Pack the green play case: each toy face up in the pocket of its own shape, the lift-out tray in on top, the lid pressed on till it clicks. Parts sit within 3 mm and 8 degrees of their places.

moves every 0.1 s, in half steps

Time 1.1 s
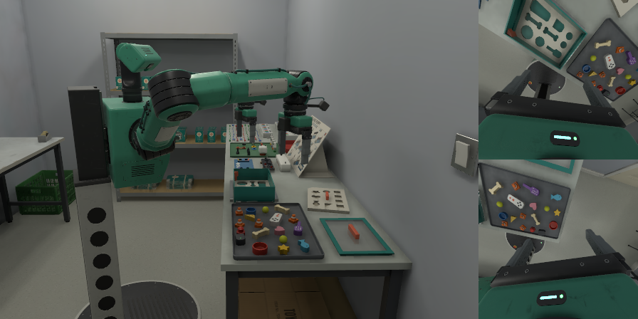C517 R540578502499600500542500409110e462525452 L508590617500600500543500410110e461548696

R496498501 L496498501
R496494501 L496494501
R496484501e504486501 L498484500e502488498
R496470501e504472501 L498472502e502474498
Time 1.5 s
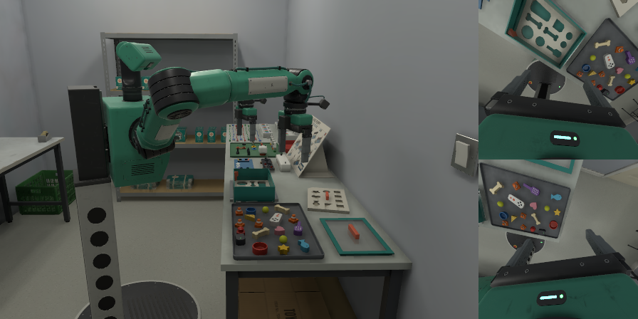C517 R540576502499600500542500409110e462524452 L509588617500600500543500410110e461546696

R496458501e504462501 L496460503e502464498
R496450503e504458503 L496452501e502458498
R498448502e504456503 L496448501e501456496
R498454500e504458503 L496454501e502460498
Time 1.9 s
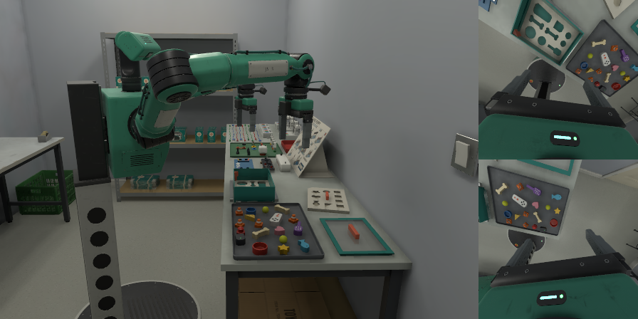C517 R541565502499600500542500409110e462515452 L508578617500600500543500410110e461537696

R496458501e504460501 L498458500e502462498
R496460501e504462501 L498460500e502462498
R496458501e504462501 L496460501e502462498
R496458501e504462501 L496460501e502464498
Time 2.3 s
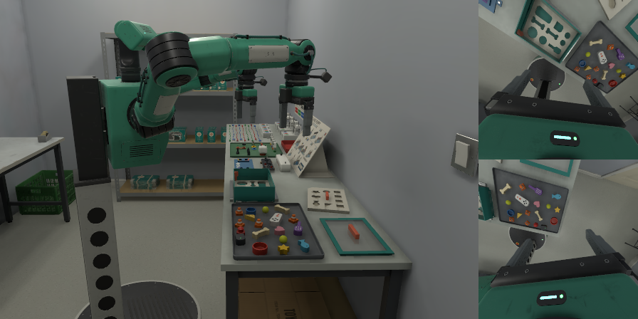C517 R541558502499600500542500409110e462506452 L508570617500600500543500410110e461528696

R496460501e504462501 L496460503e502464498
R496462503e504462501 L498462502e502464498
R496460503e504462501 L498460500e502464498
R496462501e504462501 L496462501e502464498
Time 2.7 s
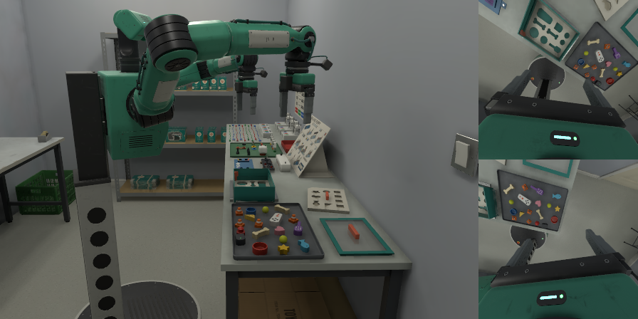C517 R541548502499600500542500409110e462497452 L509560617500600500543500410110e461520696

R496460501e504462501 L496462501e502464498
R496464501e506464501 L496464501e502466500
R496474501e506468499 L496474501e502472500
R496488501 L496488503
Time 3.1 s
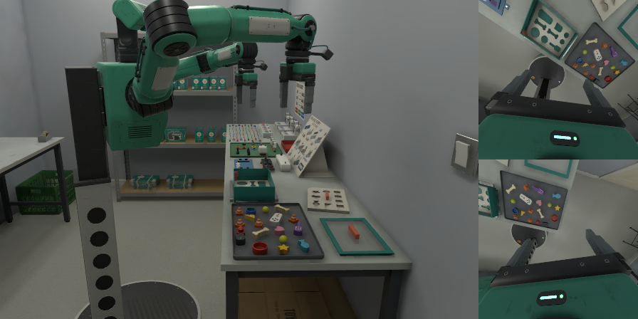C517 R540542502499600500542500409110e462489452 L508554617500600500543500410110e461512696

hold
R498496502
L498496500
hold
hold
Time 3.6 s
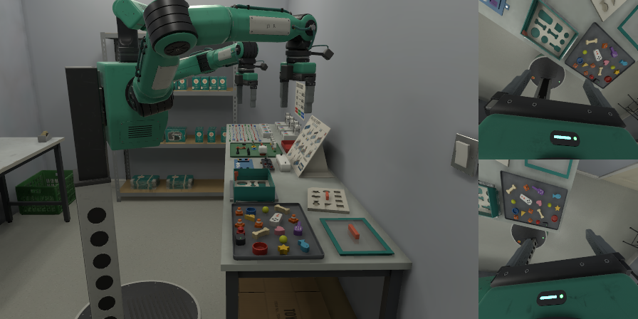C517 R541542502499600500542500409110e462489452 L508554617500600500543500410110e461512696

B501499495
B502496486
R498498498 B503493476
B504491466
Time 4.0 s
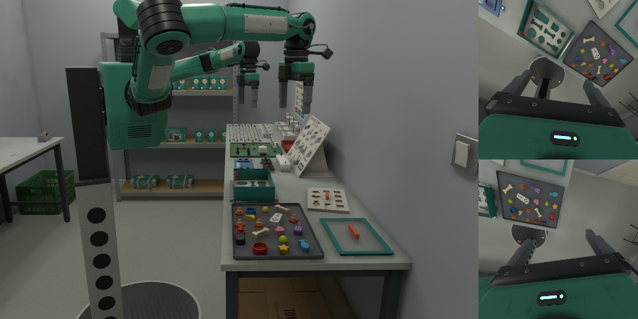C517 R538542495499600500539500408110e458489448 L511554611500600500539500408110e467512692

B505488457
B505486448
B506484441
B507482434
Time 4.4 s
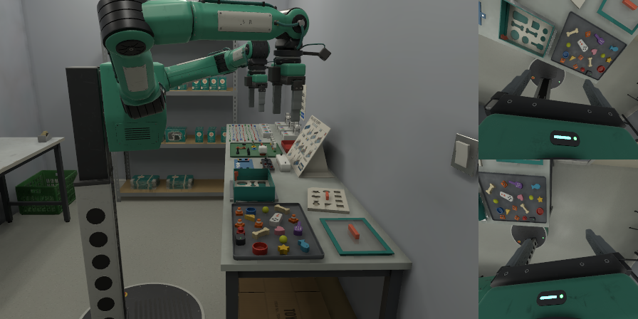C517 R527542468499600500524500403110e440489434 L519554586500600500524500403110e487512673

B507480429
B508479425
B508479423
L496498503 B508479422
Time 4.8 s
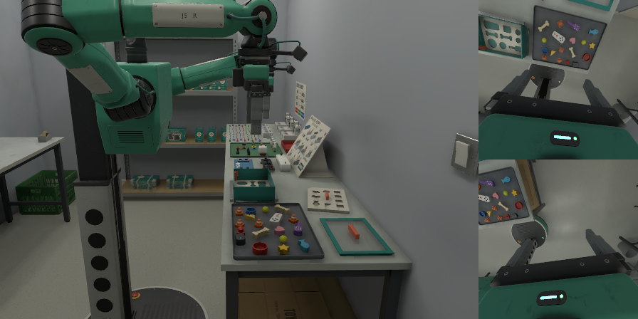C517 R504542431499600500501501400110e411489419 L522554549500600500501500400110e512512641

B508479423
B508480425
B507480429
B507482434
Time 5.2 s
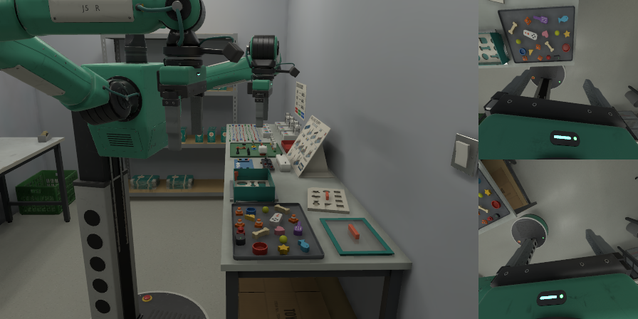C517 R472542402499600501478500402110e379489411 L517554512500600500478500402110e528512604

B507484439
B506486447
B505488456
B504490464
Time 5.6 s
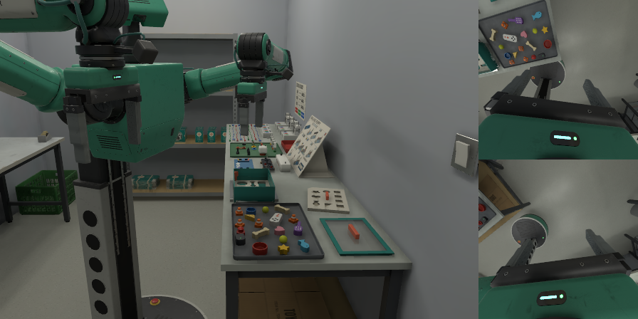C517 R446542385500600501462501408110e356489410 L509554487500600501462501407110e535512576

B503493474
B501496485
hold
hold
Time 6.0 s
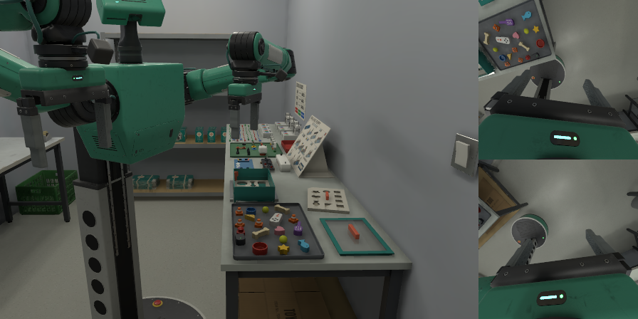C517 R437542381500600501457501410110e348489410 L505554479500600501458501409110e536512566

hold
hold
hold
hold
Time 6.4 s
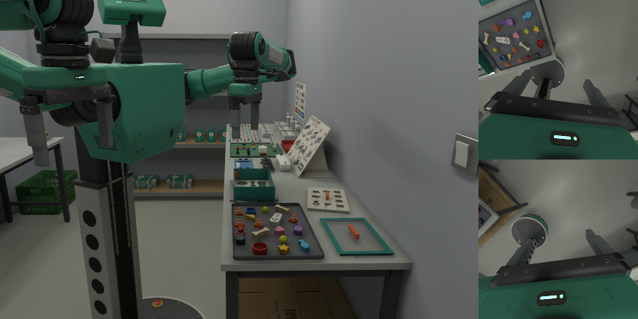C517 R437542381499600501457500410110e348489410 L505554479500600500458500409110e536512566

hold
hold
hold
hold
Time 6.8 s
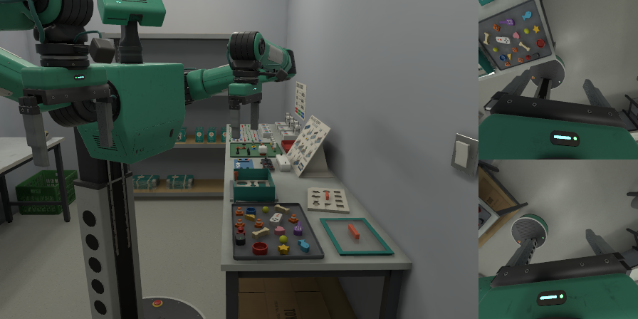C517 R437542381499600501457500410110e348489410 L505554479500600500458500409110e536512566

L508506511500498500460
L517516524500498500460
L534532546500496500460
L553546565500492500460
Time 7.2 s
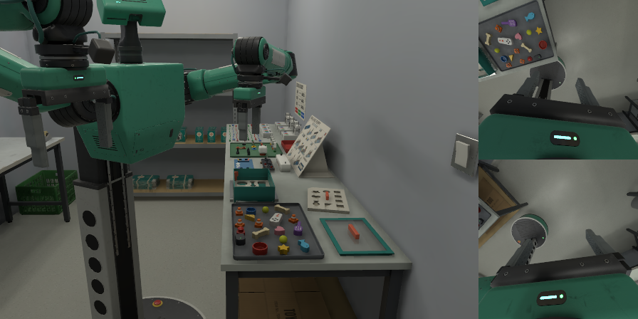C517 R437542381500600501457501410110e349489410 L509558484500600501459501409069e538514572

L570554583498488500470
L577558594498488500500
L580558596500488500500
L577558593500488500500
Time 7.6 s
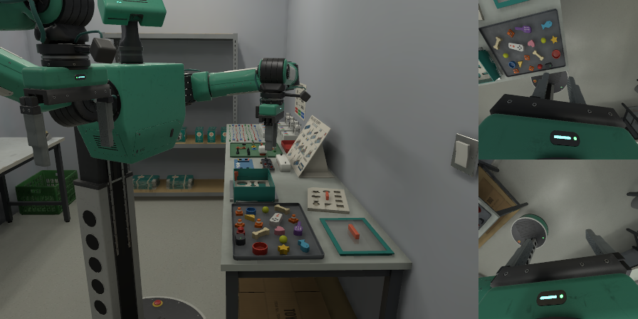C517 R437542381499600501457500410110e348489410 L524570501500600500467500406039e544524595

L565558578500490500500e503532580
L551558562502492500500e499524565
L534560540
L517558524500498498500
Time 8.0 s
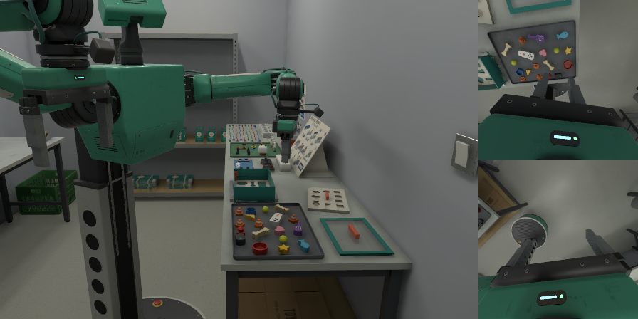C517 R437542381500600501457500410110e348490410 L538585517499600500474500404039e544530610

L508558511500498498500
L501560506
L498560502
L498558502
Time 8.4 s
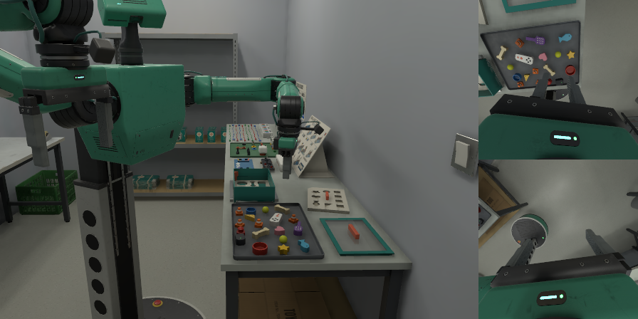C517 R437542381499600501457500410110e349490410 L539599518500600500474500403039e544537611

L500558502
L500558502
L498558502
L498560502
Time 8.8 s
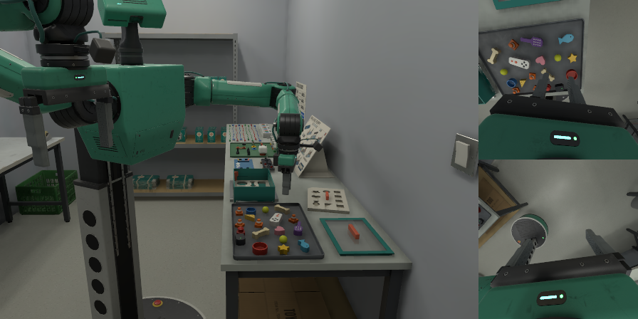C517 R437542381499600501457500410110e349490410 L539612518500600500474500403039e544544610

L498560502
L498558502
L501558504
L500560502
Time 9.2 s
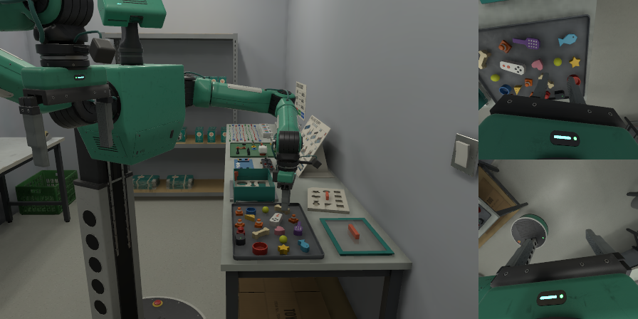C517 R437542381499600501457500410110e349490410 L539626518500600501474501403039e543551609

L498560502
L498556502e495524491
L499554504e495522491
L498550502
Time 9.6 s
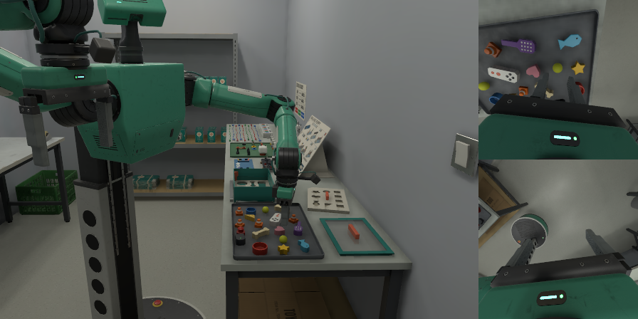C517 R437542381499600501457500410110e348489410 L539639518500600501474501403039e542557607

L498538502
L500520502
L500508502
hold
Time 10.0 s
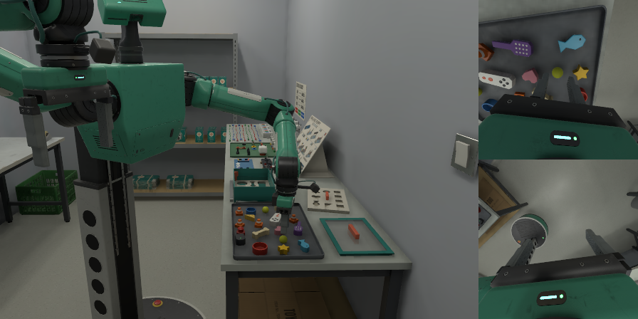C517 R437542381499600501457500410110e348489410 L539645518500600500474501403039e542560606

hold
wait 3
L499496504
hold
hold
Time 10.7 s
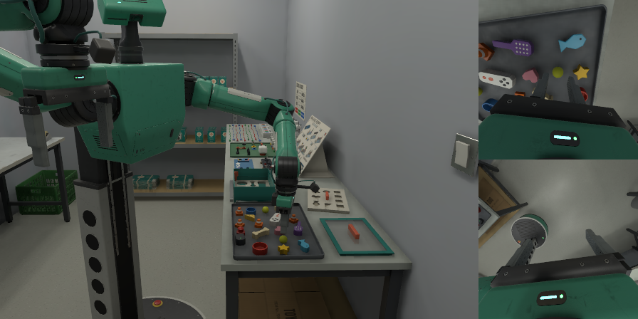C517 R437542381499600501457500410110e348489410 L539645518500600500474500403039e542560606

hold
L496502503
L492508503
L495520505
L499528504
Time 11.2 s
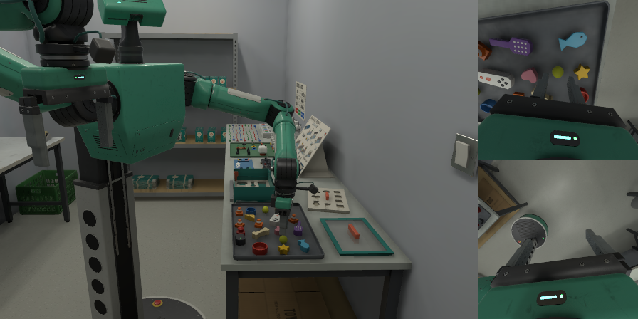C517 R437542381499600501457500410110e348489410 L538647518500600500474500403039e541561606

L498532502
L498530502
L500522502
L498512502
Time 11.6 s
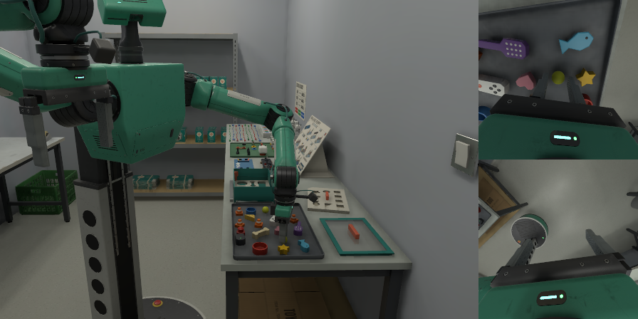C517 R437542381499600501457500410110e348489410 L539654518500600500474500403039e540565605

L498504502
hold
hold
L498498502500500500481
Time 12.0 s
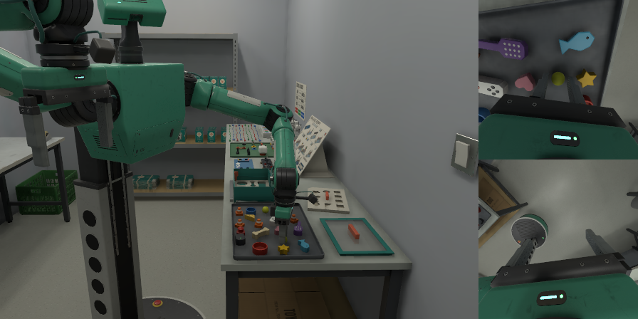C517 R437542381499600501457500410110e348489410 L538655518500600500474500403039e540565605

hold
hold
L500498502
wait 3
L497484510
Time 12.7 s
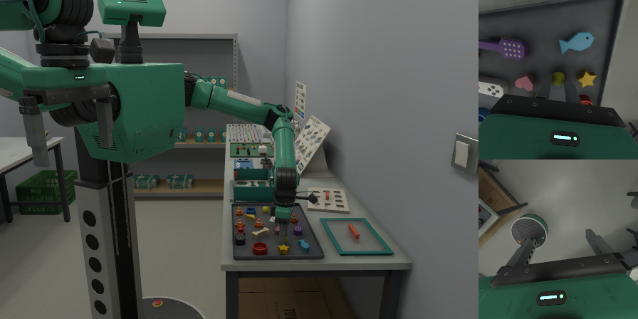C517 R437542381499600501457500410110e348489410 L538654518500600501474501403026e540565605

L495466523
L490440546
L483422571500498500500
L479422598500496500500
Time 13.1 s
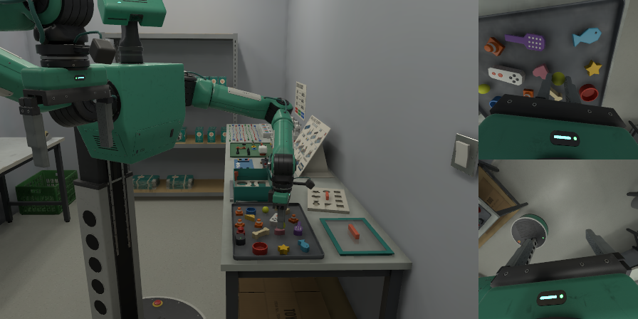C517 R437542381499600501457500410110e348489410 L537645525501600500475500403026e541558616

L475440616500496502500
L472464625500496502500
L472486625500496502500
L473496627e447476614
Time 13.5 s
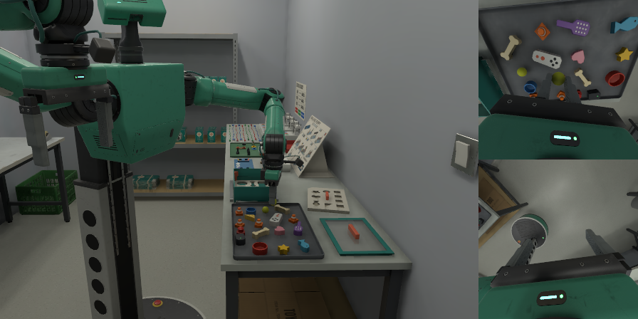C517 R437542381499600501457500410110e348489410 L531634554500600500478500403026e534551643

L473500629502496500500e437474615
L473500627502496500500e426478611
L473500627500496502500e415474606
L472498625500496502500
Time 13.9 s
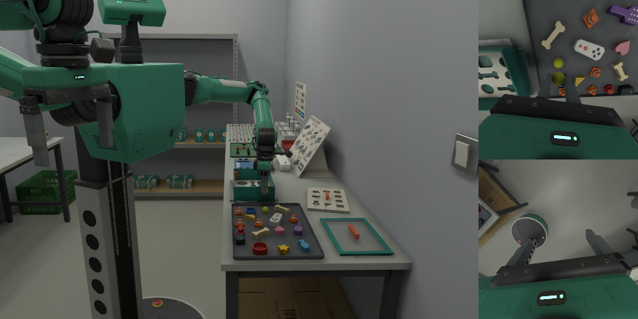C517 R437542381499600501457500410110e349489410 L527634578500600500480500402026e517545669

L472500625500496500500
L474500619502496500500
L477500610502496500500
L480500590
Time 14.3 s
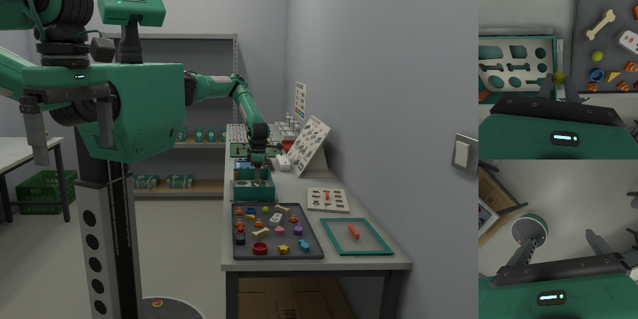C517 R437542382499600501457500410110e349489410 L521634608500600500483500401026e493539688

L485500565500498500500
L493502535
L496506515
L499504504
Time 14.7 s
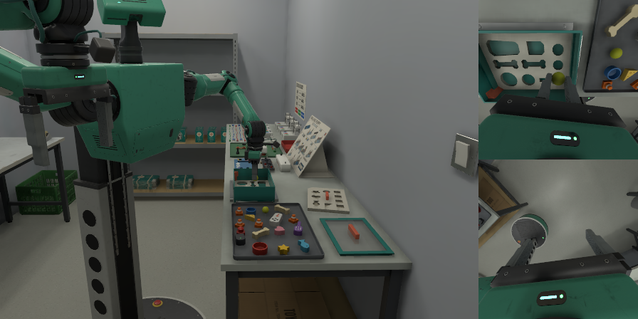C517 R437542382499600501457500410110e349489410 L519634618500600500484500401026e484537692

hold
hold
hold
hold
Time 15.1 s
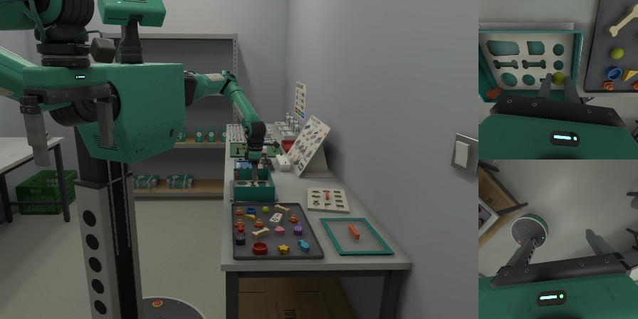C517 R437542382499600501457500410110e349489410 L519634618500600500484500401026e484537692

hold
hold
L498500498
hold
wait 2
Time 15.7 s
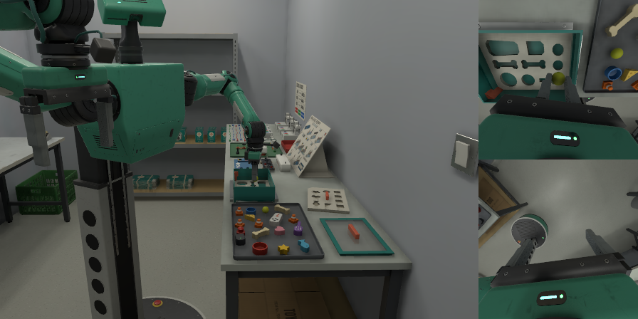C517 R437542382499600501457500410110e349489410 L519635617500600500484500401026e485537692

L498510502
L496524503
L496538501
L498550500
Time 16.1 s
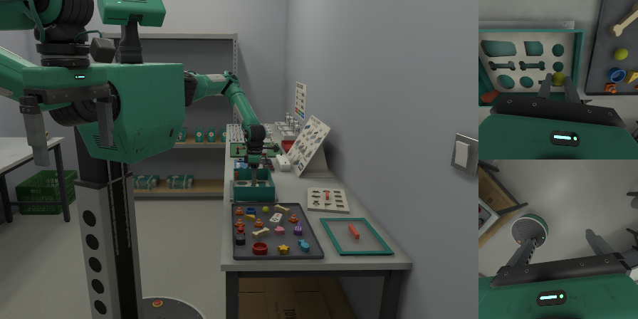C517 R437542382499600501457500410110e349489410 L518640617500600500484500401026e487538691

L498554502
L498550502
L498538500500500500500
L498526500
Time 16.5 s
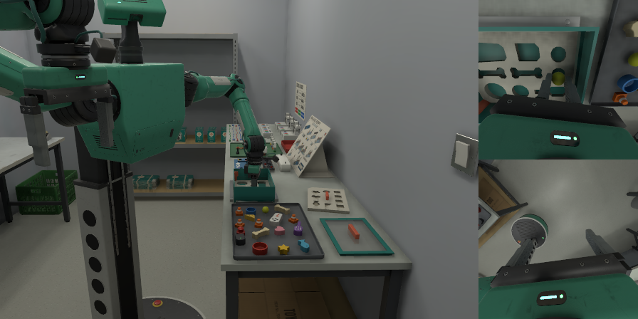C517 R437542382499600501457500410110e349489410 L518651617500600500484500401026e493541688

L498516500
L498512502
hold
hold
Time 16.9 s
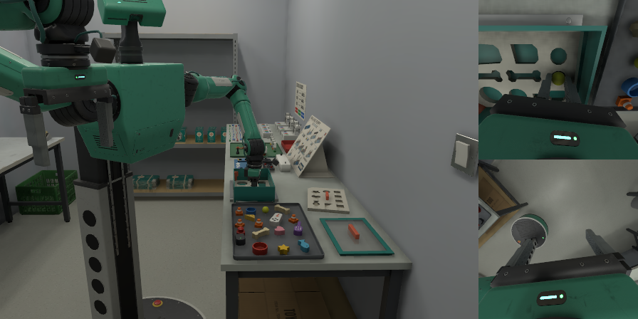C517 R437542382499600501457500410110e349489410 L518654618500600500484500401026e495542687

hold
L498498500500500500512
hold
hold
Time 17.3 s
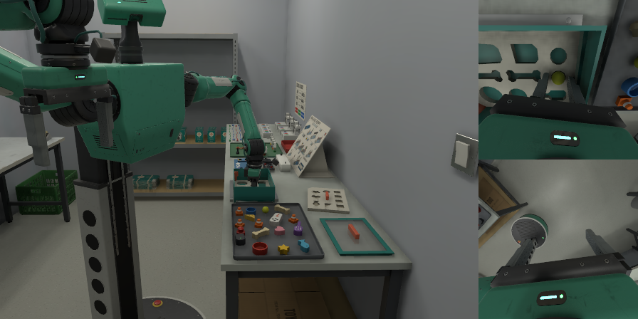C517 R437542382499600501457500410110e349489410 L518654618499600501484500401038e495542687

hold
L498492500
L498480500
L500460502
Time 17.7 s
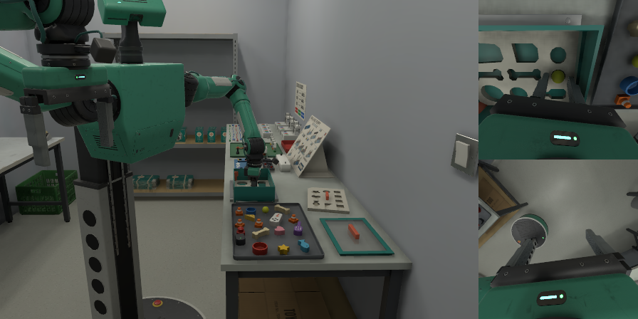C517 R437542382499600501457500410110e349489410 L518652617499600501484500401038e494541688

L500438502
L498432498
L499444494
L504464481
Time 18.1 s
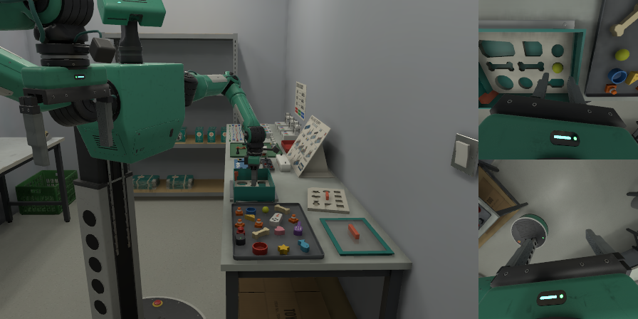C517 R437542382499600501457500410110e349489410 L518639617500600500484500401038e487537691

L509484462500498500500
L516496439500496500500
L521498416500496500500e588524448
L523498402500494500500e600526430
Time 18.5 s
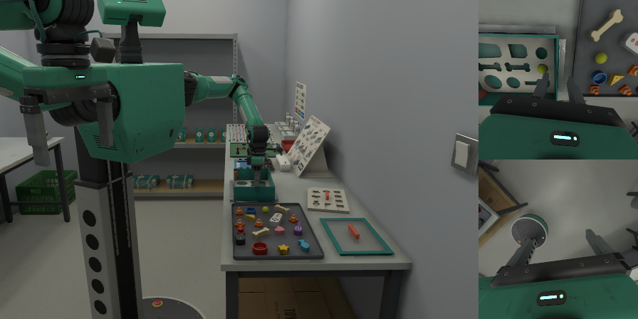C517 R437542382499600501457500410110e349489410 L522637604499600500486500401038e500541684

L526500396500494500500
L519508403500496500500
L518516421500496498500
L511528446
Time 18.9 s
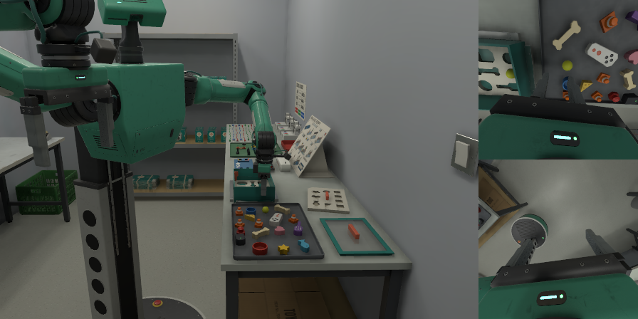C517 R437542381499600501457500410110e349489410 L527639582500600501490501400038e518547667

L506538471498498500500
L502536488
L500524498
L500512500
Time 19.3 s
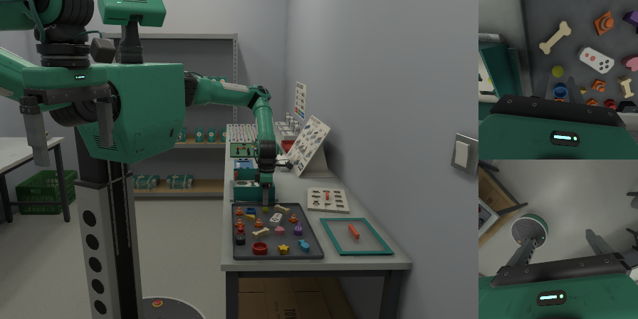C517 R437542381499600501457500410110e349489410 L528646578499600501491500400038e522552662

hold
hold
hold
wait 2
L499498504
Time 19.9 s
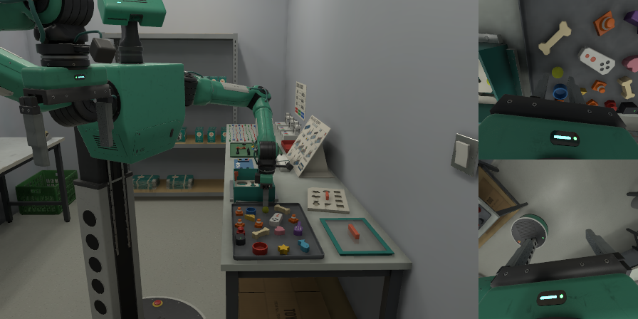C517 R437542381499600501457500410110e349489410 L528647578500600500491500400038e522552662

hold
hold
hold
L498506500
L498514500
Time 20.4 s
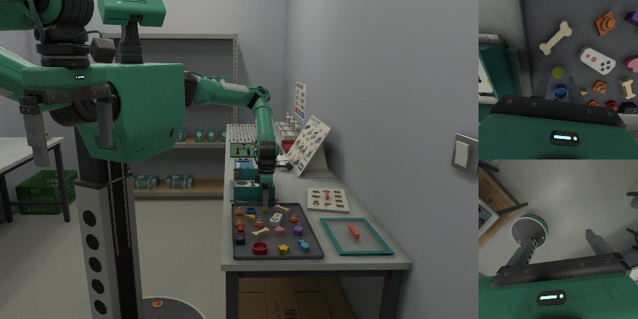C517 R437542381499600501457500410110e349489410 L528647578500600500491500400038e522552662

L500524502
L500532502
L498528502
L498516502
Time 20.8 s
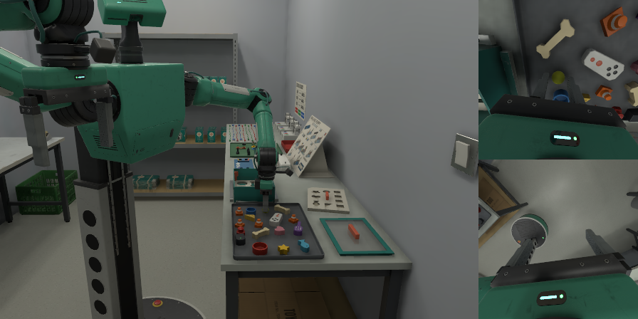C517 R437542381499600501457500410110e349489410 L528654578499600501491501400038e523555660

L498506500
hold
hold
L498498502500500500482
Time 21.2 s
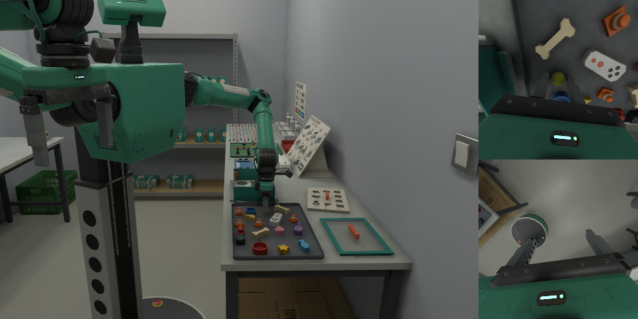C517 R437542381499600501457500410110e349489410 L528655578500600500491500400038e523555660

hold
hold
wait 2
L500500500500500500493
L500500500500500500504
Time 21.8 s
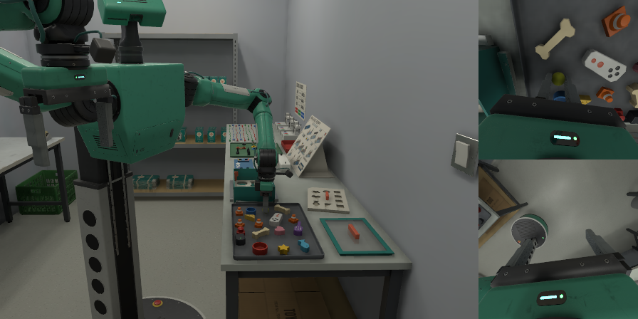C517 R437542381499600501457500410110e349489410 L528655578499600501491501400026e523555660

hold
L498498502
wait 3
L498486500
L498470502e501482504
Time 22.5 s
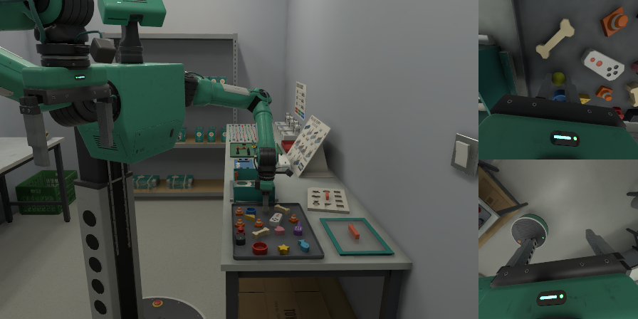C517 R437542381499600501457500410110e349489410 L528652578499600501491500400026e523555660

L499446506
L500426516
L499424536500496500500
L500436561500494500500
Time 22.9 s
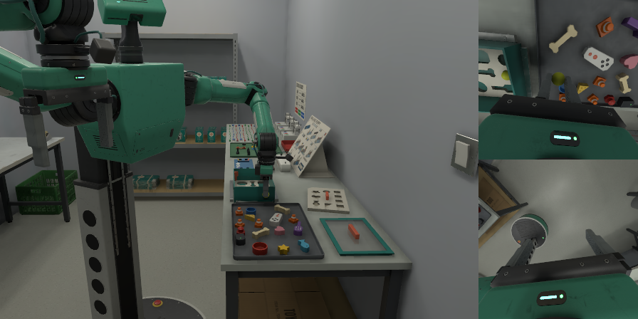C517 R437542381499600501457500410110e349489410 L528638584500600500493500400026e518547667

L499462585500494500500
L500484603500492500500
L501494611500492500500
L500498605500492500500
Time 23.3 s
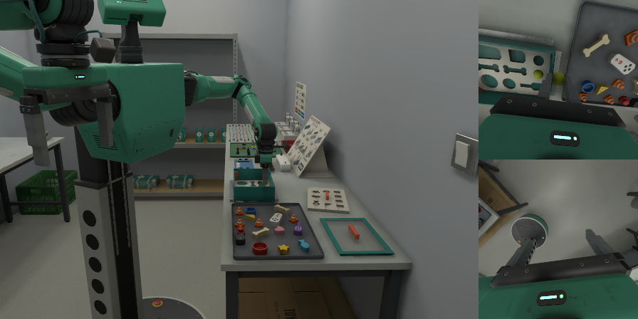C517 R437542382499600501457500410110e349489410 L529634606500600500499500400026e500541684

L501508583502494500500
L502516560502496500500
L501530534
L498542516500498500500
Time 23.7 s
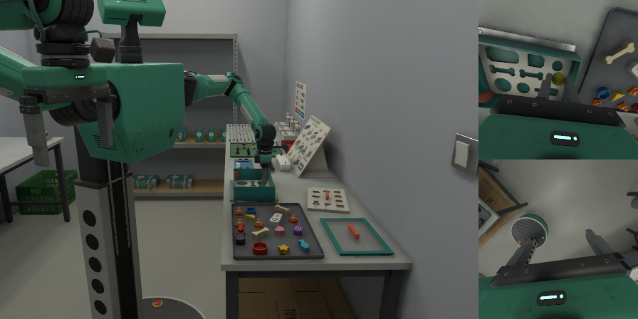C517 R437542382499600501457500410110e349489410 L529639617500600501501501400026e491538689

L499546506
L498544502
L498532500
L498518500
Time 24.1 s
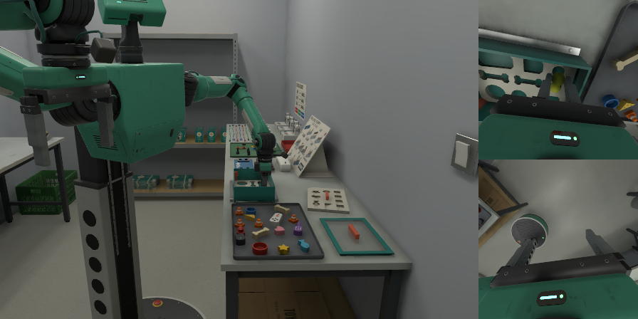C517 R437542382499600501457500410110e349489410 L529648618499600500502500400026e495541687

L498508500
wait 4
L500498500
hold
hold
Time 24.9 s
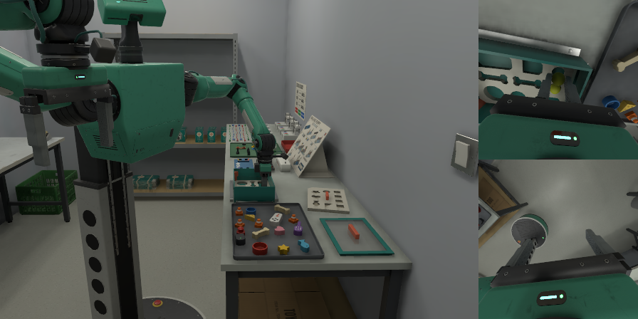C517 R437542382499600501457500410110e349489410 L529648618500600500502500400026e495541687

L498498500
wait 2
L498506500
L498514500
L498520502
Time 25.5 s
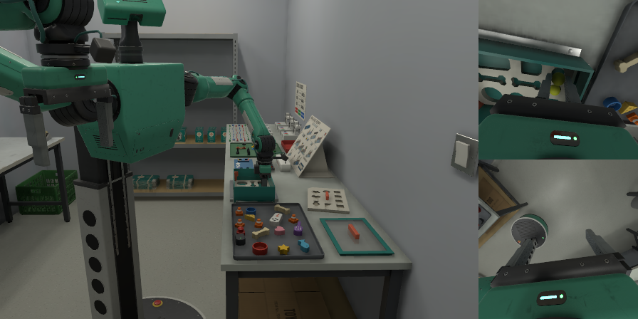C517 R437542382499600501457500410110e349489410 L529651617499600500502501400026e496542686

L500520502
L500516502
L498512500
hold
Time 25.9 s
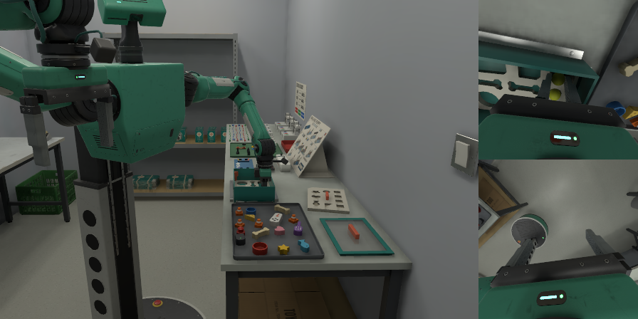C517 R437542382499600501457500410110e349489410 L529654618500600500502500400026e498543685

hold
hold
L498500502500500500514
hold
L498498500
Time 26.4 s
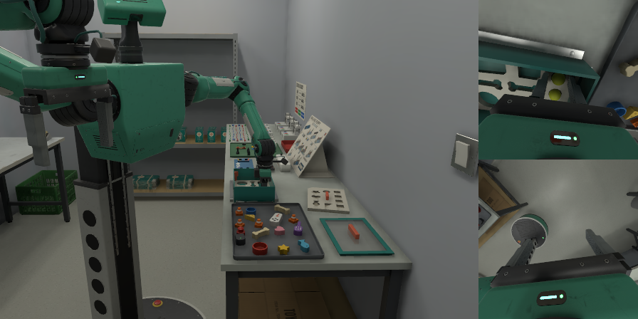C517 R437542382499600501457500410110e349489410 L529654618500600501502501400040e498543685

hold
L498492500
L498480500
L500458500
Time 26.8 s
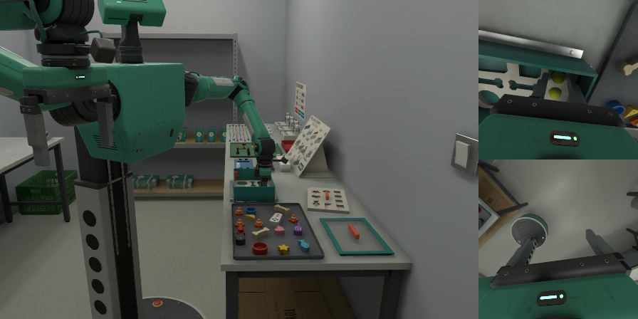C517 R437542382499600501457500410110e349489410 L529652618499600500502501400040e497542685

L500436502
L496432501
L498442498
L494462487
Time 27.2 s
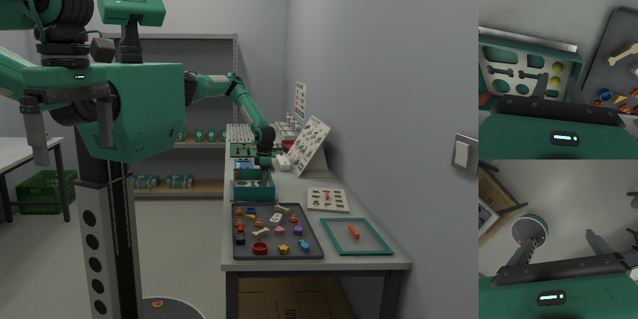C517 R437542382499600501457500410110e349489410 L529639617500600501502501400040e491539689

L488484469
L479496446500498500500
L471498423500496500500e562518463
L465500406500494500500
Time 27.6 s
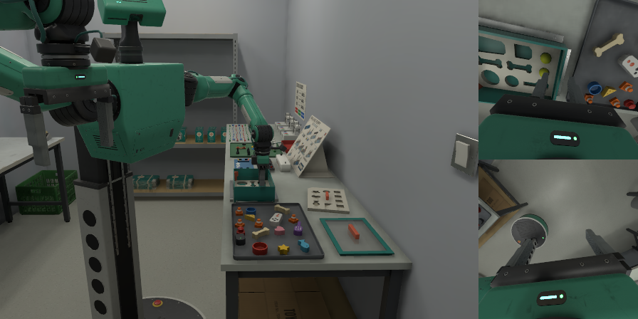C517 R437542382499600501457500410110e349489410 L525637606500600501504501400040e499541685

L461500394500494500500
L458508397500496500500
L463516404500496500500
L469526423
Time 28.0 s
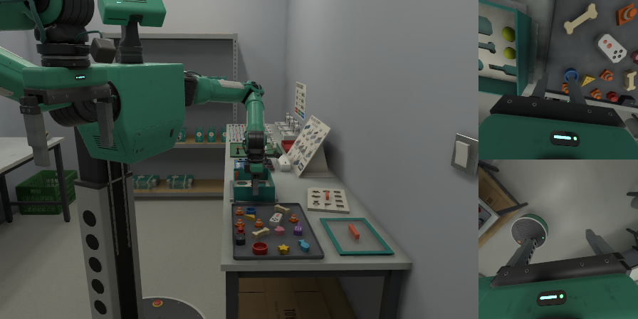C517 R437542381499600501457500410110e349489410 L516639583500600501508501400040e517549669

L479538448498498500500
L486536472
L492524489
L498514498
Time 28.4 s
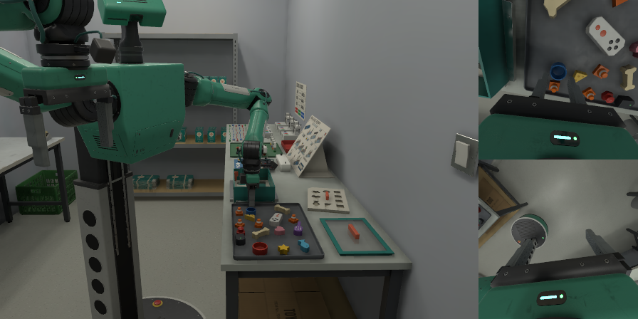C517 R437542381499600501457500410110e349489410 L513646575500600501509501400040e523555660

Le505496493
hold
hold
hold
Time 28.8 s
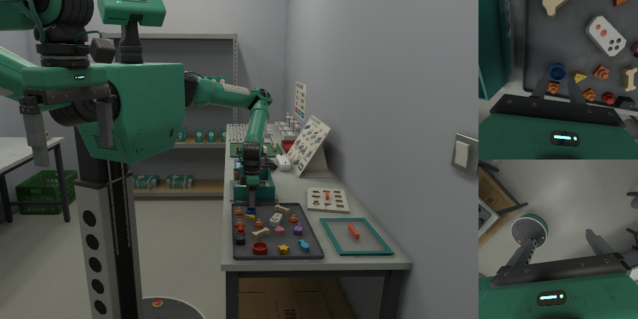C517 R437542381499600501457500410110e349489410 L513647575500600500508500400040e524554659

hold
hold
L499498504
hold
L498500502
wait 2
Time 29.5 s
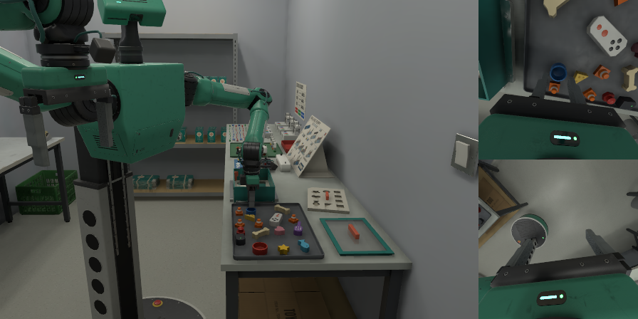C517 R437542381499600501457500410110e349489410 L513647575500600500508500400040e523554659

L500506502500498500510
L500514502
L498524500
L498530500
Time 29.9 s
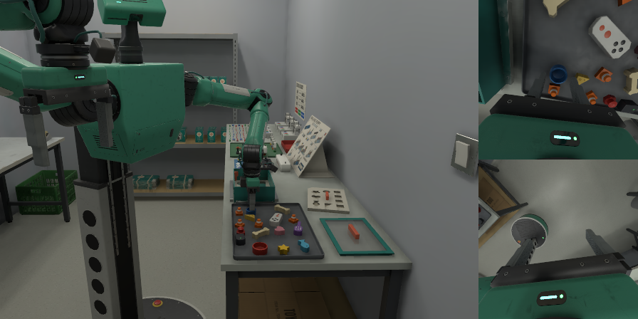C517 R437542381499600501457500410110e349489410 L513650575500600500509500400050e524556659

L498526502
L500516502
hold
hold
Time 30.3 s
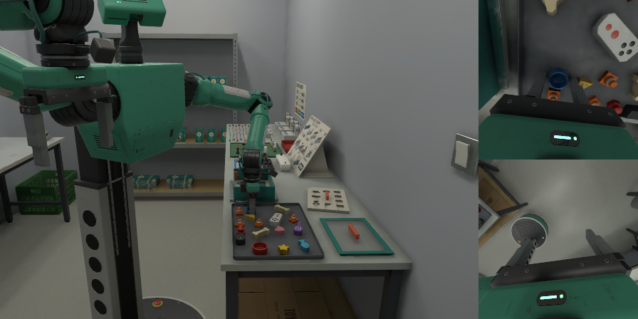C517 R437542381499600501457500410110e349489410 L513654575500600500509500400050e524558658

hold
L498500502500500500482
hold
hold
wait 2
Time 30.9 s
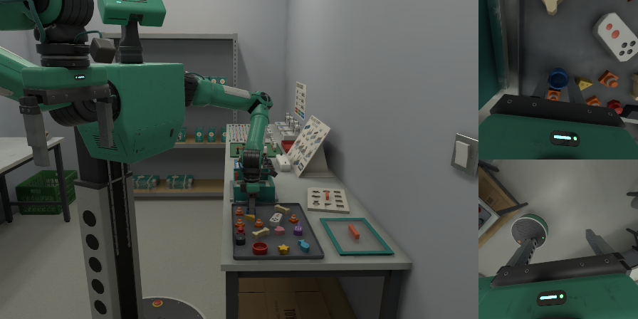C517 R437542381499600501457500410110e349489410 L513654575500600501509501400039e524558658

L498498500500500498493
hold
L498500502500500500500
hold
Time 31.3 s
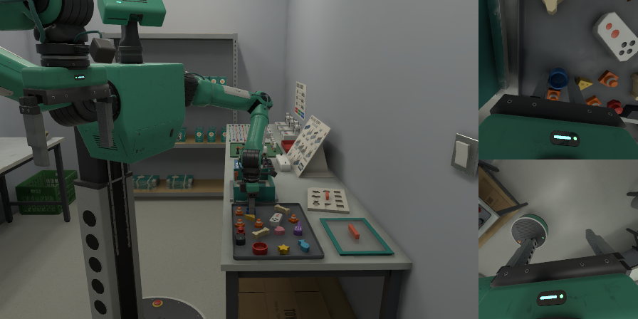C517 R437542381499600501457500410110e349489410 L513654575500600501509500400039e524558657

L500490502
L500478502
L499454504
L498428512
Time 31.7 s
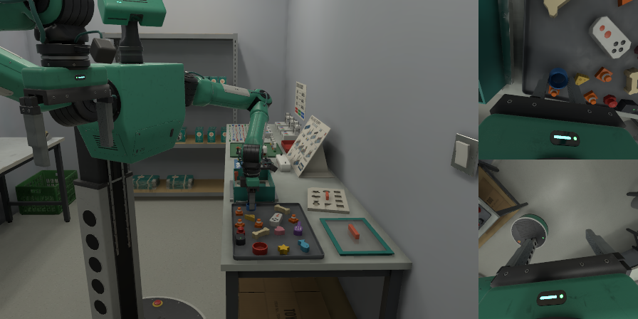C517 R437542381499600501457500410110e349489410 L513647576500600500509500400039e523556659

L494420531500498500500
L489432556
L487454584500496500500
L486478607500494500500
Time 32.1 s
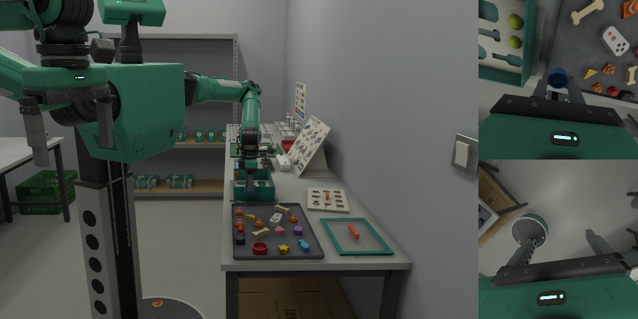C517 R437542381499600501457500410110e349489410 L512634590500600500512500401039e512546674

L484492621500494500500
L483498627500496500500
L483502627502496500500
L483508627502494500500e368458554
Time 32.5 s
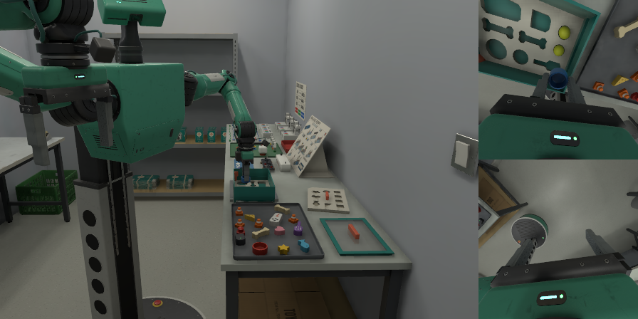C517 R437542382499600501457500410110e349489410 L508634618500600500515500401039e483536693

L484520617500494500500
L486534605500494500500
L489544582
L493550555
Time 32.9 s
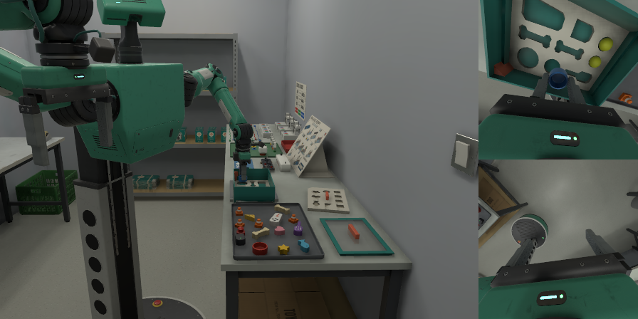C517 R437542382499600501457500410110e349489410 L506642639500600500519500402039e465529698

L496544531
L498528512500498500500
L497514504
L496504501
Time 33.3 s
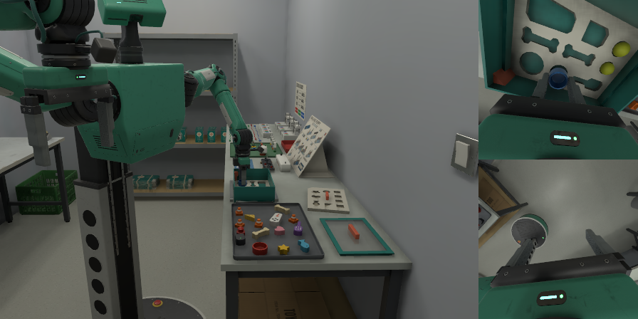C517 R437542382499600501457500410110e349489410 L505648642500600500519500402039e468530698

hold
hold
hold
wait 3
L500500498
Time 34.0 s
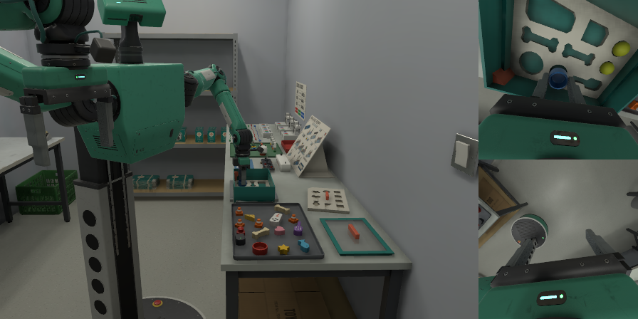C517 R437542382499600501457500410110e349489410 L505648641500600500519500402039e468530698

hold
hold
L498498502
L498500502
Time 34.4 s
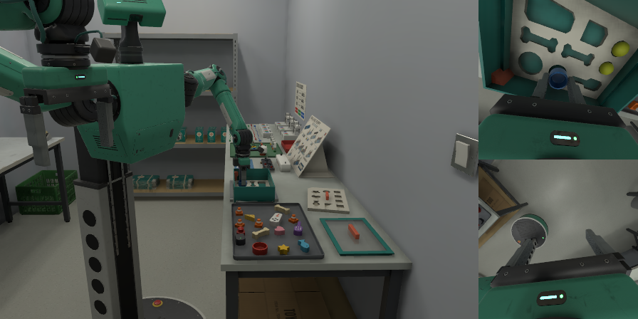C517 R437542382499600501457500410110e349489410 L506648641500600500519500402039e468530698

L498506500
L498514500
L498518502
L498520502
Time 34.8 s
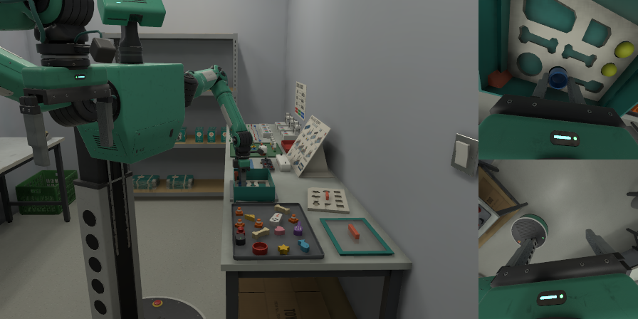C517 R437542382499600501457500410110e349489410 L505651641500600500519500402039e471531697

L498518500
L498512500
hold
hold
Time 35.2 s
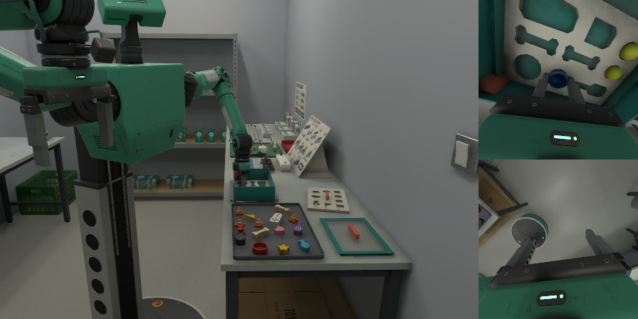C517 R437542382499600501457500410110e349489410 L505654641500600500519500402039e473532696

hold
L498500500500500500511
hold
hold
hold
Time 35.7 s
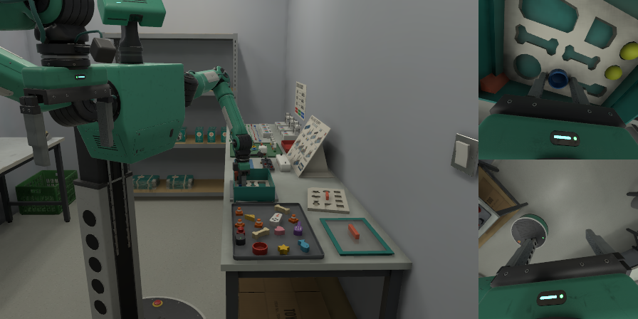C517 R437542382499600501457500410110e349489410 L505654641500600500519500402050e473532696

L500492502e488504504
L500478502
L499458494
L498436484500498500500
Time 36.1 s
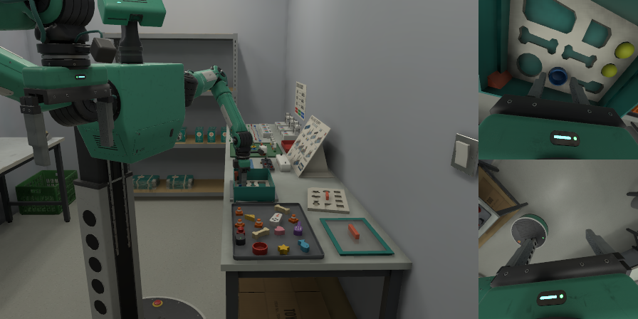C517 R437542382499600501457500410110e349489410 L506649641500600500519500402050e469531698

L503430465500496500500
L506442443500492500500
L511464418500490500500
L516484395500488500500
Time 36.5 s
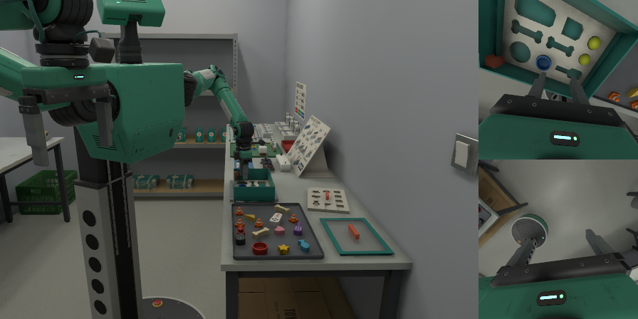C517 R437542382499600501457500410110e349489410 L507637628500600500525500403050e471532697

L516496383500486500500
L516500381500486500500
L516500379500486500500
L514498381500486500500e628538414
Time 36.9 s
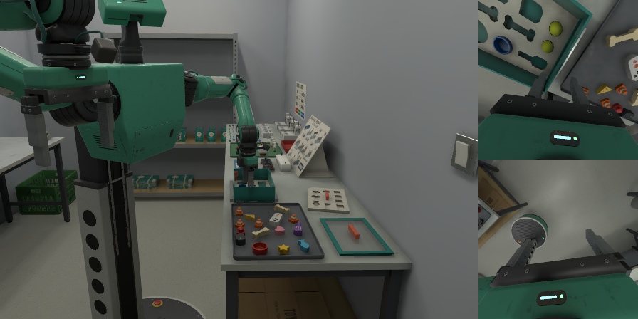C517 R437542382499600501457500410110e349489410 L511637601500600501535501406050e499542684

L514498381500486500500e620534403
L516498381498484500500e609530393
L516500381498484500500e594532390
L516498381500486498500e583532386
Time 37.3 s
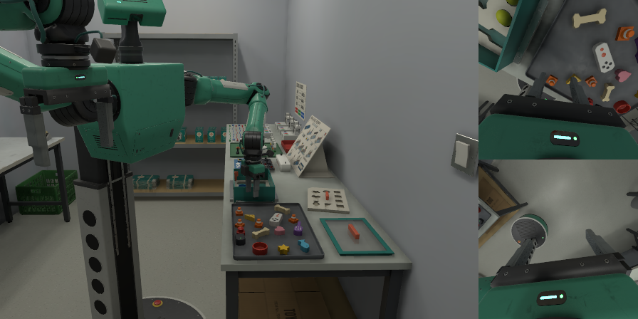C517 R437542381499600501457500410110e349489410 L515637574500600501546501411050e523549661

L514498381500486498500e571530383
L516498381498486500500e559524383
L515506385498486500500
L514516391498488498500
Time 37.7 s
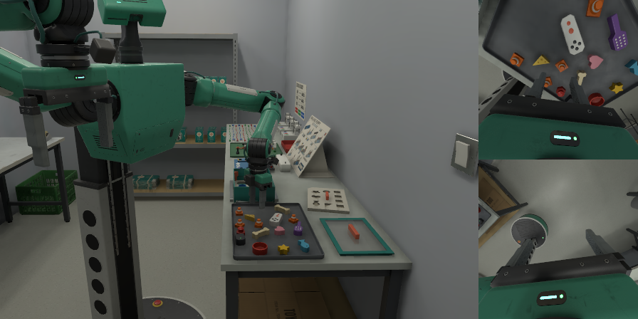C517 R437542381499600501457500410110e349489410 L518638548500600501556501417050e537556634

L512528410498490500500
L509538432500492500500
L507536459500494498500
L504526483
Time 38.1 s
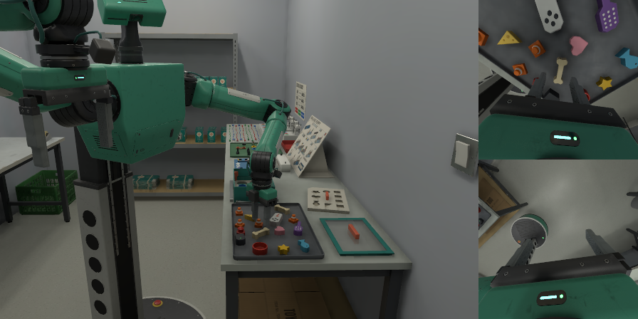C517 R437542381499600501457500410110e348489410 L520645531500600501561501421050e540562617

L500514498
L498504502498500500500
L500500502
hold
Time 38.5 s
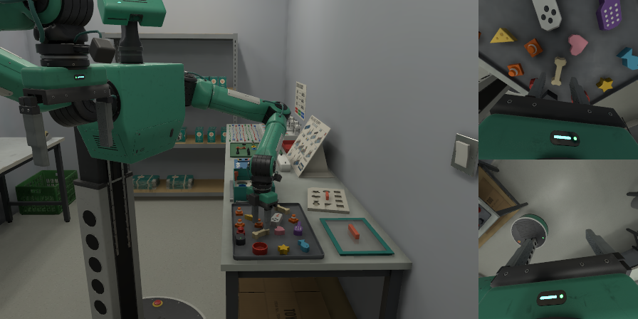C517 R437542381499600501457500410110e348489410 L520647530500600501561501421050e539564617

hold
hold
hold
L499498504
hold
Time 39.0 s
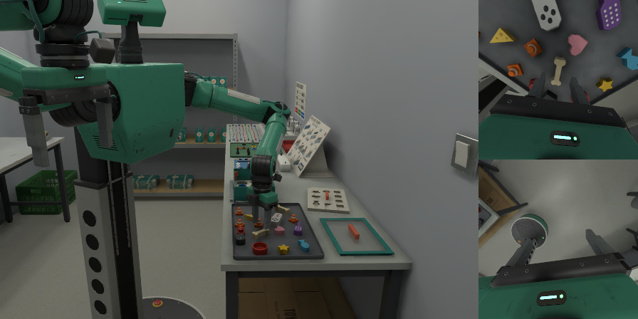C517 R437542381499600501457500410110e348489410 L520647530500600501561501421050e539564617

L499498504
hold
hold
L500506502500500500473
L500514502
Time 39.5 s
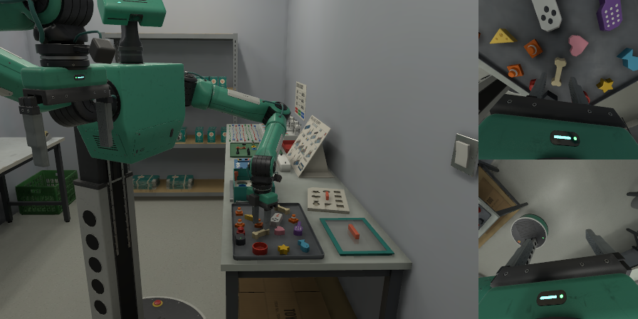C517 R437542381499600501457500410110e348489410 L520648531500600501561501421035e539564617

L500524502
L500530502
L498526502
L498516502
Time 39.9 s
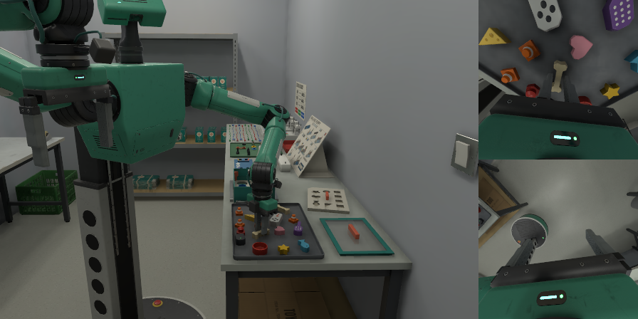C517 R437542381499600501457500410110e348489410 L520654531500600501561501421023e538567616

hold
hold
hold
L500500502498500498485
hold
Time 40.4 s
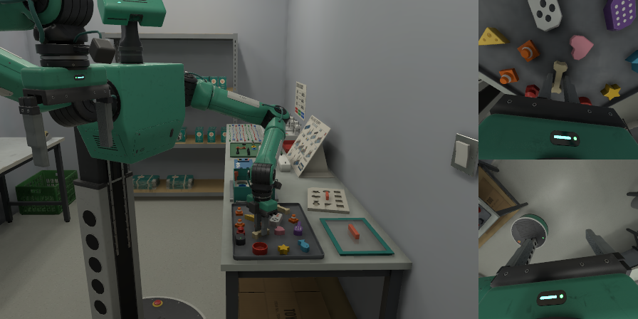C517 R437542381499600501457500410110e348489410 L521654531501600500561500421022e538567616

L499500504500500500500
hold
L498498502
L498498502500500500496
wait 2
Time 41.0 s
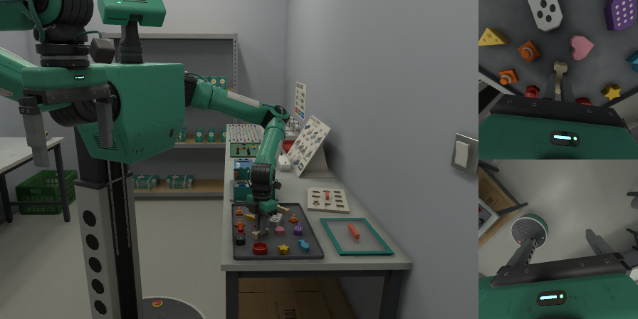C517 R437542381499600501457500410110e348489410 L520655531500600500561500421011e538568616

L499484508
L499468520500496500500
L498444543500488500500e502462544
L497424567500482500500
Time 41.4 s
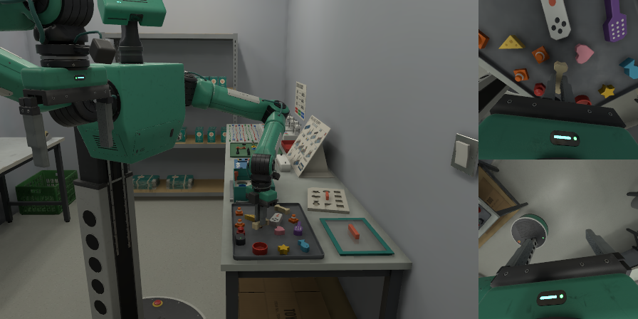C517 R437542381499600501457500410110e348489410 L520645537501600500566500425011e538563622

L496424593500478500500
L497438613500472502500
L497462624500468502500
L495484626500468500500
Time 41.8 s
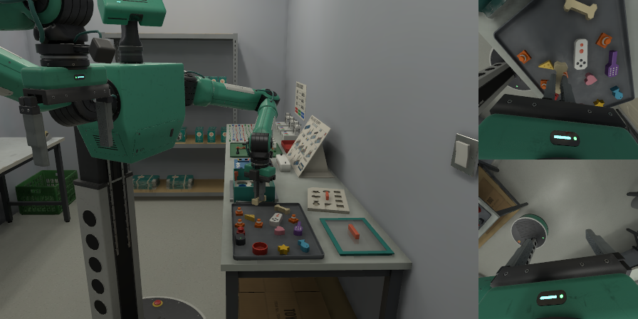C517 R437542381499600501457500410110e348489410 L520634562500600500581500441011e531554647

L497496628500468500500
L497498626502468500500
L495500624502470500500
L497500624500470500500
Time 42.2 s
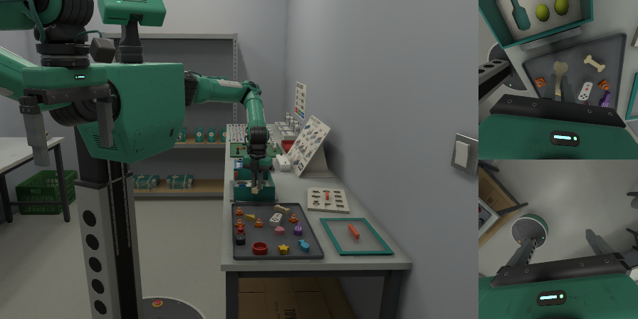C517 R437542381499600501457500410110e349489410 L520634590501600500592500461011e512547673

L497498626500468500500
L495498626500468500500
L495500624500468500500
L496500620500470500500e398460550
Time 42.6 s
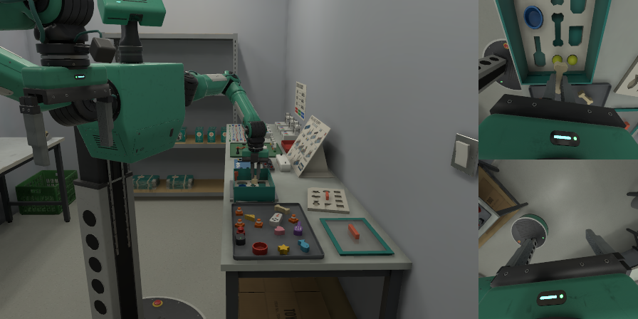C517 R437542382499600501457500410110e349489410 L519634617500600500599500485011e488537691

L496506605502474502500e414472536
L497514585502478500500
L498528561500484500500
L497540537500492500500
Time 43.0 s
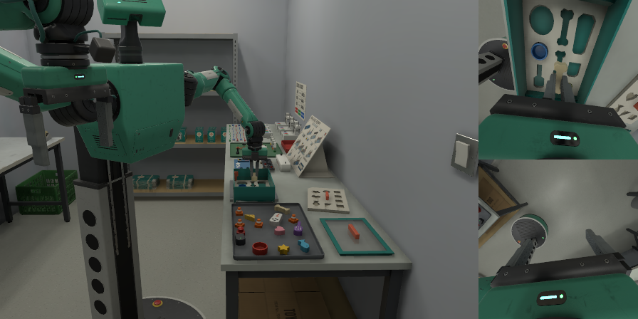C517 R437542382499600501457500410110e349489410 L519639634500600500600500500011e473532696

L500548516500496500500
L499546504
L498534500
L498520500
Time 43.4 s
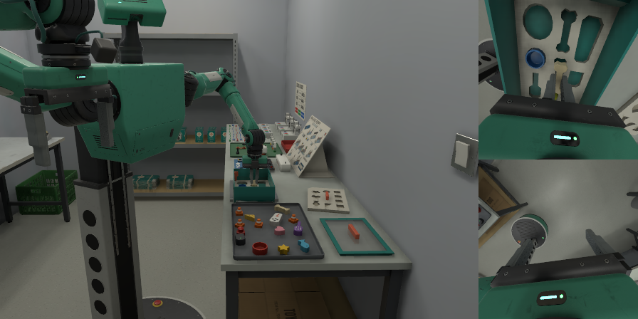C517 R437542382499600501457500410110e349489410 L519648635500600500600500501011e478534695

hold
L498500500
hold
hold
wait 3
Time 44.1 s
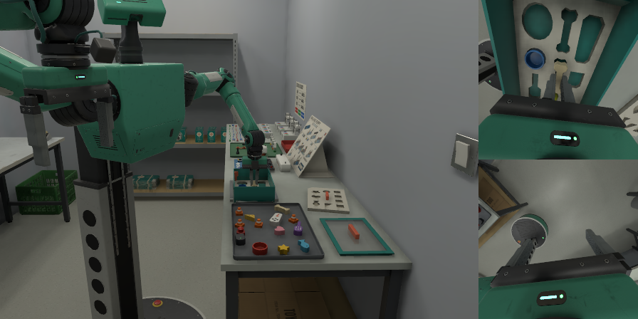C517 R437542382499600501457500410110e349489410 L519648635500600500600500501011e479534695

hold
hold
L498506498
L498514498
L500518500
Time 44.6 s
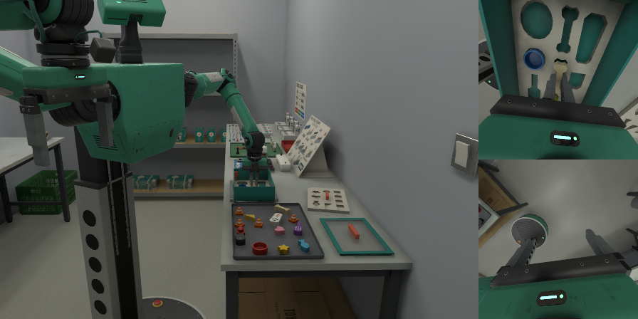C517 R437542382499600501457500410110e349489410 L519650635500600500600500501011e480534694

L500518502
L498516502
L498512500
L498506500
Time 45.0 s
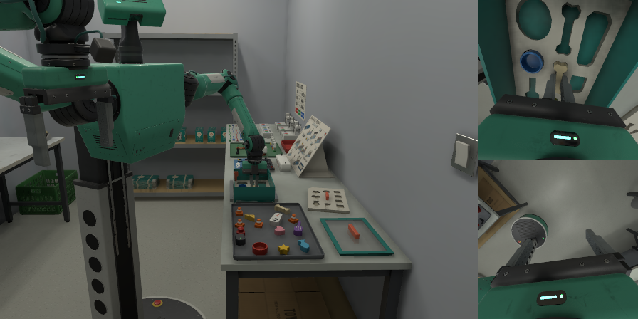C517 R437542382499600501457500410110e349489410 L519654635500600500600500501011e483536693

hold
hold
L498498500500500500534
hold
hold
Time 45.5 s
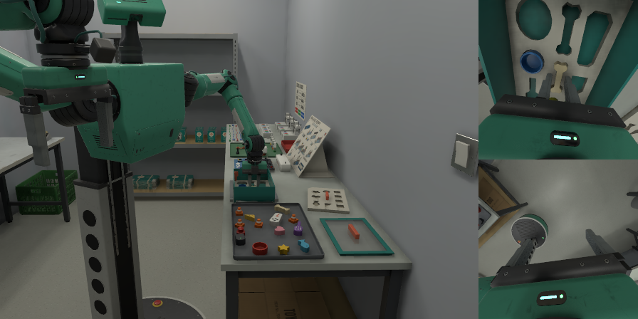C517 R437542382499600501457500410110e349489410 L519654635500600500600500501036e483536693

hold
hold
L498486500
L500468498
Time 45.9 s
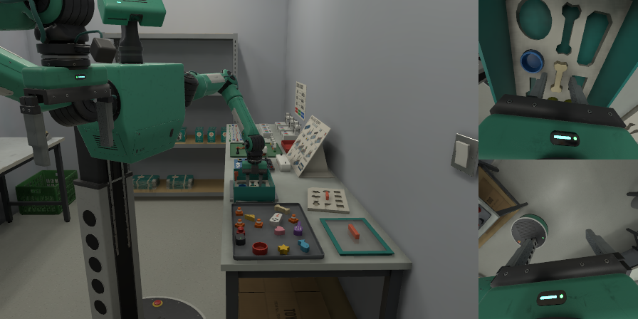C517 R437542382499600501457500410110e349489410 L519653635500600500600500501045e482535693

L500444484
L497428466500498500500
L498436440
L499456415500498500500
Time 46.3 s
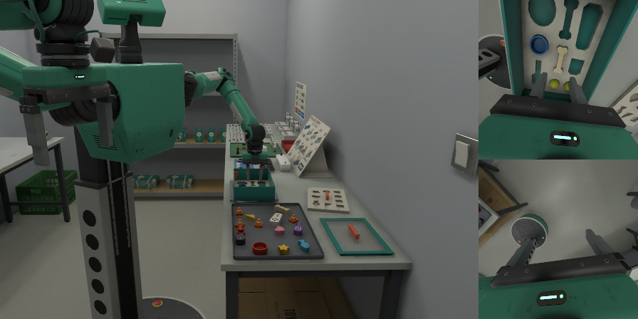C517 R437542382499600501457500410110e349489410 L519639627500600500600500502045e480534694

L500478395500498500500
L500494381500496500500
L499500375500496500500e616544432
L497498375500496500500
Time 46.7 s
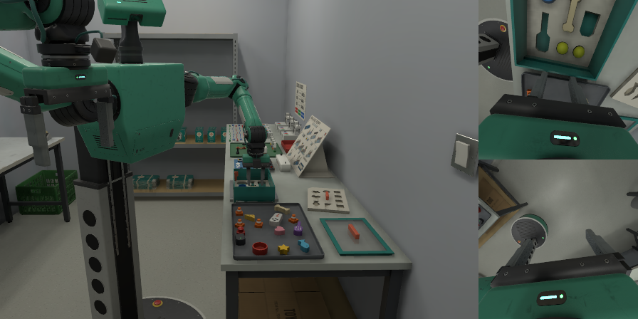C517 R437542382499600501457500410110e349489410 L519637601500600500600500505045e501543683

L498496379
L496500379500498500500
L498500377500496500500
L500498377e583534386
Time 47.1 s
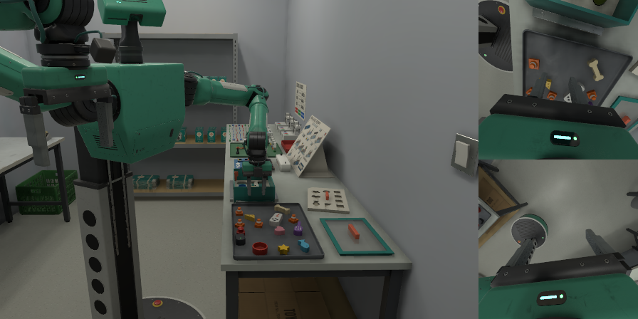C517 R437542381499600501457500410110e349489410 L518637574500600501600500507045e523552661

L500498377498496500500e572528379
L500498377e560528379
L498498379500496498500e550528376
L498498379e540524376
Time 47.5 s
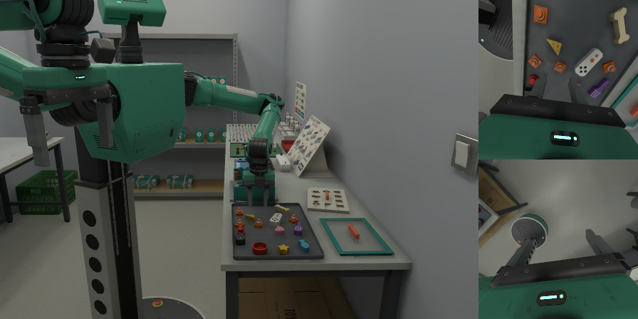C517 R437542381499600501457500410110e349489410 L518637549500600501600500510045e536558634

L500500379498498500500e530520375
L500502381498496500500
L499508385
L498520395498498498500
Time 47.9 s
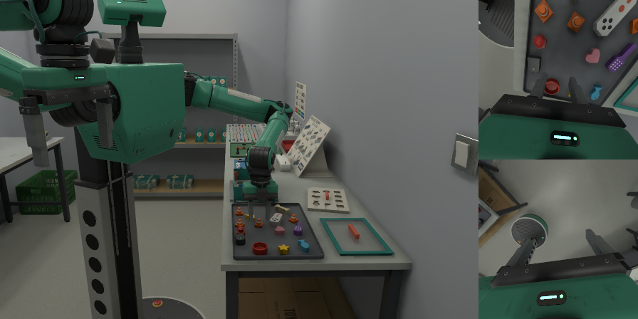C517 R437542381499600501457500410110e348489410 L518638519500600501599500513045e541563606

L499534417
L500540441498498500500
L502532471
L501520492
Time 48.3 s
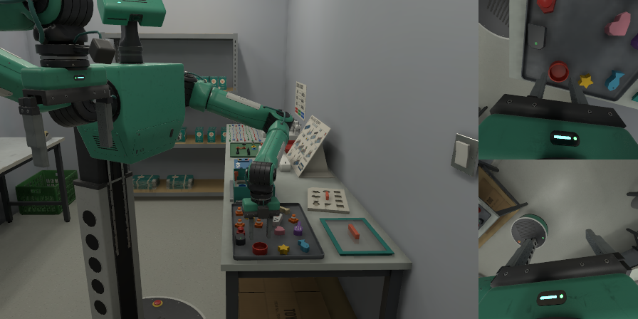C517 R437542381499600501457500410110e348489410 L518646504500600501599500514045e539569592

L498508500
L498502502
hold
hold
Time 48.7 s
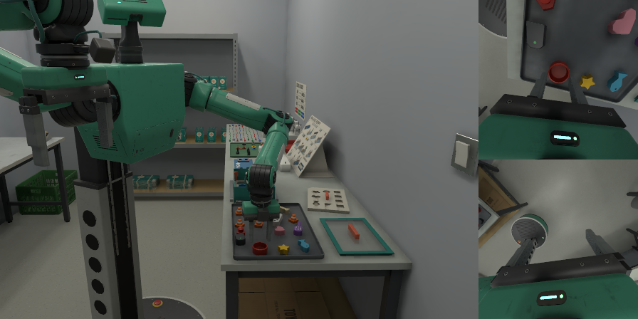C517 R437542381499600501457500410110e348489410 L518647504500600500599500514045e539569592

hold
hold
L501498504
L501498506
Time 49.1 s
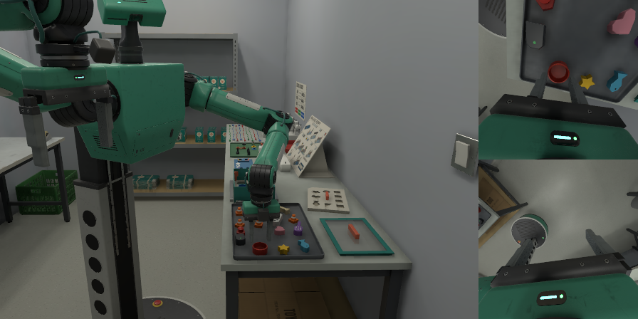C517 R437542381499600501457500410110e348489410 L518647504500600500599500514045e539569592

L499498504
hold
L498498502
hold
L500502502500500500516
L500508502
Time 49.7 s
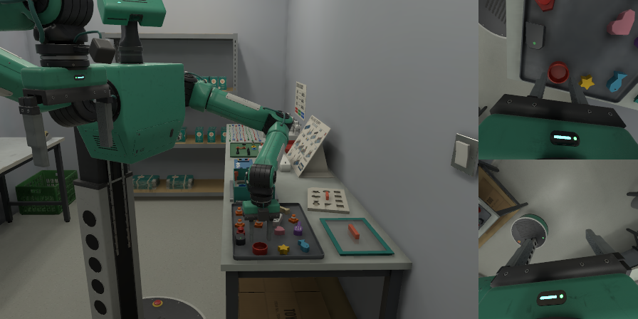C517 R437542381499600501457500410110e348489410 L518647504500600500599500514045e539569592

L498518502500498500500
L498528502
L500528502
L500520502
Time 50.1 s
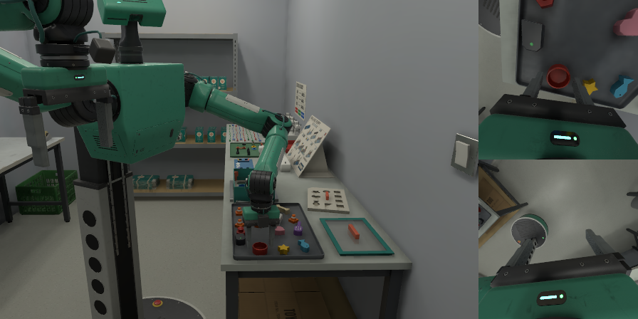C517 R437542381499600501457500410110e348489410 L518653504500600501599500515061e537572592

L501512504
L499504504
hold
hold
hold
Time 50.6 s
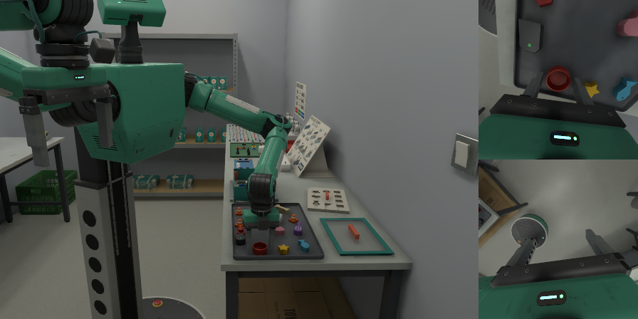C517 R437542381499600501457500410110e348489410 L518655505500600501599500515061e537573592

L500498502500500500481
hold
hold
hold
L498498502500500498492
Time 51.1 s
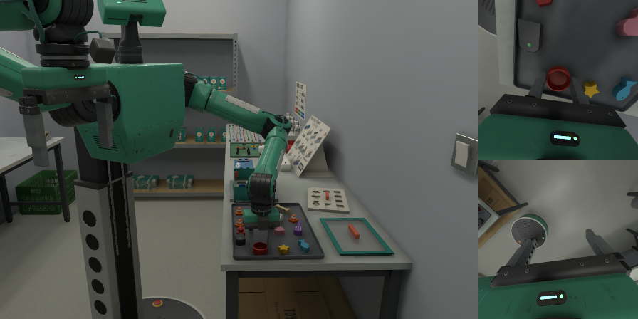C517 R437542381499600501457500410110e348489410 L518655505500600501599500515049e537573592

hold
hold
hold
L499484506
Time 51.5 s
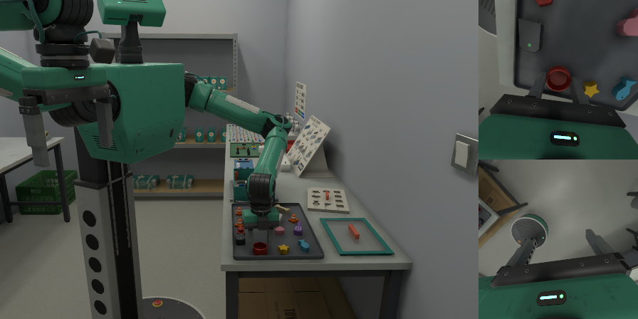C517 R437542381499600501457500410110e348489410 L518655505501600501599499515049e537573592

L498466514500498500500
L497440535500494500500
L494422559498490502500
L490424590500486502500e513454585
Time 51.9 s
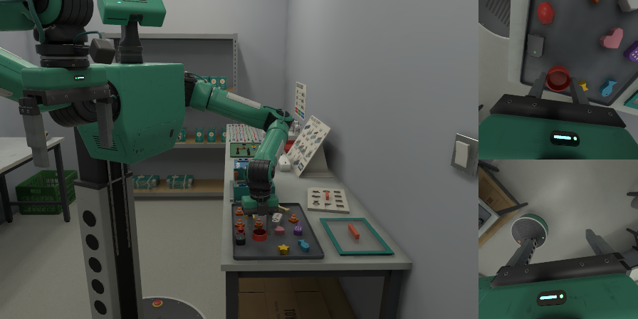C517 R437542381499600501457500410110e348489410 L518643512500600500598500519049e540567600

L489440611500482500500
L488466623500478500500
L487486627502478502500
L485496629502478502500
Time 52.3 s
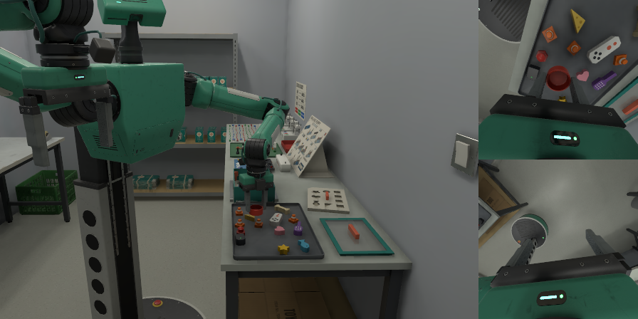C517 R437542381499600501457500410110e348489410 L516634537501600500594499534049e538561626

L487500629500478502500
L487500627500478500500e448474624
L485500629502478500500e438468623
L487500629502478500500e426464621
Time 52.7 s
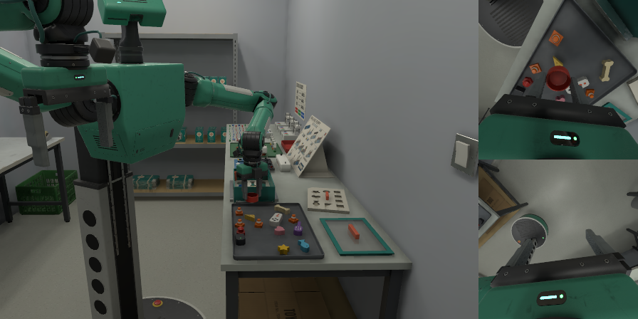C517 R437542381499600501457500410110e348489410 L513634566501600500587499550049e526556655

L487500627500478500500
L487500627500478500500
L487500627500478502500
L487498625500480500500
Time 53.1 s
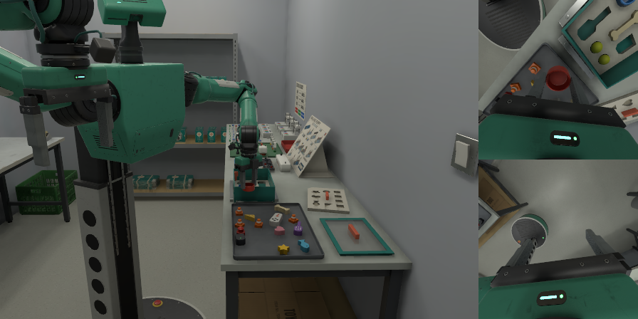C517 R437542382499600501457500410110e349489410 L511634594500600500577500564049e504545681

L487500627502478500500
L487500625502478500500
L489498627500478500500
L489498627500478500500e382442534
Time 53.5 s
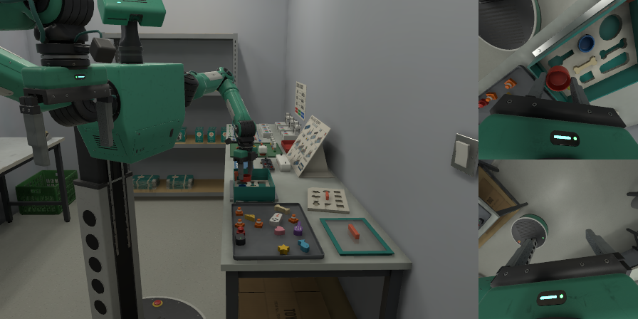C517 R437542382499600501457500410110e349489410 L508634622500600500565500576049e477531695

L487498625500478500500e384452524
L488500617500480500500
L488500609502482500500
L491504586502486500500
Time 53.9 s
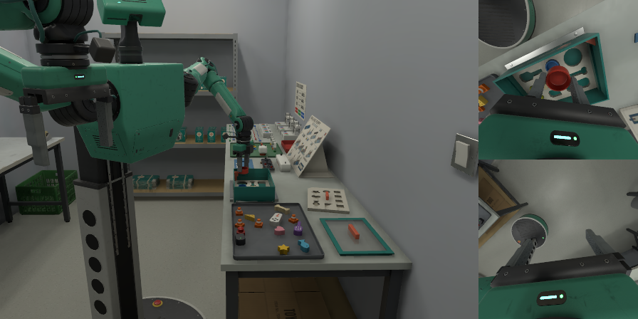C517 R437542382499600501457500410110e349489410 L506634646500600500554500584049e455521699

L494512561500490500500
L497526535500494500500
L498540514
L499548504
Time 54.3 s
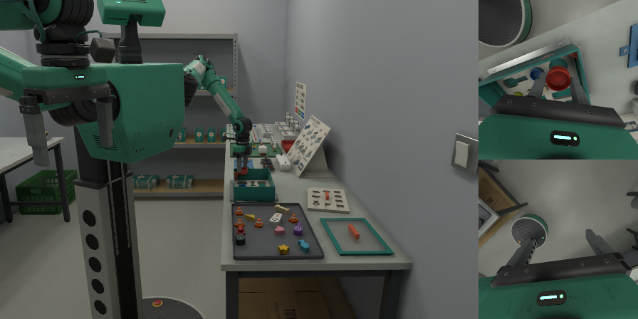C517 R437542382499600501457500410110e349489410 L505640657500600501548500587049e454520699

L498548500e532526500
L498536500
L498520500
hold
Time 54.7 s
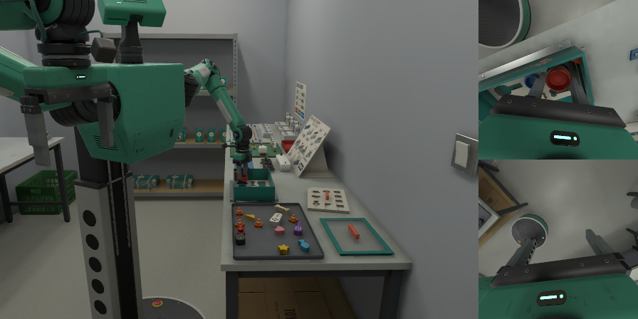C517 R437542382499600501457500410110e349489410 L505648658500600501549499587049e460524699

L498500500
hold
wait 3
L498500498
hold
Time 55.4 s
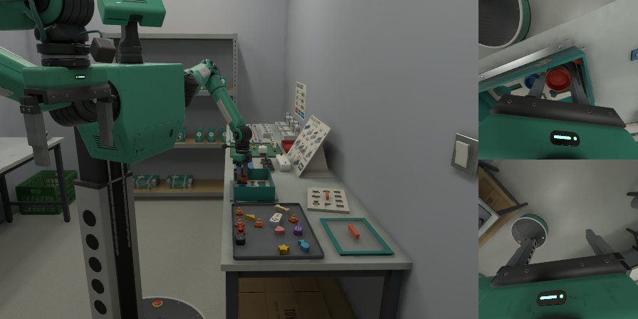C517 R437542382499600501457500410110e349489410 L505648657500600501549499587049e460524699

hold
hold
L500506500
L500516500
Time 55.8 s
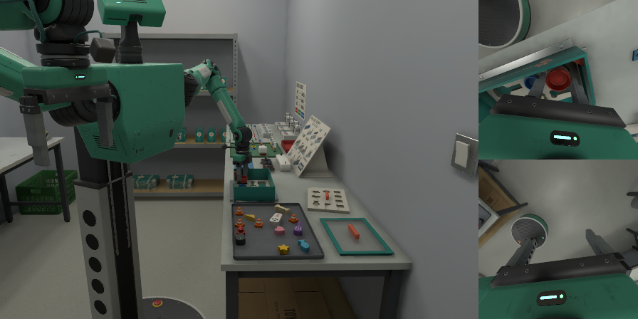C517 R437542382499600501457500410110e349489410 L505649657500600501549499587049e461524699

L498520502
L498520502
L498516500
L498512500
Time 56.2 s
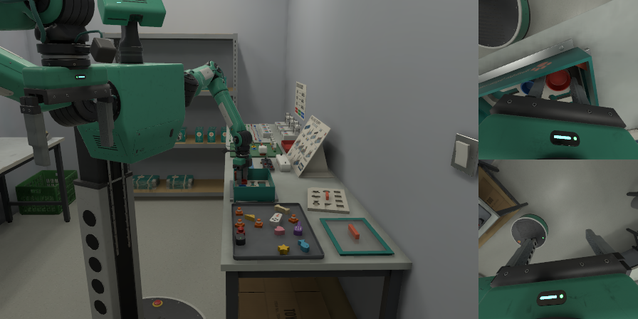C517 R437542382499600501457500410110e349489410 L505654657500600501549499587049e465526698

hold
L498500500
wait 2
L498498500500500500510
hold
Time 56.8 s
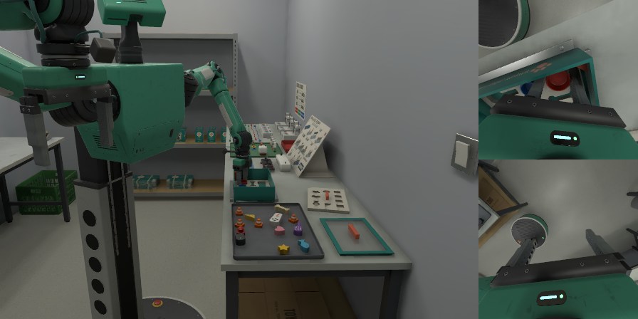C517 R437542382499600501457500410110e349489410 L505654657500600501549499587059e465526698

hold
hold
L498492500
L498476500
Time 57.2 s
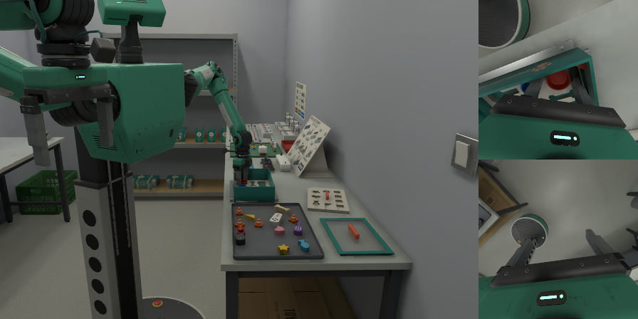C517 R437542382499600501457500410110e349489410 L505653657500600501549499587059e465526698

L498454500
L498430502
L497428494500498500500e446476503
L497446478500496500500
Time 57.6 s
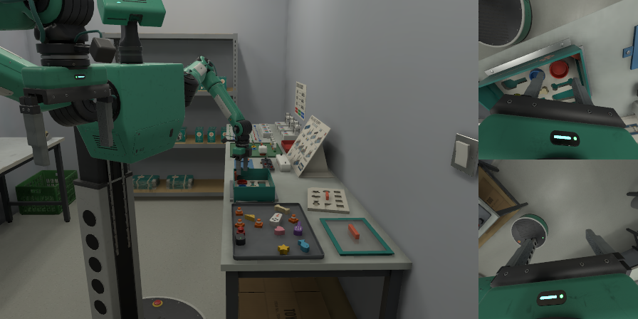C517 R437542382499600501457500410110e349489410 L505639656500600501548499588059e455520699

L500468454500494500500
L500490427500490500500
L499498403500486500500
L496500383498484500500
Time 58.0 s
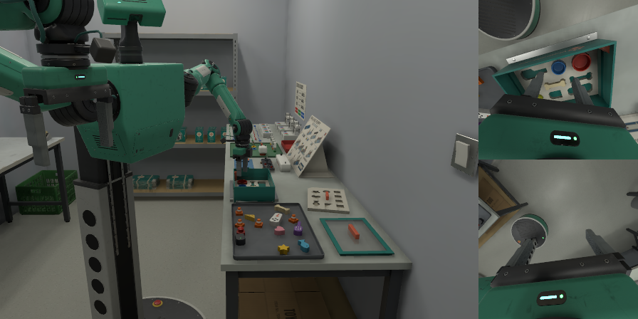C517 R437542382499600501457500410110e349489410 L505637638500600501540499592059e461524699

L497500371498484500500
L496500369500482500500
L496498369500482500500
L497498371500482500500
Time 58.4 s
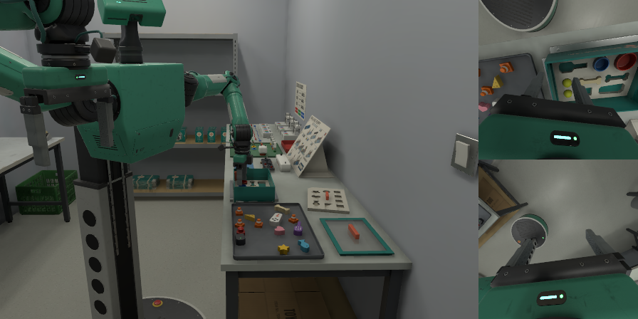C517 R437542382499600501457500410110e349489410 L504637608500600501527499596059e487537691

L495500372500482500500e638562417
L494500370500482500500
L496498369500482500500
L494498370498482500500
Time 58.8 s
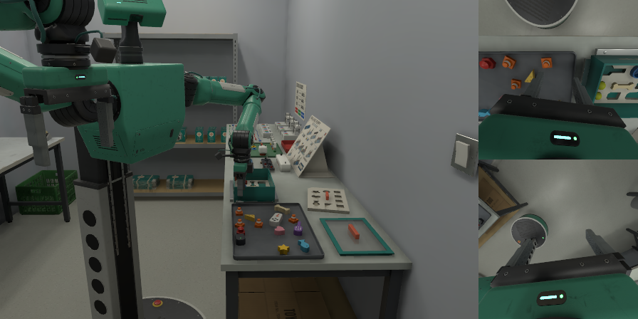C517 R437542381499600501457500410110e349489410 L504637579500600501514499599059e516551669

L495498372498482500500
L497500371500482500500e580544360
L497500371500482500500e566538358
L497498371498484498500e548534362
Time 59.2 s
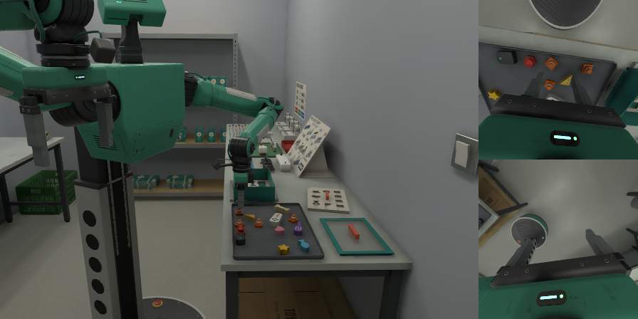C517 R437542381499600501457500410110e349489410 L503637550500600501500499600059e534562638

L495504374498484498500
L496510379498484500500
L496524396498486500500
L499536419500488500500
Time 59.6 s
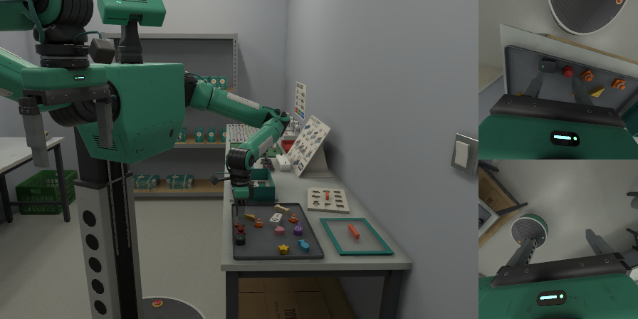C517 R437542381499600501457500410110e349489410 L502641524500600501488499599059e538570610

L499538450498492500500e495524446
L499528478498496498500
L501516496
L500506502
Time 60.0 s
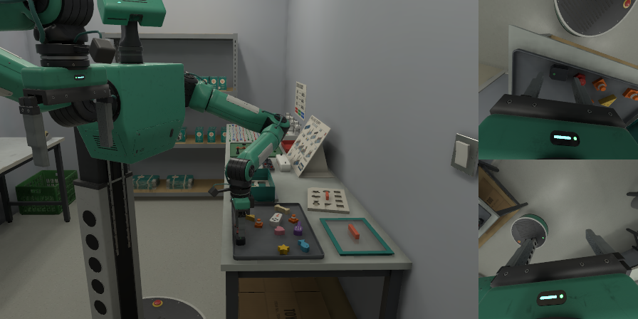C517 R437542381499600501457500410110e348489410 L502647519500600501485499599059e537574603

hold
hold
hold
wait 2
L499498504
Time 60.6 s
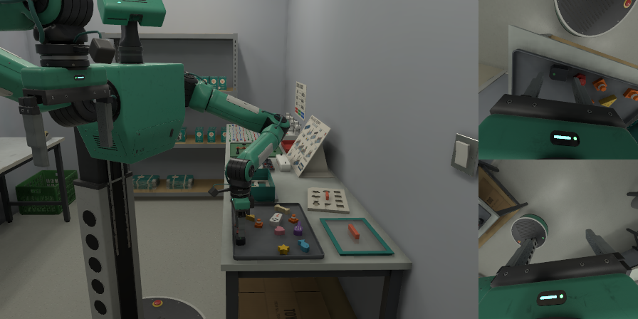C517 R437542381499600501457500410110e348489410 L502647519500600501485500599059e537574603

hold
hold
hold
L501506504500502500491
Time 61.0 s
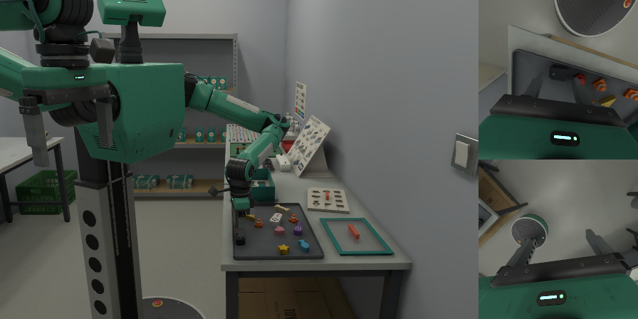C517 R437542381499600501457500410110e349489410 L502647519500600501485500599059e537574603

L501514504
L500524502
L500532502
L500528502
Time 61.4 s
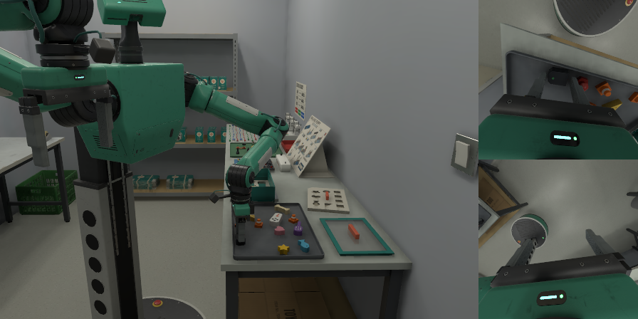C517 R437542381499600501457500410110e349489410 L502653519500600501486499599050e536577603

L500516502
L498508502
L498502502
hold
hold
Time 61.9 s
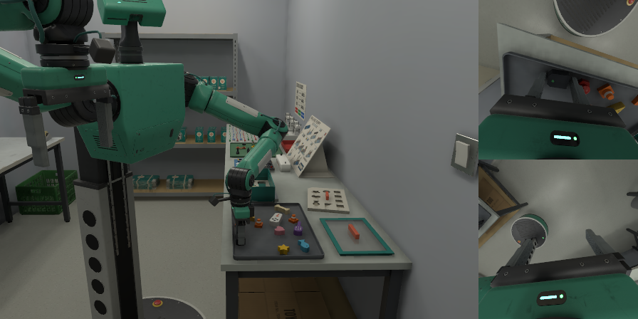C517 R437542381499600501457500410110e349489410 L502655519500600501486499599050e535578603

L500494502500498500503
L500492502500496500500
L498494502
L498496502498498500500
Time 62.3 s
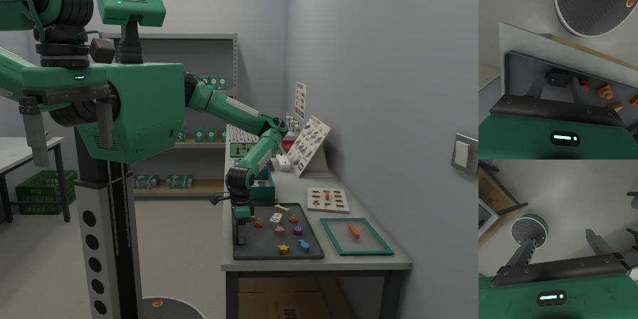C517 R437542381499600501457500410110e349489410 L502654519500600501484499599053e535578603

hold
hold
hold
hold
L500500502500502500497
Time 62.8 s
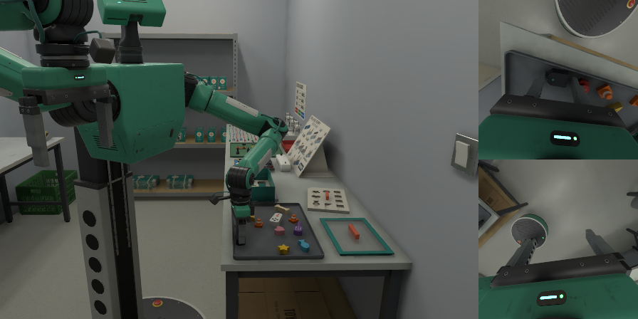C517 R437542381499600501457500410110e349489410 L502654519500600500484500599051e535578604

L500502502500504500500
L498502502500504500500
L498502502
L501502504
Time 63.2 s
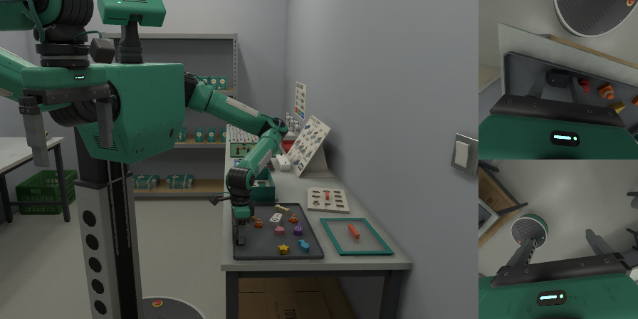C517 R437542381499600501457500410110e349489410 L502654519500600500486500599050e535578603

hold
hold
hold
L498482500500500498503
L498468500500502498500
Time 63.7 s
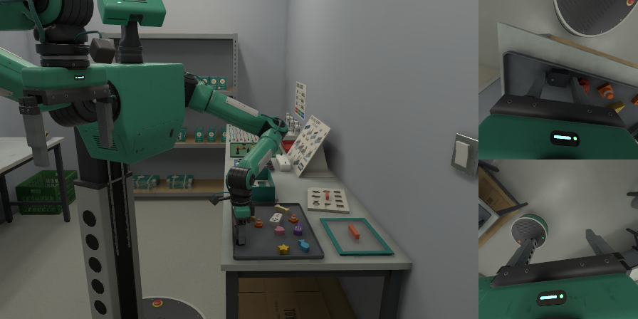C517 R437542381499600501457500410110e349489410 L502653519501600500486500599053e536577603

L498464498500508500500
L499466494500516502500
L500478484500532500500e511474476
L497492480500544500500
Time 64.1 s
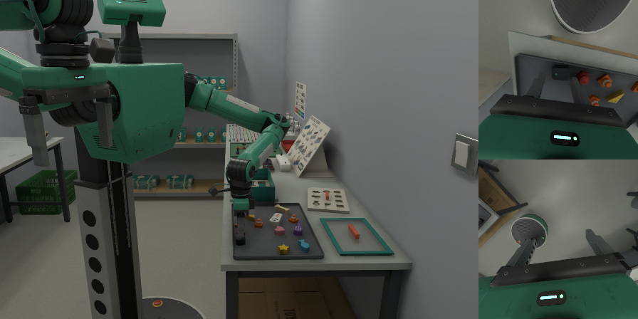C517 R437542381499600501457500410110e349489410 L502647517500600500501500600053e537573601

L500498484500538500500
L499500490500524500500
L500498498500510500500
L498498502
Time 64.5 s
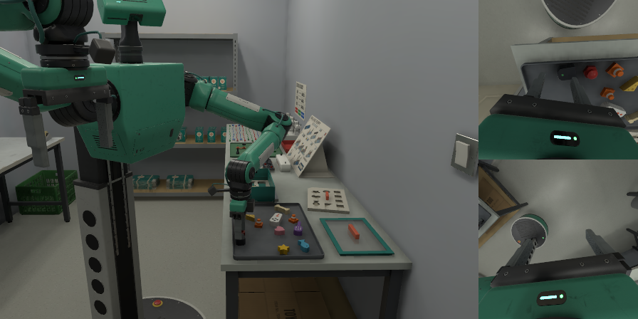C517 R437542381499600501457500410110e348489410 L502647514500600501520499598053e538571597

hold
hold
L501498506500492500496
L499500510500482500500
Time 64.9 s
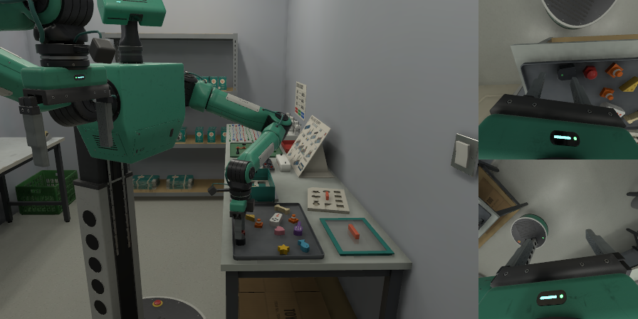C517 R437542381499600501457500410110e348489410 L502647514500600501518499598053e538571598

L498500518500468500500
L499502524498460500500
L499510520498464500500
L500520514500476500500
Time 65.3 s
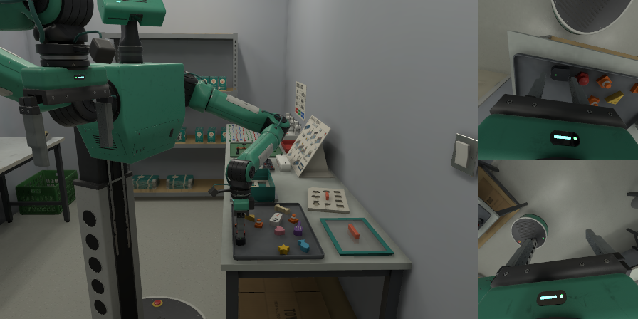C517 R437542381499600501457500410110e348489410 L502648518500600500492500600049e537575603

L499528508500488500500
L498528502e497508494
L498520502e499504492
L498512502
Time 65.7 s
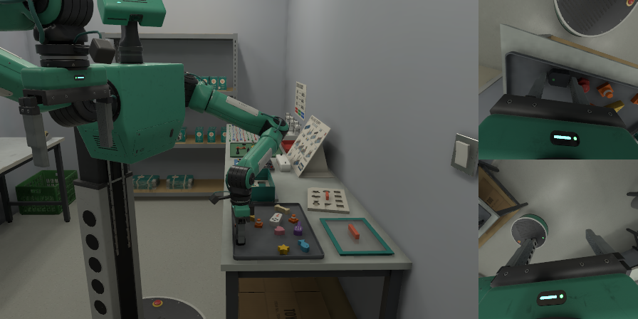C517 R437542381499600501457500410110e349489410 L502654519500600500486500599049e536577603

hold
hold
hold
L500500502
L500500502500500500485
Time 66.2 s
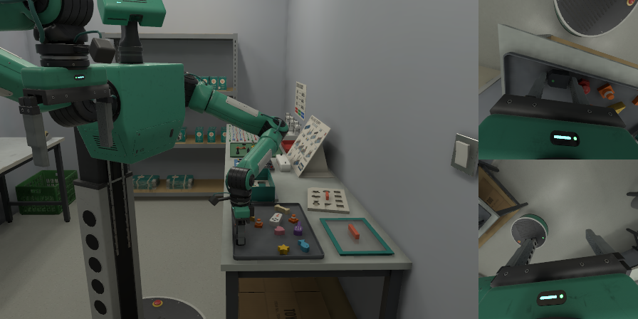C517 R437542381499600501457500410110e349489410 L502655519500600500487500599049e536577603

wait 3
L498498502500500500492
hold
hold
L501484504
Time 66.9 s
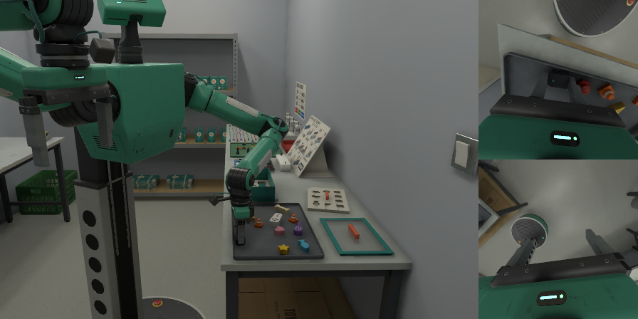C517 R437542381499600501457500410110e349489410 L502655519500600500487500599041e536578603

L501466508
L503442526
L508422547
L516424575500502500500
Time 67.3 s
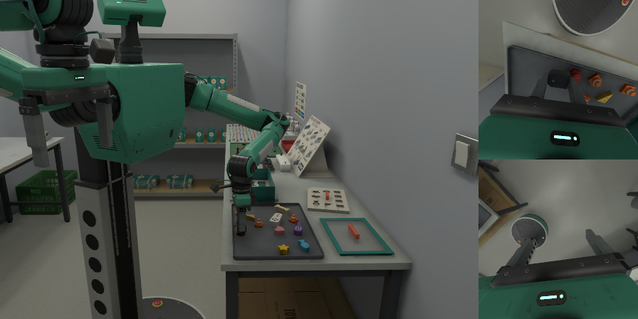C517 R437542381499600501457500410110e349489410 L503645522500600500487500599041e538571609

L521438596500504500500e501446599
L525462614500504500500e488448617
L528484621502504500500
L529496623502504500500
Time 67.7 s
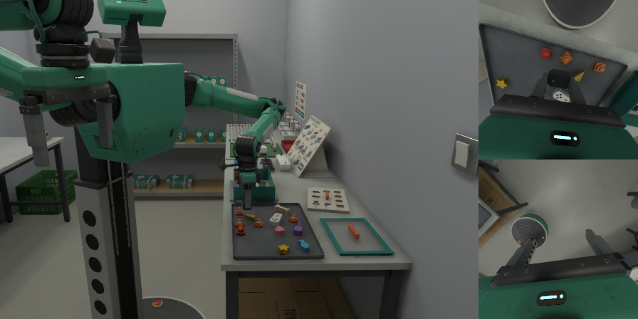C517 R437542381499600501457500410110e348489410 L509634548501600500490500599041e535561635

L527500622
L527500624500504500500e436454624
L529498623
L528498621500504500500
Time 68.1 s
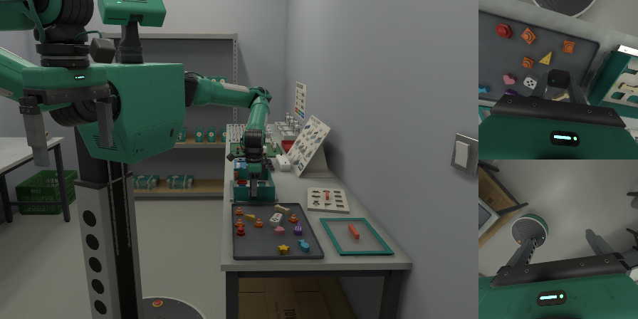C517 R437542381499600501457500410110e349489410 L516634575501600500492500600041e521551664

L527500622
L527500622500504500500
L528498621
L529498623502504500500
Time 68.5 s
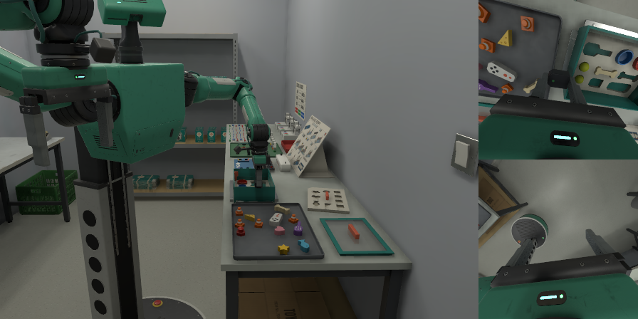C517 R437542382499600501457500410110e349489410 L523634602500600500495500600041e499542684

L526500620
L525506610500502500500
L523512596500504500500
L516526573
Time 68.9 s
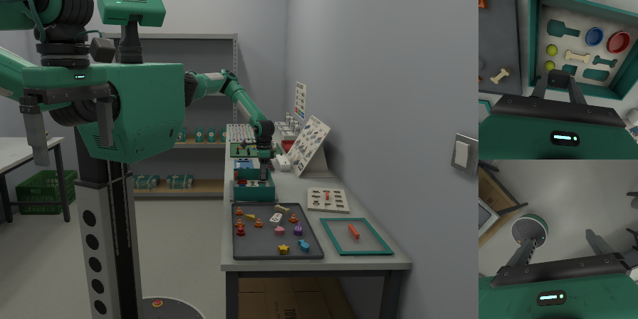C517 R437542382499600501457500410110e349489410 L528635626500600500498500600041e483535693

L510540547
L505546524
L501546508
L500534500
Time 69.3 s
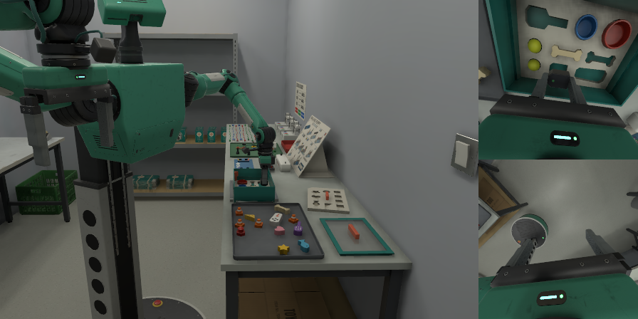C517 R437542382499600501457500410110e349489410 L530645633500600500499499600041e485536692

L496520501
L496508501
hold
hold
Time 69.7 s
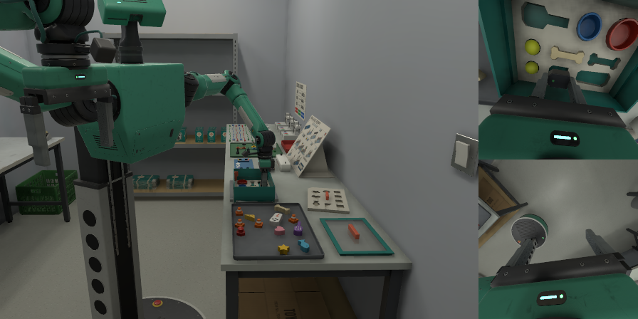C517 R437542382499600501457500410110e349489410 L530648633500600501499499600041e486536692

hold
hold
hold
L500498498
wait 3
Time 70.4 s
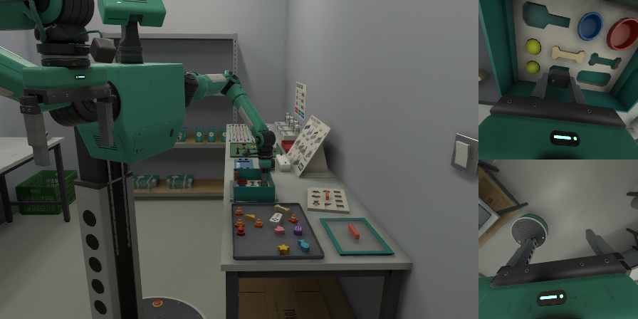C517 R437542382499600501457500410110e349489410 L530648632500600501499499600041e486537692

L498508502
L498516502
L498520500
L498520500
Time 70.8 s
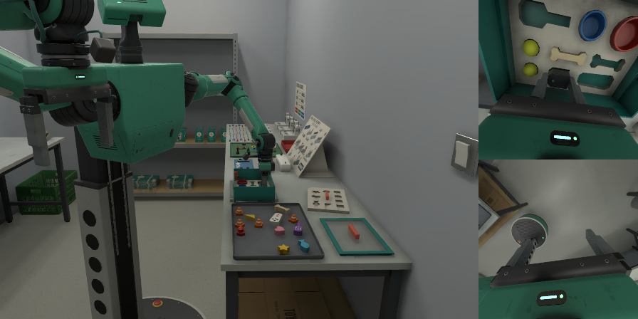C517 R437542382499600501457500410110e349489410 L530652632500600501499499600041e488538691

L498516500
L498512500
hold
hold
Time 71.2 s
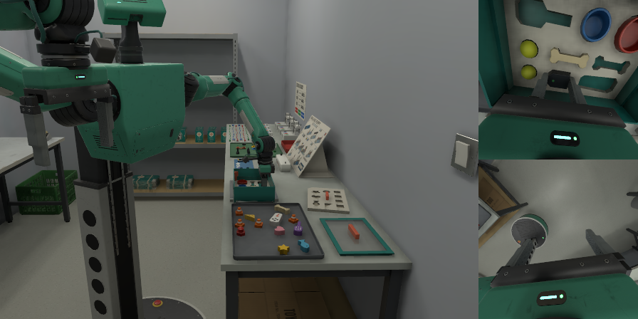C517 R437542382499600501457500410110e349489410 L530654632500600501499499600041e489539690

L498498500500502500500
hold
hold
L498500500500500500510
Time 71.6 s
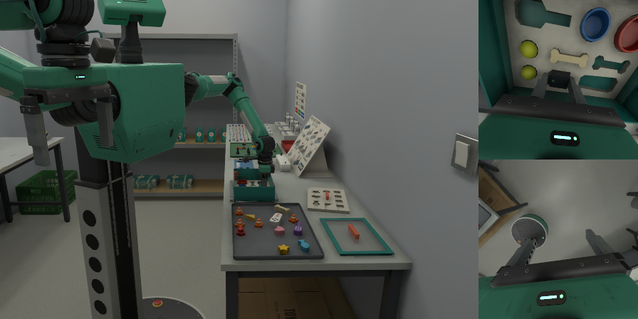C517 R437542382499600501457500410110e349489410 L530654632500600501499499600041e489539690

hold
hold
hold
L500496502
L500484502
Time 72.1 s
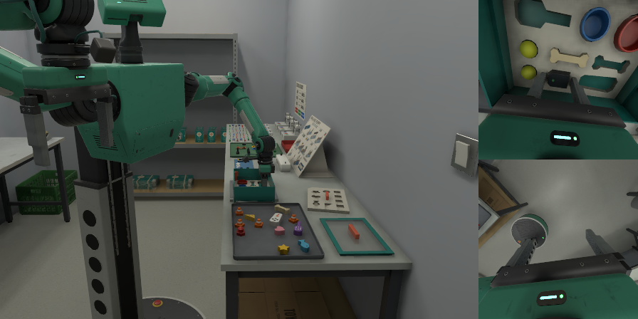C517 R437542382499600501457500410110e349489410 L530654633500600501499499600051e489539690

L498466500
L498442500
L498426498
Re502498500 L501436490500504500500e473492512
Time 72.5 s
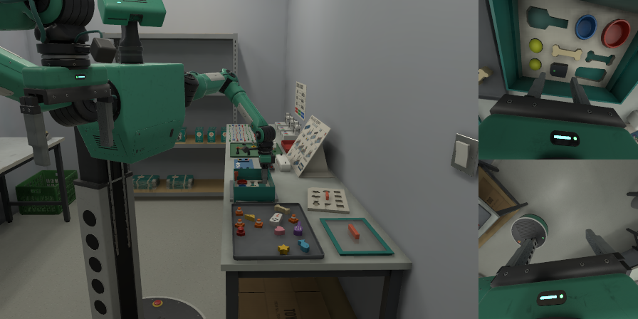C517 R437542382499600501457500410110e349489410 L530641632500600501500499600051e484535693

L507456475500512500500
L517478447500524500500
L522494424500534500500
L531498401500544500500
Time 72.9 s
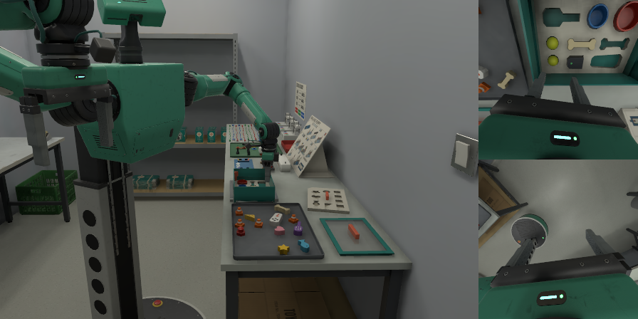C517 R437542382499600501457500410110e349489410 L534637618500600501521499598051e489538690

L535500384500552500500
L534500380500554500500
L533500385500552500500
L529506397500546498500e583524424
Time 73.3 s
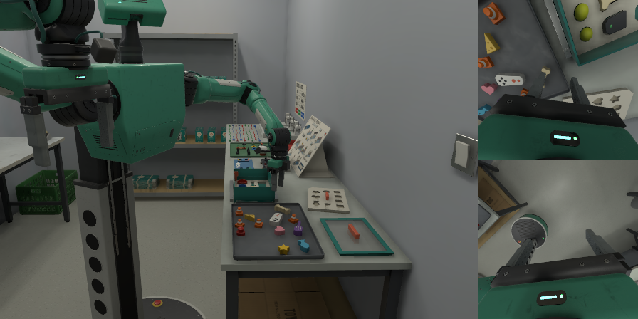C517 R437542381499600501457500410110e349489410 L542637592500600501558499582051e511546675

L521518418500536498500
L515532446498524500500
L508542473498514500500
L503534490
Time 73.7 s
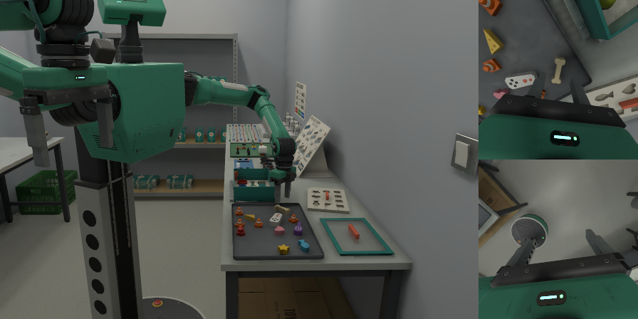C517 R437542381499600501457500410110e349489410 L545645581500600501571500571051e521551663

L500520498
L498508502
hold
hold
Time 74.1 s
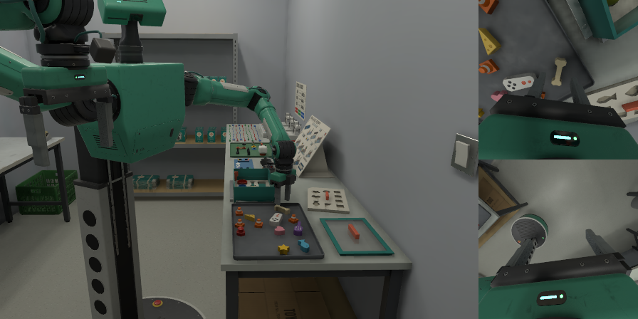C517 R437542381499600501457500410110e349489410 L545647581500600500570500571051e522552662

L500506500500500500472
L500514500
L498524502
L498530502
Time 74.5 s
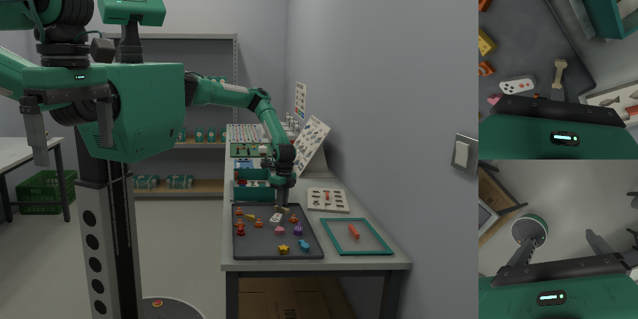C517 R437542381499600501457500410110e349489410 L545651581500600501570500571023e522554661

L498526502
L498516502
L500506502
hold
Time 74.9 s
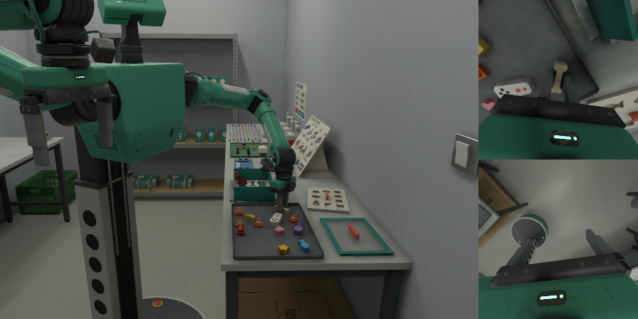C517 R437542381499600501457500410110e349489410 L545654581500600501570500571023e523555660

hold
L498500500500500500484
hold
hold
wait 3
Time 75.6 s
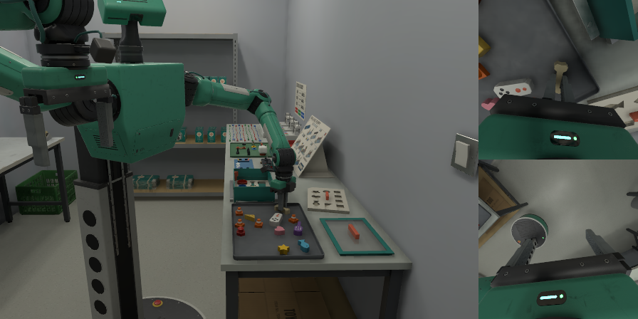C517 R437542381499600501457500410110e349489410 L545655581500600501570500571011e523556660

L498482502
L498464502
L498440500e498472512
L497420504
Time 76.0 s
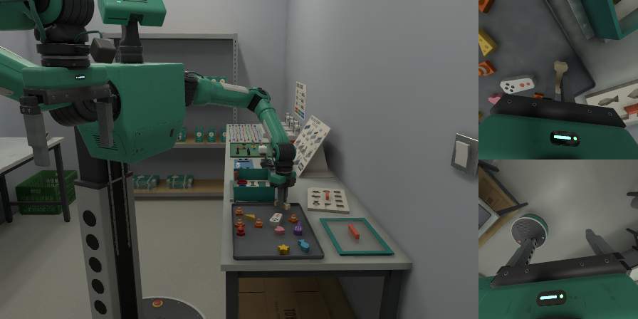C517 R437542381499600501457500410110e349489410 L545647581500600500570500571011e522552662

L492424517500504500500
L485440536500510500500
L476466564500518500500
L467488587500526502500
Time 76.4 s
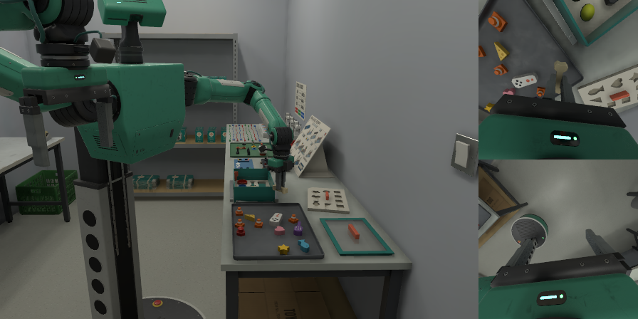C517 R437542381499600501457500410110e349489410 L542634589501600500576499565011e514546672

L460496606500532502500
L455500617500534500500
L454500619500536500500
L456500619500536500500
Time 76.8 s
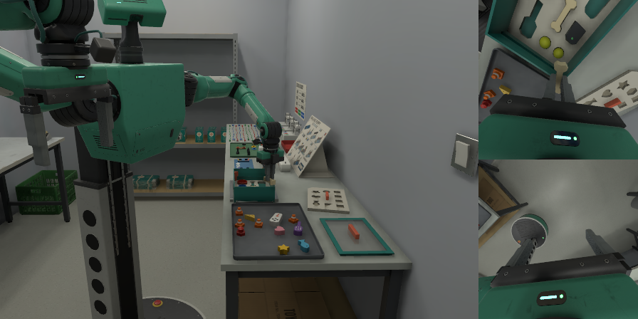C517 R437542382499600501457500410110e349489410 L533634614500600500590500543011e493539688

L456504619500536500500
L454510619502536500500
L455526615502534500500e415468526
L460540606500532500500e432478517
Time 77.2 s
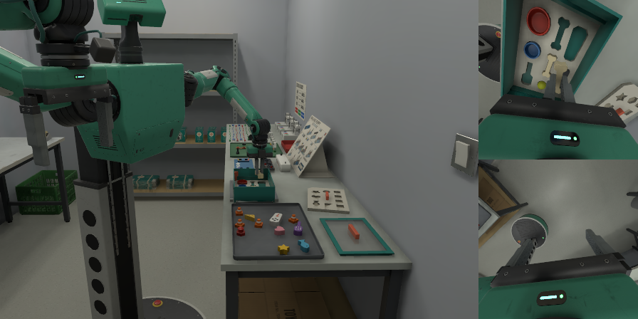C517 R437542382499600501457500410110e349489410 L524637641500600501599500517011e471531697

L469548585500526500500
L476548564500518500500
L485536536502510500500
L494522515502506500500
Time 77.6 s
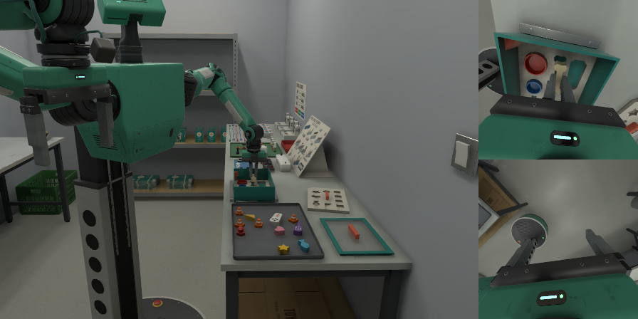C517 R437542382499600501457500410110e349489410 L519646655500600500600500503011e466528698

hold
hold
L496498501
hold
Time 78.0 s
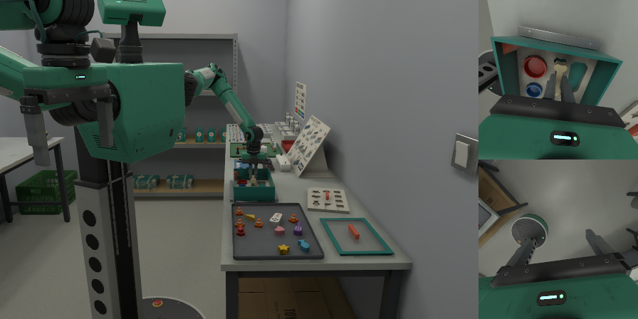C517 R437542382499600501457500410110e349489410 L518648656500600501600500501011e467529698

hold
hold
L500506500
L500514500
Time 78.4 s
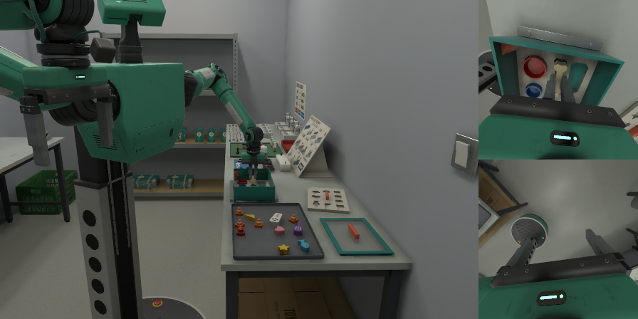C517 R437542382499600501457500410110e349489410 L518649656500600501600500501011e468529698

L498518500
L498520500
L500516500
L498510500
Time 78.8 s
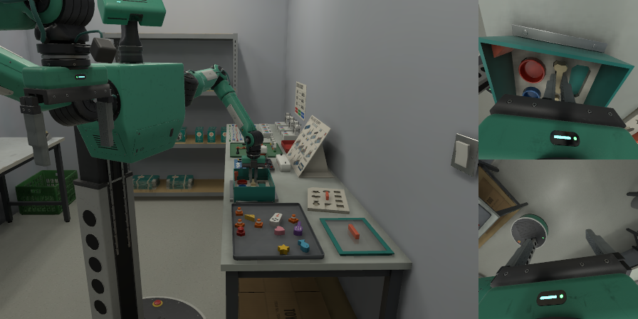C517 R437542382499600501457500410110e349489410 L518653656500600501600500501011e471530697

L498506500
hold
L498498500498500500500
hold
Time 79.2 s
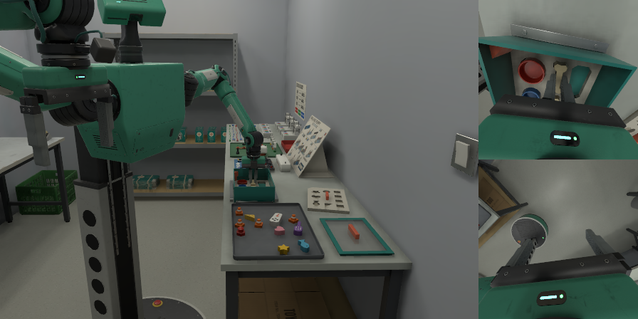C517 R437542382499600501457500410110e349489410 L518654656500600500600500501011e471530697

hold
L498500500500500500515
hold
hold
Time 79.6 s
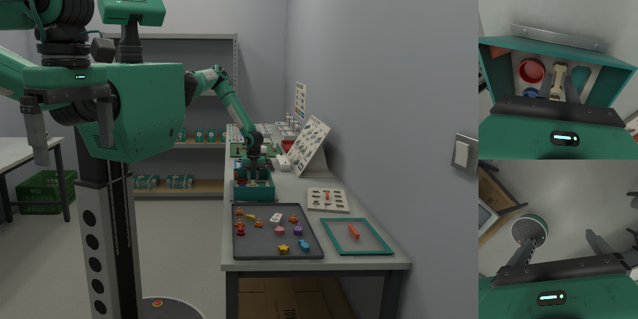C517 R437542382499600501457500410110e349489410 L518654655500600500600500501026e472530697

hold
L498496500
L499482492
L499464480
L500442454500498500500
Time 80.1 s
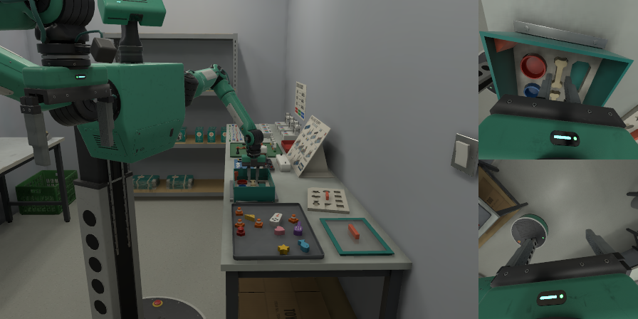C517 R437542382499600501457500410110e349489410 L518650653500600500600500501026e470529697

L500426425e486506504
L500438397500498500500
L502460379500496500500
L501482371500496500500
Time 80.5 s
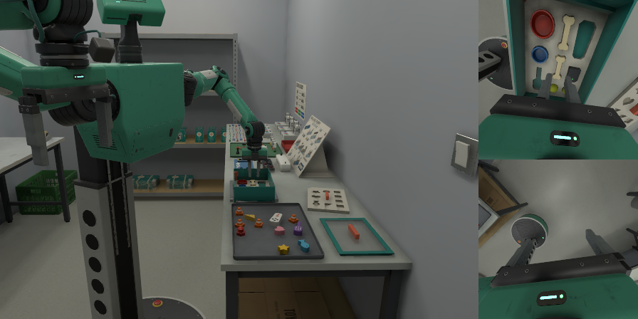C517 R437542382499600501457500410110e349489410 L519637632500600501600500504026e475532696

L502494368500496500500
L500498369500496500500
L501498371
L498498369500496500500
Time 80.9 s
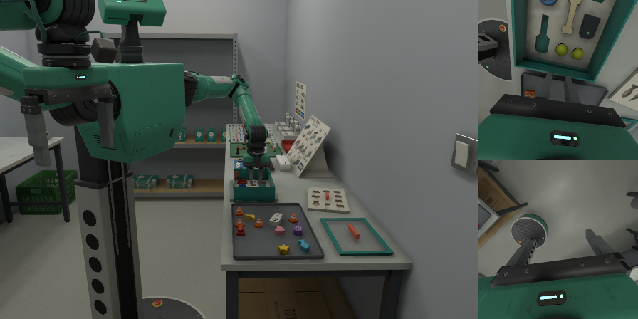C517 R437542382499600501457500410110e349489410 L519637602500600501600500506026e500542684

L500498369e616542404
L503500370498496500500e607536395
L501500373
L499508375500496498500
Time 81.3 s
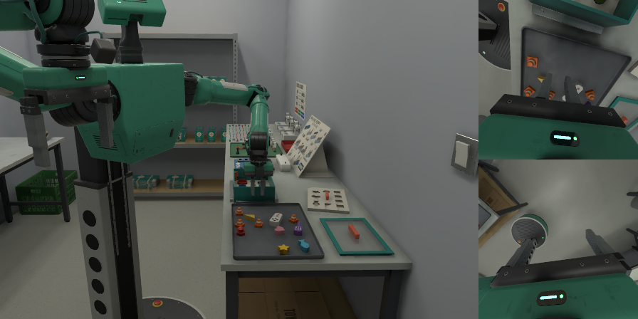C517 R437542381499600501457500410110e349489410 L520637573500600501600500509026e523551660

L500518383500496498500
L501530405
L501540431498498500500e528532426
L499536464e514520456
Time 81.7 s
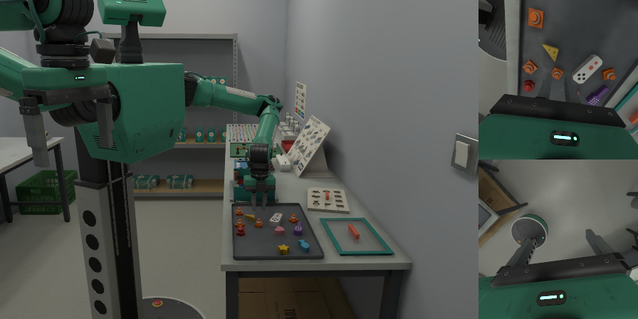C517 R437542381499600501457500410110e349489410 L520644551500600501599500512026e534560638

L498522488
L500510500
hold
hold
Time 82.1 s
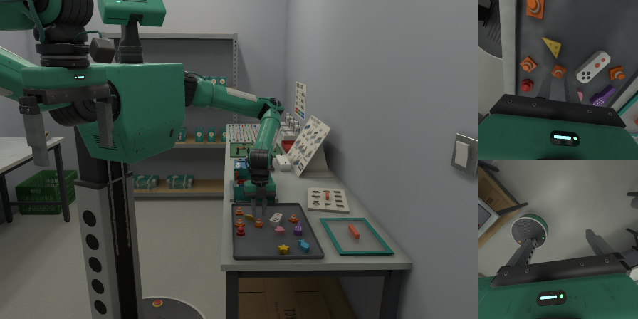C517 R437542381499600501457500410110e348489410 L520647549500600501599500512026e535562636

hold
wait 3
L499498504
hold
hold
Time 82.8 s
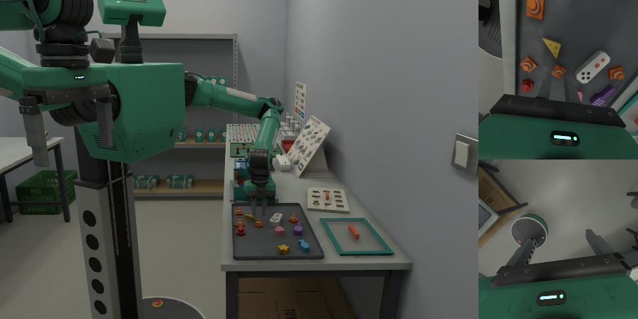C517 R437542381499600501457500410110e349489410 L520647549500600500599500512026e534562636

hold
L500506502500500500506
L500514502
L498524502
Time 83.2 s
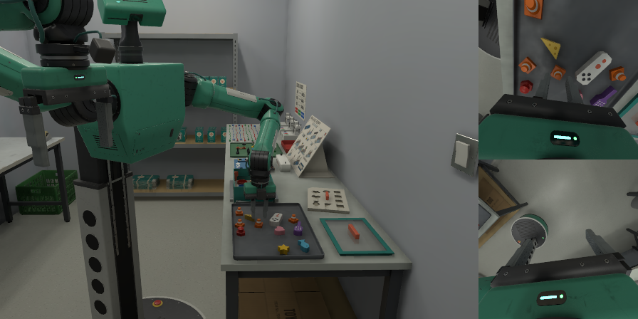C517 R437542381499600501457500410110e349489410 L520649549500600500599500512032e534563636

L498530502
L498526502
L500518502
hold
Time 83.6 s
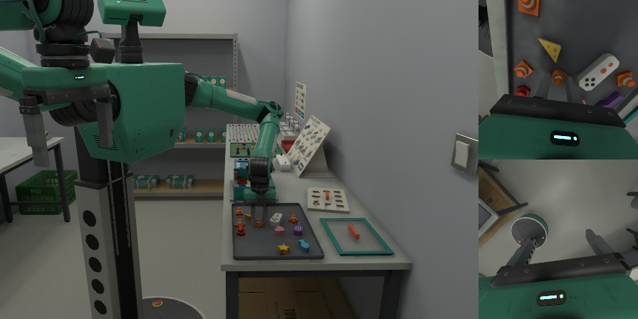C517 R437542381499600501457500410110e349489410 L520655549500600501599500512032e534566635

hold
L498498502
hold
L498500502500500500478
hold
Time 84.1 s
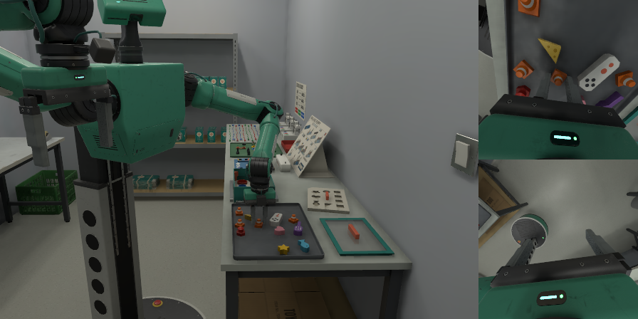C517 R437542381499600501457500410110e349489410 L520655549500600501599500512022e534566635

hold
hold
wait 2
L503484504
L511466507
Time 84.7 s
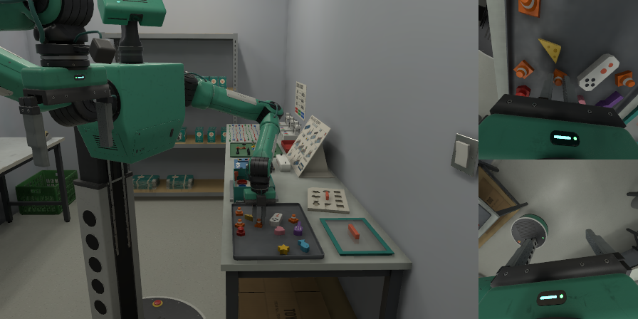C517 R437542381499600501457500410110e349489410 L520654549500600501599500512020e534565635

L528444516
L550428528
L576436538
L595456548500498500500e490454544
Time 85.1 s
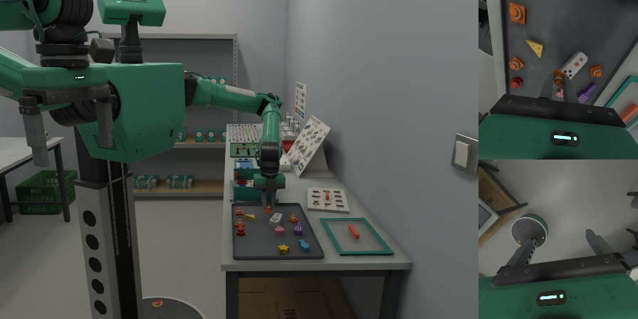C517 R437542381499600501457500410110e349489410 L531640554500600500599500512020e533556643

L606478554
L610494556
L613500557
L612498555500498498500
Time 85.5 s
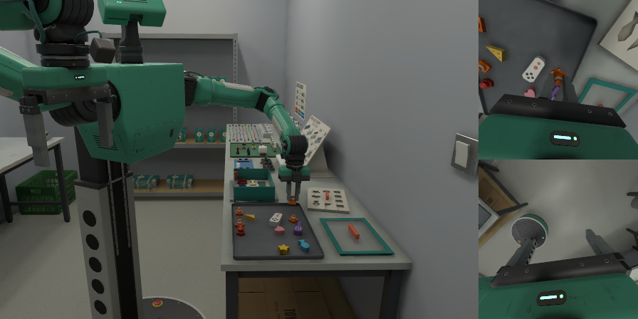C517 R437542381499600501457500410110e349489410 L556638566500600501599500513020e530551650

L610498556
L610498556
L612498555500498498500e510494485
L610500554
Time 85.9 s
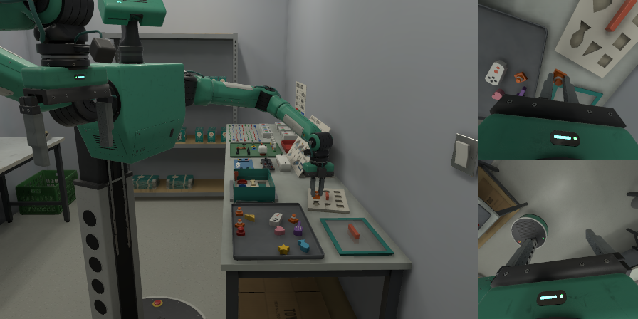C517 R437542381499600501457500410110e348489410 L581638578500600500599500514020e531550650

L606504554
L597512549
L576526540502498500500
L554536527
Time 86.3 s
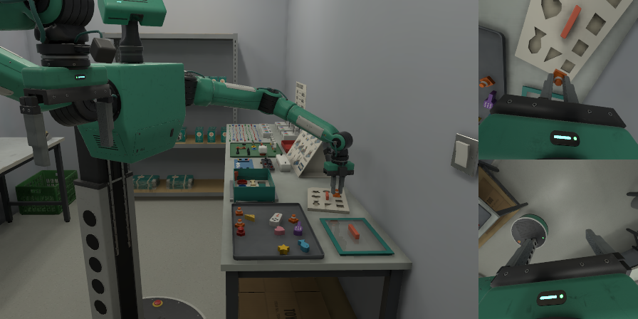C517 R437542382499600501457500410110e348489410 L603641589499600501599501515020e534553642

L530532514
L511520507
L500510502500500498500
hold
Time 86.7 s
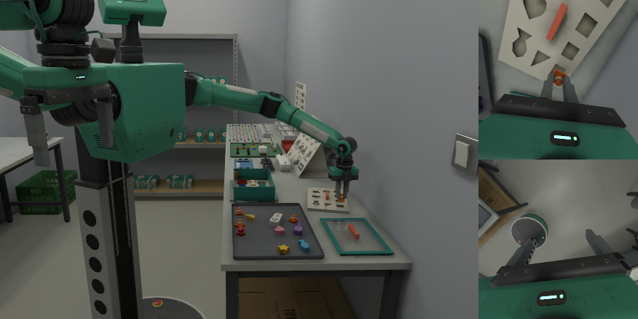C517 R437542381499600501457500410110e348489410 L607646591500600501599500515020e535556638

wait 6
L498498500
hold
hold
hold
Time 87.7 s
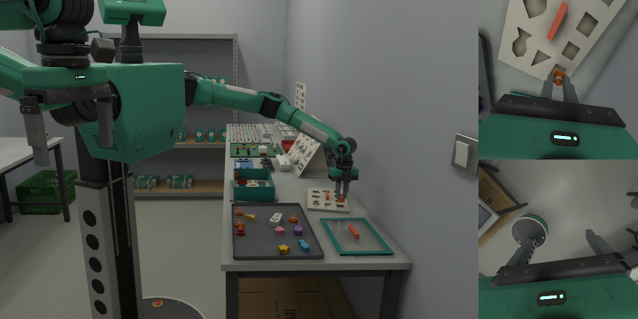C517 R437542381499600501457500410110e348489410 L607646591500600501599500515020e535556638

L498504500
L498510500
L498520502
L498526502
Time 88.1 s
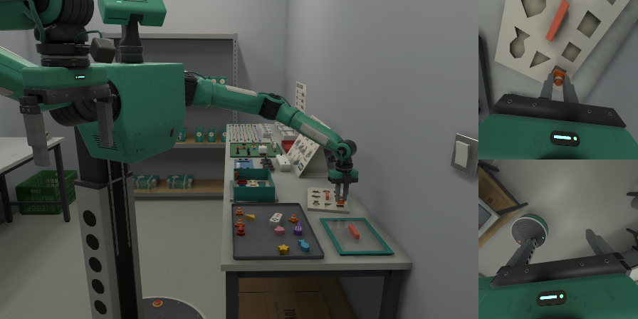C517 R437542381499600501457500410110e348489410 L607650591500600501599500516020e535557637

L498524500
L498518500
L498514502
L498510502
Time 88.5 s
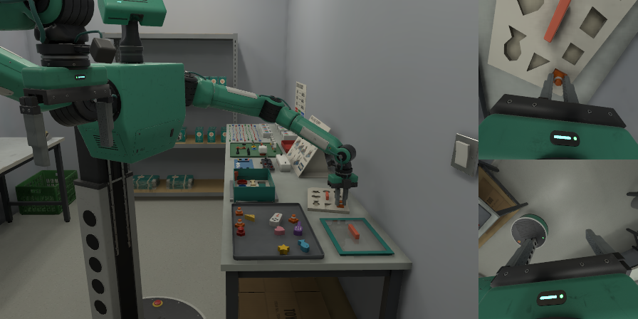C517 R437542381499600501457500410110e348489410 L607654591500600501599500515020e535560636

hold
L498500500
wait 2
L498498502500500500511
hold
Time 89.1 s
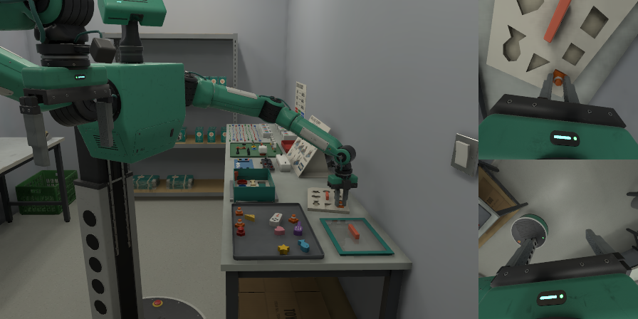C517 R437542381499600501457500410110e348489410 L607655591500600501599500515031e535560635

hold
hold
L498490500
L498478500
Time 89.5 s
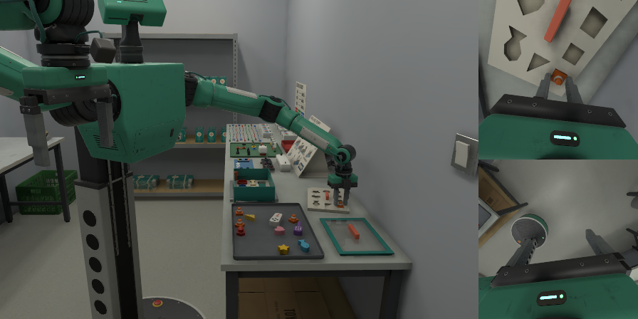C517 R437542381499600501457500410110e348489410 L607654591500600501599500515031e535560636

L496460499
L491440495500502500500
L480438485500504500500
L461458467500508500500
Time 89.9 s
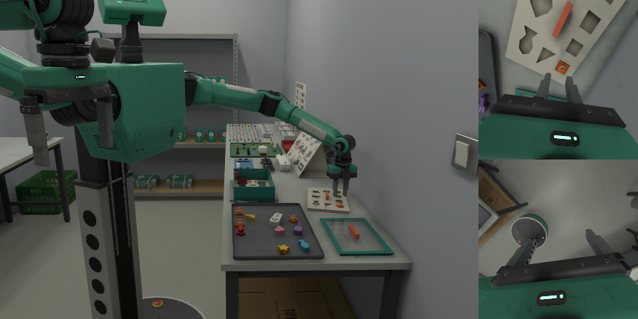C517 R437542382499600501457500410110e348489410 L604642588500600501599500513031e535554640

L442480447500512500500
L424492432500516500500e501488504
L415496425498518500500
L410498419498520502500
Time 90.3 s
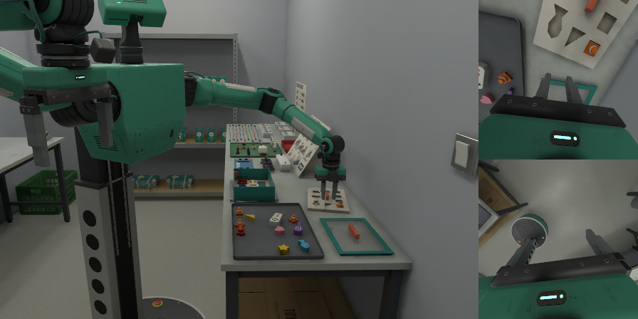C517 R437542381499600501457500410110e348489410 L587640572501600500600499501031e534552642

L406500416500520502500
L408500418500520500500
L411500421500520500500
L415504425500518502500
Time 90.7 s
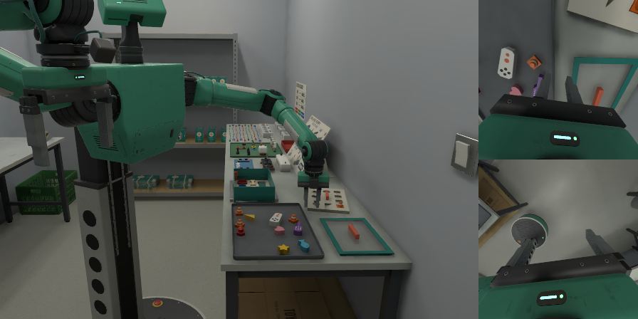C517 R437542381499600501457500410110e349489410 L567641554501600501599499485031e536553637

L427512435500516502500e514510456
L445524453498512500500
L466526470498508500500
L482522488
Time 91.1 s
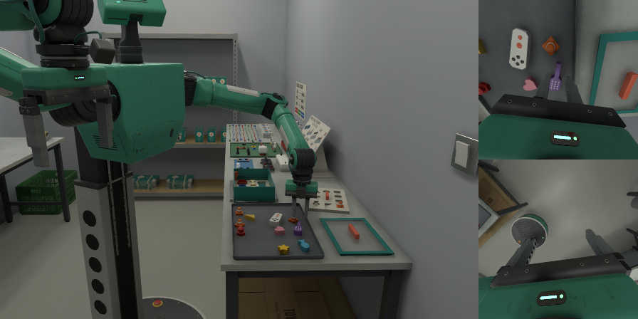C517 R437542381499600501457500410110e348489410 L556646544500600501597500477031e538556630

L494512497
hold
L498500502
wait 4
L500498502
hold
L500500502
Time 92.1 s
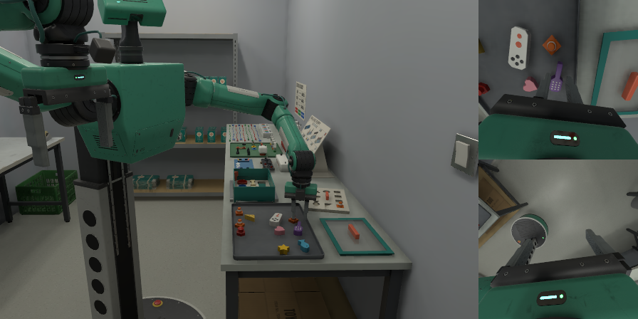C517 R437542381499600501457500410110e348489410 L556647544500600500597500477031e538557629

hold
hold
L499504504500502500491
L499512504
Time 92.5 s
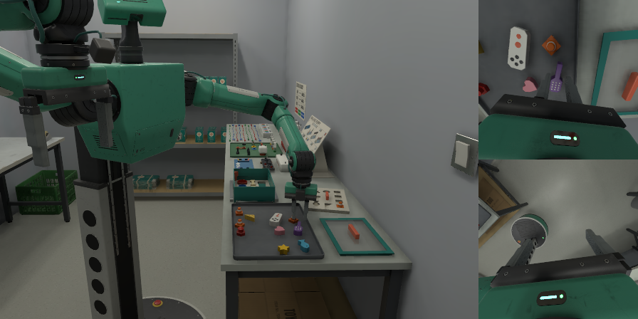C517 R437542381499600501457500410110e348489410 L556648544500600500597500477022e538558629

L498524502
L500530502
L500526502
L498516502
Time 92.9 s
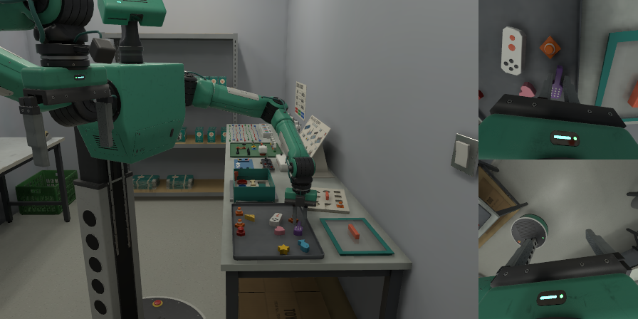C517 R437542381499600501457500410110e348489410 L556654544500600501597500476022e538560627

L498506502
hold
hold
L500498502500500500485
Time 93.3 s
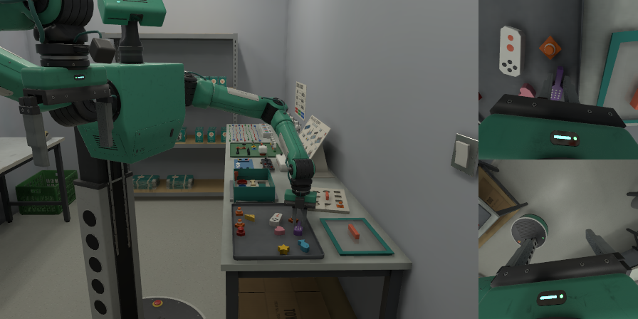C517 R437542381499600501457500410110e348489410 L556655544500600501597500476022e538561627

hold
hold
L498500502
L498500502500500500496
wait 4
L497484504
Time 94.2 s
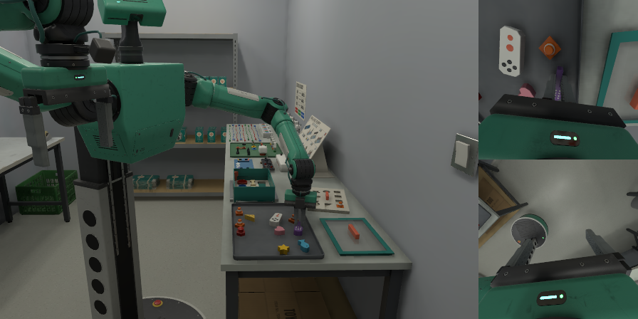C517 R437542381499600501457500410110e348489410 L556655544500600501597500476011e538561627

L495466509
L485438522500498500500
L471420542500496500500
L457424570500494500500
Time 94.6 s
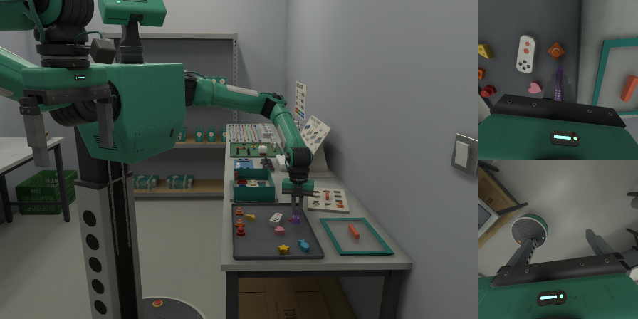C517 R437542381499600501457500410110e348489410 L553642549501600501597499478011e537555635

L444442592500492500500e464460594
L435466604500490500500
L432488610500490502500
L430498610500490502500
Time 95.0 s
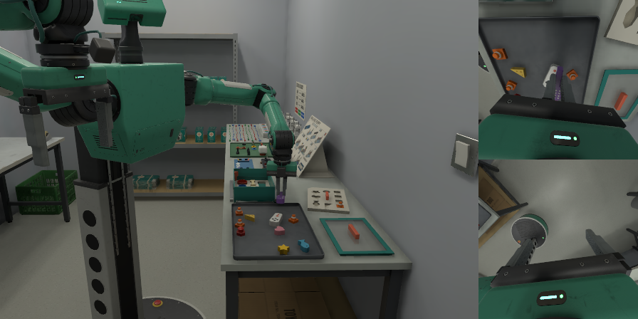C517 R437542381499600501457500410110e348489410 L540634571501600500599499484011e526548658

L430500610500490502500
L430500612500490502500
L430500610500490500500
L428500609500490500500
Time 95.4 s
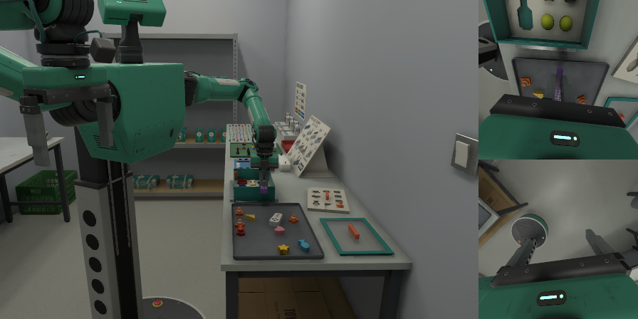C517 R437542382499600501457500410110e349489410 L527634592500600500600500491011e506544679

L430500608500490500500
L435500604500490502500
L438500597502490502500
L452504577502492500500e412470534
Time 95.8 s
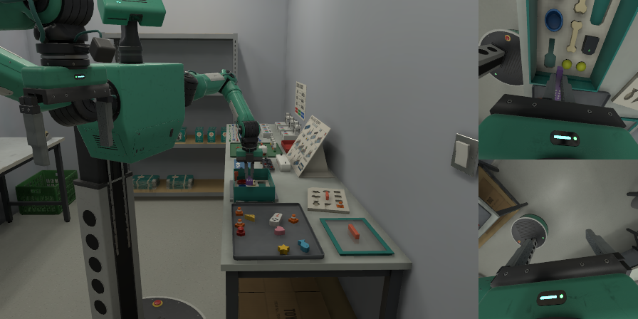C517 R437542382499600501457500410110e349489410 L511634618500600500600500500011e481534694

L465510555500494500500
L480524531
L492540513
L499550504
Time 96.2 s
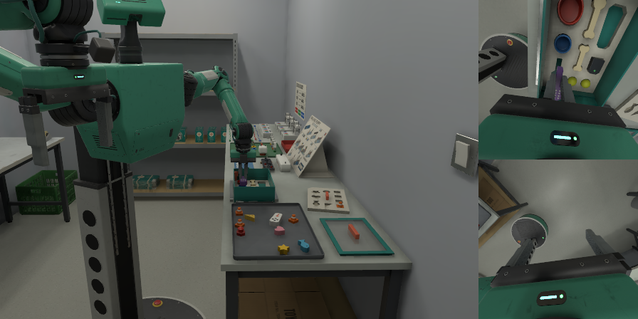C517 R437542381499600501457500410110e349489410 L506639626500600500600500502011e474532696

L498550502
L498536502
L498520500
L496508501
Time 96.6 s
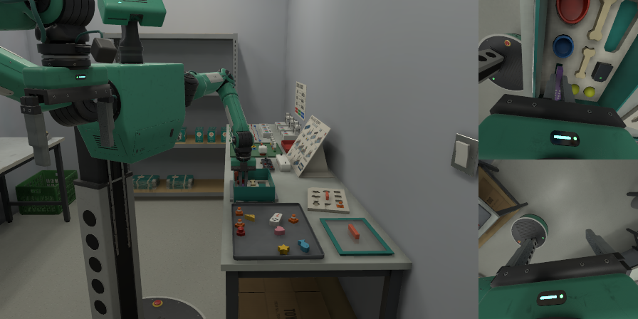C517 R437542382499600501457500410110e349489410 L506648627500600500600500502011e480535694

L498502500
hold
hold
L498506500
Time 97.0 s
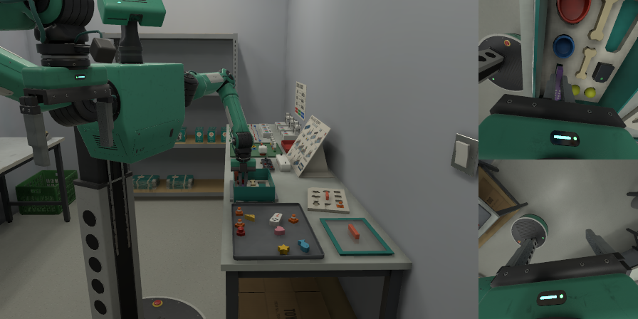C517 R437542382499600501457500410110e349489410 L506648627500600500600500502011e481535694

L498514500
L498518500
L500520500
L500516502
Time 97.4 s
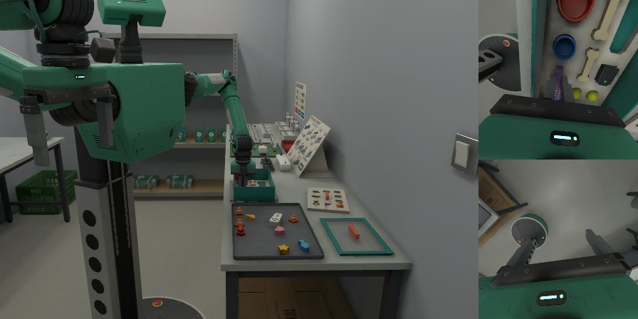C517 R437542382499600501457500410110e349489410 L506652626500600500600500502011e484536693

L498512502
hold
hold
hold
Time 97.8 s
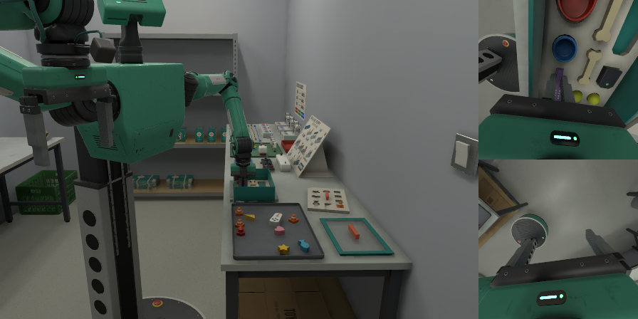C517 R437542382499600501457500410110e349489410 L506654627500600500600500502011e485537692

L498500500500500500523
hold
hold
hold
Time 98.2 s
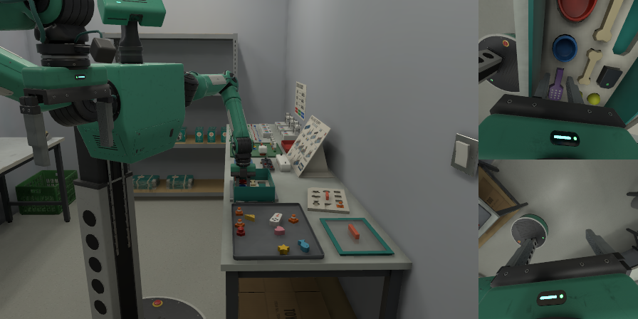C517 R437542382499600501457500410110e349489410 L506654626500600500600500502034e485537692

L500490500
L500476500
L498454502
L498430500
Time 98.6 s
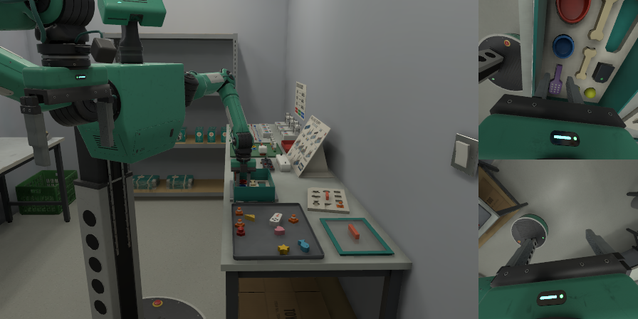C517 R437542382499600501457500410110e349489410 L506647627500600501600500502034e481535694

L497428492e456482516
L498448482e479498507
L498470458
L499488430500502500500
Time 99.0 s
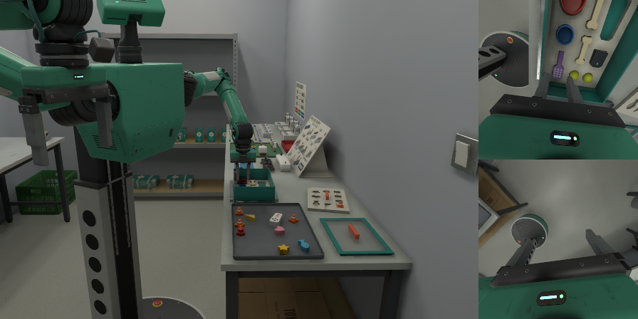C517 R437542382499600501457500410110e349489410 L506637619500600500600500502034e477534695

L497498404
L497500385500502500500
L495498374500502500500
L495498372500502500500e633554397
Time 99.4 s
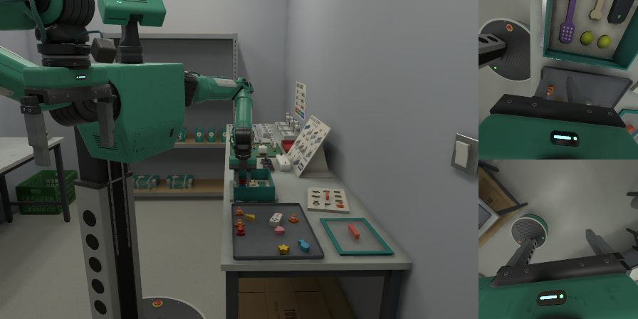C517 R437542382499600501457500410110e349489410 L505637593500600501600500501034e503544682

L495500372500502500500e627548380
L495498372
L495498372498502500500
L495498374498504500500
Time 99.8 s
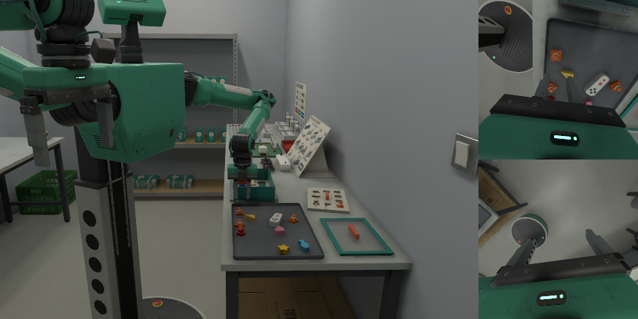C517 R437542381499600501457500410110e349489410 L504637564500600501600500499034e527555653

L495504376e564534362
L496512379500502498500e550530364
L496522398500502498500e531530385
L496536422498502500500
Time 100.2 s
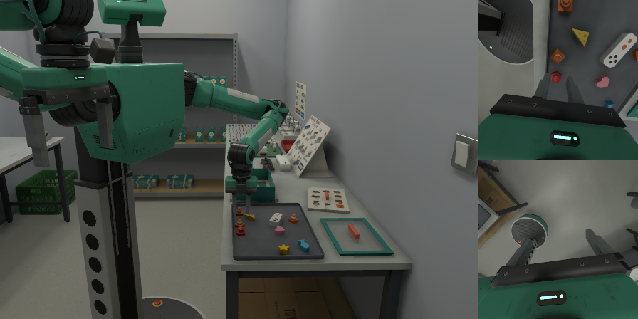C517 R437542381499600501457500410110e349489410 L503641539501600501600500497034e538563624

L497538450
L499528478
L499516496
hold
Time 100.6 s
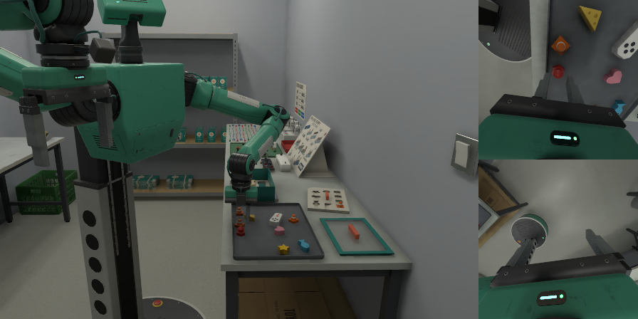C517 R437542381499600501457500410110e348489410 L503647534500600500600500497034e538567616

hold
hold
L500506502
L500512502
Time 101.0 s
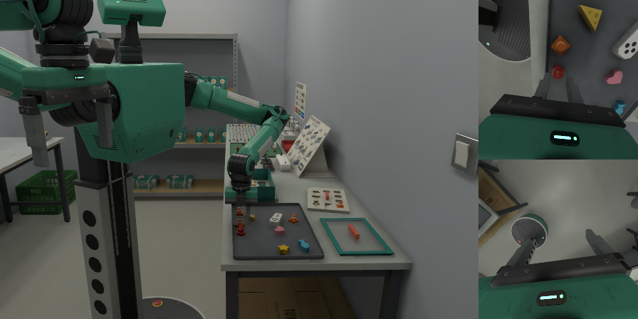C517 R437542381499600501457500410110e349489410 L503648534500600500600500497034e538568616

L498522502500498500500
L498528502
L500524502
L500516502
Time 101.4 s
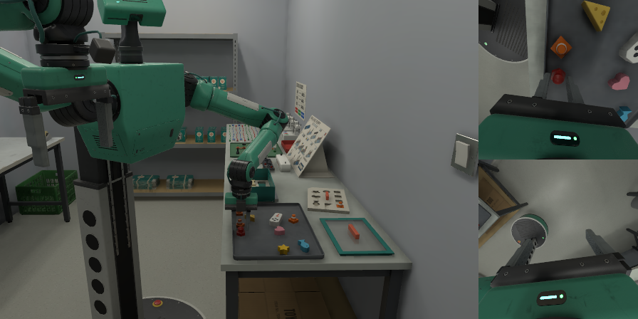C517 R437542381499600501457500410110e349489410 L503653534500600500600500498034e537571616

hold
hold
hold
L498498502500500500478
hold
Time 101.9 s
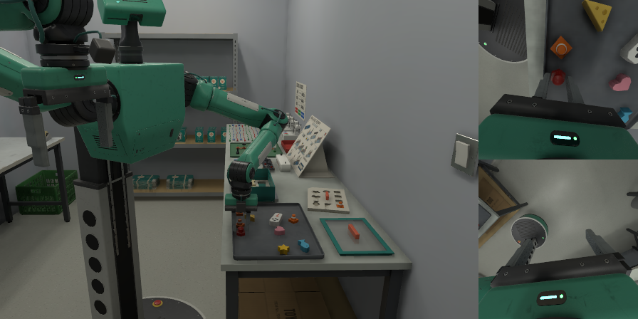C517 R437542381499600501457500410110e349489410 L503654534500600501600500498026e537571616

hold
hold
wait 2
L505486507
L512468515
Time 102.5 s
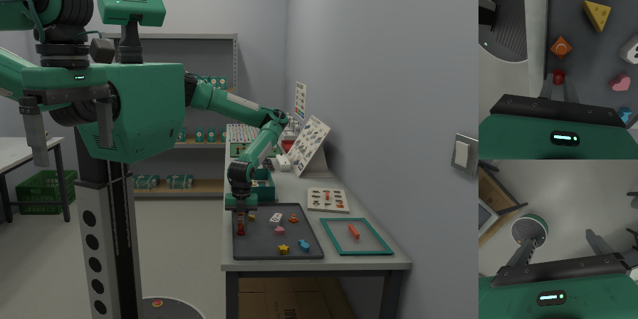C517 R437542381499600501457500410110e349489410 L503652534500600501600500498022e537571616

L529444532500496500500
L545428550500494500500
L564438568500494500500e493440586
L577458580500492500500e481446597
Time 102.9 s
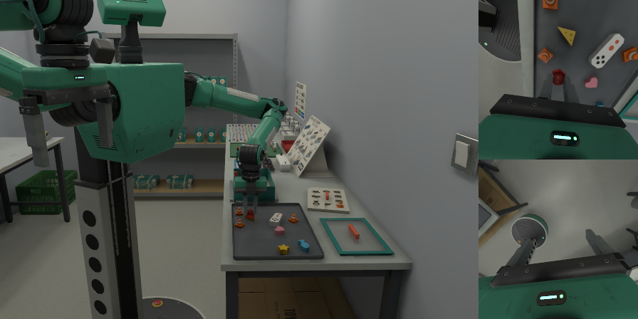C517 R437542381499600501457500410110e349489410 L511641542501600500600499501022e537560631

L584478587500492500500e471456597
L589492589500492500500e466462589
L587498589500490500500
L587500589500490500500
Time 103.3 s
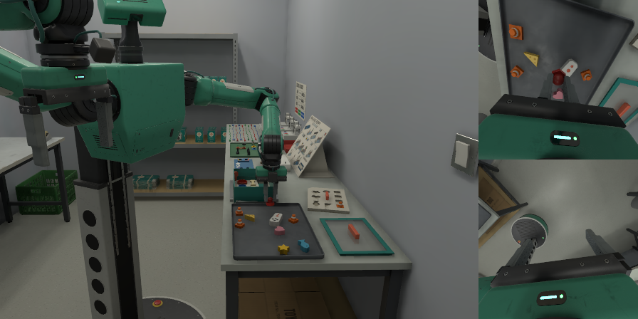C517 R437542381499600501457500410110e348489410 L533637563500600500600500508022e529551651

L587498591500492498500
L587498591500492498500
L587498589500490500500
L587500589502490500500
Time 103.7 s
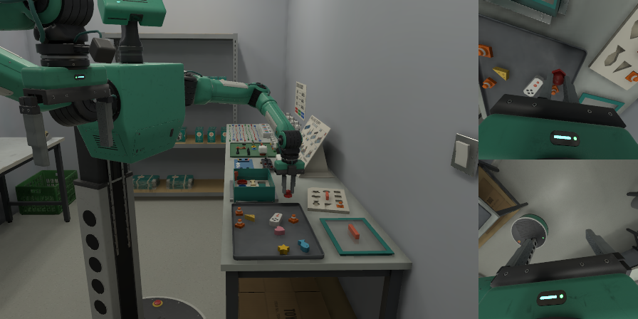C517 R437542382499600501457500410110e349489410 L553637583500600500599500515022e521548664

L587500589502492498500e483484522
L586498587500492498500
L586496587500490500500
L587498589500490500500
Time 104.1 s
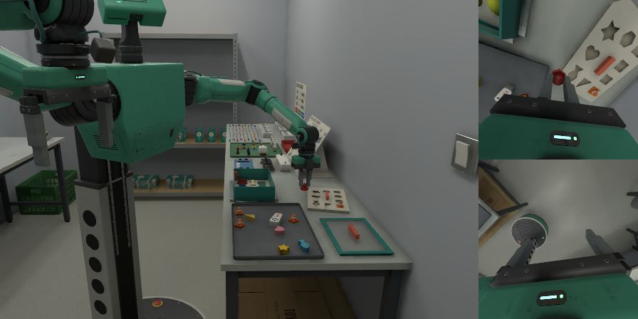C517 R437542381499600501457500410110e349489410 L573637602499600500597501522022e518545668

L587498589502492498500
L584500587502492498500
L580506584500492498500
L575514577500492498500
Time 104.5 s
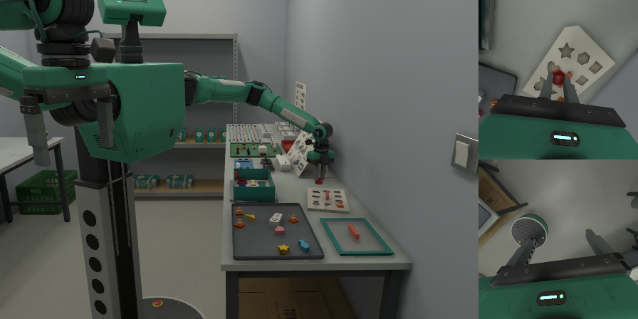C517 R437542382499600501457500410110e349489410 L592637622500600500596500529022e519547667

L561526560502494500500e528512466
L542536543502496500500
L523530523
L507520509
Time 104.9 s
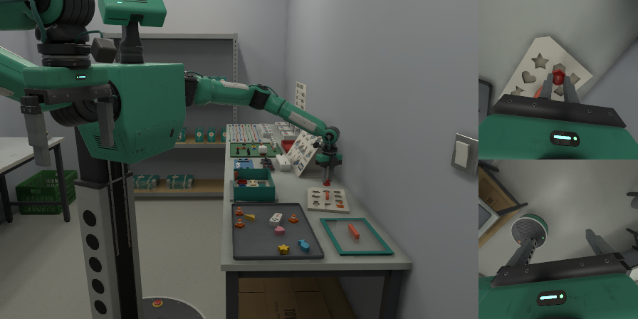C517 R437542382499600501457500410110e349489410 L602644632499600500595501532022e523550661

hold
L498500500
hold
hold
hold
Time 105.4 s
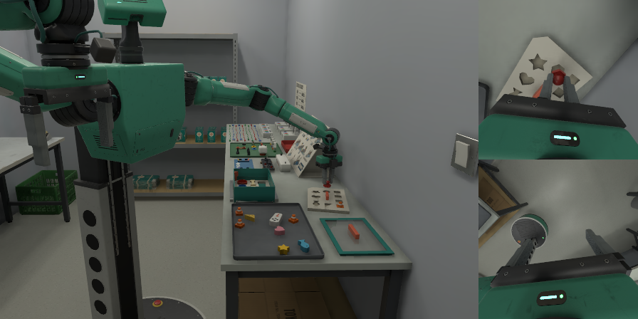C517 R437542382499600501457500410110e349489410 L603645632500600501595500532022e523550661

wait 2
L496496499
hold
L498498500
hold
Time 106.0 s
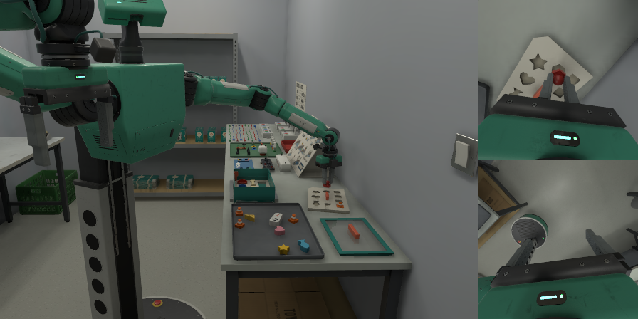C517 R437542382499600501457500410110e349489410 L603645632500600501595500532022e523550661

hold
L498504500
L498512500
L498520500
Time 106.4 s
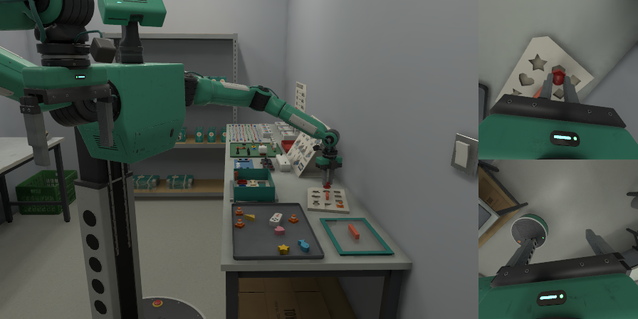C517 R437542382499600501457500410110e349489410 L603647632500600501595500532022e524551660

L498526500
L498526500
L498518500
L498512500
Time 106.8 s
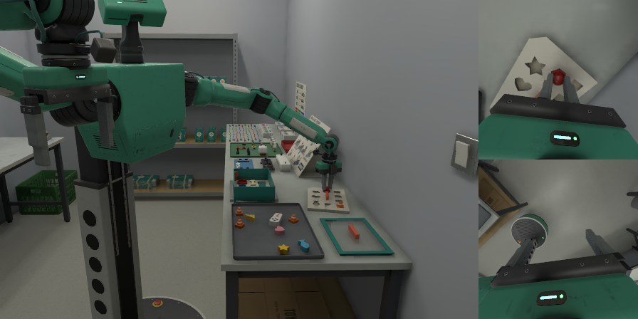C517 R437542382499600501457500410110e349489410 L603652632500600501595500532022e524554658

L498510500
hold
hold
hold
L498498500500500500540
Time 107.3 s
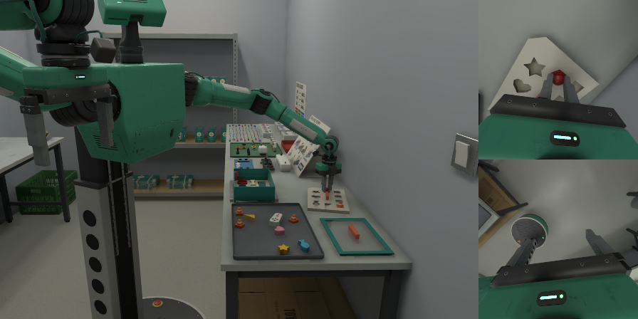C517 R437542382499600501457500410110e349489410 L603654632500600501595500532022e525554658

L498498500500500500540
L498498500500500500540
L498498500500500498531
hold
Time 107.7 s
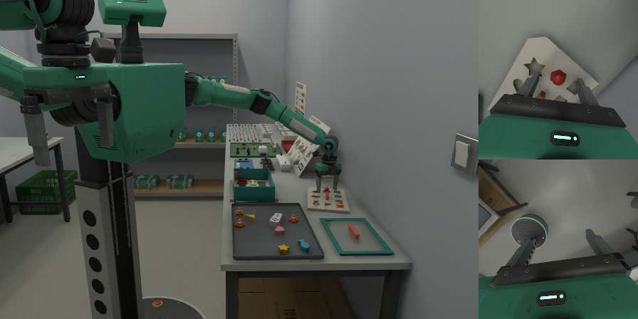C517 R437542382499600501457500410110e349489410 L603654632500600501595499532076e524554658

hold
L498490500
L498476500
L491468493500496500500
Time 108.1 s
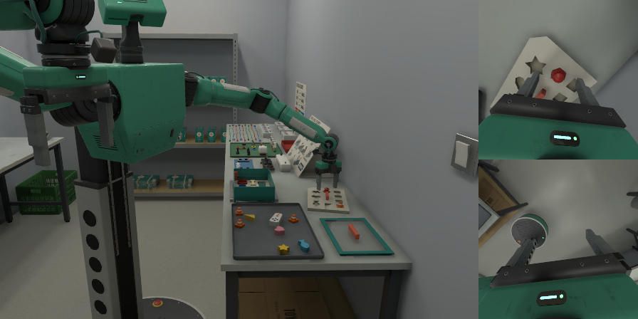C517 R437542382499600501457500410110e349489410 L602651632500600501595499532076e524553659

L481468482500492500500
L465476462498488500500
L448488442498482500500
L431498425500476502500
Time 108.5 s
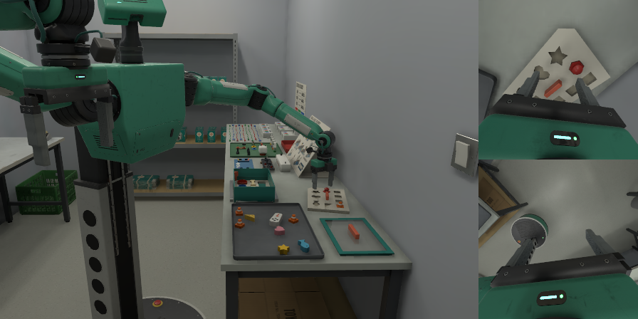C517 R437542382499600501457500410110e349489410 L595647624501600500591499541076e521550663

L421498412500470502500
L417498406500468500500e504494497
L414498405500468500500
L414498405498468500500
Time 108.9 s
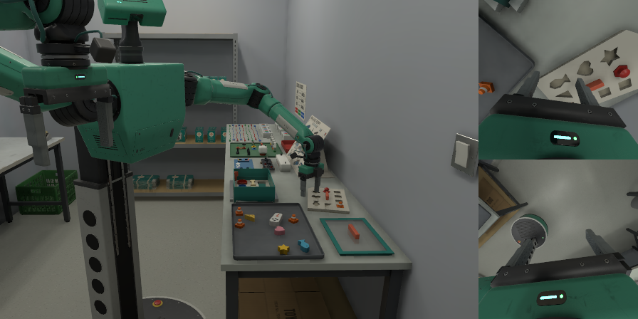C517 R437542382499600501457500410110e349489410 L575647601501600501577499563076e521549664

L417500406498468500500
L417500406500468502500
L417498406500468502500e525512464
L417498406498468500500e528516456
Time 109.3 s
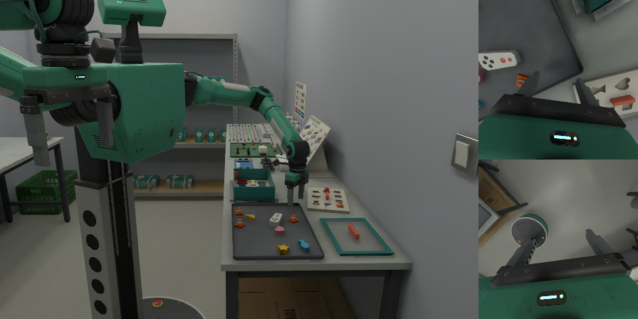C517 R437542381499600501457500410110e349489410 L556647580501600501559499580076e525551659

L416498404498468500500e530518452
L420500414500470500500
L432500426500474500500
L448500444498480502500
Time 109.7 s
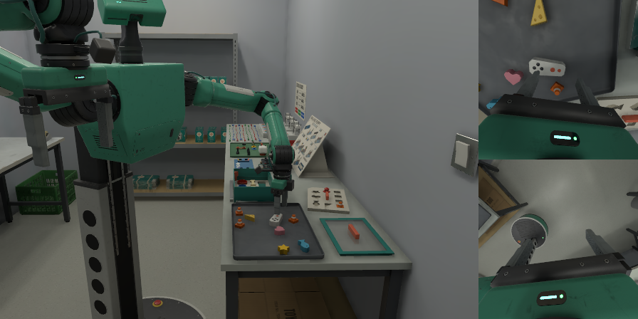C517 R437542381499600501457500410110e349489410 L541647563501600501543499590076e530556648

L467498464498488502500
L481498482500494500500
hold
L498500500
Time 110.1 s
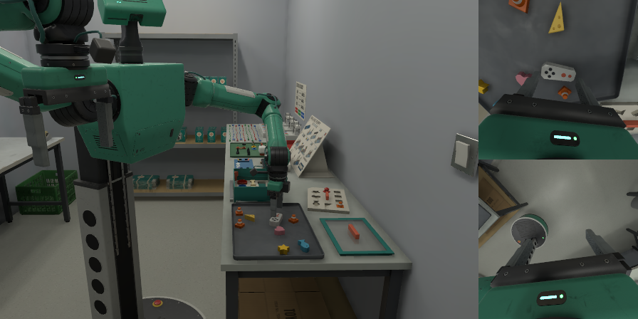C517 R437542381499600501457500410110e349489410 L537647558500600501537499593076e532558644

hold
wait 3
L501498504
hold
hold
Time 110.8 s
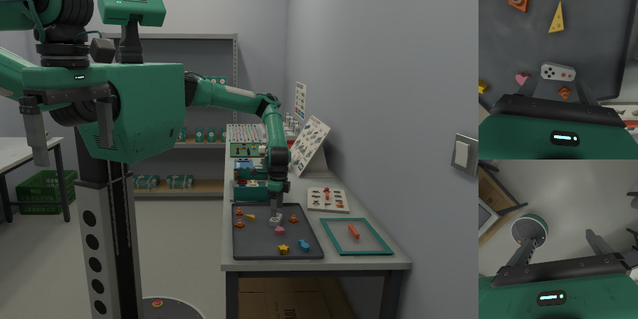C517 R437542381499600501457500410110e349489410 L537647558500600501537499593076e532558644

L498500502
hold
L498500502500500500514
L500504502
L500512502
L498524502
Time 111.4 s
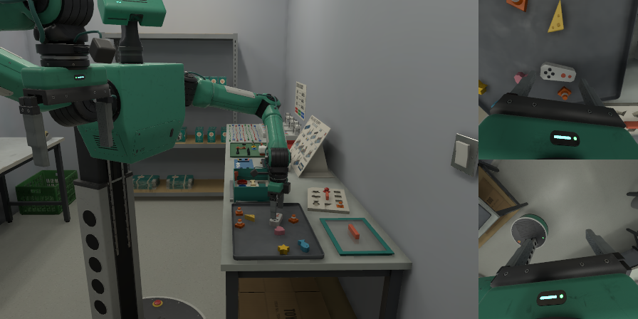C517 R437542381499600501457500410110e349489410 L537648558500600501537499593090e532559644

L498532502
L500526502
L500516502
L498508502
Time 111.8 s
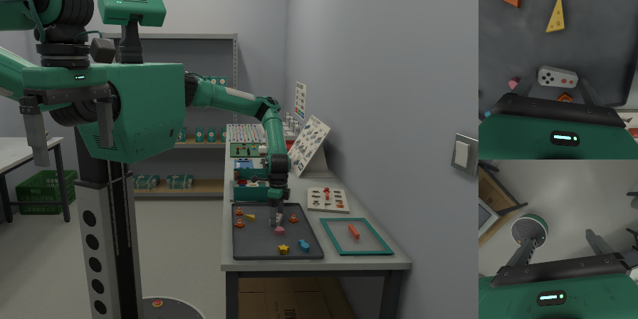C517 R437542381499600501457500410110e349489410 L537654558500600501537499593090e532562643

L498502502
hold
hold
L498498502500500500482
hold
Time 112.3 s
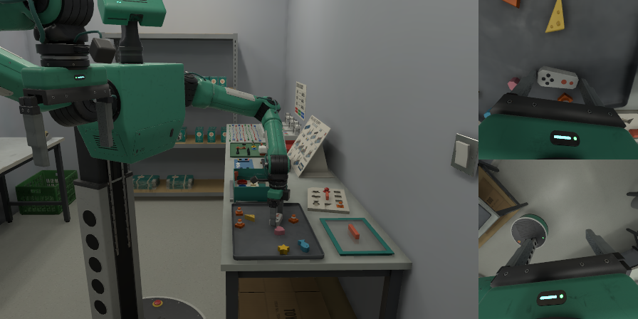C517 R437542381499600501457500410110e349489410 L537655558500600501537499593082e532562643

hold
hold
hold
L500498502500500500491
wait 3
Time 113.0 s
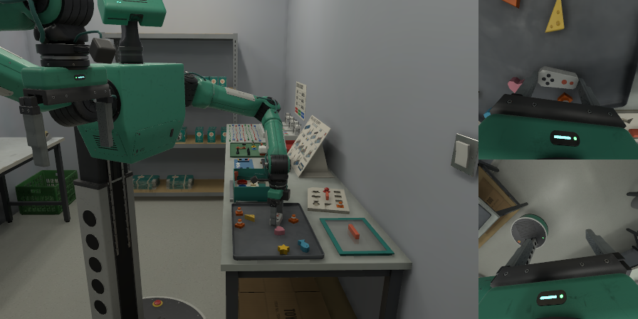C517 R437542381499600501457500410110e349489410 L537655558500600501537499593079e532562643

L499484504500502498500
L498466512500510498500
L495440535500528500500e491456540
L492420560500548502500
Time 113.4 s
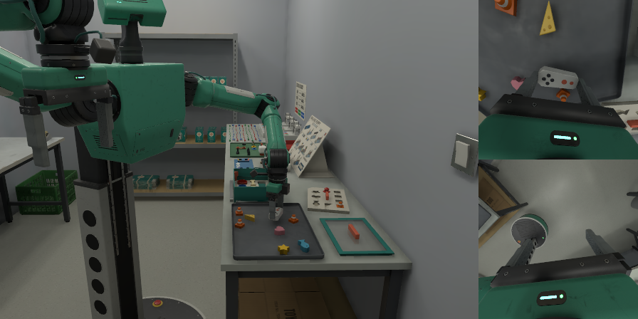C517 R437542381499600501457500410110e349489410 L537649560501600501543499590079e530557647

L492424588500568502500
L489442611500588500500
L488468623500598500500
L489488625500600502500
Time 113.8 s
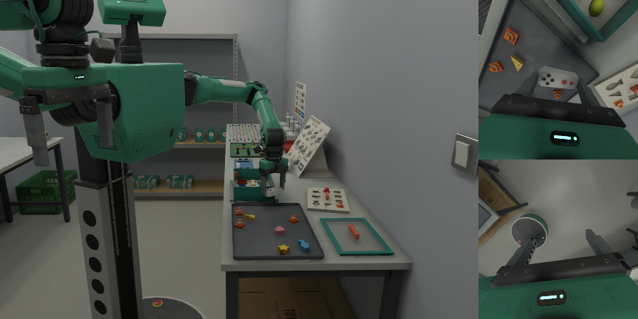C517 R437542382499600501457500410110e348489410 L535634584501600500590499544079e517546669

L488498621502600502500
L488500619502598500500
L488498617500596500500
L487498615500594500500
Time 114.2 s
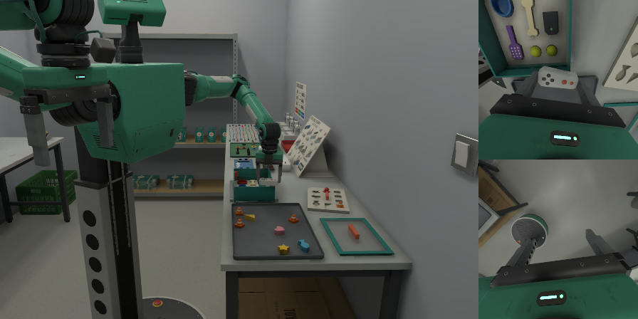C517 R437542381499600501457500410110e349489410 L533634611500600500595500470079e496540686

L489500614502594500500
L489500612502594500500e412480538
L491500610500594500500e414482534
L491498612500594500500e419484525
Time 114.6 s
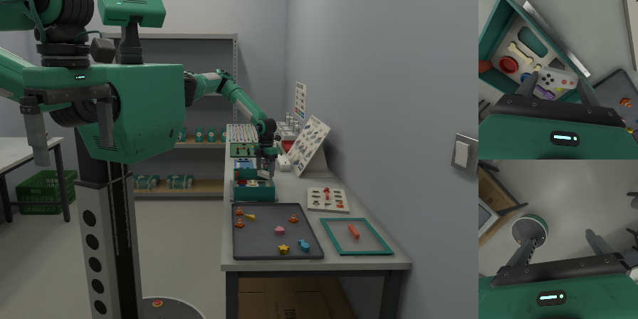C517 R437542382499600501457500410110e349490410 L531634633500600500560500420079e475535696

L489500600502582500500e436482517
L490506576502562500500e459484510
L495518549502542500500e482494504
L497534525502522500500
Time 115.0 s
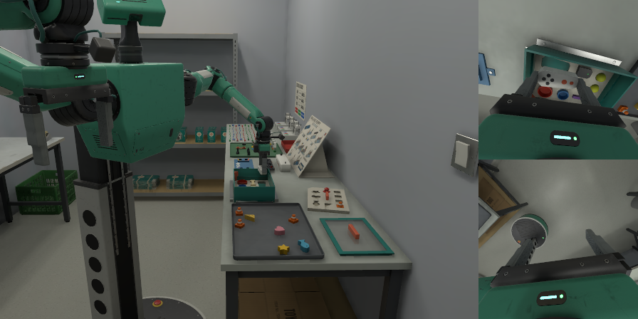C517 R437542382499600501457500410110e349489410 L529636653500600500505500400079e465532698

L499544508
L498548502
L498542500
L498530500
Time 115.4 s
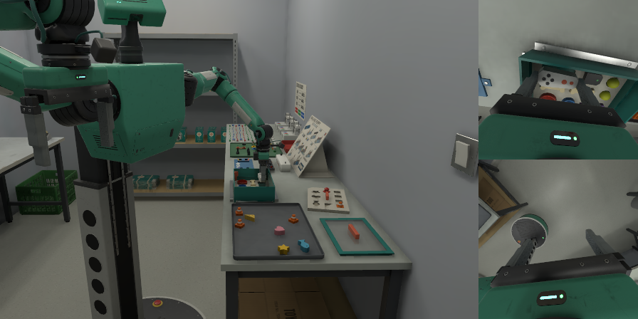C517 R437542382499600501457500410110e349489410 L530647654500600501502501400079e472533697

L498514500
hold
hold
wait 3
L498498498
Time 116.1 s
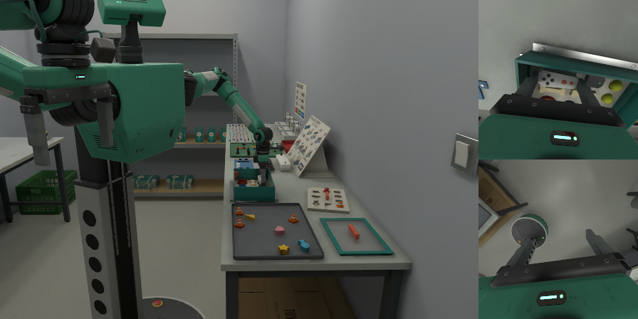C517 R437542382499600501457500410110e349489410 L529648654500600501502501400079e473533697

hold
hold
hold
L500508500
L500516500
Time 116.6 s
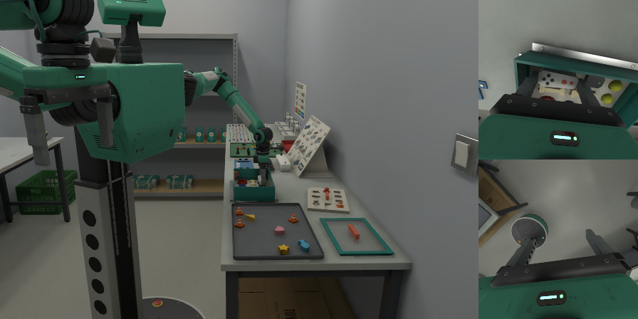C517 R437542382499600501457500410110e349489410 L530649654500600501502501400079e474533696

L498518500
L498518502
L498516502
L498512500
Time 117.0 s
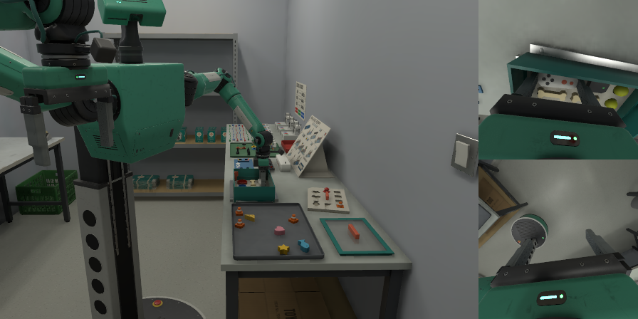C517 R437542382499600501457500410110e349489410 L530654654500600501502501400079e477534695

hold
L498500500
hold
hold
L498500500500500500510
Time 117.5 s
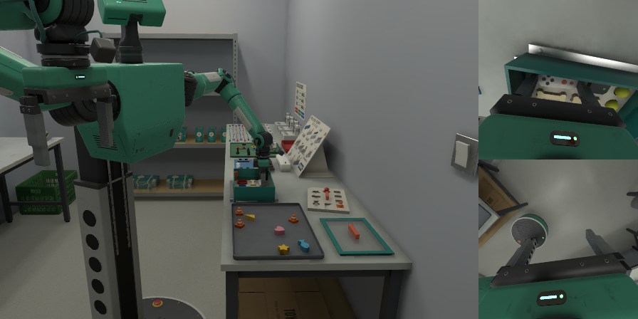C517 R437542382499600501457500410110e349489410 L530654654500600501502501400079e477534695

L498500500500500500509
hold
hold
L498492500
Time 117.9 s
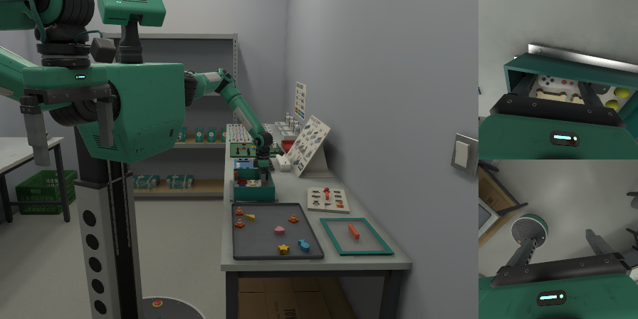C517 R437542382499600501457500410110e349489410 L529654654500600501502501400088e477534695

L498478500
L498458500
L500436500e454492514
L501430494
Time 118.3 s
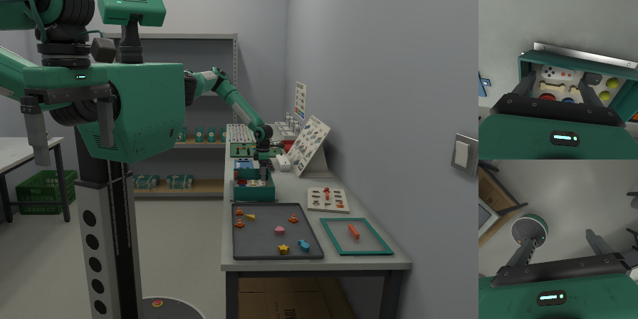C517 R437542382499600501457500410110e349489410 L530646654500600501502501400088e471533697

L504442483
L509462462
L516484437500502500500
L521496414
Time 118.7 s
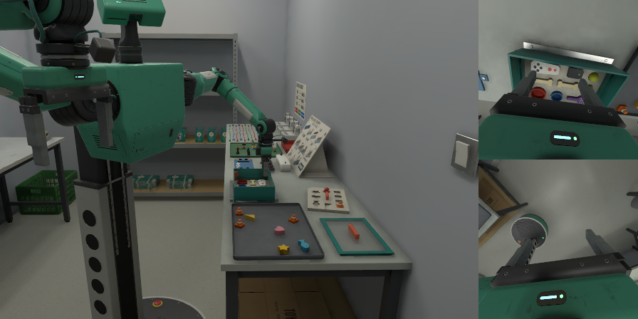C517 R437542382499600501457500410110e349489410 L532637643500600501502501400088e472533697

L524498396
L529498387500502500500
L529498385
L529498385
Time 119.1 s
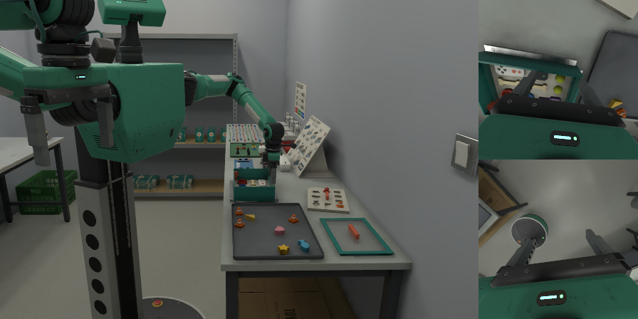C517 R437542382499600501457500410110e349489410 L538637621500600501501501400088e492539689

L527498383
L529498383498502500500e597522428
L529498385e593516423
L529498385500502498500e587518416
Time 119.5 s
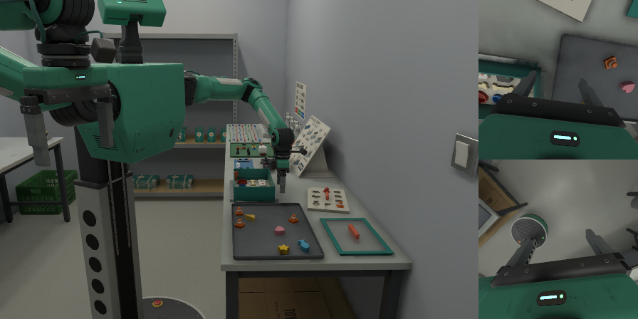C517 R437542382499600501457500410110e349489410 L545637591500600501500501400088e513544673

L527500385e582518408
L527504389
L526514396498502500500
L520528412
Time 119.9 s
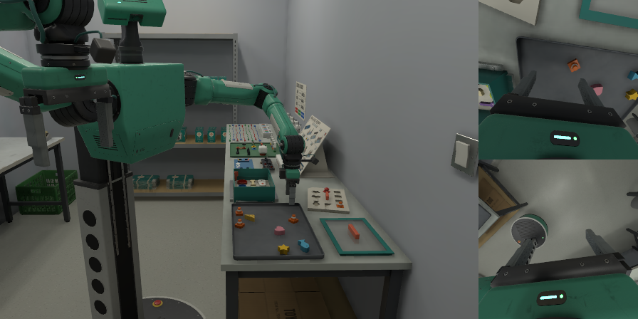C517 R437542381499600501457500410110e349489410 L552640567500600501499501400088e529548653

L515536433
L511536460
L504526481
L499512496
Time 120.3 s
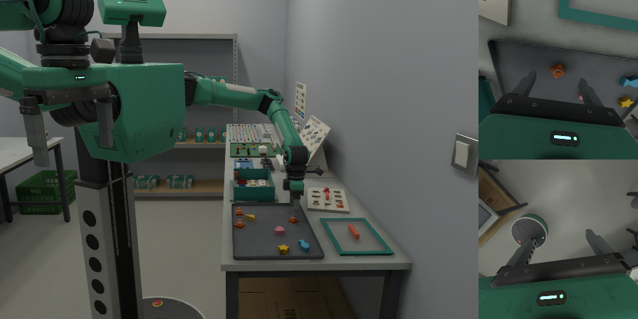C517 R437542381499600501457500410110e348489410 L553647559500600500499500400088e534553642

L498504502
hold
hold
L500498502
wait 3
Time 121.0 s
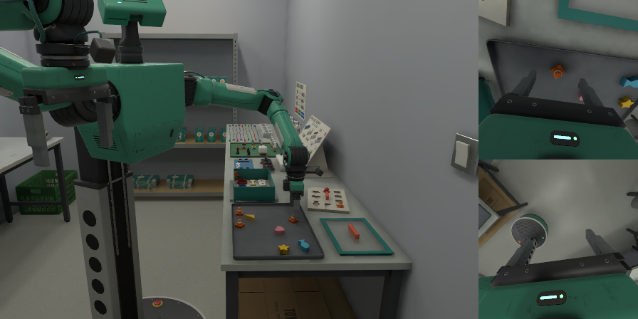C517 R437542381499600501457500410110e348489410 L553647559500600500499500400088e534553642

L499498504
hold
hold
hold
L500506500500500500460
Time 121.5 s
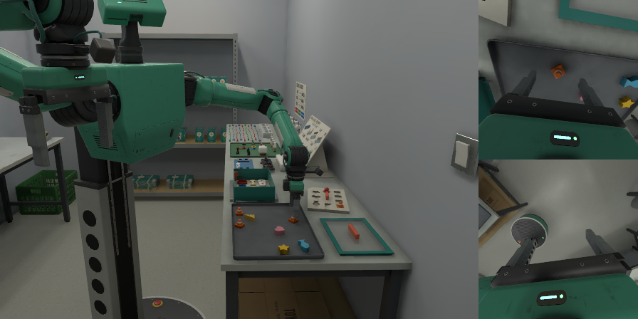C517 R437542381499600501457500410110e348489410 L554647559500600500499500400088e534553642

L500514500500500500460
L498524502500500500460
L498530502500500498474
L498526502
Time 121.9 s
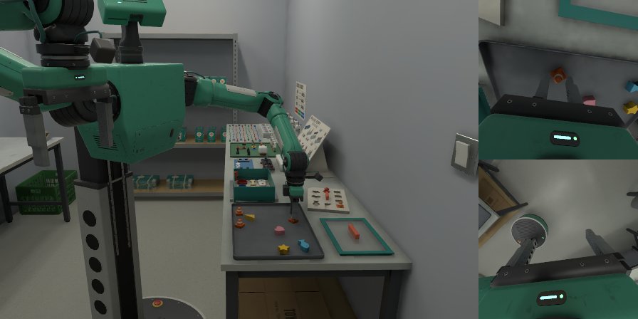C517 R437542381499600501457500410110e349489410 L553653559501600500499500400032e534556640

L498516502500500500500
L500506500
hold
hold
hold
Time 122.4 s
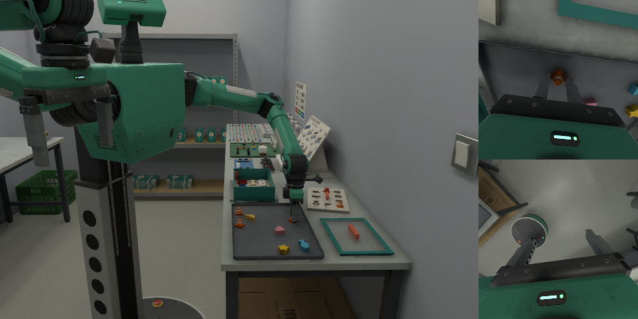C517 R437542381499600501457500410110e348489410 L554654559500600501499501400032e534557640

L498498502500500500478
hold
hold
hold
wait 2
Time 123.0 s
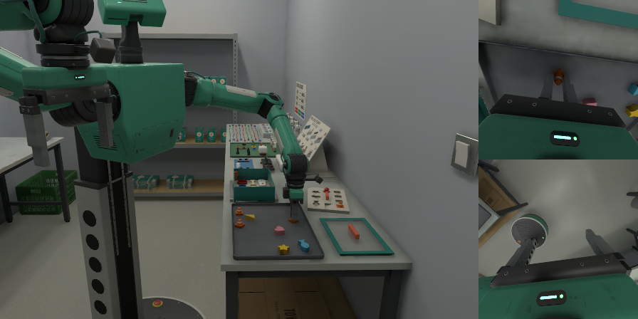C517 R437542381499600501457500410110e348489410 L554654559500600501499501400019e534557640

L498486502
L501468504
L512444513500496500500
L525430523500490500500
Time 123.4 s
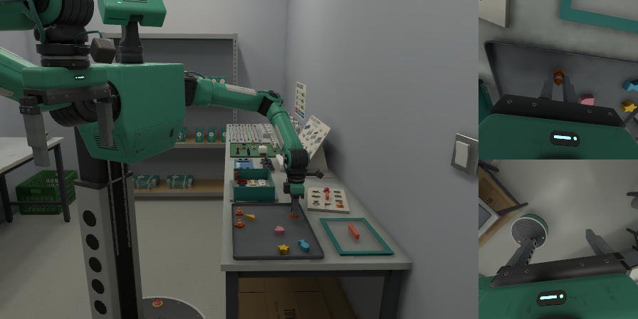C517 R437542381499600501457500410110e348489410 L555648560501600501500501400019e534554642

L544438541500484500500e492464529
L564454554500476500500
L580476566500470500500
L591492575500468500500
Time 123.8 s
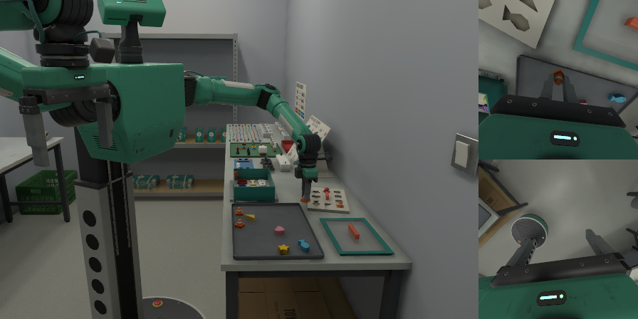C517 R437542381499600501457500410110e349489410 L568637571500600501517501402019e531548649

L593500578500466500500
L594498580500466498500
L593498578500466498500
L591498577500466498500e508500487
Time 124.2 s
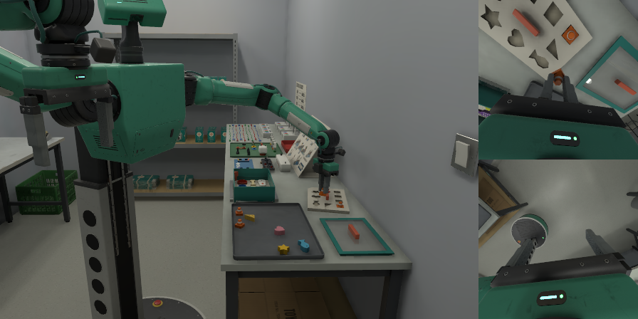C517 R437542382499600501457500410110e348489410 L590637588500600500542500409019e530549651

L586498571500468498500
L577498564500472498500
L557498551502480500500
L539500533502486500500
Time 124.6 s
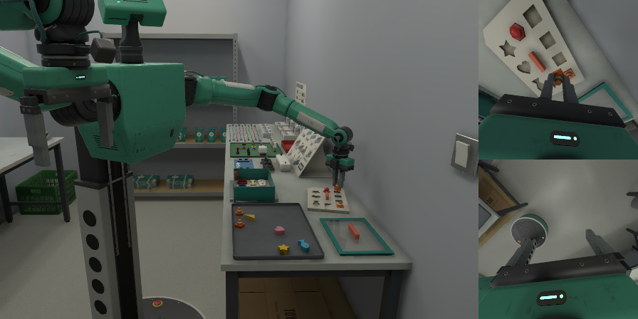C517 R437542382499600501457500410110e348489410 L607637602499600500560501420019e532549647

L519506518
L505514507500498498500
L500526500
L500534500
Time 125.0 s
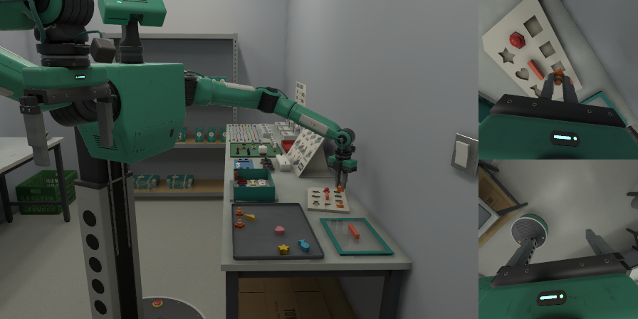C517 R437542382499600501457500410110e348489410 L610641604500600500563500422019e533552645

L498530500
L498518500
L498508500
hold
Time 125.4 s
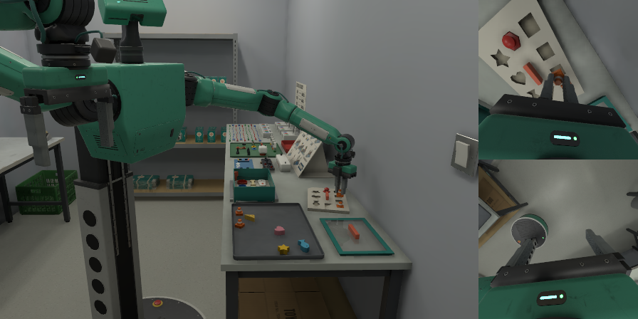C517 R437542381499600501457500410110e348489410 L610646604500600500563500422019e533554643

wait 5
L496498501
hold
L498498500
hold
hold
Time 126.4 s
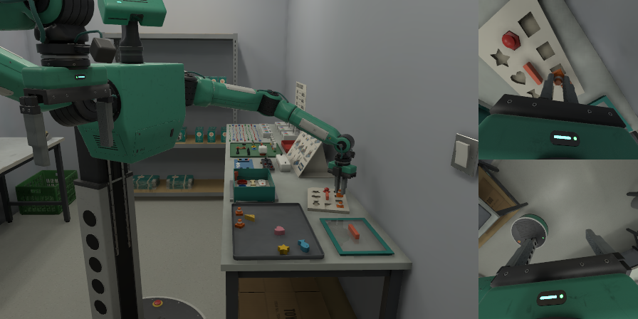C517 R437542382499600501457500410110e348489410 L610646604500600500563500422019e533554643

L498504500
L498512500
L498520502
L498526502
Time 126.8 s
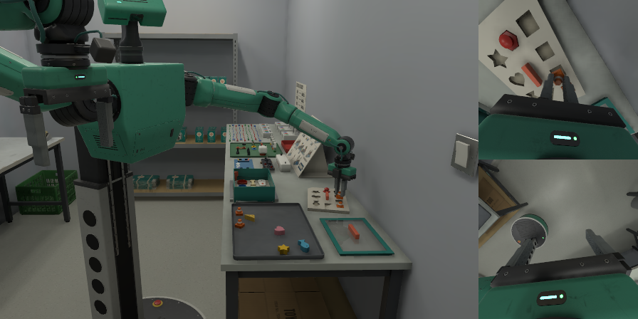C517 R437542382499600501457500410110e348489410 L609649604500600500563500422019e533556642

L500524502
L498518500
L498512500
L498510500
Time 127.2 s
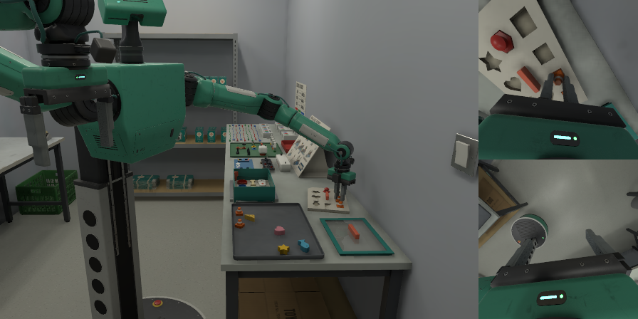C517 R437542381499600501457500410110e348489410 L610654604500600500563500422019e534558641

hold
hold
L498500502500500500531
hold
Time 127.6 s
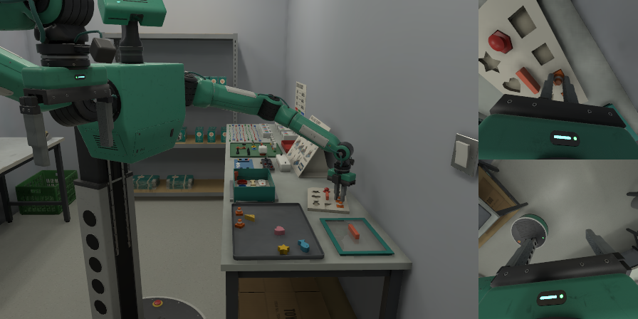C517 R437542381499600501457500410110e348489410 L610655604500600501563500422020e534559640

hold
L498498500
L498494500
L498482500
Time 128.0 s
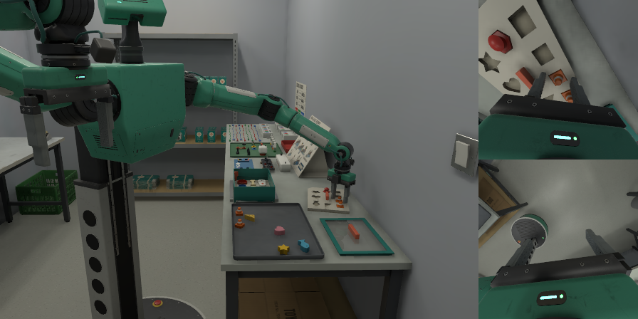C517 R437542382499600501457500410110e348489410 L609655604500600501563500422050e534558640

L493468495500498500500
L483448480500496500500
L471434464500494500500
L454448440500492500500e498468514
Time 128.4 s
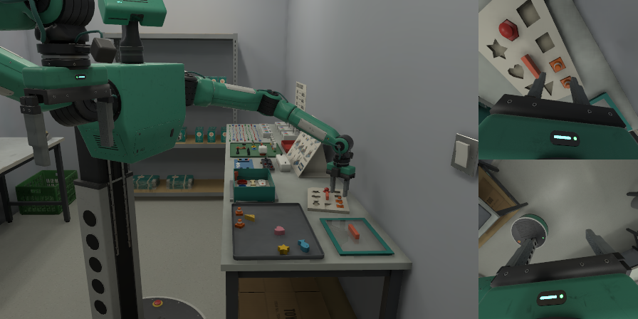C517 R437542382499600501457500410110e348489410 L606644599500600501565500424050e533553645

L439472419500490500500e502478502
L431488404500488502500
L428496399500488502500
L424500399498488500500
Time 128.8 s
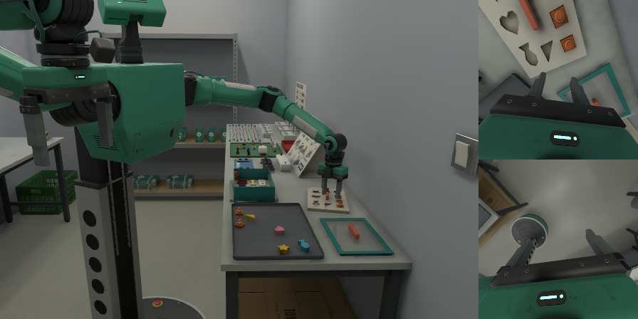C517 R437542381499600501457500410110e348489410 L592641579500600501571501430050e534550643

L424498399498486500500
L424498397500486500500
L424500399500486500500e521504447
L424500399498486502500
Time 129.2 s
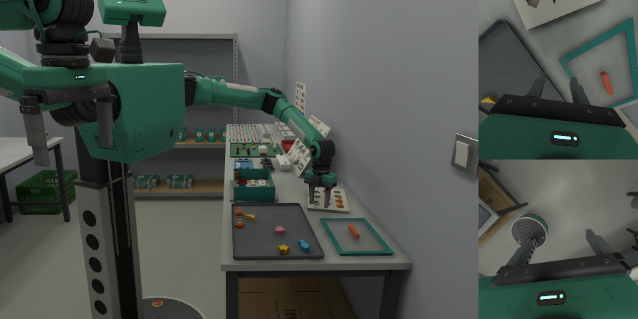C517 R437542381499600501457500410110e348489410 L575641556501600501579500438050e538551634

L426498399498488500500
L426498399500488500500
L426498399500486500500
L424498399498486500500
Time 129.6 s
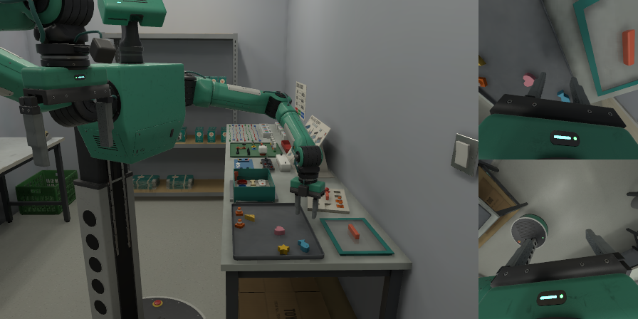C517 R437542381499600501457500410110e348489410 L558641533501600501585500447050e541554619

L426498401498488500500e510512412
L429500405500488500500
L434504412500488500500
L446518431498490500500
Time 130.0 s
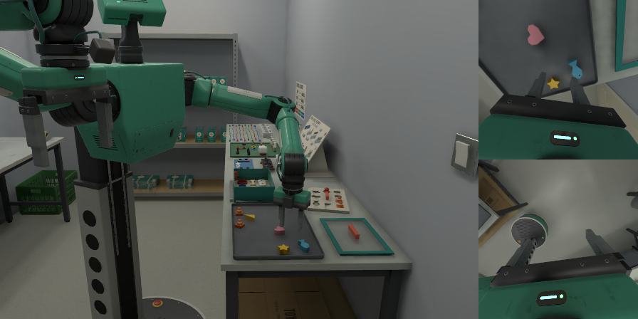C517 R437542381499600501457500410110e348489410 L542641511501600501589500455050e542557600

L463526451498494500500
L478526475
L491518491500498500500
L498508498
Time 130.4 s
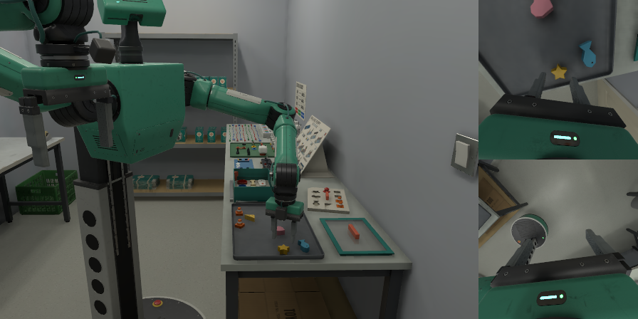C517 R437542381499600501457500410110e348489410 L537647504500600501591500458050e541562592

hold
L498498502
hold
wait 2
L501498504
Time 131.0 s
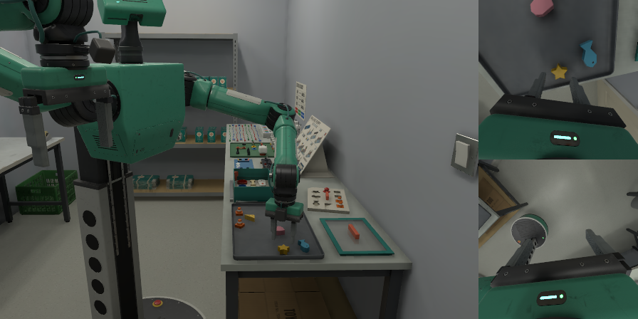C517 R437542381499600501457500410110e348489410 L536647504500600501591500458050e541562592

hold
hold
hold
L499506504
L499514504500502500500
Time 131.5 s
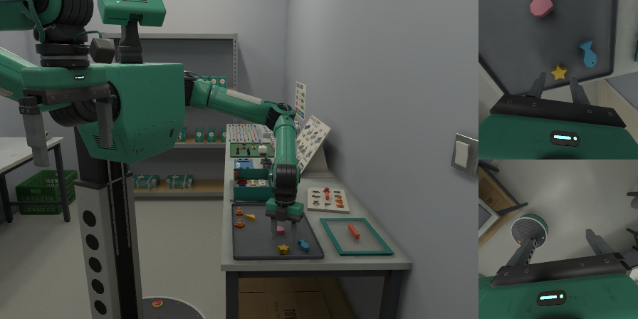C517 R437542381499600501457500410110e348489410 L537648504500600501591500458050e541562592

L499526504
L498532502
L498526502
L500516502
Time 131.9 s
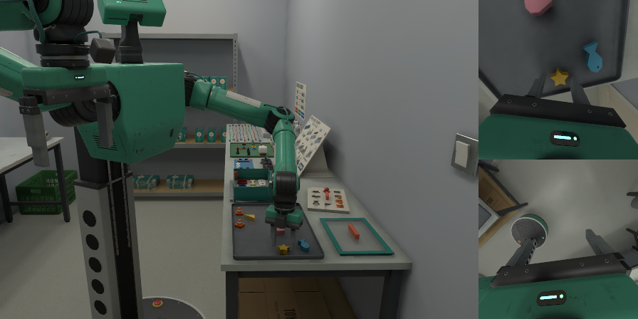C517 R437542381499600501457500410110e348489410 L537654504500600501591500458050e540565591

L500508502
hold
hold
L498498502500500500480
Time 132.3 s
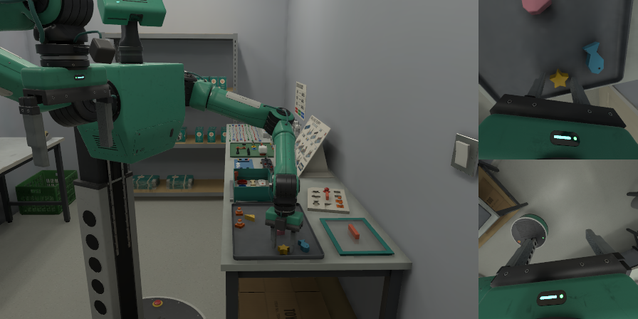C517 R437542381499600501457500410110e348489410 L537655504500600501591500457050e539566591

hold
hold
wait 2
L499498504498500500494
hold
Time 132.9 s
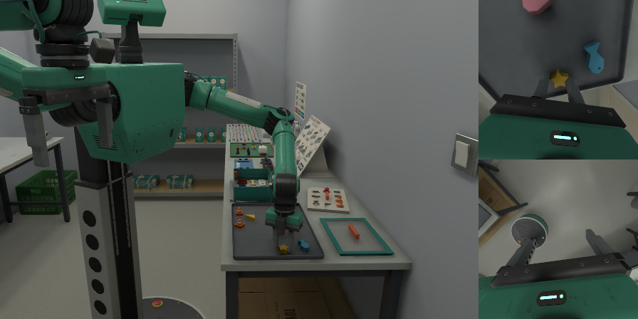C517 R437542381499600501457500410110e348489410 L537655504500600501591500457036e540566591

L500498502
hold
L498496502
L498482502
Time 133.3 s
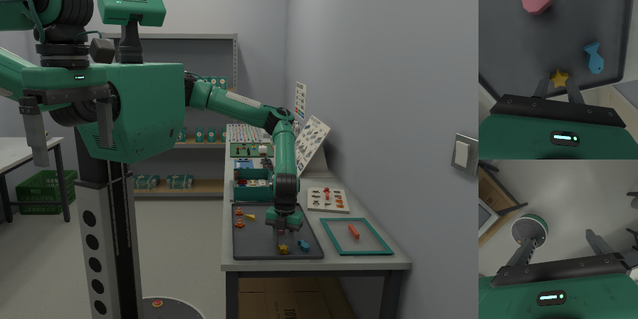C517 R437542381499600501457500410110e348489410 L537654504500600500591500457036e540566591

L501468504
L504458516500498500500
L510456531500496500500
L522470556500494500500
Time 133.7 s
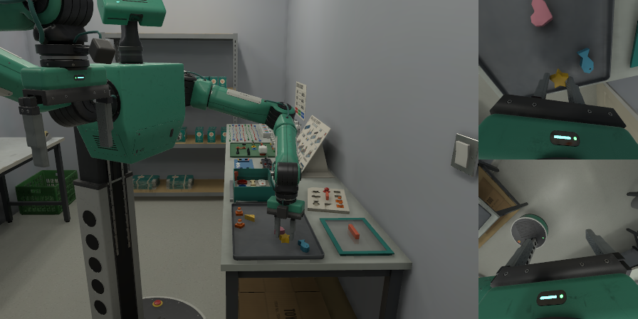C517 R437542381499600501457500410110e348489410 L539646509500600500591500459036e541562596

L531490581500490500500
L540498604500486500500e500482587
L546498617500486500500
L547498621500486500500
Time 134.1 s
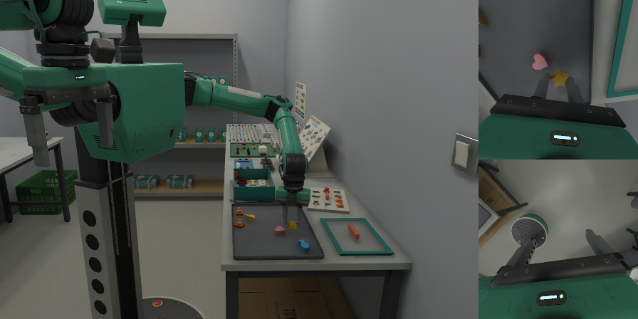C517 R437542381499600501457500410110e348489410 L547645528501600500595499467036e541557616

L547500625500484502500
L547500623500484500500
L549500623500486500500
L549498623502486500500
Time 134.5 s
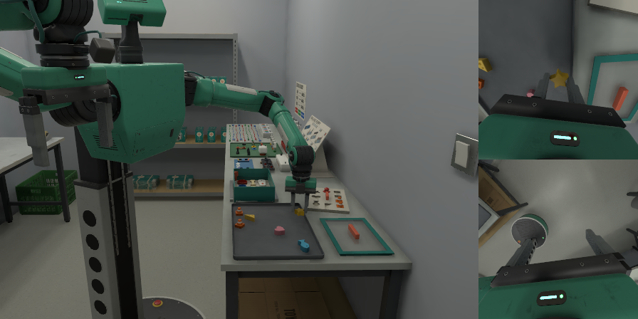C517 R437542381499600501457500410110e348489410 L560646559500600500598500480036e535555639

L549498623502484500500e466478577
L549500621500484500500e467478567
L549498621500484500500
L547498621500484500500
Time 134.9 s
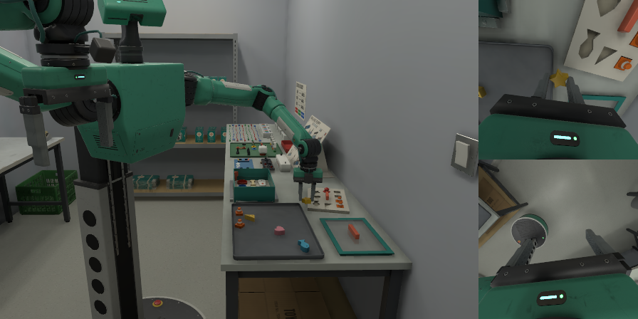C517 R437542381499600501457500410110e348489410 L571645586500600500600500492036e527550655

L547500621500486500500
L549500623500486500500
L549498621502484500500
L546498617502484498500
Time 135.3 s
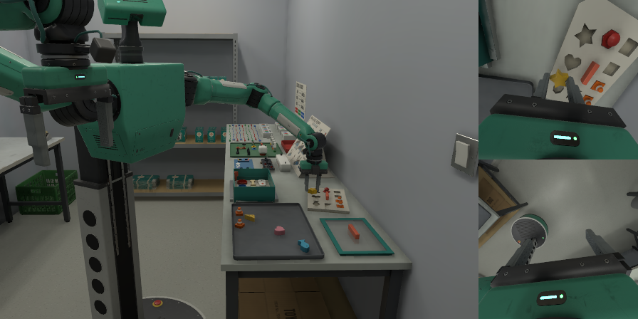C517 R437542382499600501457500410110e349489410 L582646613500600501600500504036e519548666

L543498609500486498500e483494521
L534498586500490500500e493492509
L525498563500492500500
L513502537
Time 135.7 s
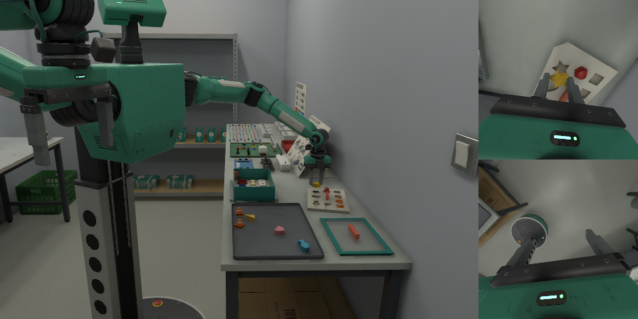C517 R437542382499600501457500410110e349489410 L589646630500600500599500512036e517547669

L504506516
L501504504
hold
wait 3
L498498498
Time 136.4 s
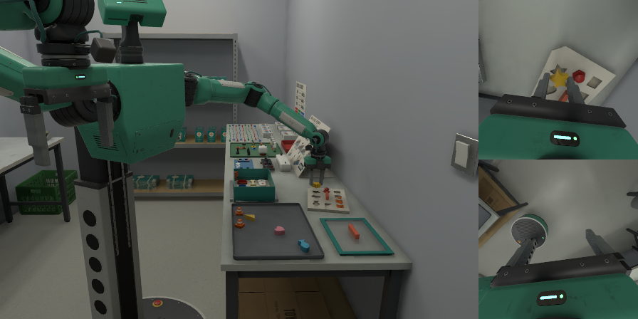C517 R437542382499600501457500410110e349489410 L590647631500600500599500511036e517548669

L497498496
hold
hold
hold
L498504500
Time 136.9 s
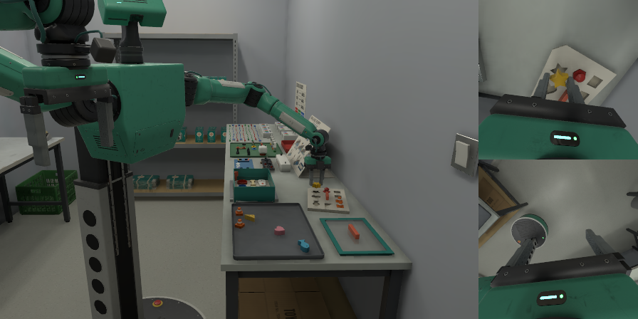C517 R437542382499600501457500410110e349489410 L589647631500600500599500511036e517548669

L498512502
L498520502
L498526500
L498524500
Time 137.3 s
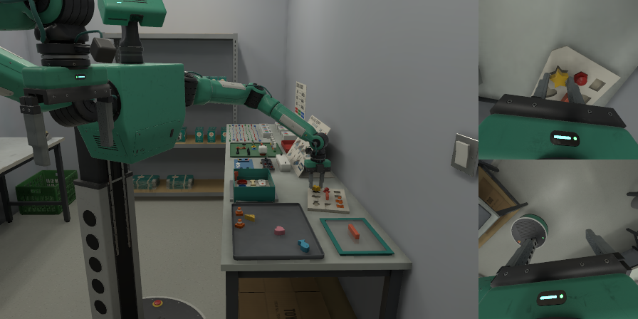C517 R437542382499600501457500410110e349489410 L589650631500600500599500511036e518550668

L498518500
L498514500
L498510500
L498504500
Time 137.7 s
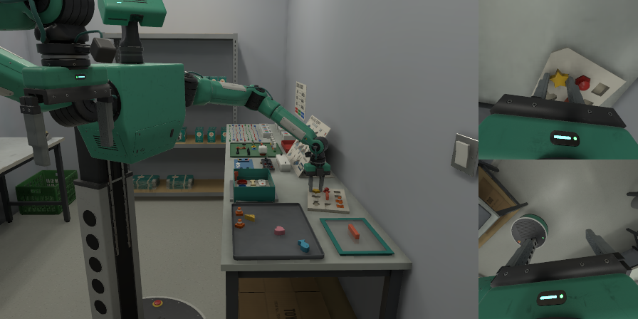C517 R437542382499600501457500410110e349489410 L589655631500600500599500511036e518551666

hold
hold
L498500500500500500510
L498500500500500500507
hold
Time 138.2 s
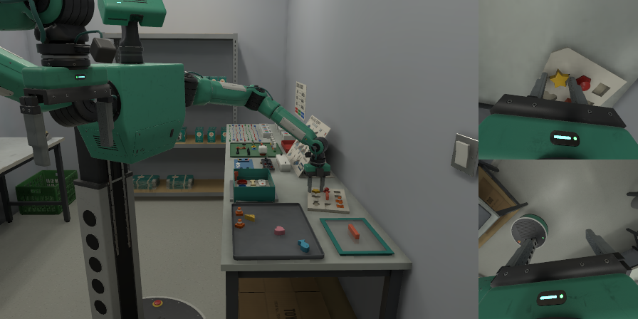C517 R437542382499600501457500410110e349489410 L589655631500600501599500511043e519551666

L498498502
L498490502
L498474500
L491454493500496500500
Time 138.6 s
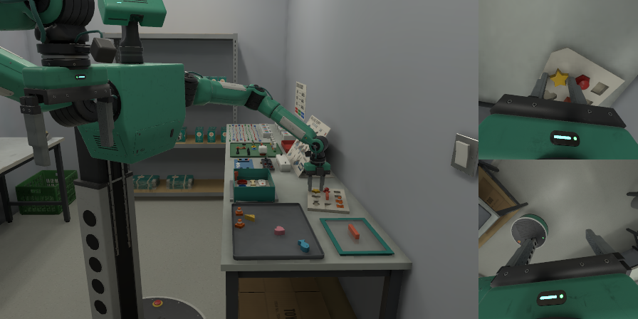C517 R437542382499600501457500410110e349489410 L589653631500600500599500511043e518550667

L475436481500494500500
L457438463500488500500
L436458444500482500500
L420480428500476500500
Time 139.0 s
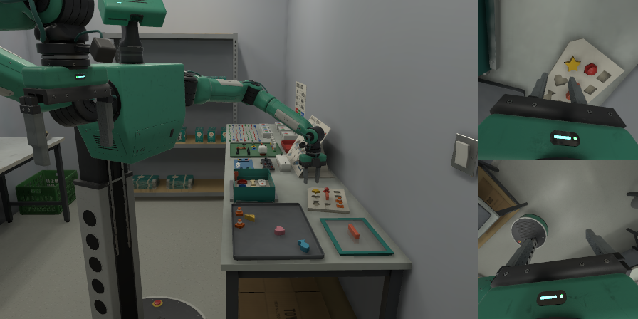C517 R437542382499600501457500410110e349489410 L583642625500600501598500519043e513545673

L410494417500474500500
L406498414498472500500e502500498
L404500414498472502500e509502491
L401500412500472502500e516504486
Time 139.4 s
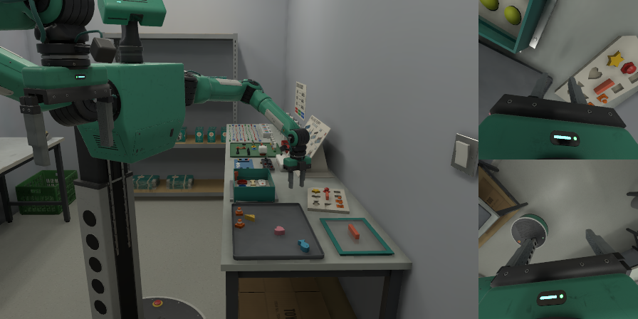C517 R437542382499600501457500410110e349489410 L560640604501600500591499541043e512545673

L401500412500470500500
L403498412498470500500
L403498412498472502500
L404500414500472502500
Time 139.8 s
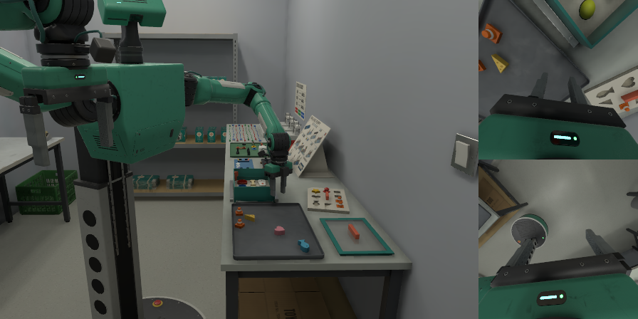C517 R437542381499600501457500410110e349489410 L538640584500600500580499560043e518549668

L406500414500472500500e545528442
L410500419498472500500e542530438
L424500432498476500500e536530439
L443510451500484500500e527532446
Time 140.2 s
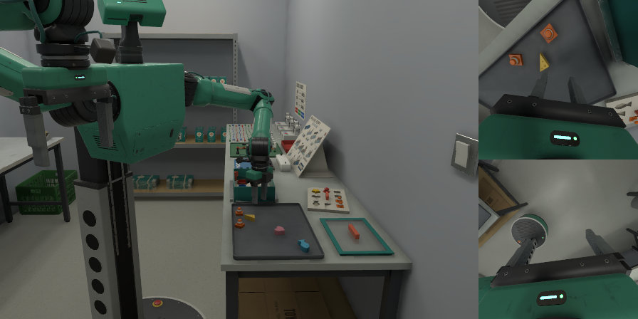C517 R437542381499600501457500410110e349489410 L519641567501600500567499575043e527556654

L464524471500490500500
L482528486
L494524499
L498516502
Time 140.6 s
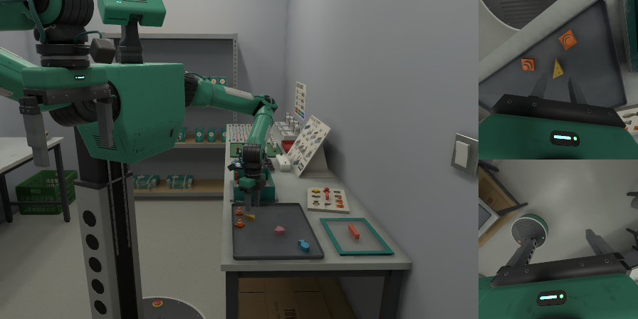C517 R437542381499600501457500410110e349489410 L514646562501600500563499578043e529561649

hold
hold
L500498502500498500500
hold
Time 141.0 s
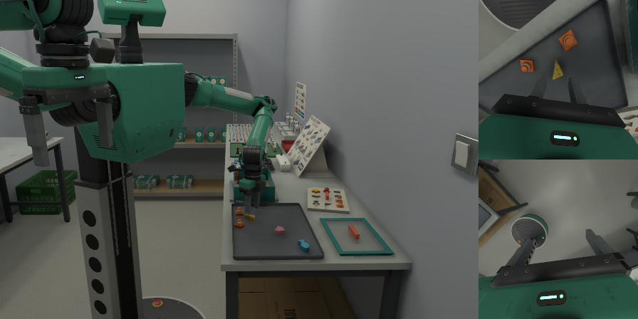C517 R437542381499600501457500410110e349489410 L514647562501600500563499578043e529561649

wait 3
L499500504
hold
hold
L500498502
hold
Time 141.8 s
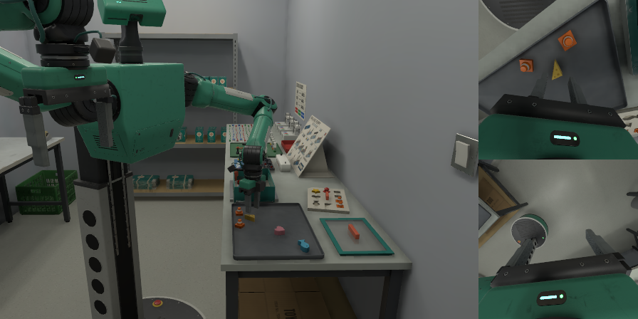C517 R437542381499600501457500410110e349489410 L514647563501600500563499578043e528561649

L500500502500500500492
L498506502
L498514500
L500524500
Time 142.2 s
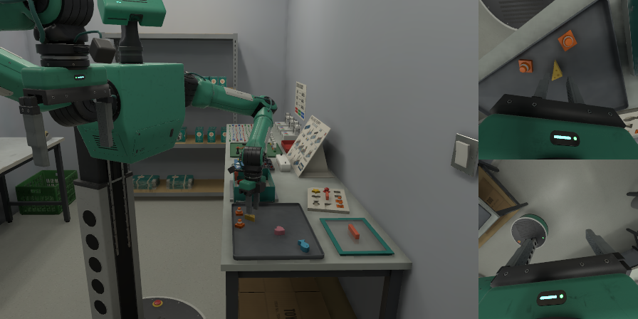C517 R437542381499600501457500410110e349489410 L514649562501600501563499578035e528562649

L500532502
L498526502
L498516502
L498508502
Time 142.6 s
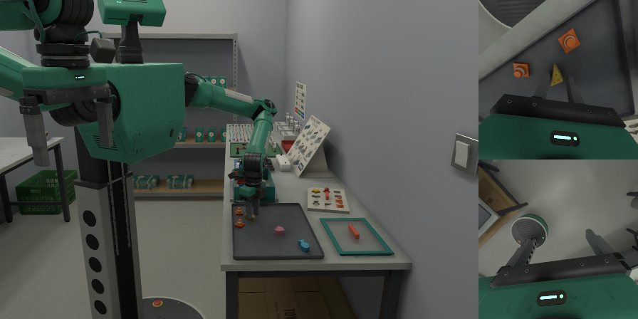C517 R437542381499600501457500410110e349489410 L514654563501600501562499578035e528565648

hold
hold
L498498502500500500481
hold
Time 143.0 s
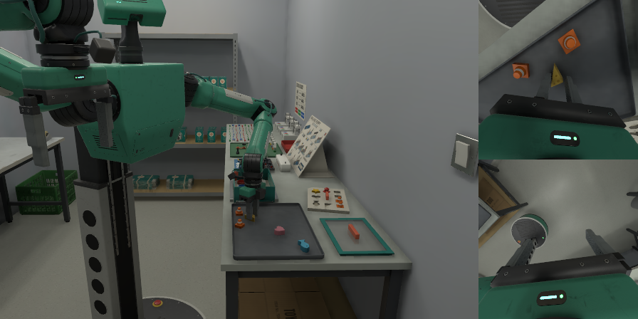C517 R437542381499600501457500410110e349489410 L514655563501600501563499578023e528565648

hold
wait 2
L500500502498500500492
hold
L498500502500500500500
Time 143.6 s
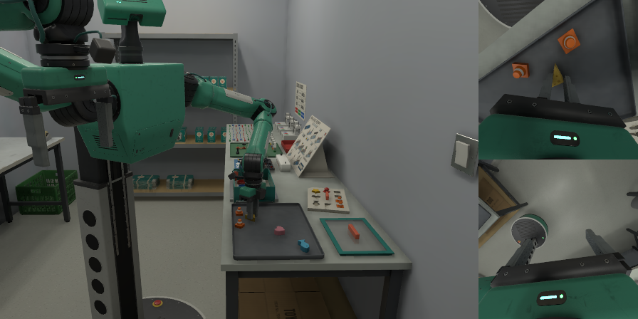C517 R437542381499600501457500410110e349489410 L514655563500600500562500578023e528565648

hold
L498496500
L498484500
L500470502
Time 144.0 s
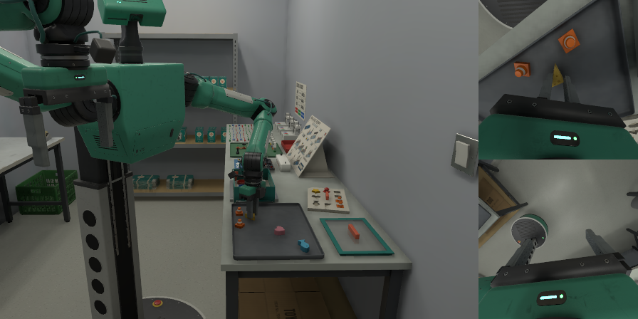C517 R437542381499600501457500410110e349489410 L514653562500600500563499578023e528565648

L509460507500494500500
L524456513500488500500e500470514
L545470522500478500500
L569488531500464500500
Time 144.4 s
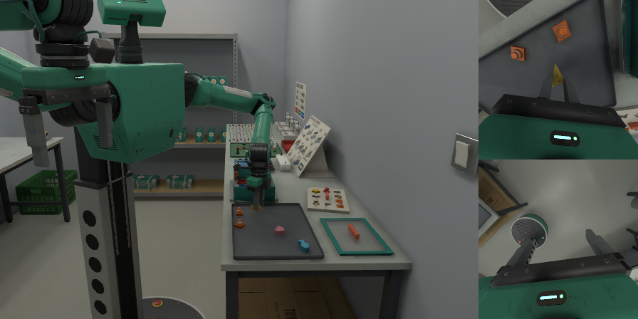C517 R437542381499600501457500410110e349489410 L522645566500600500551499586023e527559652

L590498542500454500500
L605498548500446500500
L612498550500442500500
L614500551500442498500e494486513
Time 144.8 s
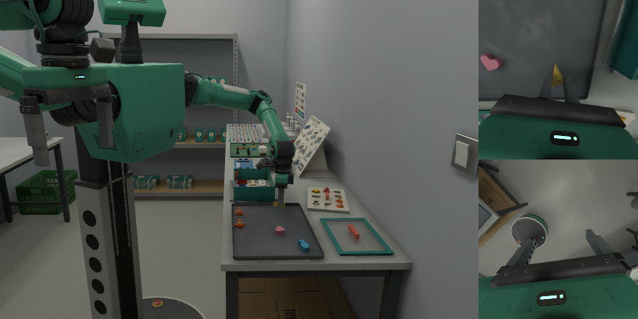C517 R437542381499600501457500410110e349489410 L546645576499600501512499599023e524556659

L614500551500444498500e499488506
L614498551500442498500e502494500
L614498549500442498500e507500491
L612498550500444498500e512504482
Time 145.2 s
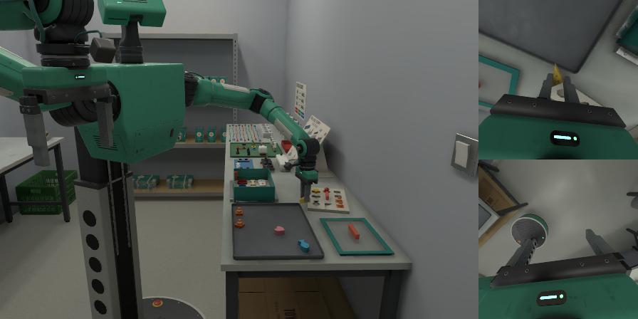C517 R437542381499600501457500410110e349489410 L572646587500600500468500595023e524554659

L607498548500446500500e513508478
L599498545500448500500e518506471
L577498534502460498500
L554498525502472498500
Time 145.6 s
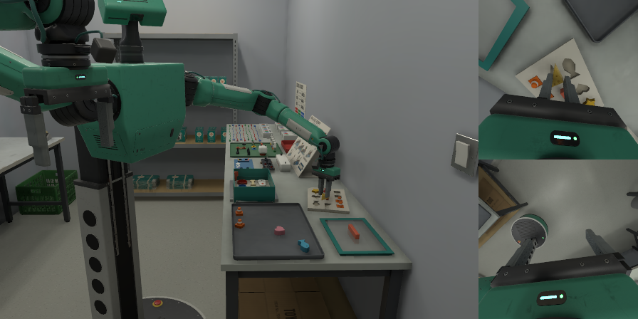C517 R437542382499600501457500410110e348489410 L592646595500600500437499578023e527555654

L530502514500484498500
L511506507500494498500
hold
hold
L498500500
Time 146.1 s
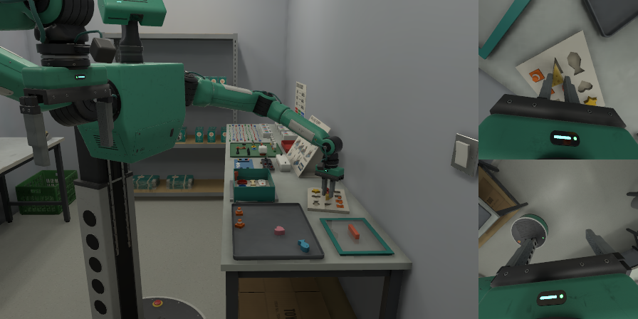C517 R437542382499600501457500410110e348489410 L595647596500600500433500574023e528556652

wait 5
L498498500
hold
hold
L498504500
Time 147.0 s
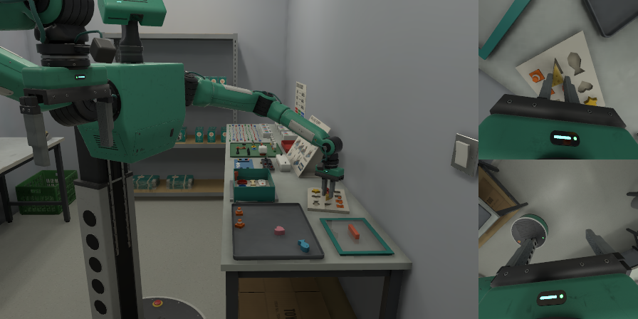C517 R437542382499600501457500410110e348489410 L595647596500600500433500574023e528556652

L498510500500498500500
L498520500
L498526502500500500500
L498524502
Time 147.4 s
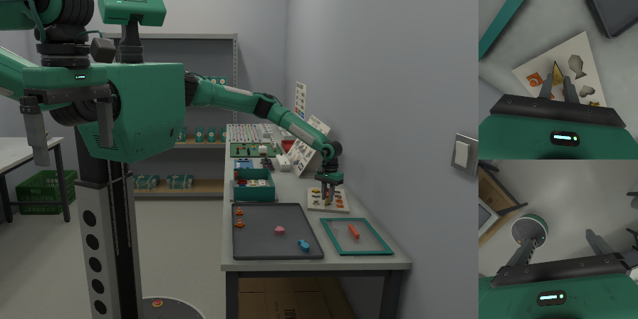C517 R437542381499600501457500410110e348489410 L594652596500600501433500574023e528558650

L498518502
L498514500
L498510500
hold
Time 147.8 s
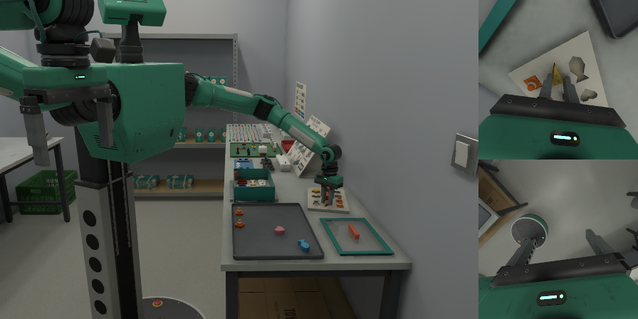C517 R437542381499600501457500410110e348489410 L594655596500600501433500574023e528560649

hold
hold
L500498500500500500524
hold
hold
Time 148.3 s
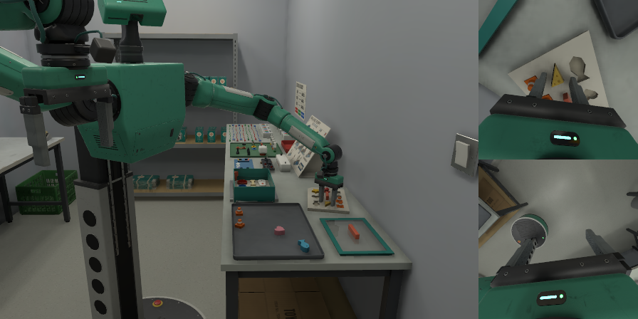C517 R437542381499600501457500410110e348489410 L594655596500600501433499574047e529560649

L498498502
L498490502
L496478501
L488458489500498500500
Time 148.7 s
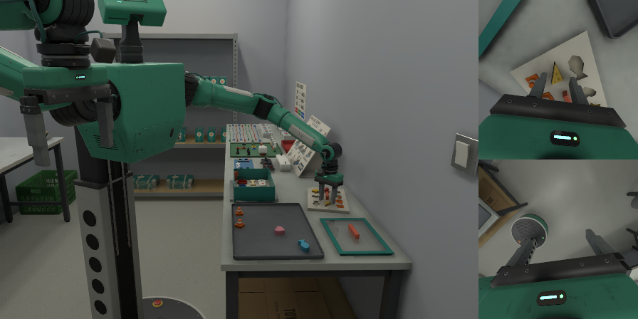C517 R437542382499600501457500410110e348489410 L594652596500600501433500574047e528559650

L474440475500496500500
L458440459500492500500
L441456439500490500500
L429476423500488500500
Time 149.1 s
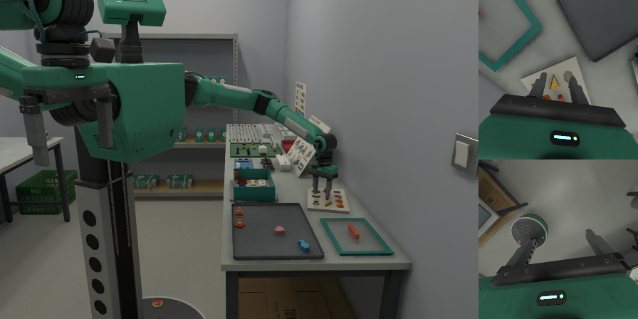C517 R437542382499600501457500410110e348489410 L584641585501600501428500569047e528555653

L422490414500486500500e513504478
L415498411500486502500e516506472
L415500409498486502500e519510463
L415500411498486500500
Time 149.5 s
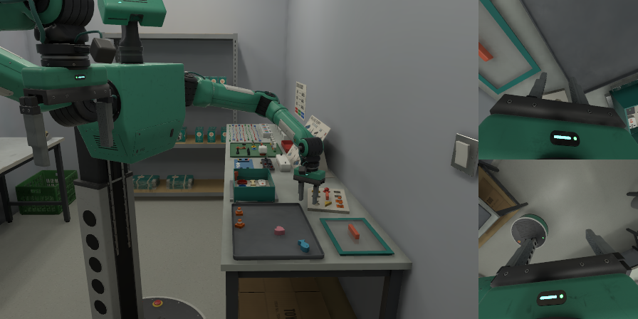C517 R437542381499600501457500410110e349489410 L565640565501600500421500561047e531556648

L415498411500486500500
L416500413500486502500
L418500412498486502500
L427500421498486500500e520518437
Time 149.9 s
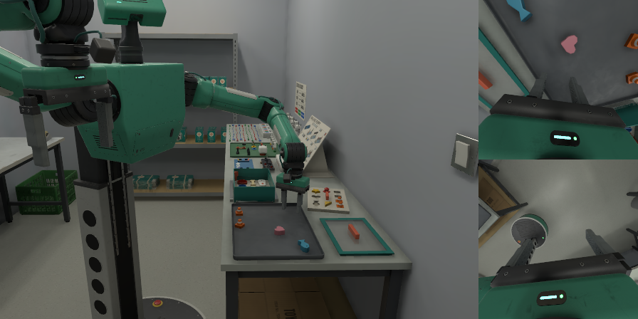C517 R437542381499600501457500410110e349489410 L549640547500600500415500553047e535561636

L437502434500488500500
L453510454500492500500
L472524473
L487528490
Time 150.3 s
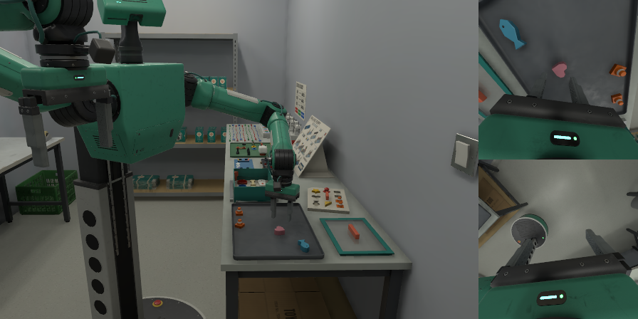C517 R437542381499600501457500410110e348489410 L538644535501600501412500548047e537565626

L496522499
L500514502
hold
hold
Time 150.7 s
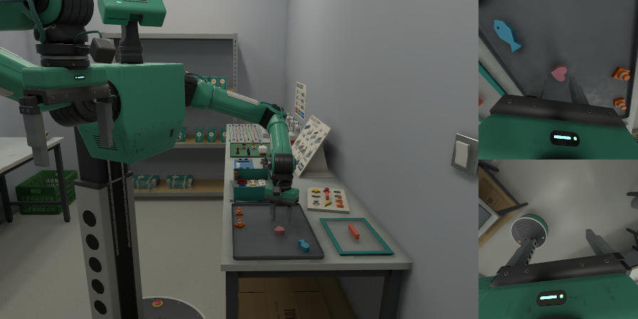C517 R437542381499600501457500410110e348489410 L538647535500600500412500548047e536567625

hold
hold
hold
L501498504
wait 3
L499506504500498500500
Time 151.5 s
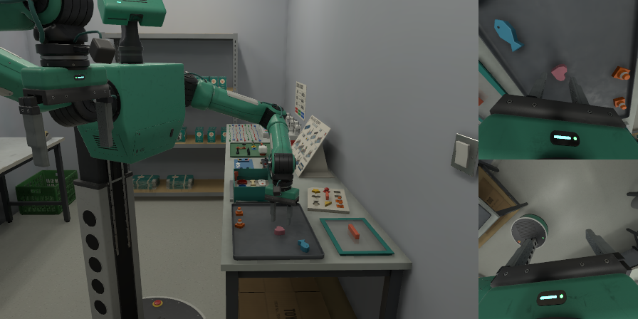C517 R437542381499600501457500410110e348489410 L538647535500600500412500548047e536567625

L499514504
L498526502
L498532502
L498526502
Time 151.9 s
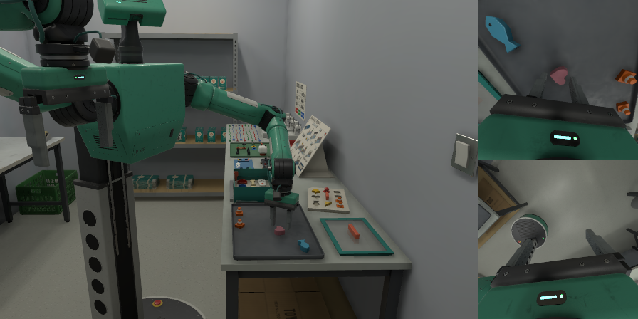C517 R437542381499600501457500410110e348489410 L538651536500600501412500547047e536570624

L500516500
L500508502
hold
L498498502
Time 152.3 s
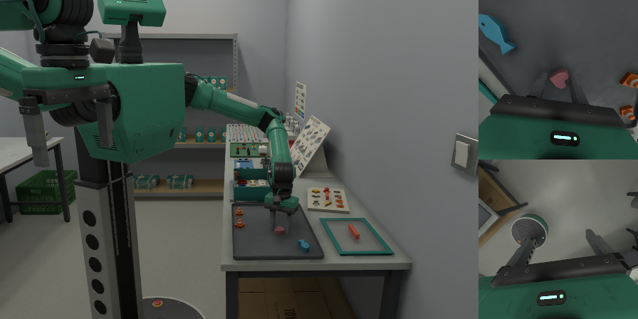C517 R437542381499600501457500410110e348489410 L538655536500600501412500547047e535571624

hold
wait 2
L498498502500500500481
hold
hold
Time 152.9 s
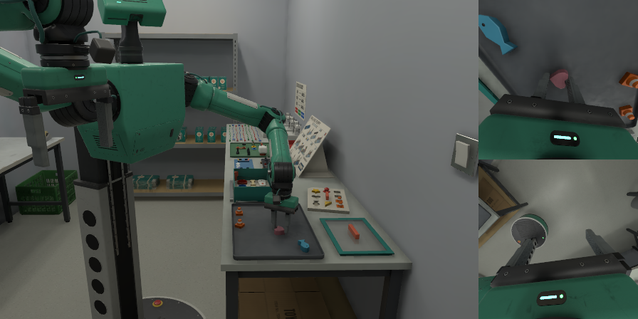C517 R437542381499600501457500410110e348489410 L538655535500600501412500547037e535571624

hold
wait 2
L500484502
L501468504
L506456515500506500490
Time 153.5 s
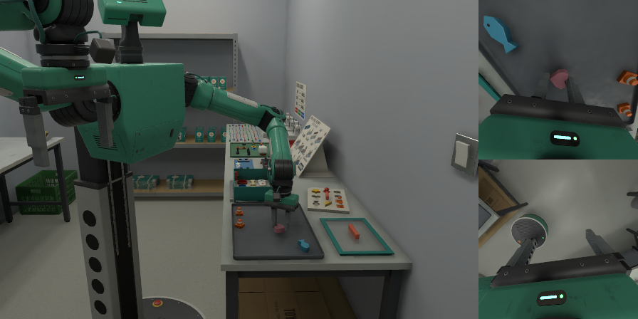C517 R437542381499600501457500410110e348489410 L538651536500600501412500547036e536570625

L514456528500512500500
L529472553500522500500e498464545
L545490577500532500500
L556498597500542502500
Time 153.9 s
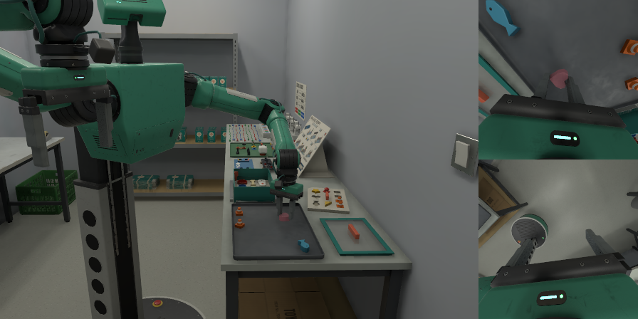C517 R437542381499600501457500410110e348489410 L545645546501600501421500561036e535563635

L563498609500548500500
L566498614500550500500
L566500614500550500500e471468567
L566500612500550500500
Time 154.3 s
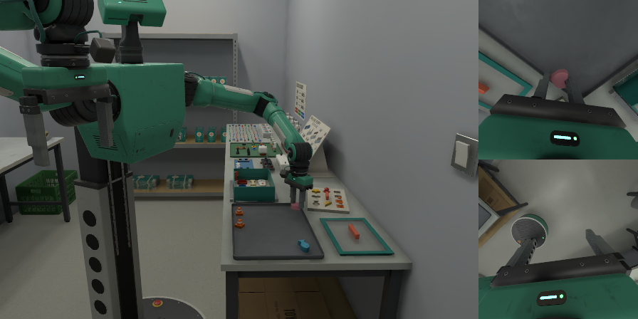C517 R437542382499600501457500410110e348489410 L560645571500600500449499586036e528556651

L566498612500550498500
L566498614500550498500
L566498612500550500500
L563498609500550500500
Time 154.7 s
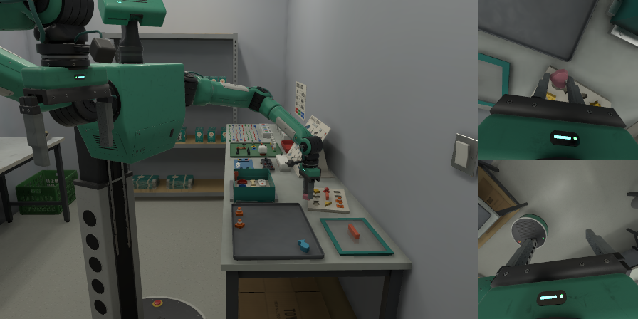C517 R437542381499600501457500410110e348489410 L573645593500600500480500598036e522552662

L560500603502546498500e488486518
L548498584502538498500
L534498558500528500500
L519502534500516500500
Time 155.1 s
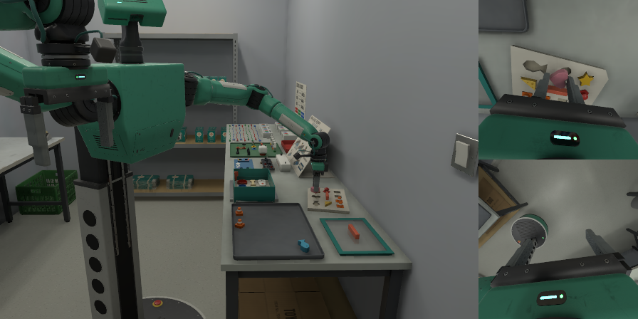C517 R437542382499600501457500410110e349489410 L586646614499600500514500599036e520550665

L508506515
L501504504
hold
L498498500500502500500
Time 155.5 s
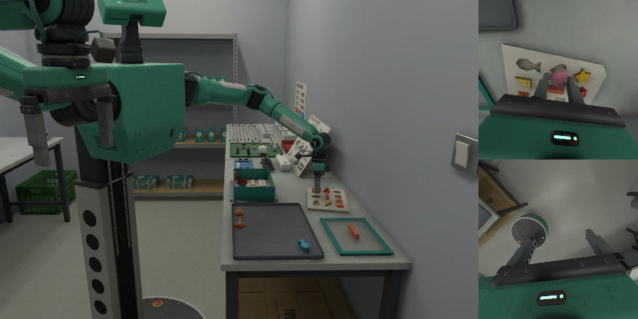C517 R437542382499600501457500410110e349489410 L587647616500600500517500599036e520550665

hold
hold
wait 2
L496498501
L496498499
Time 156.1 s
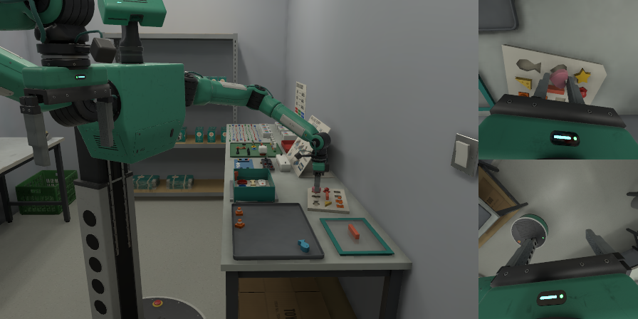C517 R437542382499600501457500410110e349489410 L587647616500600500518500598036e520550665

hold
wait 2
L498504500
L498512500
L498520500
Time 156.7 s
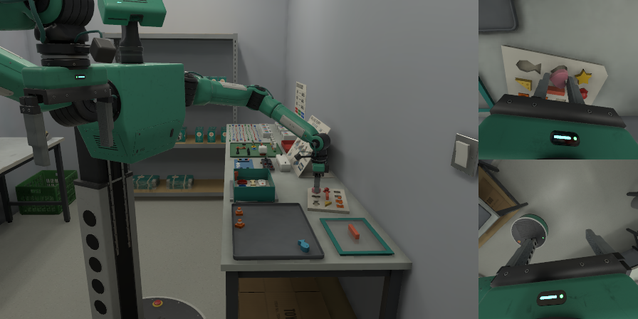C517 R437542382499600501457500410110e349489410 L587648616500600500518500598036e520551665

L500526500
L500524500
L498518502
L498514502
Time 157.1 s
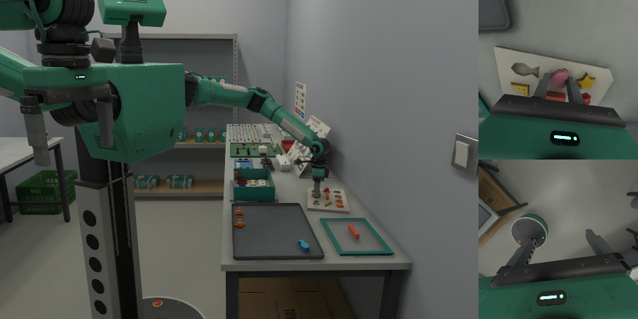C517 R437542382499600501457500410110e349489410 L587653616499600501518500598036e521553663

L498510500
hold
hold
L498500500500500500510
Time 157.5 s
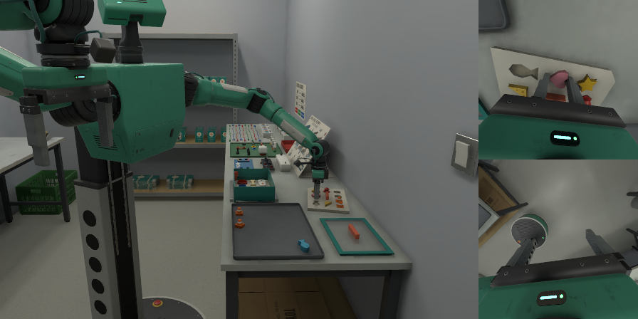C517 R437542382499600501457500410110e349489410 L587655616500600500517500598036e521554663

hold
hold
hold
L498494500
L498482500
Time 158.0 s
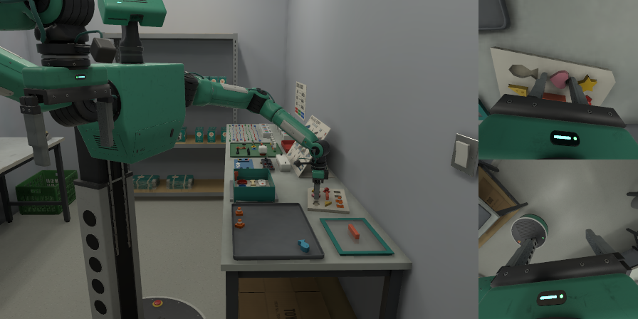C517 R437542382499600501457500410110e349489410 L587655616500600500518500598046e521554663

L496466499
L485446490
L469434478
L446448459500502500500
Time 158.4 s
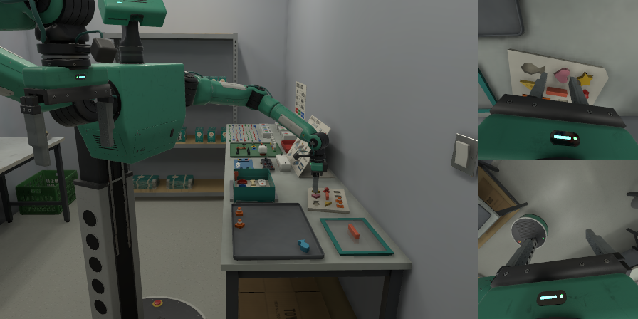C517 R437542382499600501457500410110e349489410 L584644613500600500517500598046e518550667

L424472442500502500500
L410488429500502500500
L403496422e504496497
L398500421
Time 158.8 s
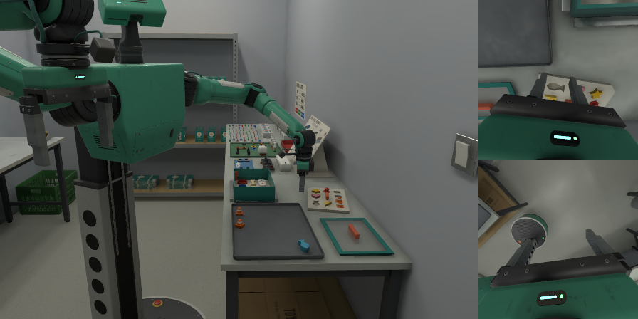C517 R437542382499600501457500410110e349489410 L565641598501600501519499598046e517548669

L398498419500502500500
L397500421500504502500
L398500421
L398500419498502500500
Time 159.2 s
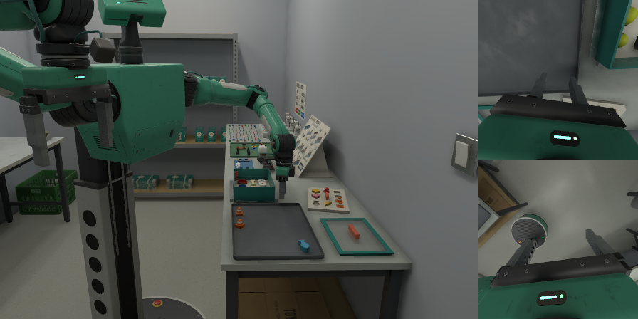C517 R437542381499600501457500410110e349489410 L542640580501600501521499598046e521552664

L398500421e533524449
L398498421500502502500e540526436
L398498421e541534428
L403502424500502500500e536542422
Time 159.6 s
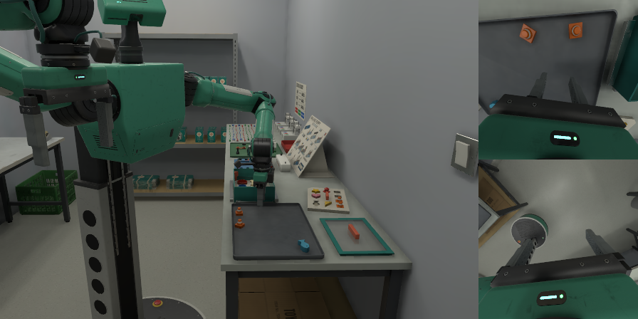C517 R437542381499600501457500410110e349489410 L520640562500600501522499598046e528558650

L410506431e531544419
L426516443498502500500e522542426
L446528461
L469526480
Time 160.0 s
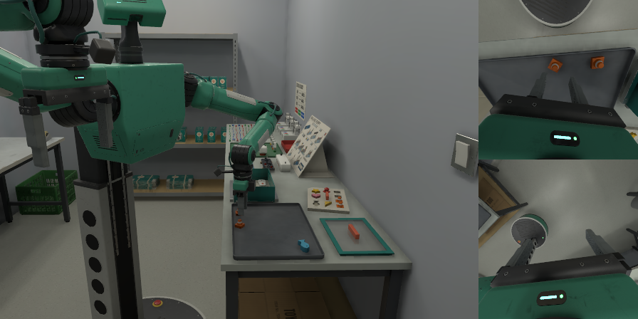C517 R437542381499600501457500410110e349489410 L503644549501600500523500597046e533568635

L487518494
L496510499
hold
hold
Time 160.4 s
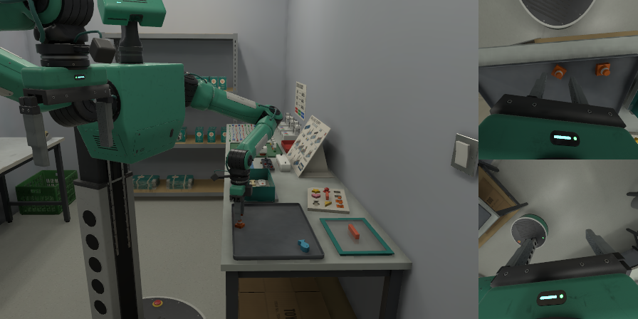C517 R437542381499600501457500410110e349489410 L502647548501600500523500597046e533570633

hold
hold
L501498504
hold
L501498504
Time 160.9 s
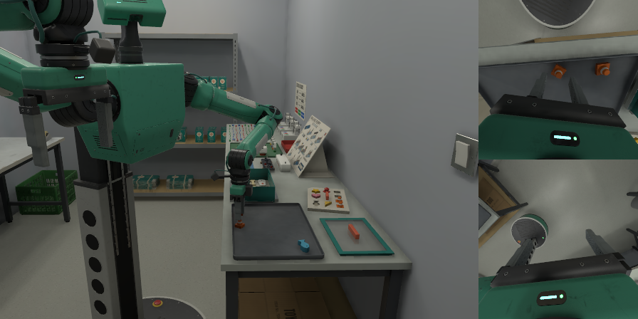C517 R437542381499600501457500410110e349489410 L502647548501600500523500597046e533570633

hold
hold
hold
L500506502500500500485
L500514502
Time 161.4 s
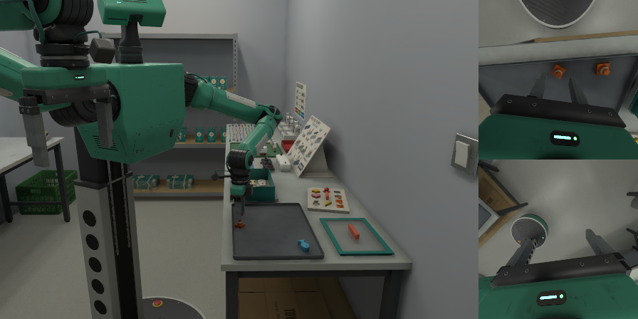C517 R437542381499600501457500410110e349489410 L502647548501600500523500597038e533570633

L498524502
L498530502
L499526504
L499518504
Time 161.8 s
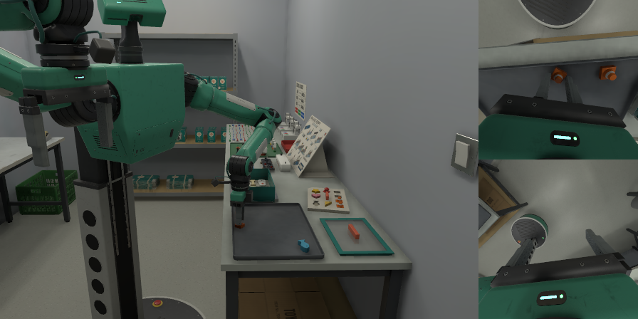C517 R437542381499600501457500410110e349489410 L502653548501600500523500597031e532573633

L498508502
hold
hold
L500498502500500500480
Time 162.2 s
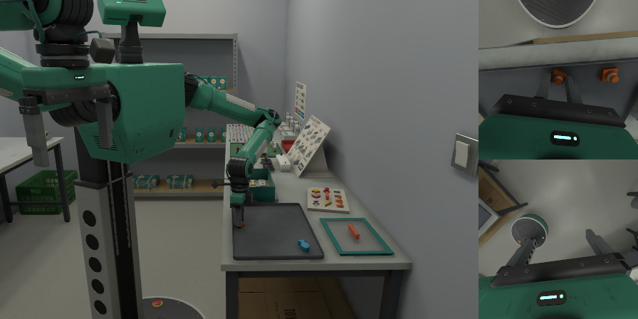C517 R437542381499600501457500410110e349489410 L502654548501600500523500597031e532574633

hold
hold
hold
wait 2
L503484504
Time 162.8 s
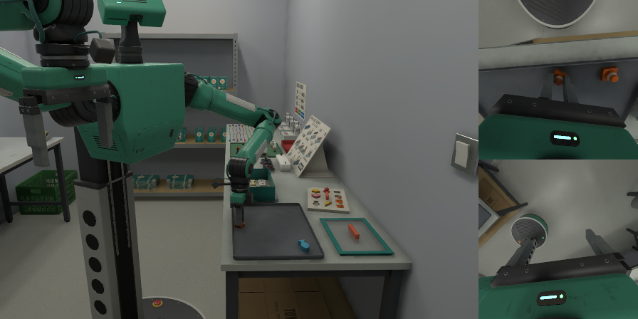C517 R437542381499600501457500410110e349489410 L502654548500600500523500597020e532573633

L509468509500504500500
L529456522500510500500e505456525
L551452535500516500500
L575468550500522500500
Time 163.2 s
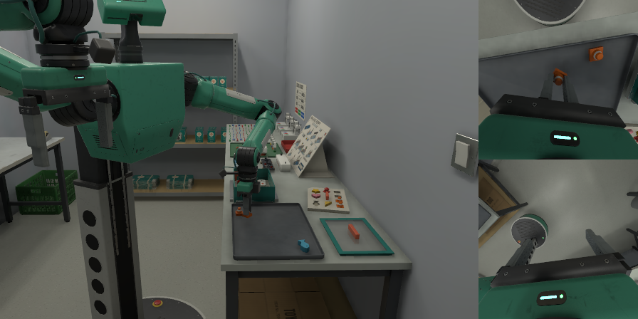C517 R437542381499600501457500410110e349489410 L511645554501600500532500595020e532565639

L593488562500528500500
L604496569500532500500
L609498572500534500500e479454555
L607500572500534500500
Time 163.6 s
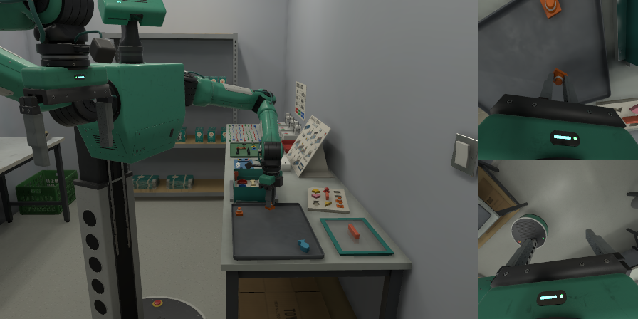C517 R437542381499600501457500410110e349489410 L535644569500600500554500584020e528555653

L608498570500534498500
L608498570500534498500
L608498570500534498500
L606498570500534500500
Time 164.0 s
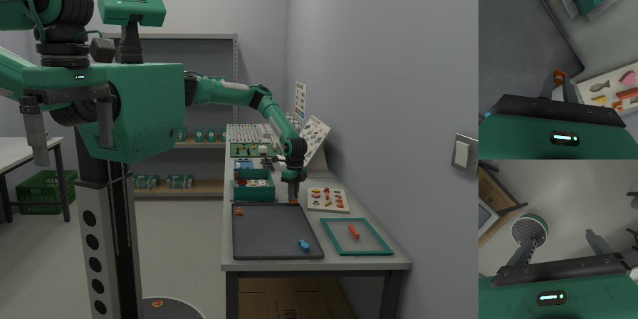C517 R437542381499600501457500410110e349489410 L556644582500600500572500570020e524550660

L606498570502534500500
L608498570502534498500e507492493
L606498570500534498500e514494484
L606498570500534498500
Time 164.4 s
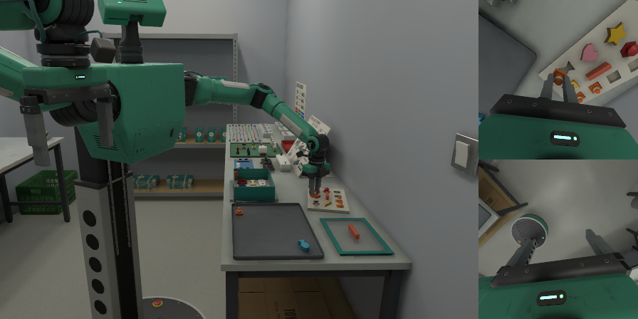C517 R437542381499600501457500410110e349489410 L580644597500600500587500549020e524548660

L606500570500534498500
L602500565500532500500
L595498562502530500500
L577498550502526498500
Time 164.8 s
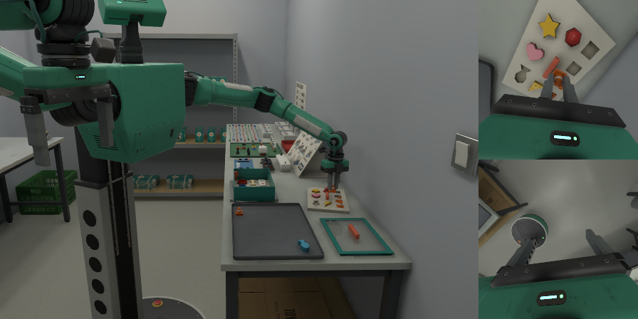C517 R437542382499600501457500410110e348489410 L604645612499600500597501526020e529551652

L555500535502518498500
L529508520502510498500
L511512509500506498500
hold
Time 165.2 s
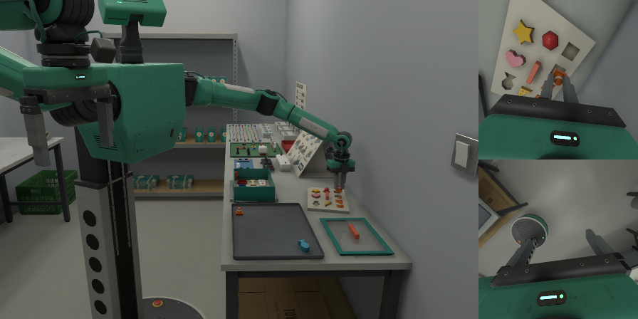C517 R437542382499600501457500410110e348489410 L612646618500600500599500517020e531554647

L498500500
hold
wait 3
L496498499
hold
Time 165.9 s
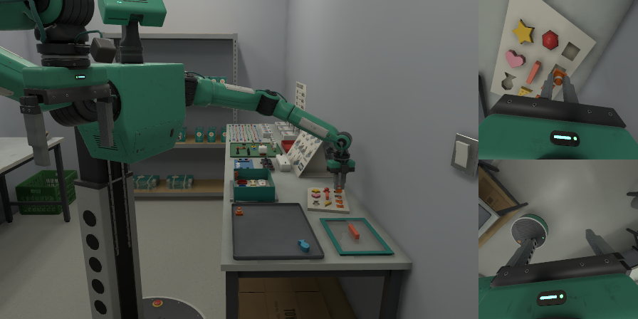C517 R437542382499600501457500410110e348489410 L612647617500600500599500517020e531554647

hold
hold
L498504500
L498510500
L500520500
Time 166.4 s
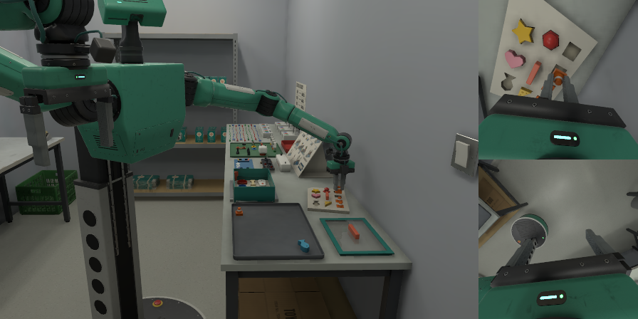C517 R437542382499600501457500410110e348489410 L612648617500600500599500517020e531555646

L500526500
L498524498
L498518500
L496514501
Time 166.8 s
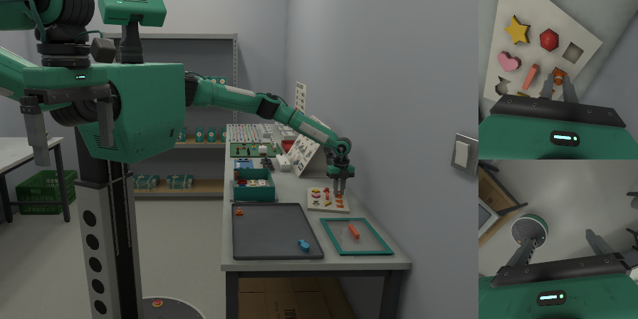C517 R437542382499600501457500410110e348489410 L612653617500600500599500517020e532558644

L496510503
hold
hold
L500500500500500500512
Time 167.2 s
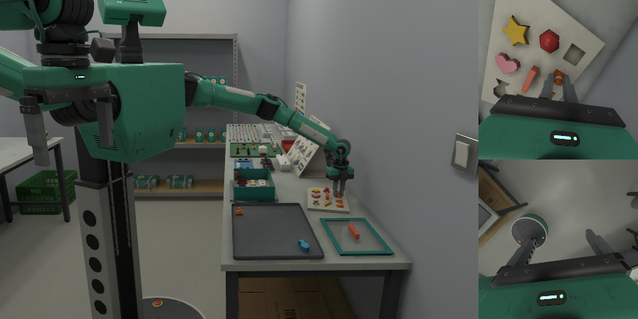C517 R437542382499600501457500410110e348489410 L612655617500600500599500517020e532559644

hold
L498498500
hold
L498496500
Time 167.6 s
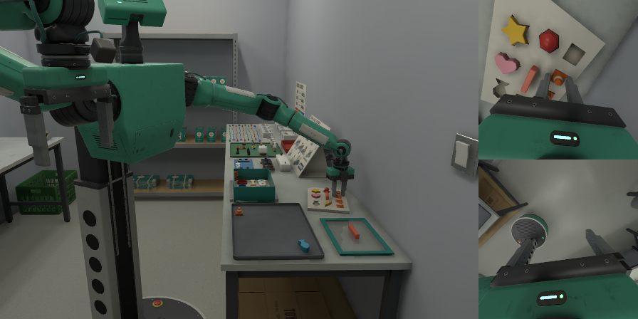C517 R437542382499600501457500410110e348489410 L612655617500600500599500517032e532559643

L498484500
L498472500
L496464501
L492464499500502502500
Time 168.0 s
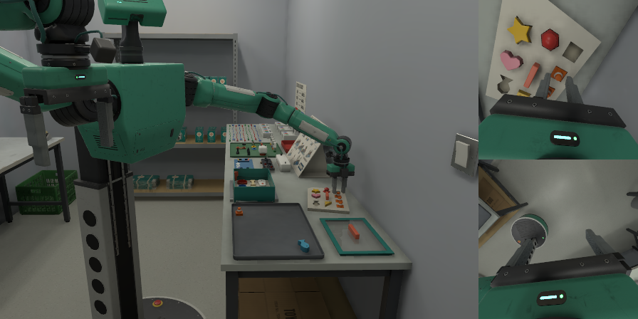C517 R437542382499600501457500410110e348489410 L612650617500600500599500517032e532556646

L479476495500506500500
L460492485500512500500
L437498478500522500500
L415498467500530500500
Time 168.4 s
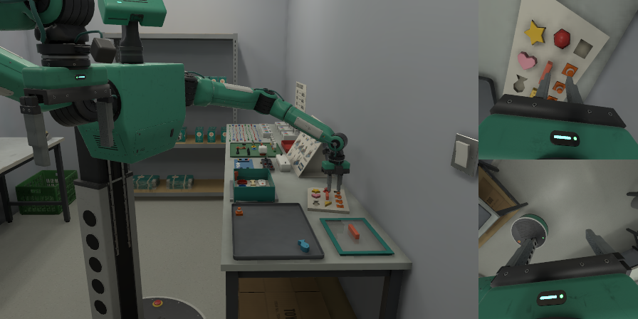C517 R437542382499600501457500410110e348489410 L603647614500600501600500506032e528553653

L396498462500534500500e470478548
L387498457500536500500e473478542
L383498455500538502500
L383500455500540502500
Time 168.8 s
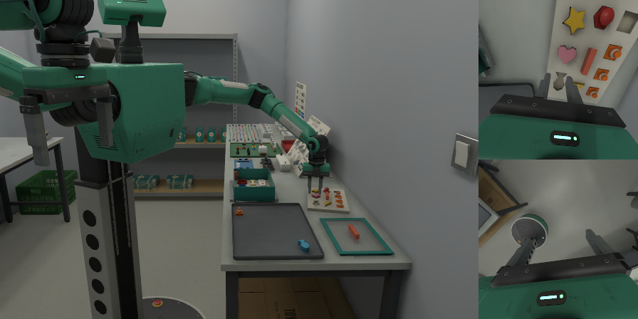C517 R437542382499600501457500410110e349489410 L579647605501600501598500479032e522548663

L385500457498540502500
L385500455498538502500
L383500455500538500500
L383500457500538500500
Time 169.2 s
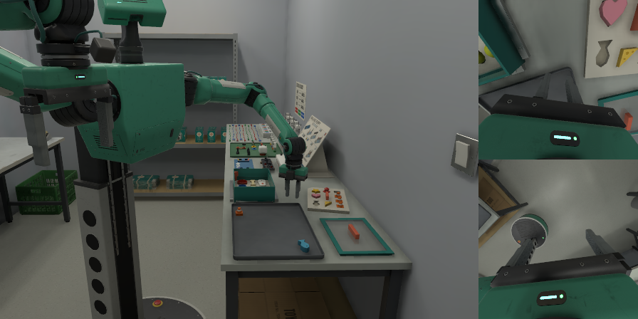C517 R437542382499600501457500410110e349489410 L554647595501600501587499451032e517548668

L385500457500538502500
L385500455500540502500e509508489
L385500455500538502500e514510484
L385498457500538500500e517516478
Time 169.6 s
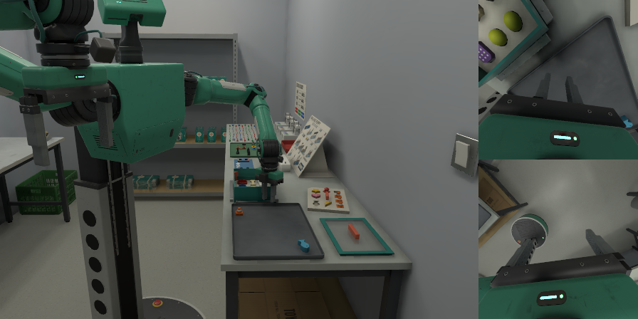C517 R437542381499600501457500410110e349489410 L529647585501600501568500427032e518550667

L389500458500538500500e522520471
L398500461498534502500
L415500469500528502500
L439500478500520500500
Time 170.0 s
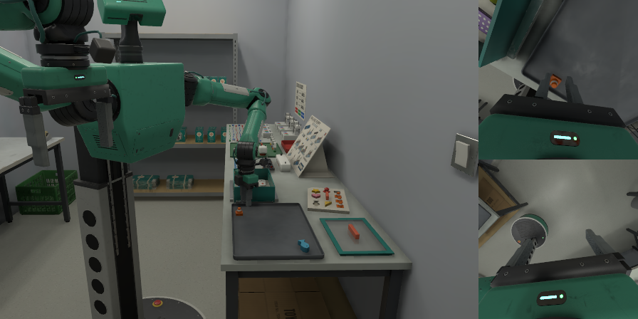C517 R437542381499600501457500410110e349489410 L506647576501600501547500412032e523555660

L464500489500512500500
L483498496
L494498499
hold
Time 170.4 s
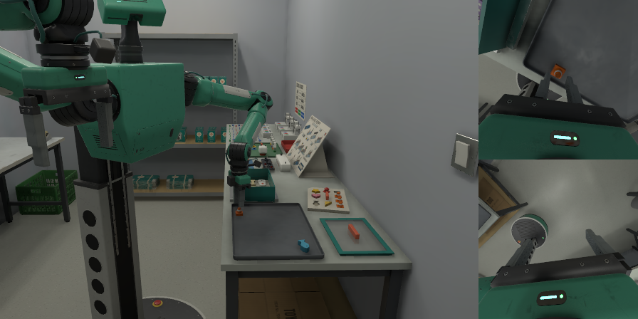C517 R437542381499600501457500410110e349489410 L501647574501600501542500409032e524557657

hold
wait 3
L501500504
hold
hold
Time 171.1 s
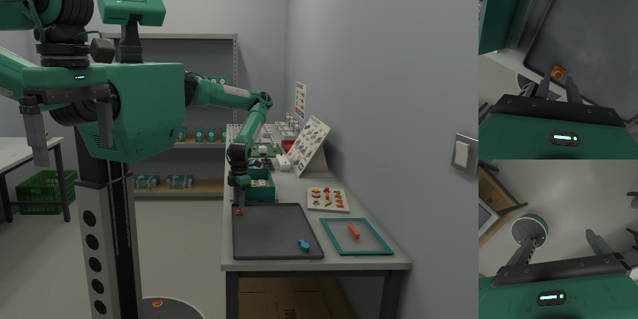C517 R437542381499600501457500410110e349489410 L502647575501600501543500410032e524557658

hold
L498506502500502500497
L498514502
L498524500
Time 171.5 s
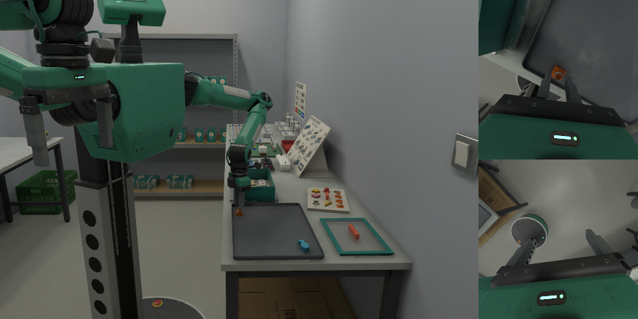C517 R437542381499600501457500410110e349489410 L502649575501600501542500409029e524558657

L498530500
L498526502
L500518502
hold
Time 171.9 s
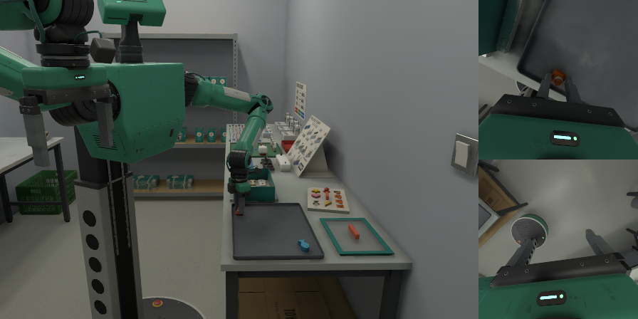C517 R437542381499600501457500410110e349489410 L502655575501600501542500409029e524561656

hold
hold
L498500502498500500482
hold
hold
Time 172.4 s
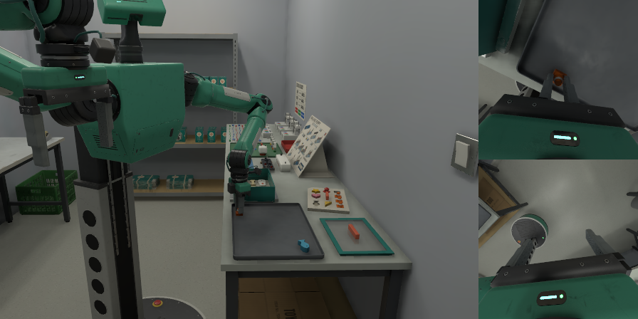C517 R437542381499600501457500410110e349489410 L502655575500600500542500409020e524561656

hold
hold
hold
L506484503
L515468510
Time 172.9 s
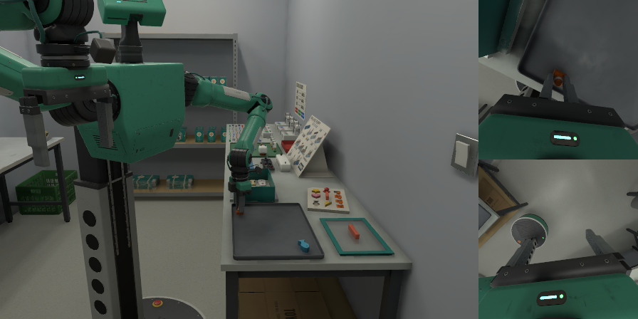C517 R437542381499600501457500410110e349489410 L503652575500600500542500409020e524560657

L535444521500502500500e490452530
L559428532500504500500
L583438543500506500500
L598458553502506500500
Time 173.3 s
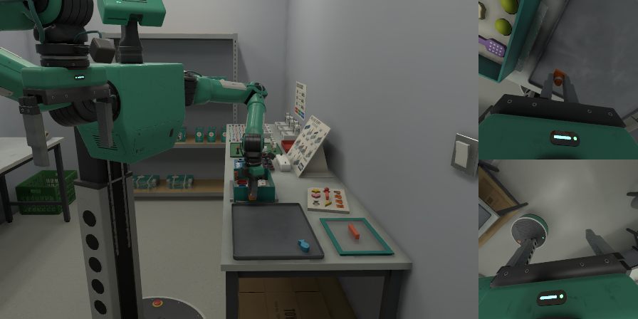C517 R437542381499600501457500410110e349489410 L518639583500600500538500408020e519548667

L608478556502506500500
L610492556500508500500
L611498558500508500500
L611500558500508498500
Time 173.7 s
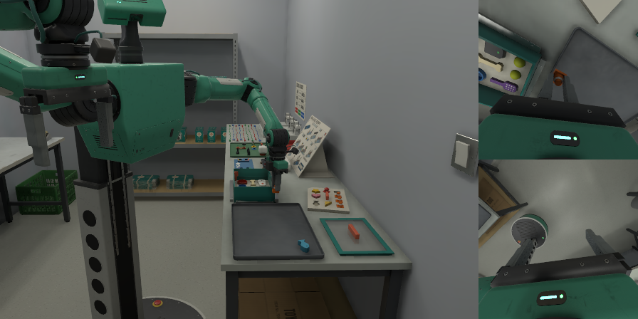C517 R437542381499600501457500410110e349489410 L543638595499600500533500406020e513543673

L611498558500508498500
L609498558500506498500e509490493
L608498556502506498500
L610498556502508498500
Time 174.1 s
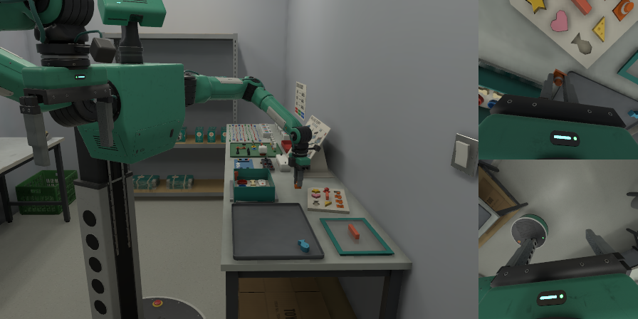C517 R437542382499600501457500410110e349489410 L568638607500600500528500404020e514542673

L610498556500508500500
L609498558500508500500
L608500556502508498500
L606500556502508498500
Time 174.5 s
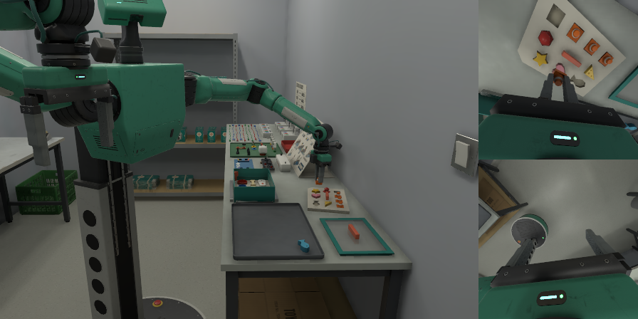C517 R437542382499600501457500410110e349489410 L593638620499600500522500402020e520544666

L602506553502506498500
L595514548502506498500
L576528538502506500500
L554536529
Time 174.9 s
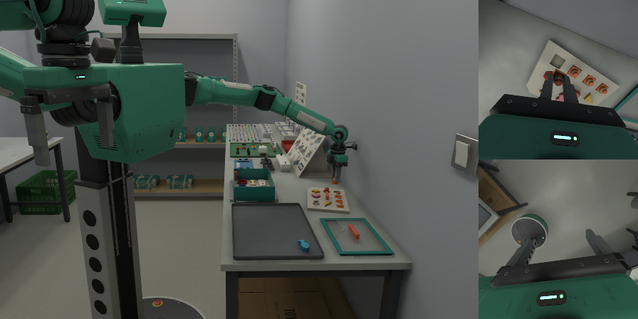C517 R437542382499600501457500410110e349489410 L612642629499600500518500402020e529549653

L528532516502502498500
L509522507
hold
hold
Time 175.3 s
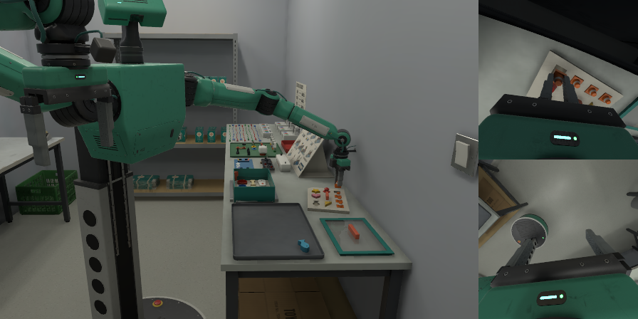C517 R437542382499600501457500410110e348489410 L615646631500600501517501401020e531553648

hold
hold
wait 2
L496498499
hold
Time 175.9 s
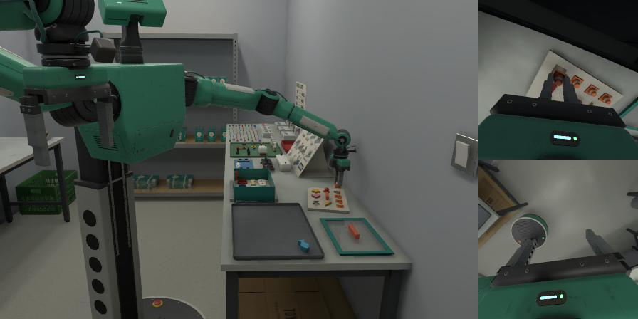C517 R437542382499600501457500410110e348489410 L615647631500600501517501402020e531553648

hold
hold
L498504500
L498512500
L498520500
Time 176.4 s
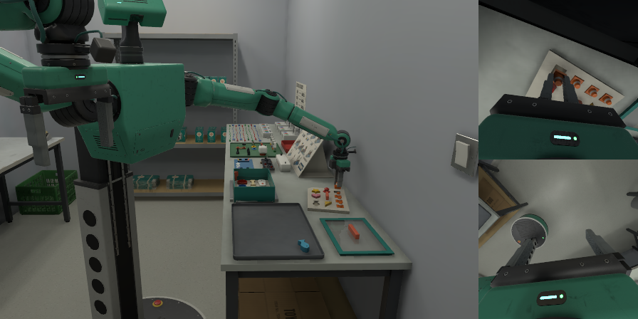C517 R437542382499600501457500410110e348489410 L615648631500600501517501401020e531554647

L498524500
L498524500
L498520500
L498512500
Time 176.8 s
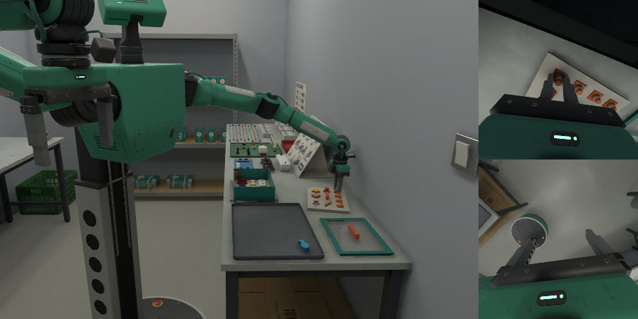C517 R437542382499600501457500410110e348489410 L615653631499600501517501402020e532558645

L498508502
hold
L498500500
hold
hold
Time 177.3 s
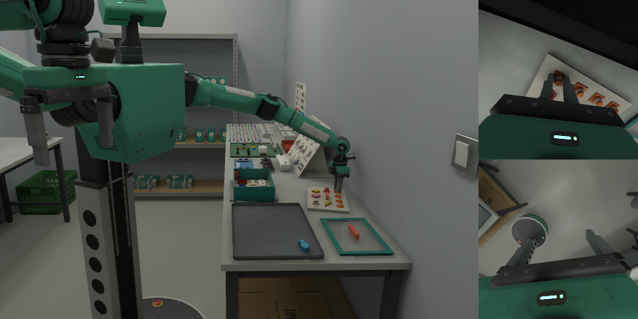C517 R437542382499600501457500410110e348489410 L615655631500600501517501402020e532559644

L498500500500500500533
hold
hold
hold
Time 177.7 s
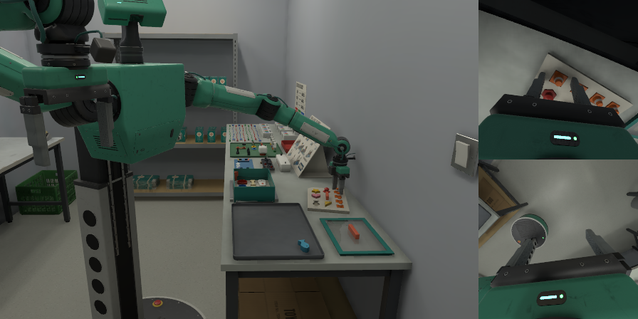C517 R437542382499600501457500410110e348489410 L615655631500600501517501402053e532559644

L498488500
L496474501e501480506
L496454497
L492434489
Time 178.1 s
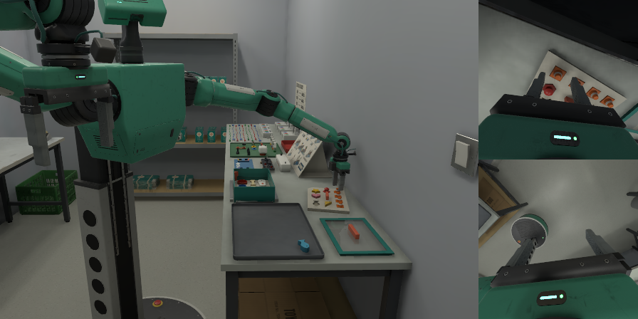C517 R437542382499600501457500410110e348489410 L614650630500600501517501402053e532554646

L482438470
L470460445
L461482421
L450494400
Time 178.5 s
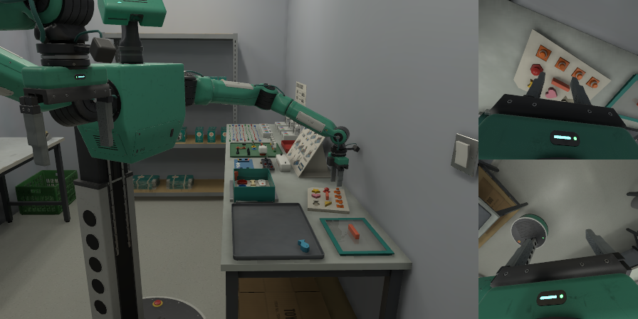C517 R437542382499600501457500410110e348489410 L607641616500600501517501402053e530548651

L442496387
L442498383e511490480
L442498383e518492469
L442498381e519498463
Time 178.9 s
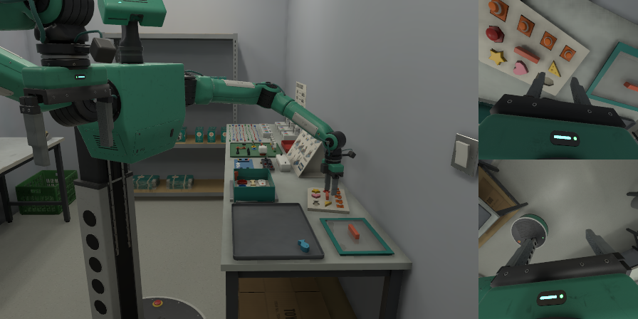C517 R437542382499600501457500410110e348489410 L596641593500600501517501402053e532546648

L440498383e522502457
L440498383e524504450
L442498385e526506440
L442498383e525506434
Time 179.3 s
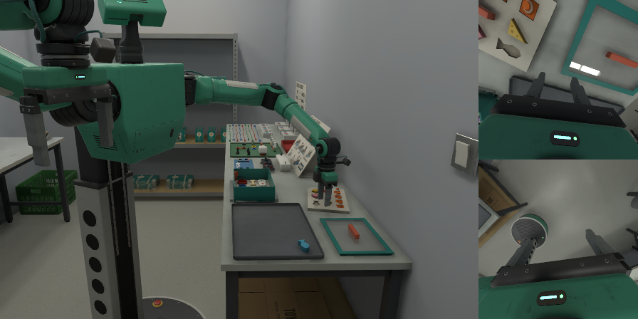C517 R437542381499600501457500410110e348489410 L582641563500600501517501402053e537546637

L442498385e525508428
L442498383e524512420
L442498385e521510416
L442500385e517510413
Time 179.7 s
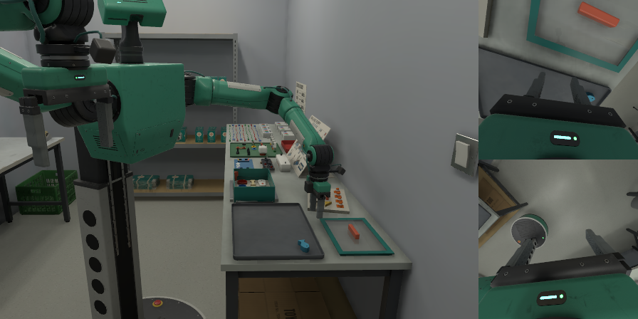C517 R437542381499600501457500410110e348489410 L569641537500600501517501402053e542548621

L442498387e512514410
L445500390e508514406
L453510405e502516413
L462524428
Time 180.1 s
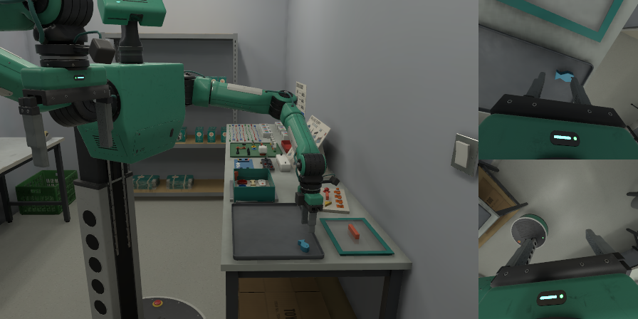C517 R437542381499600501457500410110e348489410 L557642514500600501517501402053e544551601

L476528455
L487522480
L495514495
hold
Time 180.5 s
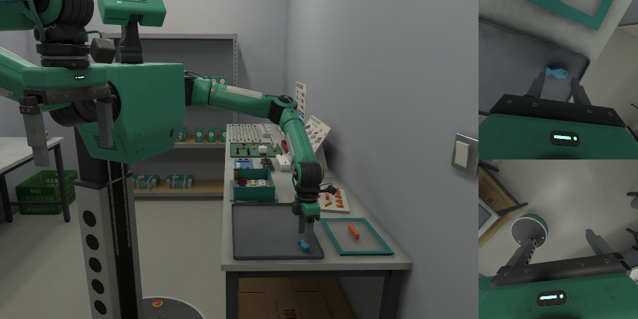C517 R437542381499600501457500410110e348489410 L555647509500600501517501402053e543555594

hold
hold
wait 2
L501498504
hold
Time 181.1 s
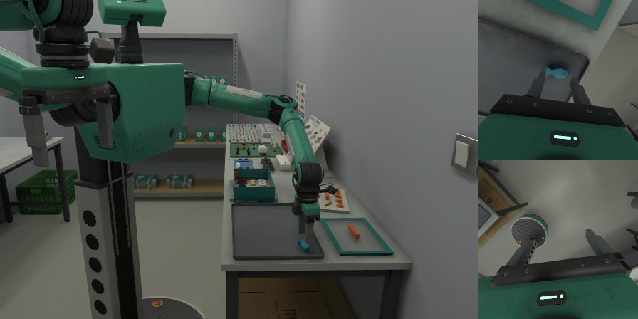C517 R437542381499600501457500410110e348489410 L555647509500600501517501402053e543555594

L499498504
hold
hold
L500504502500500500512
L498512502
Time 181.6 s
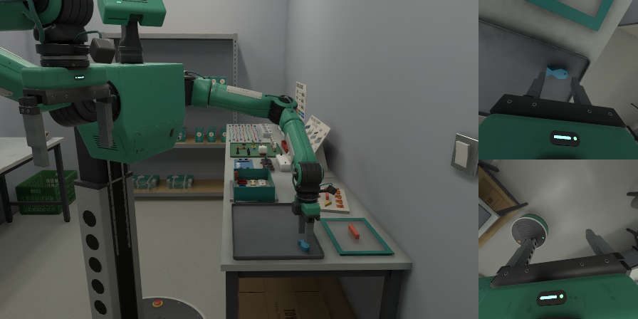C517 R437542381499600501457500410110e348489410 L555648509500600501517501402063e543555594

L498524502
L500532502
L499528504
L499518504
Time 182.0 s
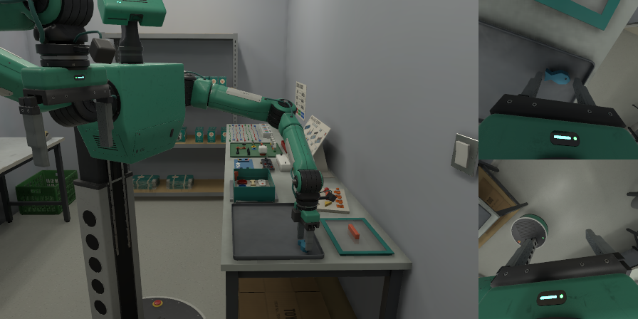C517 R437542381499600501457500410110e348489410 L555653509500600501517501402065e542558593

hold
hold
L498498502
hold
L500500502500500500482
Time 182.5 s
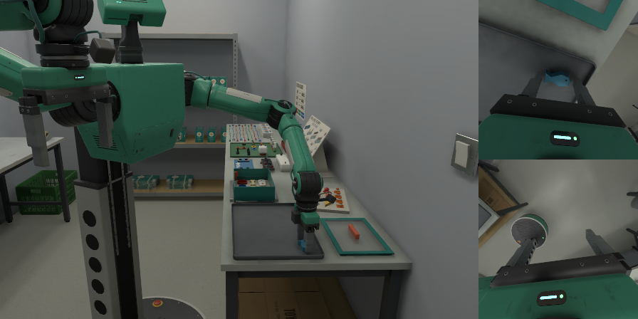C517 R437542381499600501457500410110e348489410 L555655509500600501517501402065e542559592

hold
L498498502
hold
hold
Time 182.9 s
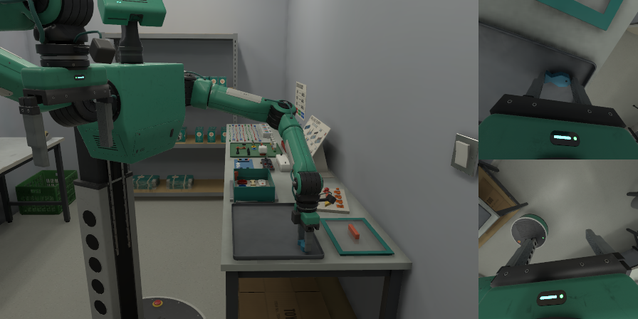C517 R437542381499600501457500410110e348489410 L555655509500600501517501402054e542559592

L498498502498498500492
hold
L499498504500500500500
hold
L500496502
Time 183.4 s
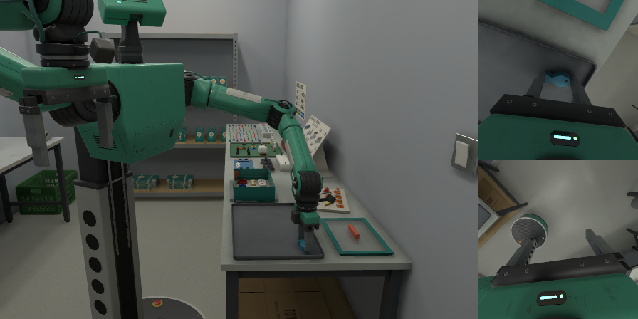C517 R437542381499600501457500410110e348489410 L555655510500600501518501402054e542559593

L501484506
L504468514500502500500
L510444533500504500500
L516426556500506500500
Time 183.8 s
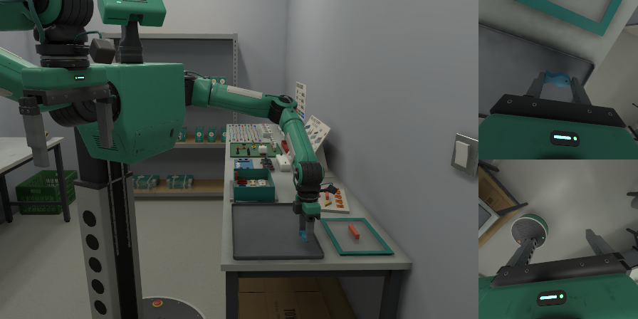C517 R437542381499600501457500410110e348489410 L556648513500600501516501401054e543555597

L523434584500510500500
L530456605500514500500
L534478617500514500500e491472596
L536492620500514500500
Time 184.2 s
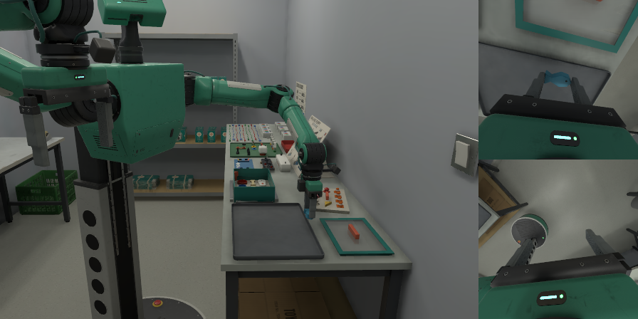C517 R437542381499600501457500410110e348489410 L564637537501600500506500400054e543547618

L536498620500514502500
L536500620500514502500
L536500620500516500500
L536498620502516500500
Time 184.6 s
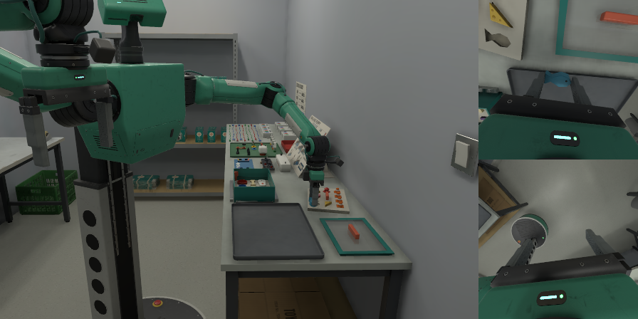C517 R437542381499600501457500410110e348489410 L572638561500600500495500400054e537545639

L534498620502514500500e469488567
L534500620500514500500e466490563
L535506610500514498500e469498553
L531516599500512498500e475502540
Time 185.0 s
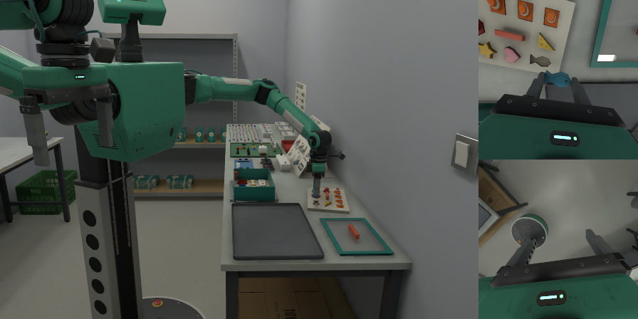C517 R437542382499600501457500410110e348489410 L581639589500600500483500401054e529543654

L520528574502508500500
L515534550502504500500
L507530525500502500500
L501520508
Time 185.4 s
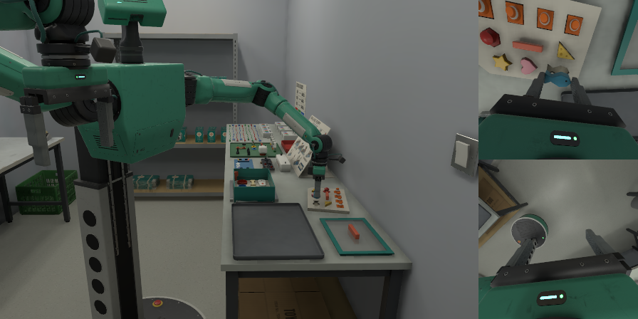C517 R437542382499600501457500410110e349489410 L584646598500600500480500402054e527545657

hold
hold
hold
L498498502
L498500502
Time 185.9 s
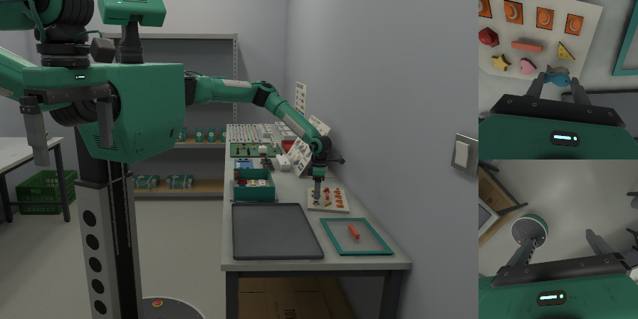C517 R437542382499600501457500410110e349489410 L584646599500600500480500402054e527546657

L498506500
L498512500
L498518500
L500524500
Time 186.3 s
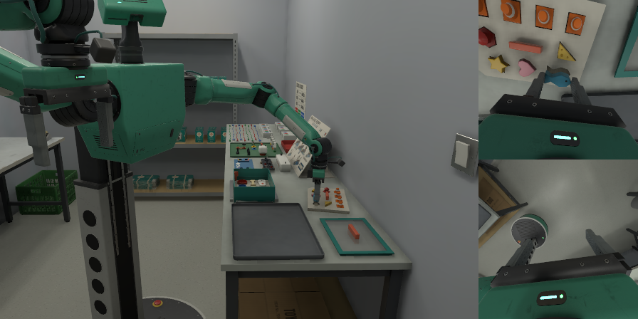C517 R437542382499600501457500410110e349489410 L584649598500600500480500402054e527547656

L500524500
L498520502
L498514502
L498510500
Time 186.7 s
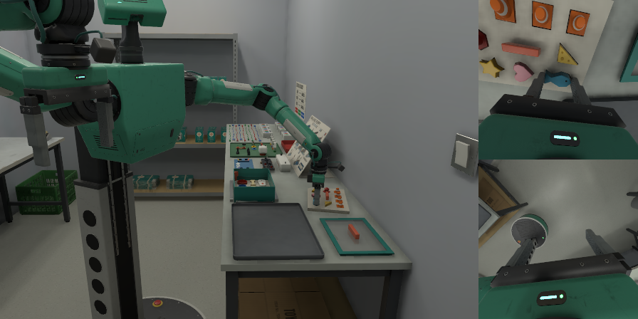C517 R437542381499600501457500410110e348489410 L584654599500600500480500402054e528549654

L498504500
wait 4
L498498500
hold
hold
L498498500500500500510
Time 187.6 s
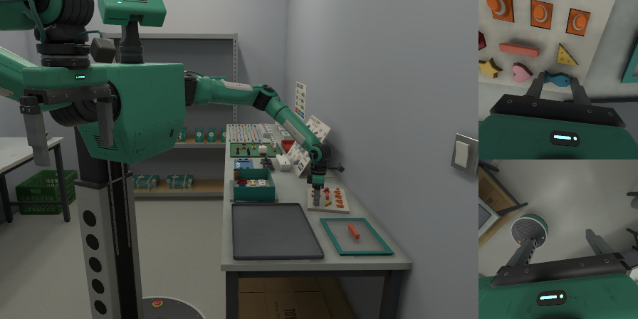C517 R437542381499600501457500410110e348489410 L584655598500600500480500402054e528549654

hold
hold
hold
L498492500
L500480502500496500500
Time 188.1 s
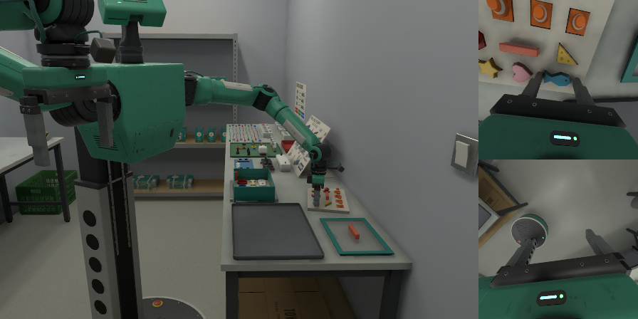C517 R437542381499600501457500410110e348489410 L584654598500600500480500402064e528549654

L503468506500484500500
L508462511500470500500
L515470518500450500500
L521486523500430500500e500494500
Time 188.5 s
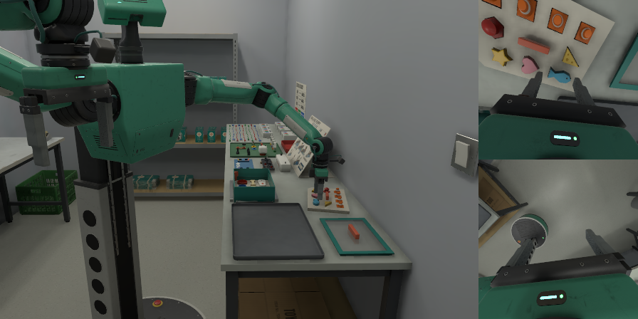C517 R437542382499600501457500410110e348489410 L586647600500600500504500400064e527547657

L526496529500416500500e505496493
L530498530500410500500
L531498532500406500500
L529498532500404500500
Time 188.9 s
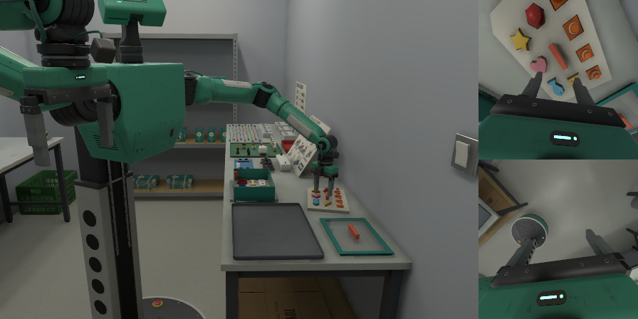C517 R437542381499600501457500410110e348489410 L593647607499600501566501425064e527547656

L524498529500414500500
L522498525500426498500
L517498518500444498500
L510498513500464500500
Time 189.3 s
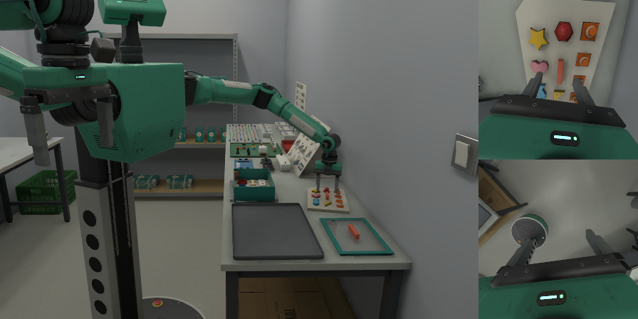C517 R437542382499600501457500410110e348489410 L598647612500600500596500473064e528548655

L505498505500482500500
hold
hold
L498498502
hold
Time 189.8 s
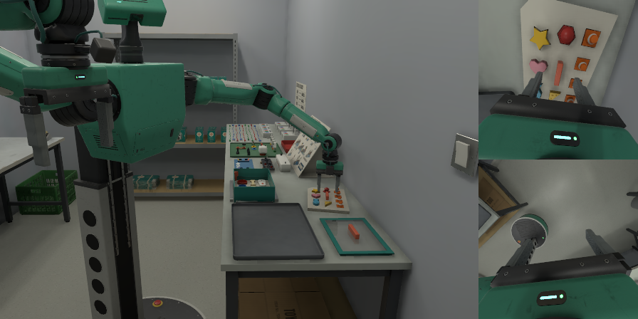C517 R437542382499600501457500410110e348489410 L598647613500600500598500481064e528548655

hold
L498506500500498500462
L498514500
L498524500e506506487
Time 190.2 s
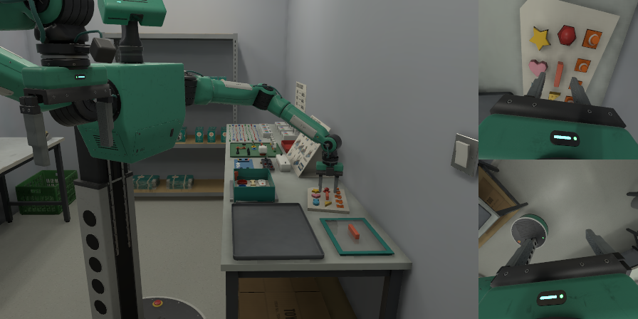C517 R437542382499600501457500410110e348489410 L598649613500600500598500482041e528549654

L498530500
L500526500
L498516502
L498506500
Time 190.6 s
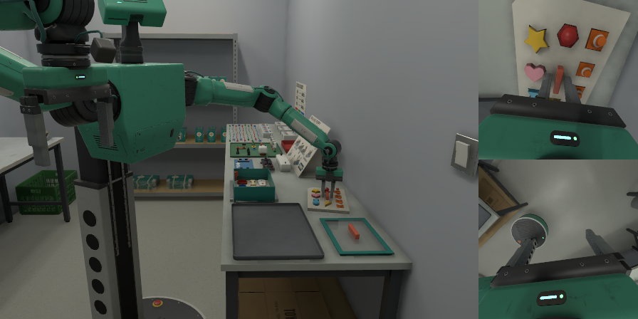C517 R437542381499600501457500410110e348489410 L599654613499600500598501482026e529551652

hold
hold
hold
L498498502500502500474
hold
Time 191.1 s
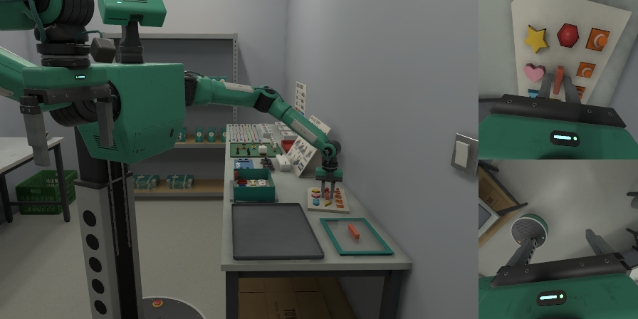C517 R437542382499600501457500410110e348489410 L599655613499600501598501481023e529551652

hold
L498498500
hold
hold
L498484500
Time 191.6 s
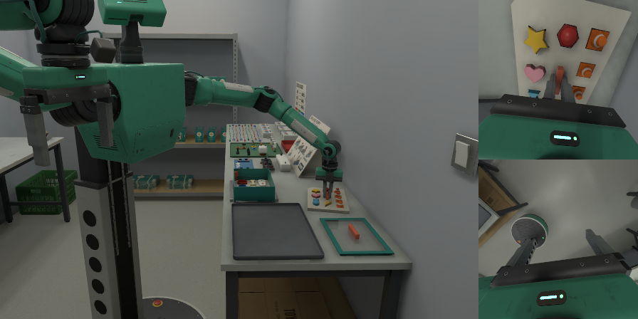C517 R437542382499600501457500410110e348489410 L598655613499600501598501481011e529551652

L498468500
L498442500
L498420500
L498416500
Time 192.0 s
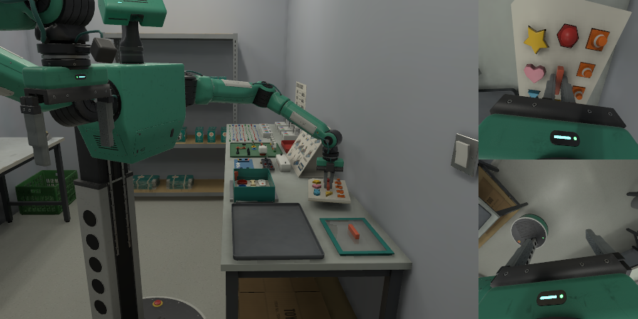C517 R437542382499600501457500410110e348489410 L599641613500600500598500481011e527546656

L494426503
L482452504500498500500
L467476510500496500500
L444490520502496500500
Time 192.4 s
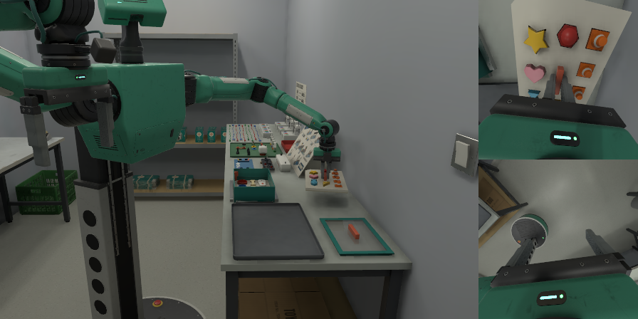C517 R437542381499600501457500410110e348489410 L594632615500600501598500482011e523542662

L425494524500494502500e460484548
L407496529500494502500
L395498530500494502500
L393500533503492504500
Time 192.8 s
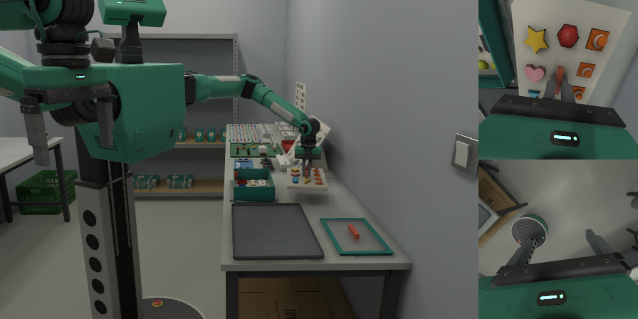C517 R437542382499600501457500410110e348489410 L573632621499600502599501487011e511539675

L393498533503492504500
L393498533501492504500
L394498535501492504500
L394498535501492504500
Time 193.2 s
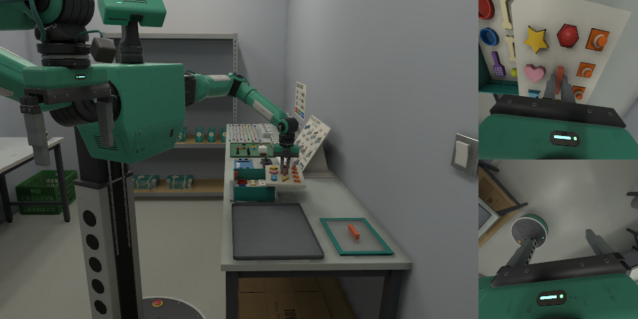C517 R437542382499600501457500410110e349489410 L549632629497600503600503494011e495538687

L393498533500492502500
L393498533502492502500
Re502500498 L397500532503492504500e419494531
L411498526501494504500
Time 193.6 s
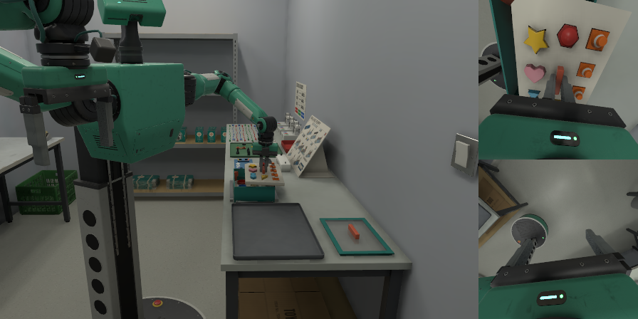C517 R437542382499600501457500410110e349489410 L527632636495600504600505500011e476536696

L426498522500496502500
L448500517500496502500
L469498508
L486498504
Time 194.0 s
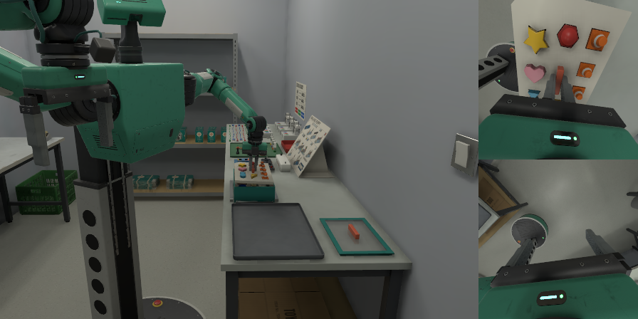C517 R437542382499600501457500410110e349489409 L517632639494600504600505502011e465535698

hold
L498498500
hold
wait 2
L498500500
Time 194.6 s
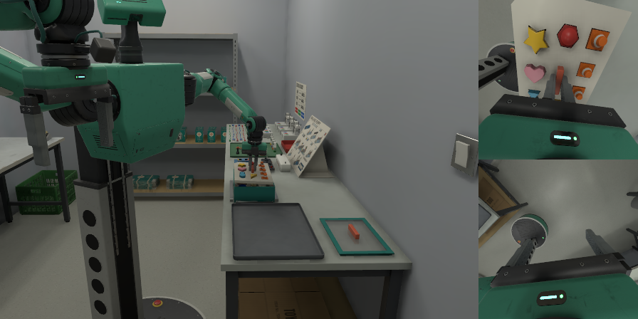C517 R437542382499600501457500410110e349489410 L517632639494600504600506502011e465535699

L498504502
L500506502
L498508500
L498508500
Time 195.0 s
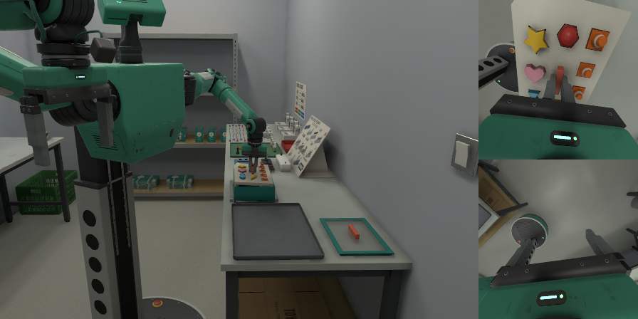C517 R437542382499600501457500410110e349489410 L517634639494600504600506502011e466535698

L500506500
L502504498
L502504498
L502504498
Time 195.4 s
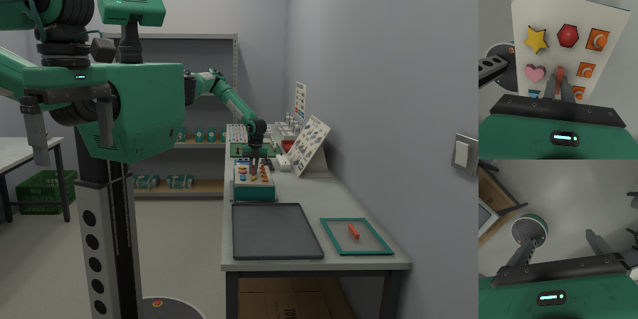C517 R437542382499600501457500410110e349489410 L518636638494600504600506502011e468535698

L500506498
L498508500500500498500
L496508501497500496500
L496508501497500494500
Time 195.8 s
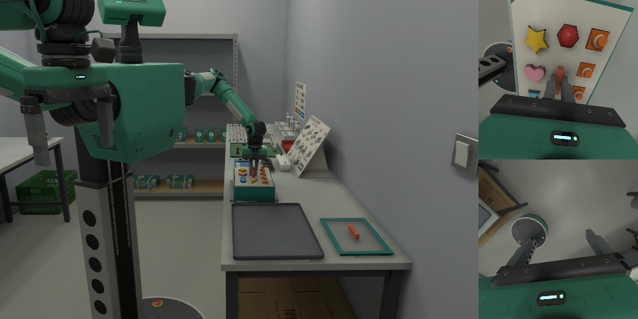C517 R437542382499600501457500410110e349489410 L517638638496600503600504502011e469535698

L496506503497500494500
L498506502497500496500
L498508502497500496500
L498510500
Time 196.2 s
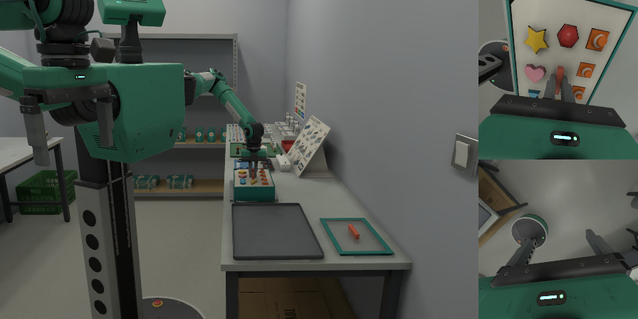C517 R437542382499600501457500410110e349489410 L517640639499600501600501502011e468534698

L498510500
L498508500e504506501
L496508501
L498508500
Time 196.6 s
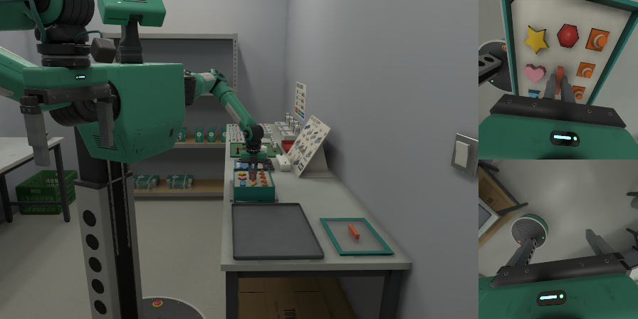C517 R437542382499600501457500410110e349489410 L517643639499600501600501502011e469535698

L498508502
L500508502
L500508500
L498508500
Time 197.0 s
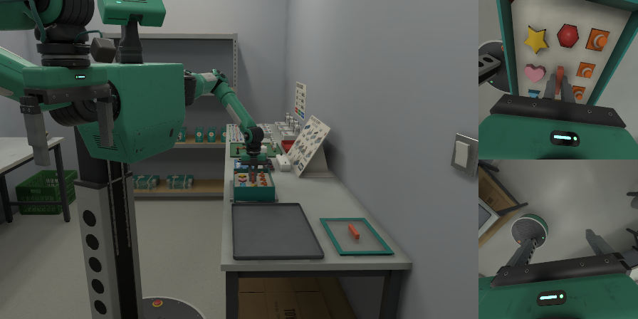C517 R437542382499600501457500410110e349489410 L517645639499600501600501502011e471535697

hold
L496498501500500500500
hold
hold
L498500500500500500517
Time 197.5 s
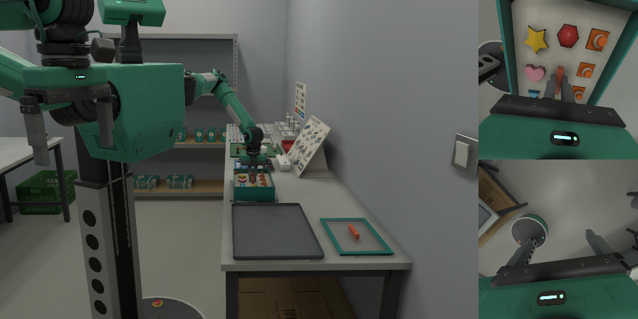C517 R437542382499600501457500410110e349489410 L517645639500600501600500502011e471535697

hold
hold
hold
L498494502
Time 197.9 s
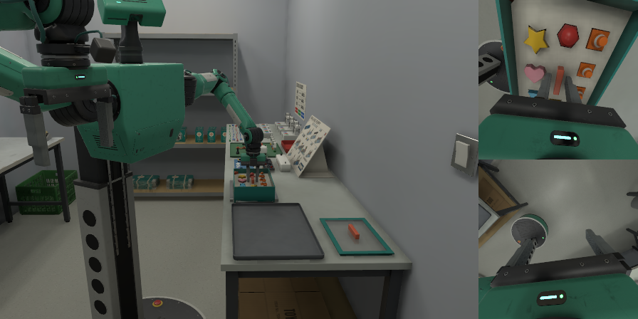C517 R437542382499600501457500410110e349489410 L517645639499600501600501502028e471535697

L498482502
L500468498
L503458494
L512462484
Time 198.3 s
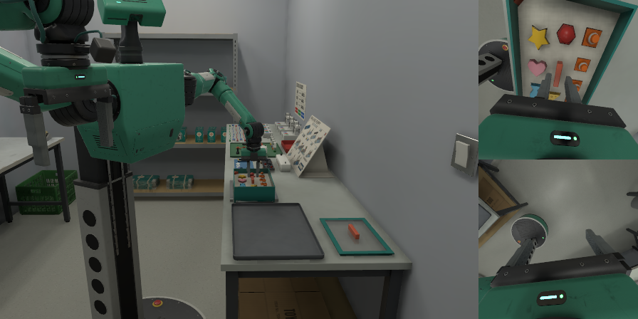C517 R437542382499600501457500410110e349489410 L518639638500600501600500502028e467535698

L528478466
L545494445
L559500427
L569498414
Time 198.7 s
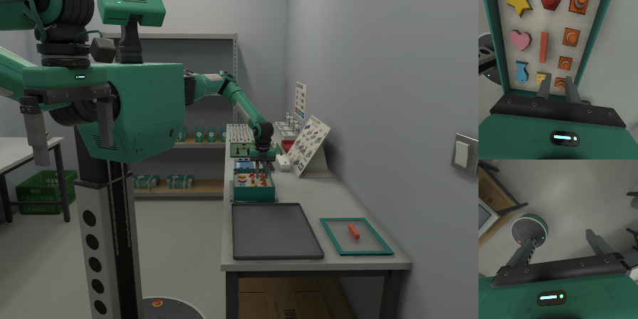C517 R437542382499600501457500410110e349489409 L529637624499600501600501502028e482537694

L575498409
L574498407e616510434
L574498405
L576496405
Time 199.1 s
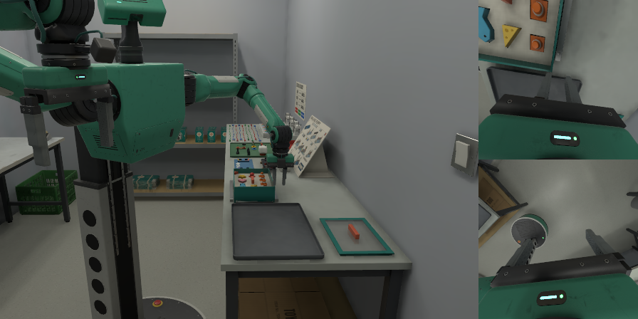C517 R437542382499600501457500410110e349489410 L546637603499600501600501502028e507539679

L574498405
L576498407
L576498407e577504409
L574498407e571502402
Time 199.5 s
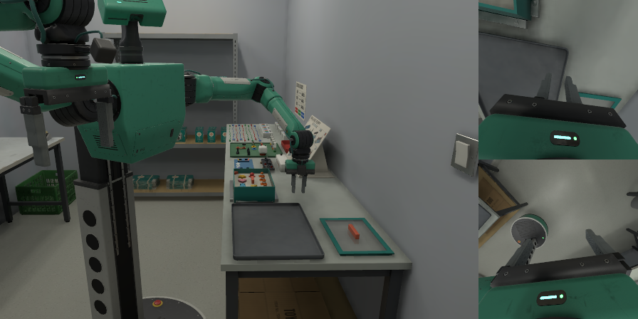C517 R437542382499600501457500410110e349489410 L563637581499600501600501502028e525541659

L574496405
L574496407
L576498407500498498500
L576498407
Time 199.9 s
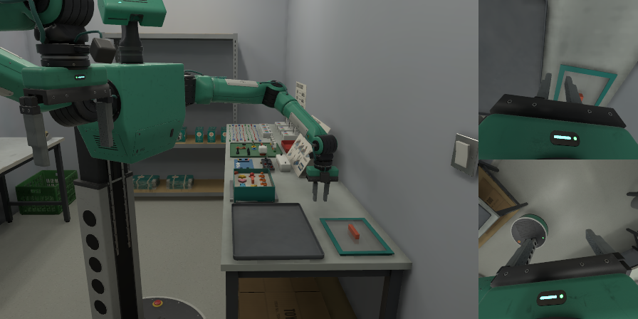C517 R437542381499600501457500410110e348489410 L580637559499600501600501503028e538544637

L574498407
L575502409
L571514416e518524379
L561526427
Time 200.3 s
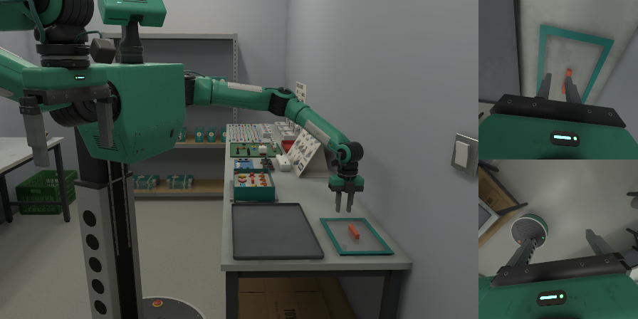C517 R437542381499600501457500410110e348490410 L596639539499600501600501503028e543548611

L547534445
L532538465
L516530486
L506518497
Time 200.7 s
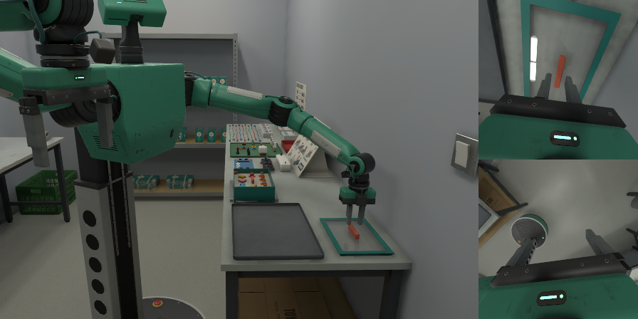C517 R437542381499600501457500410110e348490410 L602647532499600501600501503028e543556594

L503506504
hold
hold
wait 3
L499498504
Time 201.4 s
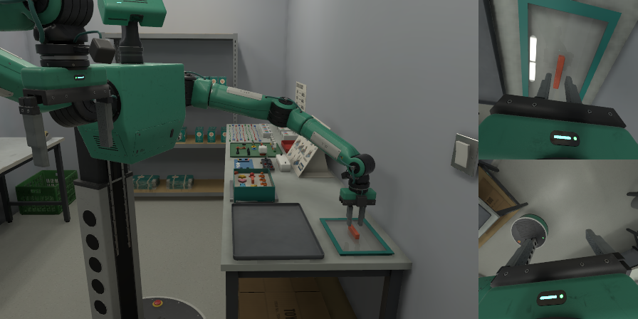C517 R437542381499600501457500410110e348490410 L602647532500600501600500503028e542556594

hold
L499498504
hold
hold
L498502502
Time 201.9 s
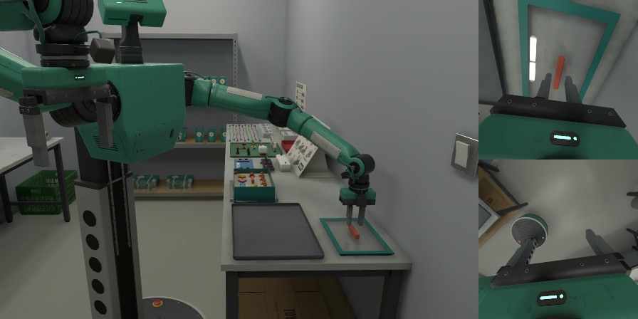C517 R437542381499600501457500410110e348490410 L602647532500600501600500503028e542556594

L498508502
L498516502
L498524502
L498526502
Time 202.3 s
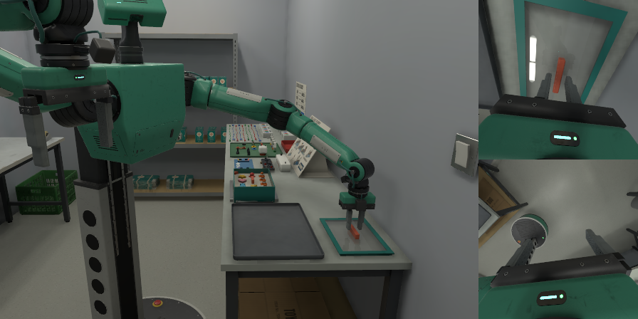C517 R437542381499600501457500410110e348490410 L602652532500600501600500503028e542559592

L498524502
L498518502
L498510502
hold
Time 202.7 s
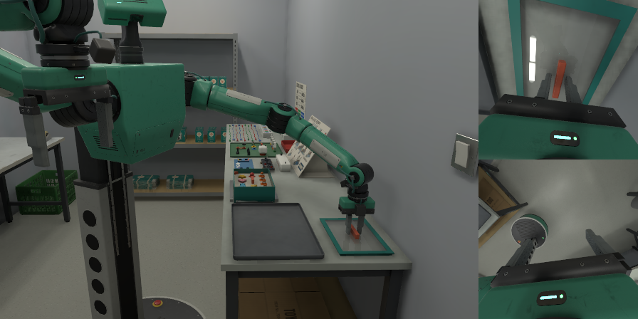C517 R437542381499600501457500410110e348490410 L602655532500600501600500503028e541562591

L499500504
hold
L498498502
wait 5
L498496502500500500472
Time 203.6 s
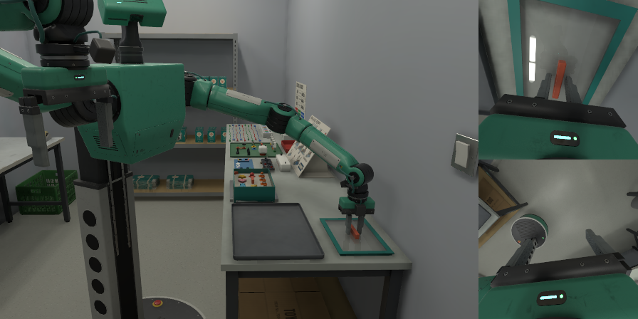C517 R437542381499600501457500410110e348490410 L602656532500600501600500503028e541562591

hold
L498498502
hold
hold
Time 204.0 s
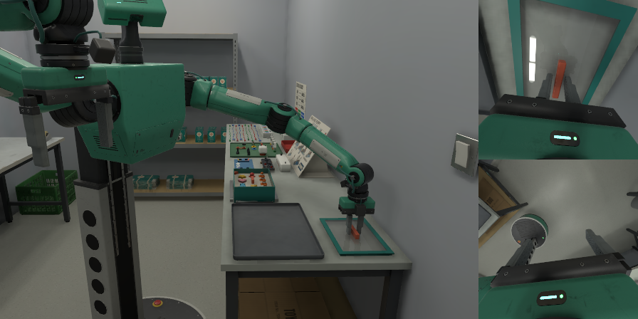C517 R437542381499600501457500410110e348490410 L602655532500600501600500503015e541562590

hold
hold
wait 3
L498484502
L498466502
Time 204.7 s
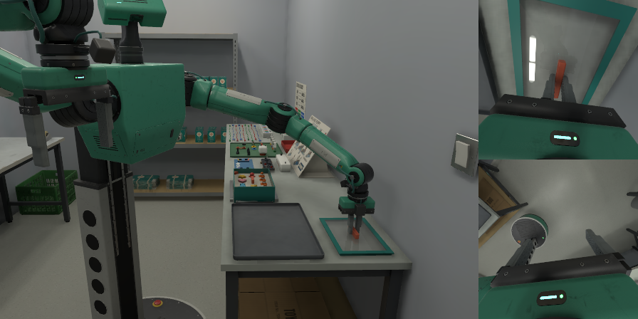C517 R437542381499600501457500410110e348490410 L602655532500600501600500503013e541561591

L498438502
L496418503
L499416504
L495430507
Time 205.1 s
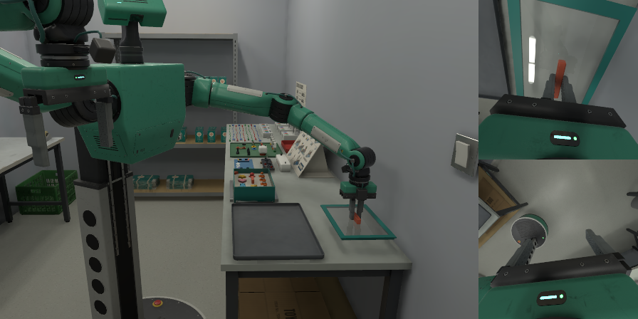C517 R437542381499600501457500410110e348490410 L602641532500600501600500503013e543552597

L486456516
L474480532
L459492554
L445496570
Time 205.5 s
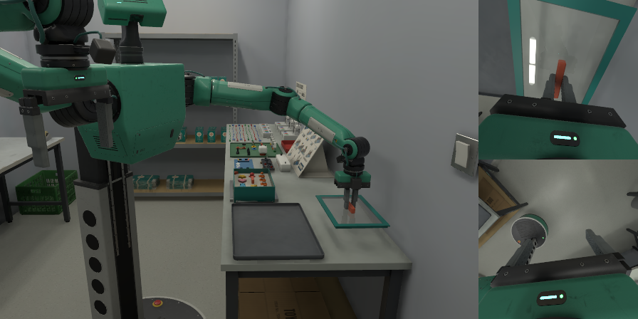C517 R437542381499600501457500410110e348490410 L598633537500600501600500503013e544547609

L434496582e487480597
L429498588e481480597
L427500589500500502500e475484596
L427500589
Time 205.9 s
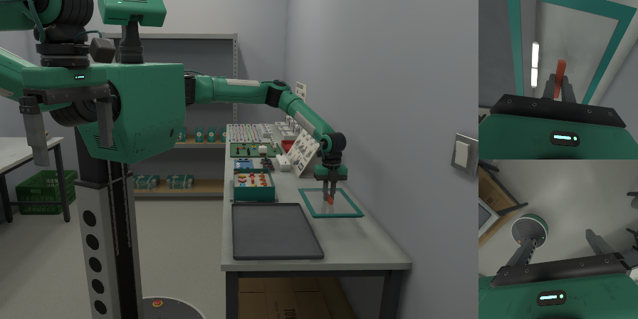C517 R437542381499600501457500410110e348490410 L584633555500600501600500503013e540542632

L427498591
L425500591
L427498591500500502500
L427498589
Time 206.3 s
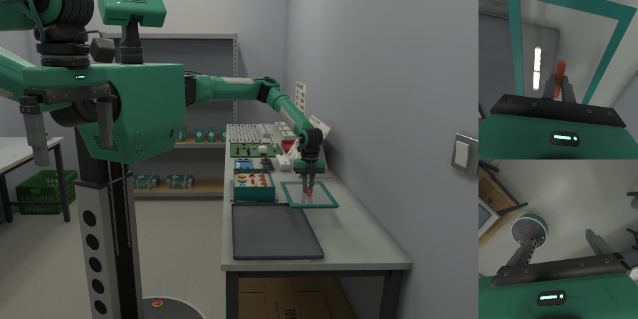C517 R437542382499600501457500410110e348490410 L567633577500600501600500503013e530540653

L427500591502500502500e442490580
L427500589
L427498587500500502500
L425500591
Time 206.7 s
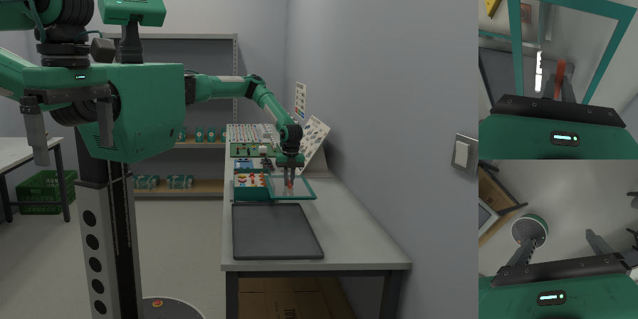C517 R437542381499600501457500410110e349490410 L551633596499600501600501503013e514539672

L427498591502500502500
L427498589
L427500587500500502500
L429498586500500502500
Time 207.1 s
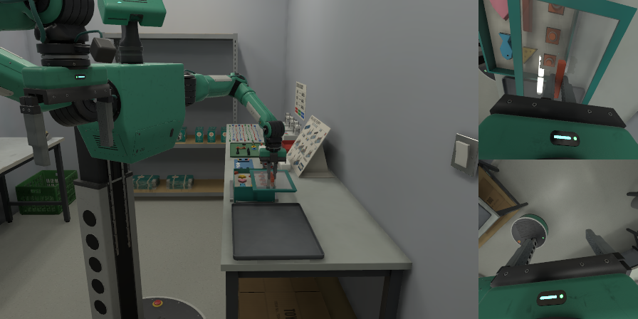C517 R437542382499600501457500410110e349490410 L535633616498600502600502502013e493538688

L429498586
L430498582e390492539
L443498568e407494529
L457498554e428494520
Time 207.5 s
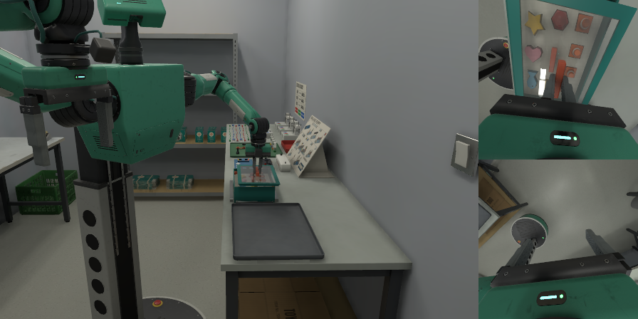C517 R437542382499600501457500410110e349490410 L521633634498600502600502502013e470536697

L472500534e457496510
L486500516e478500505
L493498507
hold
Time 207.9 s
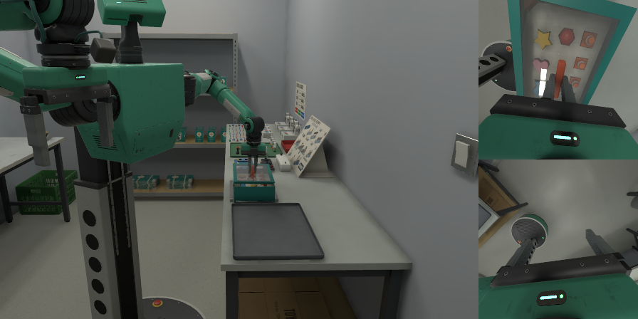C517 R437542382499600501457500410110e349490409 L517633639498600502600502502013e463536699

hold
hold
hold
hold
L500500500
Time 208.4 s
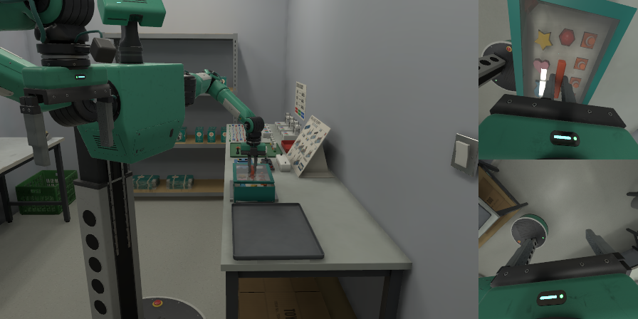C517 R437542382499600501457500410110e349490410 L517633639498600502600502502013e462536699

hold
hold
L498498500
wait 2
L498502500
L498508500
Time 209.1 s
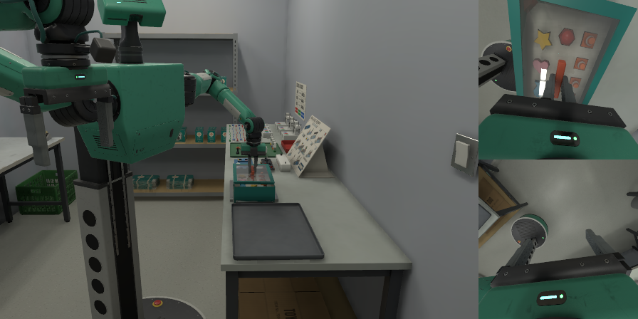C517 R437542382499600501457500410110e349490410 L517634639498600502600502502013e463536699

L498510500
L500508500
L501504496
L503500494
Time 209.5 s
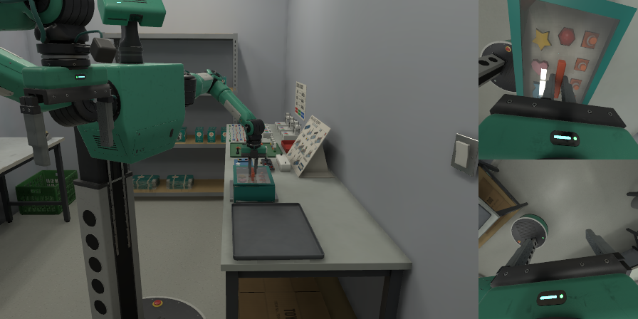C517 R437542382499600501457500410110e349490410 L517636639498600503600502502013e465536699

L501500496
L500502498
L498504500
L498502500500500498500
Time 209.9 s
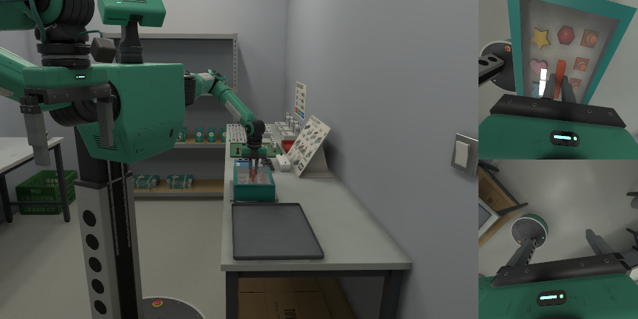C517 R437542382499600501457500410110e349490410 L518637638498600502600502502013e466536698

L498502502
L496502503497500496500
L496502503
hold
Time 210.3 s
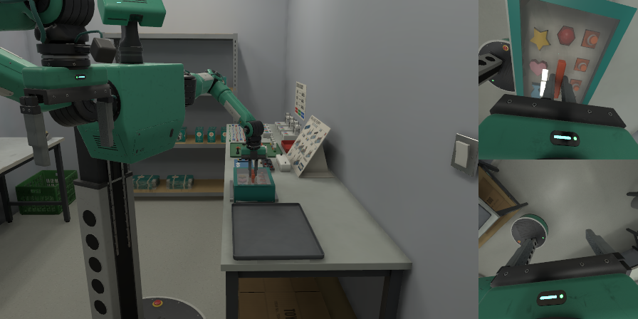C517 R437542382499600501457500410110e349490410 L517638638500600501600500502013e465536698

L498500500
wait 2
L498504502
L498510502
L498516502
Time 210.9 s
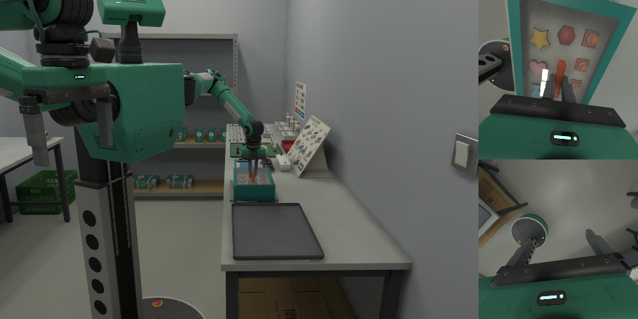C517 R437542381499600501457500410110e349489410 L517638638500600501600500502013e466535698

L498520502
L498524502
L496526503
L496526503500500500500
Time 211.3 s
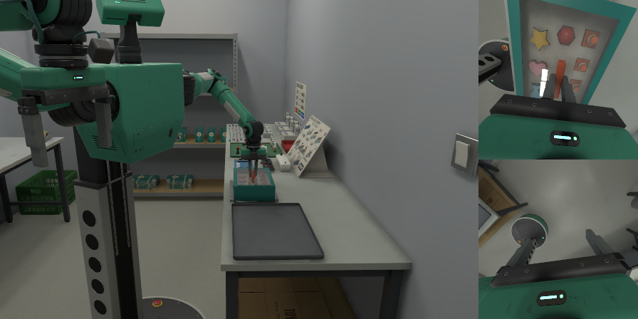C517 R437542381500600501457500410110e349489409 L517638638500600501600500502013e466535698

L496524503
L496520503
L496512503
L496506503
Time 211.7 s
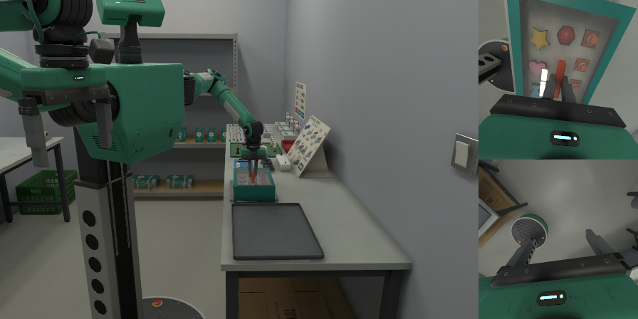C517 R437542381499600501457500410110e349490409 L517638638500600501600500502013e466535698

L496502503
L496498503
L496496503
Le498506502
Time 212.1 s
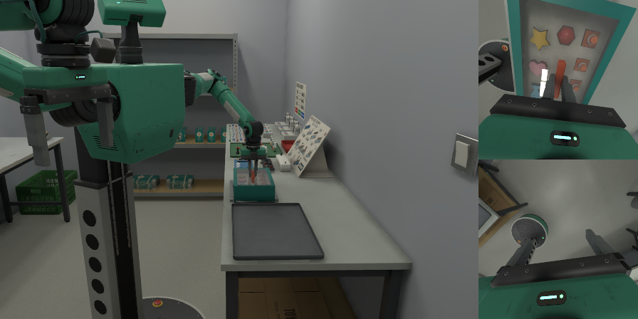C517 R437542382499600501457500410110e349490410 L517638638500600501600500502013e465535698

L498496500
hold
hold
L498496500500500500532
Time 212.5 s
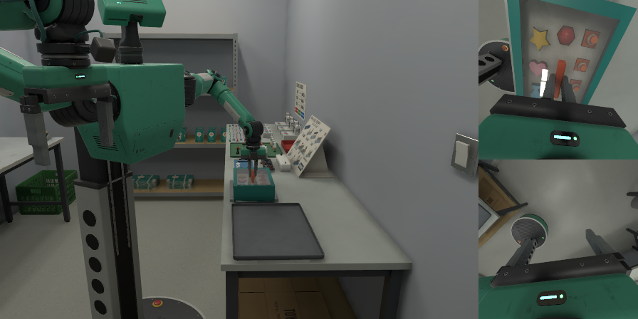C517 R437542382499600501457500410110e349490410 L517638638500600501600500502013e465536699

hold
hold
hold
hold
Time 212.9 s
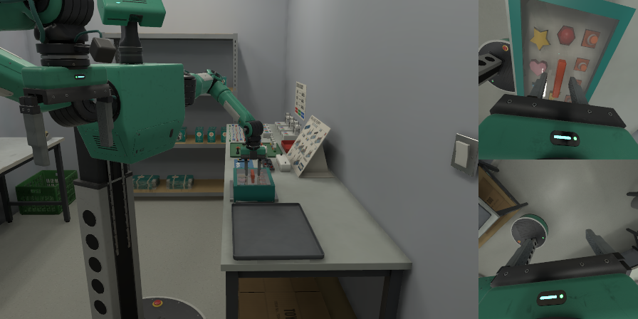C517 R437542382499600501457500410110e349490410 L517638638500600501600500502045e465536699

L498488500
L498474500
L498452500
L498432502
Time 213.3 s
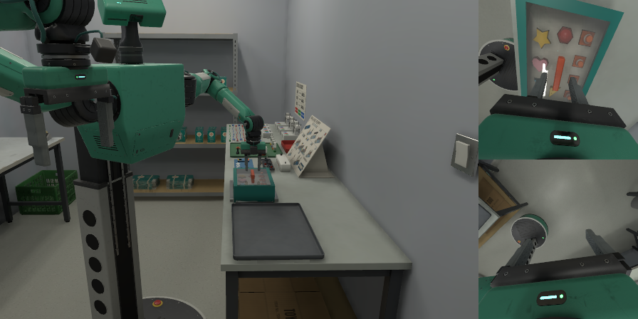C517 R437542382499600501457500410110e349490410 L517630638500600501600500502045e461535699

L498420500e457502508
L498416500e460510505
L498426502
L498442502
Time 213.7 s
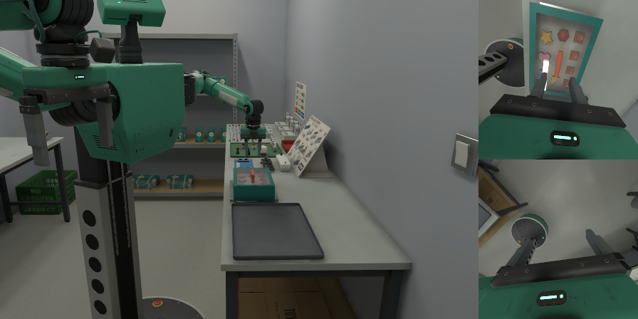C517 R437542382499600501457500410110e349489410 L517613639500600501600500502045e452536700

L500468500
L500490500
hold
hold
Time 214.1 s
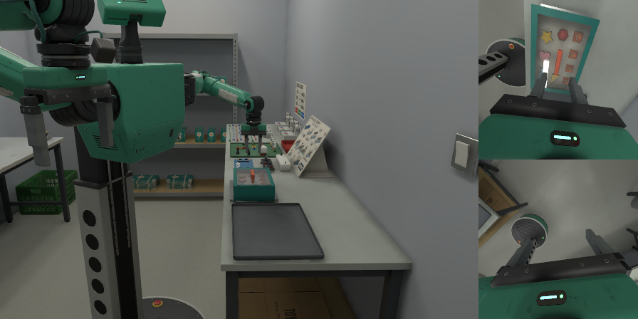C517 R437542382499600501457500410110e349489409 L517610638500600501600500502045e451536700

hold
hold
hold
hold
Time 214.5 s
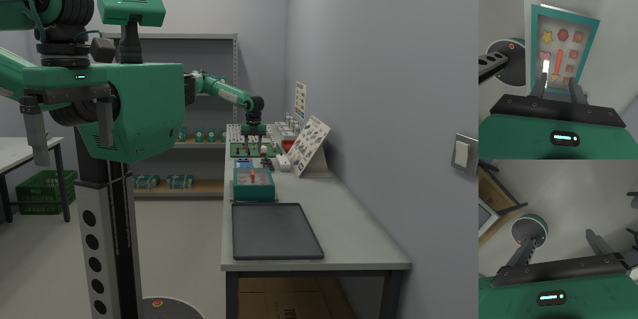C517 R437542382499600501457500410110e349489409 L517610638500600501600500502045e451536700

hold
hold
hold
hold
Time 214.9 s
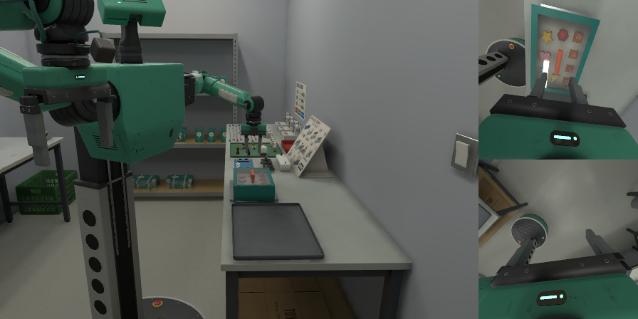C517 R437542382499600501457500410110e349489409 L517610638500600501600500502045e451536700

done
